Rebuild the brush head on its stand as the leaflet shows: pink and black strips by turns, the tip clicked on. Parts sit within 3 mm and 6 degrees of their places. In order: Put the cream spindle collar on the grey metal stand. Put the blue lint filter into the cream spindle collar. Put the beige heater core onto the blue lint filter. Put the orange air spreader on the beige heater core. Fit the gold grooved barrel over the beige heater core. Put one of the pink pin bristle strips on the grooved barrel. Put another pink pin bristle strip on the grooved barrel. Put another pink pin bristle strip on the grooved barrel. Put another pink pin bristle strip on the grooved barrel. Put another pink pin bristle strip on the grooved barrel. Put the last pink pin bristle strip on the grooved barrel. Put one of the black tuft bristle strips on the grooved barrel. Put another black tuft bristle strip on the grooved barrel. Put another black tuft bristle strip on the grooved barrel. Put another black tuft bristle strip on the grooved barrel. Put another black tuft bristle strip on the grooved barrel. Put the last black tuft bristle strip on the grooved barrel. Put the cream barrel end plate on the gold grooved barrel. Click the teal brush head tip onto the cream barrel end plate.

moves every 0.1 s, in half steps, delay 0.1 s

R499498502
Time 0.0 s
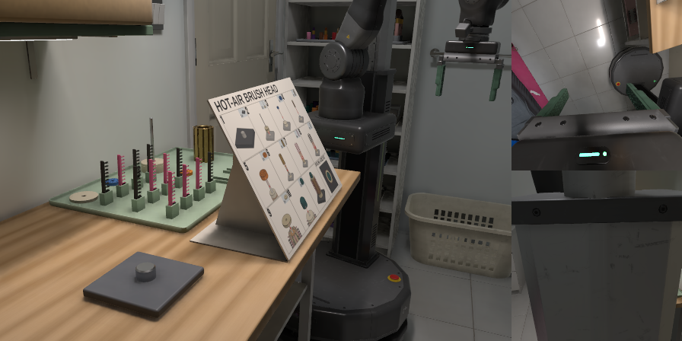C518 R626540523500600500419500559110e595425589

E510504
E536513
R497500500 E568525
E594534
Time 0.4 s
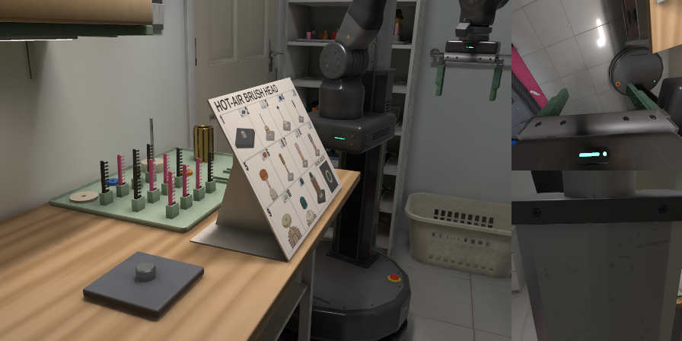C518 R626540523500600500419500559110e595425589

E602537
E589532
E558521
hold
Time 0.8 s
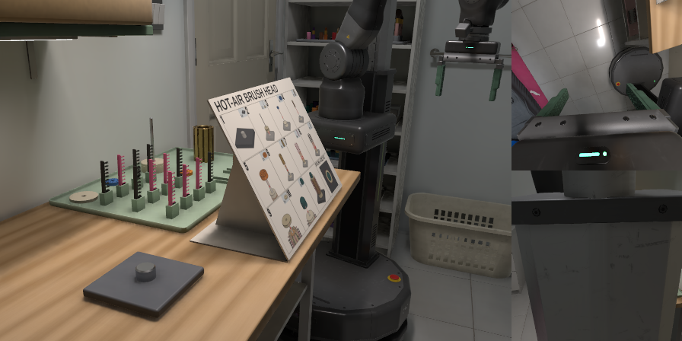C518 R626540523500600500419500559110e595425589

hold
hold
hold
hold
hold
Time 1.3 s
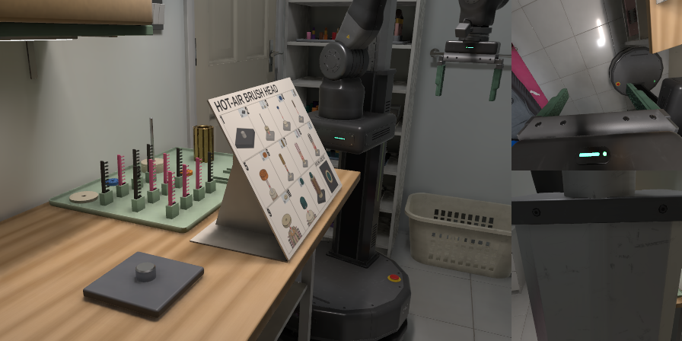C518 R626540523500600500419500559110e595425589

hold
B499503496
B497508489
B495514481
B494520472
B492526464
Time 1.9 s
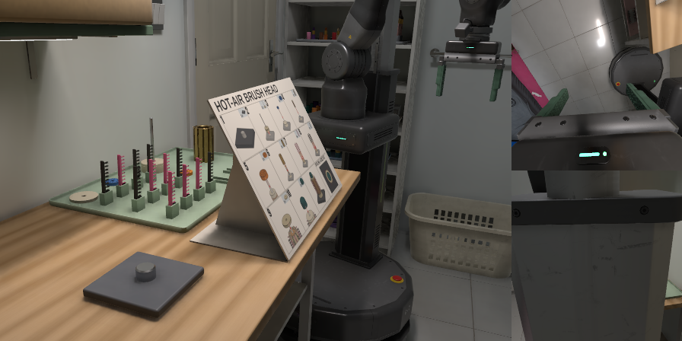C518 R626540520500600500421500562110e597425587

B490531457
B489536450
B488541443
B487546437
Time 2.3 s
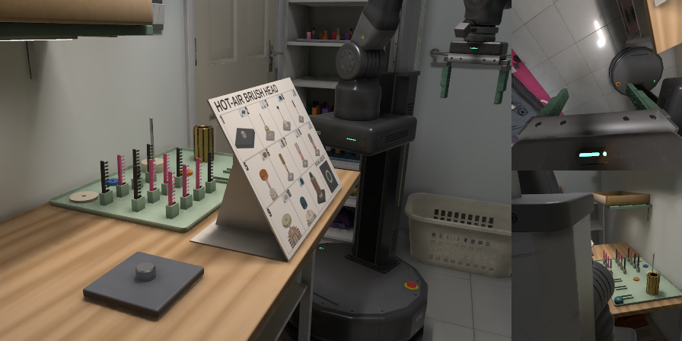C518 R624540511500600500430500571110e604425581

B486549432
B486552428
B485555424
B484557422
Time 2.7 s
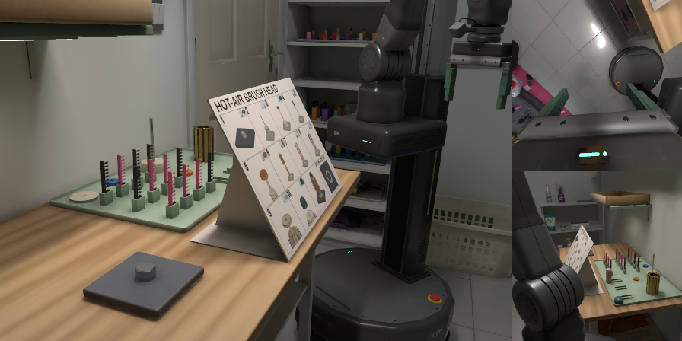C518 R619540495500600500446500584110e613425568

B484558420
B485559419
B485559419
B484558420
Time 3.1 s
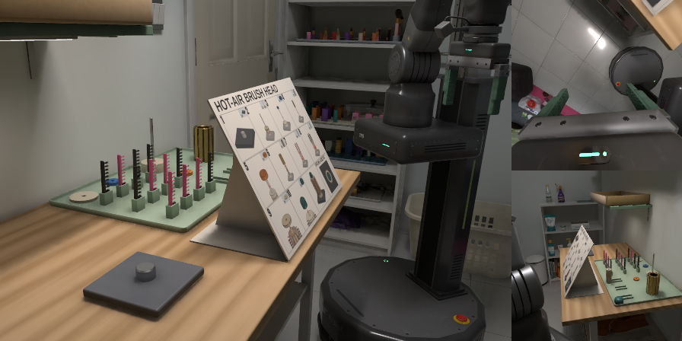C518 R607540477500600500471500596110e622425546

B484557422
B485555424
B486552428
B486549433
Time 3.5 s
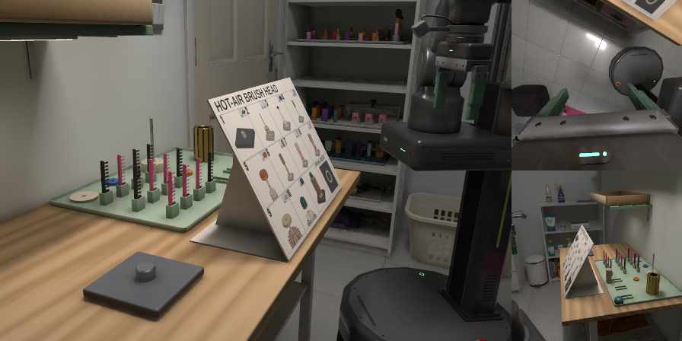C518 R595540466500600500492500600110e624425533

B487545438
B488541443
B490536449
B491531457
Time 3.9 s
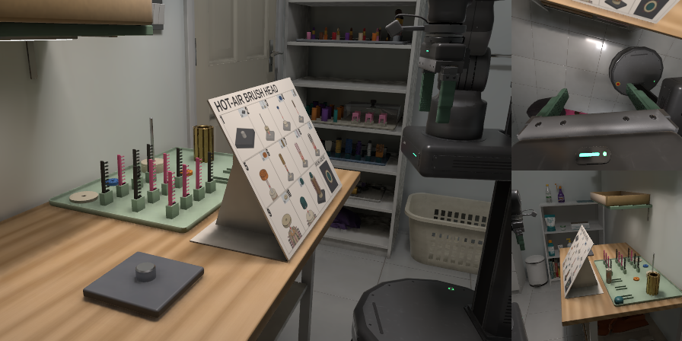C518 R580540457500600500513500599110e623425515

B492525465
B493519472
B495514480
B497508489
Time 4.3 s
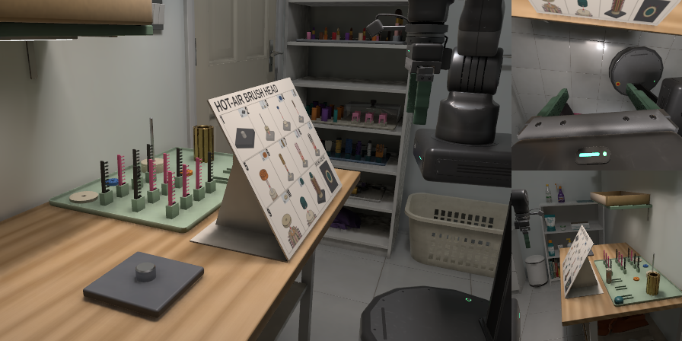C518 R573540455500600500523500597110e621425509

B500504497
B502507500
B504516501
B506526501
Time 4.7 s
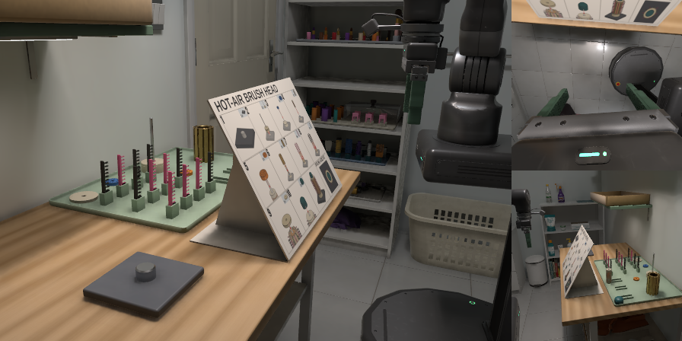C518 R571540454500600500524500597110e620425507

B508535501
B511543502
B512550502
B513556502
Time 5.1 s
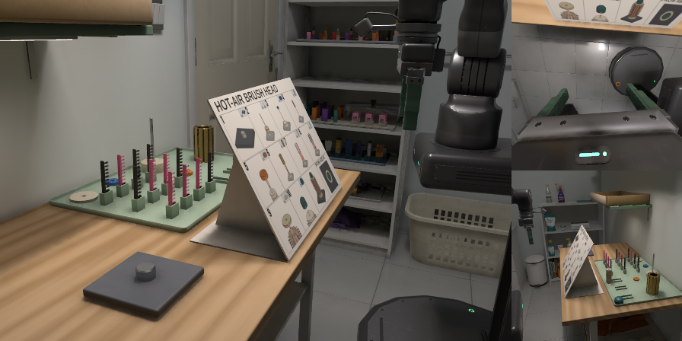C518 R565540440500600500524500597110e614425494

B514560502
B516563502
B516565502
B516565502
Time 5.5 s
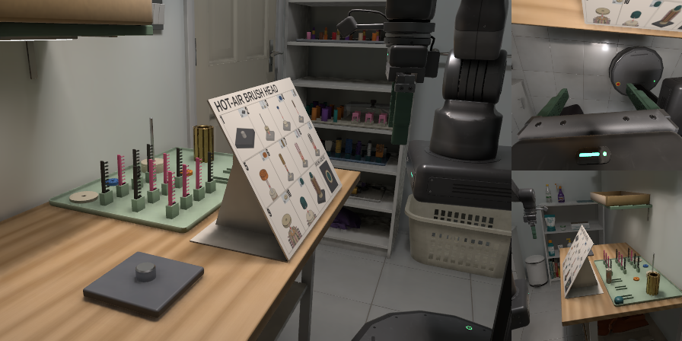C518 R551540412500600500523500597110e598425463

B515564502
B514562503
B514558502
B513552502
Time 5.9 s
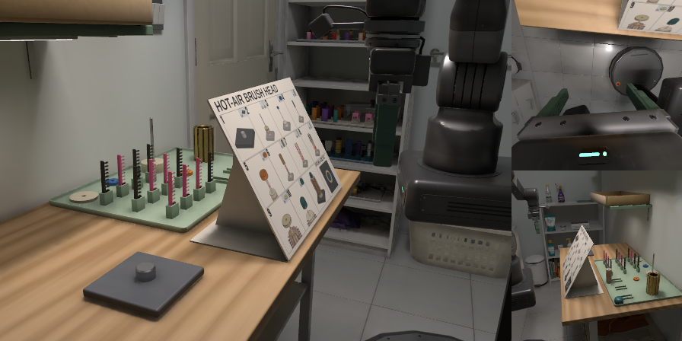C518 R540540388500600500523500597110e589425443

B511545502
B509537501
B507529501
B505520501
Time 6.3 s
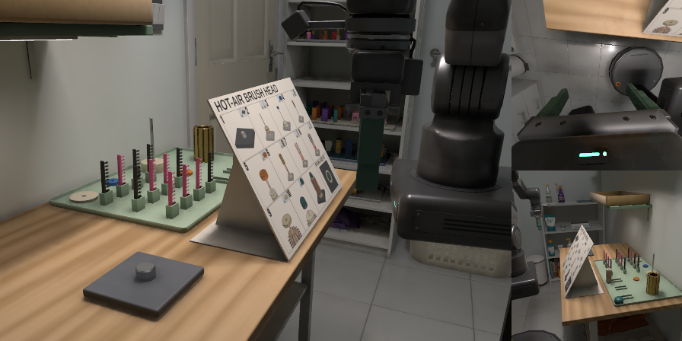C518 R531540369500600500522500598110e579425425

B503511500
hold
hold
hold
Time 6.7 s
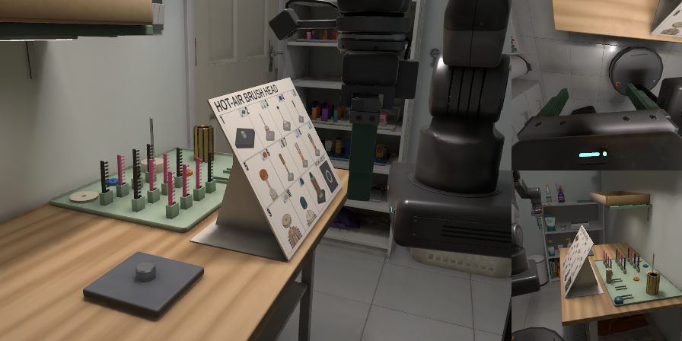C518 R528540364500600500522500598110e577425419

hold
R493486518500500500460
R486472539500500500460
R477464569500500500460
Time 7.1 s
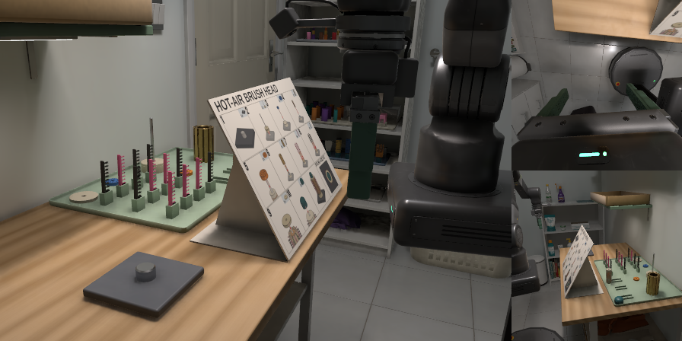C518 R528539365500600500522500598110e577424421

R468464591
R464468605
R464472607500500500460
R462474609500500500462
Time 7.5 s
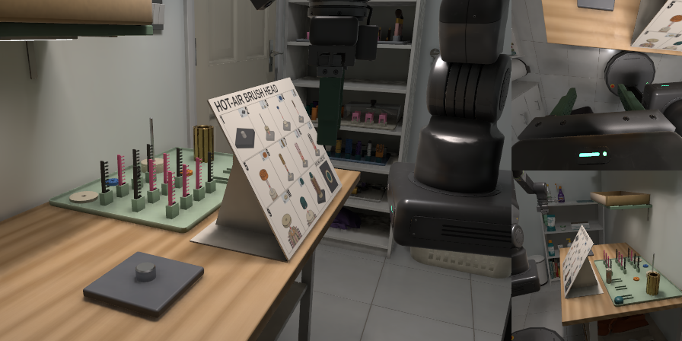C518 R521532383500600500522500598070e579420433

R460476608
R458478608
R458480608
R456482608
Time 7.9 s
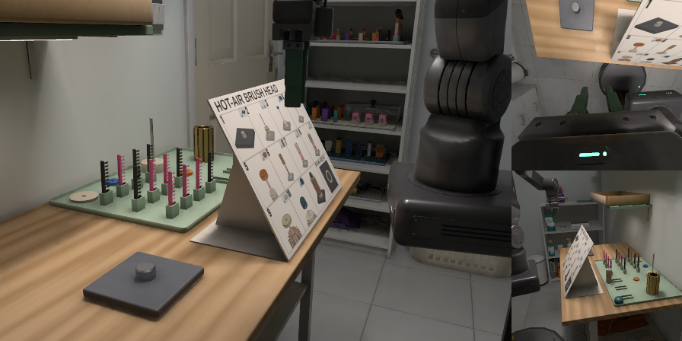C518 R511526410501600499522501598032e582418445

R454484608
R452486608
R452488608
R452492608
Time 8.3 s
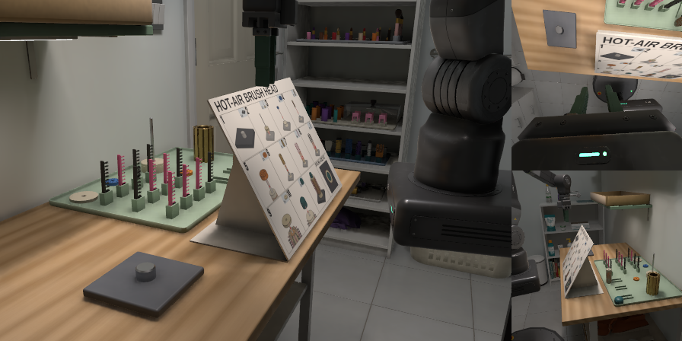C518 R503523430500600499522501598032e581418448

R450494608
R448496606
R448500606
R448502606
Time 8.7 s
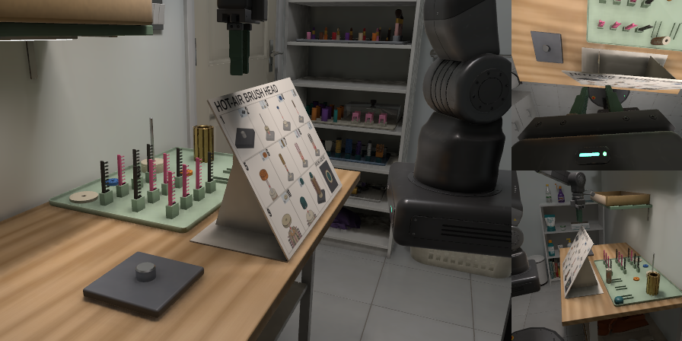C518 R490522456500600499522501598032e570420452

R446504606
R444508604
R442512602
R442514600
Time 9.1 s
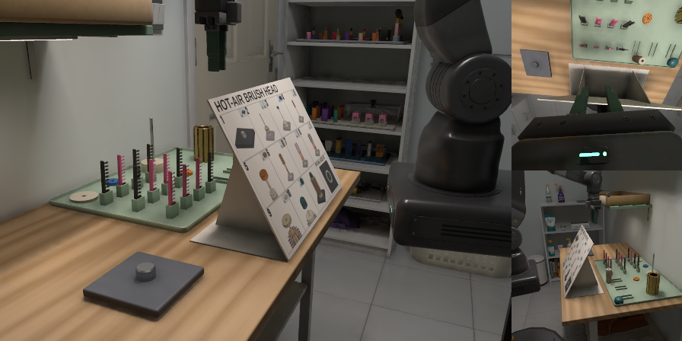C518 R480523476500600499522501598032e560423456

R440516600
R436520597
R434522593
R434524591
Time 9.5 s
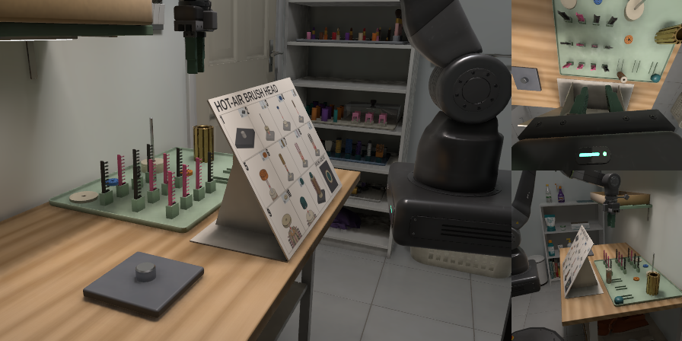C518 R466526498501600499522501598032e544431465

R434526589
R432528587
R430530585502500502500
R430532585
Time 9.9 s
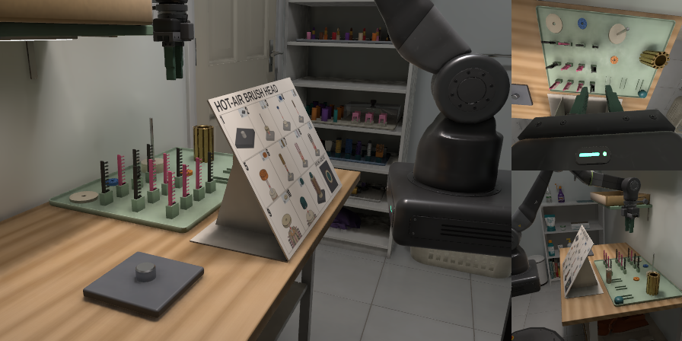C518 R451532518501600499522501598032e528444476

R433534583
R437536576
R447538564
R466534541
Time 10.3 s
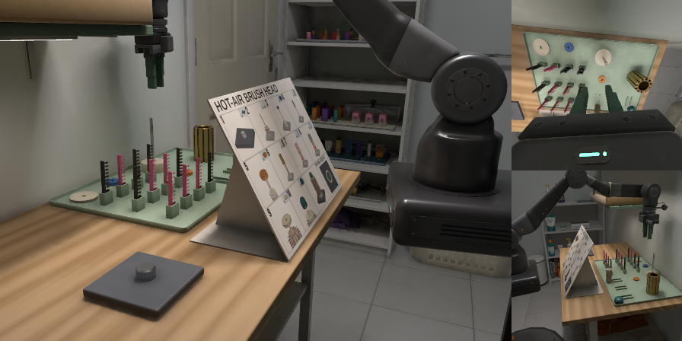C518 R436540537501600500522500598032e513464488

R485528519
R496514506
hold
hold
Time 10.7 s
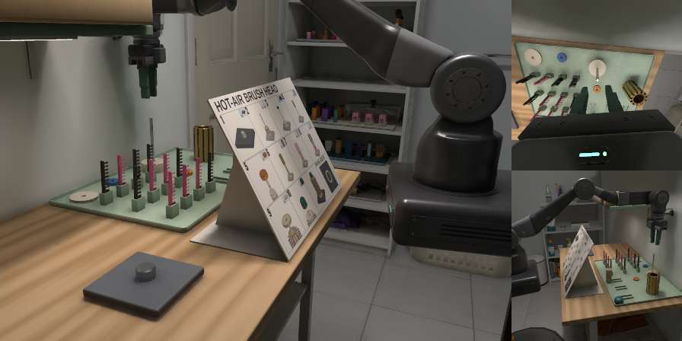C518 R431546543500600500522500598032e508475492

hold
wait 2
R502496496
R502496494
hold
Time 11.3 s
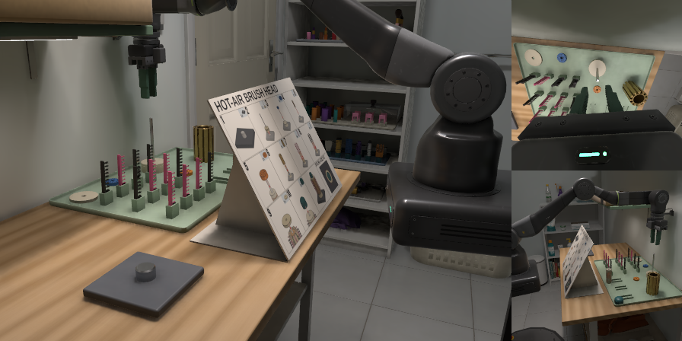C518 R431546543500600500522500598032e508474492

R502498498
hold
R502502500
R502516500
R504534500
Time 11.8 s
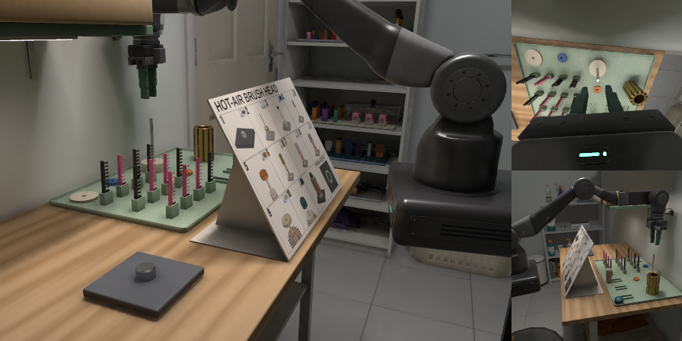C518 R431547543500600500522500598032e508474492

R504552502
R504562502
R502566502
R500562500
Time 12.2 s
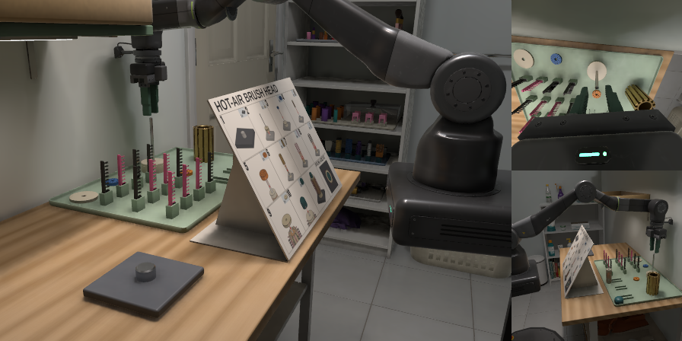C518 R431561544500600500522500598032e506479493

R502550498
R502532498
R502514498
hold
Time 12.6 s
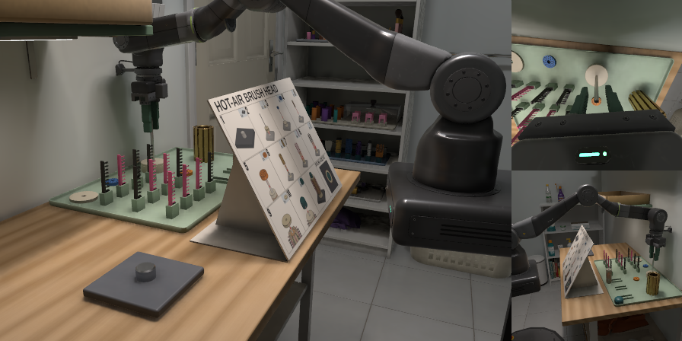C518 R431569544500600500522500598032e505481494

hold
hold
R502498498500500500468
hold
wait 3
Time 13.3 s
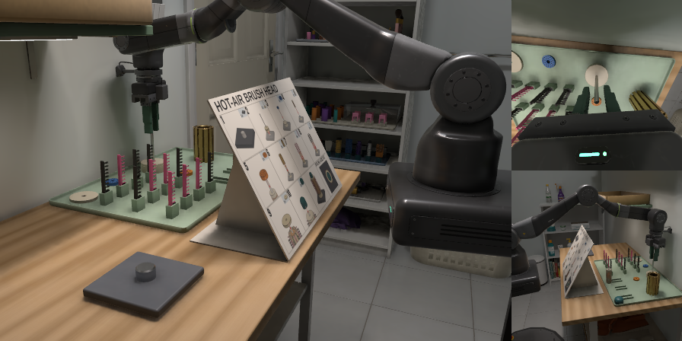C518 R432569544500600500522500598007e505482494

hold
R502486498
R502464498
R506434494
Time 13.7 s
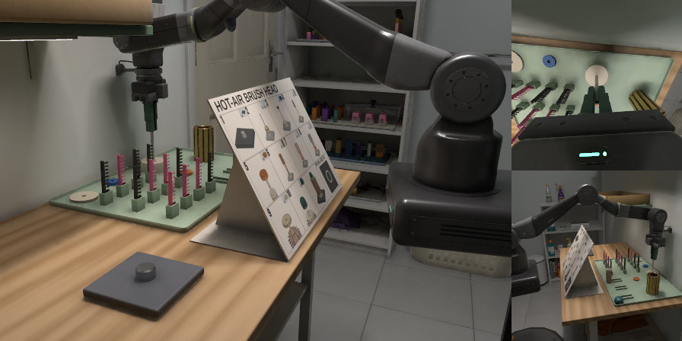C518 R432567544500600500522500598007e505481494

R513406484
R525396471
R540404456
R554420440
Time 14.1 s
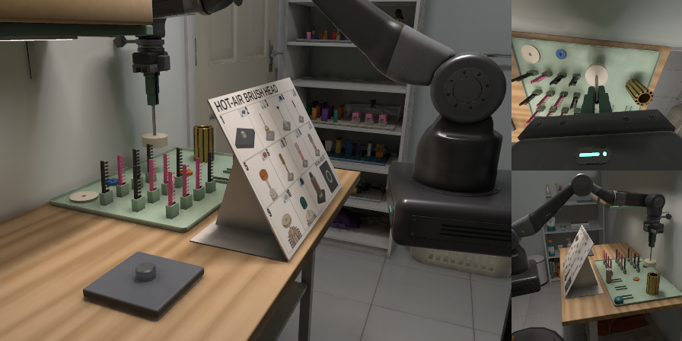C518 R437546538500600500522500598007e513465488

R567440427
R573458417
R576474415
R576484413
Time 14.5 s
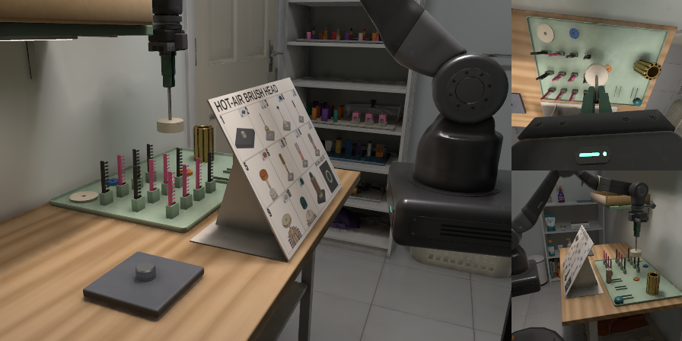C518 R450536523500600500522500598007e524448480

R576486411
R572488407
R568492405
R562496400
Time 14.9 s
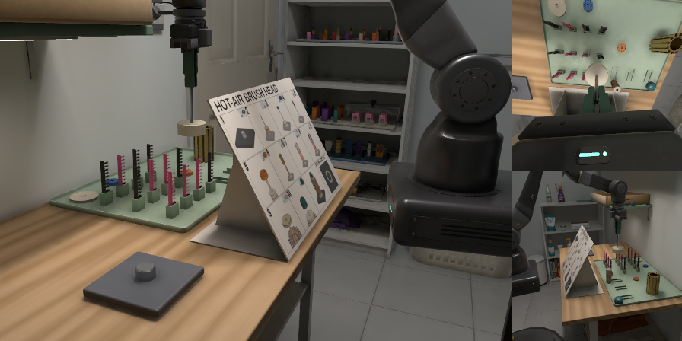C518 R466534503500600500522500598007e539434469

R554502396
R538506391
R519510389
R501514388
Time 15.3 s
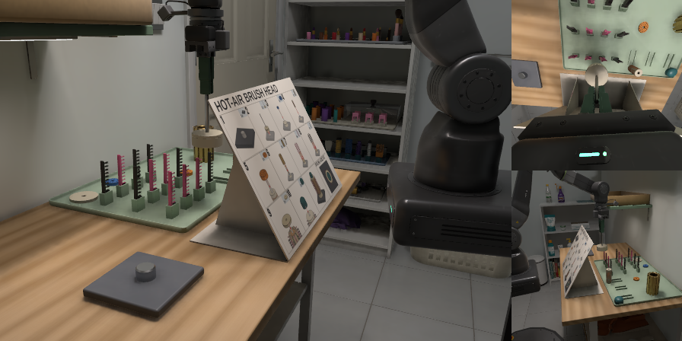C518 R476535480500600500522500598007e550427459

R484514389
R470514391
R462516392
R460518392
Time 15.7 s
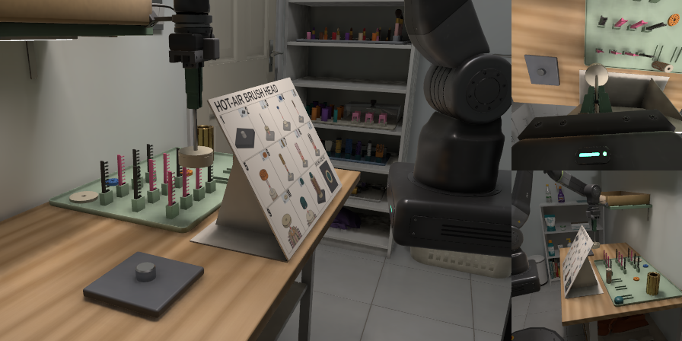C518 R470539452500600501522499598007e547429447

R462520392
R468524393
R476528393
R484532391
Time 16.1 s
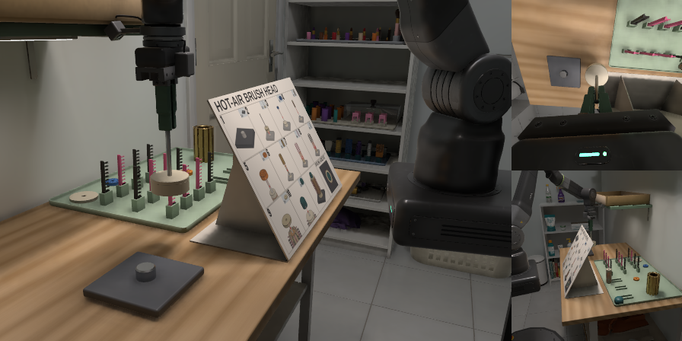C518 R463544431500600501522499598007e541433439

R490536392
R494540400
R498544412
R499542436
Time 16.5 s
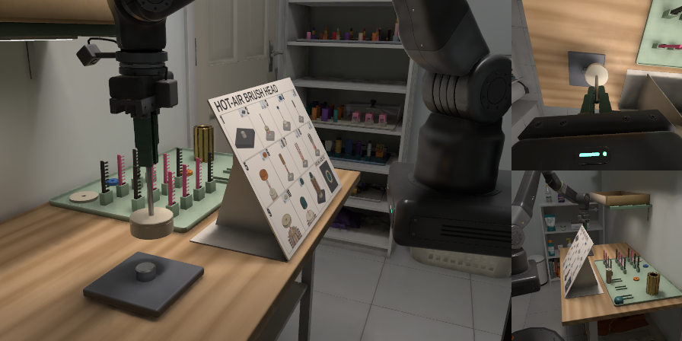C518 R461553408500600501522499598007e535440427

R499536468
R502524490
R502510500
hold
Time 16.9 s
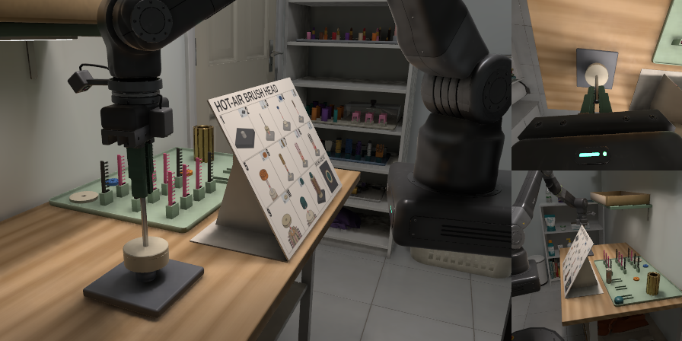C518 R461560401500600500522500598007e532445420

R502498502
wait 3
R502496504
hold
R504498504
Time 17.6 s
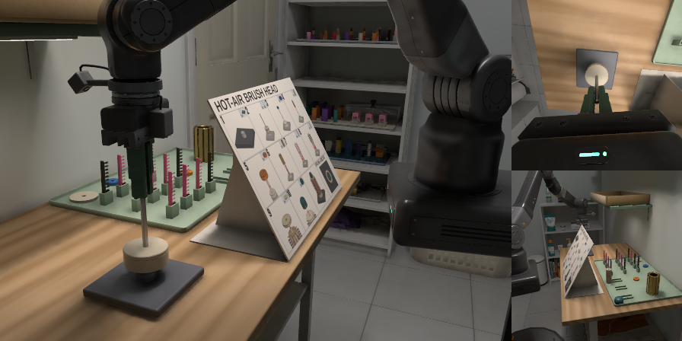C518 R461560401500600500522500598007e532445420

hold
hold
hold
R500502498
R498504496
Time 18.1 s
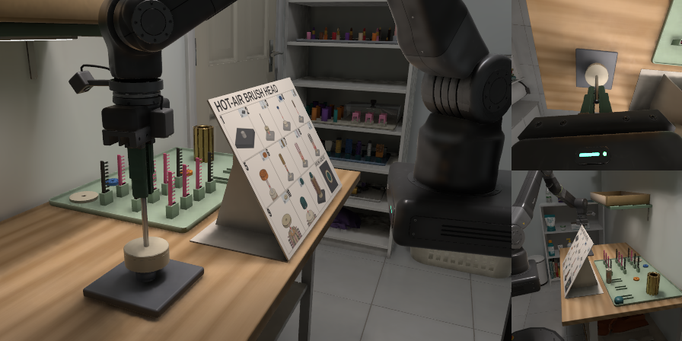C518 R461560402500600500522500598007e532444421

R500506498
R502508500
R502510500
R502510500
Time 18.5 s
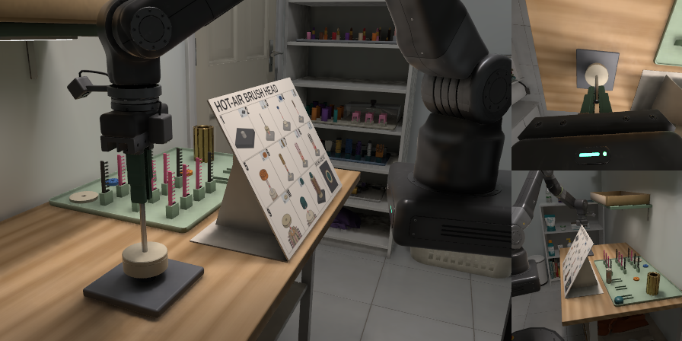C518 R460562401500600500522500598007e531446420

R502510502
R502508502
R502508502
R504508502
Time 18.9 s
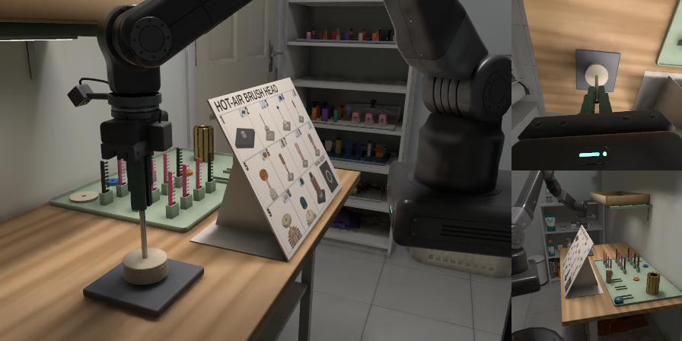C518 R460565401500600500522500598007e530447419

R504508502
hold
R502500502
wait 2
R502500502500500500540
R502500502500500500540
R502500502500500500540
R502500502500500500540
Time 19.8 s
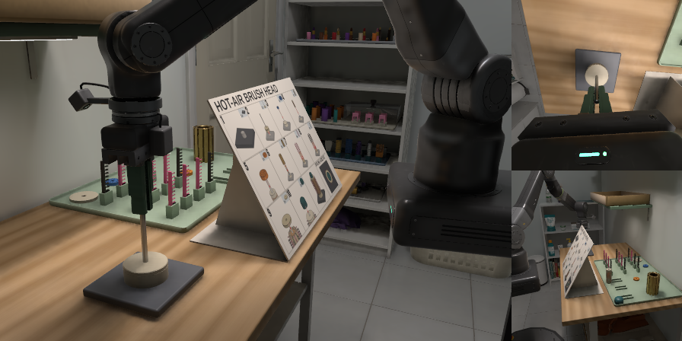C518 R460566401500600500522500598007e529448419

R502500502500500500540
R502500502500500500525
hold
R502498500
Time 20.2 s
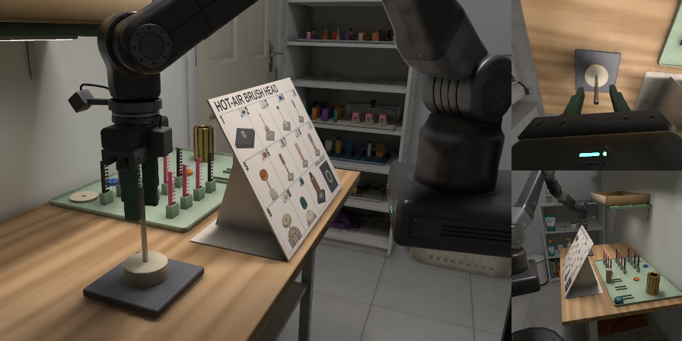C518 R460566401500600500522500598047e529448419

hold
hold
R502490502
R502468502
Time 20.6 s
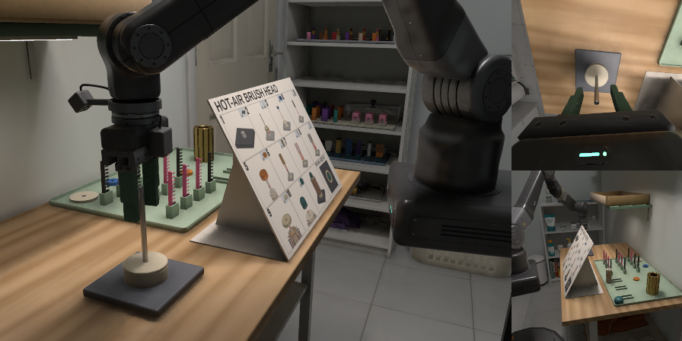C518 R460566401500600500522500598051e529448419

R504442508
R505418526500498502500
R506408550502494504500
R507418580502490506500
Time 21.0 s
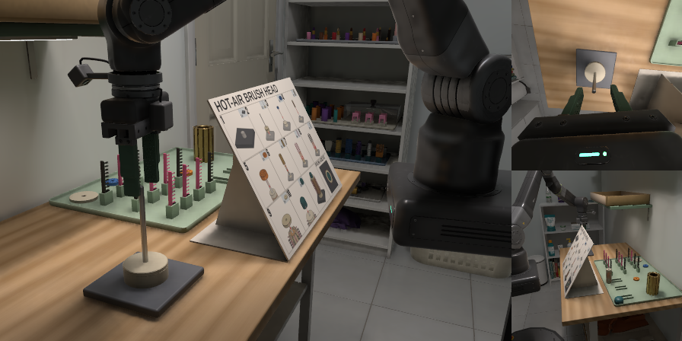C518 R461552405499600500521500598051e536439425

R510436600502486508500
R512448611502484508500
R518454611502482508500
R528462611502482510500
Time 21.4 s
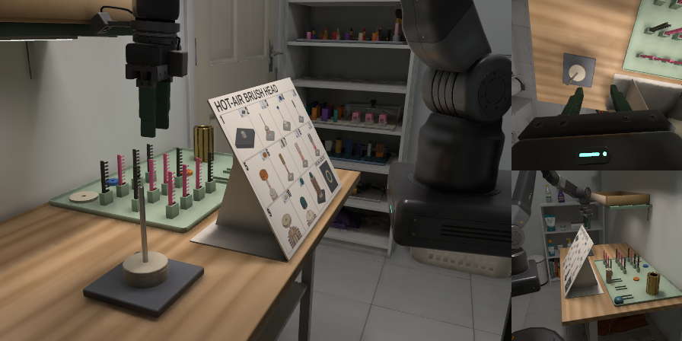C518 R462540424494600500512500599051e544432435

R536470612502484510500
R531484613502484508500
R521498615500484508500
R505510616500484508500
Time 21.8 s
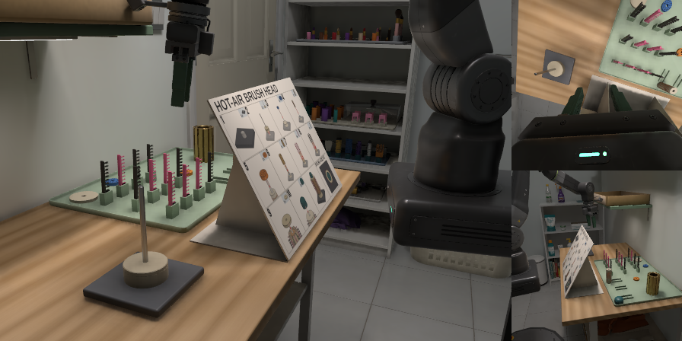C518 R468534448487599500498500600051e554426446

R493518618502486508500
R485524617502490506500
R481526615500494504500
R477528615
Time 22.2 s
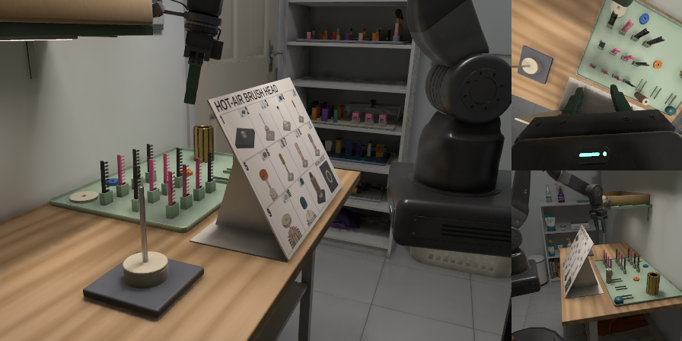C518 R468538474482598498488500599051e552427456

R471530613
R464534609
R452538602
R438542590
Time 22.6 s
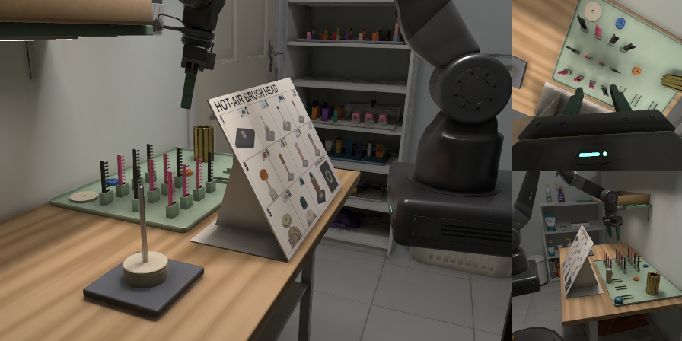C518 R461545499481598497486501599051e540433468

R425546573
R410548550
R401550526
R396552504
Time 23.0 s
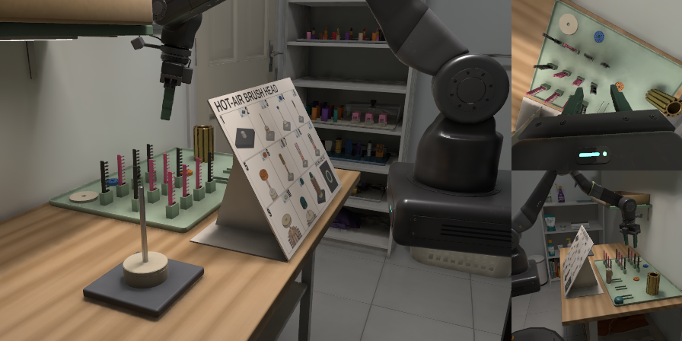C518 R444555516481598497487501599051e524448478

R394558490
R403568484
R417580485
R438588487
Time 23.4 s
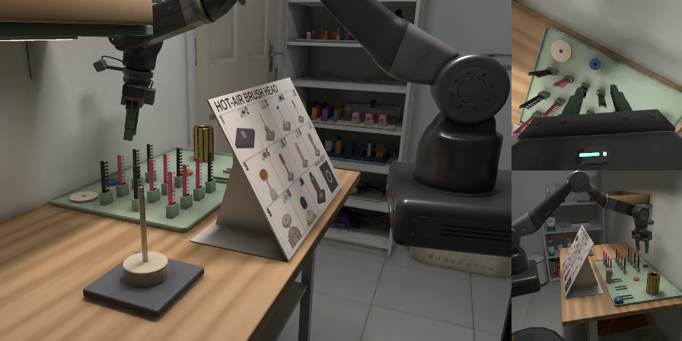C518 R422569516482598497487501599051e507469480

R460586490
R480566493
R494542494
R500518496
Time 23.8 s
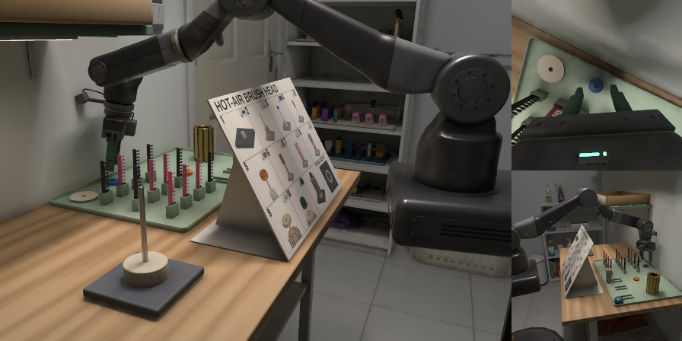C518 R412587515482598497487500599051e498487480

hold
R502498498
hold
hold
hold
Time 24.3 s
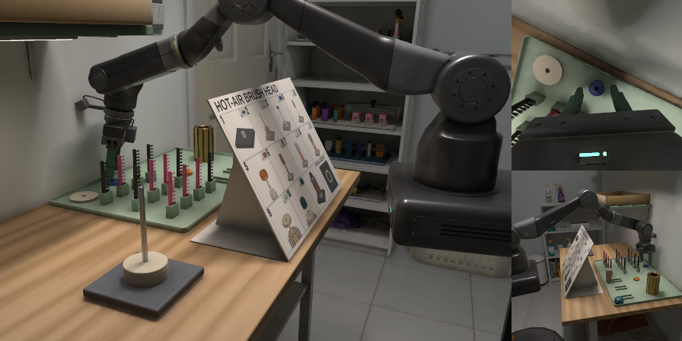C518 R412589514481598497487500599051e497488480

R500498498
R500498496
hold
hold
R502510500
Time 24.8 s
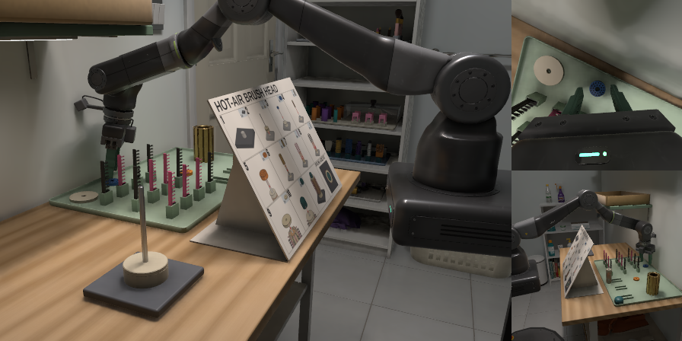C518 R412589514481598497487500599051e497488480

R502522500
R502526500
R502520498
R502510498
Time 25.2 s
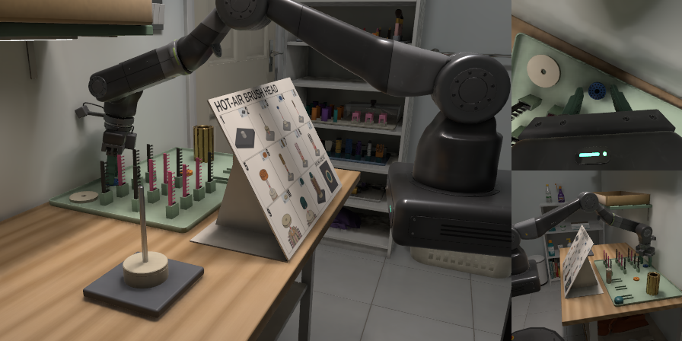C518 R412594514481598497487500599051e496490480

hold
R502498500
hold
R502498500500500500460
R502498500500500500460
R502498498500500500460
R502498498500500500460
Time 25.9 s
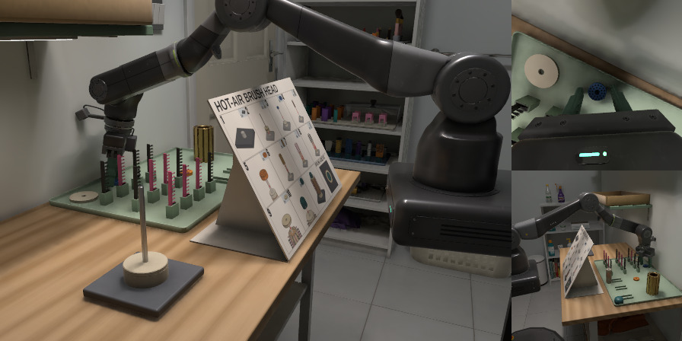C518 R412595514481598497487500599045e496491480

R502498498500500500490
R502498500500500500490
R502494500500500500490
R506474504
R513454515
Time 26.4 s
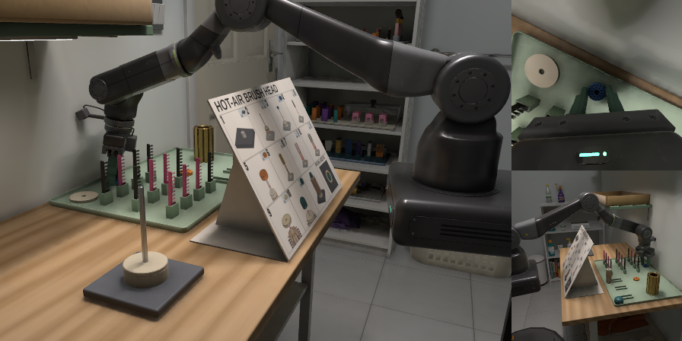C518 R412594514481598497487500599033e496491480

R536450542
R559458570
R572474591
R578490595
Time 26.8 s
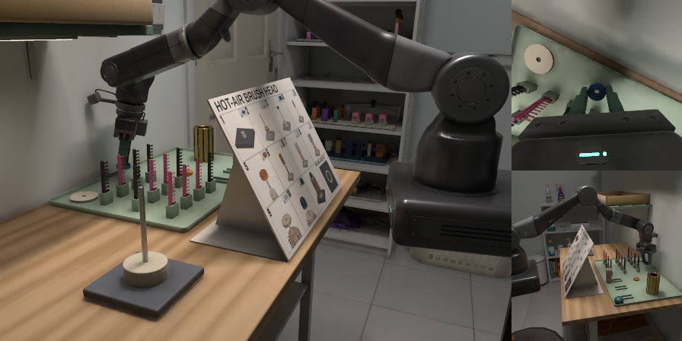C518 R421584526481598497487500599033e503480488

R578502595
R576512593
R563530575
R546544554
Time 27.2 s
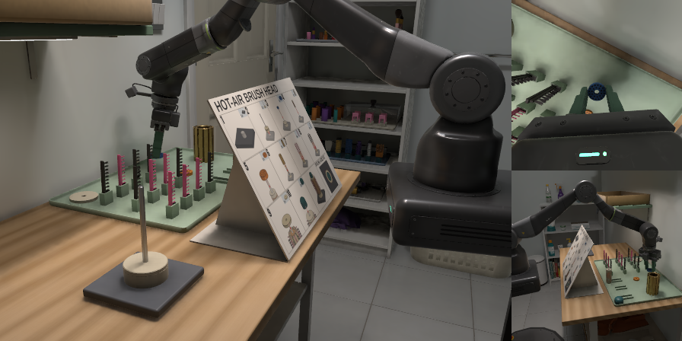C518 R436585544481598497487501599033e509477497

R523540527
R508530508
R502514498
hold
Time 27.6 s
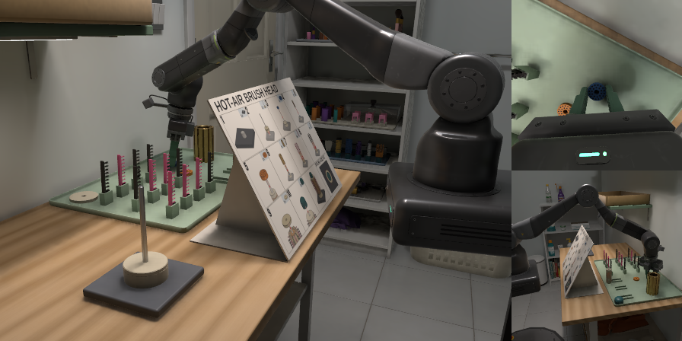C518 R442594552481598497487501599033e509482503

hold
hold
R500498498500500500516
hold
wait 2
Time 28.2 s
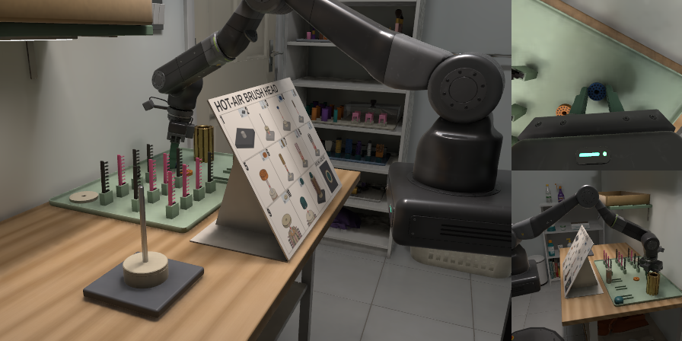C518 R442595552481598497487501599033e509482503

hold
hold
R502498498502496498500
R504498498505472486500
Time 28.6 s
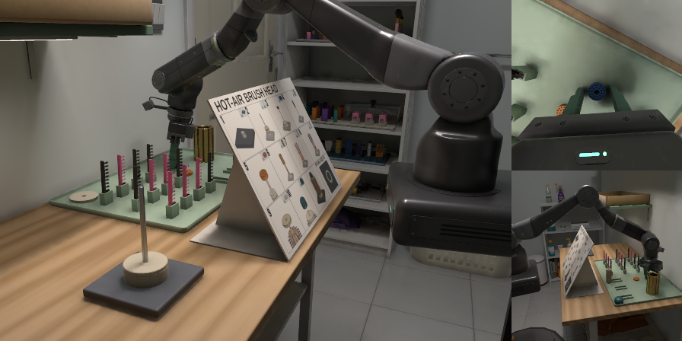C518 R442595552482598497486500599049e509482503

R504498498509448472500
R504498500515434465500
R506496500520428463500
R506494502525428467500
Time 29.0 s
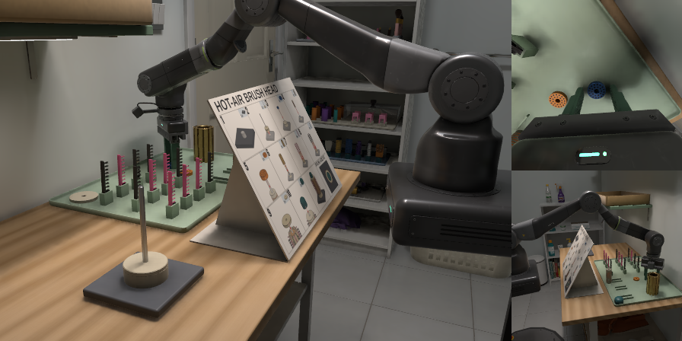C518 R443595552506600505442500581049e504491499

R504494502529428471500
R504498502531432475500
R502500502531442481500
R500498500518466491500
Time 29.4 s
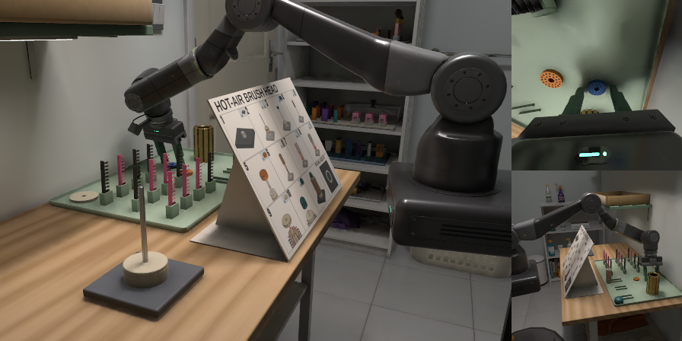C518 R444594553516594529412500547049e501491493

R500498498506488498500
hold
hold
R502498500500500500460
R502498500500500500460
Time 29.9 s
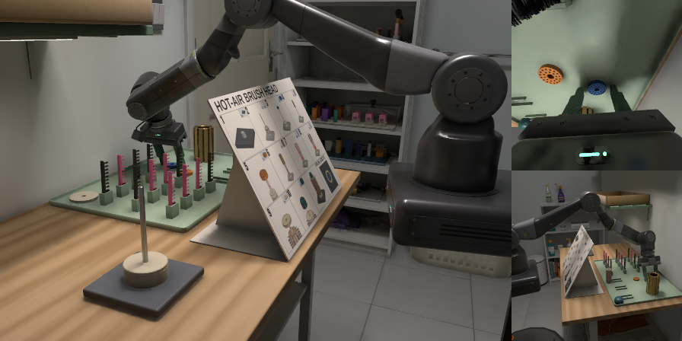C518 R443594553515592536407500538049e500490491

R502498500500502500460
R500498498500502500460
R500498498500500500490
R502498498500500500490
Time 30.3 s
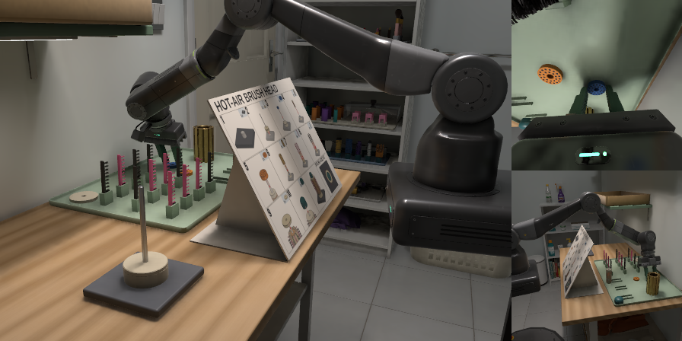C518 R443594553515592536408500538034e500490491

R502494498500500500490
R506476498
R512452492
R531430479
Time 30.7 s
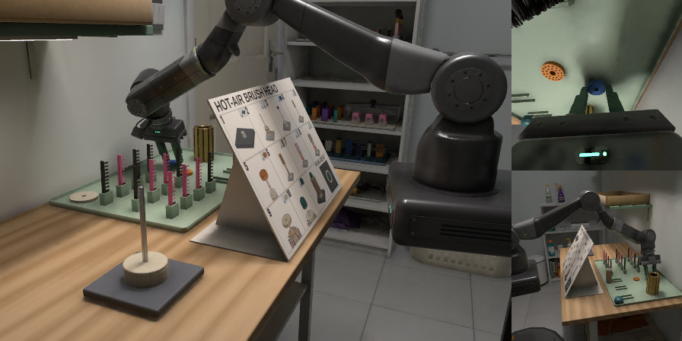C518 R444591553515592536408500538034e501488491

R551416464
R564412457
R568414453
R568418451
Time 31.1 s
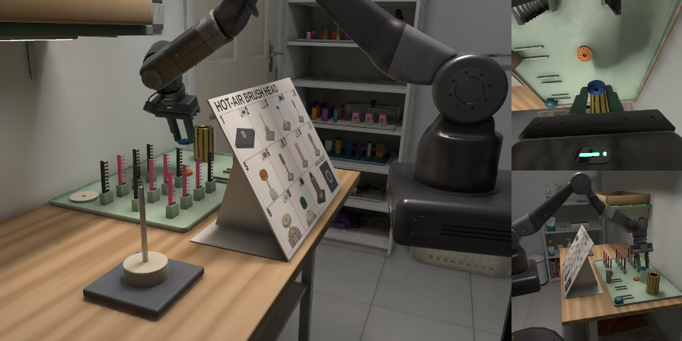C518 R455573545514592536407500538034e509468486

R568418447
R566420441
R561422432
R553426424
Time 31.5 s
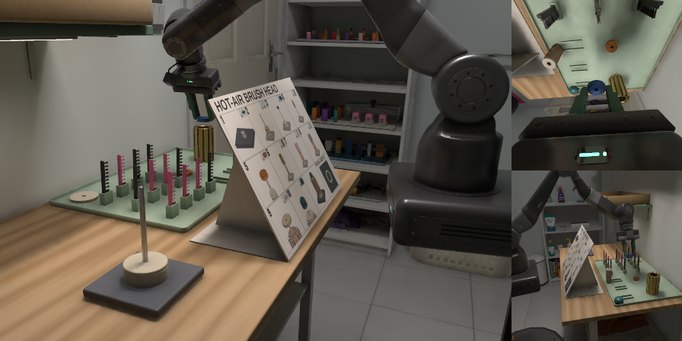C518 R470555533514592536407500538034e523448477

R547428418
R542432412
R534436407
R528440401
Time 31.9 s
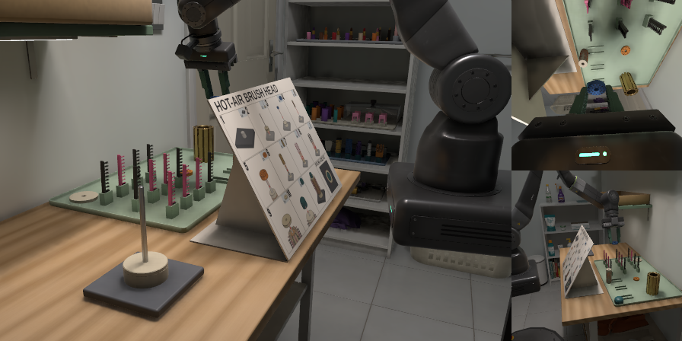C518 R479540515515592536407500538034e538434466

R522444397
R516446397500500500500
R512450394
R506452392
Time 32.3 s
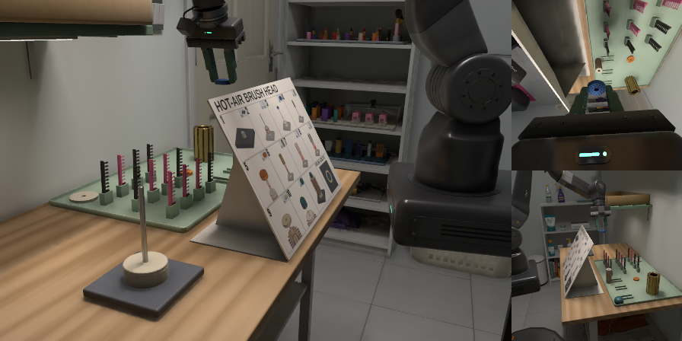C518 R484528492514592537407499538034e551427456

R498454390
R484460391
R472470391
R462488390
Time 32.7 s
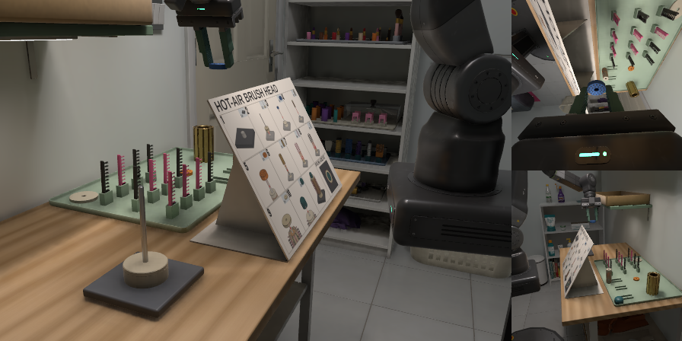C518 R482519469514592537407499538034e556425448

R458506390
R458520392
R462526392
R468532393
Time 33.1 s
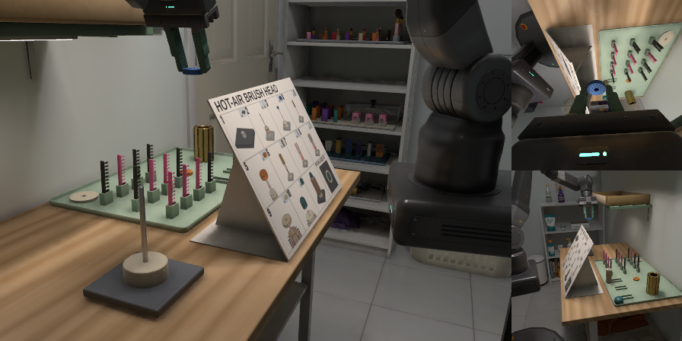C518 R472521442515592537408500538034e546431435

R470536393
R472540395
R474546397
R476556403
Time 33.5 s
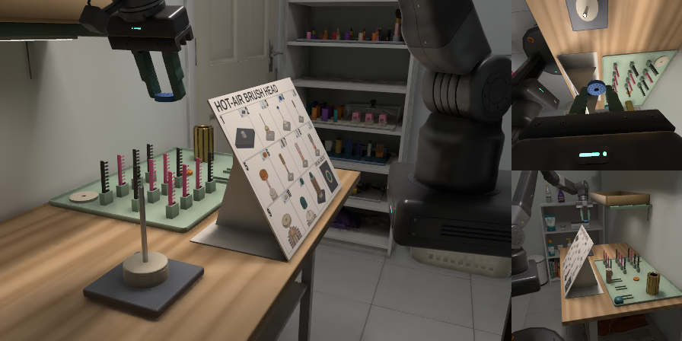C518 R466529421515592537408500538034e539437426

R478566413
R483576433
R490580454
R495566476
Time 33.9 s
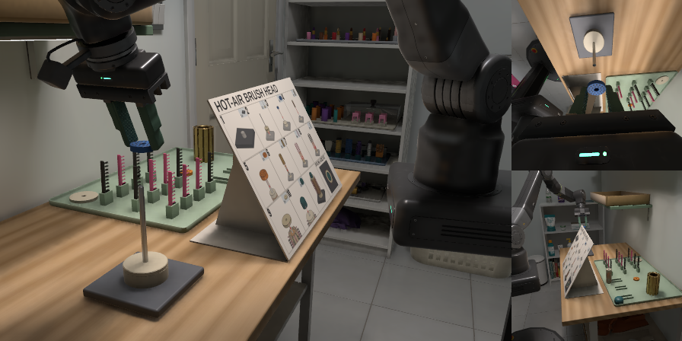C518 R461547403515592537408500538034e529451412

R500544492
R502520502
hold
R502498502
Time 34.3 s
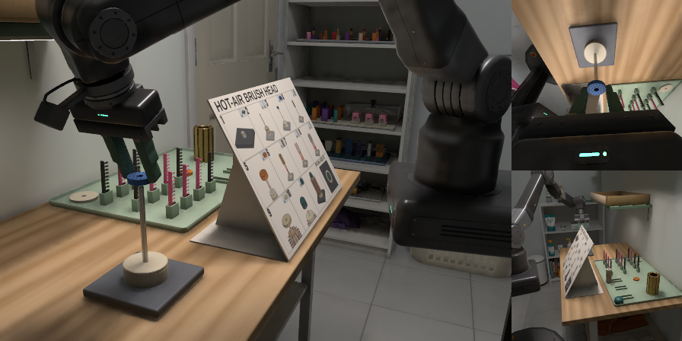C518 R461553402515592536408500538034e527454410

hold
hold
hold
R502498502
R502498504
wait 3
R502500502
R502504502
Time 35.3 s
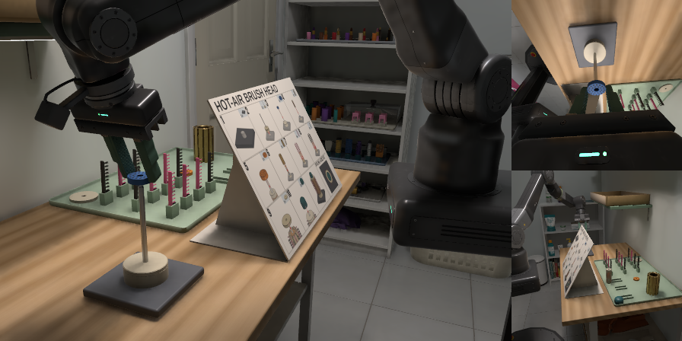C518 R461553402515592536408500538034e527454410

R502506502
R502508502
R502508502
R504508502
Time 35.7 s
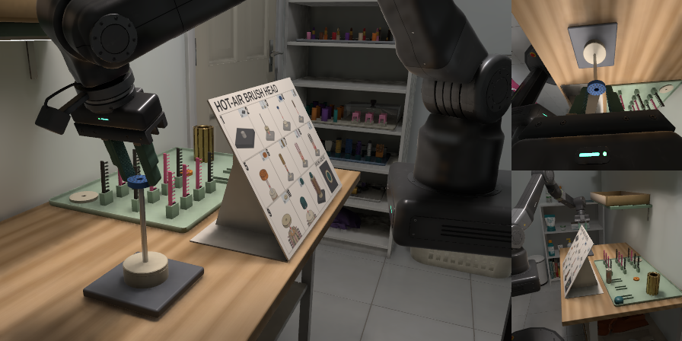C518 R461555402515592536408500538034e526455410

hold
hold
R502502500
R502524500
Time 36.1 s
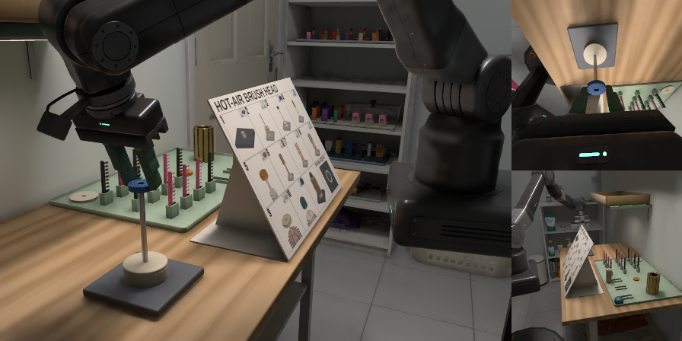C518 R461556402515592536408500538034e526455410

R502548502
R502568502
R502578502
R502582500
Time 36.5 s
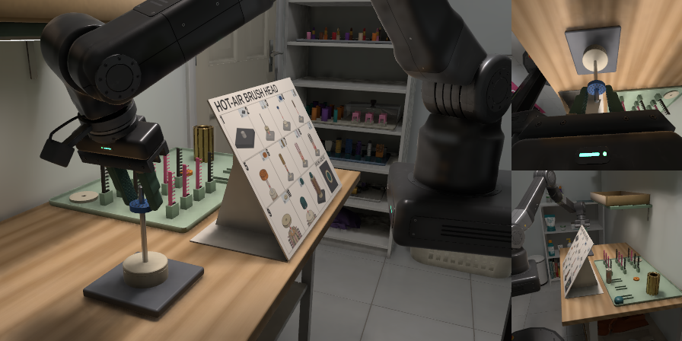C518 R461566402515592536408500538034e523459408

R502578500
R502560502
R502538502
R502516502
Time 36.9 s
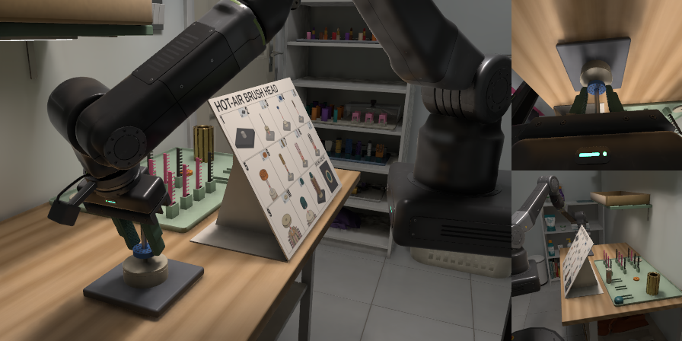C518 R461583402515592536408500538034e518468404

hold
hold
R502500500500500500511
hold
hold
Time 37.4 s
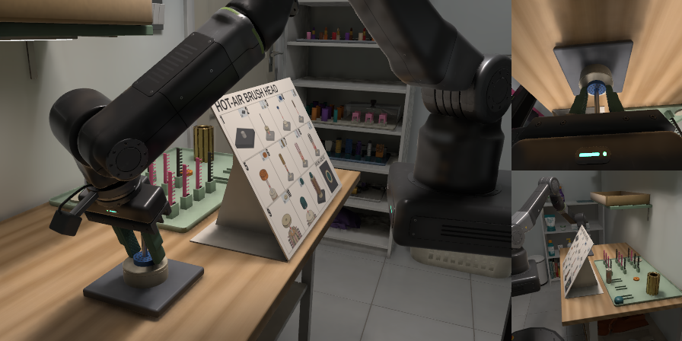C518 R461585402515592536408500538034e517470404

hold
R502498502
hold
R502484502
R502464502
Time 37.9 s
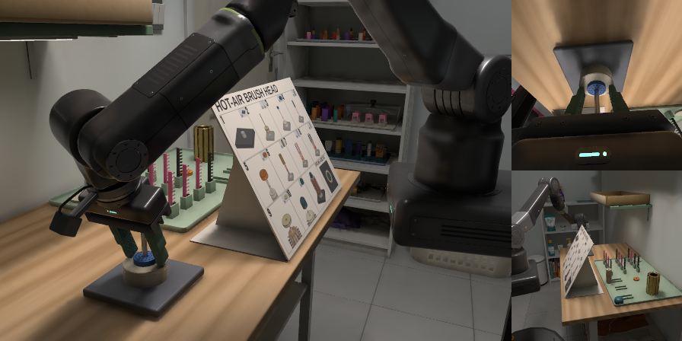C518 R461585402515592536408500538045e517470404

R502434502498500502500
R504406504494500502500
R506392508490500504500
R507388514488500506500
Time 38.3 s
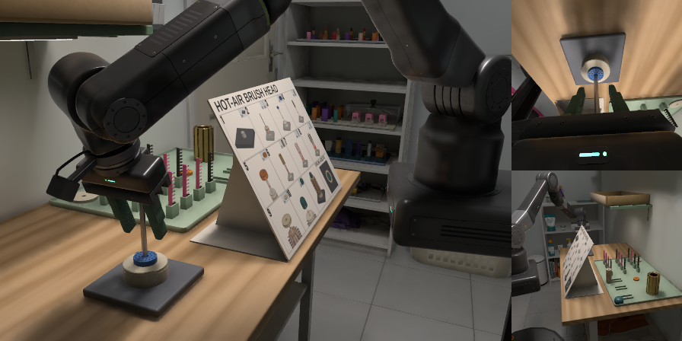C518 R461572402514593534407500538045e522461408

R513388523486500505500
R517392533484500505500
R522398545482500507500
R528406557484500507500
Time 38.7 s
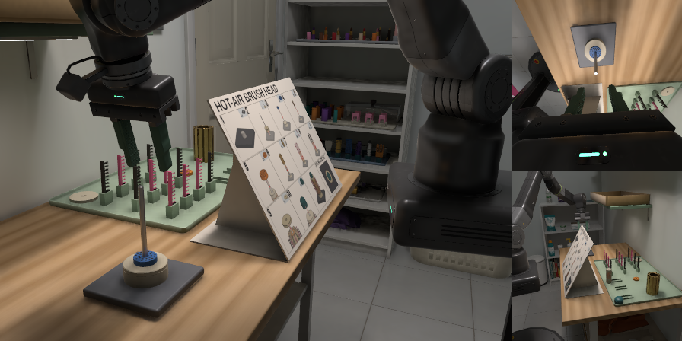C518 R463548407510597524407500538045e533444418

R531416569484502505500
R531424577484500505500
R530436587484500507500
R530450595484500507500
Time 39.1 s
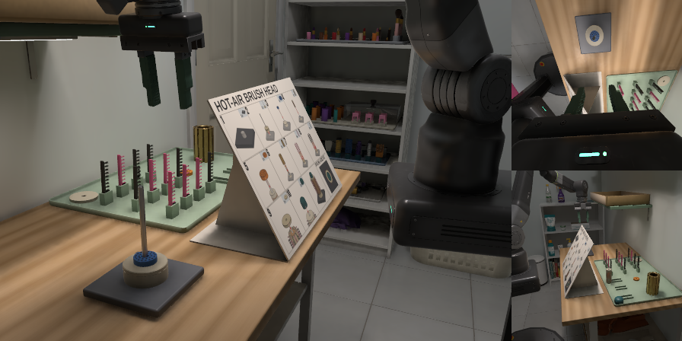C518 R469529422505599511407500538045e548430433

R528468603488500506500
R526484609492500504500
R524498611
R519508613498500500500
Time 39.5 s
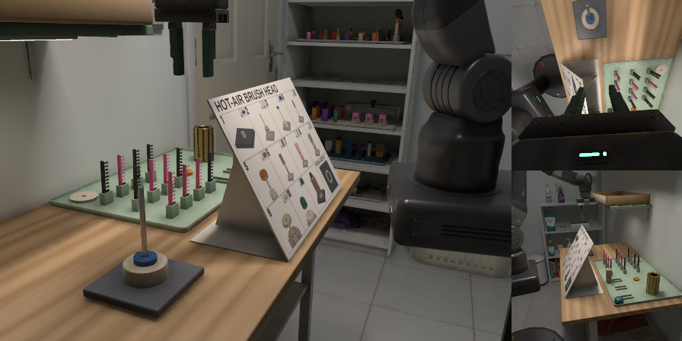C518 R476522447500600500407500538045e560423448

R517518613
R518526611
R516538607
R512550603
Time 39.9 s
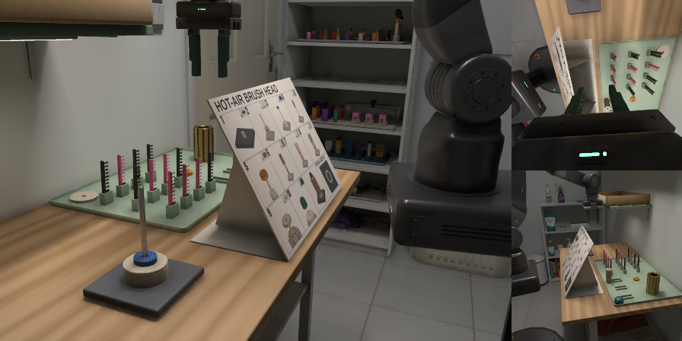C518 R479525469500600499407500538045e559423454

R510560596
R512570591
R516576587
R521576583
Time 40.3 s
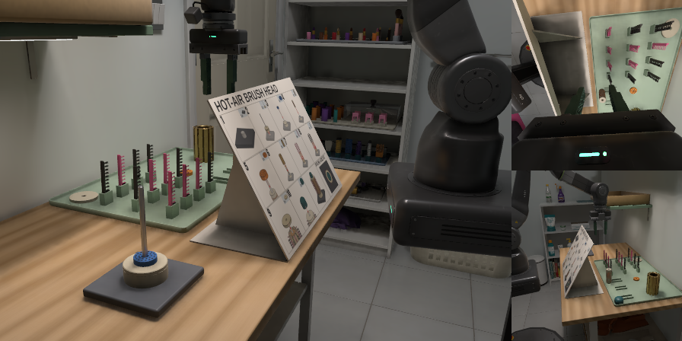C518 R481538490500600499407501538045e552427462

R525576581
R529578579
R529578573
R525574565
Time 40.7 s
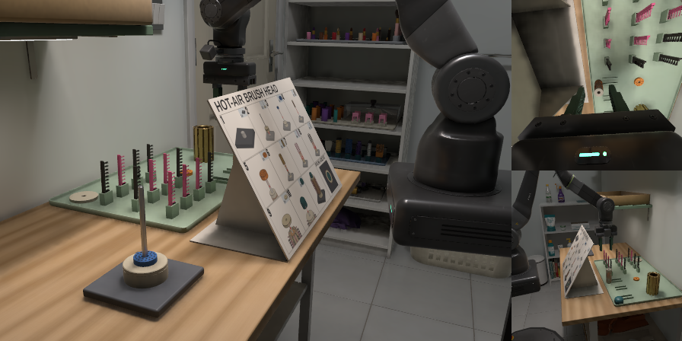C518 R486556509500600499407500538045e543433472

R520564547
R511548524
R506528508
hold
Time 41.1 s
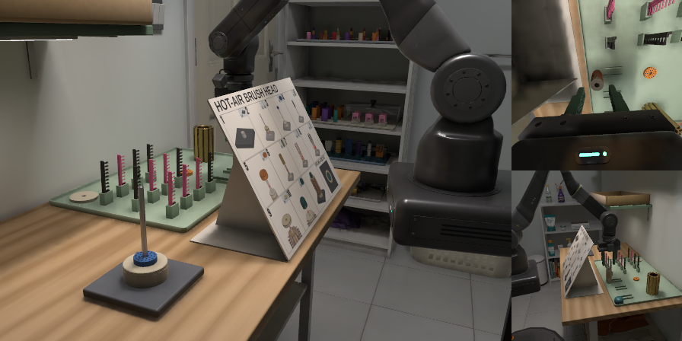C518 R490570519500600499407500538045e535440481

hold
R500498498
hold
hold
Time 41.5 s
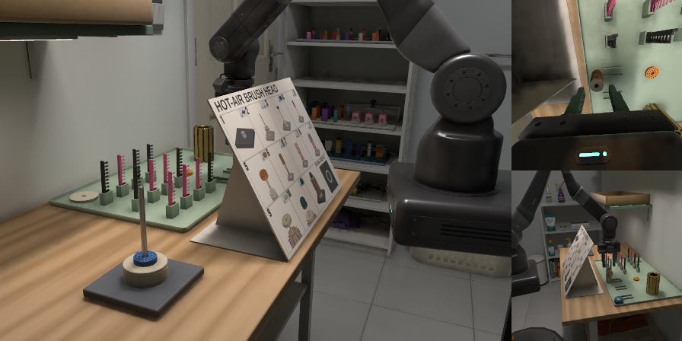C518 R491571520500600500407500538045e535440482

hold
R500498496
hold
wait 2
R502522498
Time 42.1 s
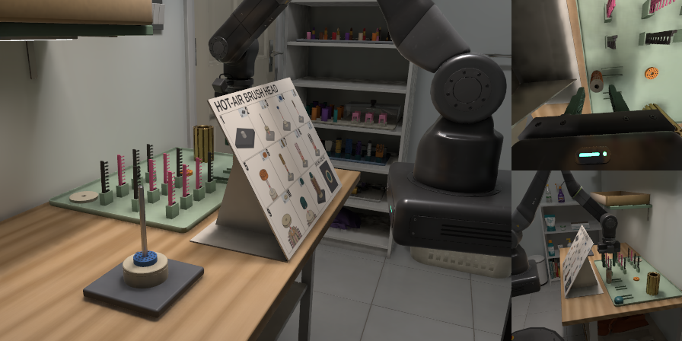C518 R490571519500600500407500538045e535440482

R502542498
R502546498
R502538498
R502522498
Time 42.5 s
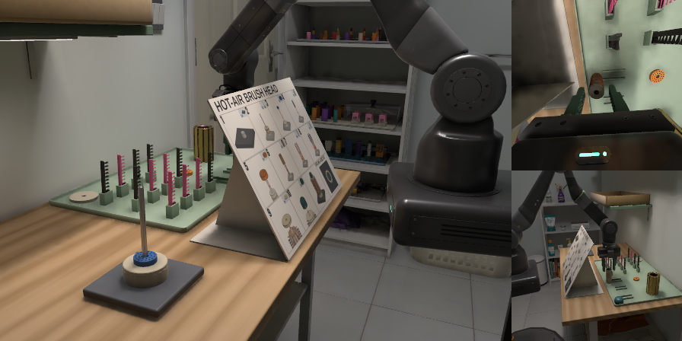C518 R490579519500600500407500538045e530444483

hold
hold
R502498498500500500460
R502500498500500500460
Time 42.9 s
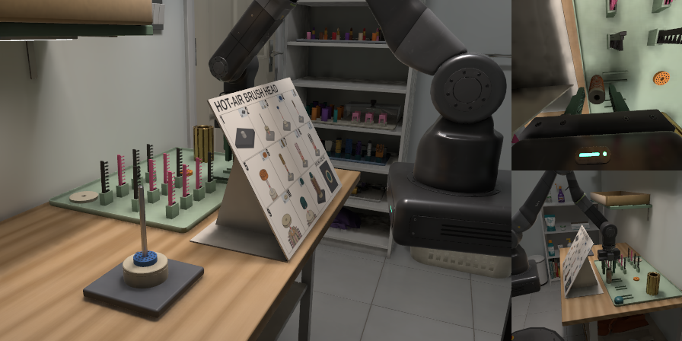C518 R490581519500600500407500538045e529446484

R502500498500500500460
R502498498500500500461
hold
R500498500
R500494500
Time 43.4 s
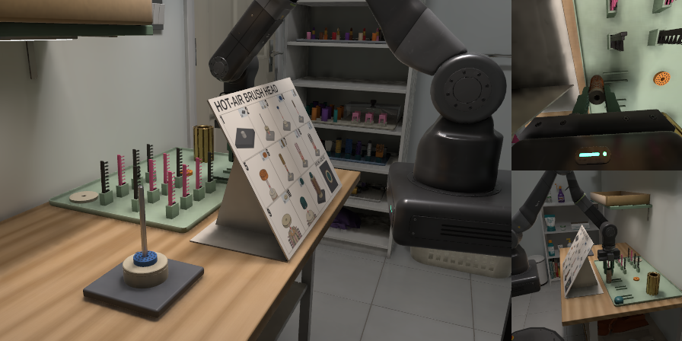C518 R491582519500600500407500538026e529446484

R502476498
R502452498
R500420494
R498398488
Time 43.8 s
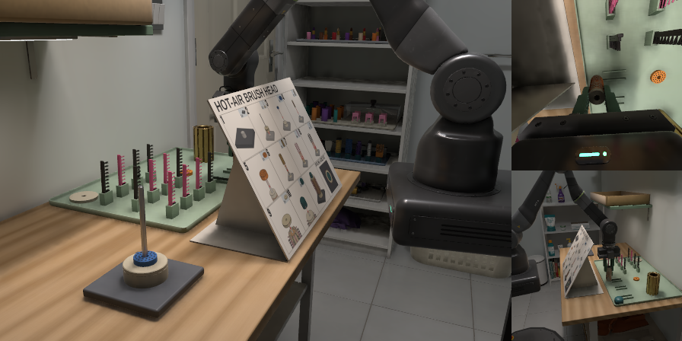C518 R491574519500600500407500538026e535440481

R497390478
R493392466
R488398449
R485408433500500500500
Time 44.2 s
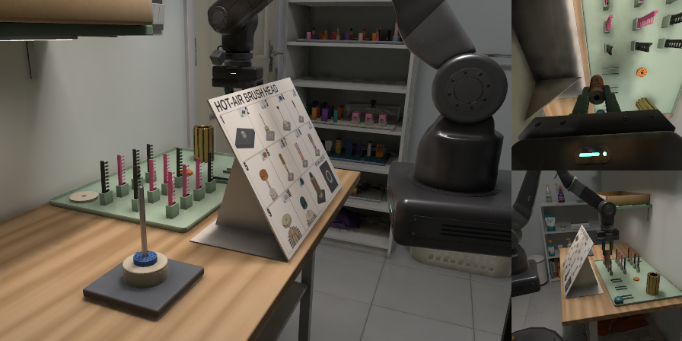C518 R489553514500600500408500538026e545432474

R481428417
R480444405
R478458397
R476464393
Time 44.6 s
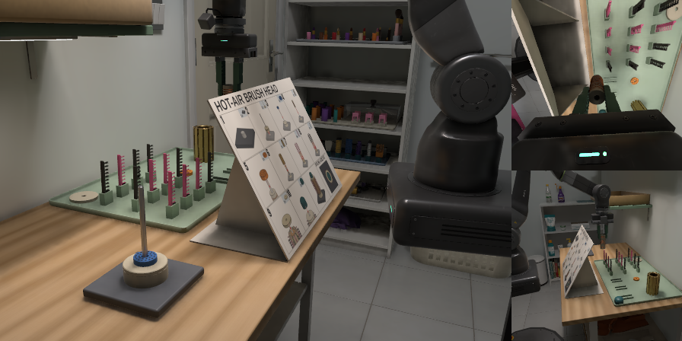C518 R484536494500600500408500538026e555425461

R476466391
R480468391
R480472391
R476476391
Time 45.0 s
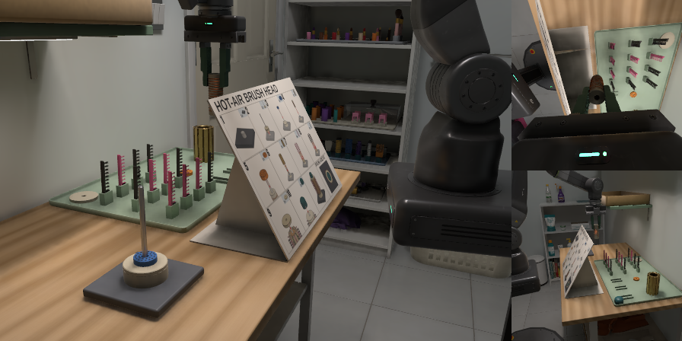C518 R480529473500600501408500538026e558424455

R464488394
R452502398
R450512398
R456516396
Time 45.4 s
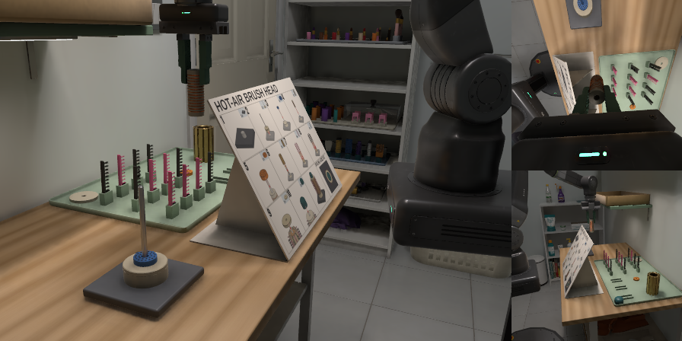C518 R472527450500600501408500538026e554426447

R466516393
R474518391
R480520389
R484522391
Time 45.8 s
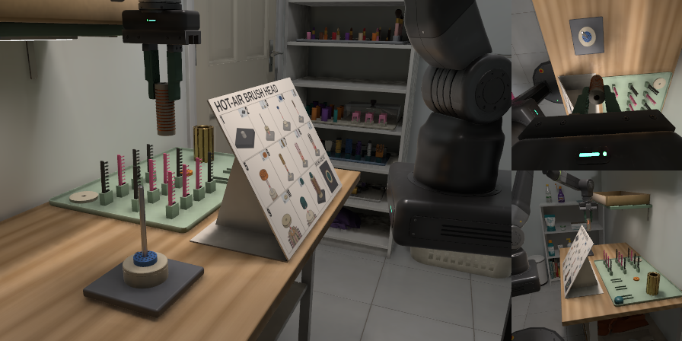C518 R463531423500600501408500538026e545432434

R488524399
R491530416
R496532448
R499530478
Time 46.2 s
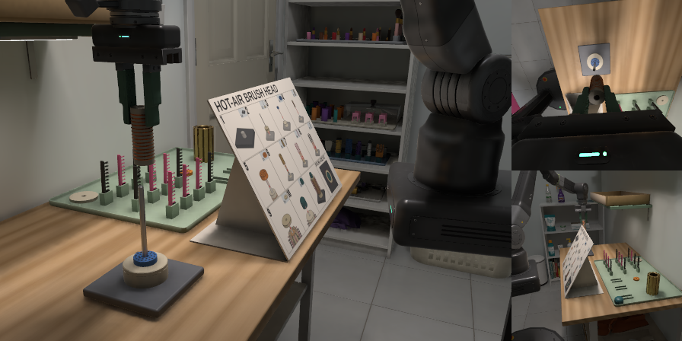C518 R460536404500600501408500538026e540436426

R500516496
R502504500
hold
hold
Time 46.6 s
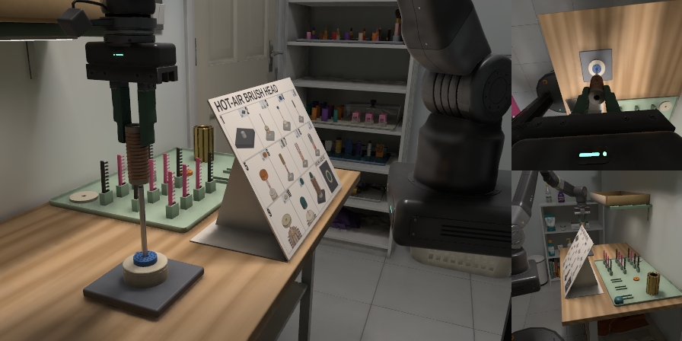C518 R460541400500600500408500538026e539438424

hold
hold
hold
R504498504
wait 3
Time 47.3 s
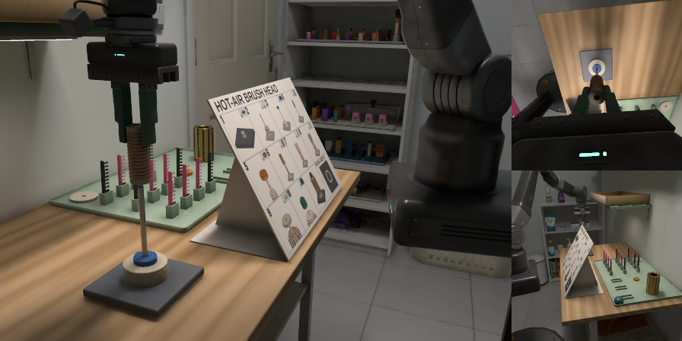C518 R460541401500600500408500538026e539438424

R502500502
R504502504
R504506504
R502508502
R502508502
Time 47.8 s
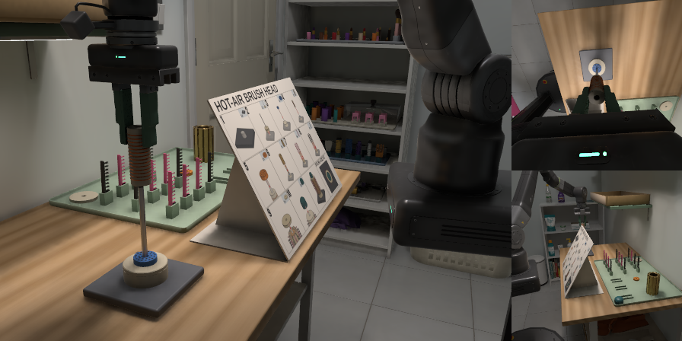C518 R460542401500600500408500538026e538439424

R502508502
hold
hold
hold
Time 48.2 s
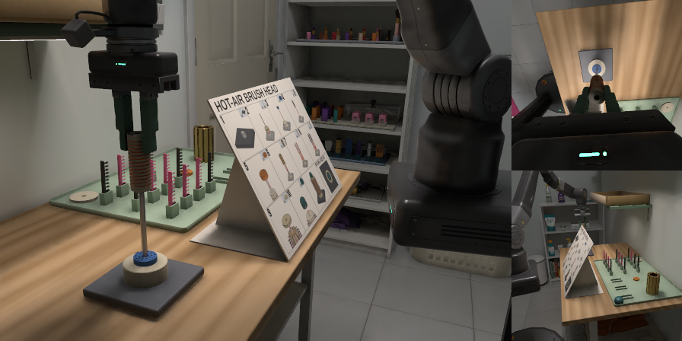C518 R460543401500600500408500538026e538439424

R504520502
R504546502
R502566500
R500572500
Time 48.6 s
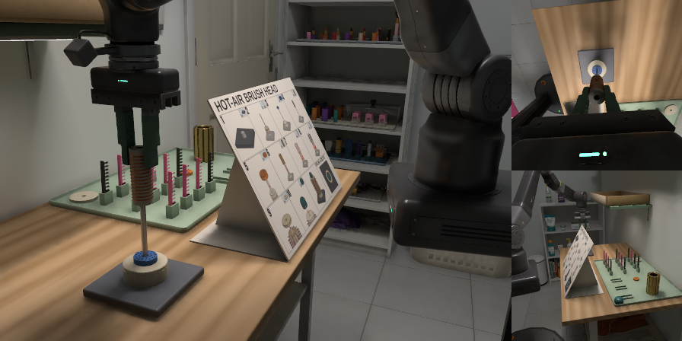C518 R460551401500600500408500538026e536441423

R502576502
R504570502
R504552502
R502534502
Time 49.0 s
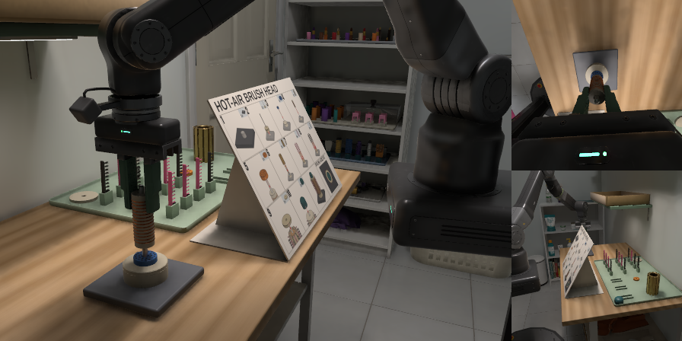C518 R460567401500600500408500538026e529447419

R502516502
hold
hold
R502498502500500500500
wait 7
R502498502500500500525
hold
hold
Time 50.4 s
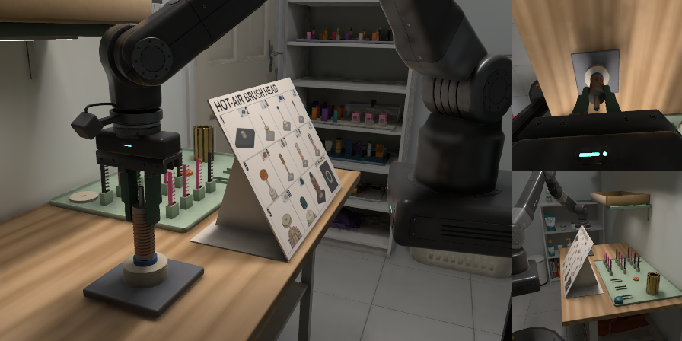C518 R460570401500600499408500538026e527449418

hold
hold
R502498500
R502492500
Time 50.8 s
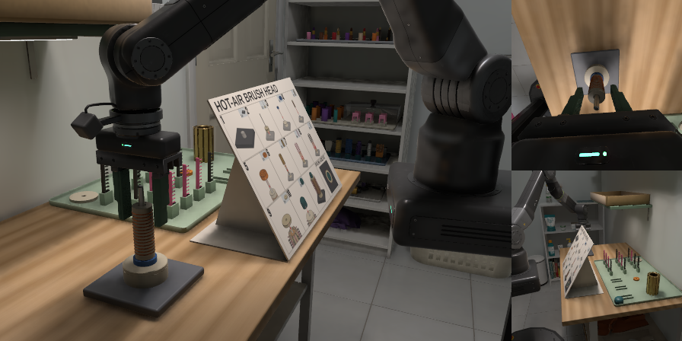C518 R460570401500600499408500538051e527449418

R502472502
R504446504
R506418506502500500500
R507396514
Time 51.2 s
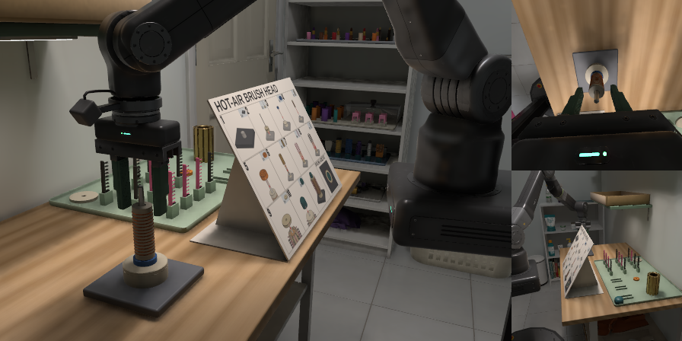C518 R460564401500600499408500538051e530446420

R513388529500500500500
R518392545
R526404561
R533416575
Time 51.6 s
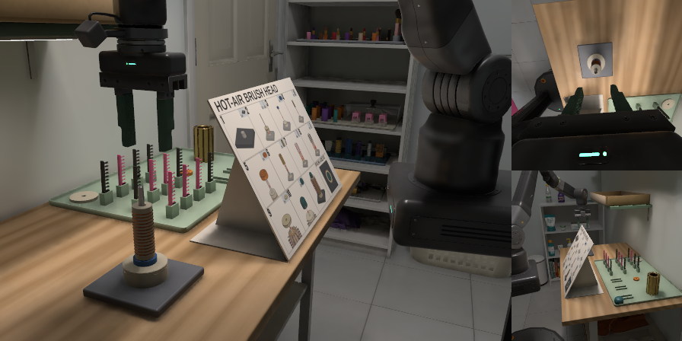C518 R463538409500600500407500538051e544433430

R538430590
R540442598
R538454602
R538462606
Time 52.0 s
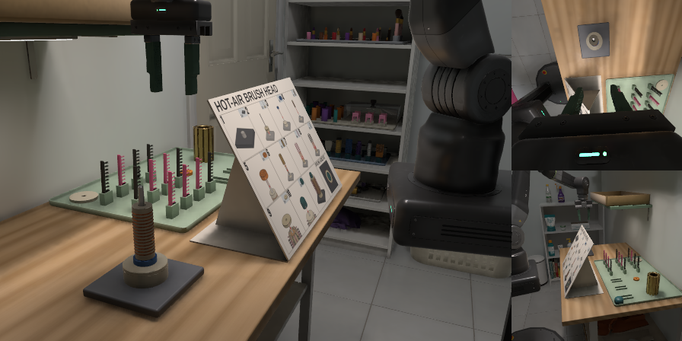C518 R470525426500600500407500538051e553427439

R536472612
R529484613
R519506615
R511526613
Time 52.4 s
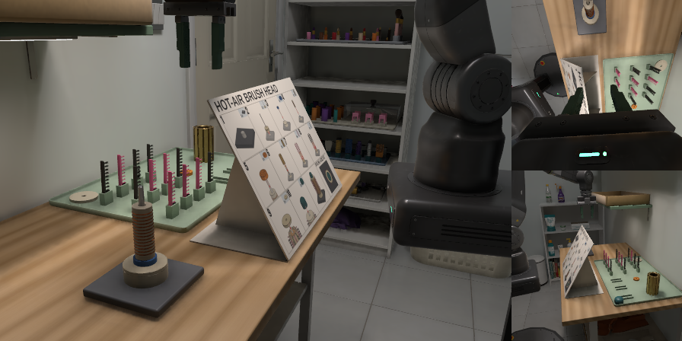C518 R477519450500600499408500538051e562423448

R504542610
R496552608
R488558604
R482562599
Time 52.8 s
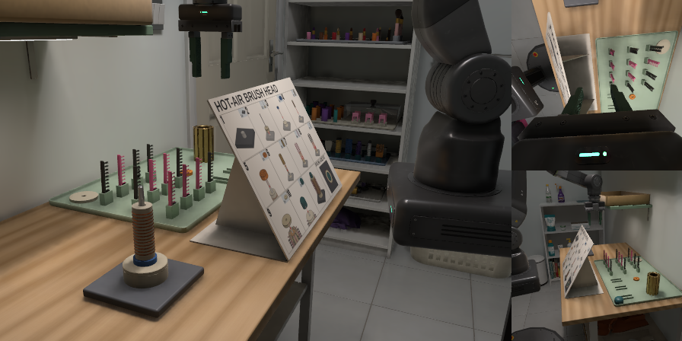C518 R478527474500600499407500538051e558424455

R476564597
R470564595
R466564595
R464564595
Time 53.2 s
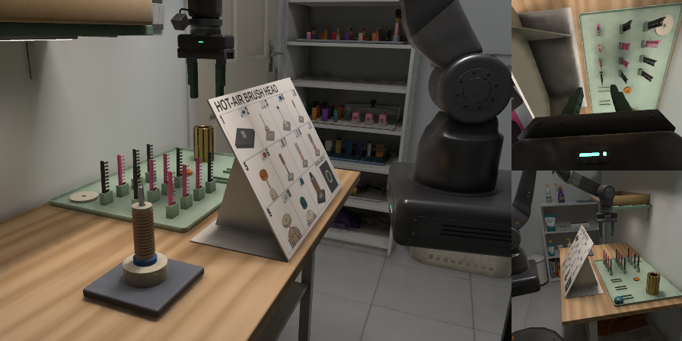C518 R472542498500600499407501538051e540433467

R460564592
R458564590
R458568586
R461576580
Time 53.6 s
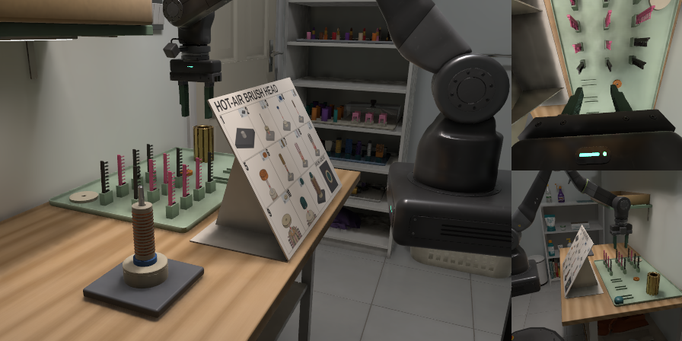C518 R465555516500600500408501538051e529443477

R465586573
R472592561
R478596543
R485592527
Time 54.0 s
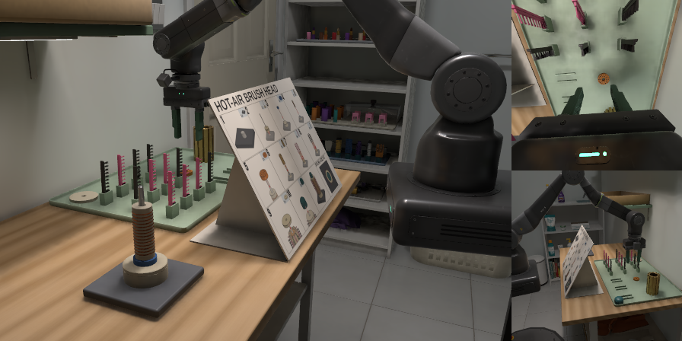C518 R457573532501600500408501538051e517459488

R494570512
R500544502
R500518498
R500506498
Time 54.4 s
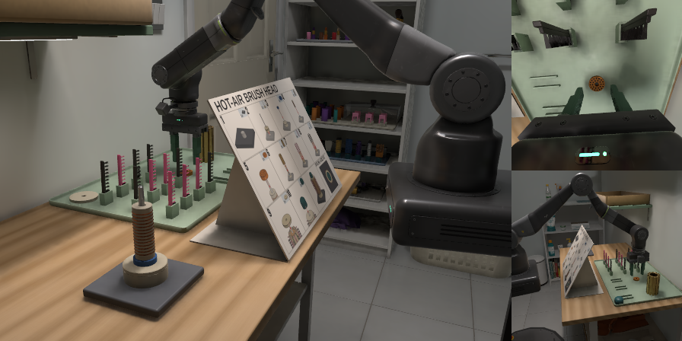C518 R455589536500600500407500538051e511470493

hold
hold
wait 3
R500498496
hold
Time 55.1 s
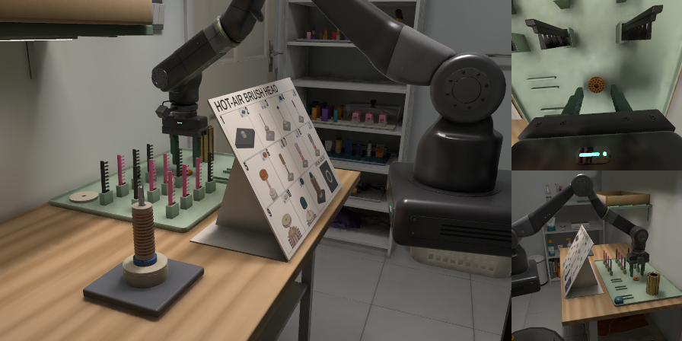C518 R455590536500600500408500538051e511470493

hold
R502500498
R502510498
R502522496
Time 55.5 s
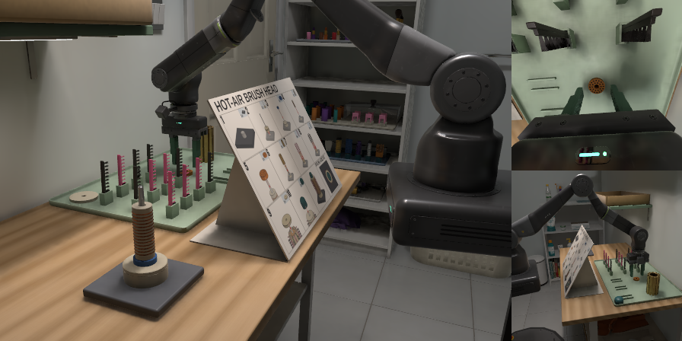C518 R455590536500600500408500538051e510471493

R500524496
R500520498
hold
R502502500
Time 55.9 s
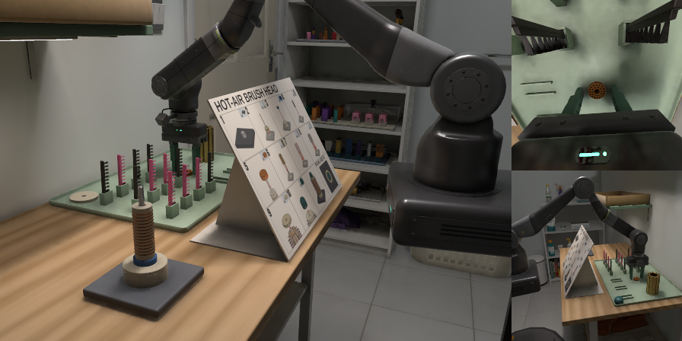C518 R455595536500600500408500538051e509473493

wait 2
R502498498500500500460
R502498498500500500460
R500498498500500500460
hold
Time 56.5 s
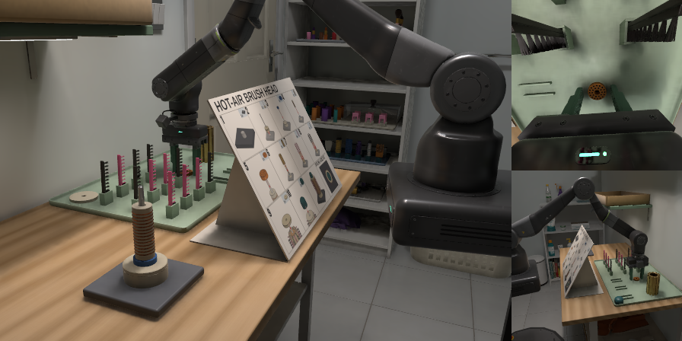C518 R455595536500600500408500538051e509474493

R502498498500500500461
hold
R502494500
R502476498
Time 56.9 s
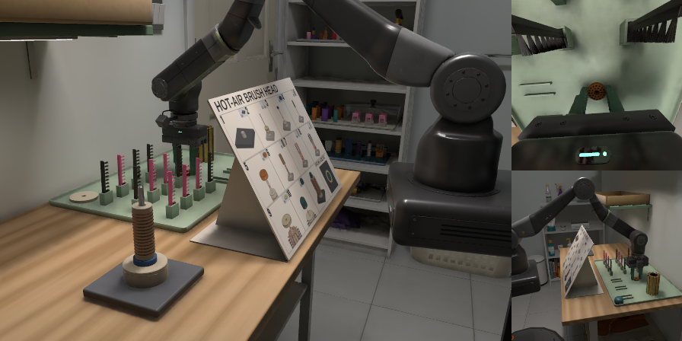C518 R455595535500600500408500538034e509474493

R504452490
R517428473
R530414455
R536408441
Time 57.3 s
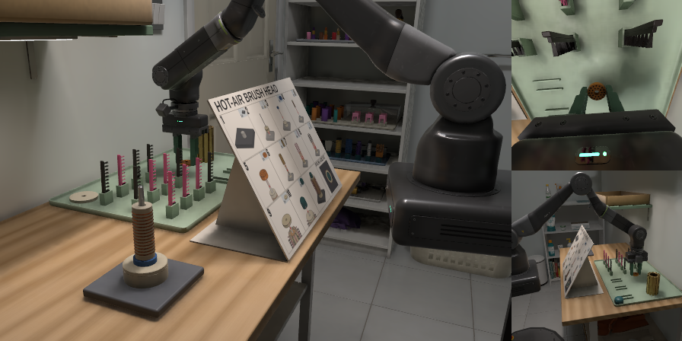C518 R456586533500600500408500538034e513466491

R541412434
R543416428
R543420426
R541422424
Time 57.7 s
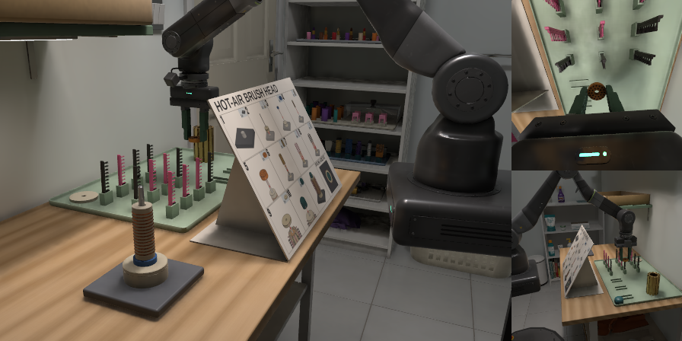C518 R465566519500600500408500538034e524448480

R539422422
R535424417
R533426415
R532430411
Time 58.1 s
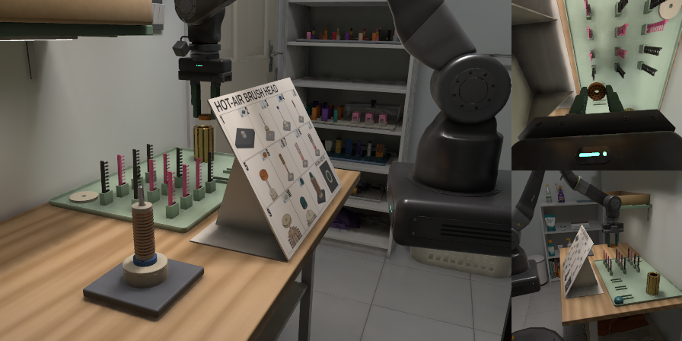C518 R473550502500600500408500538034e539434468

R528432409
R522434407
R514438402
R502444398
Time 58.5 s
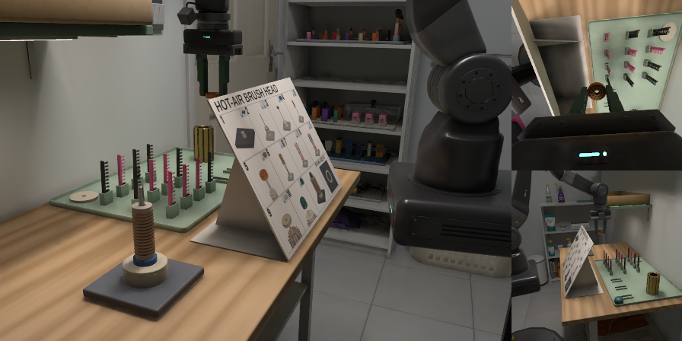C518 R479535482500600500408500538034e553426458

R490452396
R476464395
R462474394
R454490396
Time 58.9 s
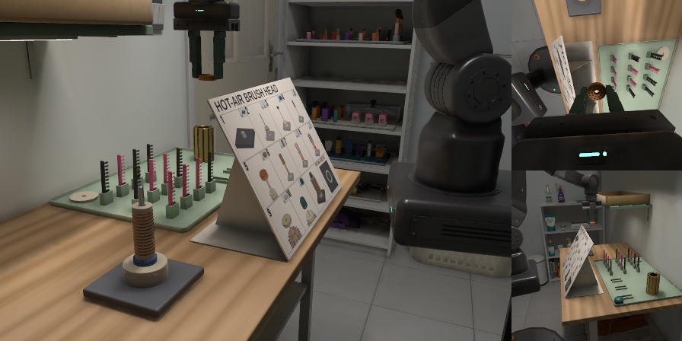C518 R476523457500600501408500538034e558424449

R454504396
R460520394
R468532395
R476546399
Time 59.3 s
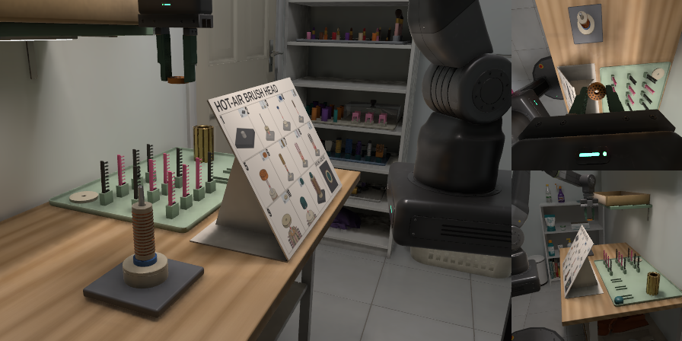C518 R467525436501600500408500538034e551427442

R480556403
R484564407
R487568413
R491570424
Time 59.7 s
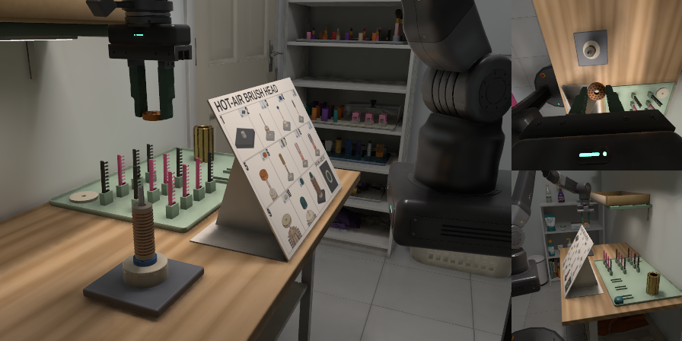C518 R462537414501600500408500538034e542434431

R495568438
R497556464
R498538488
R502520500
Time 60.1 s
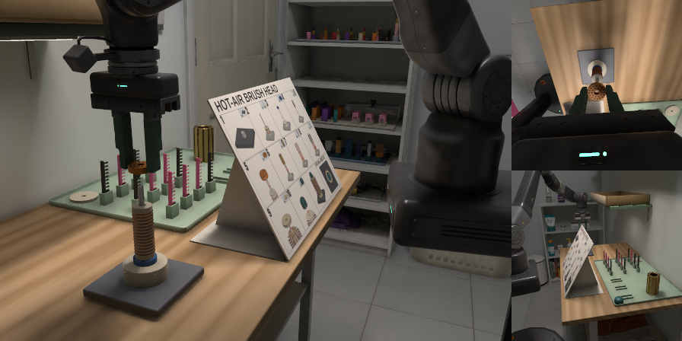C518 R460551401500600500408500538034e535442422

hold
hold
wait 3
R502498504
hold
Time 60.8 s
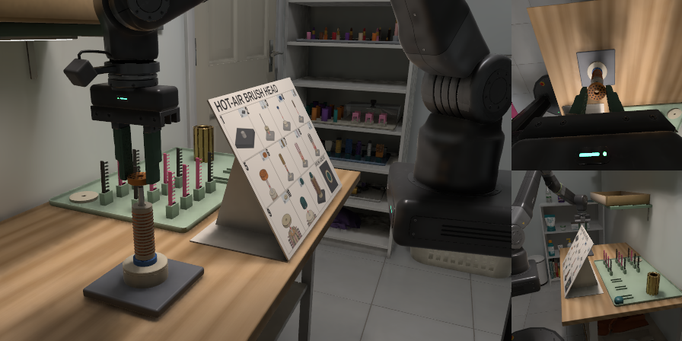C518 R460554400500600500408500538034e534443421

hold
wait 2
R502502502
R502506502
R502510502
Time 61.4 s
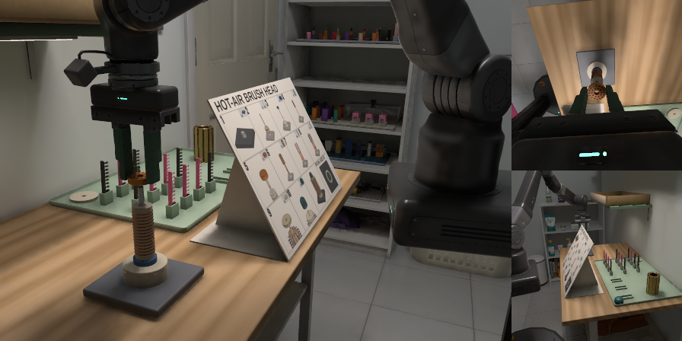C518 R460554401500600500408500538034e534443421

R502510502
R502510502
R502510502
R502510502
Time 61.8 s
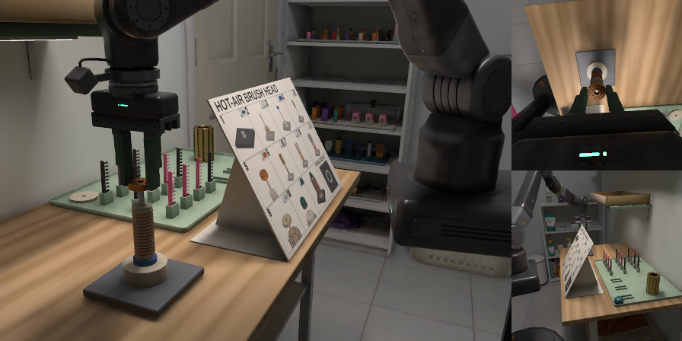C518 R460557401500600500407500538034e533444421

R502508500
R504510500
R502510502
R502508502
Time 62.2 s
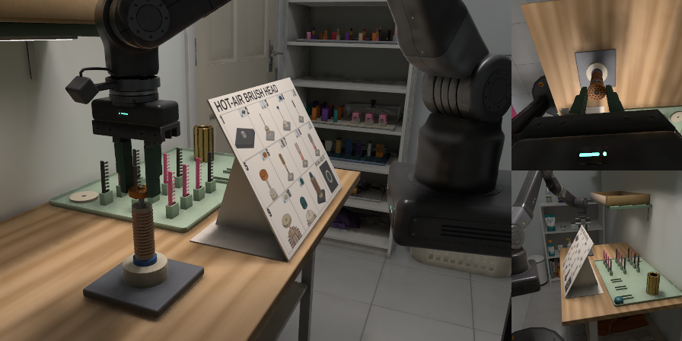C518 R460560401500600500408500538034e532445420

R502508502
R502510500
R502510500
R502508502
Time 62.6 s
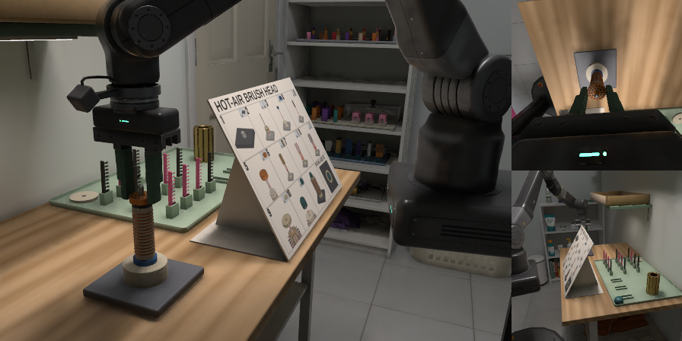C518 R460562401500600500408500538034e531446420

hold
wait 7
R502498502500500500540
R502498502500500500540
R502498500500500500540
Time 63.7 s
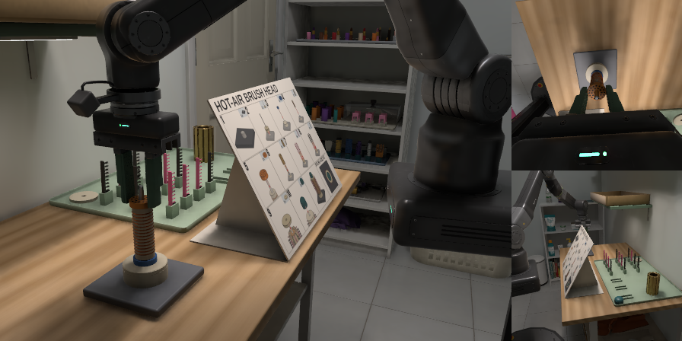C518 R460563401500600500408500538034e530446420

R502498500500500502540
R502498502500500502528
hold
R504486502
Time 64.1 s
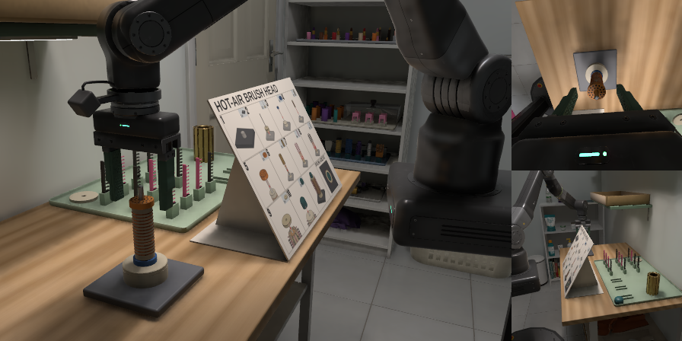C518 R460563401500600500408500538074e530446420

R504462504
R509436520
R518416545
R525406563500502500500
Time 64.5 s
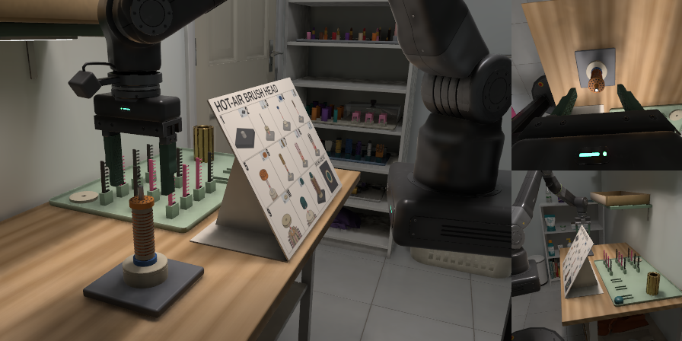C518 R461556403500600500407500538076e534442422

R529406569500504500500
R531412575500506498500
R531416581502506498500
R532424589502506500500
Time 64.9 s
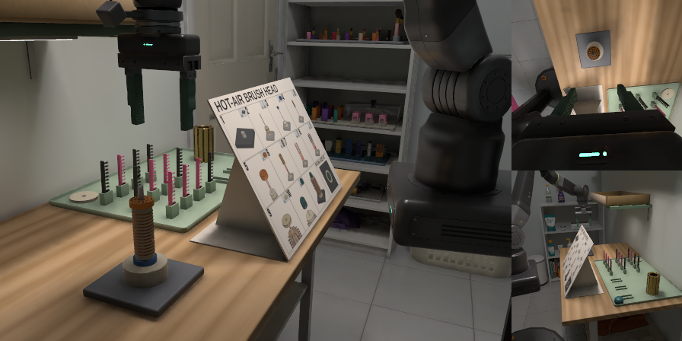C518 R467536417500600499409500541076e546431433

R536434596500508500500
R536448602500508500500
R536464608502508498500
R533482613502508498500
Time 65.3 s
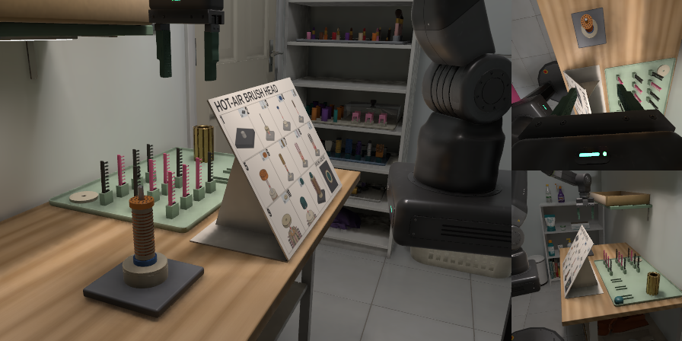C518 R474521438499600499411500546076e558424444

R527498617500508500500
R517510619500508500500
R507518618502508500500
R499528616502508500500
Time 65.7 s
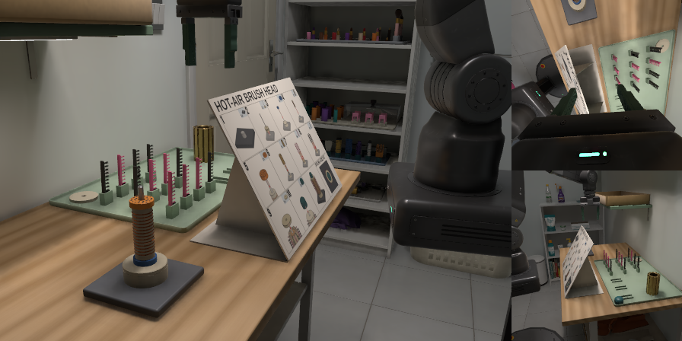C518 R480520467500600499414500552076e562423454

R495534616502508500500
R491536616502508500500
R487540614502508500500
R483542611500508500500
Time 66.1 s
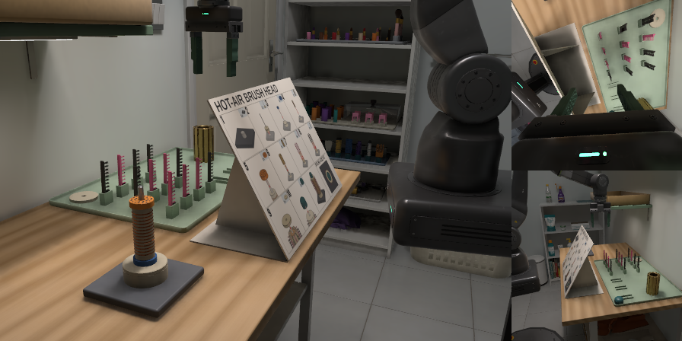C518 R478526489500600500417500556076e556425460

R481542611500508500500
R481544611502508500500
R482546609502508500500
R482546609502506500500
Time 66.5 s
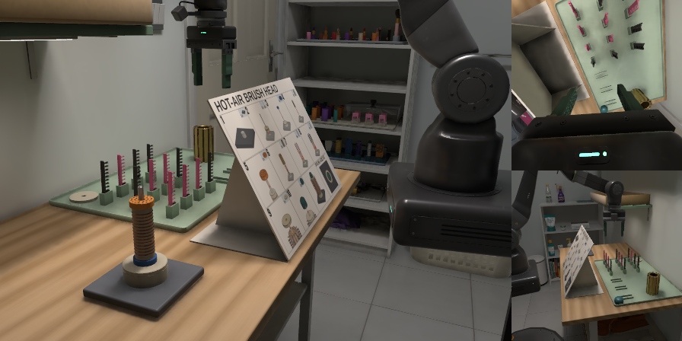C518 R475536513500600499421501561076e544432472

R482546609502504502500
R480546607
R478548605502502500500
R476550605
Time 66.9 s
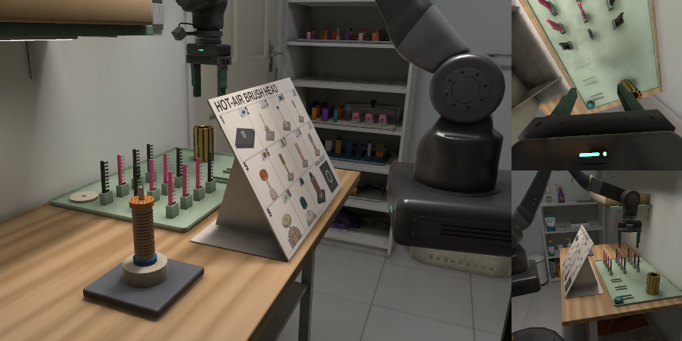C518 R470546538500600499423500564076e534443487

R478552605
R480552599
R480552589
R483548565
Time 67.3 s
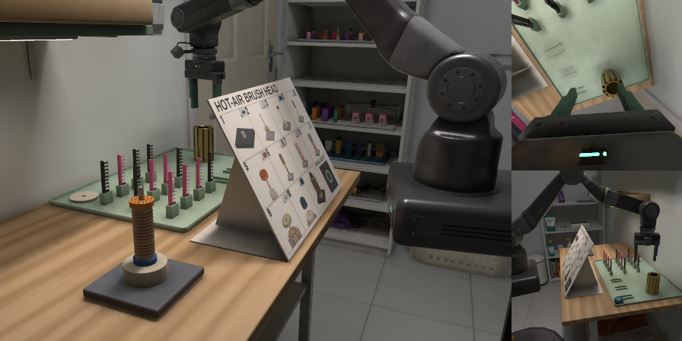C518 R465558561501600499423501564076e524459502

R493540534
R498524512
R500508502
hold
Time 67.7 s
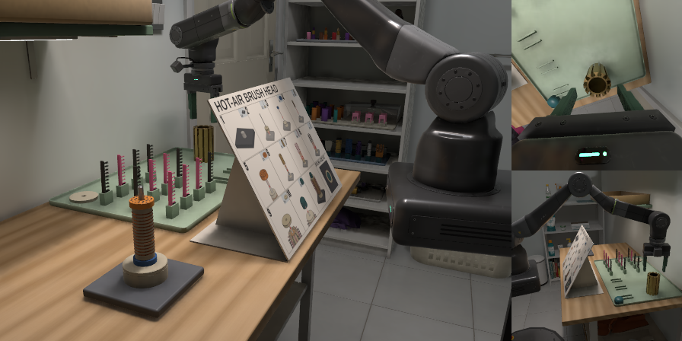C518 R463567571500600500423500564076e520470509

hold
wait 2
R500498494
hold
R500498496
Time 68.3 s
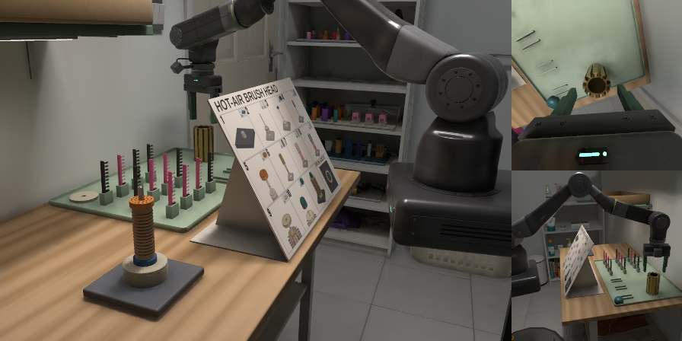C518 R463567570500600500423500564076e520469508

hold
hold
R502520498
R502540498
R500544498
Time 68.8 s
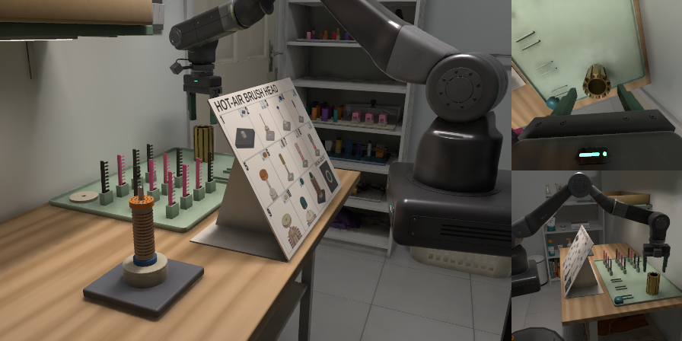C518 R463568570500600500423500564076e520470509

R500534498
R502520498
hold
hold
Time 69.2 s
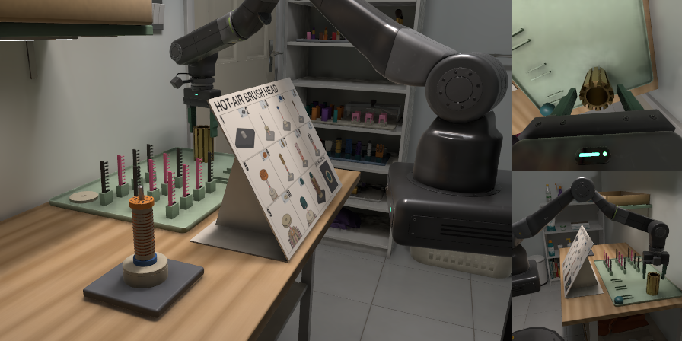C518 R463577570500600500423500564076e518474510

hold
R500498498500500500460
R500498498500500500460
R502498498500500500460
hold
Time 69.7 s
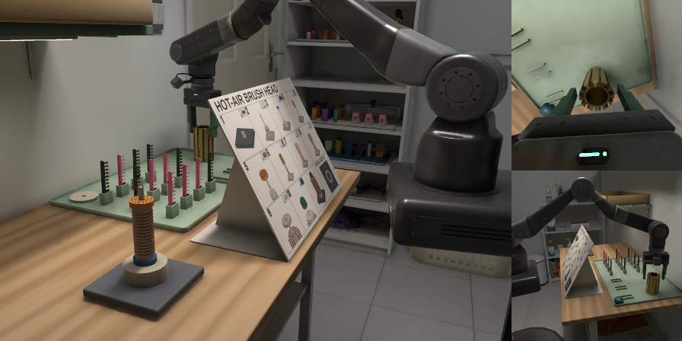C518 R463577570500600500423500564076e518474510

R502498498500500502460
R502498498500500500490
R500494496500500500490
R500474492500500500490
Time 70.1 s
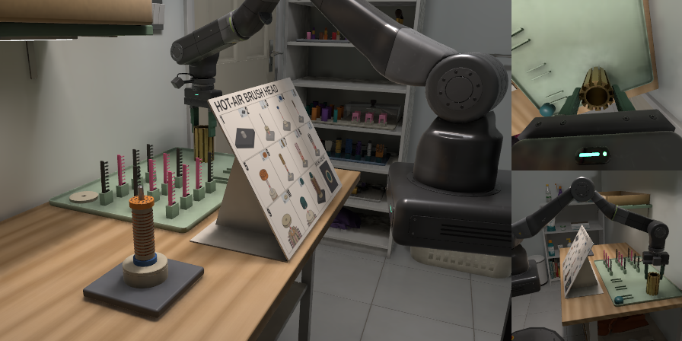C518 R463577571500600500423500564058e518474510

R505450482
R508432456
R511422428
R514422410
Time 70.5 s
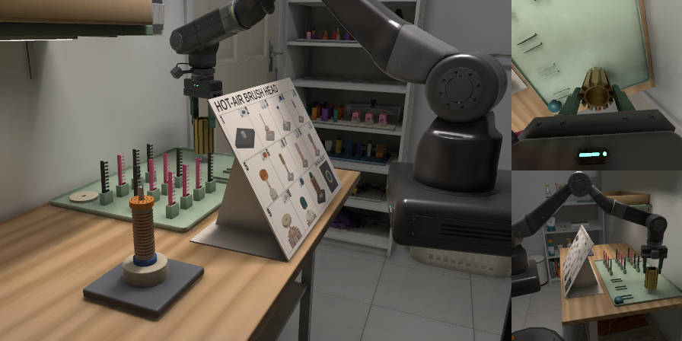C518 R463568566500600500423500564058e521467506

R516426405
R516432403
R516432401
R516434399
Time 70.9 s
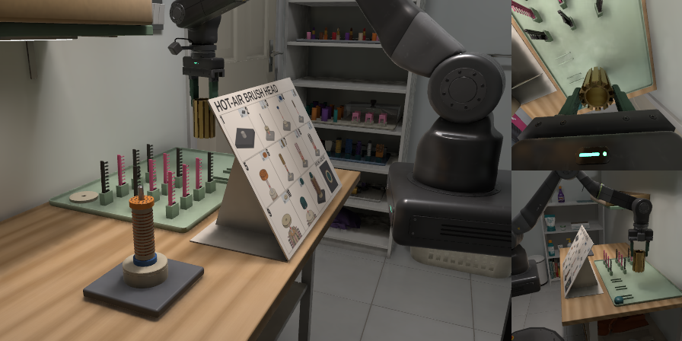C518 R466552546500600500423500564058e528449492

R516434399500502500500
R516434399
R518434401500504500500
R518434401498508500500
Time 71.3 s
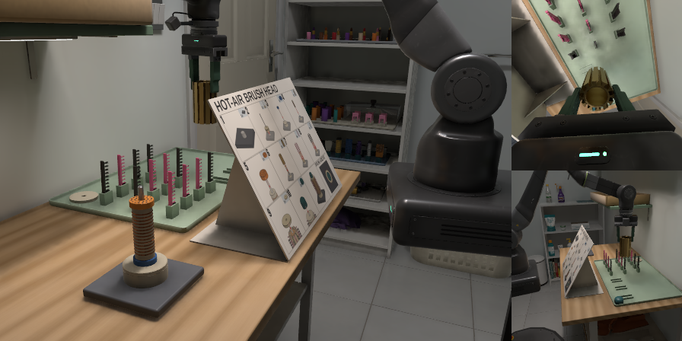C518 R470536521500600501424499565058e541434474

R518432401498510500500
R518432401500512498500
R518434401500512498500
R514436398498512500500
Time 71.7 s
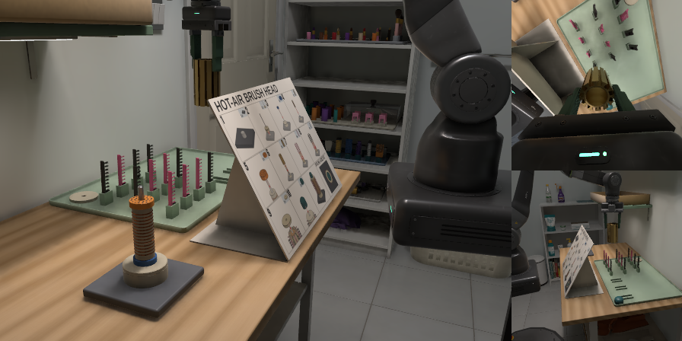C518 R473523502500600501429499570058e551428465

R510438398498514500500
R504442396498514500500
R500446394498512500500
R494452390500512500500
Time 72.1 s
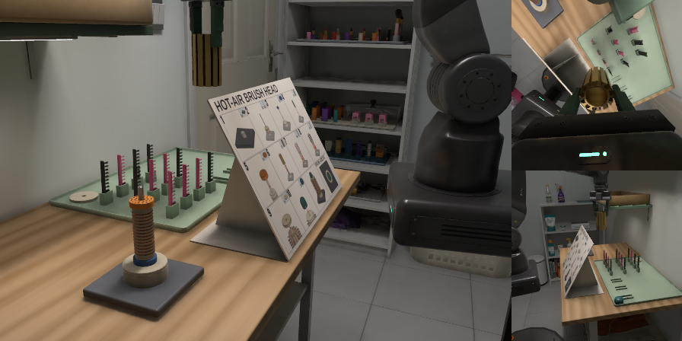C518 R475508477500600500437500578058e562422455

R491462388500514500500
R485478385498514500500
R479494385498512500500
R477510385498512500500
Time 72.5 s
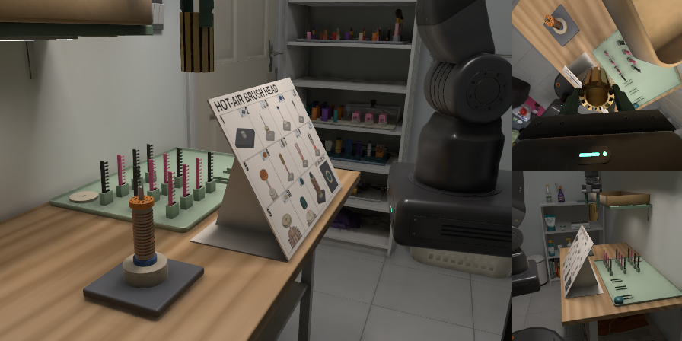C518 R473502455500600500444500583058e564422450

R475520385498512500500
R475528387500512500500
R472538391500514500500
R472548397498514502500
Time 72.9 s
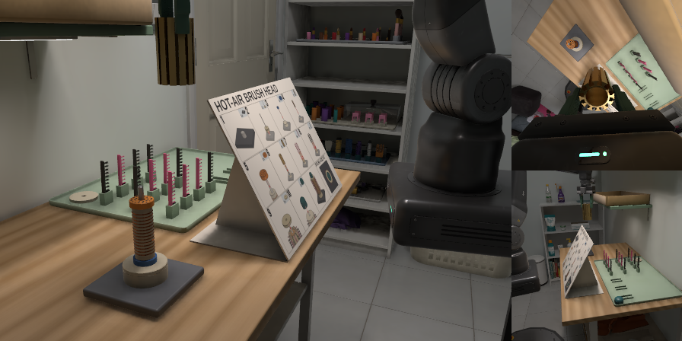C518 R468506430501600501452500588058e557425441

R476558401498512502500
R480570413498508500500
R481584427498506500500
R486592451
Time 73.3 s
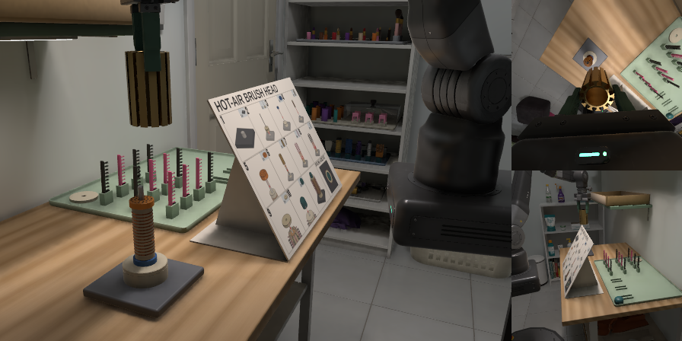C518 R462519408501600500460500592058e547431431

R495590474500502502500
R498570492500502502500
R502546500
R502522502
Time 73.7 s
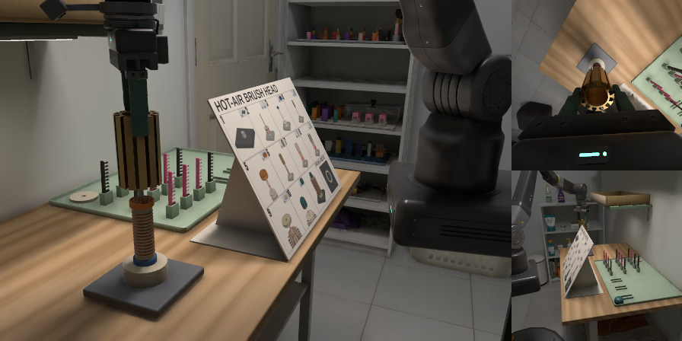C518 R460538400500600500462500592058e540438424

hold
hold
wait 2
R502498502
R504498506
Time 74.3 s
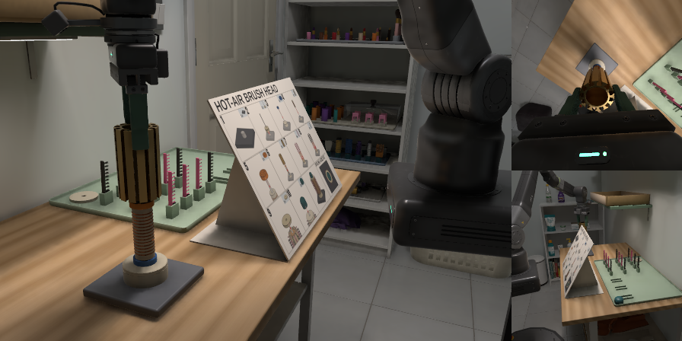C518 R460541401500600500462500592058e539438424

hold
hold
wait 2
R502502500
R502506500
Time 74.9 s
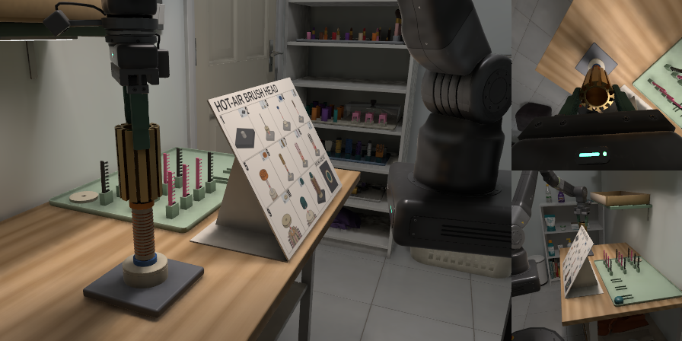C518 R460541401500600500462500592058e539438424

R502508500
R504508502
R504508502
hold
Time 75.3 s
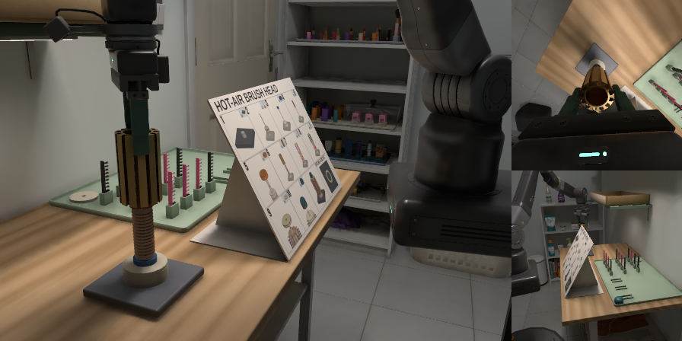C518 R460543401500600500462500592058e538439424

hold
hold
R502522502
R502548500
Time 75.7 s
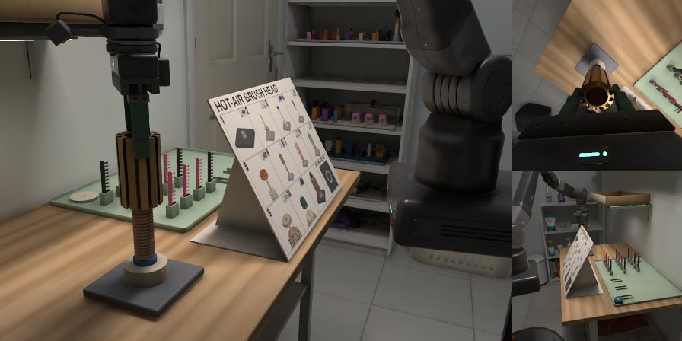C518 R460544401500600500462500592058e538439424

R502568500
R502574500
R502566502
R502550502
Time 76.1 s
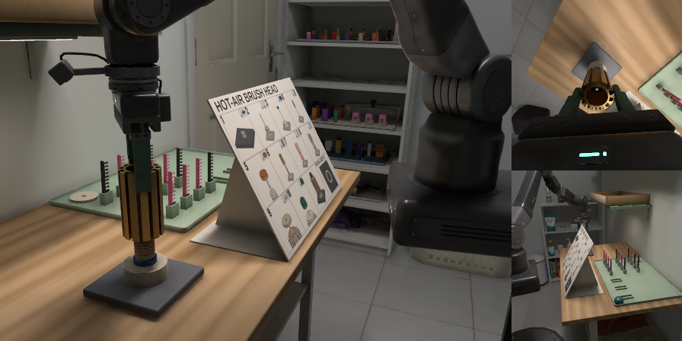C518 R460558401500600500462500592058e532444421

R502534502
R504526502
hold
R502502500
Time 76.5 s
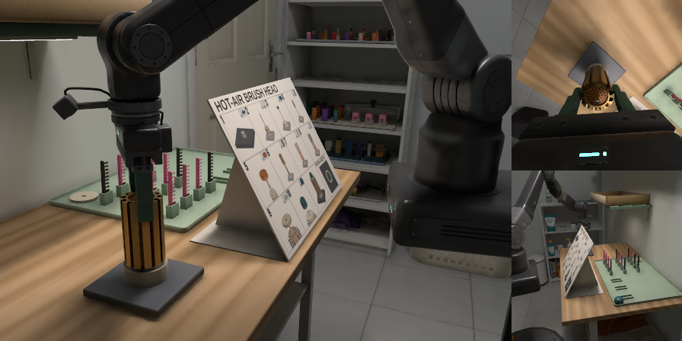C518 R460567401500600500462500592058e529448419

hold
hold
R502500502500500500511
hold
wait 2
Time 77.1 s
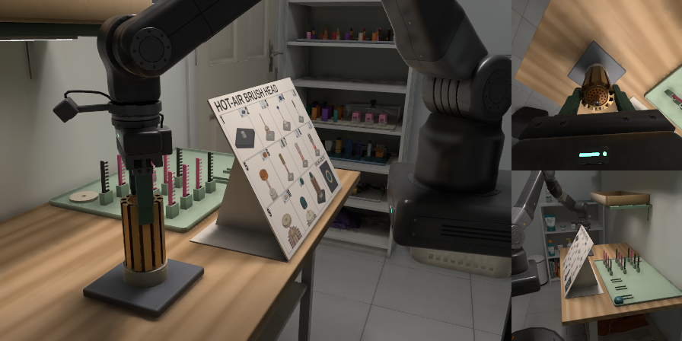C518 R460567401500600500462500592066e528448419

hold
hold
R502494500
R502474500
R502448502
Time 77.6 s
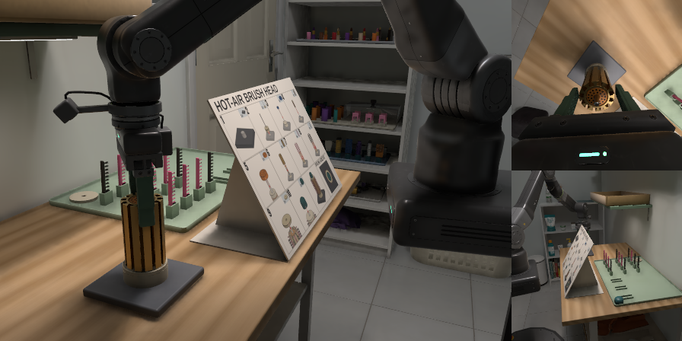C518 R460567401500600500462500592069e528448419

R504418504500508498500
R506396506500522496500
R512386512502544492500
R517386523503566486500
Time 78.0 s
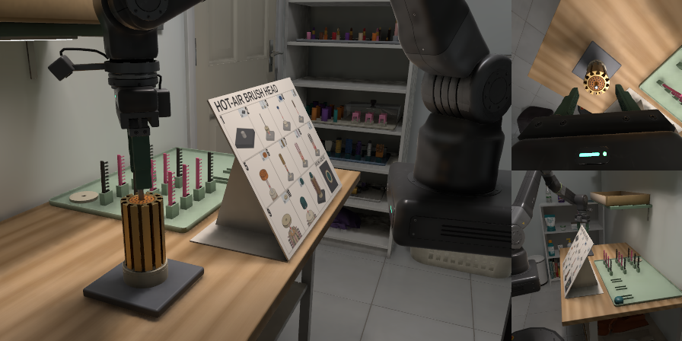C518 R461551401502600500469500595069e535442422

R525392535501580482500
R536402548497588482500
R547424568495592482500
R553446584493592482500
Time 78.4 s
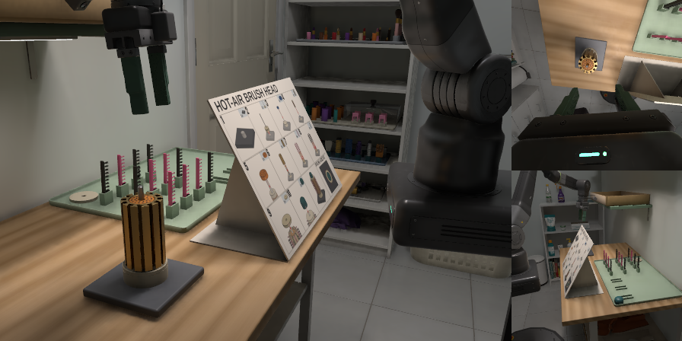C518 R467525410513599494535501594069e545432434

R550466592489592484500
R546476598487590485500
R534484603484590489500
R518490607482590493500
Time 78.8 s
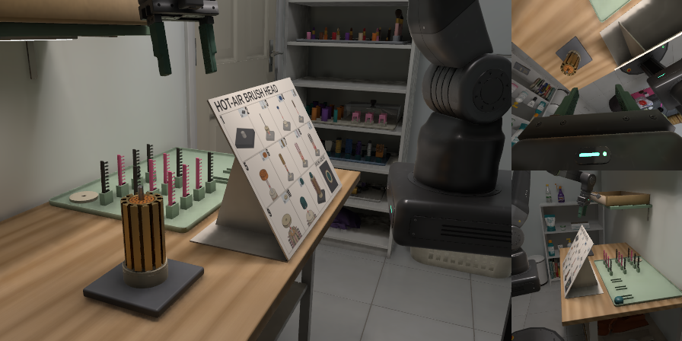C518 R476519428515596477583500556069e553426445

R504498610482590495500
R492506610482588497500
R484522607486574501500
R480540603490556504500
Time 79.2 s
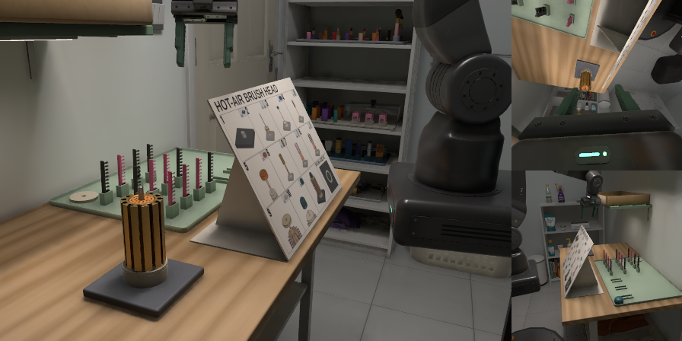C518 R477518452496591459600500490069e561423456

R476562589494534502500
R473580575498516500500
R466594553
R463602531
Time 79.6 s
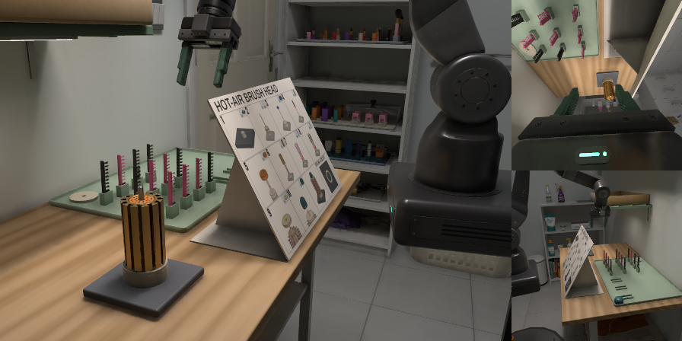C518 R472531472483588457592499462069e552427465

R467606513
R476608505
R486604501
R492596500
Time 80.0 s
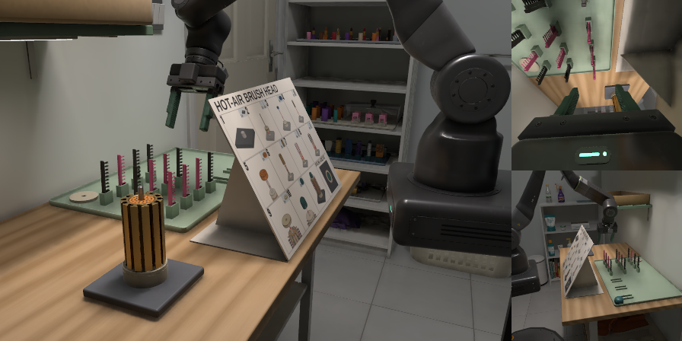C518 R464558477483589457592499462069e531440472

R498572500
R502546500
R504520500
hold
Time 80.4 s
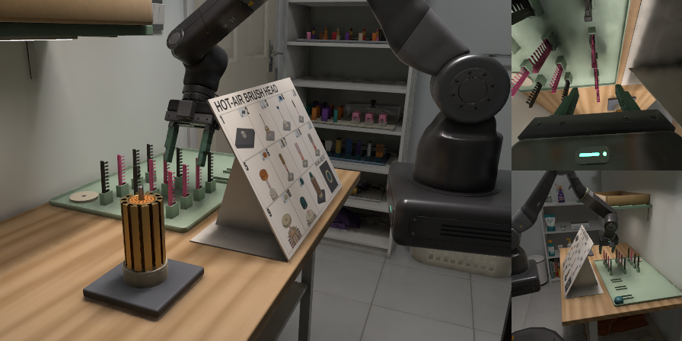C518 R463572477483589457592499462069e525446474

hold
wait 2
R500498498
R500500496
hold
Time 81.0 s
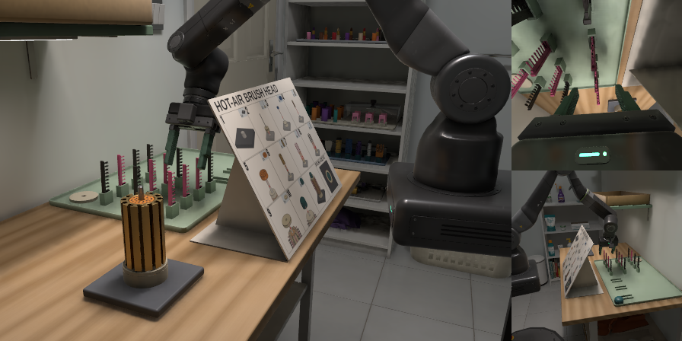C518 R463572477483589457592500462069e524446474

hold
hold
R502498500500500502460
R502498500500500502460
R502498500500500500460
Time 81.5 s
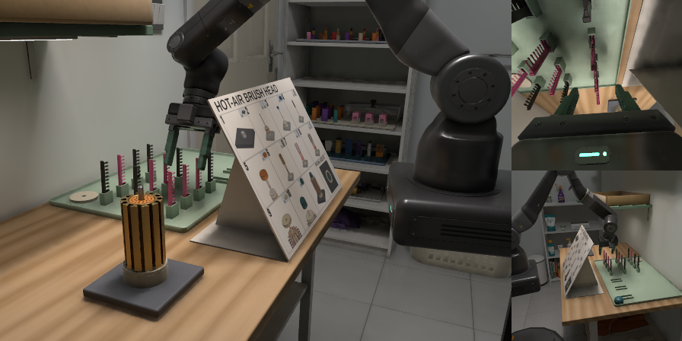C518 R463573476482589457592500462069e524446474

hold
hold
R502498498500500500460
R502498498500500500469
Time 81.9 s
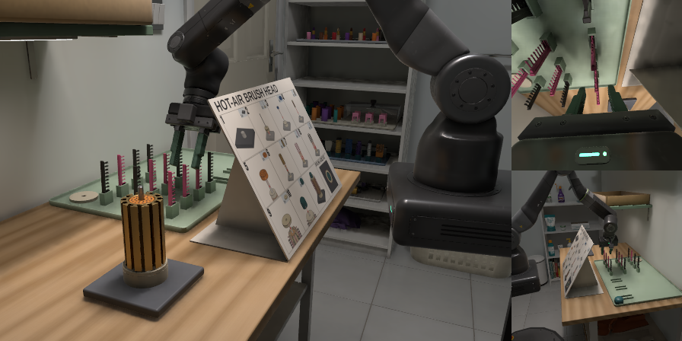C518 R463572476482589457592500462031e524446474

hold
hold
hold
hold
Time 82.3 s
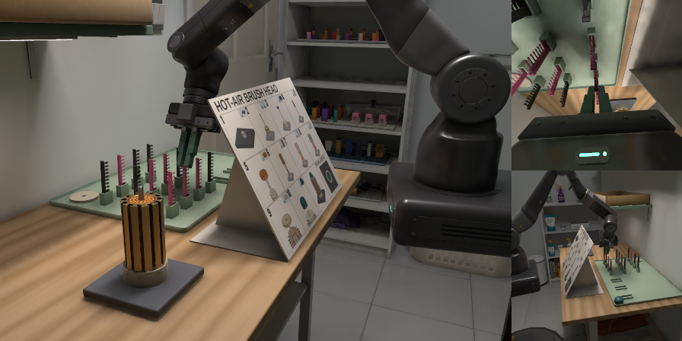C518 R463572476483589457592500462006e524446474

hold
R502488500
R502466500
R502438500
R502414500
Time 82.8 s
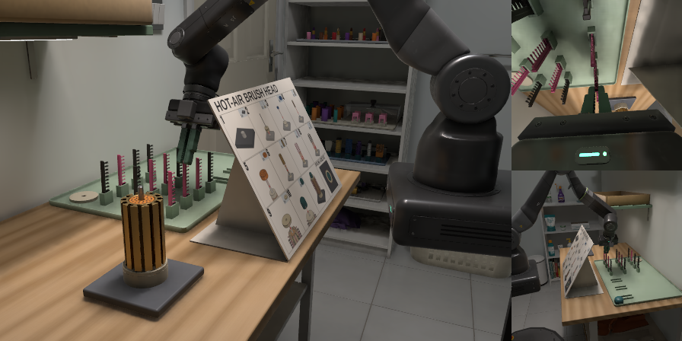C518 R463567476483589457592500462006e528442473

R512406496
R528412489
R541418474
R550420456
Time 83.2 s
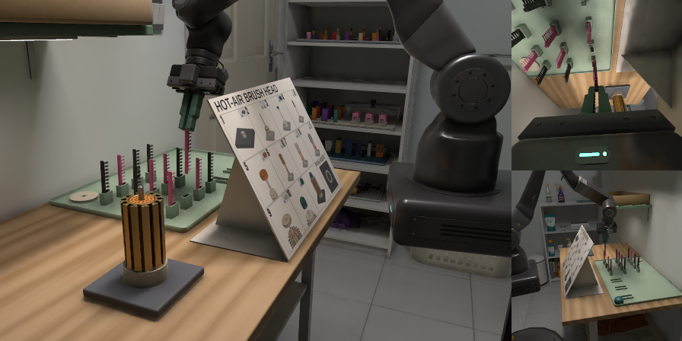C518 R466550476482589457592500462006e538435470

R545422438
R525426425502500498500
R504436412
R488448403
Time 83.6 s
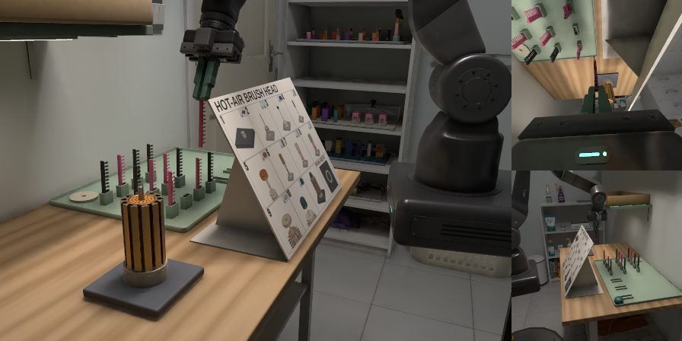C518 R474533463482589458592500461006e555425461

R480460399502500500500
R474470395502500500500
R472482393
R474496393500500498500
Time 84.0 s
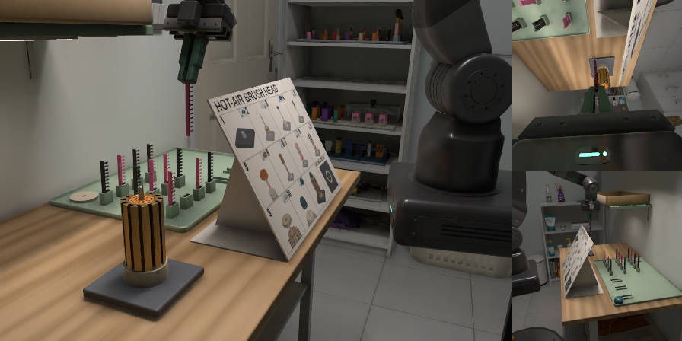C518 R470524441483590460592500462006e560423453

R476508393
R478520393500500500500
R484532407
R489540427500500500500
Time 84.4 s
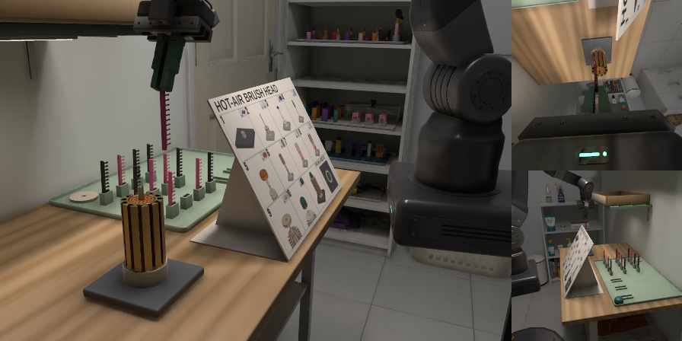C518 R464526417484591460592499462006e554426444

R494542454
R497540482
R502528500
hold
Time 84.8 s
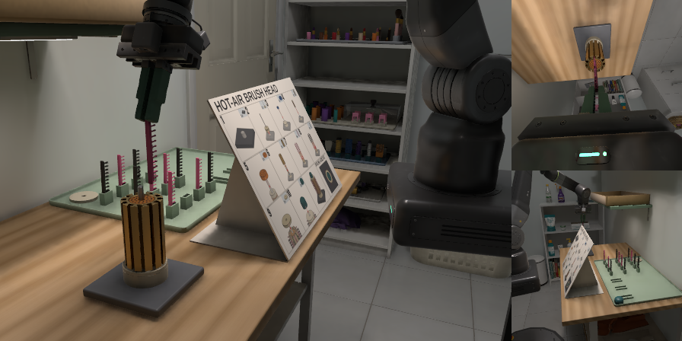C518 R462535405485591461592499462006e548429438

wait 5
R502498502
hold
hold
hold
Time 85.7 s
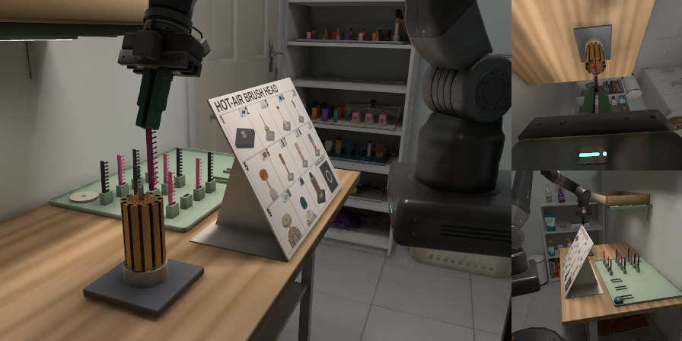C518 R462536406485591460592499462006e548430438

R504502502
R504506502
R502508502
R502508502
R504508500
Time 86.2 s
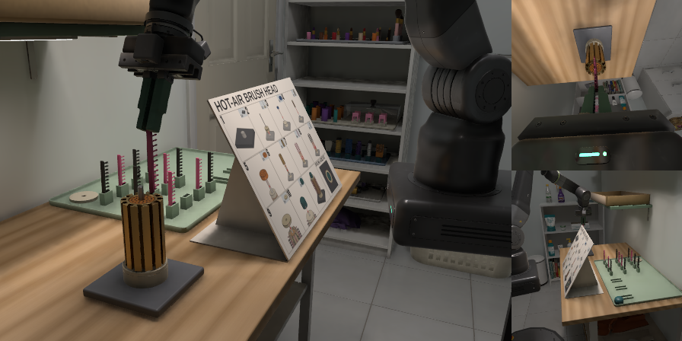C518 R462538406484591461592499461006e547430438

R504506500
hold
hold
hold
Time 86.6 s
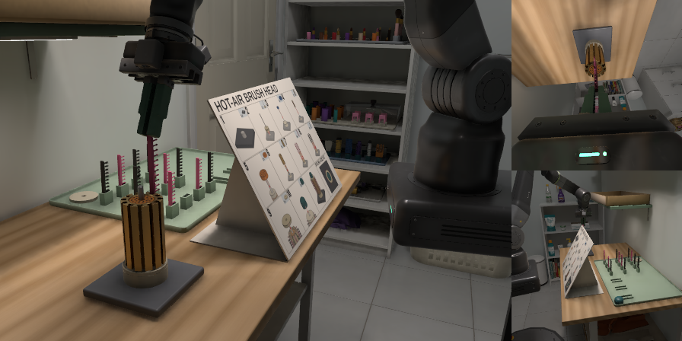C518 R463539406485591460592499462006e546430438

R502522502
R500548502
R500566500
R500572500
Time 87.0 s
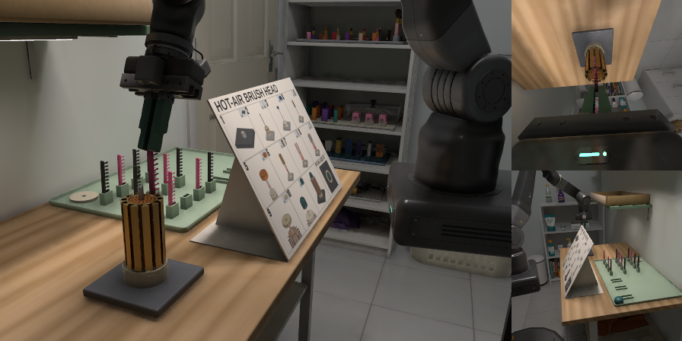C518 R462549406485591460592499462006e541433437

R502564500
R502548500
R502524500
hold
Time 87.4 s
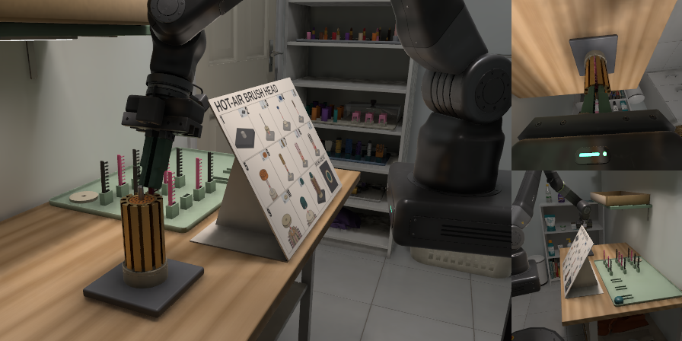C518 R462560406485591461592499462006e535437435

hold
hold
R502498502500500500516
hold
hold
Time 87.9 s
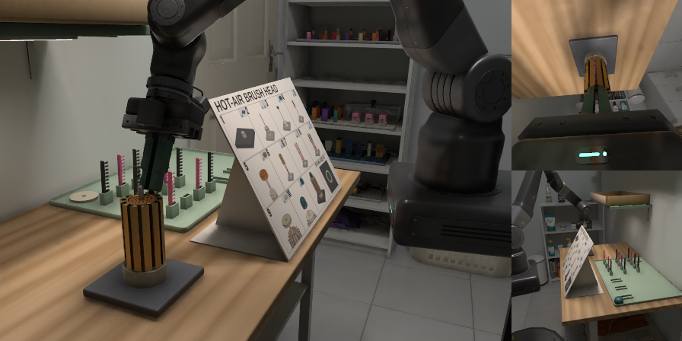C518 R462560406485591461592499462009e535438435

hold
R502494500
R502476502
R504452504
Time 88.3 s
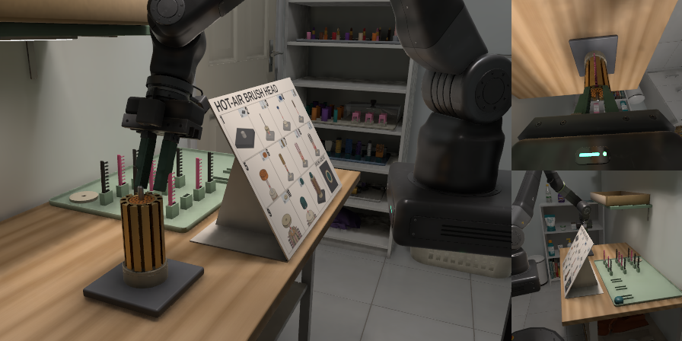C518 R462559406485591461592499462022e535438435

R505424516
R507404532
R510400548
R513406563
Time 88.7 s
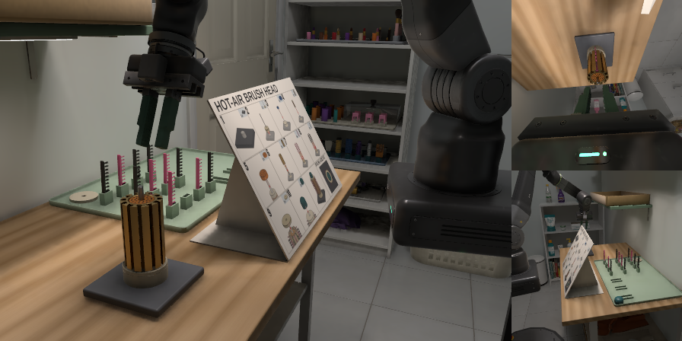C518 R463541411484591461592499461022e544431439

R517418577
R522430587
R528452597502500498500
R536474604506500496500
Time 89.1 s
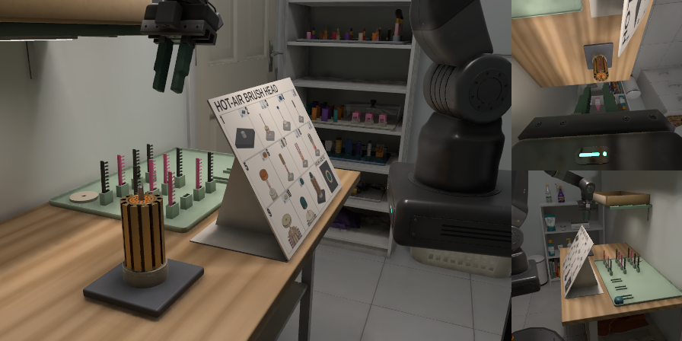C518 R467525428484591461592499461022e556425447

R538498608512500496500
R536518610514498495500
R528536609516498495500
R518552605516500495500
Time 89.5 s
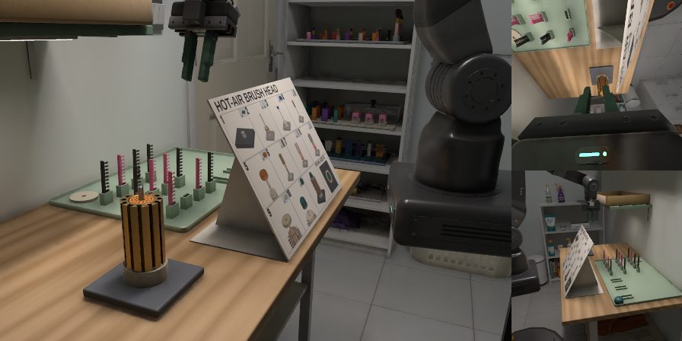C518 R474525452487594468592499462022e561423454

R508566598516500493500
R500576594516500493500
R490580588512500496500
R483580581508500498500
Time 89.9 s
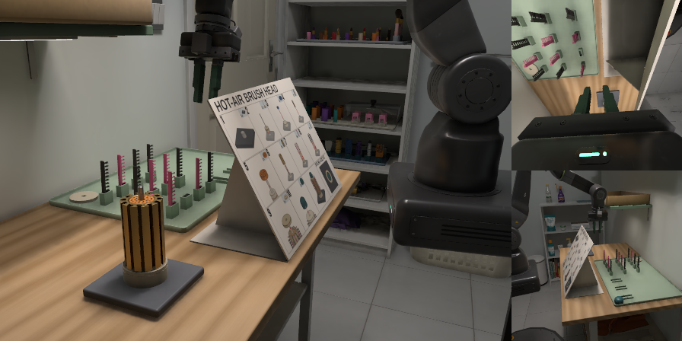C518 R475542475492597479592499462022e549428461

R477584573506500498500
R474590561
R478592539
R489588522
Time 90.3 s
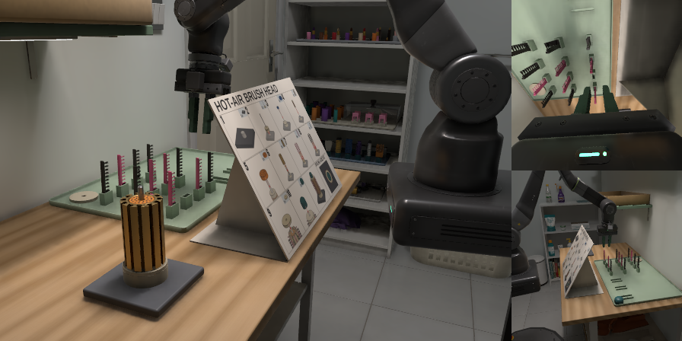C518 R470559488493598481592499462022e536436468

R498568508
R500544502
R500520498
hold
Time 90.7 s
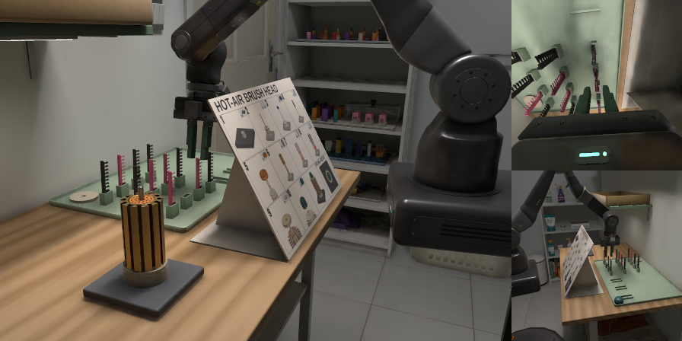C518 R469573490493598481592500462022e526444471

hold
R502498500
R502498500500500500478
hold
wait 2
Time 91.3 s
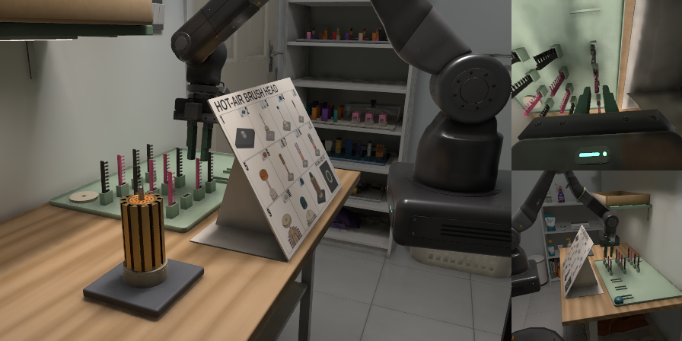C518 R469572490493598481592500462008e526444471

hold
hold
R502496500
R502478500
R502452500
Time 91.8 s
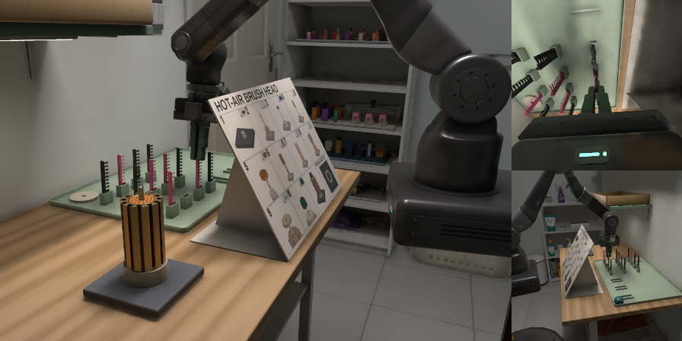C518 R469571490493598482592500462006e527443471

R502424500
R504408498
R515410483
R526418463
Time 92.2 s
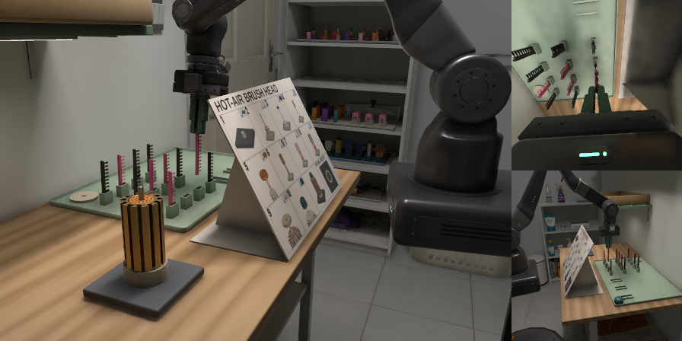C518 R469555489492598482592500462006e535437469

R532428439
R535436421
R528442407
R516448401
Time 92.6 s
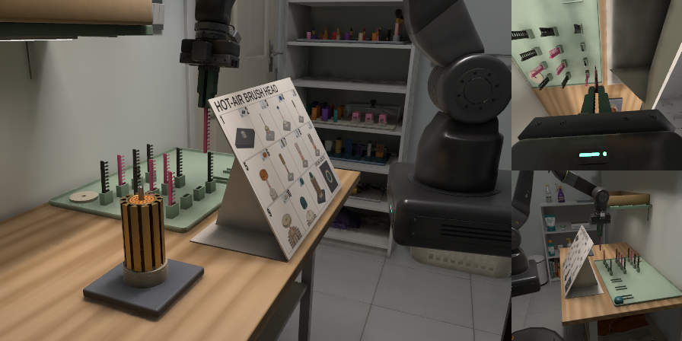C518 R476540475492598482592500462006e549428461

R498458398
R484466395
R474472395
R468478395498496502500
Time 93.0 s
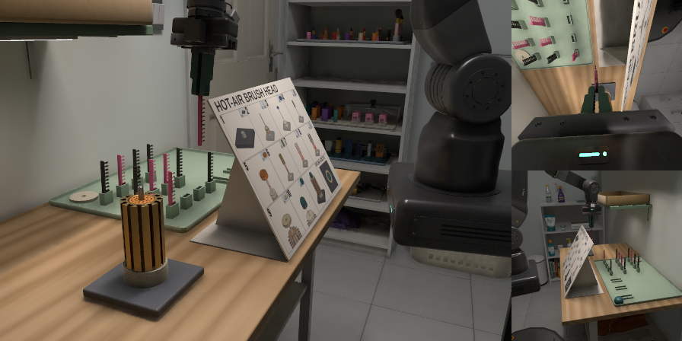C518 R474531452493598482592500462006e557424453

R464486396500472500500
R464492400502446500500
R464498406502426500500
R468500411502414500500
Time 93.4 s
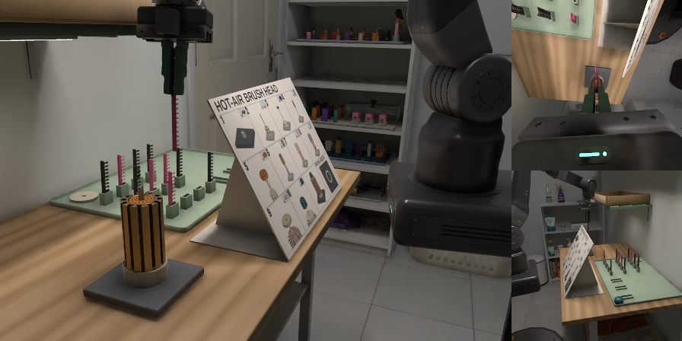C518 R465528427500598482600500497006e549429442

R467504415502410500500
R467508419502414500500
R473516433502438500500
R480524451500464502500
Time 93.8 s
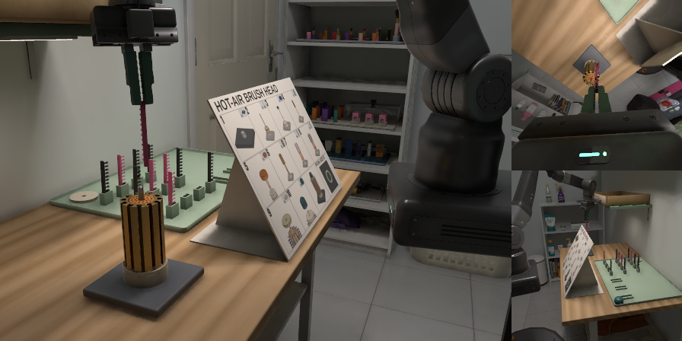C518 R459530411509599487586499552006e539435434

R491528476500484502500
R500528494
R502518502
hold
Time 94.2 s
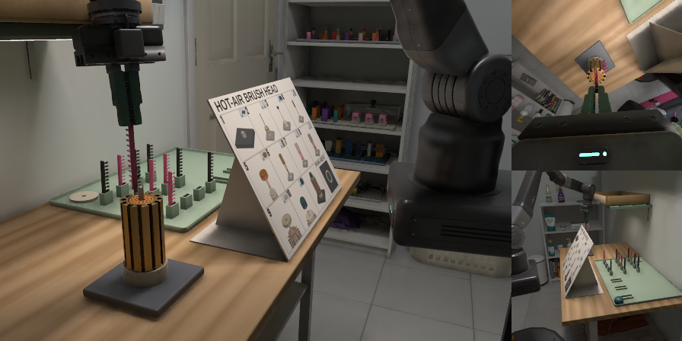C518 R457536406510599488579499561006e534440429

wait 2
R502500500
R502502500500498500500
R502506500
R502508500
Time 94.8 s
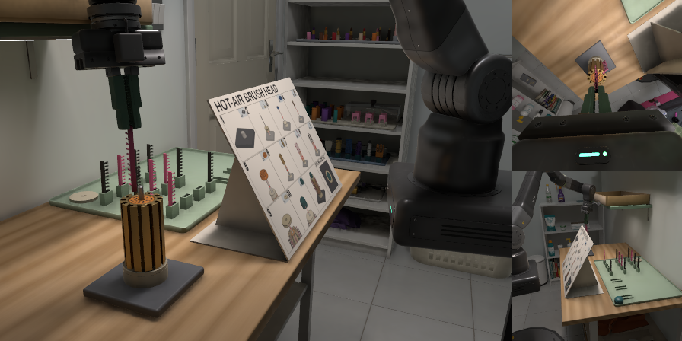C518 R456537406510599489579499561006e534440429

R502510502
R502506502
hold
hold
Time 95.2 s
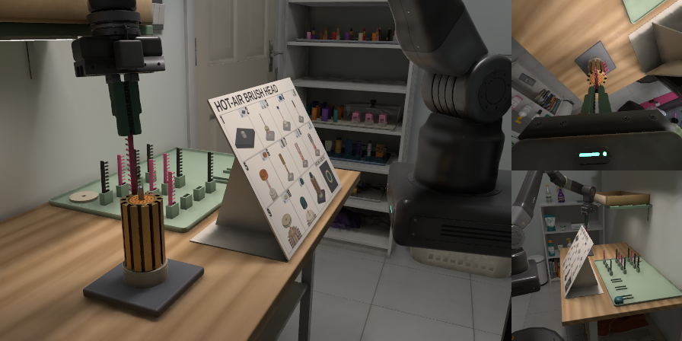C518 R456539406510599489579499561006e533441429

R502524502
R502550502
R502570502
R504574500
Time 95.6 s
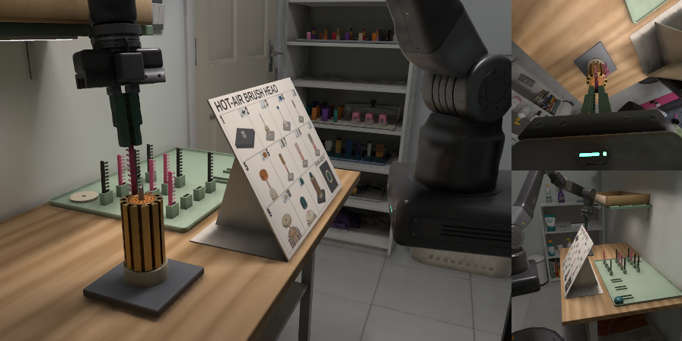C518 R456545406510599489579499561006e531443428

R504566502500502500500
R502548502
R502526502
R502506500500500502500
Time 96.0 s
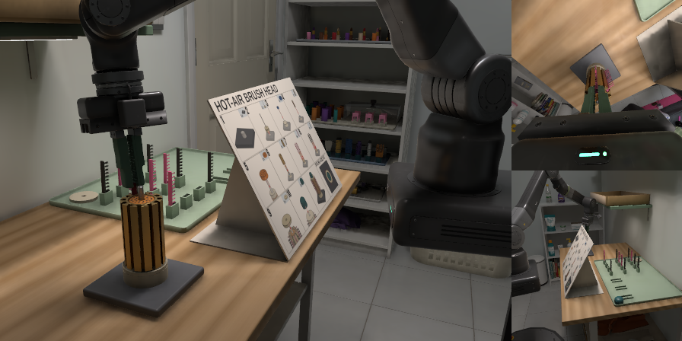C518 R456560406511599489580499561006e525448426

hold
hold
R502498502500500500516
hold
hold
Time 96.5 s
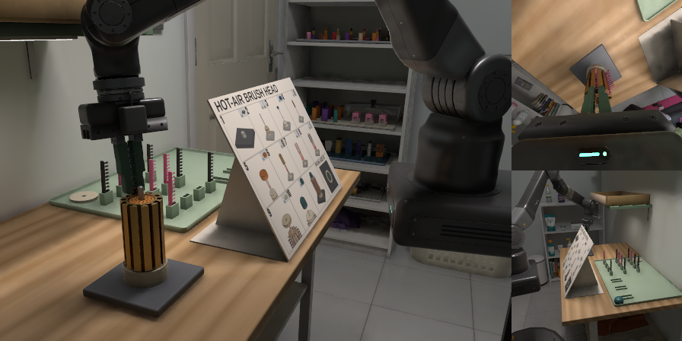C518 R456560406510599489579499561006e525448426

hold
hold
hold
R504494502
R504478506
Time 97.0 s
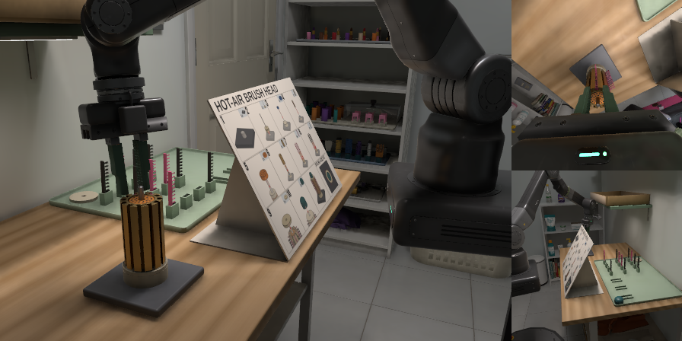C518 R456560406510599489579499561022e525448426

R507460516502494502500
R514446545506478506500
R523440571512458510500
R525442583515438519500
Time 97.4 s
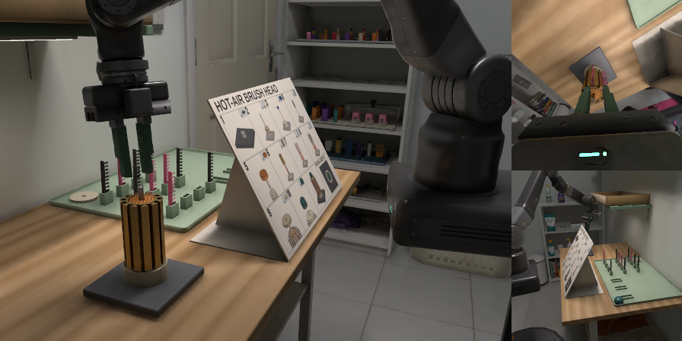C518 R458553410508599491575499566022e530443428

R521450585515422527500
R514458589513416529500
R510466590511416530500
R502478588505418532500
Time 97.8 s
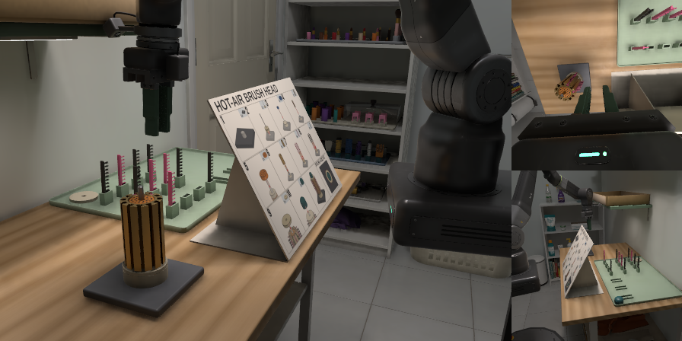C518 R462542429492600502529501596022e543432437

R497488584499420532500
R493498576495428528500
R493506566493436524500
R494514558491440522500
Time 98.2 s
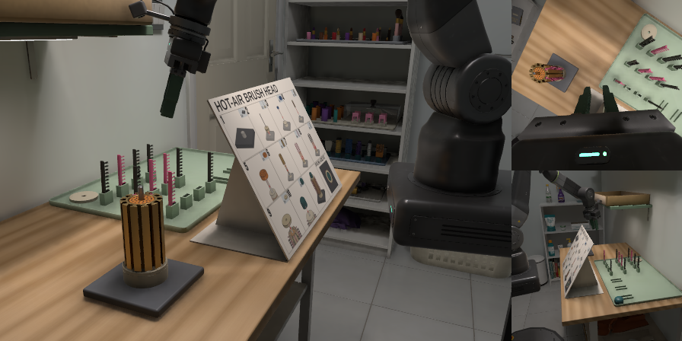C518 R461540449469594487465501593022e551427450

R496526550489440520500
R498536542487438517500
R499548536483438517500
R497570530479436517500
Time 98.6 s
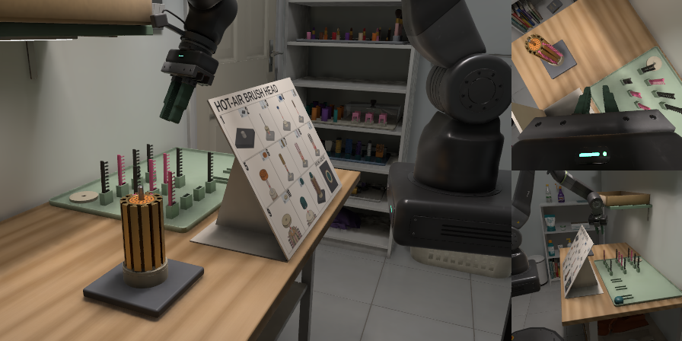C518 R460545458466588467431501572022e545430458

R493588522481442513500
R492592512490464508500
R496582504496484504500
R502558500
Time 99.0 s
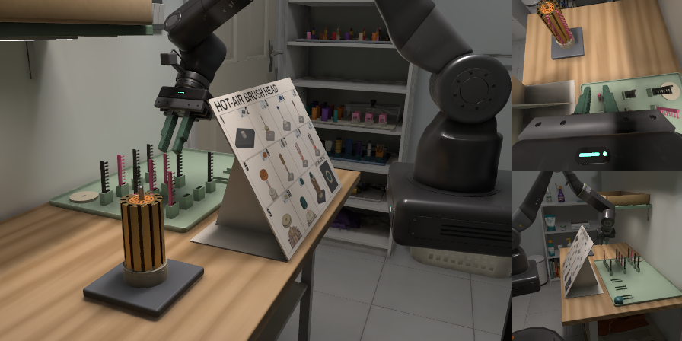C518 R458563463476580445408500540022e527443471

R502534500
R502514500
hold
hold
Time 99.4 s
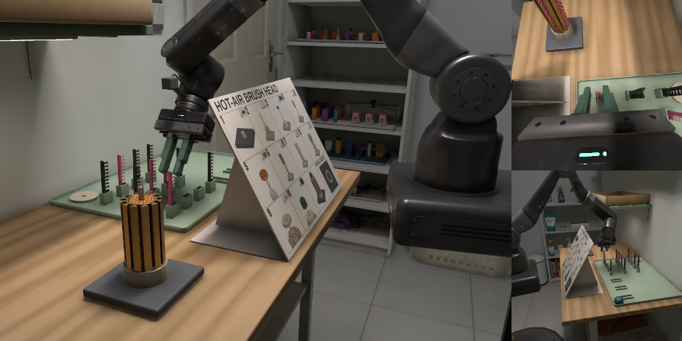C518 R458572464477579444408500538022e521449473

hold
hold
hold
R500498498
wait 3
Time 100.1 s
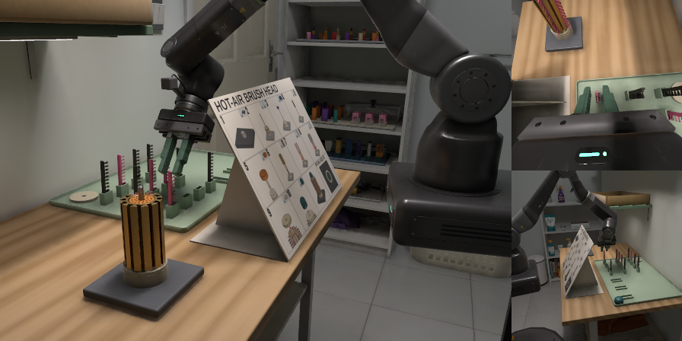C518 R458572463477579444408500538022e521449473

R502500498500500500478
hold
R502498500
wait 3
R502490500
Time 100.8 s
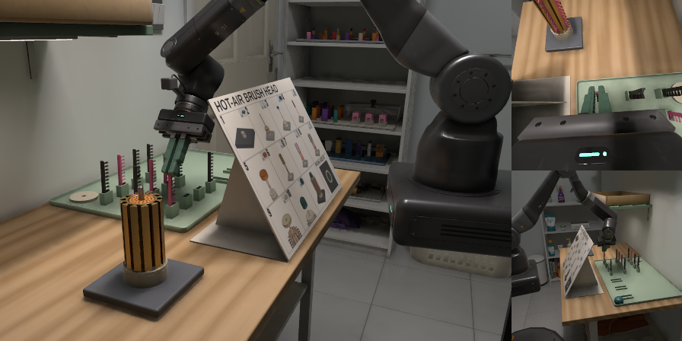C518 R458572463477579444408500538006e521449473

R502470500
R502446500
R502418500
R502402494500502500500
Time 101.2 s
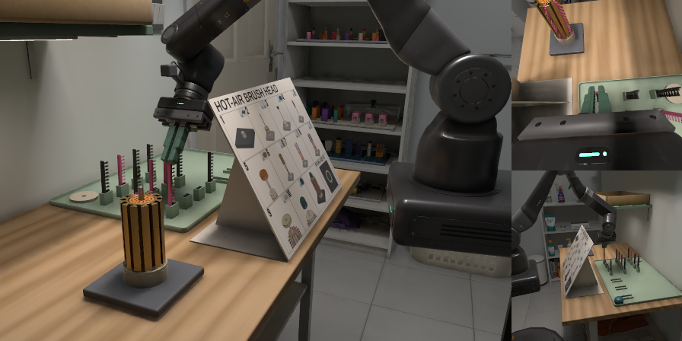C518 R458564463477579444408500538006e525445472

R505400480500512500500
R508406462500530500500
R510412446500556500500
R512424442500570498500
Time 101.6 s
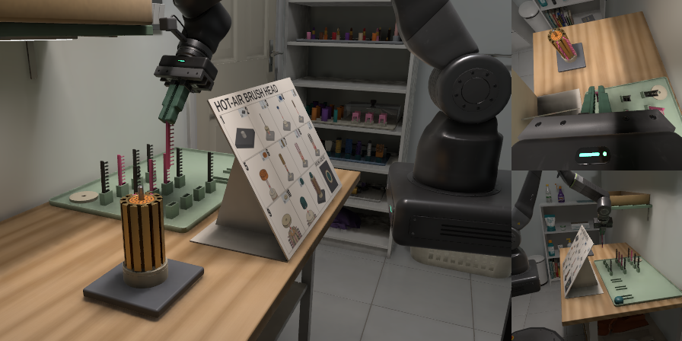C518 R459543458467580449416500554006e540433465

R512446446502564498500
R512466454502556500500
R512472456500552500500
R510476460500546500500
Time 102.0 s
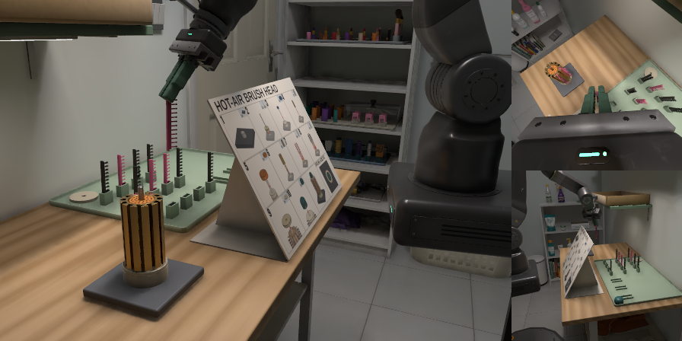C518 R461532447449580470450500586006e559423454

R507482464500540500500
R505488468500536500500
R505488468500534500500
R505488468498534500500
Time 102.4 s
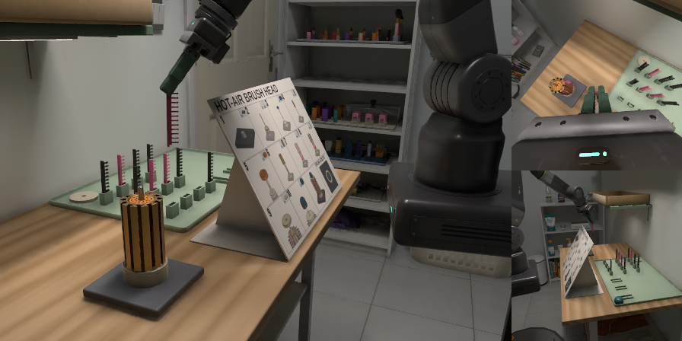C518 R463528438442581489480499598006e567421447

R503488464498536500500
R504494460500540500500
R502496458500542500500
R502498458498542500500
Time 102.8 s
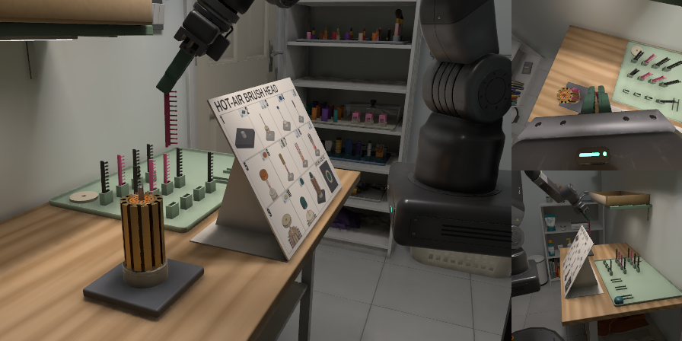C518 R463527430442581504505499600006e567421443

R502498452498550500500
R501502434500568500500
R499506414500580498500
R500512402498578498500
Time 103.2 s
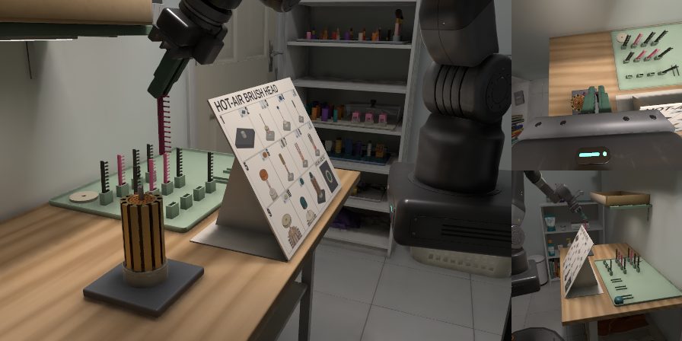C518 R463527417449581528548500588006e562425433

R504518406498564500500
R503524426500538500500
R502528452500516500500
R501530480498506500500
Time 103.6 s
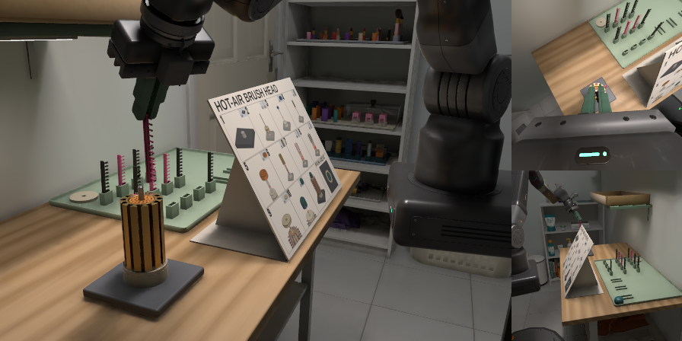C518 R463531398464582545578500562006e551435415

R502528498
hold
R502502502
hold
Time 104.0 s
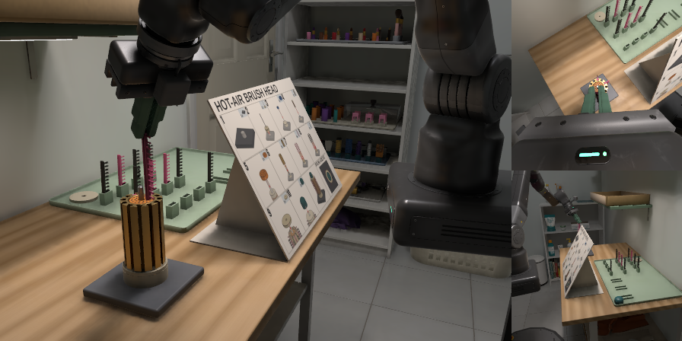C518 R463536397465582545579500561006e548438411

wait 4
R502498504
hold
hold
hold
R502502502
R502506502
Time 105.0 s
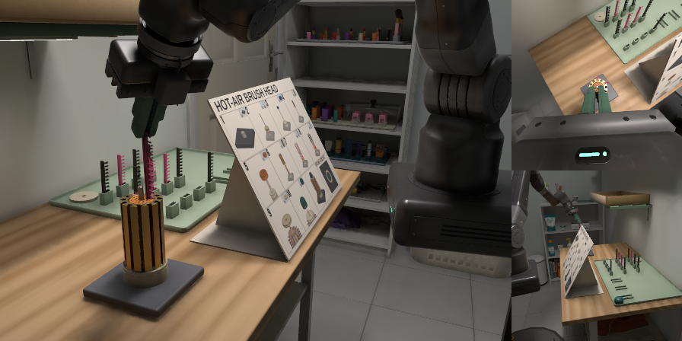C518 R463536397465582545579500561006e548438412

R502508502
R502508502500500502500
R502510502
hold
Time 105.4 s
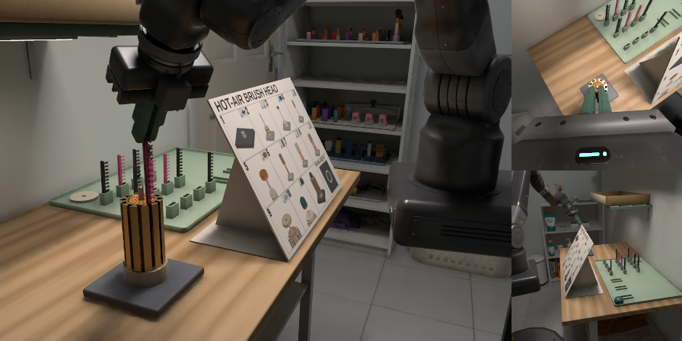C518 R463538397465582545579500561006e548438411

hold
R502498502
hold
R502500502
R502516502
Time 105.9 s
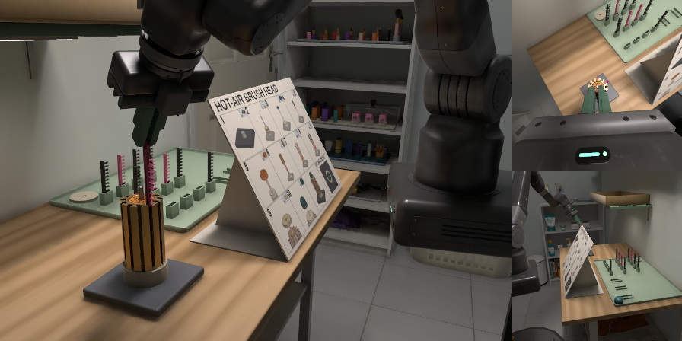C518 R463539397464582545579501561006e547439411

R502540502
R502562500
R502574500500502500500
R500568500
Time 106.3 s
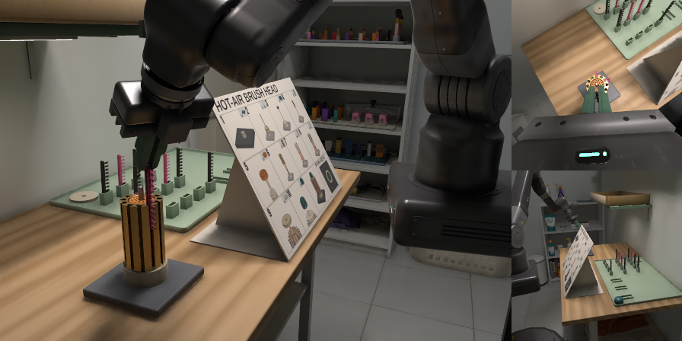C518 R463549397465582546579500561006e544442408

R500554500
R502532500
hold
hold
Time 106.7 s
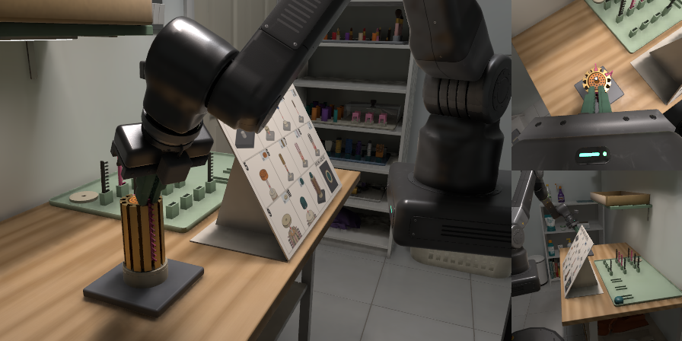C518 R463560397465582546580500560006e539448404

hold
hold
R502498502500500500516
hold
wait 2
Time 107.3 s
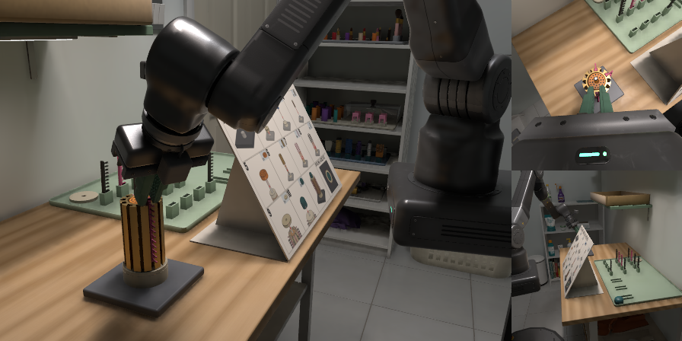C518 R463560397465582546580500560020e539448404

R502492502
R502470502
R504446508
R509422524498502500500
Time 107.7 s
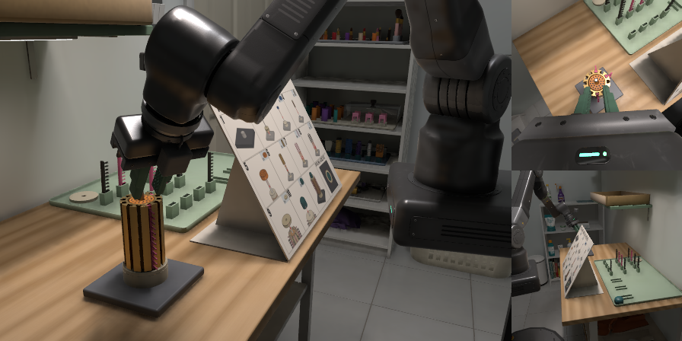C518 R463555397465582546580501560022e540446405

R516408545494512496500
R525412563483528487500
R531424573469544483500
R535434581461556482500
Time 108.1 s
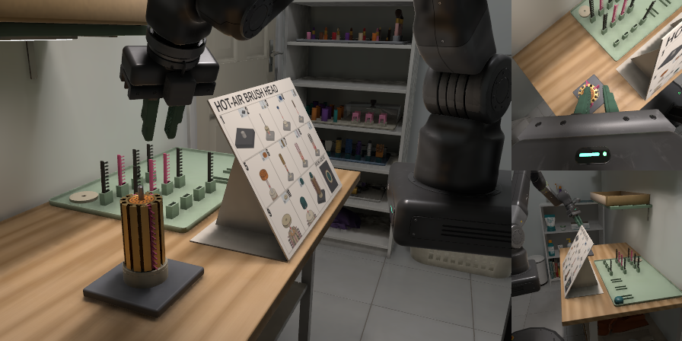C518 R467537408476588542588501548022e548436416

R535440585457560484500
R532448587452562488500
R528456591450562494500
R524466597452560502500
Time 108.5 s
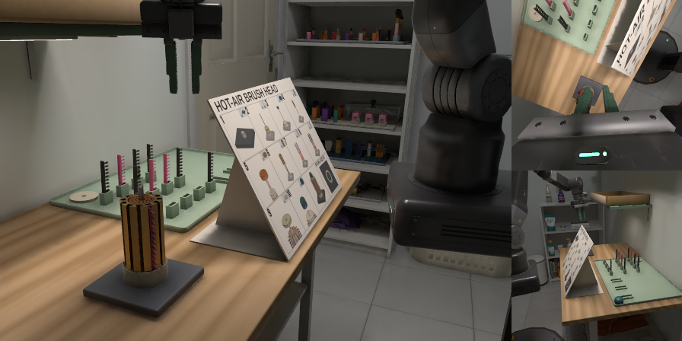C518 R474525426499599514600501504022e555427434

R520476601456558506500
R518488605464546507500
R514500607476532505500
R512512611490516504500
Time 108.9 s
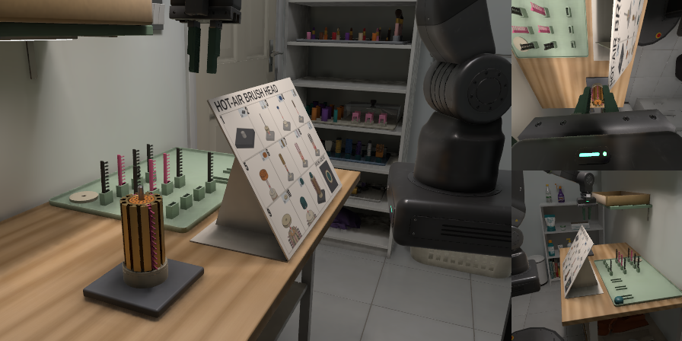C518 R478521449494598483594500466022e564422450

R510522610
R504532608
R494542606
R482552599
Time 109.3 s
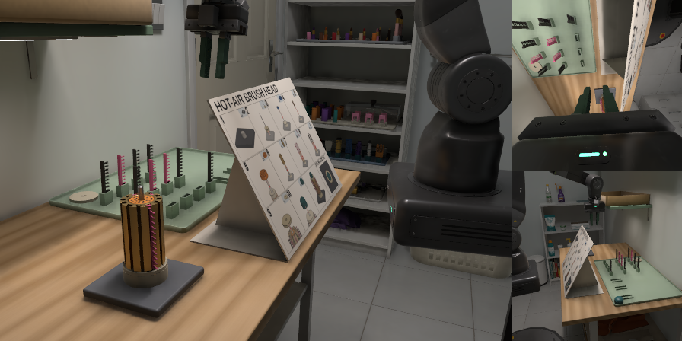C518 R479527473492598481592500462022e562423457

R470562589
R457572574
R445576562
R438580552
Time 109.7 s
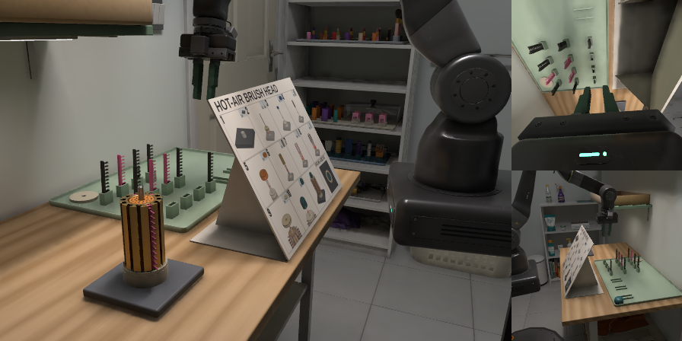C518 R471541492492598481592500462022e547430467

R434580539
R433576525
R434570509
R444568494
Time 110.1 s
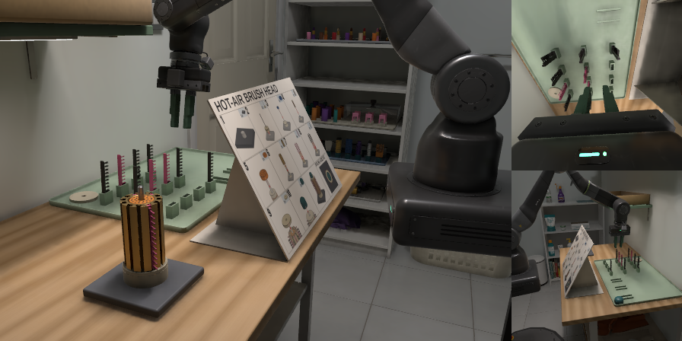C518 R457558500493598481592499462022e528443474

R459564486
R478552489
R496536496
R502516498
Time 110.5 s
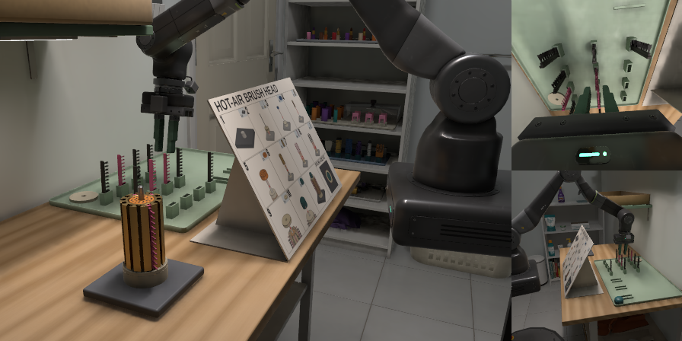C518 R449572498493598481592500462022e517455475

hold
hold
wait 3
R502498496
hold
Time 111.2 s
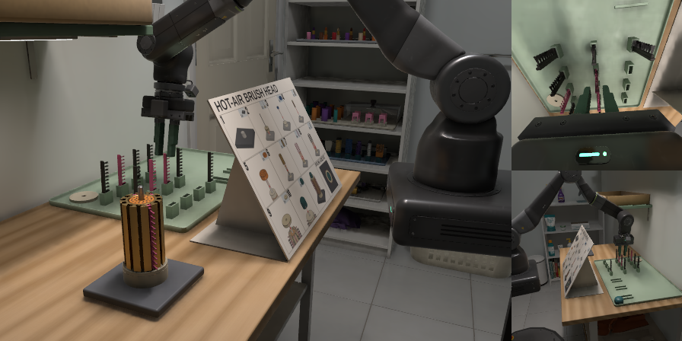C518 R449573498492598482592500462022e516455475

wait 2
R500498500500500500478
hold
R502500500
hold
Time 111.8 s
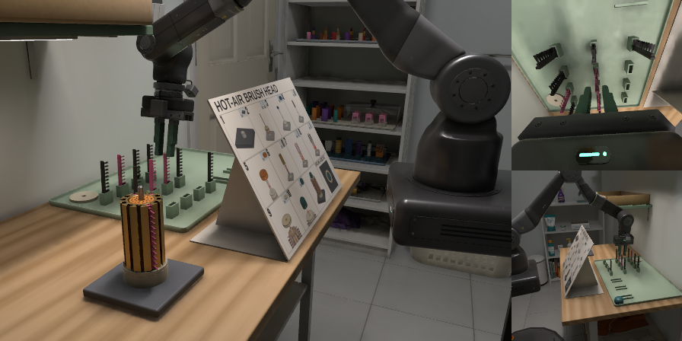C518 R449573498492598482592500462006e516455475

hold
hold
R502492500
R502470500
R502444500
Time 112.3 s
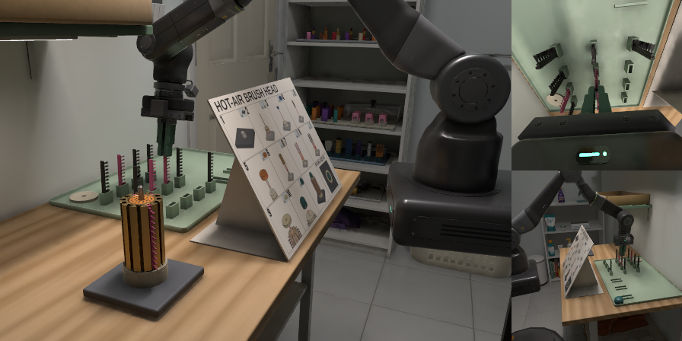C518 R449572498492598481592500462006e517454475

R502418500
R508402500
R530404503
R554414502500498500500
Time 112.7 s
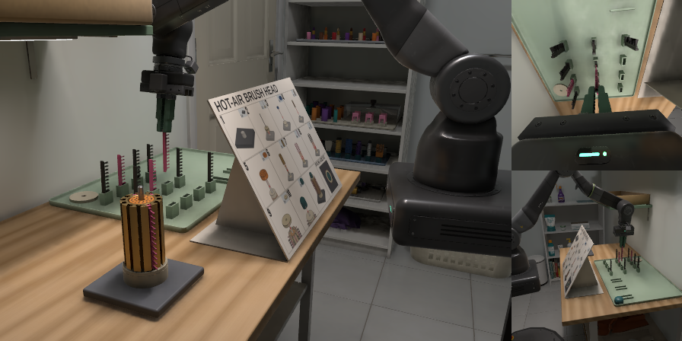C518 R449556498492598482592500462006e524447473

R576424491500488500500
R587432472500476498500
R586440447500456498500
R579448427502438498500
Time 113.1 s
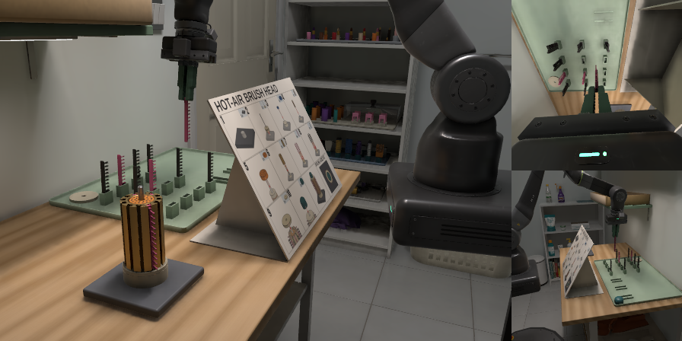C518 R465539496494598481596501470006e540434470

R570454413502426498500
R558458402500420498500
R538464395500418498500
R516472391502418500500
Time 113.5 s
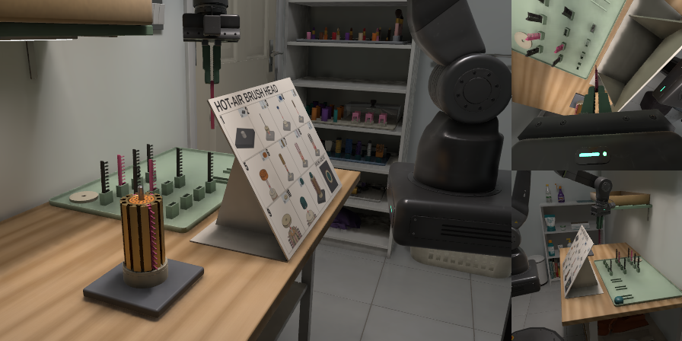C518 R481527475505598483595500530006e556425458

R491482388500420500500
R472490389500420500500
R460496392500420500500
R456502392500420502500
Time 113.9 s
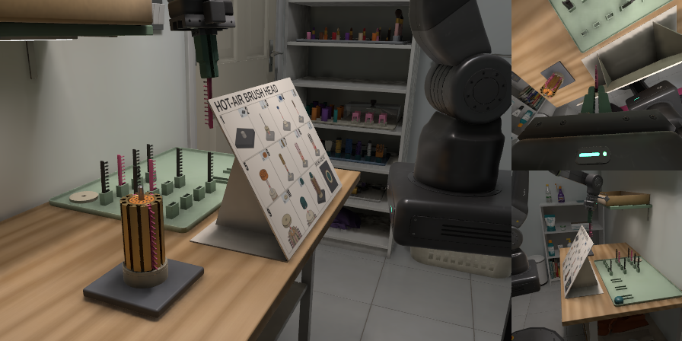C518 R479524454513599489566499575006e554426451

R454506394500420502500
R454508394498426502500
R454512396498436502500
R454514396500452502500
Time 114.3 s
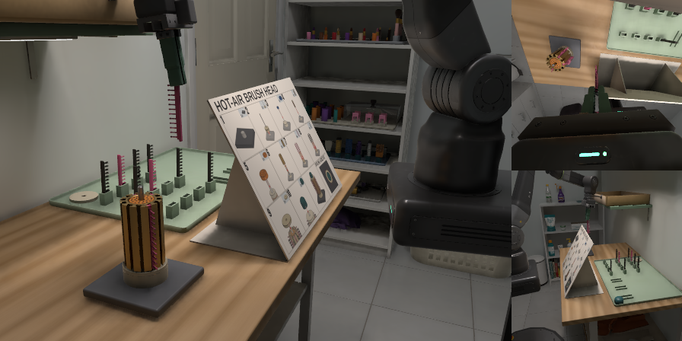C518 R468525430516599499512500599006e544431439

R452516396500472502500
R456520404498488502500
R467526425498496502500
R478530449
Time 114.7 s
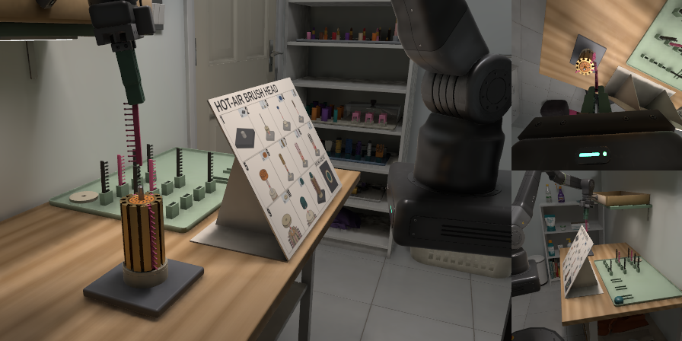C518 R457529407516599503487499599006e534441426

R491532476
R500530496
R502514504
hold
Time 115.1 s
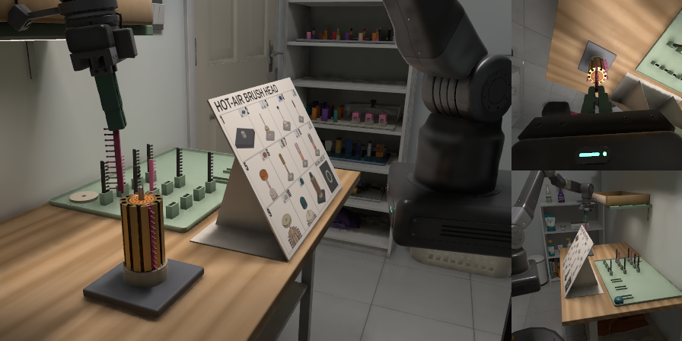C518 R454536400515599502486500599006e529446422

R502498502
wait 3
R504498504
hold
hold
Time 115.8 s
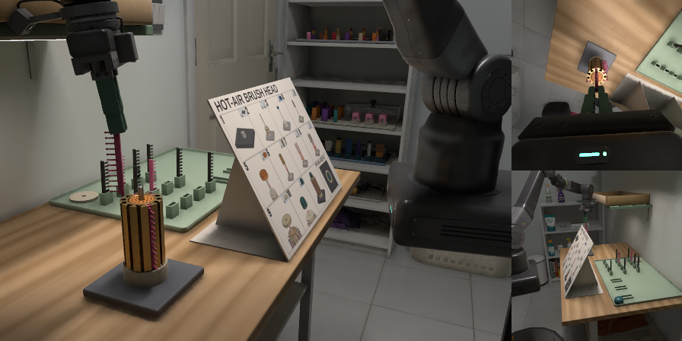C518 R454537400515599502486500599006e529446422

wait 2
R502502502500504500500
R502506502
R502508502498502500500
R502508502
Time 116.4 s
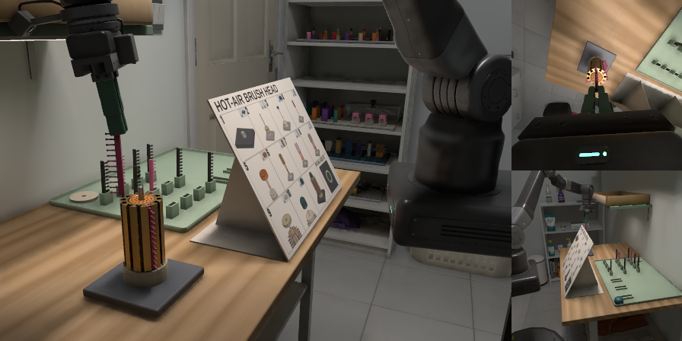C518 R454538400515599502488500599006e529446422

R502508502
hold
hold
hold
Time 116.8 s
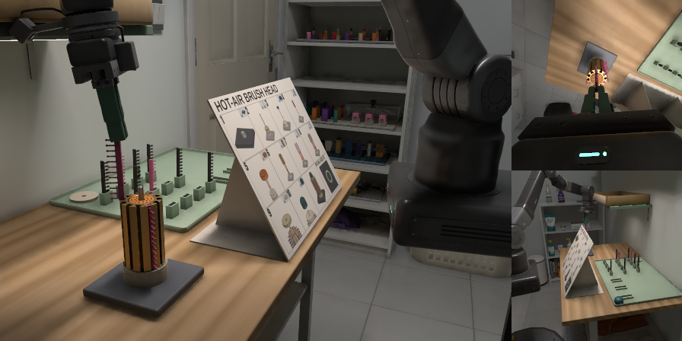C518 R454539400516599501489501599006e528447422

R504522500
R504550500
R502570500
R502576500500498500500
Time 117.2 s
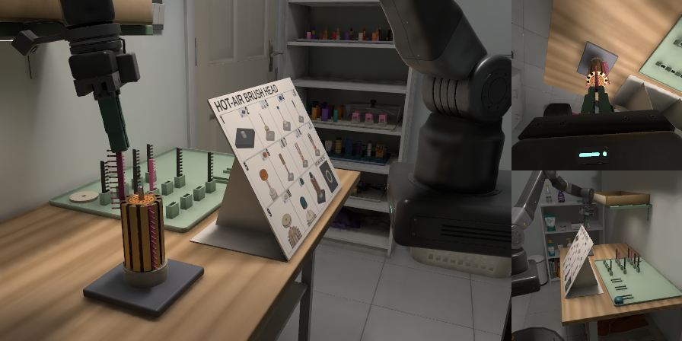C518 R454545400516599501489500599006e527448421

R504566500
R504548500
R502524500
hold
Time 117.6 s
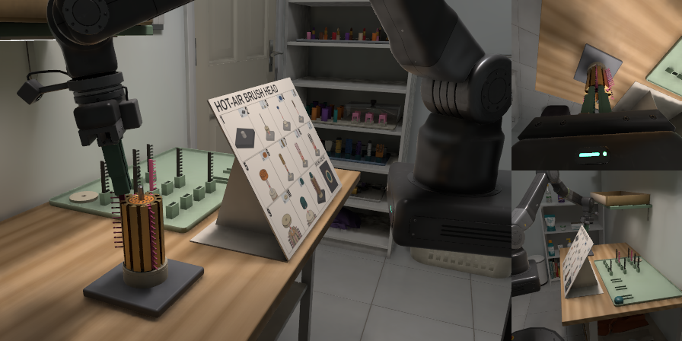C518 R454559400516599502488500599006e523454419

R502498502
hold
R502498502500500500516
hold
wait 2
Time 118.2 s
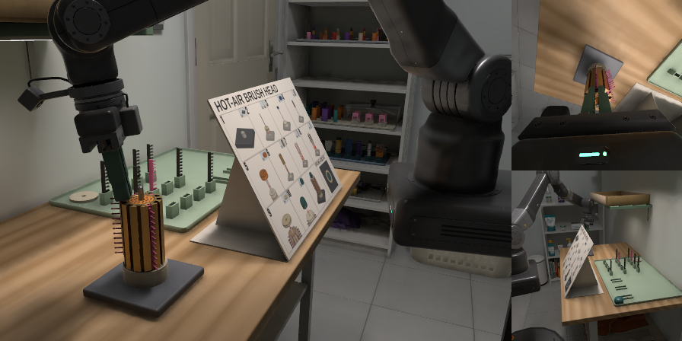C518 R454561400516599502488500599006e522454418

hold
hold
R502494502
R504472502500498502500
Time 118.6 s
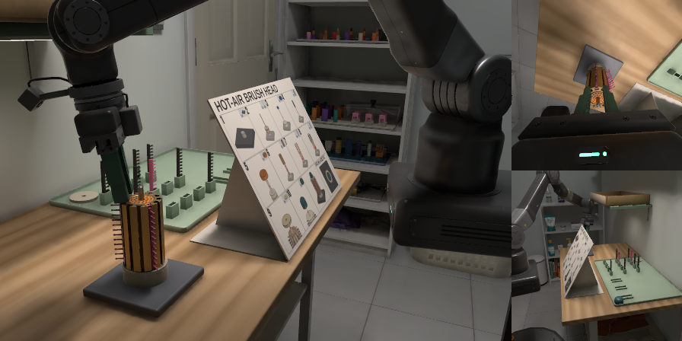C518 R454561400516599502488500599022e522454419

R506448508500496502500
R511426530500488508500
R516414555497478514500
R523422579493466520500
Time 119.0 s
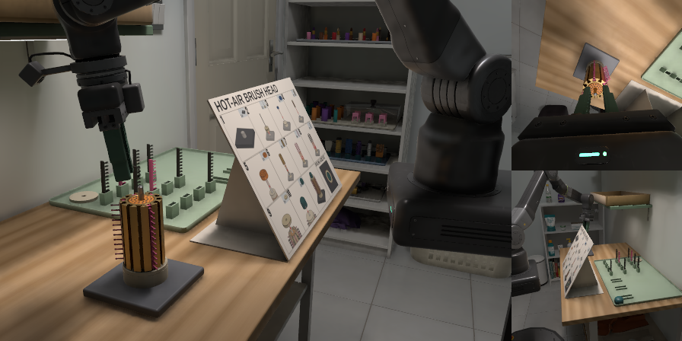C518 R455551403513599502483500599022e527448422

R528442595491456524500
R532458603489452526500
R534468605487452525500
R536476606485454525500
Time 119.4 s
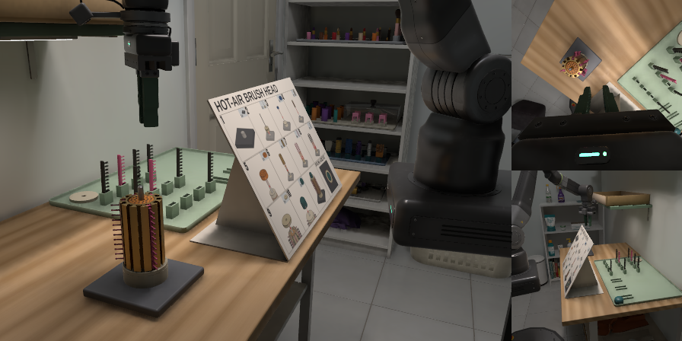C518 R462536425493600495450501586022e547430439

R538480606483454523500
R542488606481452521500
R542498604479452519500
R530518599479454517500
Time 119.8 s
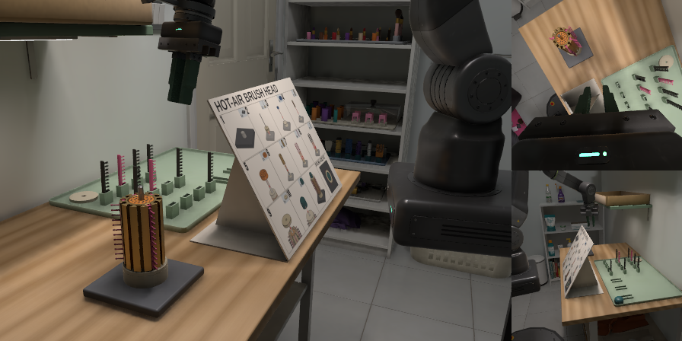C518 R469533446482596479425501567022e556425450

R512538593479458513500
R483554583486470507500
R455564576492482506500
R437568570496490502500
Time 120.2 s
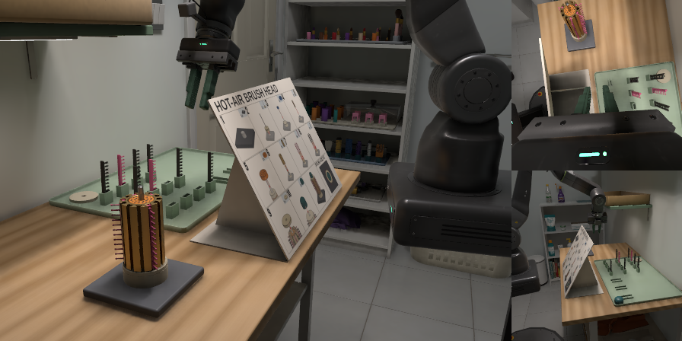C518 R471541466482590459409500542022e549428463

R427568565
R422564555
R422562545
R433562529
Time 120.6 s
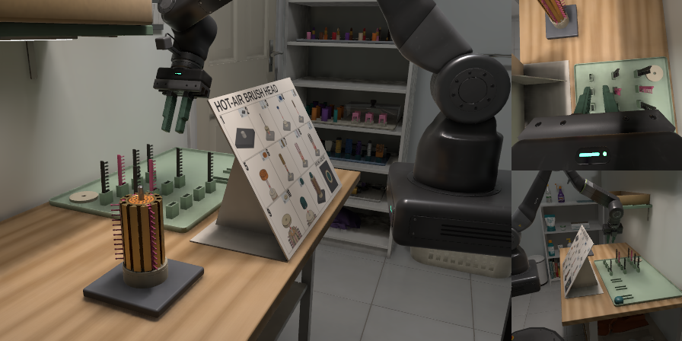C518 R455556480483588456407501538022e528443473

R449564512
R472554501
R492540498
R502520498
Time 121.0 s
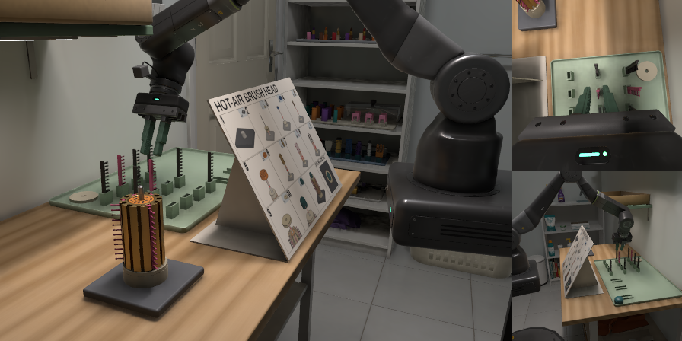C518 R444570485483589457407501538022e516456477

R502506500
hold
hold
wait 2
R502498496
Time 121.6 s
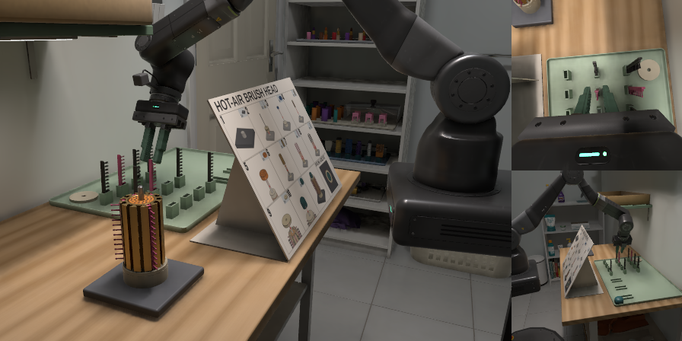C518 R444573485483589457408500538022e515457478

hold
hold
hold
R500498498500500500478
hold
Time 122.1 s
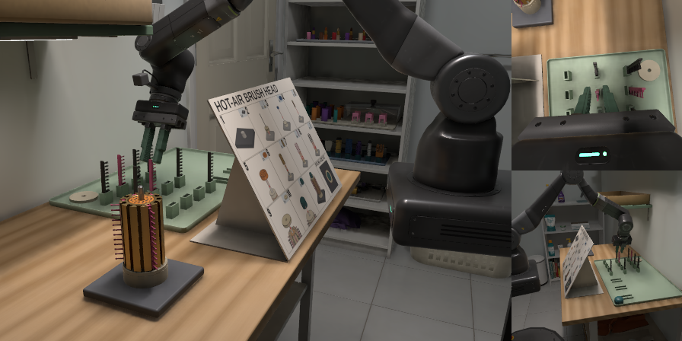C518 R443572484483589457408500538022e515457477

hold
hold
hold
hold
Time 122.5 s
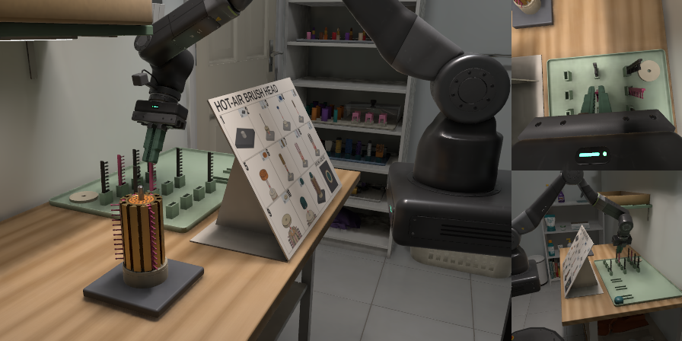C518 R443573484483589457408500538006e515457477

R502486500
R504466500
R504440502
R502418500
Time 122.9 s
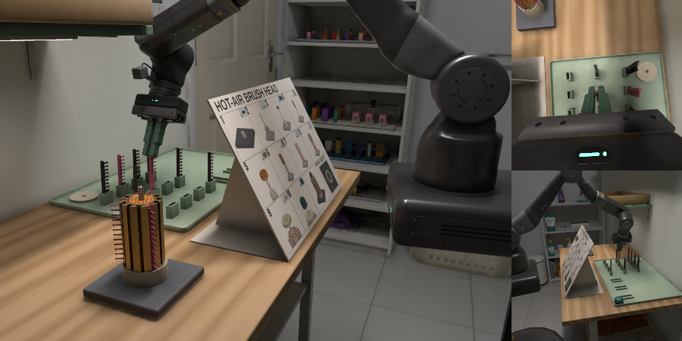C518 R444568484483589457408500538006e517455477

R508412494500502500500
R521424485500504500500
R539438472500520500500
R560446456502546498500
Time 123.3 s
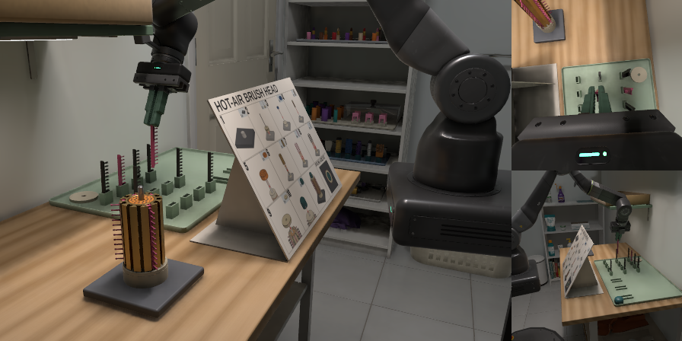C518 R447550482481589458409500542006e525446474

R568450441502568498500
R565458427502578498500
R549468424502574496500
R529476427502564496500
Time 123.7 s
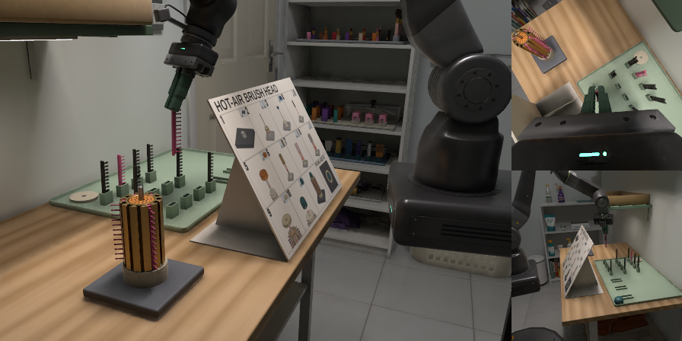C518 R460540469464590474442500581006e547429462

R519482431500558496500
R517482421500552498500
R516478407500544500500
R512478394500530500500
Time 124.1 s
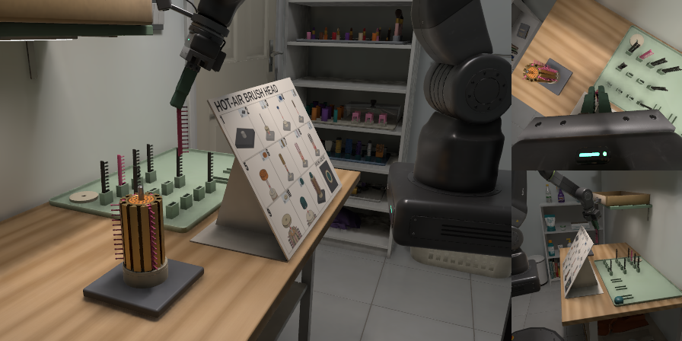C518 R464536451459591491479500598006e558424451

R510478390
R508480390
R506482390
R502486390
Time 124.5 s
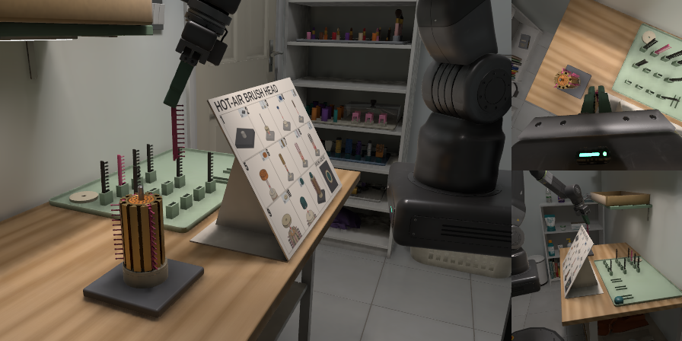C518 R466532427458591496489499599006e563423442

R498490390
R498500406498500500500
R499512430
R500524460
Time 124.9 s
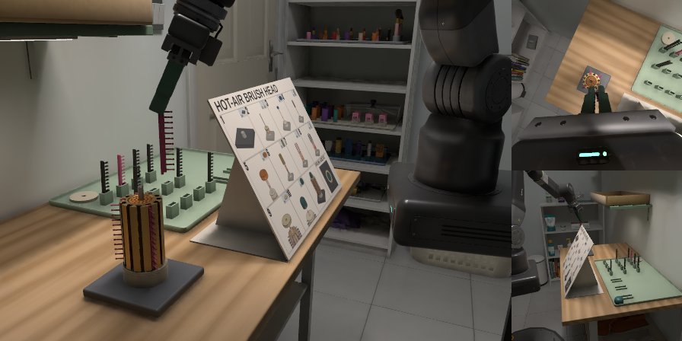C518 R466531405458591495489500599006e562425434

R501532486
R502526500
hold
hold
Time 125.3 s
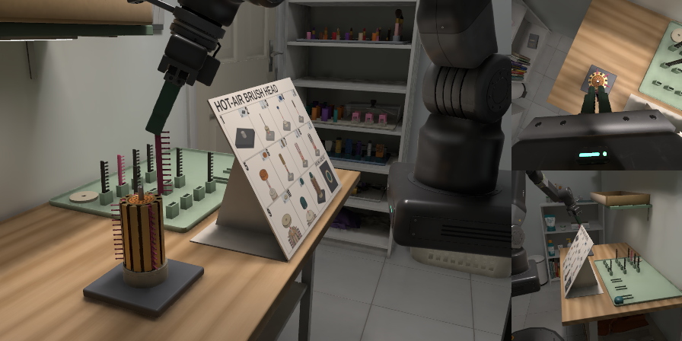C518 R466537401458591495489500599006e558427430

hold
hold
hold
R500498504
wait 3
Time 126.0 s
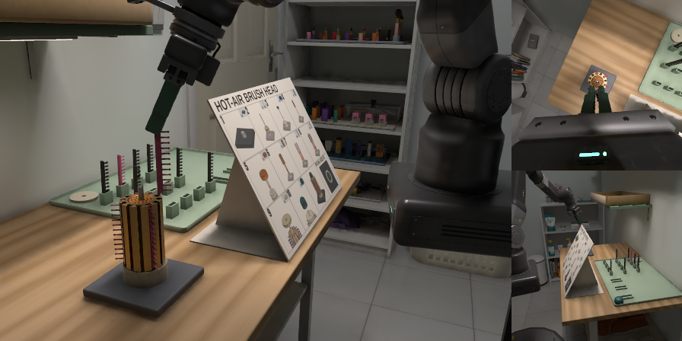C518 R465537401458591495489500599006e558427430

R502500502
R502502504500498500500
R502504504
R502506502
R502508500
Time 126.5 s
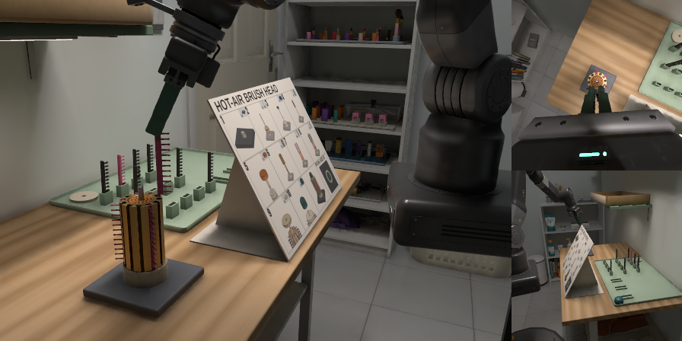C518 R465537402458591495488500599006e558427430

R502508502
hold
hold
R502502502
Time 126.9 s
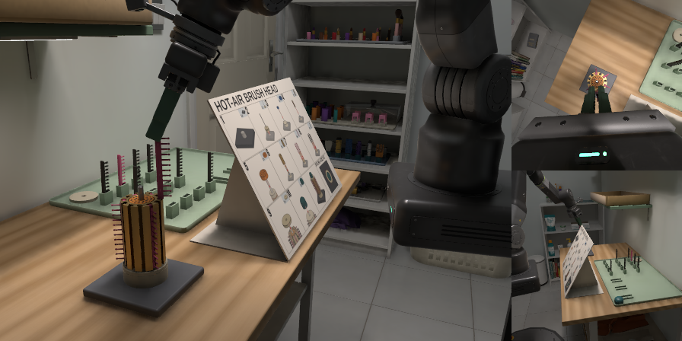C518 R465539402458591495488500599006e557427429

R502522500
R502546500
R502568500
R502576502
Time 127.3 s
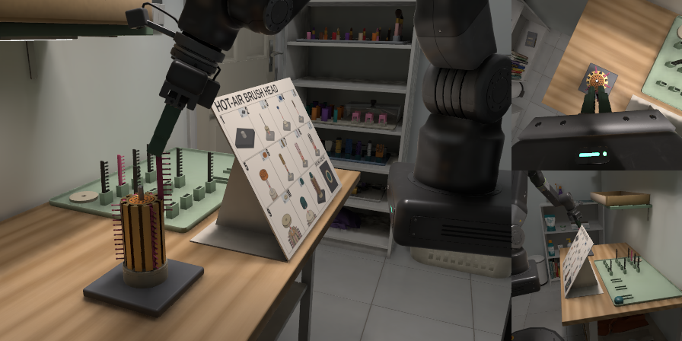C518 R465546401458591495488500599006e554429428

R502568502
R504548502
R504524502
hold
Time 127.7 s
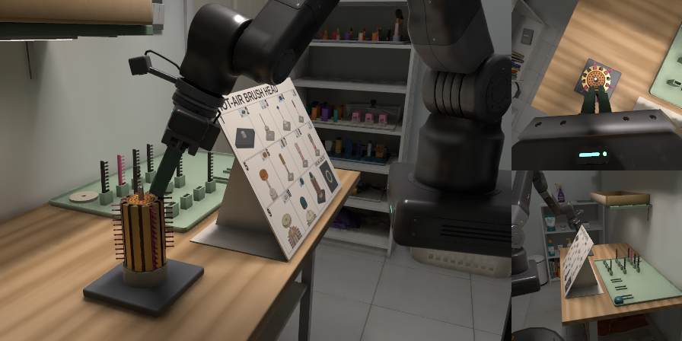C518 R465560402458591495488500599006e545435422

R502500500
hold
R502498500500498500516
hold
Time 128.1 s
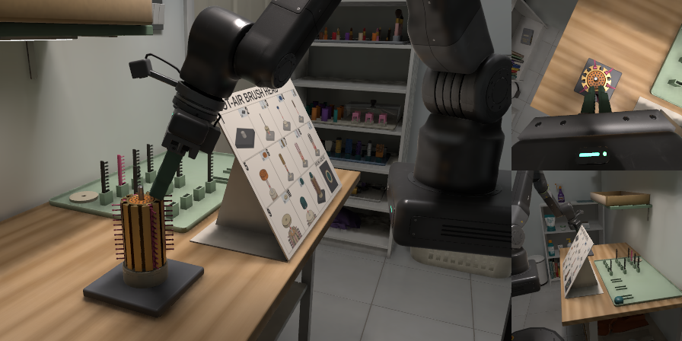C518 R466560401458591495488500599006e545435422

hold
R502498502
hold
hold
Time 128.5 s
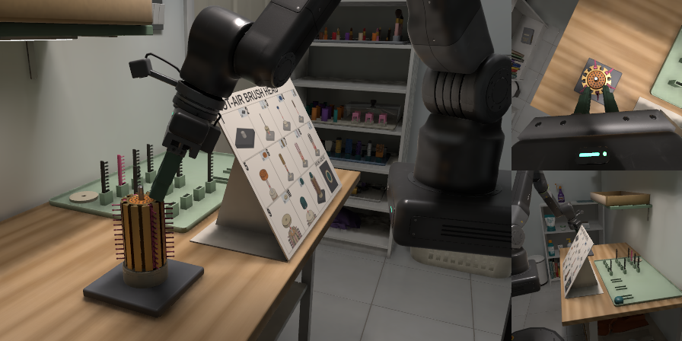C518 R466560401458591494487500599022e545435422

R502494502
R502476506
R501454514
R500432540
R499418564
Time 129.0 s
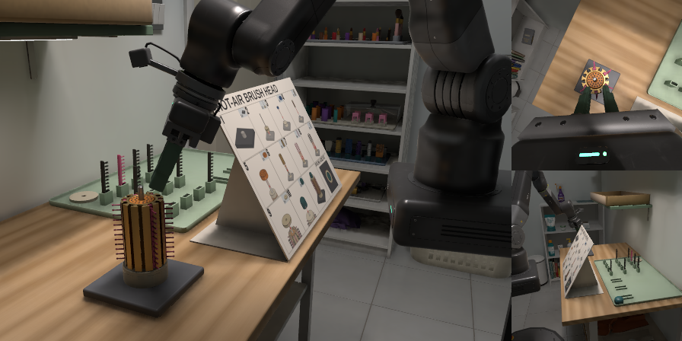C518 R466553404458591494487500599022e550431427

R499416580
R498424588500502500500
R500442598
R500460608
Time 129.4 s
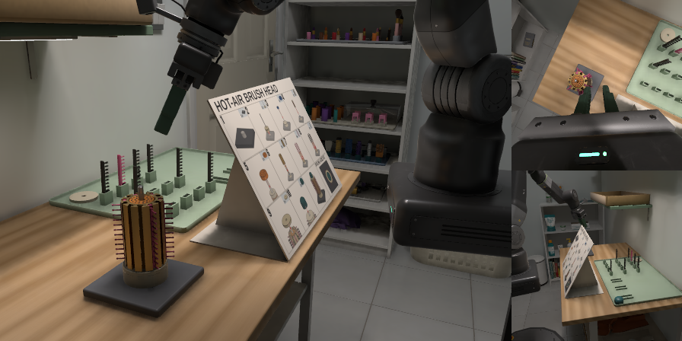C518 R465538419458591494487501599022e559425437

R501482614
R501500616
R497512616500498500500
R492518610500492500500
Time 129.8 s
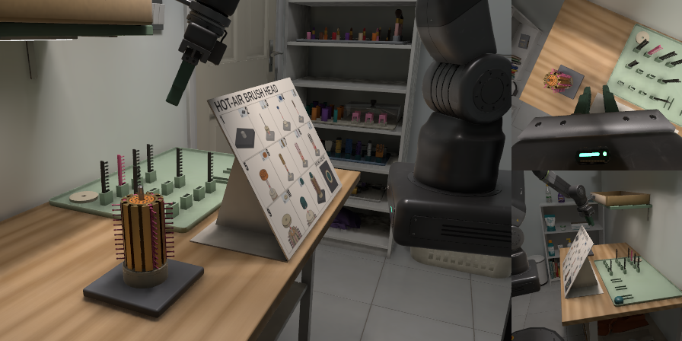C518 R465533443458591494487501599022e562423447

R488520592502474502500
R487520574502454502500
R483520565502444502500
R473526563500434502500
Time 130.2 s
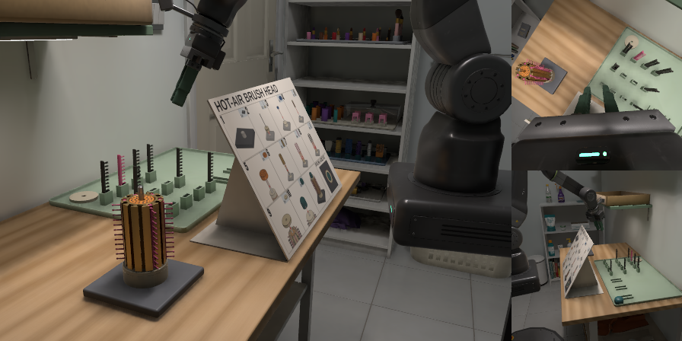C518 R462538465460590483463501593022e553426457

R465532563500424504500
R452536560498416504500
R438538556498416502500
R422542551498438502500
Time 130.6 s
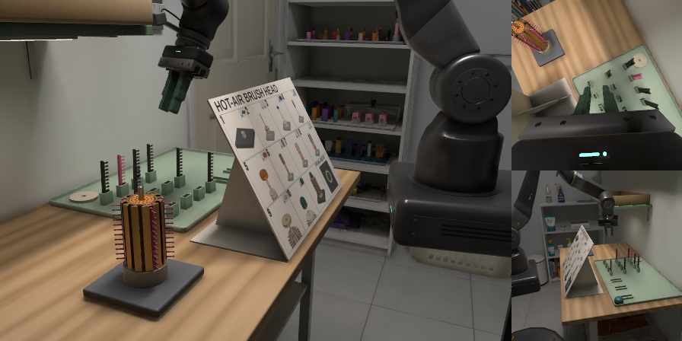C518 R454544477472589465423500564022e539434468

R412544546500470502500
R408544542500490502500
R408546538
R429560527
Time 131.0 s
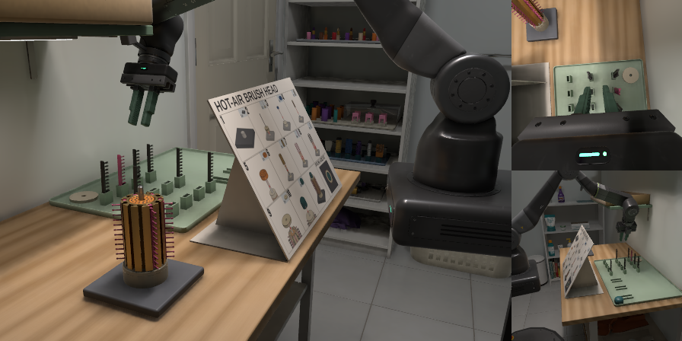C518 R433555489483589457407501537022e513459479

R455576516
R480570507
R494550502
R500526498
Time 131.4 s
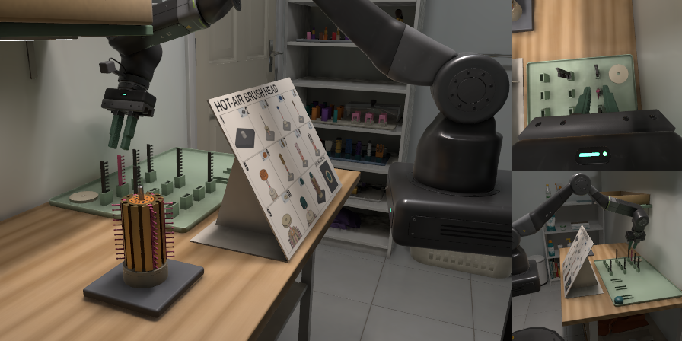C518 R424569493483588457407501537022e507470481

hold
hold
hold
hold
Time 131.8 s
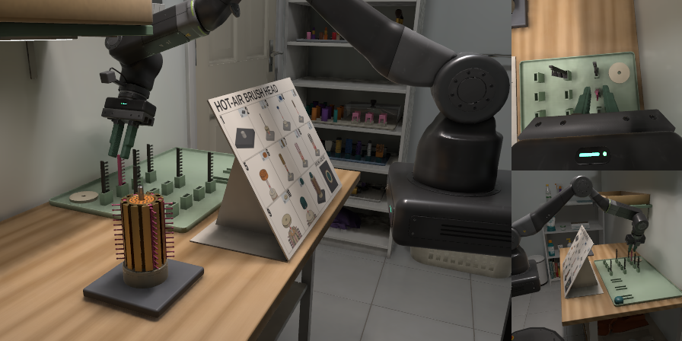C518 R424573493482589457407500538022e506472482

hold
R502498496
hold
hold
hold
R502498500500500500478
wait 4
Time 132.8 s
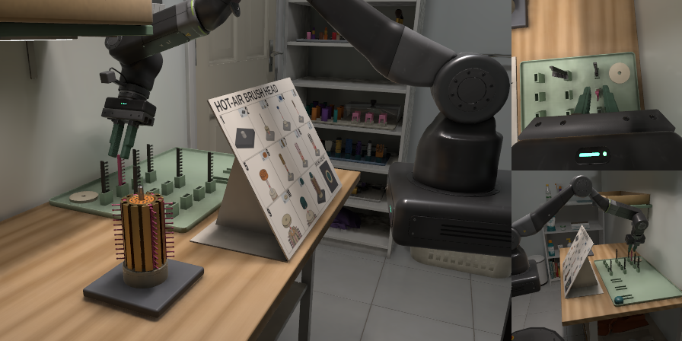C518 R424573493482589457407500538022e506471481

hold
R500492498
R502472500
R502446500
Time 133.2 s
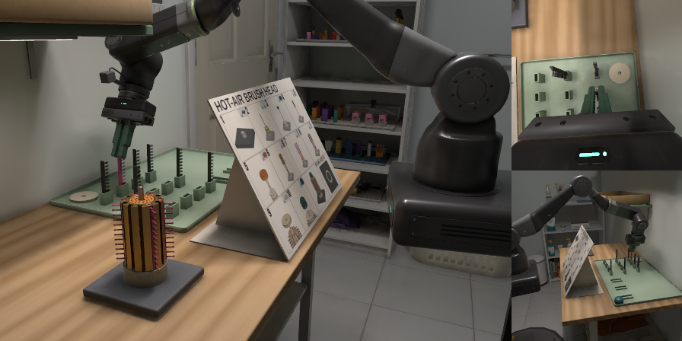C518 R424572492483589457407500538006e506471481

R502424500
R506416498
R516428495500502500500
R534444489500508500500
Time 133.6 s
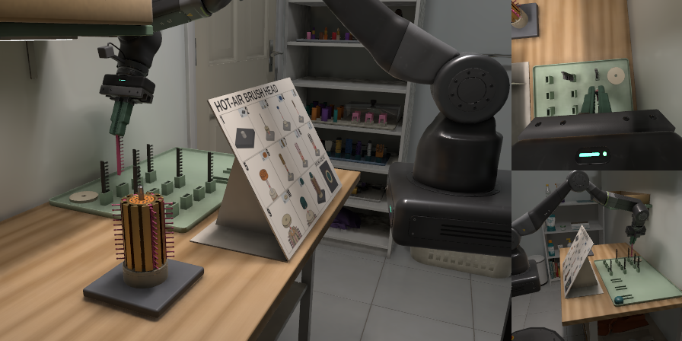C518 R424557493482589457408500538006e510464480

R563450483500520500500
R585450477500536500500
R595452476502556498500
R595456472502572498500
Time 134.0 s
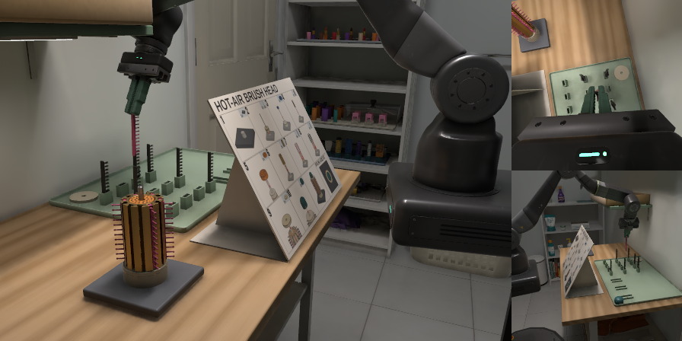C518 R436546489475588460415500553006e524447476

R588458462500582498500
R576460455500584498500
R556464450500574498500
R540468450500562498500
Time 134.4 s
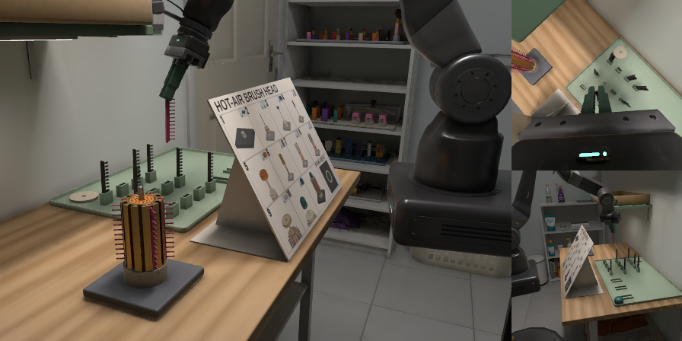C518 R455537481458589481459500591006e549428463

R532472449500558498500
R524476447500558500500
R514478445500556500500
R510478444498556500500
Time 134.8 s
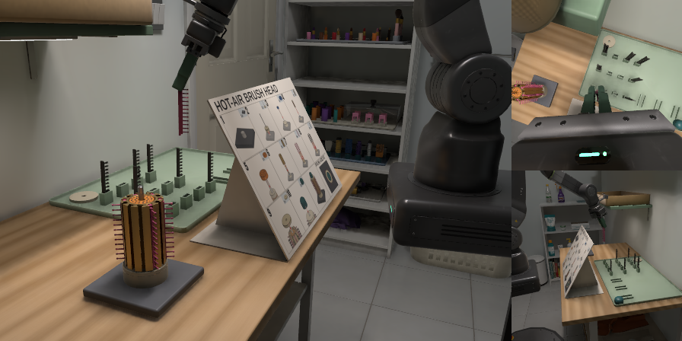C518 R463530468455589505509500600006e563422452

R508478440498560500500
R505478432500566500500
R501478424500570498500
R498478412498580500500
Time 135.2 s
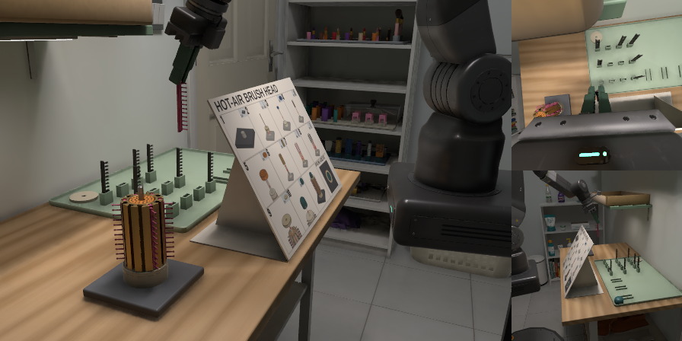C518 R464525454463590524553499585006e562423444

R494480402498590500500
R492486396498592500500
R492494394498592500500
R492504392498592500500
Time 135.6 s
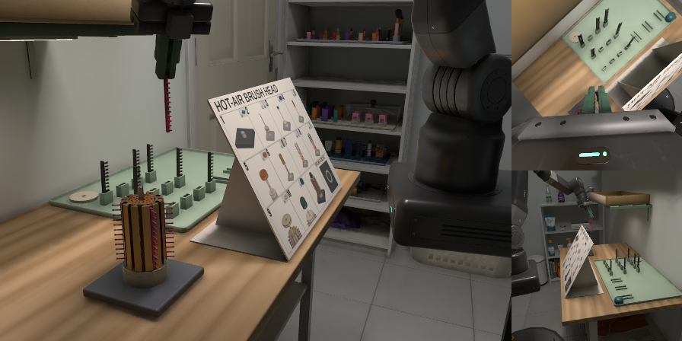C518 R463521435482590540591500541006e553428434

R492514390498588500500
R488526391498574500500
R486534397496556500500
R487540415498536500500
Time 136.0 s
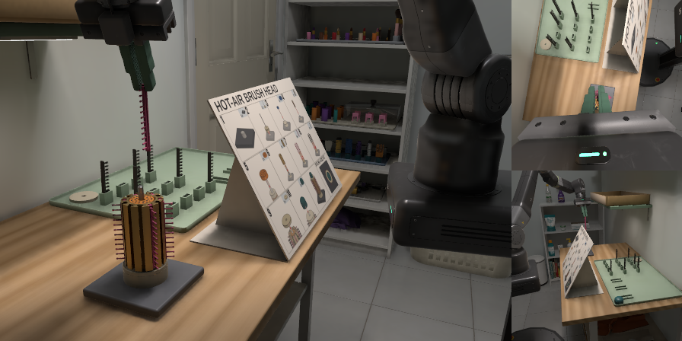C518 R460524410509590543598500479006e536442418

R493542438498518500500
R495542468
R500536490
R502522502
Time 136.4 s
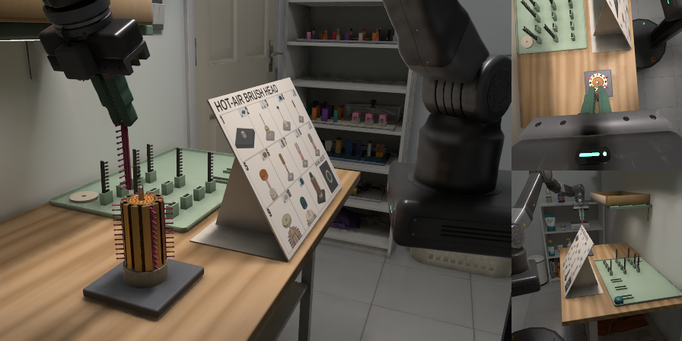C518 R458534396517590540592500462006e529453409

hold
hold
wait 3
R502498502
R502498504500502500500
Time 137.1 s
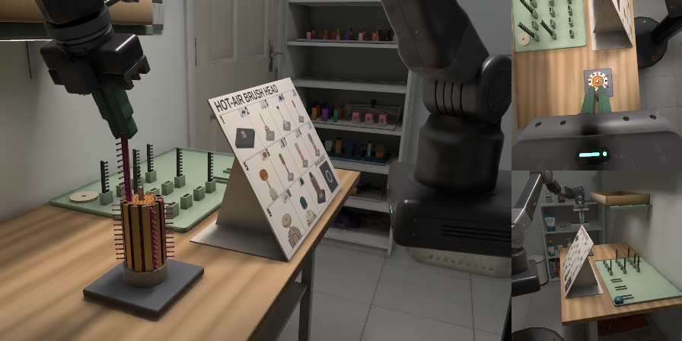C518 R458537396516590539593500462006e528454408

hold
hold
hold
R504500500
R506502500
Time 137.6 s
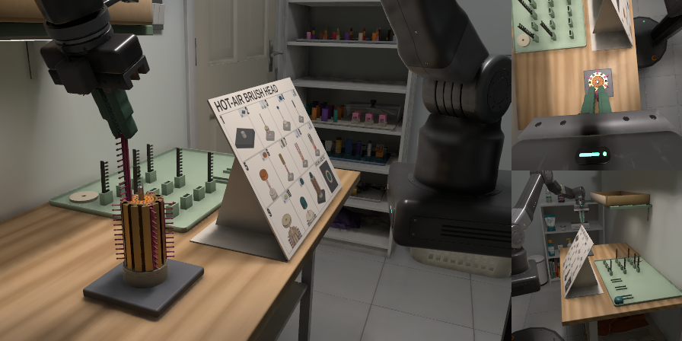C518 R458537396517590539592500461006e528454408

R506506502502498502500
R504508502
R504508502500500500500
R502508502
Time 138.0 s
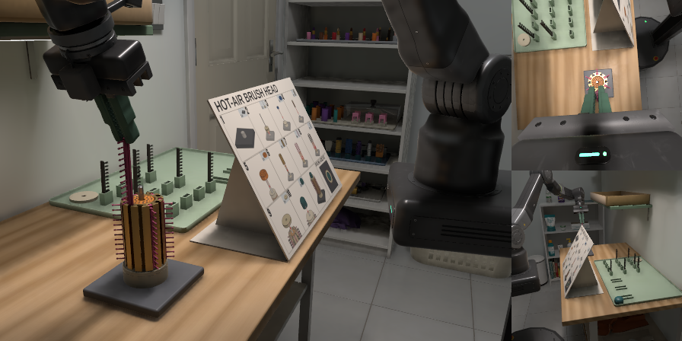C518 R458539396516590540592501462006e528454408

hold
hold
hold
R504522502
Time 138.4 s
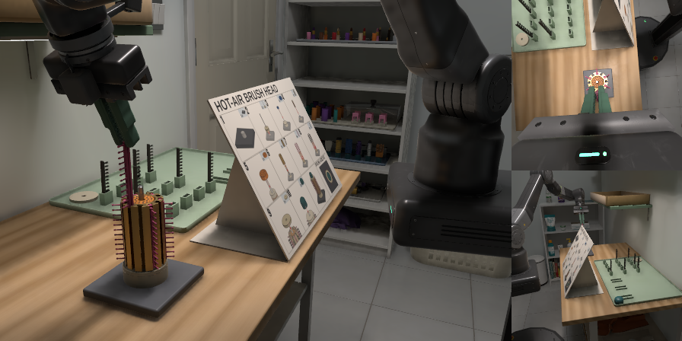C518 R458539396516590540592500462006e528454408

R502548502
R500566500
R502574500
R502566500
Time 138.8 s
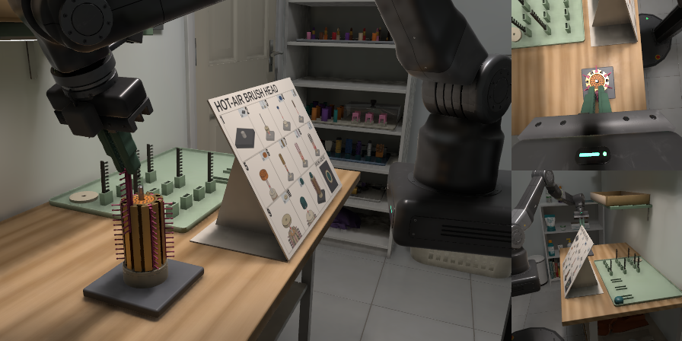C518 R458551396517590540592500462006e526458406

R502548500
R502524502
hold
hold
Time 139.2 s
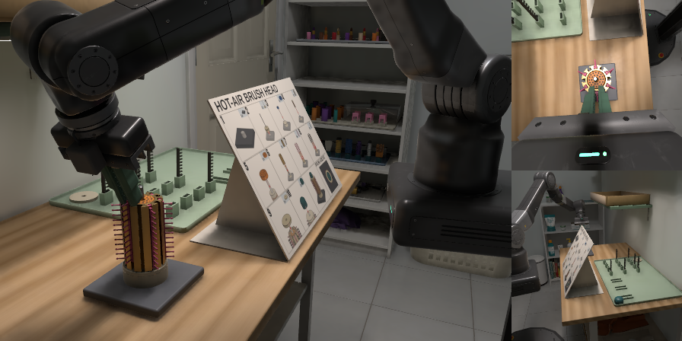C518 R458560396516590540592500462006e523462404

R502496500
R502498500500502500516
hold
hold
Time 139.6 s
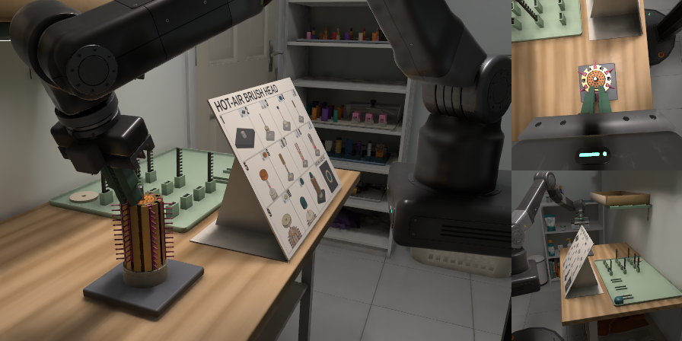C518 R458560396517590540592500461006e523462404

hold
R502494502
R502474502
R504450504
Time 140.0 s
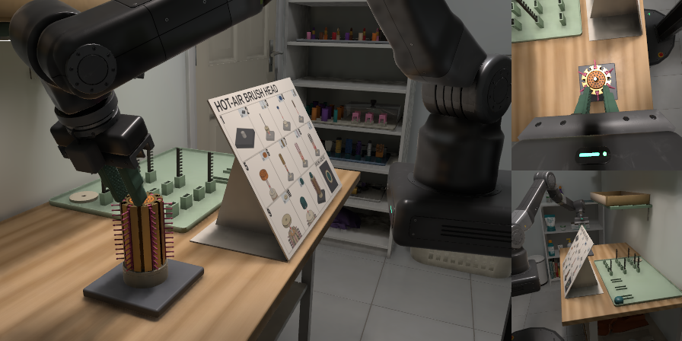C518 R458558396517590540592500461022e523461405

R507424514
R511404526
R516400545498500502500
R521410563494500502500
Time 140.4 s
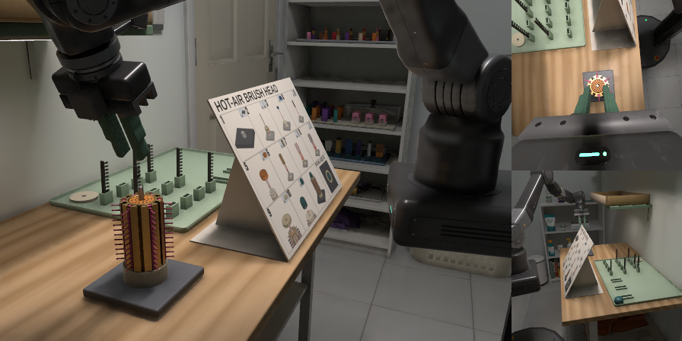C518 R459542400516590539592501461022e528454409

R525426577486500505500
R527442585476500509500
R530454593469500513500
R532464597467498513500
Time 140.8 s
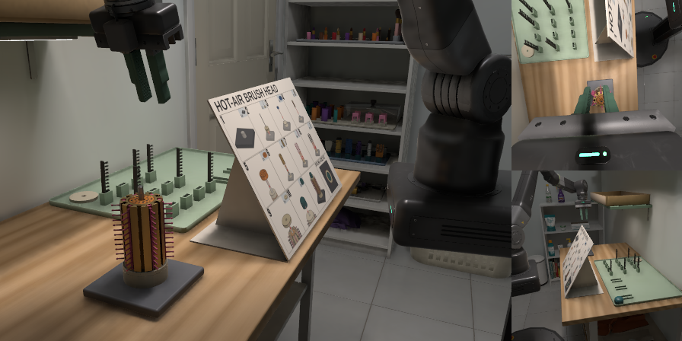C518 R465526420510597523592500461022e543434429

R532474599467498513500
R532482599469500513500
R532492601474500511500
R532504603482500509500
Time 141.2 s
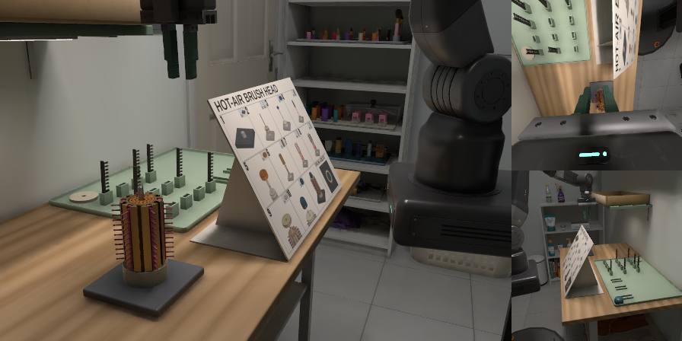C518 R471522439501600503592500462022e554426442

R532518605490500504500
R530528605
R522538605
R516548603
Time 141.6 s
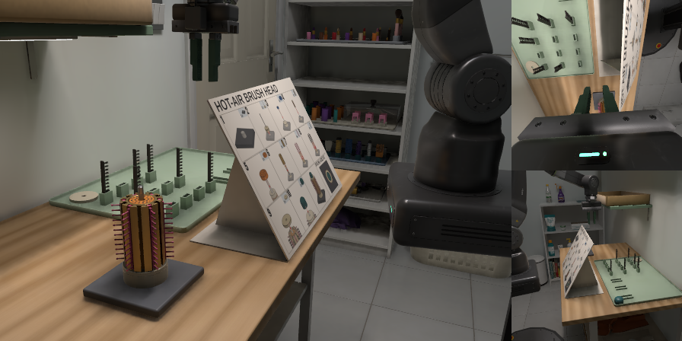C518 R478527462498600495593500462022e559424452

R508558596
R500566592
R493574586
R489578580
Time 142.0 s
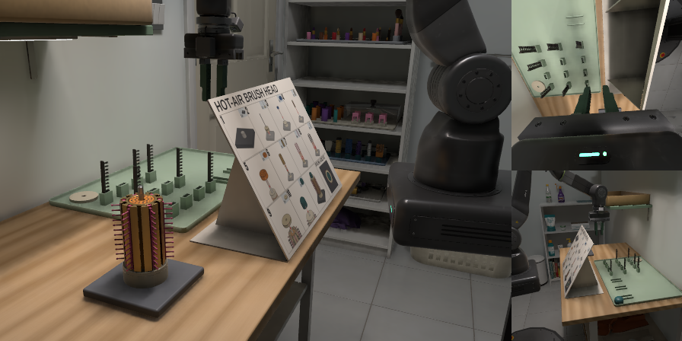C518 R479541483499600495593499462022e551427459

R487584572
R485590563
R486590551
R490582538
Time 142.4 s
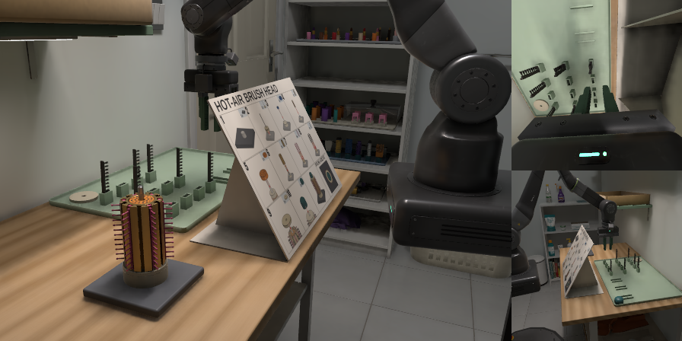C518 R475562500499600495592499462022e533438471

R495564520
R500542506
R502520498
hold
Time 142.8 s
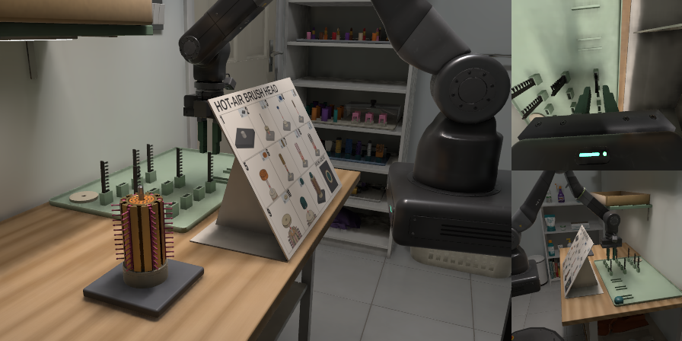C518 R474572503499600496592499462022e527444474

hold
R500498500
R500498500500500500478
hold
hold
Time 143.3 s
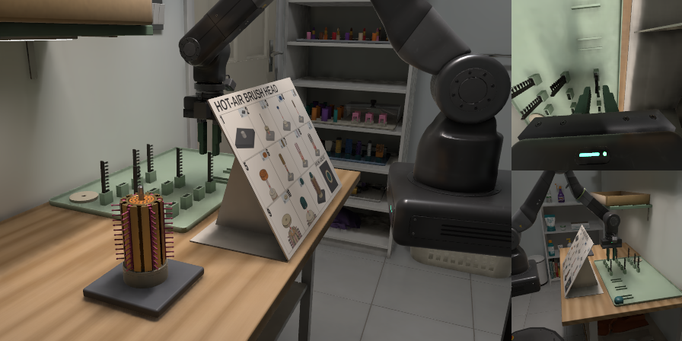C518 R474573503499600496593499462022e527444474

hold
hold
hold
R502496498
R502476500
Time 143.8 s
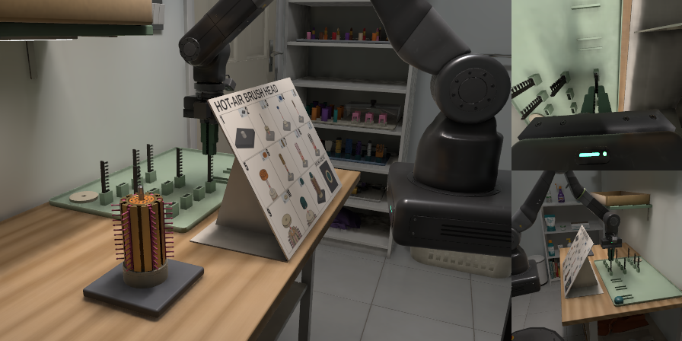C518 R474573503499600496593499462006e527444474

R502450500
R502422500
R502404496
R507402476500492500500
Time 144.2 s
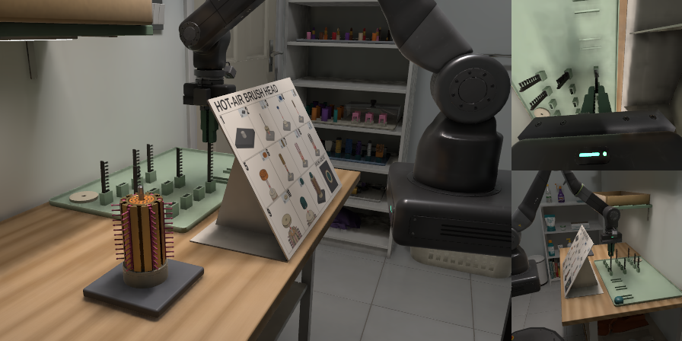C518 R474563503499600496593500462006e533439472

R514412451500480500500
R521426425502460500500
R524436409502442500500
R522444401500426498500
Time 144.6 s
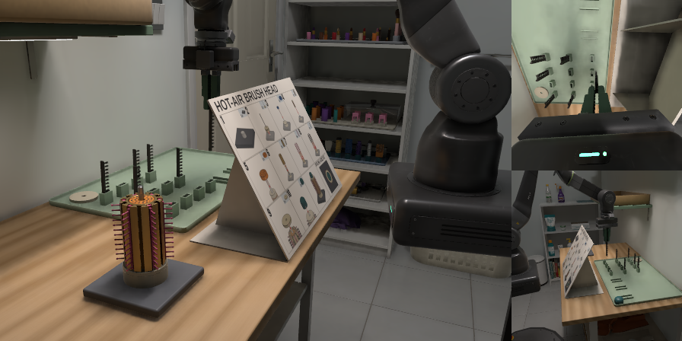C518 R477543493499600496598500478006e546430464

R518450399500414498500
R504456396500410500500
R488462393500410500500
R474468393500410500500
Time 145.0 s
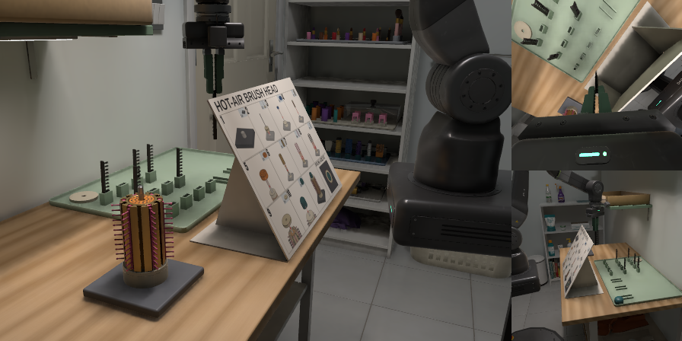C518 R480532471501600498592500539006e556425455

R468472393500410500500
R464476394500410500500
R460480394500410502500
R460488392500410502500
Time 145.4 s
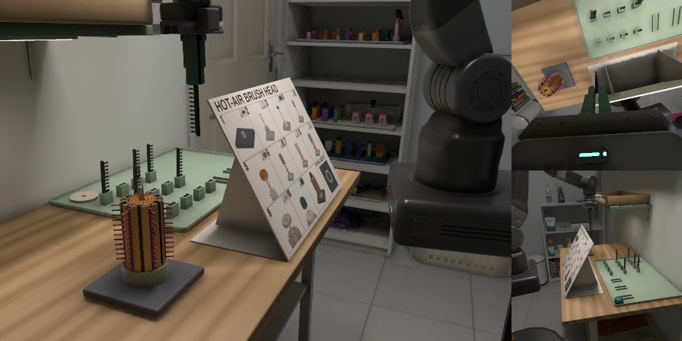C518 R473526447502600500546499589006e554426446

R462496392498412502500
R464504392498412502500
R464510392498414502500
R464516394500428502500
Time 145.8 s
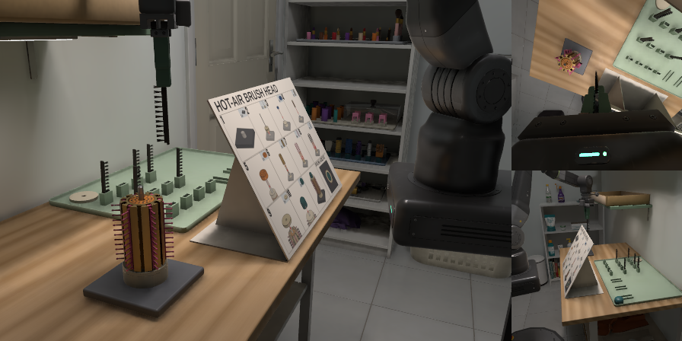C518 R463525420501600501471499596006e546432434

R468520399500446502500
R475528415498468502500
R482534439498486502500
R491536470
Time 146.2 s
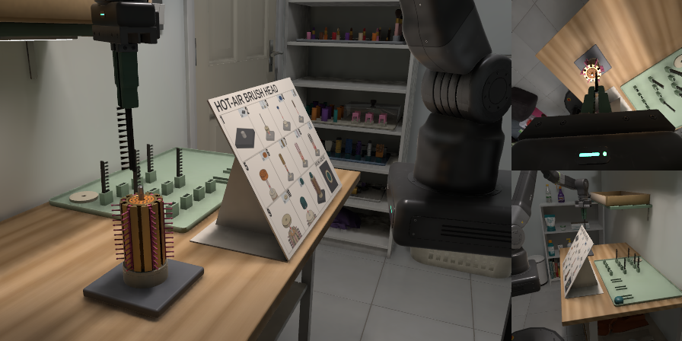C518 R457530401500600501441499581006e540437425

R498532492
R502518502
R502504502500500500500
hold
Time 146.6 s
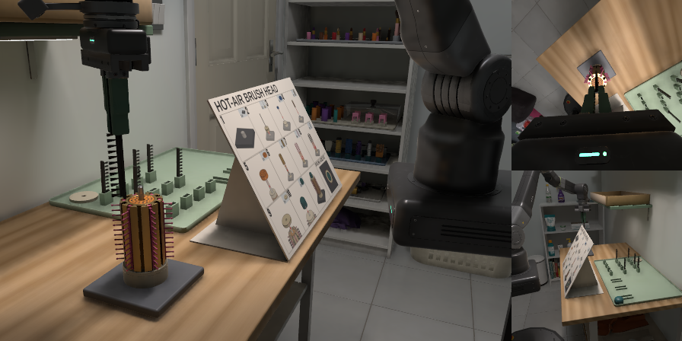C518 R455537397499600501440499580006e537440422

hold
R502500502
R502504502498500500500
R502506502
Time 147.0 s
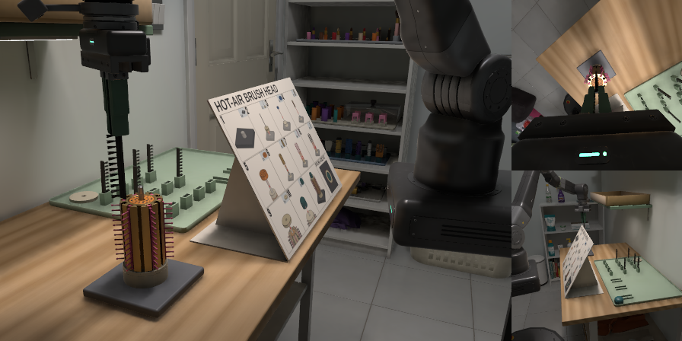C518 R455537397500600501439499580006e536441422

R504508502
R504510502
R502506500
R502502500
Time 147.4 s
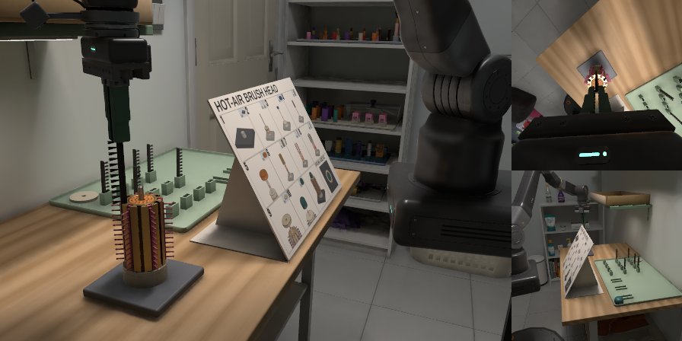C518 R455539397500600500439500580006e536441422

hold
R502498502
hold
R502512502
R502536502
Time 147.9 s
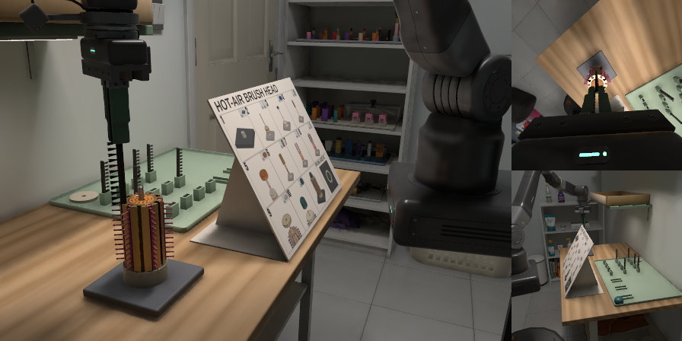C518 R455540397500600500439500580006e535442422

R502558502
R502574502
R502574502500500502500
R502560500
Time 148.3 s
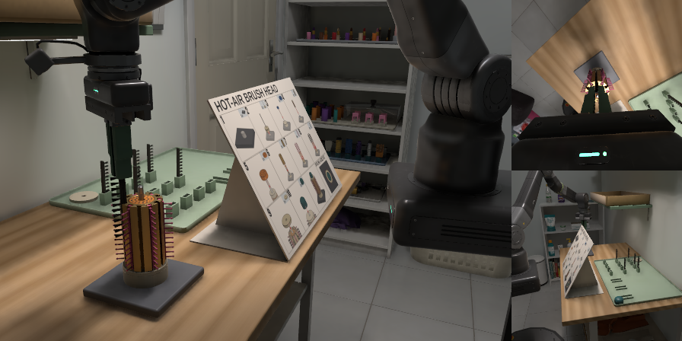C518 R455554397500600500439500580006e531445420

R504536500
R502514502
hold
hold
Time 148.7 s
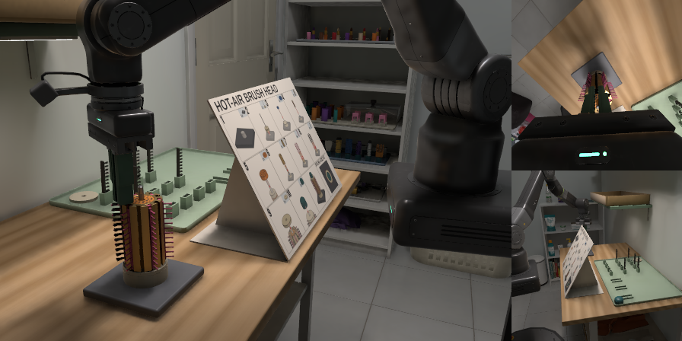C518 R455561397499600500439499580006e528449418

hold
R502496500500500500516
hold
hold
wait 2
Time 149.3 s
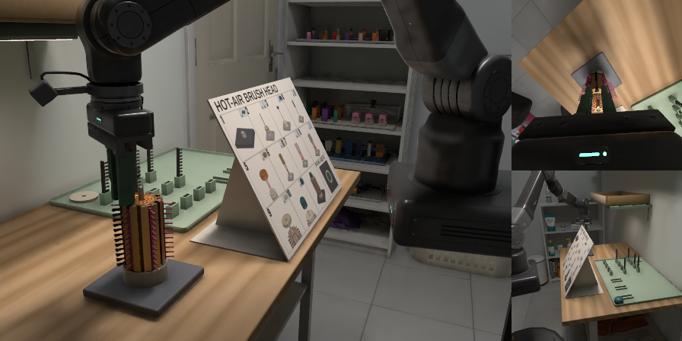C518 R455561397499600500439499580022e528449418

hold
R504486502
R504466504
R505440516
R509416532498498502500
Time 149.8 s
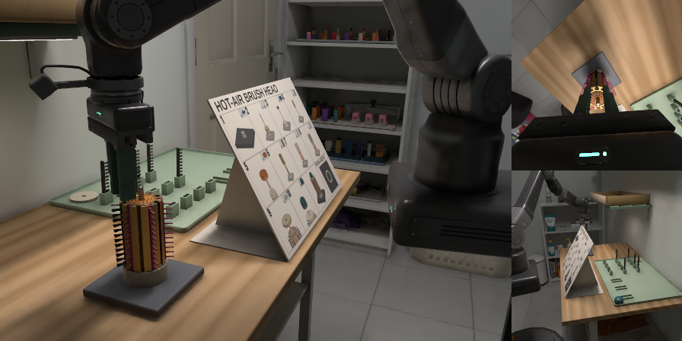C518 R455558397499600500439499580022e530447419

R516406553496494506500
R519412569492490510500
R523422579487486514500
R523430585485482515500
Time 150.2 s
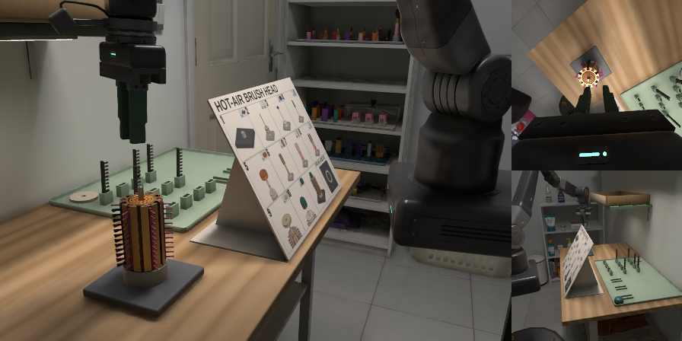C518 R458539407495600496436499577022e540436429

R526440591483480515500
R532452595483480515500
R538466598483482515500
R542482598483482515500
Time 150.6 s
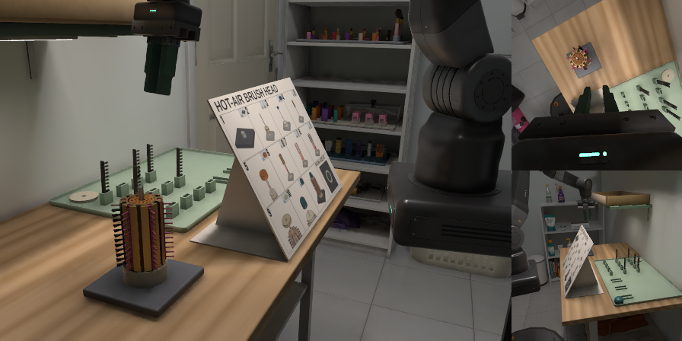C518 R463526427484597482426500567022e555426443

R542502598481480515500
R538522598479480513500
R518540591480480511500
R491556582482480511500
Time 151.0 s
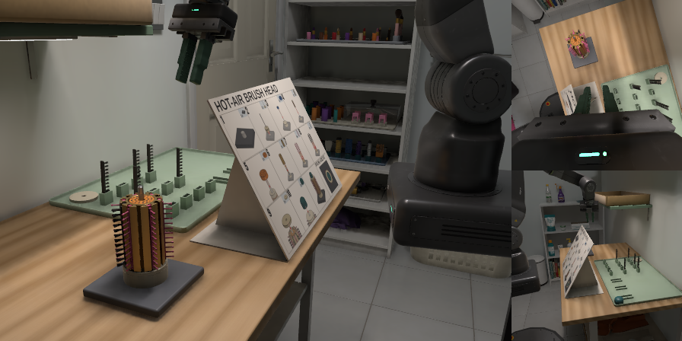C518 R472526449477591466417500555022e563422454

R463566569482480511500
R442570554482482509500
R428570541486486507500
R421570533490490506500
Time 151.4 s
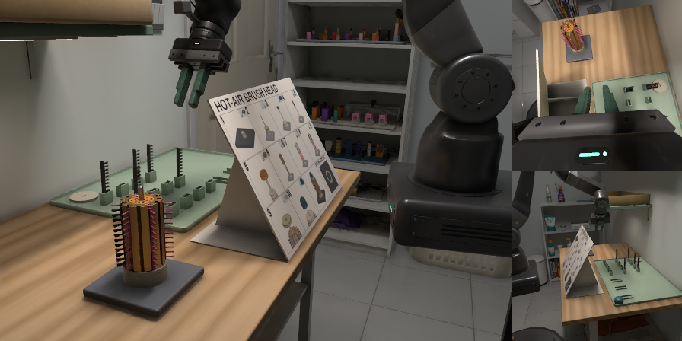C518 R465540464477583449409500543022e545431466

R417568525494496504500
R413568518
R425570513500500502500
R448578508
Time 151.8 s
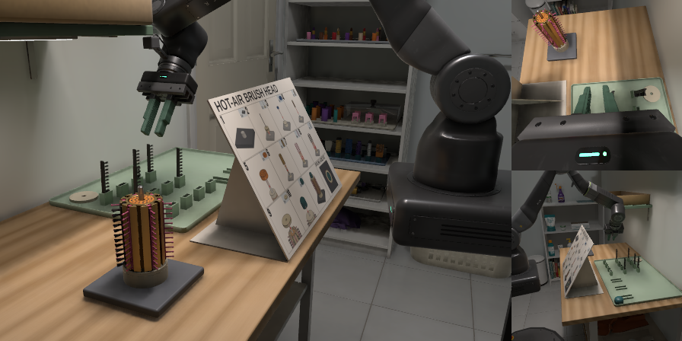C518 R446555470477579443408501538022e524447474

R470572503
R488552500
R500530498
hold
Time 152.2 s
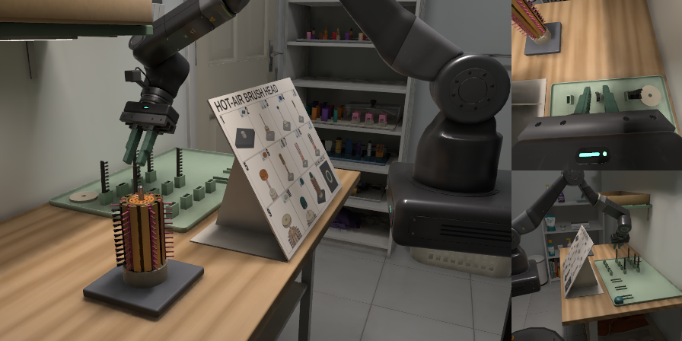C518 R438571472477579443407500538022e513459476

hold
R500498500
hold
R502498500500500500478
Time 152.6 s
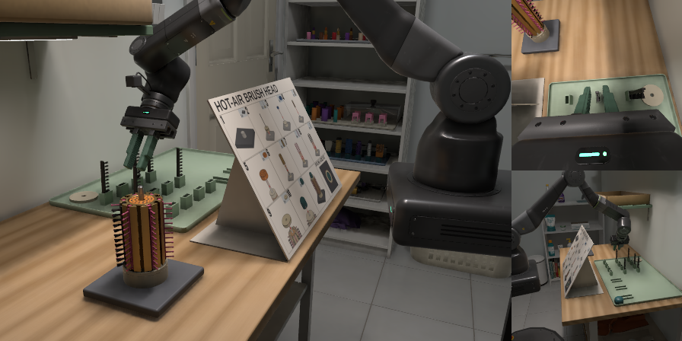C518 R438572472477579444408500538022e513459476

hold
hold
hold
hold
hold
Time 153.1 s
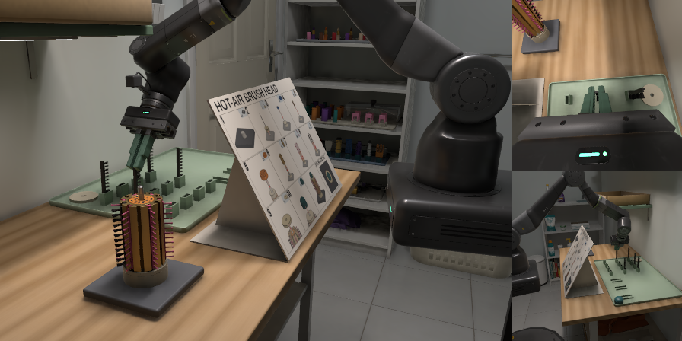C518 R438572472477579444408500538006e513459476

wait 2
R502486500
R502466500
R502440500
R502416500
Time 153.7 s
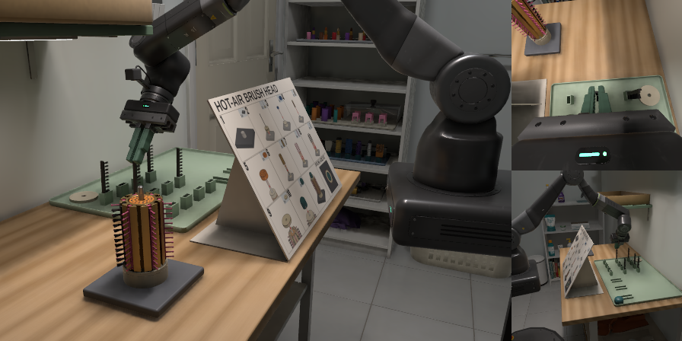C518 R438565472476579444408500538006e516455475

R512412496
R528426491
R551440482500504500500
R575448473500510500500
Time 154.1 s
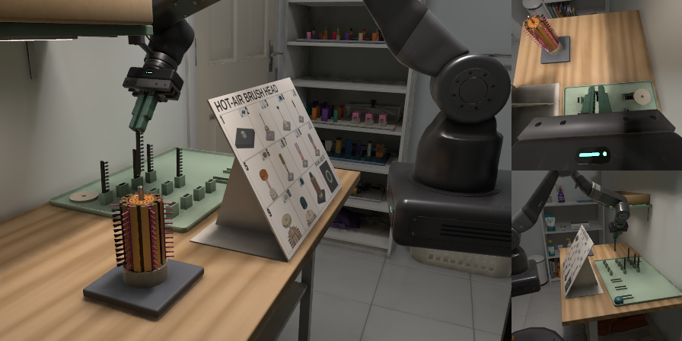C518 R444549470476579444408500540006e526444472

R582446459500526498500
R570442445502548498500
R555446434502562498500
R539456430502564498500
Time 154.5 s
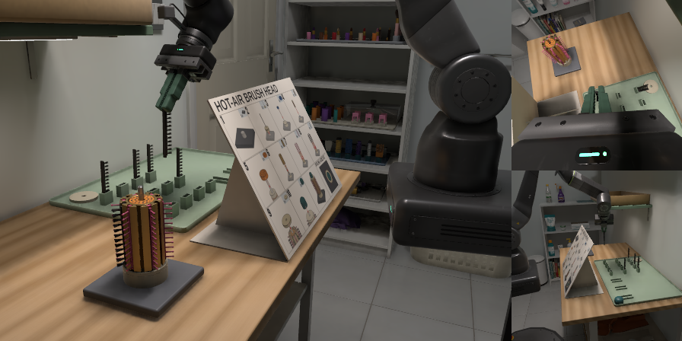C518 R459537458459580456426500567006e550428462

R527466433502560498500
R516478443500548498500
R510486452500538500500
R506492458500534500500
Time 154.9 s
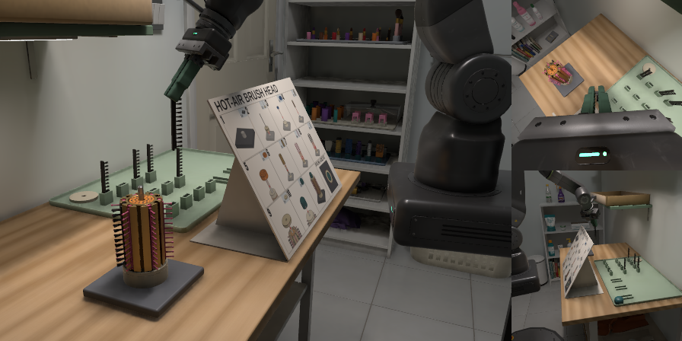C518 R463532447448581473453500588006e562423453

R506492458500534500500
R504492458500534500500
R504494460500532500500
R502496462498530500500
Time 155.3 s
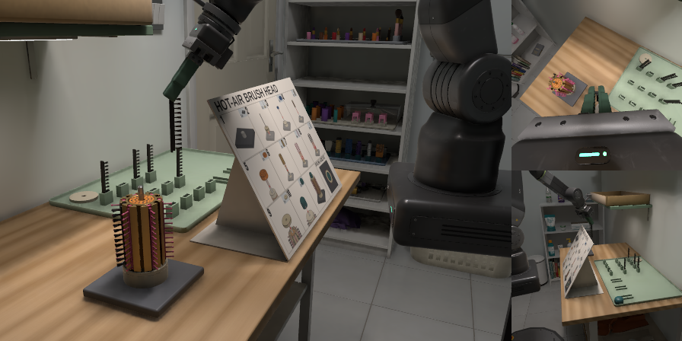C518 R464530437443581487477499597006e566421447

R502496462498530500500
R504496460500530500500
R504496454500534500500
R503496438498546500500
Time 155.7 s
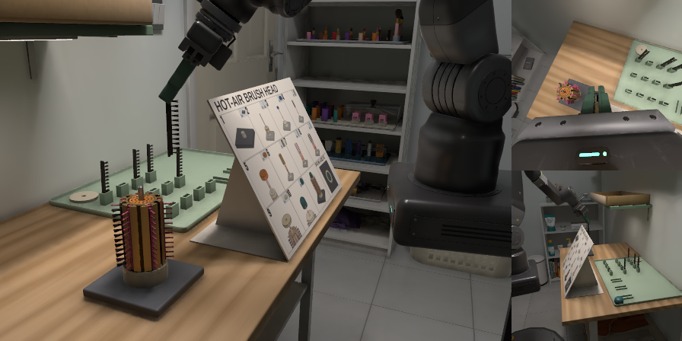C518 R464530428442582500500499600006e566422443

R503496420498554500500
R504498406500548500500
R504504402500534500500
R503512418498518500500
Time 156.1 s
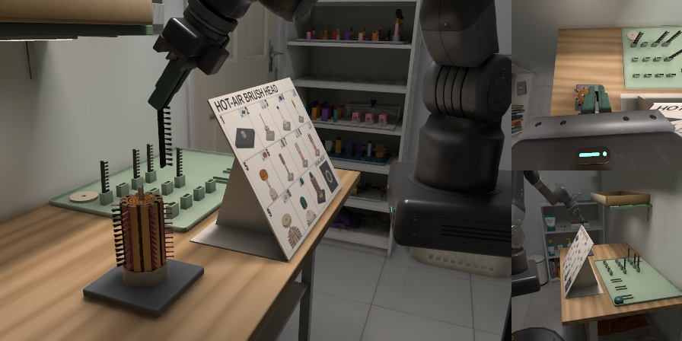C518 R465530410446582520534499594006e562425432

R504518442
R503524470
R500528490
R500522502
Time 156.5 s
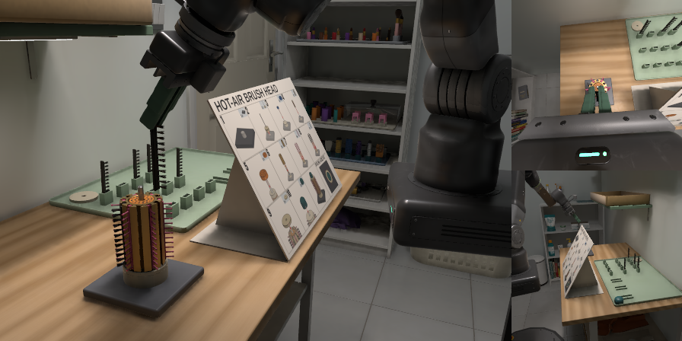C518 R465534398447582523539500592006e558429422

hold
hold
hold
hold
R502502502500502500500
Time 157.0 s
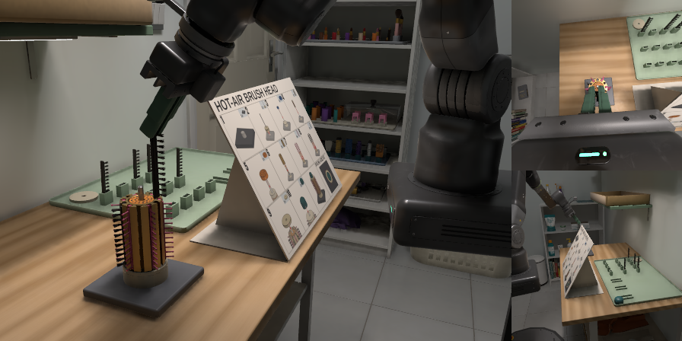C518 R465536399447582522539500592006e556430421

R502506502
R502508500
R502510500
R502508502
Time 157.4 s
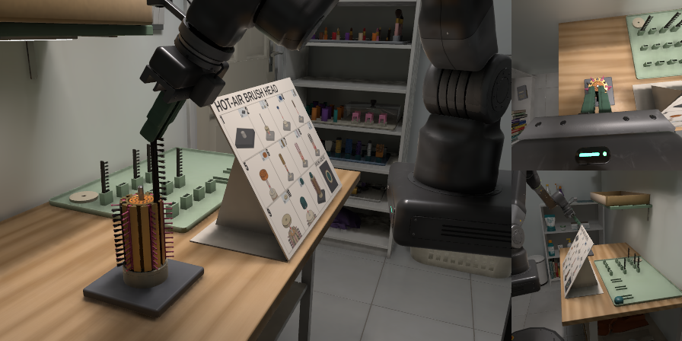C518 R465538398447582523540500592006e556430421

hold
hold
hold
R502522502
R502548502
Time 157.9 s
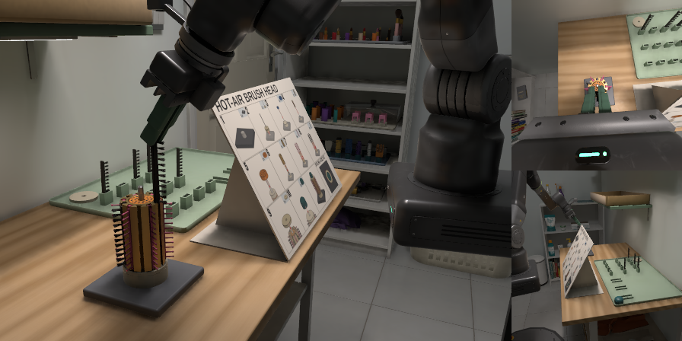C518 R465539399447582523540500592006e554432420

R500568500
R502576502500498500500
R502566502
R502548502498498500500
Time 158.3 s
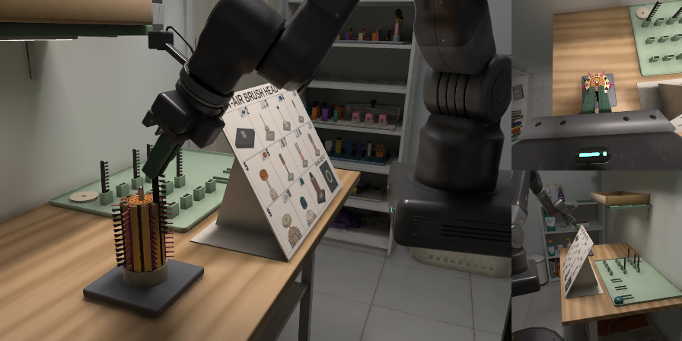C518 R465555399447582523539499592006e546438414

R502526502
R502506502
hold
hold
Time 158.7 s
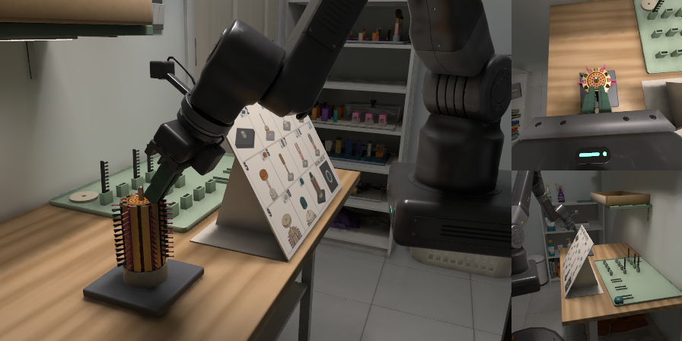C518 R465560399447582522538500592006e544439414

R502498502500500500516
hold
hold
hold
hold
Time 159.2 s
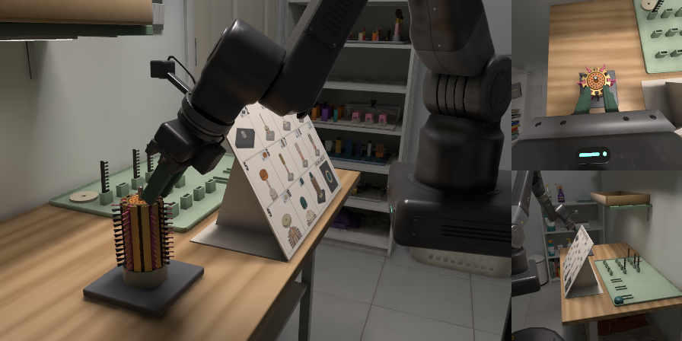C518 R465560399447582522538500592022e544439414

hold
R502494502
R500476504
R500454510500496502500
R497434534500486502500
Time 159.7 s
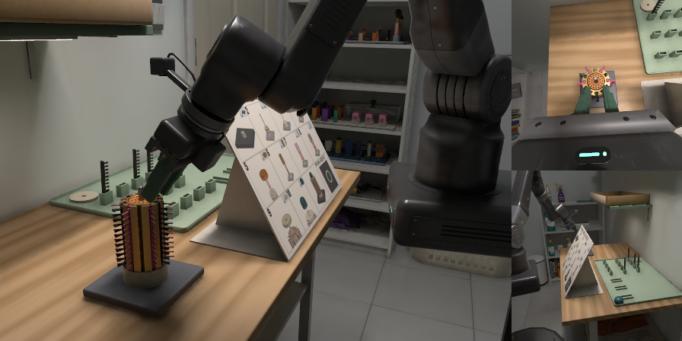C518 R465556399447582522538500592022e547437416

R492424560500474500500
R489426578500460500500
R487434580500450502500
R489454568500456502500
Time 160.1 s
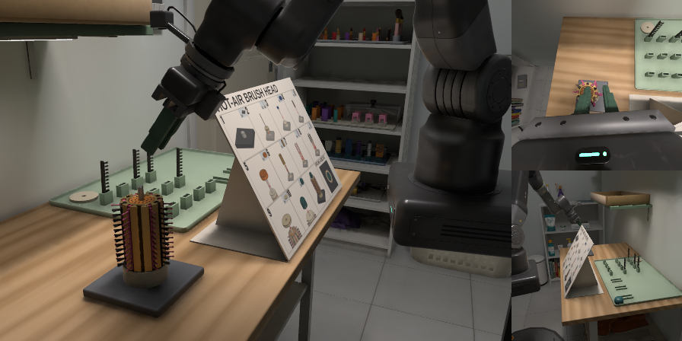C518 R463542410443582511520500598022e554429429

R494472552502466502500
R496480542502472500500
R498480542502474500500
R498482544502474500500
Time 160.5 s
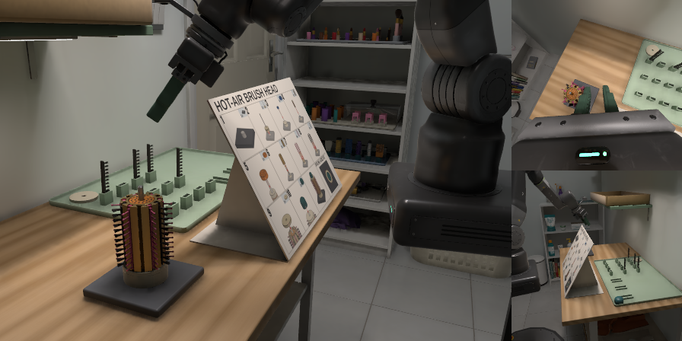C518 R461534424442581493489501599022e561424441

R500488546500472500500
R500492546500472500500
R500494544500472500500
R502494544500472500500
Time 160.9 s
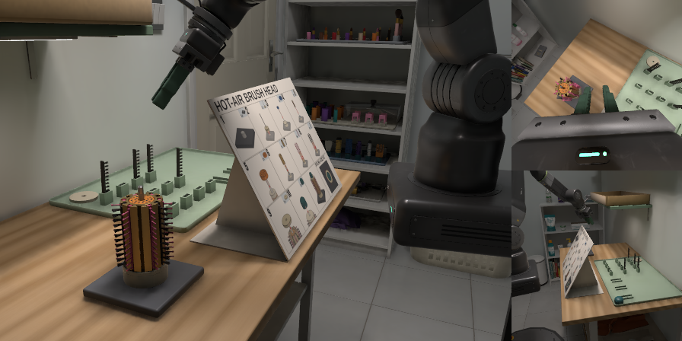C518 R461532434444581481469500595022e563423447

R504502554500468500500
R505510566500460502500
R503514572500456502500
R499522580500448502500
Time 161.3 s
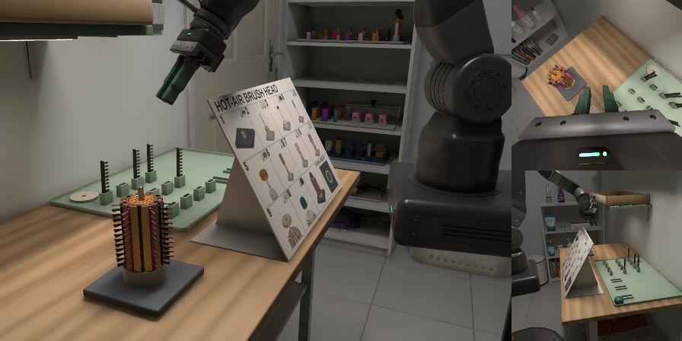C518 R461533445449580469448500586022e560423452

R490534590500442500500
R472546587500442500500
R455554576500446502500
R436556559498458502500
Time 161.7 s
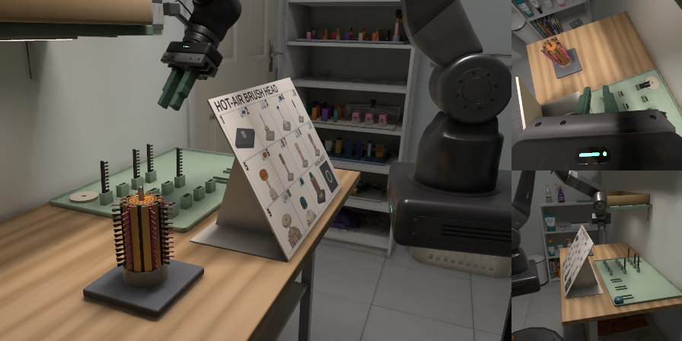C518 R458540463465580451418500558022e544431465

R420554547500474500500
R411554534500488500500
R407552526
R405552524
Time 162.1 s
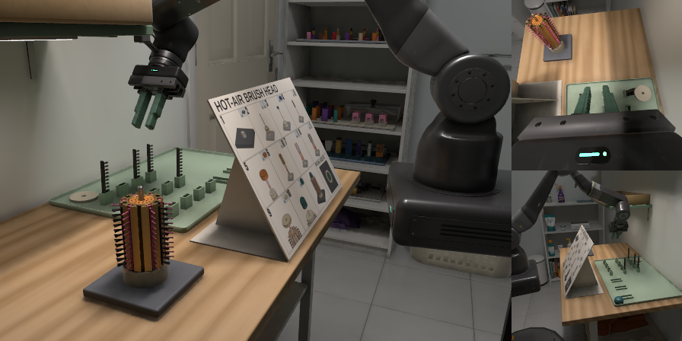C518 R441552474477579443407501538022e522449475

R407552520
R427552513502502502500
R454548508
R478540503
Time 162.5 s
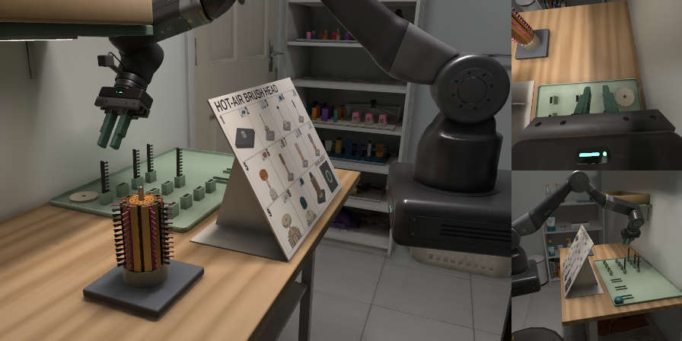C518 R422565479478579443407501537022e507468479

R494536500
R500520498
hold
R500498500
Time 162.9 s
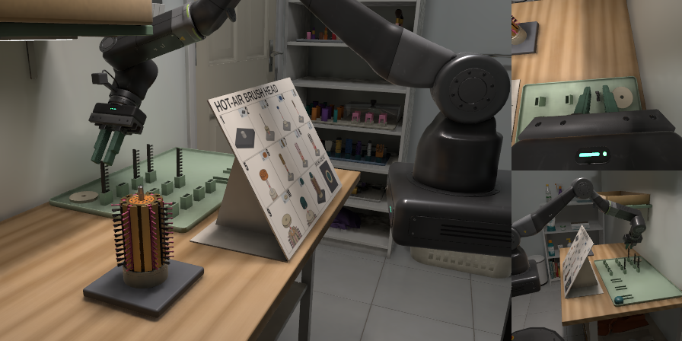C518 R419572480477579444407500538022e504474480

hold
R502498500500500500478
hold
hold
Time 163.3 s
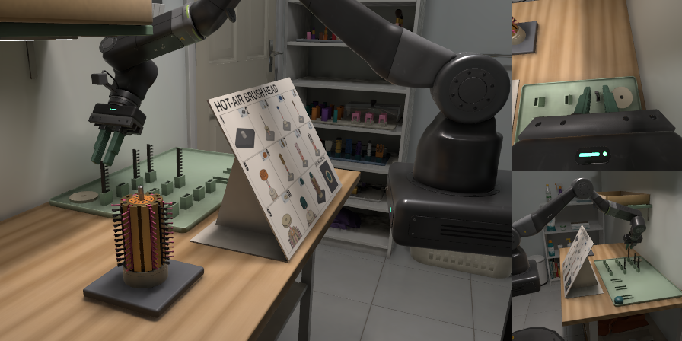C518 R419572480477579444407500538022e504474480

hold
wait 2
R502496498
R502478500
R502454500
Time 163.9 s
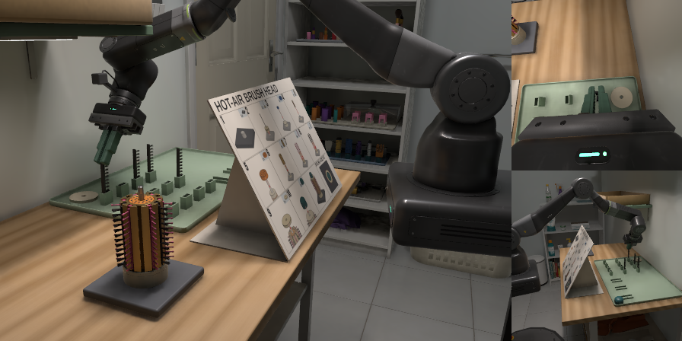C518 R419572480477579444408500538006e504474480

R502426500
R504408498
R522412499
R546430498500502500500
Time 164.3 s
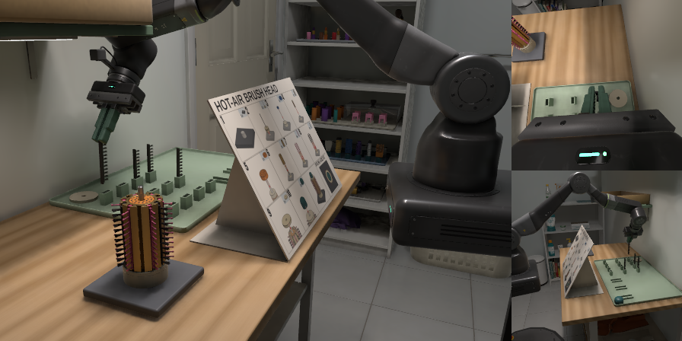C518 R419558480477579444408500538006e508466479

R576448497500512500500
R598460496500524500500
R604464490500544498500
R601466480500562498500
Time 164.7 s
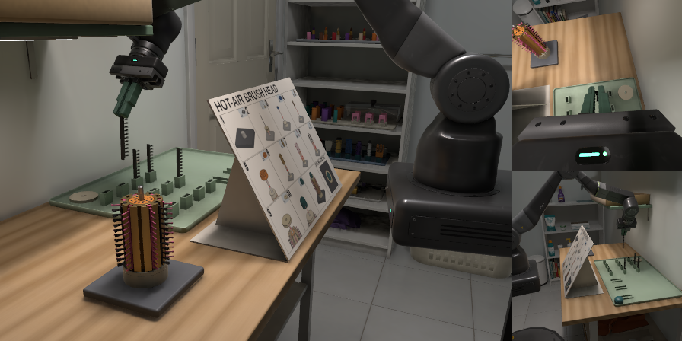C518 R434545479471579446412499547006e523448476

R592462464502574498500
R580458451502580496500
R556466450502566496500
R532478459502548498500
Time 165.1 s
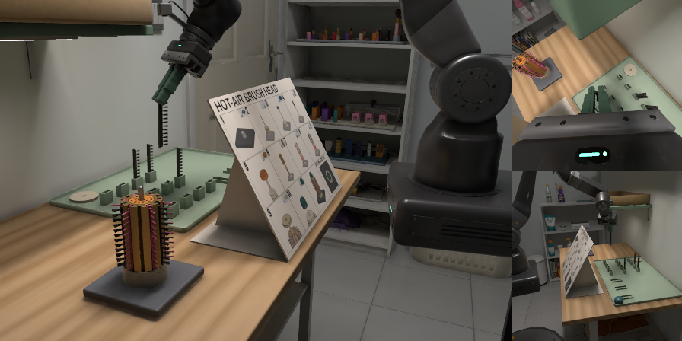C518 R454537472448580469449500586006e549428464

R519484465500538500500
R519482465500538500500
R519482465500536500500
R513486465500534500500
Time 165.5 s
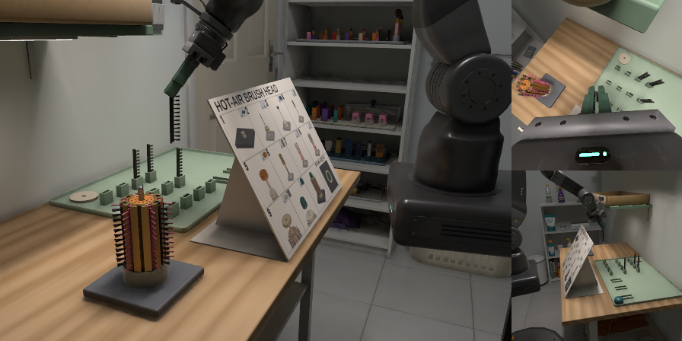C518 R459533464442581488480500598006e561423454

R507488466500532500500
R505490466498530500500
R505490466498530500500
R505490468500530500500
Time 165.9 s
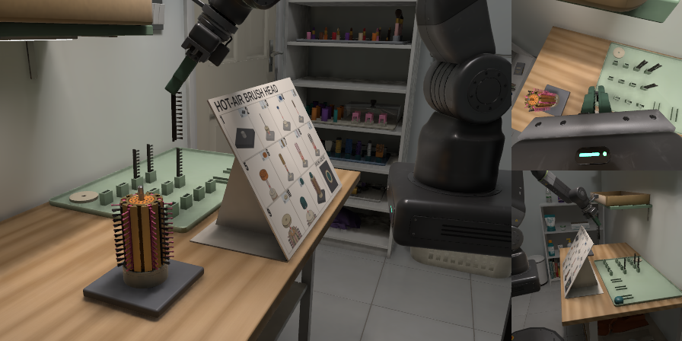C518 R462530455442581504506500600006e565422449

R506488460500536502500
R504488442500550502500
R501486428498562500500
R497486414498572500500
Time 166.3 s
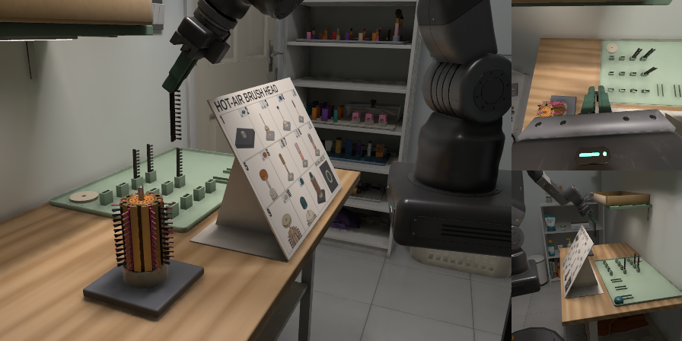C518 R463528446444581520533499595006e564422444

R498486402498582500500
R498490394498586498500
R500496392498586498500
R500504392500576498500
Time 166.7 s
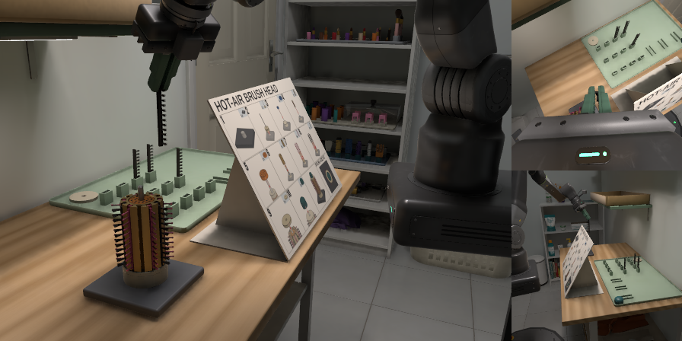C518 R462525425465581546580500560006e554429428

R500514390500564498500
R500526404498544500500
R499538426498524500500
R500540458498510500500
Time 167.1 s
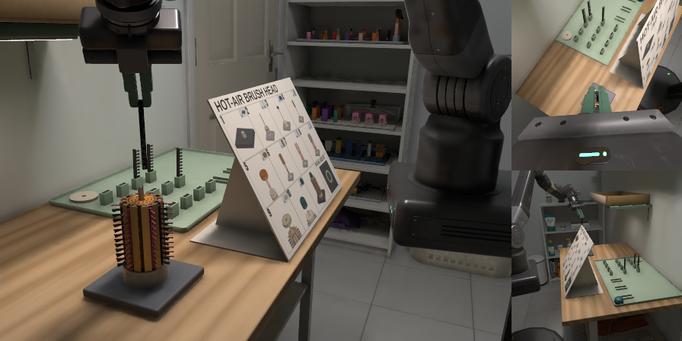C518 R461528401491581557599500516006e540444409

R499538486
R500526500
hold
hold
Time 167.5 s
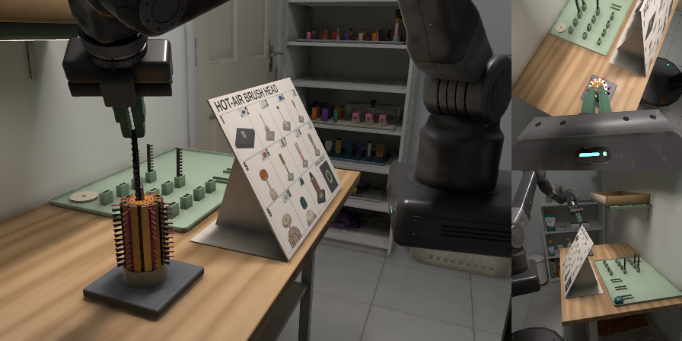C518 R461536395494582557599500512006e536450404

hold
hold
R502500502
R502504502502500500500
R502508502
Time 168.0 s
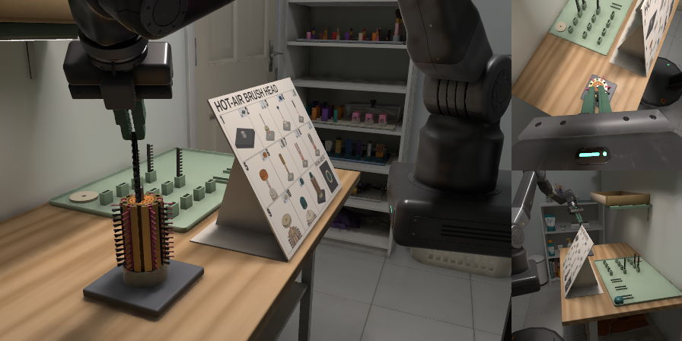C518 R461537395493582557599500512006e536450404

R502508500
R504508502
R504506502
hold
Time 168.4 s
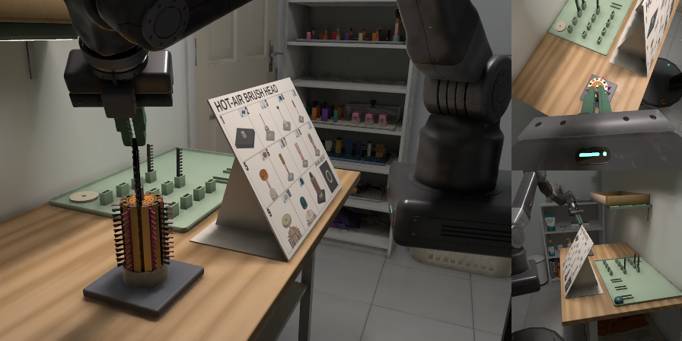C518 R461539395494581558599500512006e536451403

hold
R502522502
R502548502
R502568502500498502500
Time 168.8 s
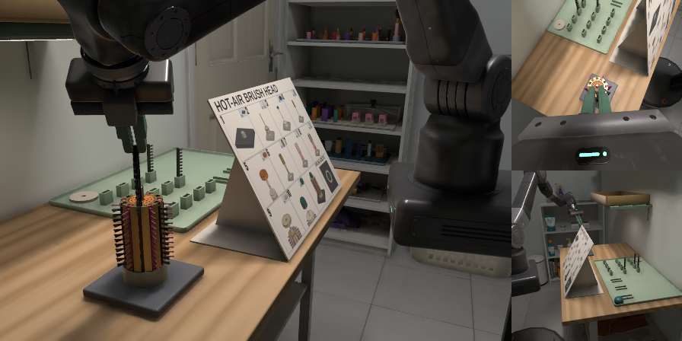C518 R461543395494581558599499512006e535451403

R502574500
R502564500500498500500
R502546500
R502524502
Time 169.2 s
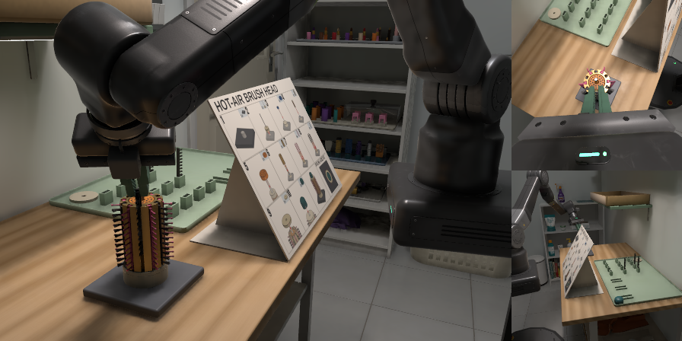C518 R461558395493581558599500513006e531459399

hold
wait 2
R502498500500500500516
hold
hold
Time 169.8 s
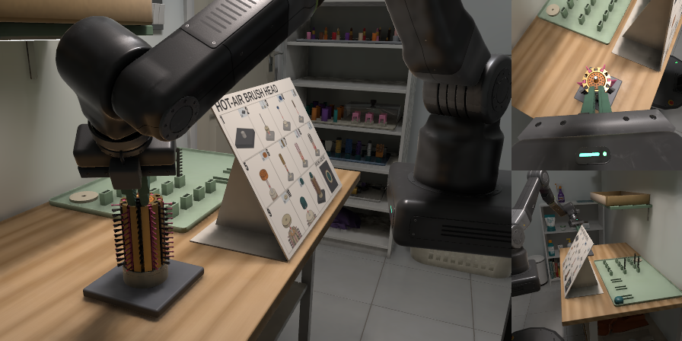C518 R461560395493581558599500513006e530459399

hold
hold
hold
R502494502
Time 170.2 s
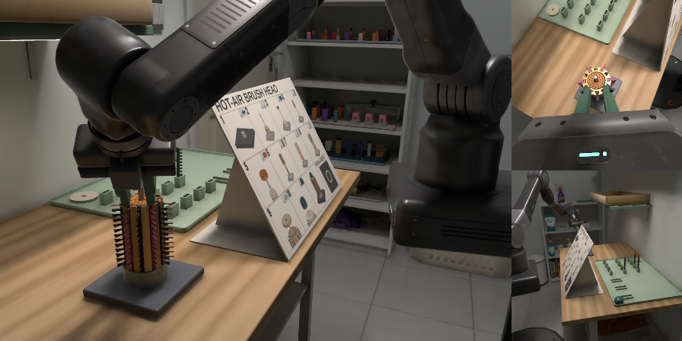C518 R461560395493581558599500513022e530459399

R504476502498500500500
R506452506492504500500
R513430519470514499500
R523416533448526498500
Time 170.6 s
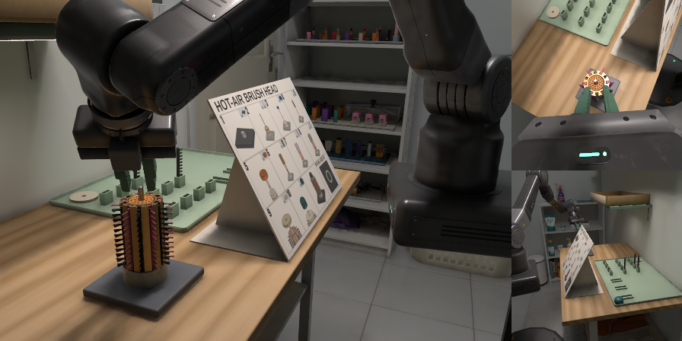C518 R462551397496587550600500508022e534451405

R532414547434534499500
R536422555426538503500
R535428563423540511500
R533432569425538515500
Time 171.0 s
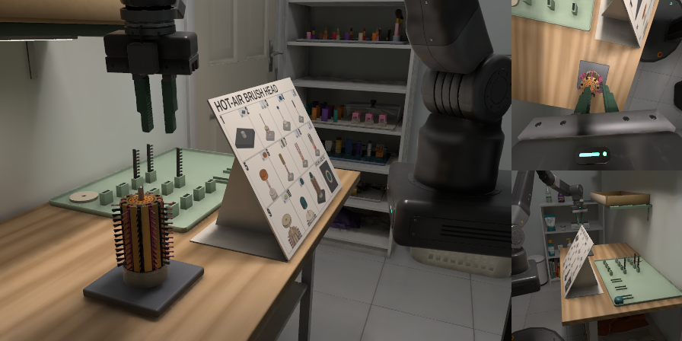C518 R469533409499600498598501480022e549431431

R533436577437532515500
R533440585453524514500
R530452595476514507500
R528466603
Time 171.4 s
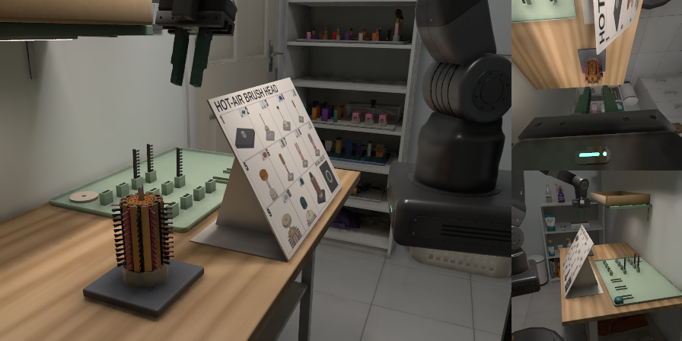C518 R475522425486593465593500463022e563423446

R518488609500500500500
R509510612
R497526612
R490534610
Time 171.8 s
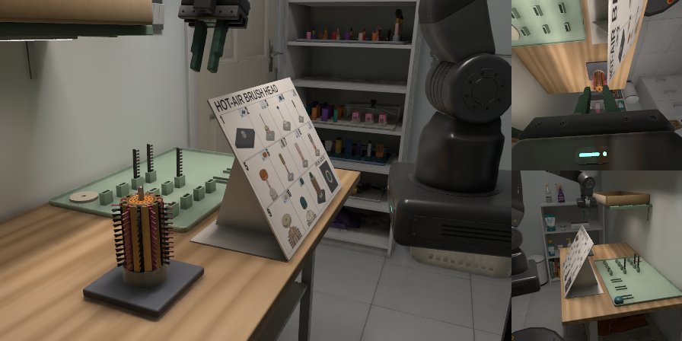C518 R478521449485592464592500462022e568421454

R484538607
R482540607
R474544603
R466548597
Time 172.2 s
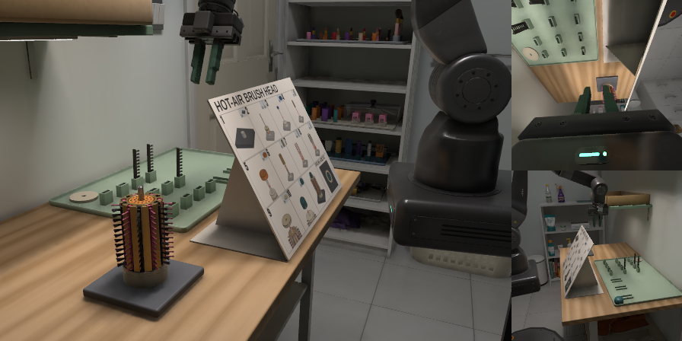C518 R473530475485592464592500462022e554426464

R454552588
R443556578
R431560565
R422560555
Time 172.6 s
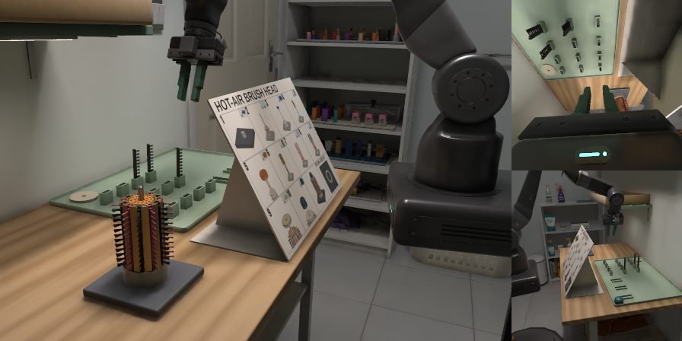C518 R462541491486592464593500462022e541434472

R414560543
R411560534
R411562528
R415564527
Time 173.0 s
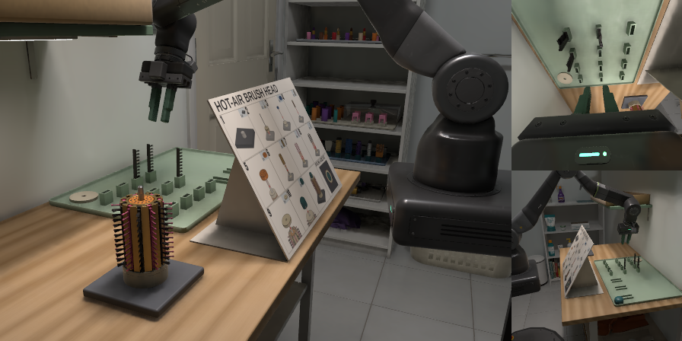C518 R441557502486592464593499462022e519455482

R431564519
R449560512
R474548505
R492536500
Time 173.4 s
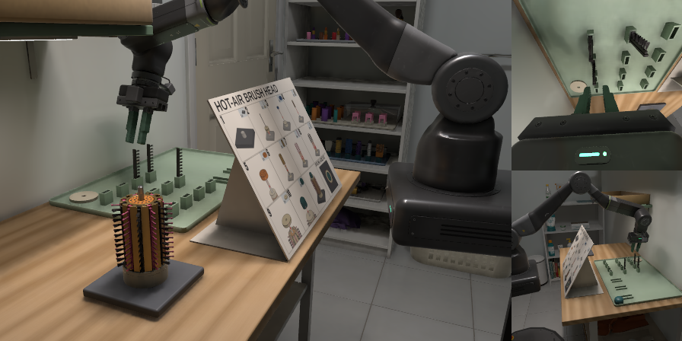C518 R430569506486592464593499462022e510467485

R500518498
hold
hold
hold
hold
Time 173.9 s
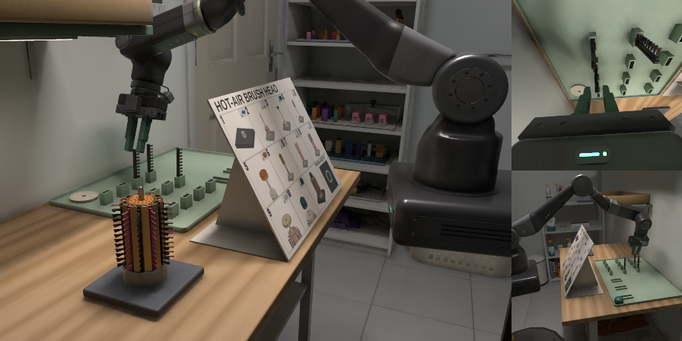C518 R429573506485592464592500462022e508471486

R500498498
R500498496
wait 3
R502498498500500500478
hold
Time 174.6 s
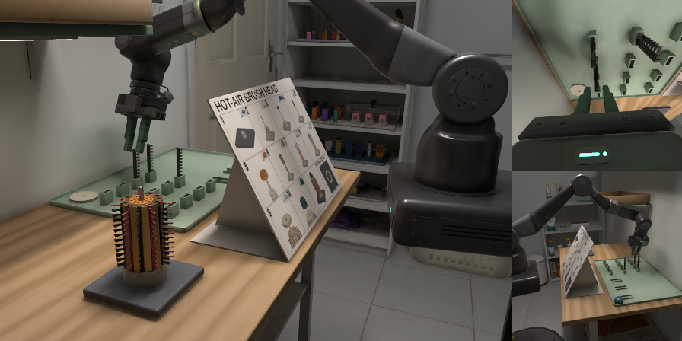C518 R429573505485592464592500462022e508471485

hold
hold
hold
hold
R502486500
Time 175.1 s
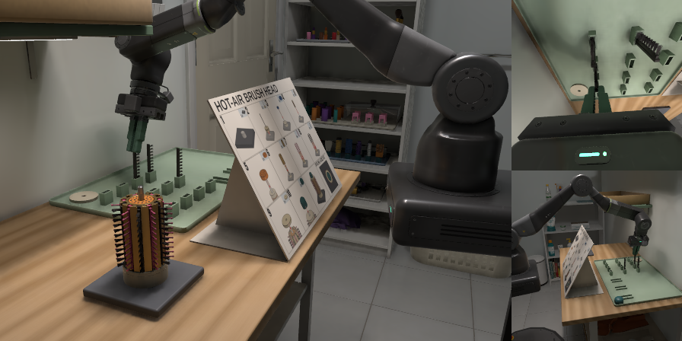C518 R429573505485592464592500462006e508471485

R502462500
R502432500
R502404500
R514392493
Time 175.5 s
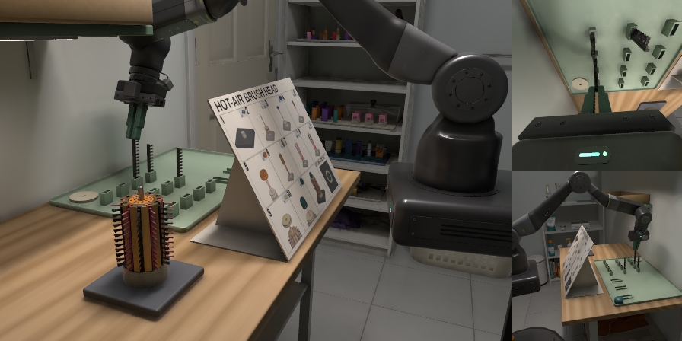C518 R429562505485592465592500462006e510467485

R535394481500502500500
R557402470500506498500
R574412463500508498500
R584424457500512498500
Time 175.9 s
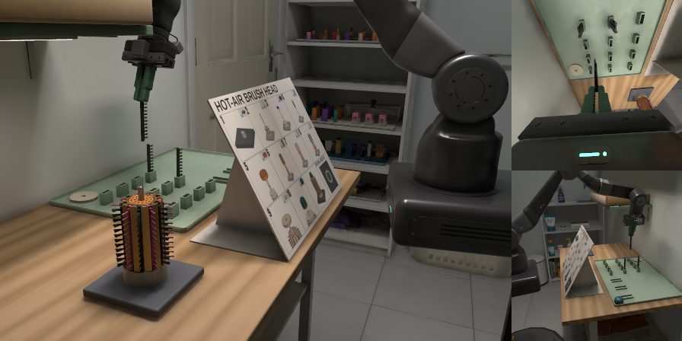C518 R438540501484592465591500459006e521452480

R586430453502514498500
R584436445502516500500
R583442435500516498500
R577450425500516498500
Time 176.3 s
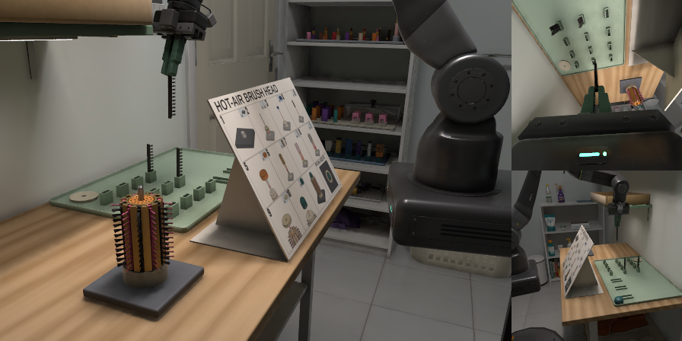C518 R456525490480593468586501449006e541433471

R570458413502516498500
R558468402502516498500
R544478394500514498500
R527492389500514500500
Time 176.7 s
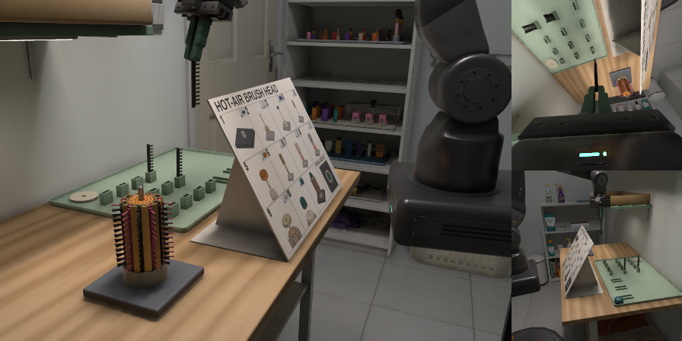C518 R470517470478593472579500438006e561423460

R509502384500516500500
R493512384500516498500
R481520385500516500500
R477524387500516500500
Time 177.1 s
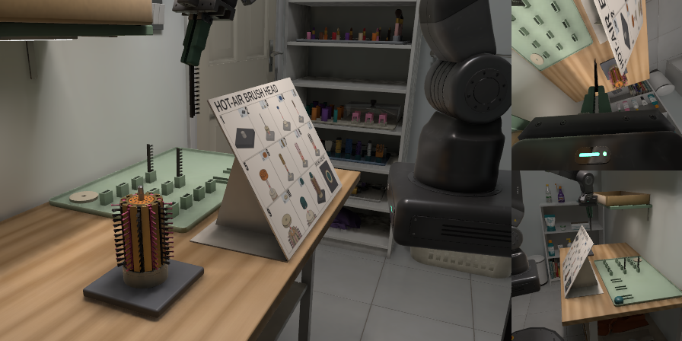C518 R471518444476594476571500429006e568421452

R479526387500516500500
R483530387500514500500
R485532387498512500500
R488536397498508500500
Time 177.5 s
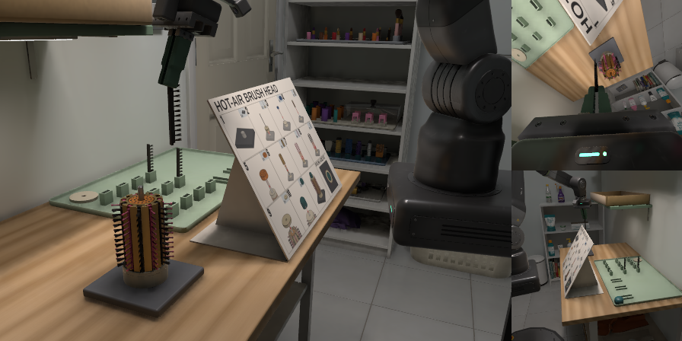C518 R466526416473594479561500421006e561424441

R493542418
R496542446500502502500
R499538478
R500528498498500500500
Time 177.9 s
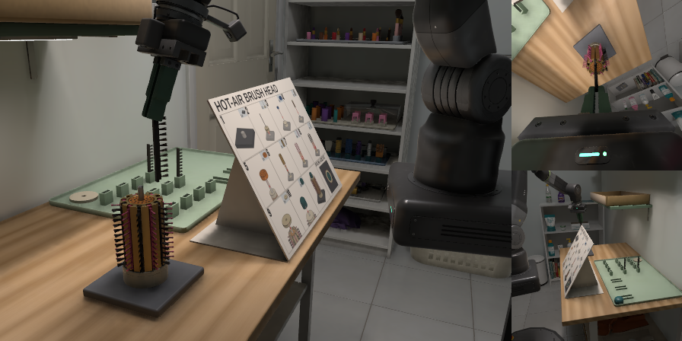C518 R465535403472594480560501420006e555427434

R502512504
hold
hold
R502498502
hold
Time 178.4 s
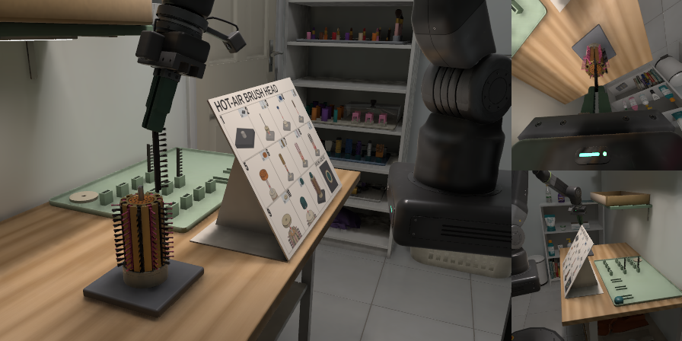C518 R464537403473594479560500420006e554428434

R502500504
hold
R502498504
hold
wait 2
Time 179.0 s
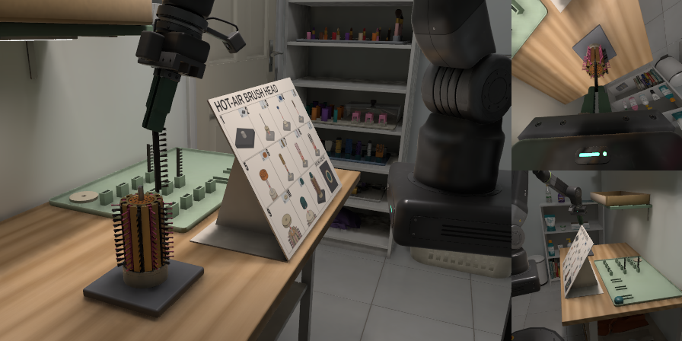C518 R464537404473594479560500420006e554428434

R502500500
R502504502
R502506502
R502508502
R502510502
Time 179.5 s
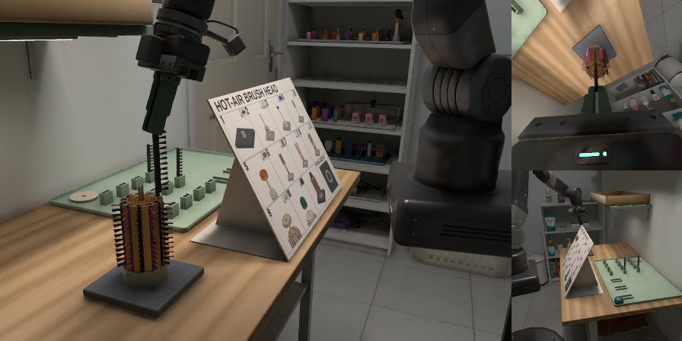C518 R464538404473594479560500420006e553428434

R502508502
hold
hold
hold
R502522500
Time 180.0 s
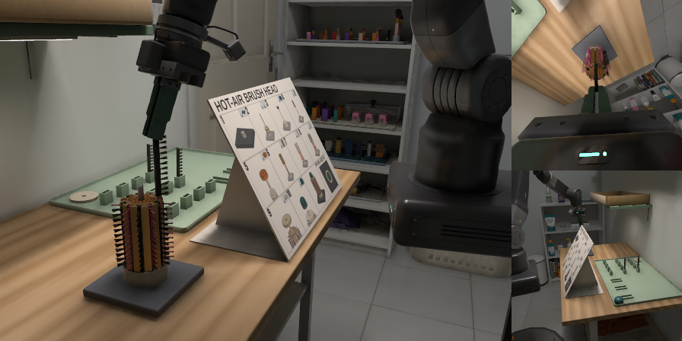C518 R464540404473594479560500420006e553428433

R502548500
R500568500
R500574502500498500500
R500566502
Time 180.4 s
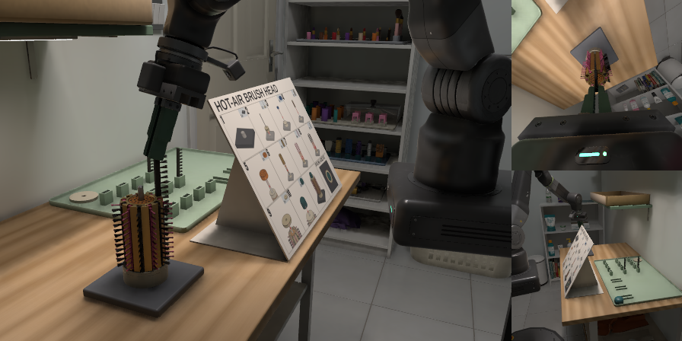C518 R464549404473594479560500420006e547431431

R502548500
R504524500
R502506502
hold
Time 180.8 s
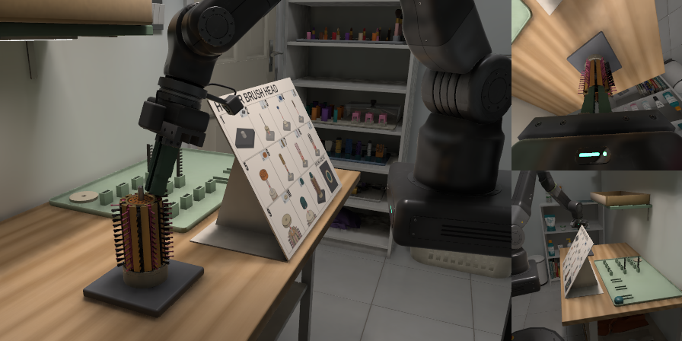C518 R464560403473594479561500420006e541436428

hold
R502498500500500500516
hold
R502498502
hold
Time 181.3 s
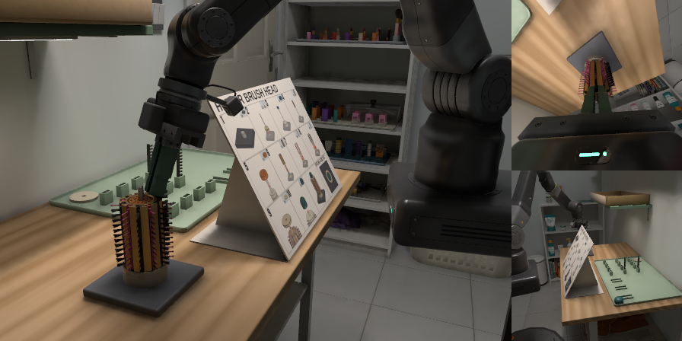C518 R464560403473594479561500420006e541436428

hold
hold
R502494502
R504476506
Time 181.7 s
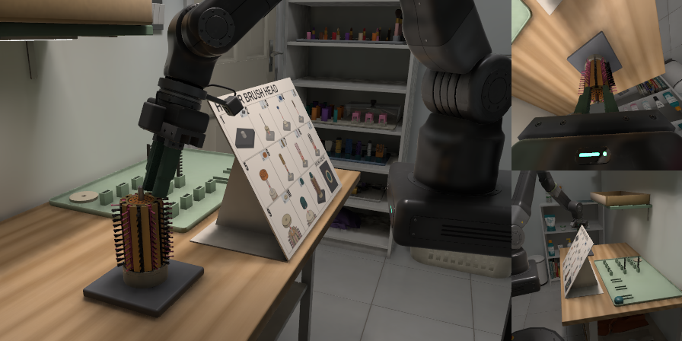C518 R464560404473594479561500420022e541436428

R503454514
R507432536
R508418558
R509414572
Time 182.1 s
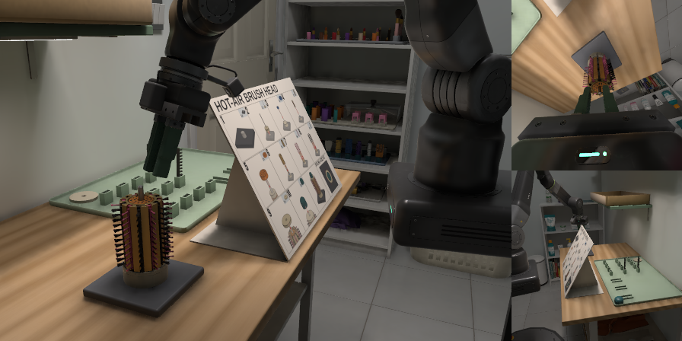C518 R464551407473594479561500420022e546432432

R511416579
R513420583
R514428589
R520438595
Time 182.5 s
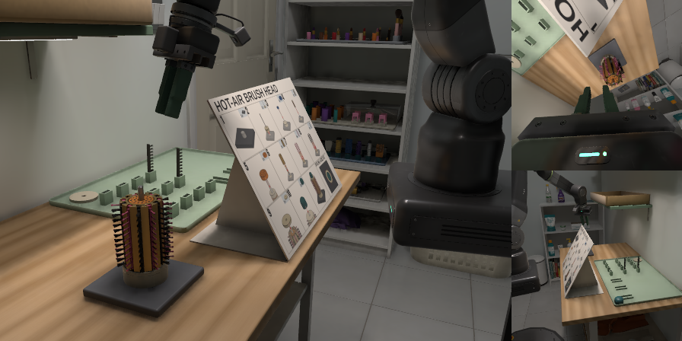C518 R466533424473594479561500420022e558424443

R524446597
R528458601
R528470607
R524488611
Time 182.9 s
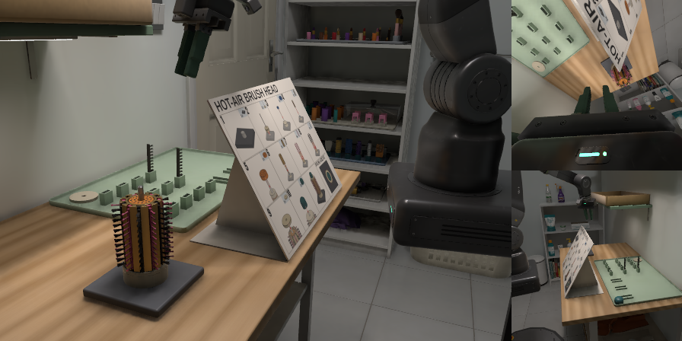C518 R472520449473594479561499421022e570420453

R517504613
R508520610
R498534608502498498500
R490548604504492496500
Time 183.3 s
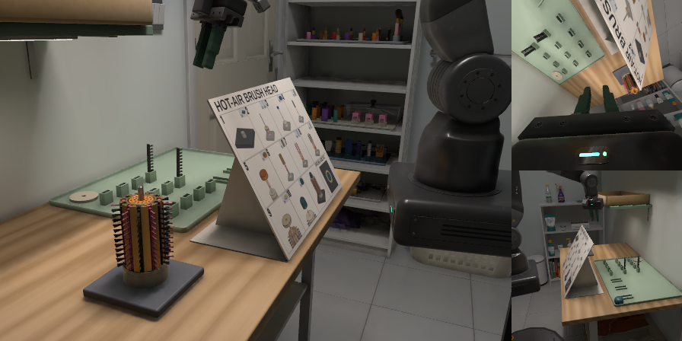C518 R475522473473594479561499421022e565422459

R486558598506484492500
R480566589510476490500
R473572581514470489500
R465580569517466487500
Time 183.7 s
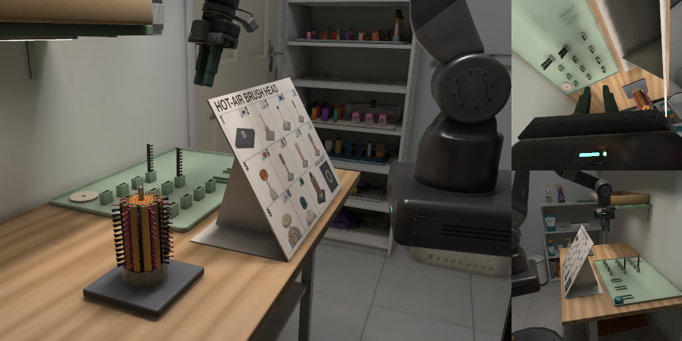C518 R472533492480596480570499428022e553427467

R458586558518464489500
R452590548518466491500
R450590538518468491500
R455588528514474493500
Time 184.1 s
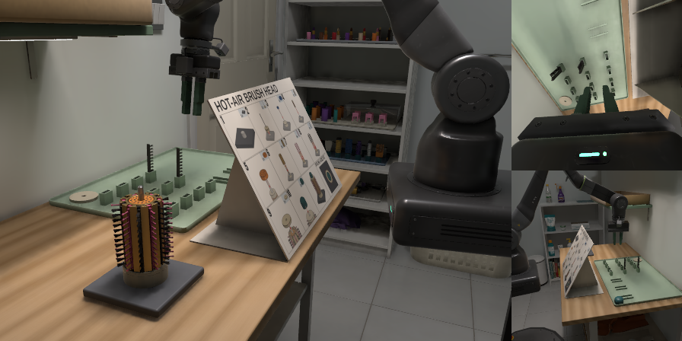C518 R462552506494599489586500449022e532440474

R463582521510482496500
R480564511
R494542502502498502500
R500518498
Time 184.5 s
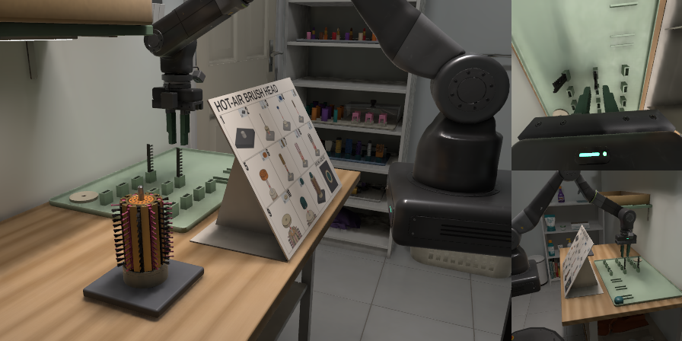C518 R454571511499600495592499462022e517454478

hold
hold
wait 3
R502498498
R502498496
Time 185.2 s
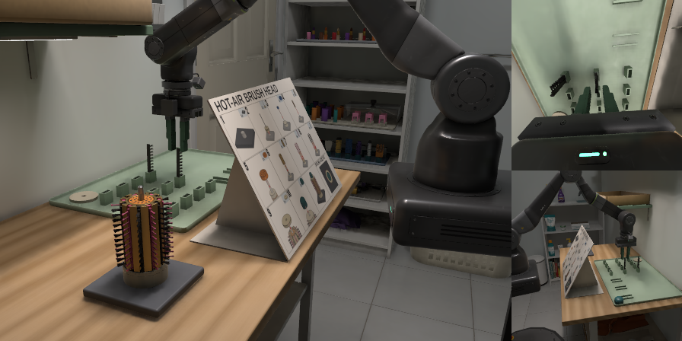C518 R454573511498600496592500462022e517454478

hold
hold
hold
R500498500500500500478
hold
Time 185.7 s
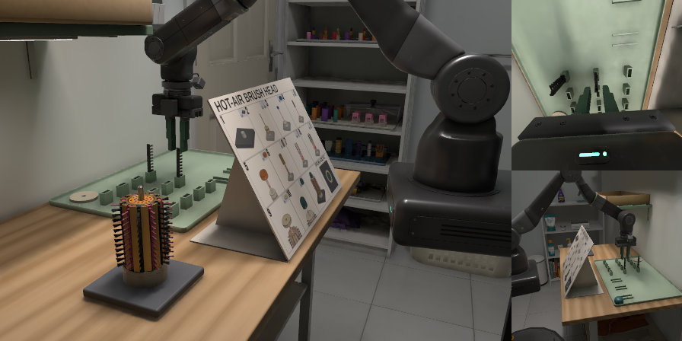C518 R454573510498600496592500462022e517454477

hold
hold
hold
hold
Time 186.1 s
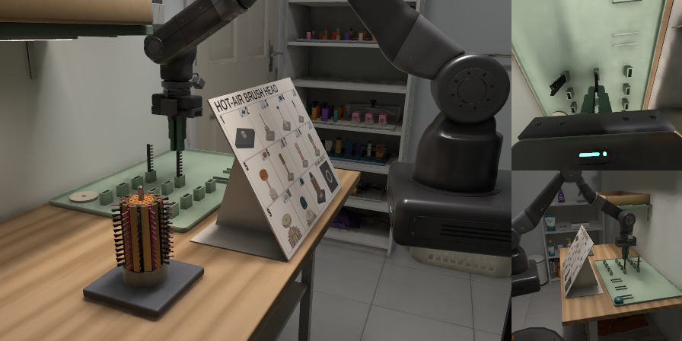C518 R454573510498600496592500462006e517454478

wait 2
R502488500
R502466500
R502438500
R502416500
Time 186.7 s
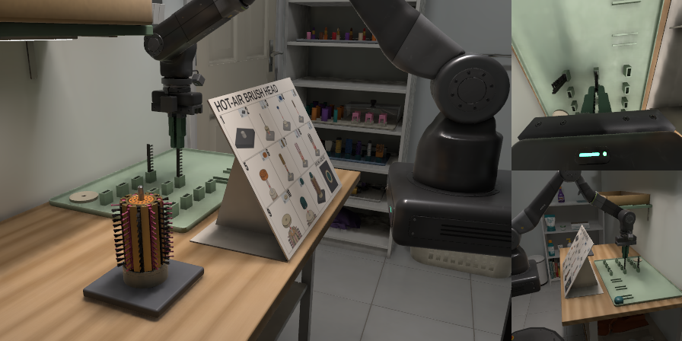C518 R454569511498600496592500462006e519453477

R510412494
R525422487
R545432476
R566436463
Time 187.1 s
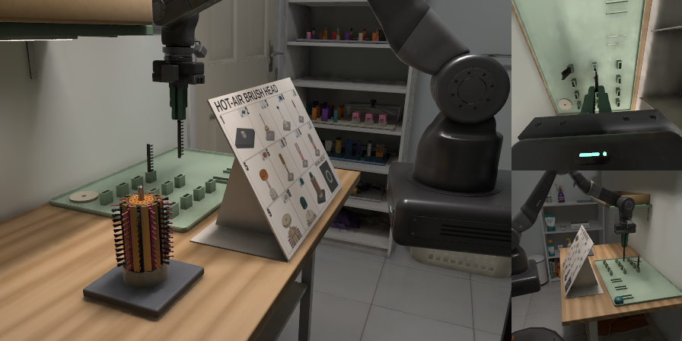C518 R458550509498600496592500462006e531441473

R578438447
R577442433
R565450421
R550456410
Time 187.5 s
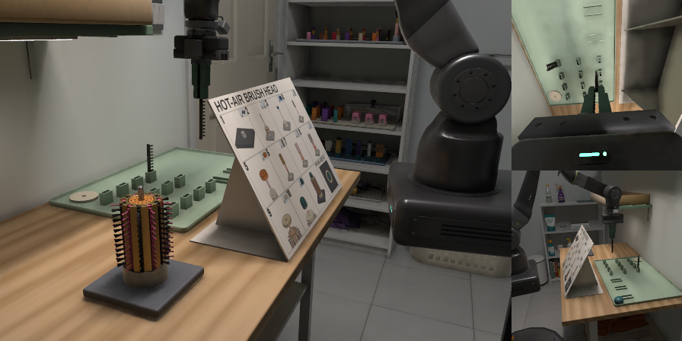C518 R472538498498600496592501462006e544431467

R532462399
R516466393
R500470390
R489476387
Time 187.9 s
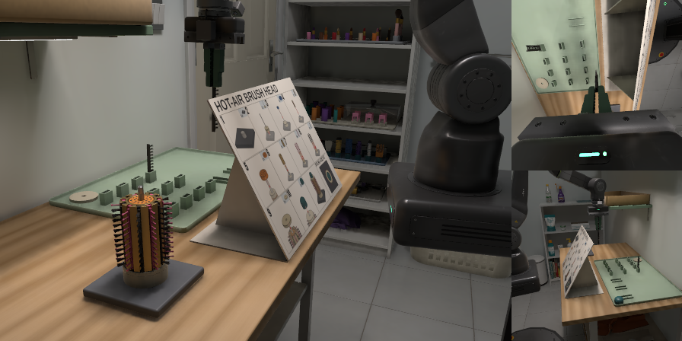C518 R479530477498600496592500462006e557424457

R481482387500498500500
R474490389500496500500
R470496391500486500500
R466502391500472500500
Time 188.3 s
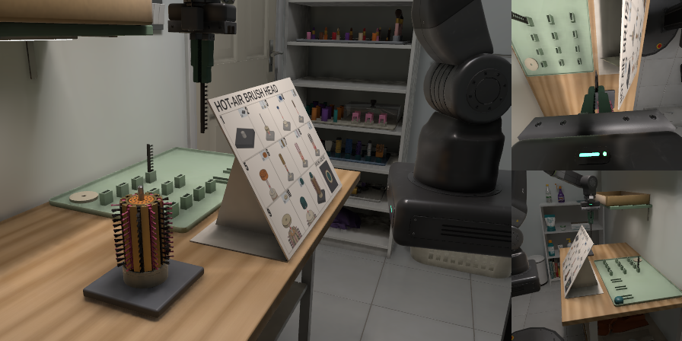C518 R475526452499600497593500463006e558424449

R464506390500464500500
R464508392502460498500
R464512394502460500500
R464516396502460500500
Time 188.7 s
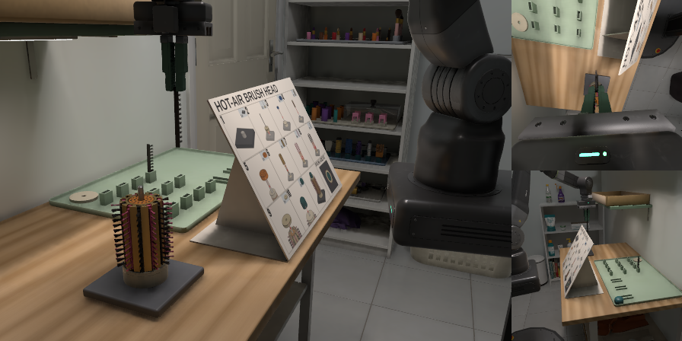C518 R466527425500600499600499492006e548430436

R470518411502468500500
R477522433500482500500
R488528459498492502500
R497532486
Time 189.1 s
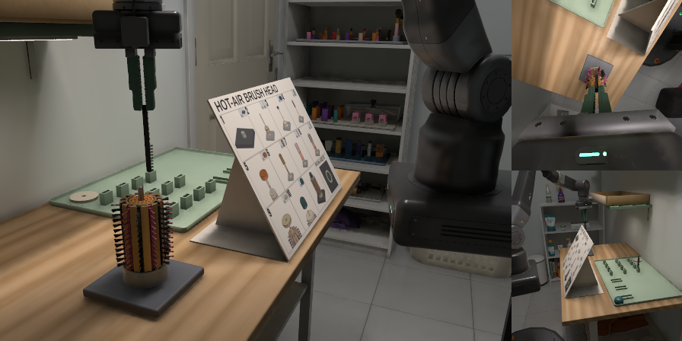C518 R460531409501600501599499511006e542435429

R502524500
R502510502
hold
R502498502
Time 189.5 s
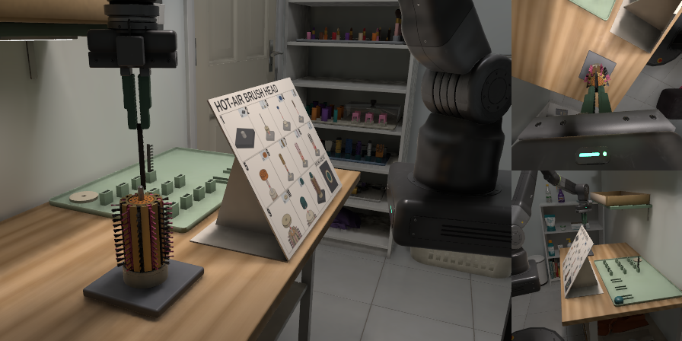C518 R460537406500600500599500512006e540436427

hold
hold
hold
R502498504
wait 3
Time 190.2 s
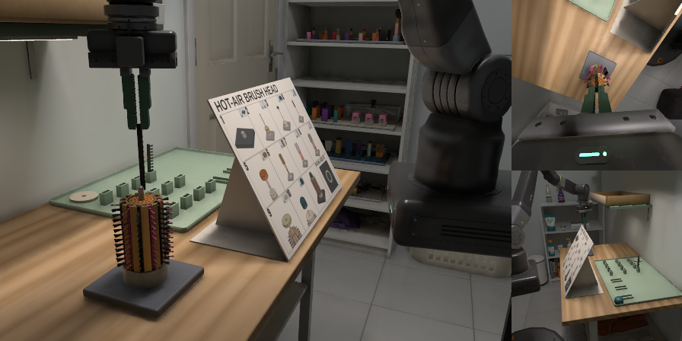C518 R459537407500600500599500512006e540436427

hold
R504500502
R502504502502498500500
R502508500
R502510500
R502508502
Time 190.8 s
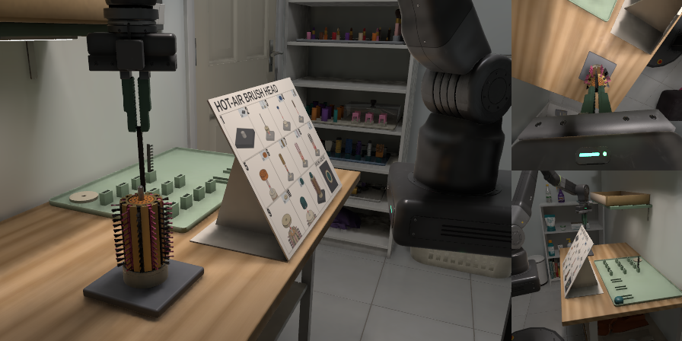C518 R459538407500600501599500513006e539437427

hold
R504500502
hold
hold
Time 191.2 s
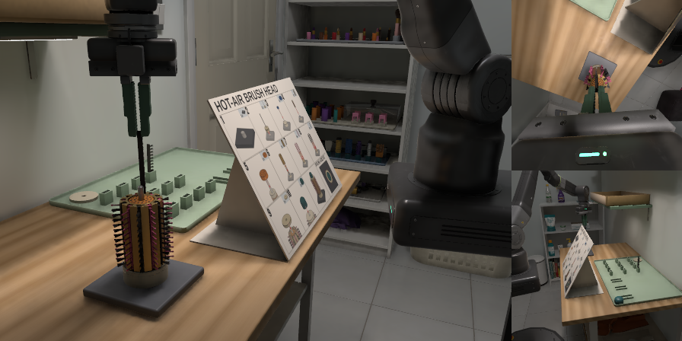C518 R459539407500600501599500513006e539437427

hold
R502524502
R502550502
R502570502
R502576500
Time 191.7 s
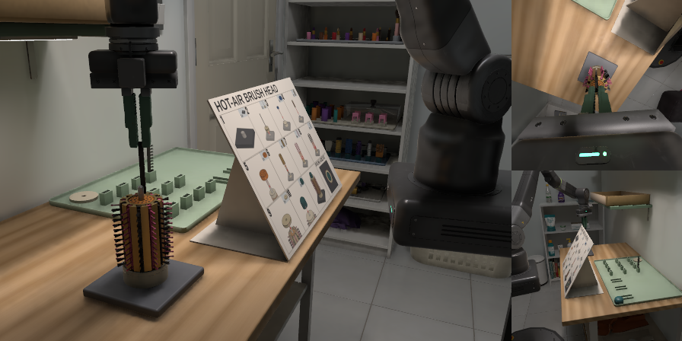C518 R459545407501600501599499513006e537439426

R502568500
R502548500
R502524502
hold
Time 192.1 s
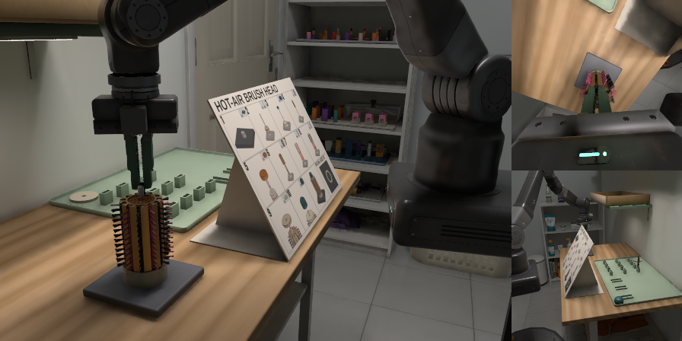C518 R459560406500600501599500513006e531444423

hold
hold
R502498502500498500516
hold
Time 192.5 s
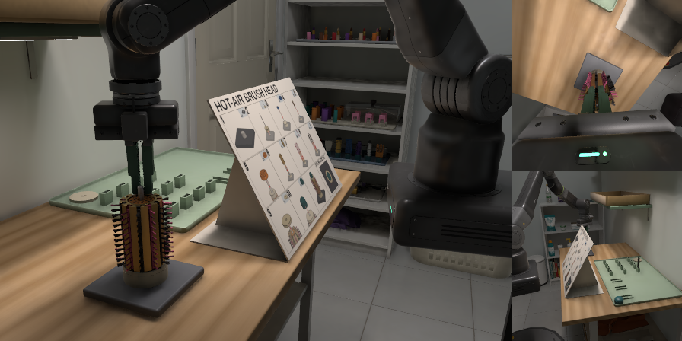C518 R459561407500600501599500513006e530445423

hold
hold
hold
hold
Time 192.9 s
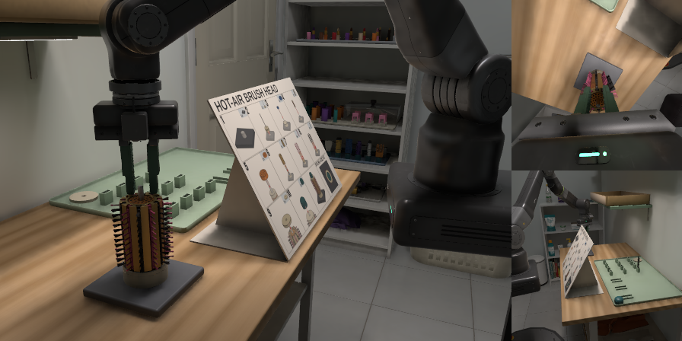C518 R459561407500600501599500513022e530445423

R504486502
R504462502
R505436514
R511414532
R516404555
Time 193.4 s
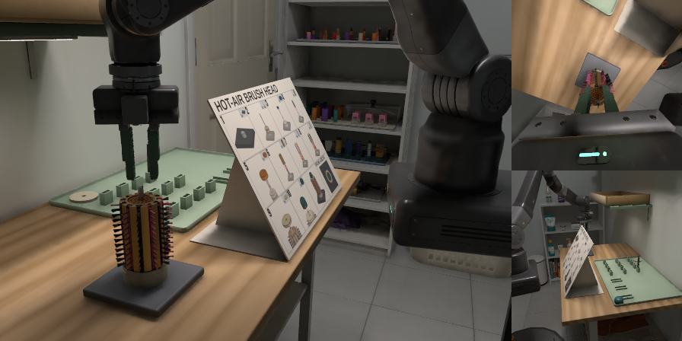C518 R460551409500600501599500514022e536439427

R521410571
R525422585
R526432593500500500500
R530440597
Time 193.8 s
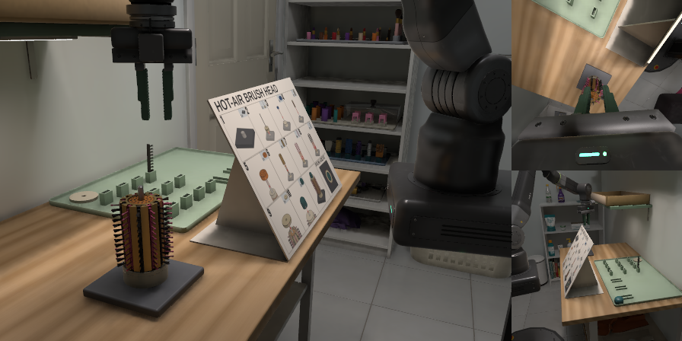C518 R464534422500600500599500513022e545432435

R538450602
R544466604
R550486604
R548504604
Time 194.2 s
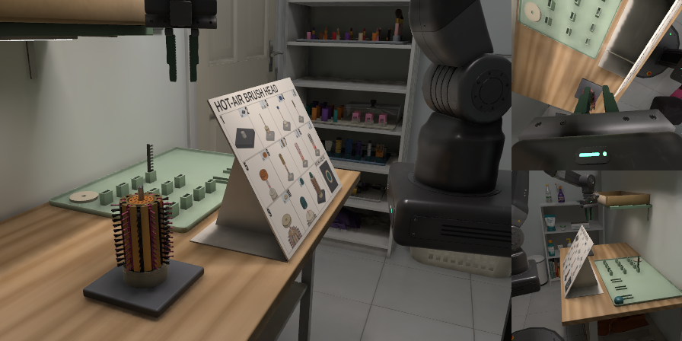C518 R471523445500600500599500513022e555425446

R538518608
R524526611
R513530613
R501534612500502500500
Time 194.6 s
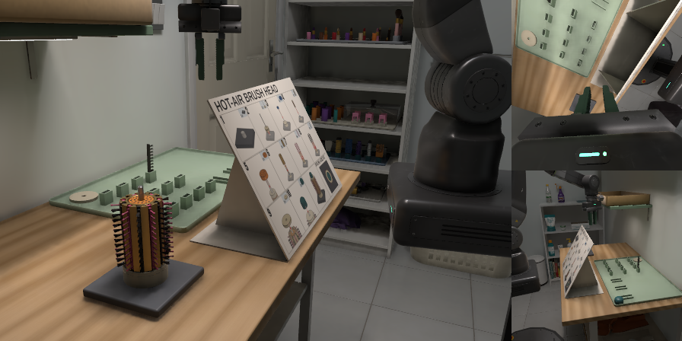C518 R479526468500600500599500513022e559423453

R486538610
R468544603502508500500
R448548592500520500500
R433550579498528500500
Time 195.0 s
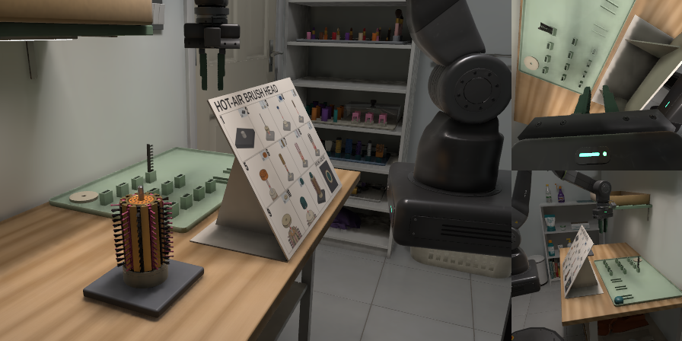C518 R476535492500600499599500510022e550428462

R421550567498532500500
R412552556500536500500
R406554546500536502500
R408556540498534502500
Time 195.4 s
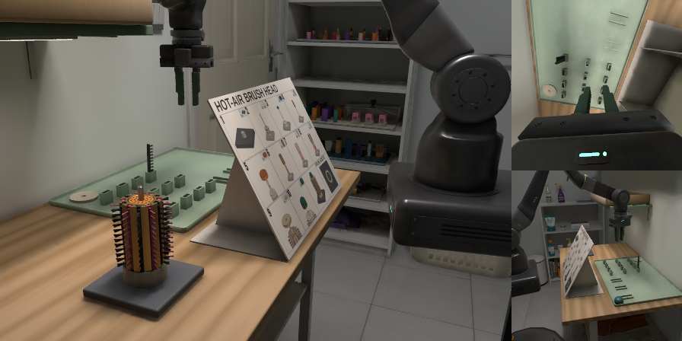C518 R457548509500600497599499483022e526445474

R410562538498534502500
R421570535498526502500
R437578525500512502500
R459570516502504502500
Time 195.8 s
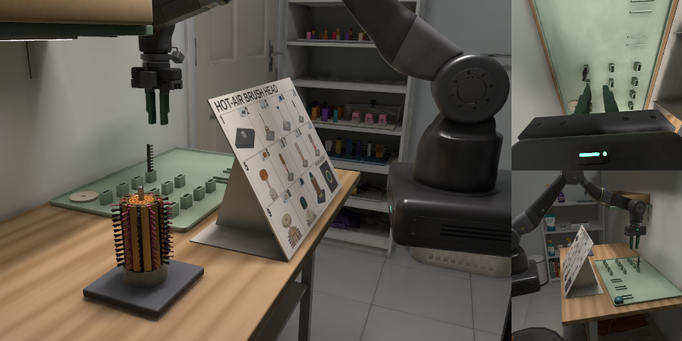C518 R440560517500600495593499464022e514459480

R482554505
R496532498
R500512496500500502500
hold
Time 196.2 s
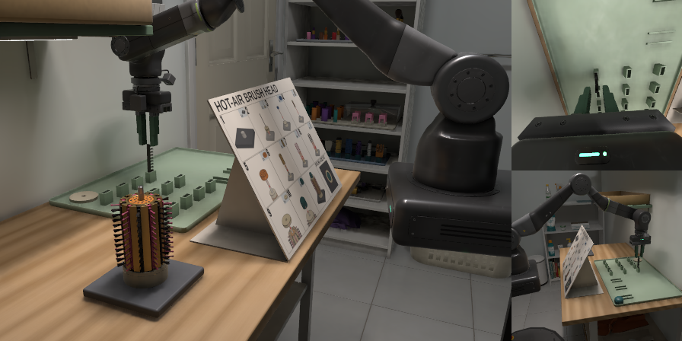C518 R435572519499600496593499462022e507469482

hold
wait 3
R502500496
hold
hold
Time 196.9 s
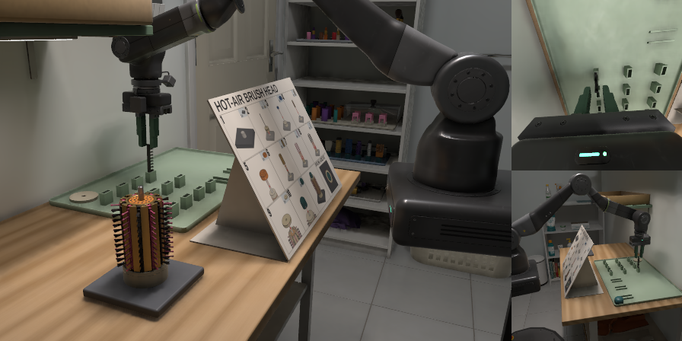C518 R435573519498600496593500462022e507469482

hold
R500498500500500500478
hold
hold
hold
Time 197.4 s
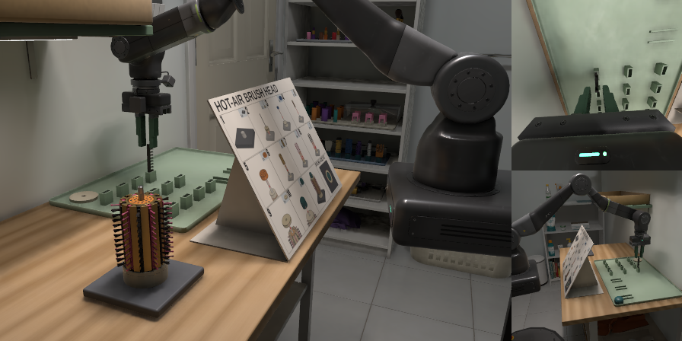C518 R435573519499600496593500462022e507469482

hold
hold
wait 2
R502486500
R504464500
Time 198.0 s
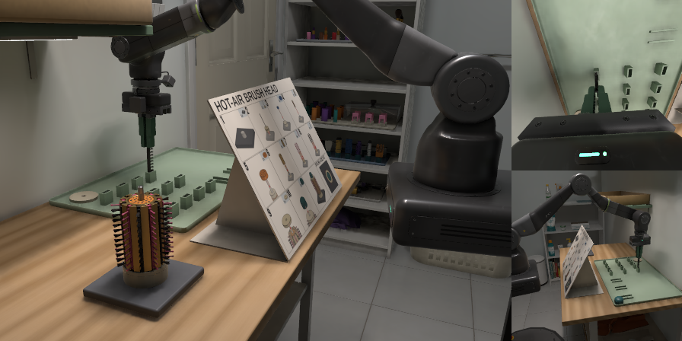C518 R435573519499600496593500462006e507469482

R504434500
R502408500
R512400490500492500500
R531406477500478500500
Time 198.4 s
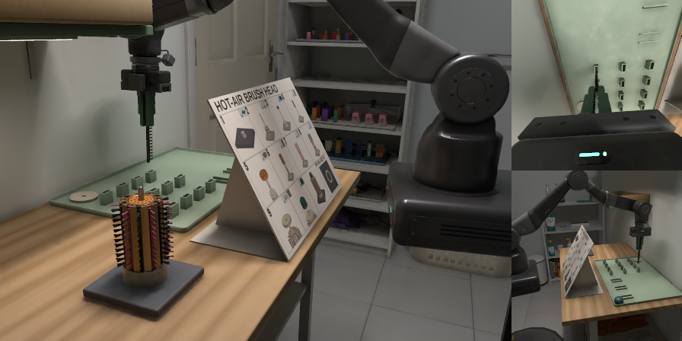C518 R436554518498600496593500464006e513460480

R556420462502456500500
R576436449502430498500
R586450441502414498500
R593460438502410498500
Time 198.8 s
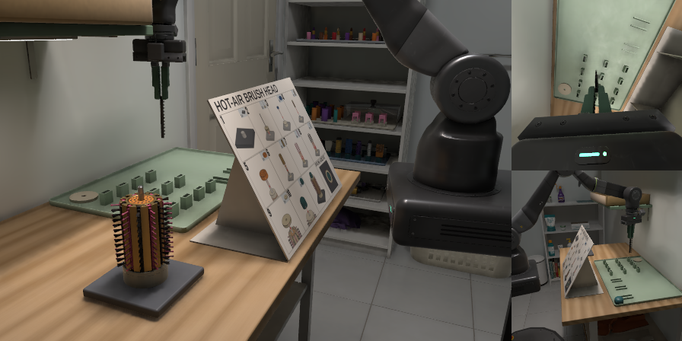C518 R448541510500600497600500503006e523448475

R591466434502408500500
R585466427502408500500
R577468419502410500500
R564470409502414500500
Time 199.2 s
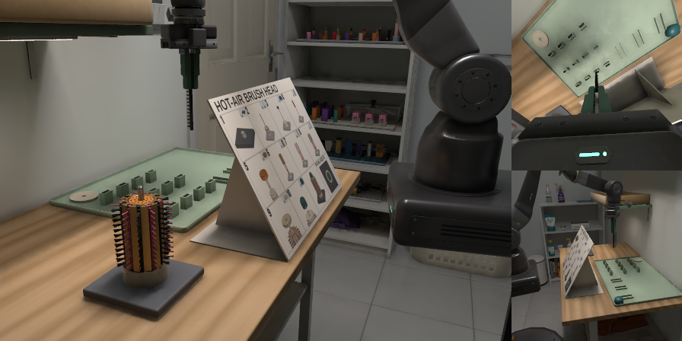C518 R467533495500600499575500567006e541433465

R546474398502432500500
R526480391500460500500
R511484386498482500500
R497488386498494500500
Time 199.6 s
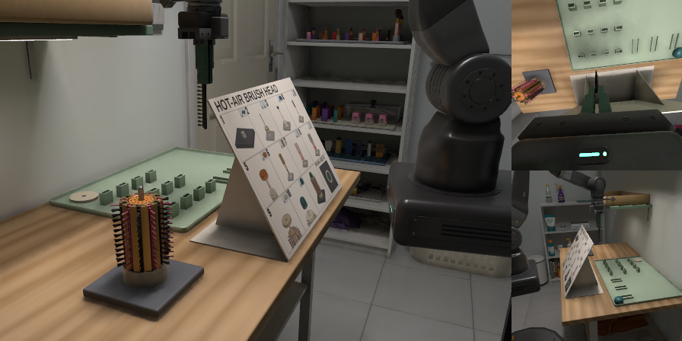C518 R475528472500600501540499592006e554425455

R487492385
R479496385
R472500389
R464502390
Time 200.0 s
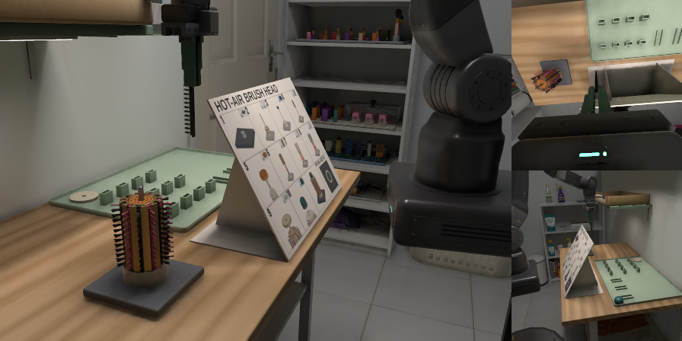C518 R472527447500600501538499592006e555425447

R460504392
R458506392
R458506394
R456508394
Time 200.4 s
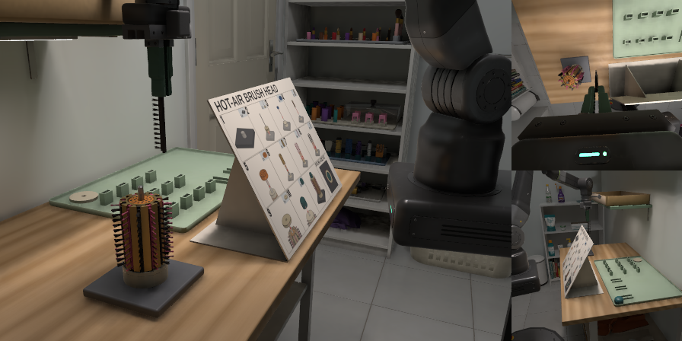C518 R463528423500600501539499592006e547430437

R462514406
R471522429
R484528457
R495532484
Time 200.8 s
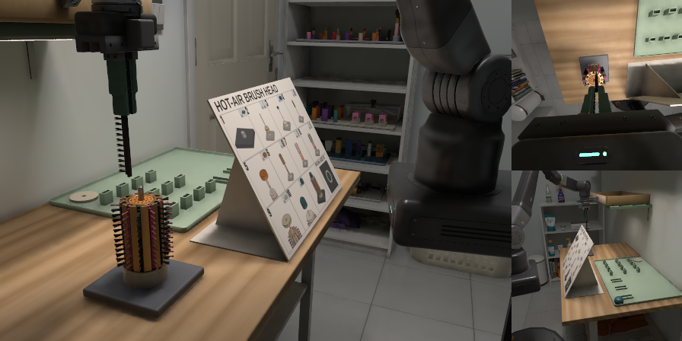C518 R455532404500600501539499592006e538438427

R500526498
hold
hold
hold
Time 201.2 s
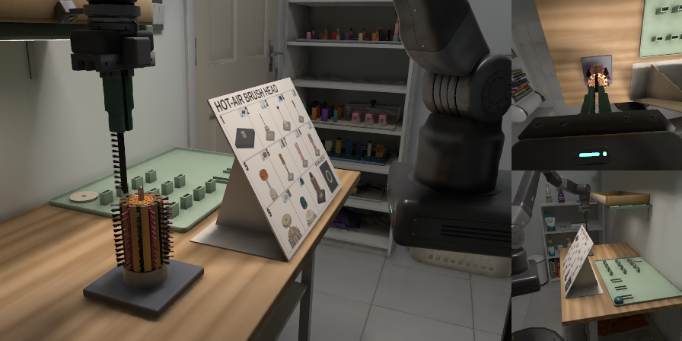C518 R454537403500600500539500592006e536440425

hold
hold
R504498504
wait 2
R502498502
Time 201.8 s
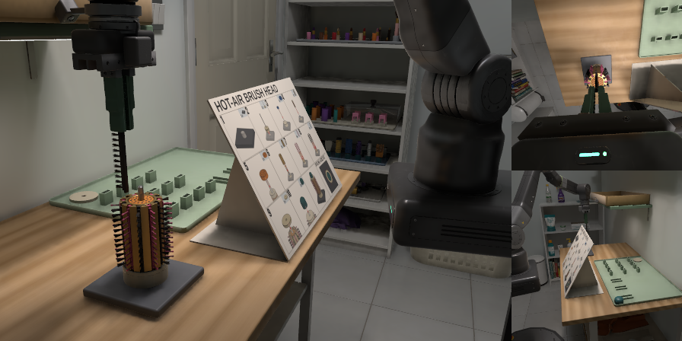C518 R454537403500600500539500592006e536440425

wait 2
R502502502
R504506500
R504508500
R502508502
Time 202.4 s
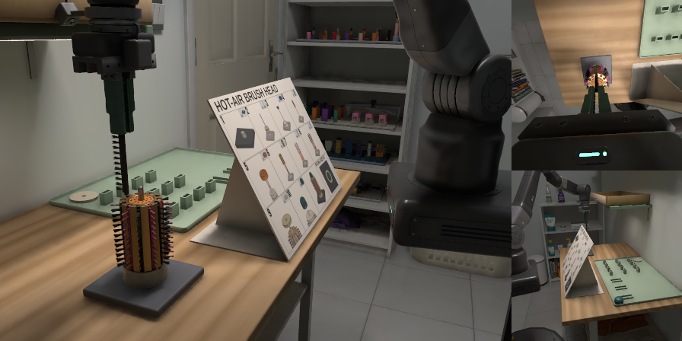C518 R455538403500600500539500592006e536440425

R502508502
hold
hold
R502498502
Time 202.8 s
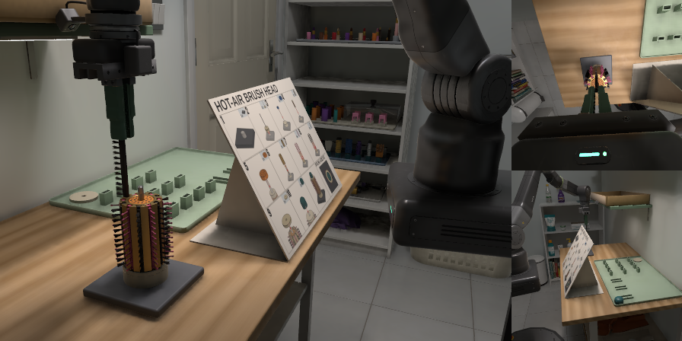C518 R454540403500600500539500592006e535440425

hold
R502502502
R502524502
R502548500
R502568500
R504576500
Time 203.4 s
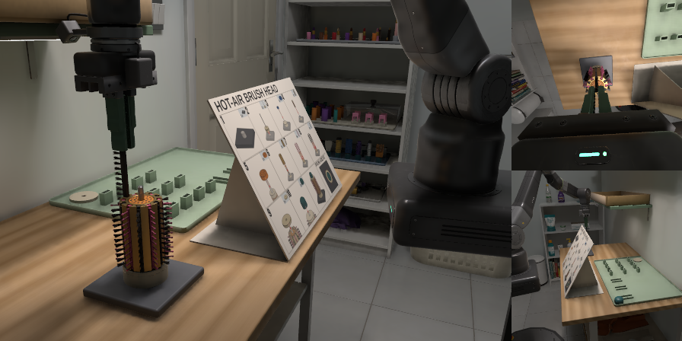C518 R454545403500600500539500592006e533442424

R504566502
R502548500
R502524500500498500500
R502506500
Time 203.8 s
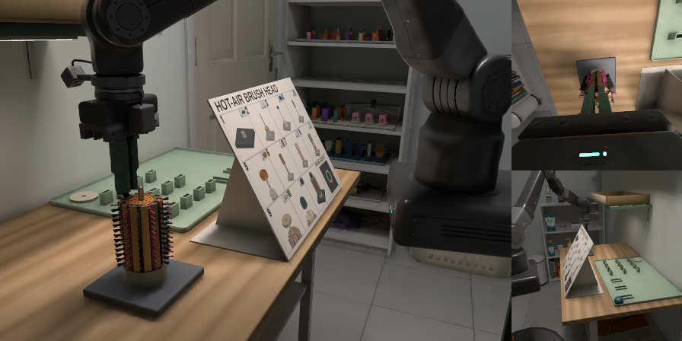C518 R455560403500600500539500592006e528447421

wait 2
R502498502500500500540
R502498502500500500540
R502498502500500500540
R502496502500500500540
R502498502500500500540
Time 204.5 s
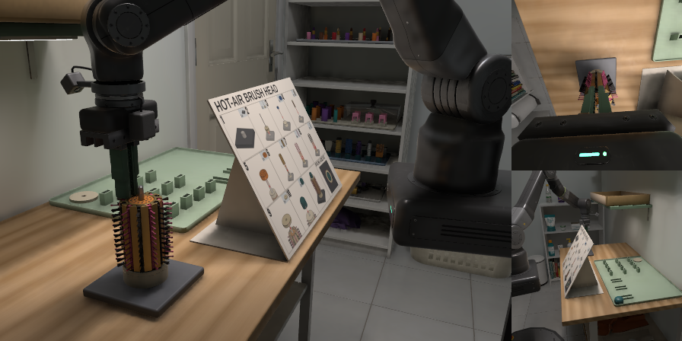C518 R455561403500600500538499593006e528448421

R502498500500500500540
R502498500500500500534
hold
hold
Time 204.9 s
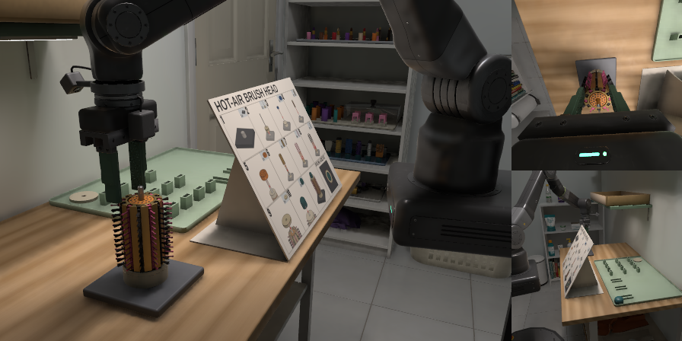C518 R455561403501600501538499593054e528448421

hold
R504490504
R504474510
R505470534500502502500
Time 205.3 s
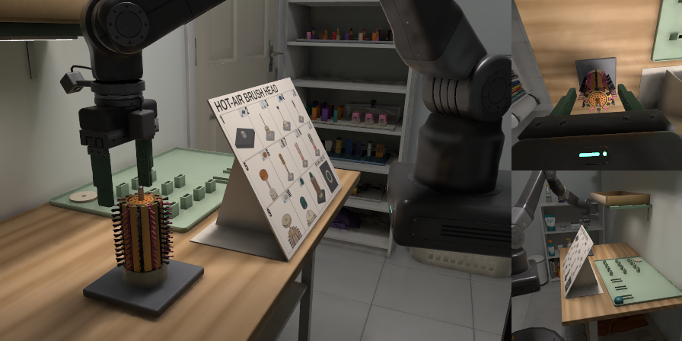C518 R455560403501600501538499593078e528448421

R507478568500504504500
R508500592502506506500
R506522602506510510500
R498544600507514514500
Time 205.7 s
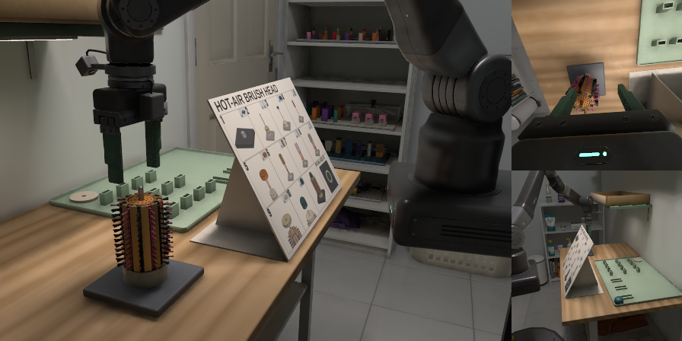C518 R456558419497600502541500591078e530442430

R488560592507516514500
R473568585507516514500
R457566582509516516500
R443556582511516516500
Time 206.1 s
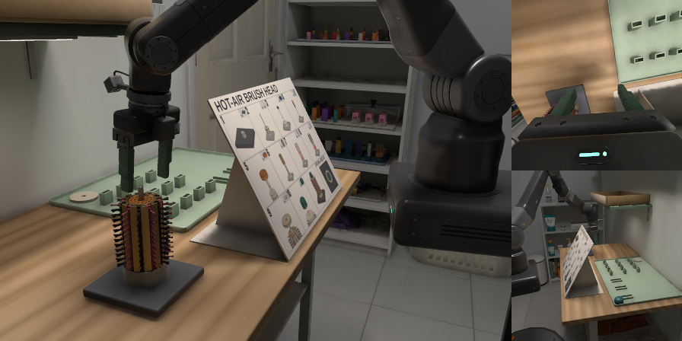C518 R452569436488599507551500586078e525446434

R433544581511516514500
R425532581509514514500
R421522583509514516500
R420514585511516516500
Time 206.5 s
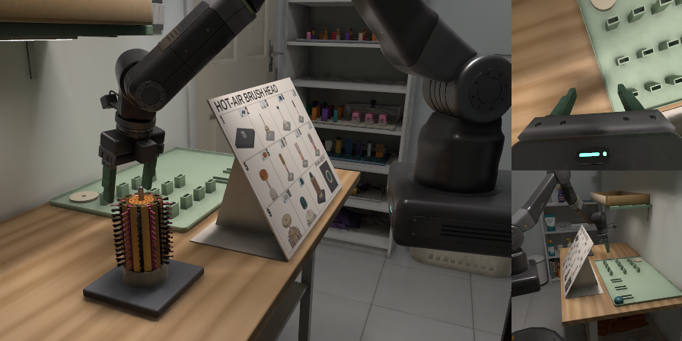C518 R438580454479596516560499580078e513456440

R419508585513516515500
R418506585512516512500
R419506583512514512500
R421508579510510510500
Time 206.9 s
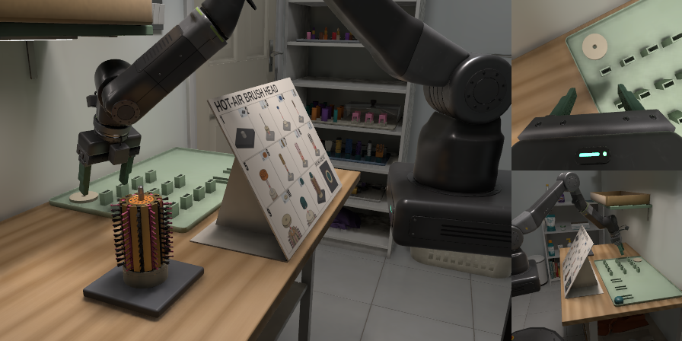C518 R420583473473592527569500572078e504467448

R429514571506508508500
R448520554504504504500
R471524529
R488518512
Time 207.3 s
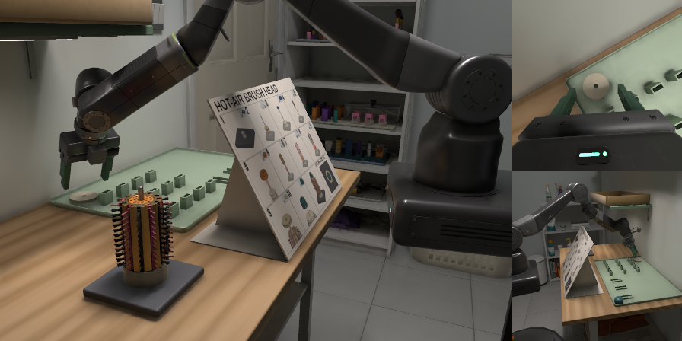C518 R405586488470590533574500568078e497481454

R498508502
hold
hold
hold
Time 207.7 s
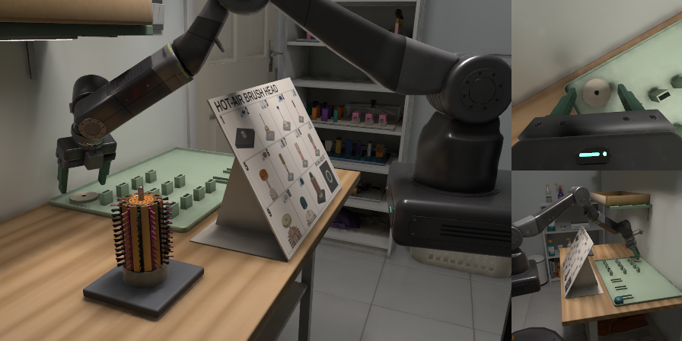C518 R404589490470589533574500568078e495484455

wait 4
R502510498
R502522498
R500524500
R500518502
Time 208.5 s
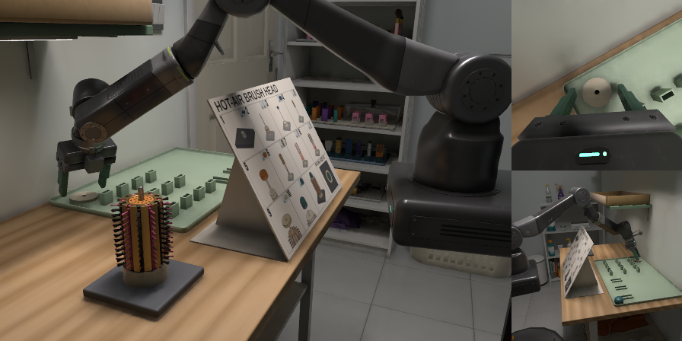C518 R404592489470589533574500568078e495486455

R502508500
hold
hold
hold
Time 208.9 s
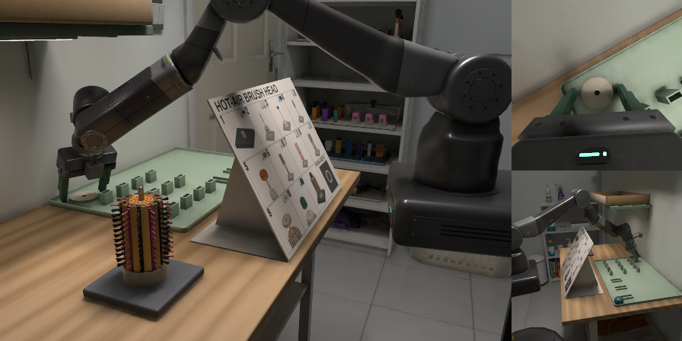C518 R403594489470589533573500568078e494488455

R502498502500500502460
R502498502500500502460
R502498500500500500460
hold
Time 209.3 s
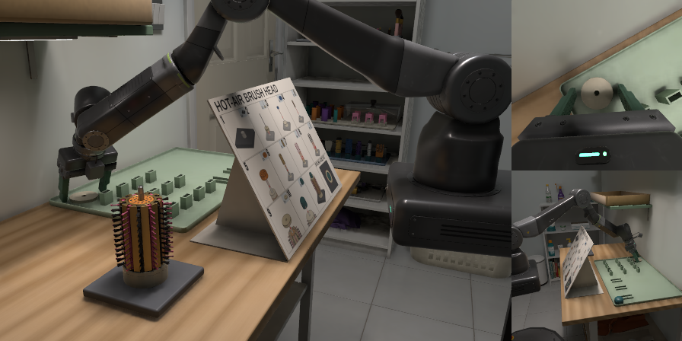C518 R403594489469589533573500568072e494487455

R502498500500500500460
R502498500500500500490
R502486500500500500490
R502464496500500500490
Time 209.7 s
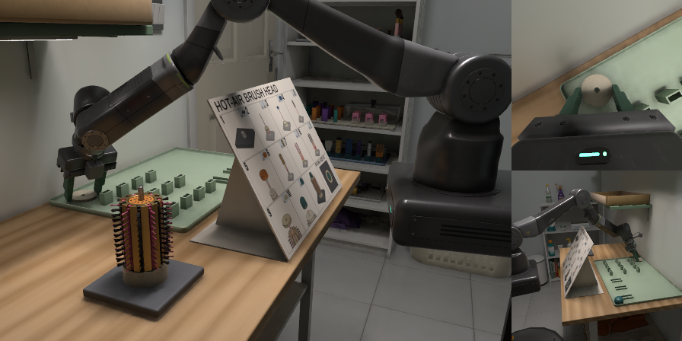C518 R403594489469589533573500568056e494487455

R509448476
R522446445
R533454419
R544464406
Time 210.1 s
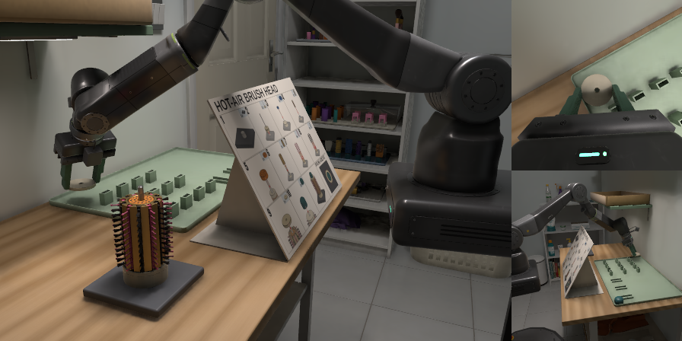C518 R407583478469589533573500568056e499476449

R552476402
R560482402
R566484405
R570482409
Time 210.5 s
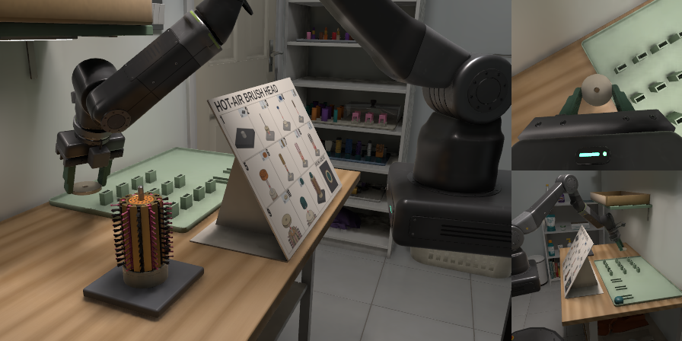C518 R418579459469589534573500568056e505468440

R568472411
R566462413
R563450416
R559442420500498500500
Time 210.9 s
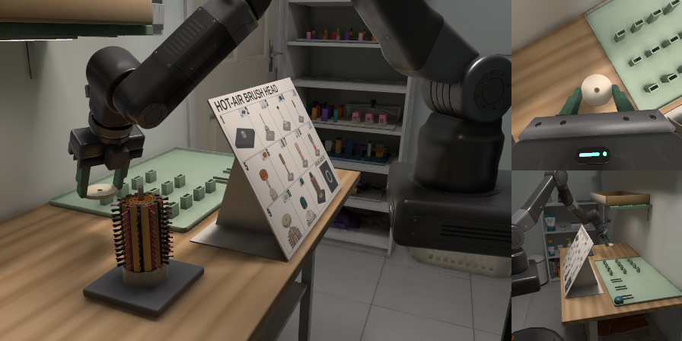C518 R433572439469589534573500568056e515458429

R555436420500496500500
R555434420500494498500
R557436420498494498500
R559442420498492500500
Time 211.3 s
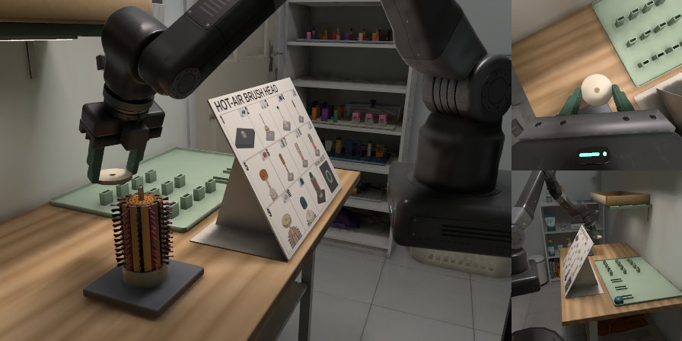C518 R445558421468589533571500571056e528447422

R559454422500494500500
R557470426500496500500
R544492444
R525514471500498498500
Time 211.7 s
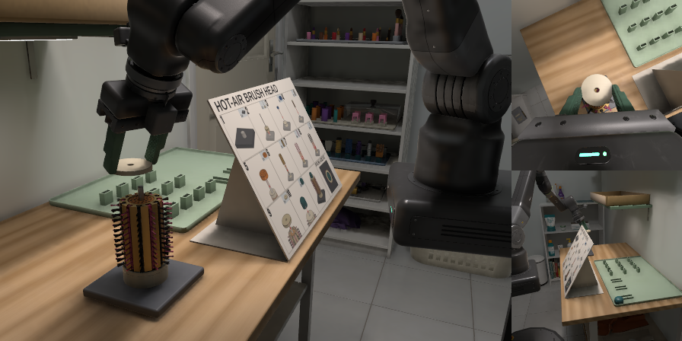C518 R457550404466589531568500573056e540440416

R510522490
hold
R502500502
hold
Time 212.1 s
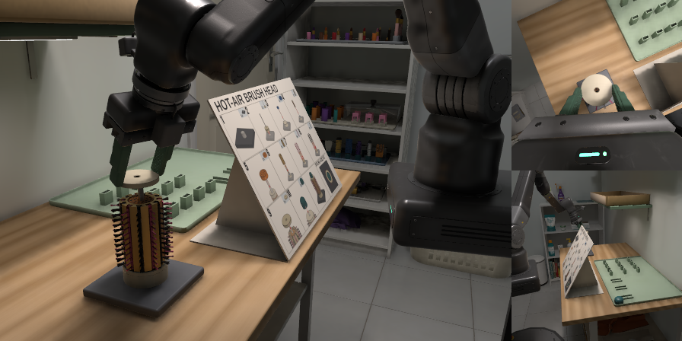C518 R459553402467589531568499574056e541441413

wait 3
R502498502
hold
hold
R506500498496500500500
R510502494494500498500
R510500494496500496500
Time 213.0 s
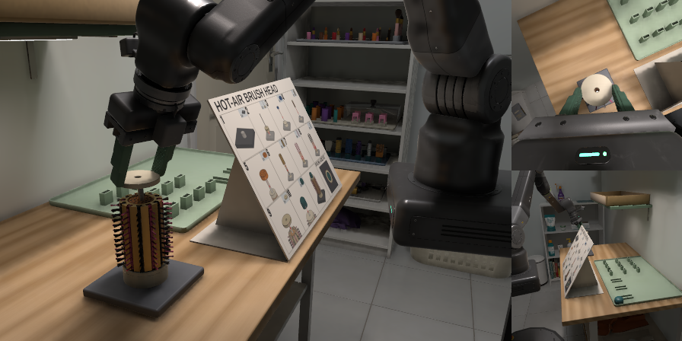C518 R460554401467590529568500574056e541441414

hold
hold
hold
R502500502
R502502502
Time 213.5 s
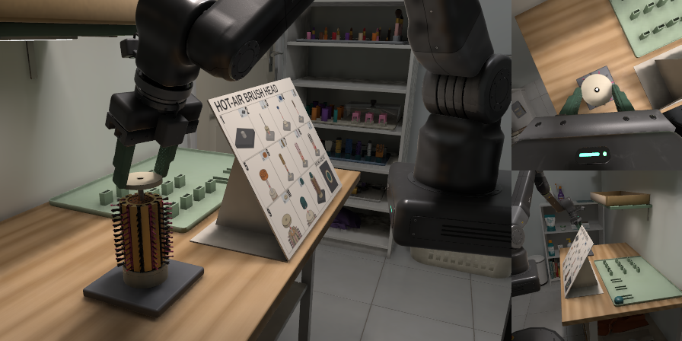C518 R460554401469591529568500574056e541441414

R502504502
R502506502
R502510502
R502510502
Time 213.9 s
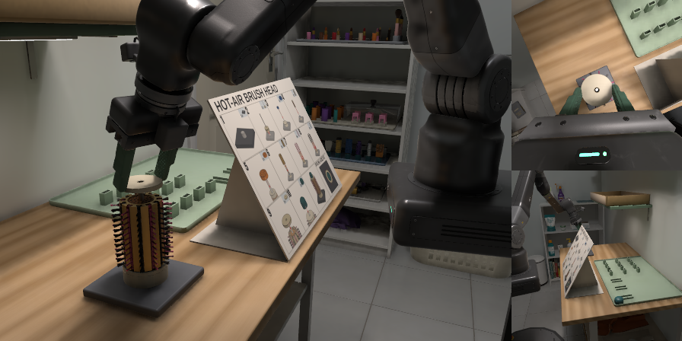C518 R460555401469591529568500574056e541441413

R502510502
R504510502
R502510500
R502508500
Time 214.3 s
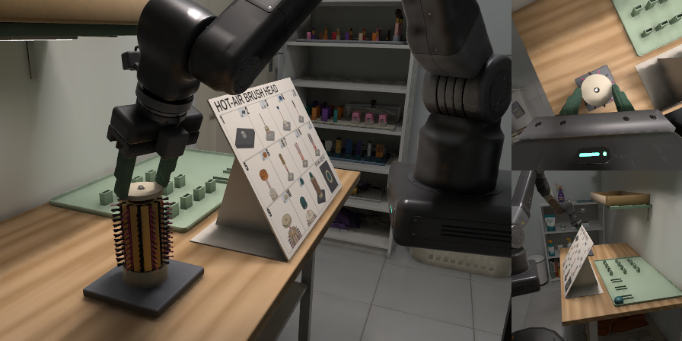C518 R460558401469591529568500574056e540442413

R502508502
R502508502
R502506502
R502498502
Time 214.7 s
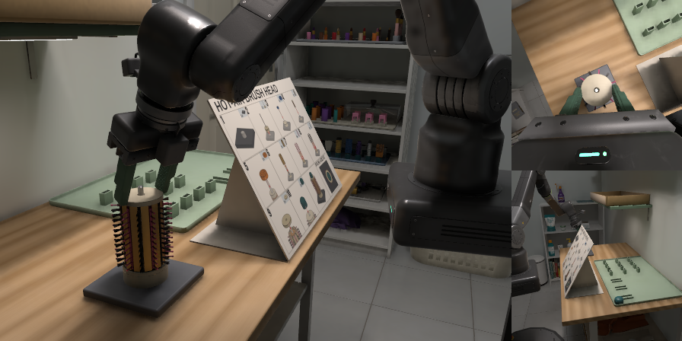C518 R460560401469591529568500574056e539443412

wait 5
R502498500500500500515
hold
hold
hold
hold
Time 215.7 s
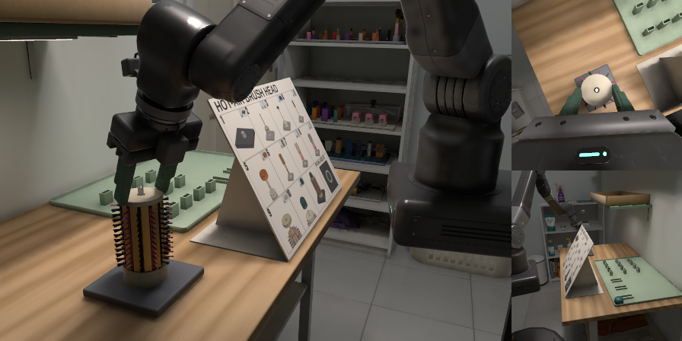C518 R460560401469591529568500574064e539443412

hold
hold
R502486506
R502468510
R497452534
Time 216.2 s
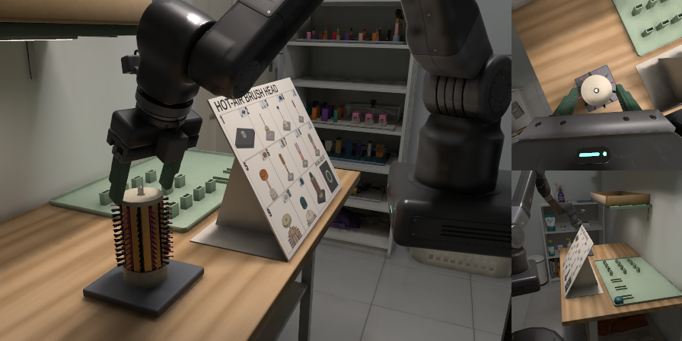C518 R460558401469591529568500574071e539443412

R489442566498498500500
R484444589498494498500
R484450601496492496500
R492456606494490494500
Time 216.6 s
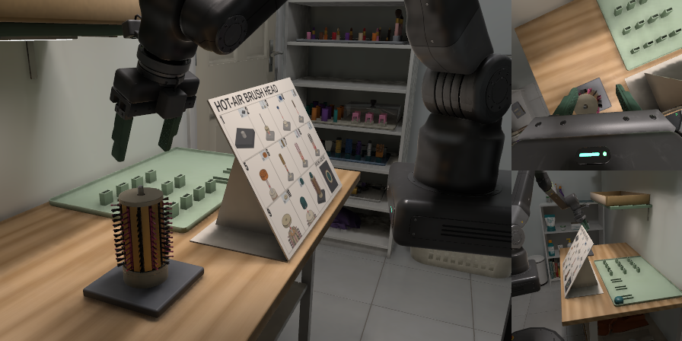C518 R457546416469591527565500576071e543436422

R502464608492488492500
R514472611492486490500
R526480611494484490500
R536486610494484490500
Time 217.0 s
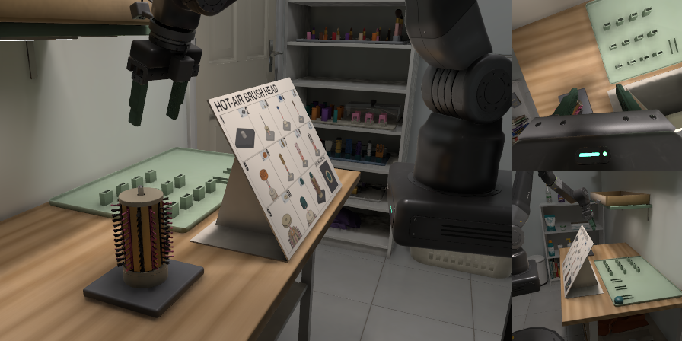C518 R458539440473595518557501582071e547430437

R542492608494484488500
R546498608494484488500
R550502606494486488500
R550504606494486488500
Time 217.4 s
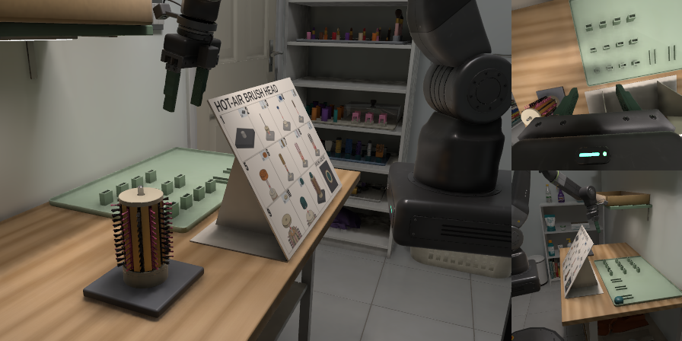C518 R469539467481598509546501589071e553426451

R548506606496484488500
R546508608496484488500
R548508608496484488500
R546510608496484488500
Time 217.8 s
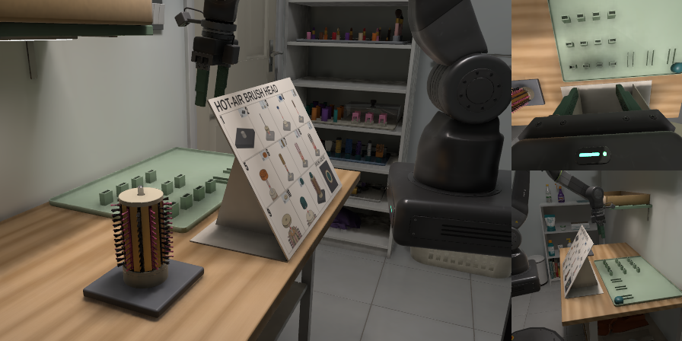C518 R479540491489599503535501594071e554426461

R544512608497486486500
R544514608498486488500
R544514608500488490500
R544518608500490492500
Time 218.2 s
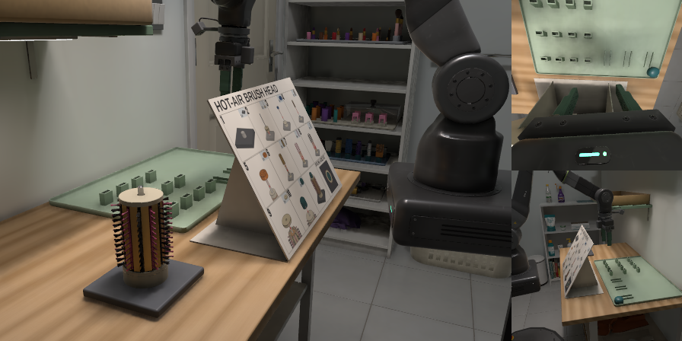C518 R488544515497600500525501597071e551429472

R542522608500494494500
R540530606
R540538602
R540548596
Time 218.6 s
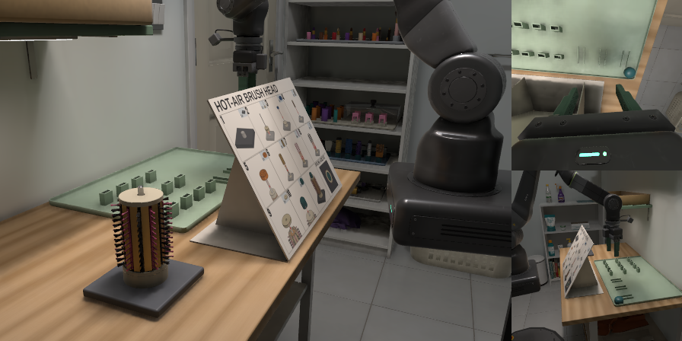C518 R497550538500600499522501598071e547434486

R538560588
R535576577
R533590563
R528594549
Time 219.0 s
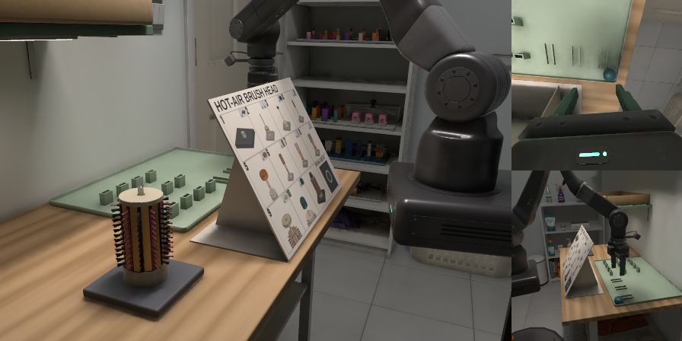C518 R504564554500600499522501598071e544441497

R523590537
R517574525
R508552510
R502528502
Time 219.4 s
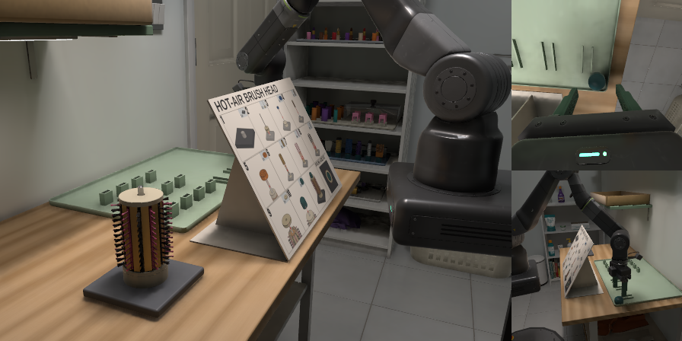C518 R509583562500600500522500598071e539452510

R502510498
hold
hold
hold
hold
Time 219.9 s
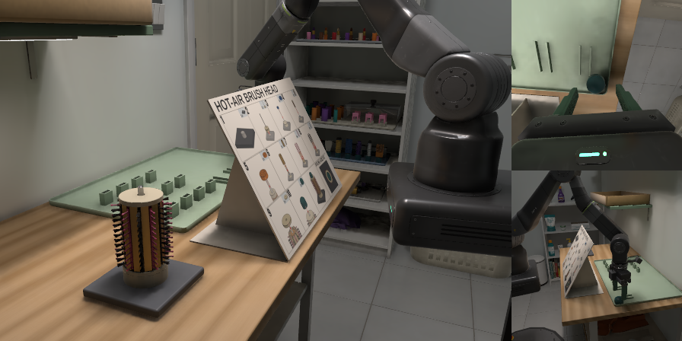C518 R509585562500600500522500598071e537454511

hold
R500496496
hold
R500498496
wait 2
R502498498500498500487
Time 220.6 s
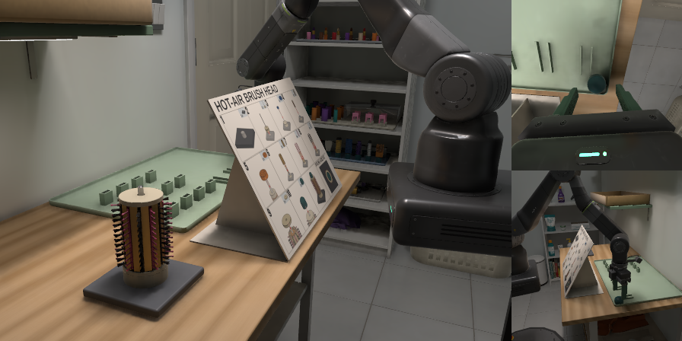C518 R508585562500600500522500598071e537454511

hold
R500498498500500500500
hold
hold
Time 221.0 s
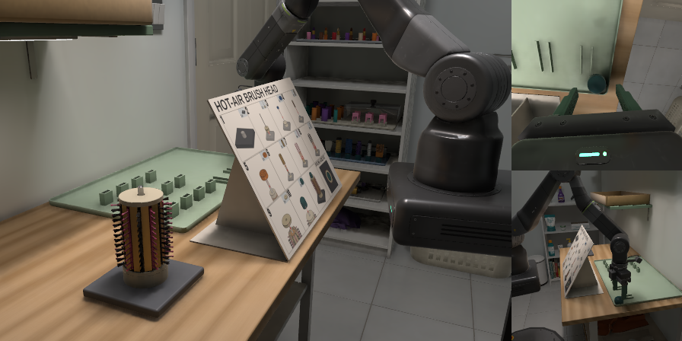C518 R508585562500600500521500598071e537454511

hold
hold
hold
R502502498
R502516498
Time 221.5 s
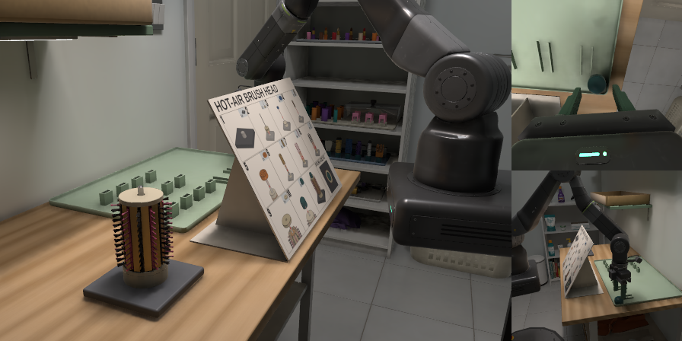C518 R508585562500600500521500598058e537454511

R502532496
R502534496
R502528498
R502514498
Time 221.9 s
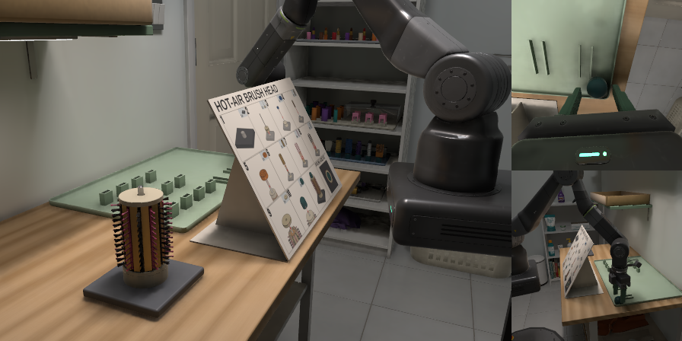C518 R509592562500600500521500598058e535459514

R502504498
hold
hold
R500498498500500500460
R500498498500500500460
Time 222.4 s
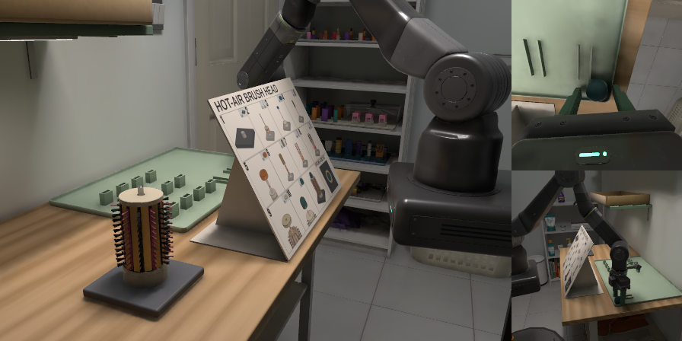C518 R509593562500600500521500598058e534459514

R502498498500500500460
R502498498500500500460
R502498498500500500490
R500498498500500500490
R500492498500500500490
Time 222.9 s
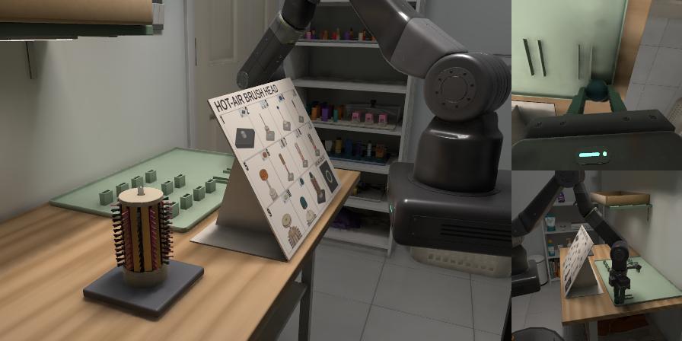C518 R509593562500600500521500598040e534459514

R500472498
R502446496
R500418488
R495398478
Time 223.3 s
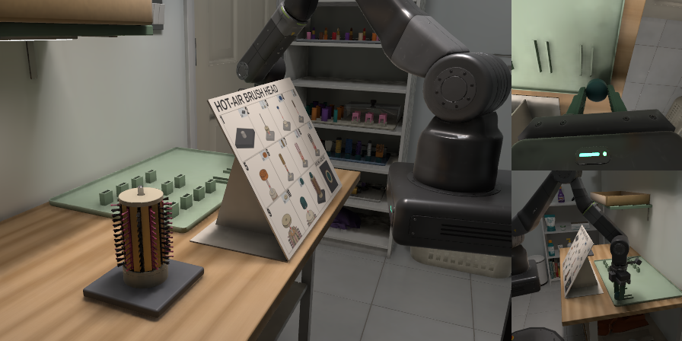C518 R509585561500600500521500598040e537455512

R492392462
R488396447
R483406431
R479420417
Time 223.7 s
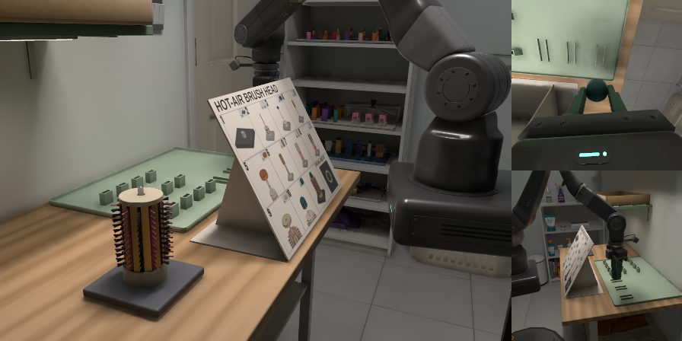C518 R506562552500600500521500598040e544441499

R476432407
R474442401
R472450397
R470458393
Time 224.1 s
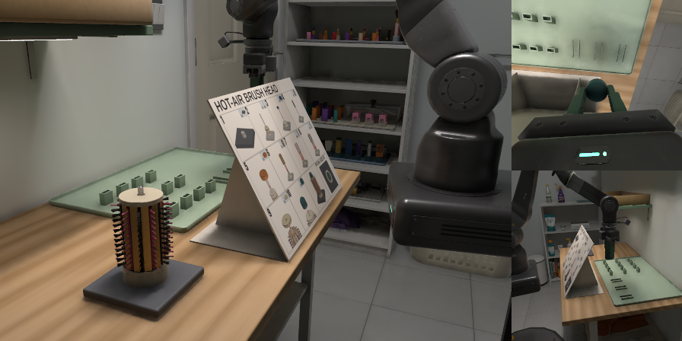C518 R500548532500600500521500598040e551431483

R468464391
R468470391
R466474391
R466480389
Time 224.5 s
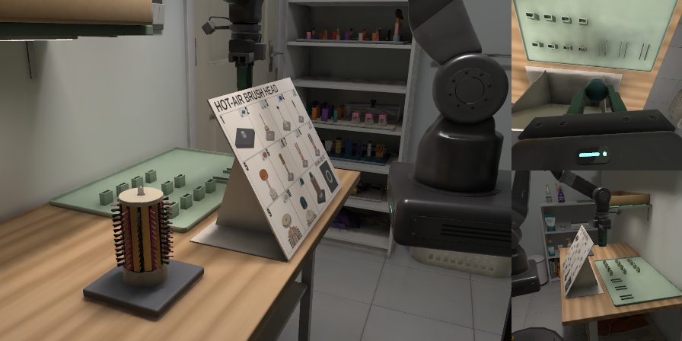C518 R493540508500600500521500598040e555426470

R464486388
R464486388
R462488388
R460492388
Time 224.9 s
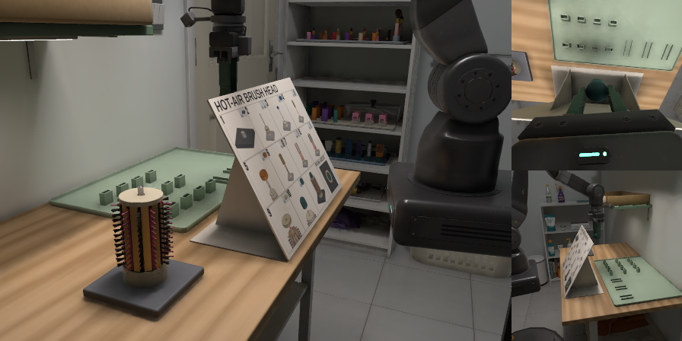C518 R485537483500600500521500598040e557425460

R456494390
R454496392
R454500392
R454504392
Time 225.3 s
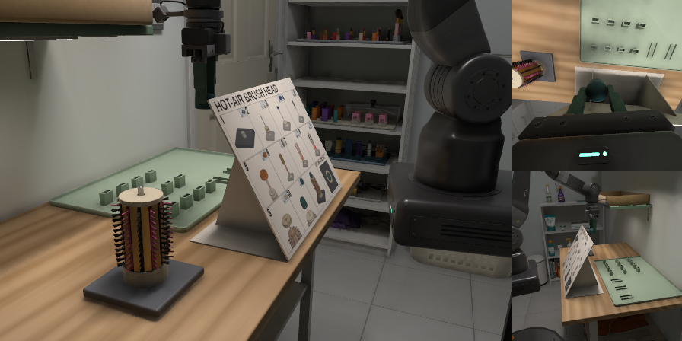C518 R476536459500600500521500598040e553426451

R458510390
R464516388
R470520389
R476524389
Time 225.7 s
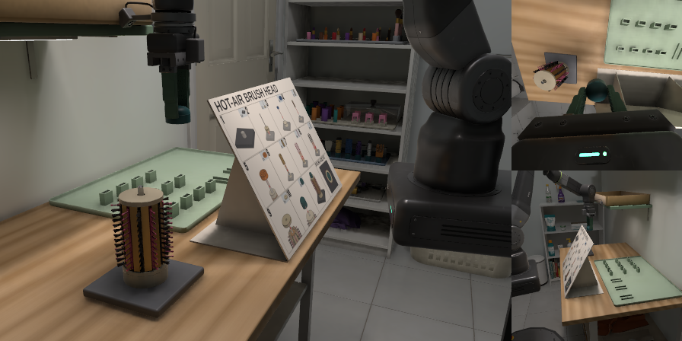C518 R466539432500600500521500598040e544431439

R478528389
R480530391
R484532399
R487534415
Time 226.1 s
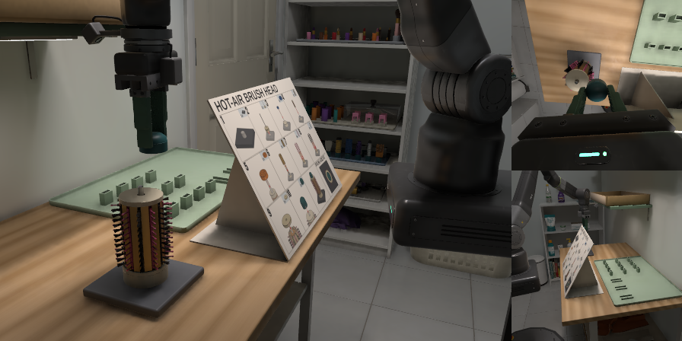C518 R462545411500600500521500598040e539436429

R492534448
R497530478
R500516494
hold
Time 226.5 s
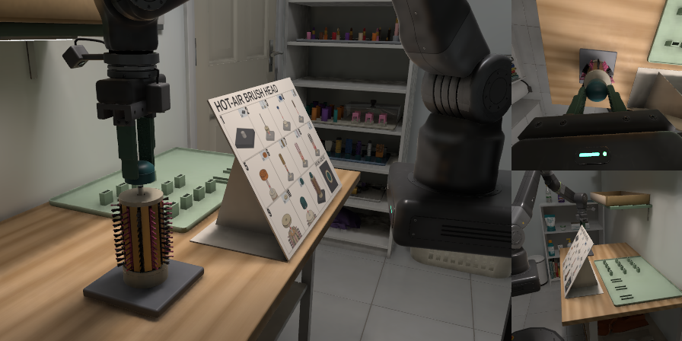C518 R460552400500600500521500598040e535442422

hold
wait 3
R504498506
hold
hold
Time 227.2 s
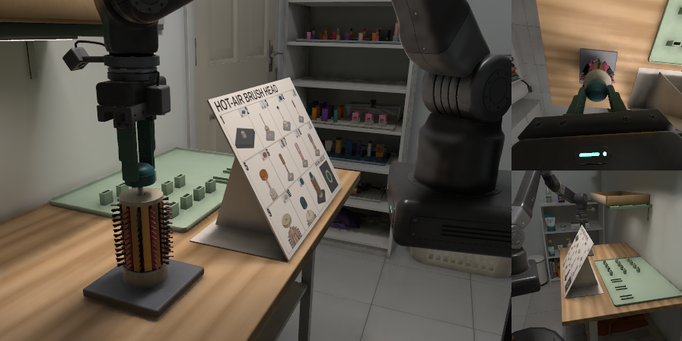C518 R460552401500600500521500598040e535442422

hold
hold
R502502502
R502506502
R502508502
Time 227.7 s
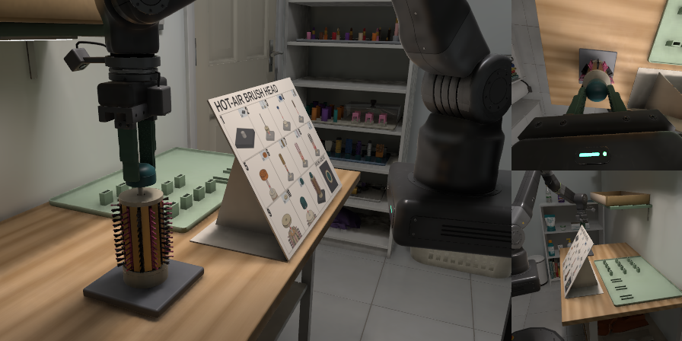C518 R460553401500600500521500598040e534442422

R502508502
R502508502
R502510502
R504510502
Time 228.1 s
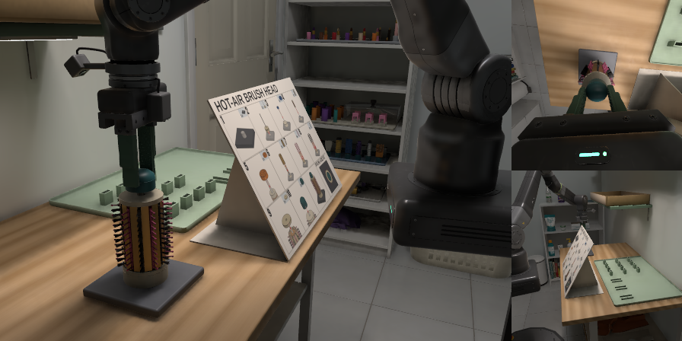C518 R460555401500600500521500598040e534443422

R502496502
hold
R502494500
hold
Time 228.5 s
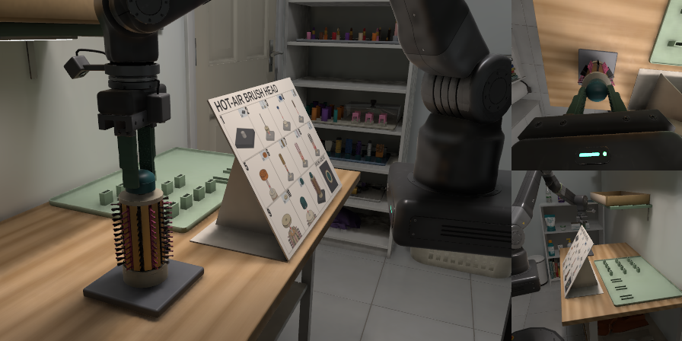C518 R460555401500600500521500598040e533443421

hold
hold
R502506502
R502516502
R504518502
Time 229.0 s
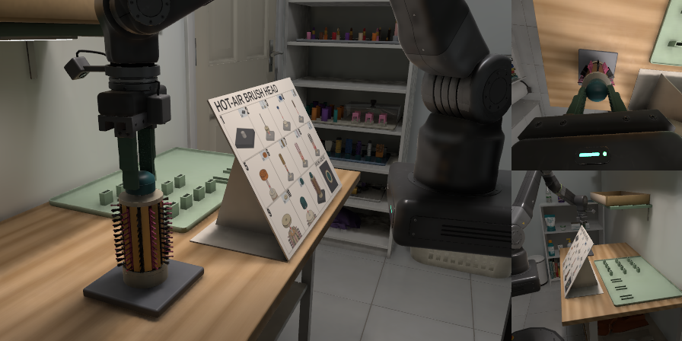C518 R460555401500600500521500598040e533443421

R504520502
hold
hold
R504510502
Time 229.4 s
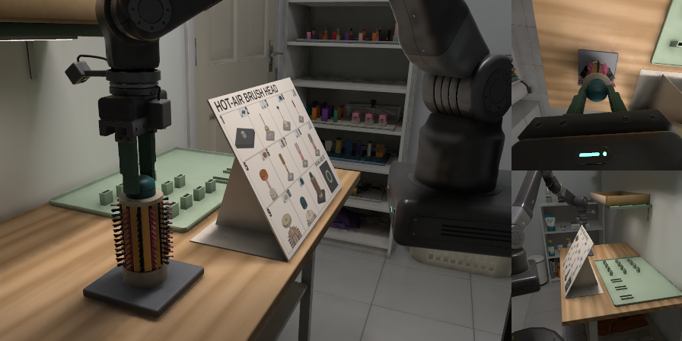C518 R460557401500600500521500598040e533444421

hold
R504502502
R504496502
hold
R504494500
hold
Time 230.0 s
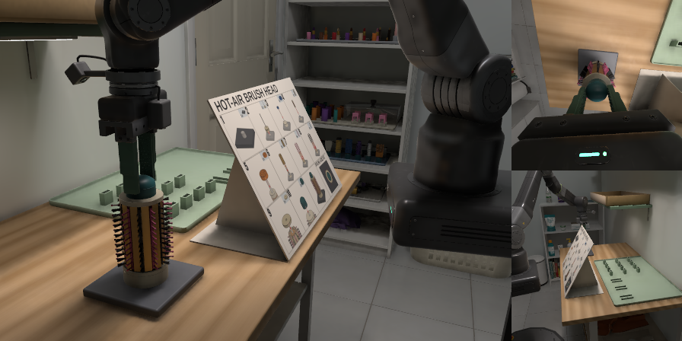C518 R460557401500600500521500598040e533444421

hold
R502496502
R502496502500500500521
hold
hold
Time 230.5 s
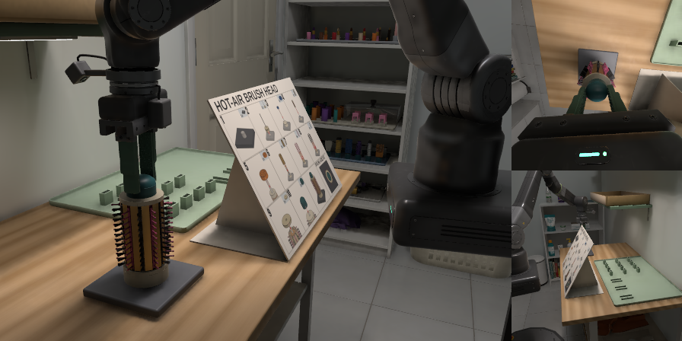C518 R460557401500600500521500598040e533443421

hold
R502496502
R502480502
R502458502
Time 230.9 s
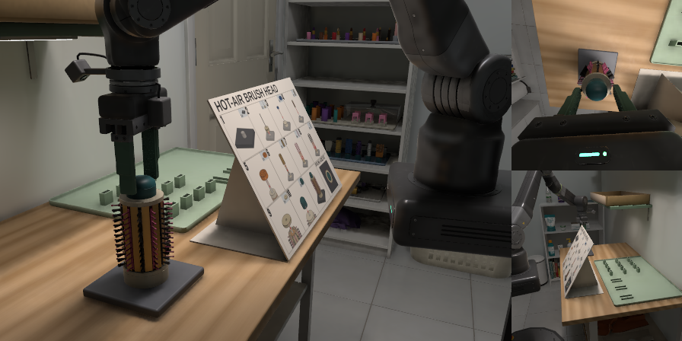C518 R460556401500600500521500598061e533443421

R506432502
R514414505
R530408509
R547416516
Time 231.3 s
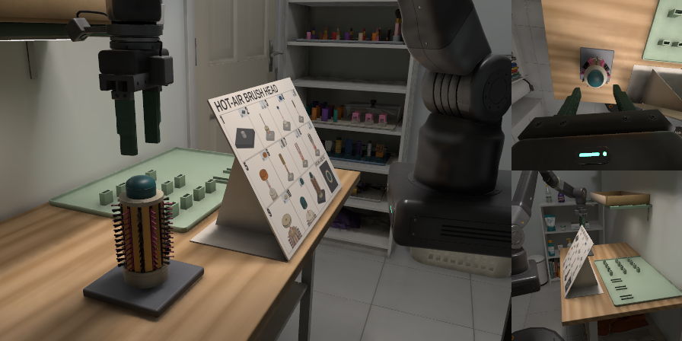C518 R463538402500600500521500598061e542436426

R559434520
R561456520
R549474516
R534486511
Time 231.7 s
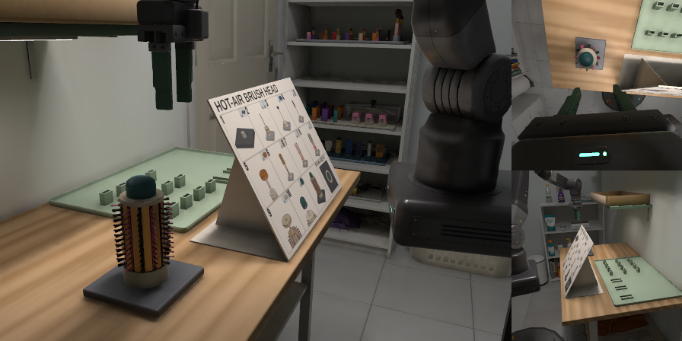C518 R474528405500600500521500598061e552429430

R516494509
hold
R502498502
hold
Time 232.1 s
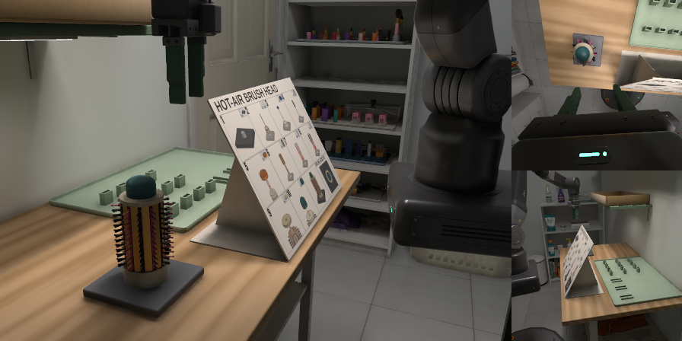C518 R477526406500600500521500598061e556427432

hold
hold
hold
hold
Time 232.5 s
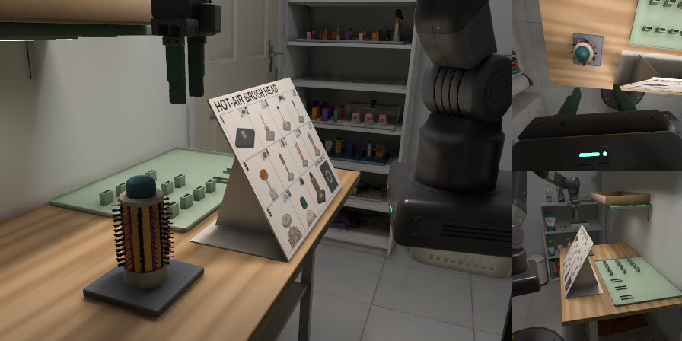C518 R477526406500600500521500598061e556427432

hold
hold
hold
hold
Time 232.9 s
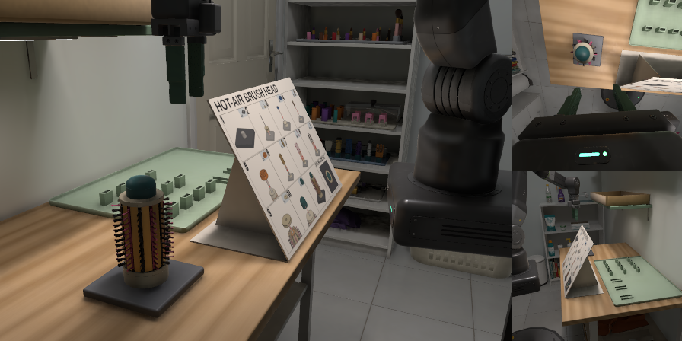C518 R477526406500600500521500598061e556427432

done
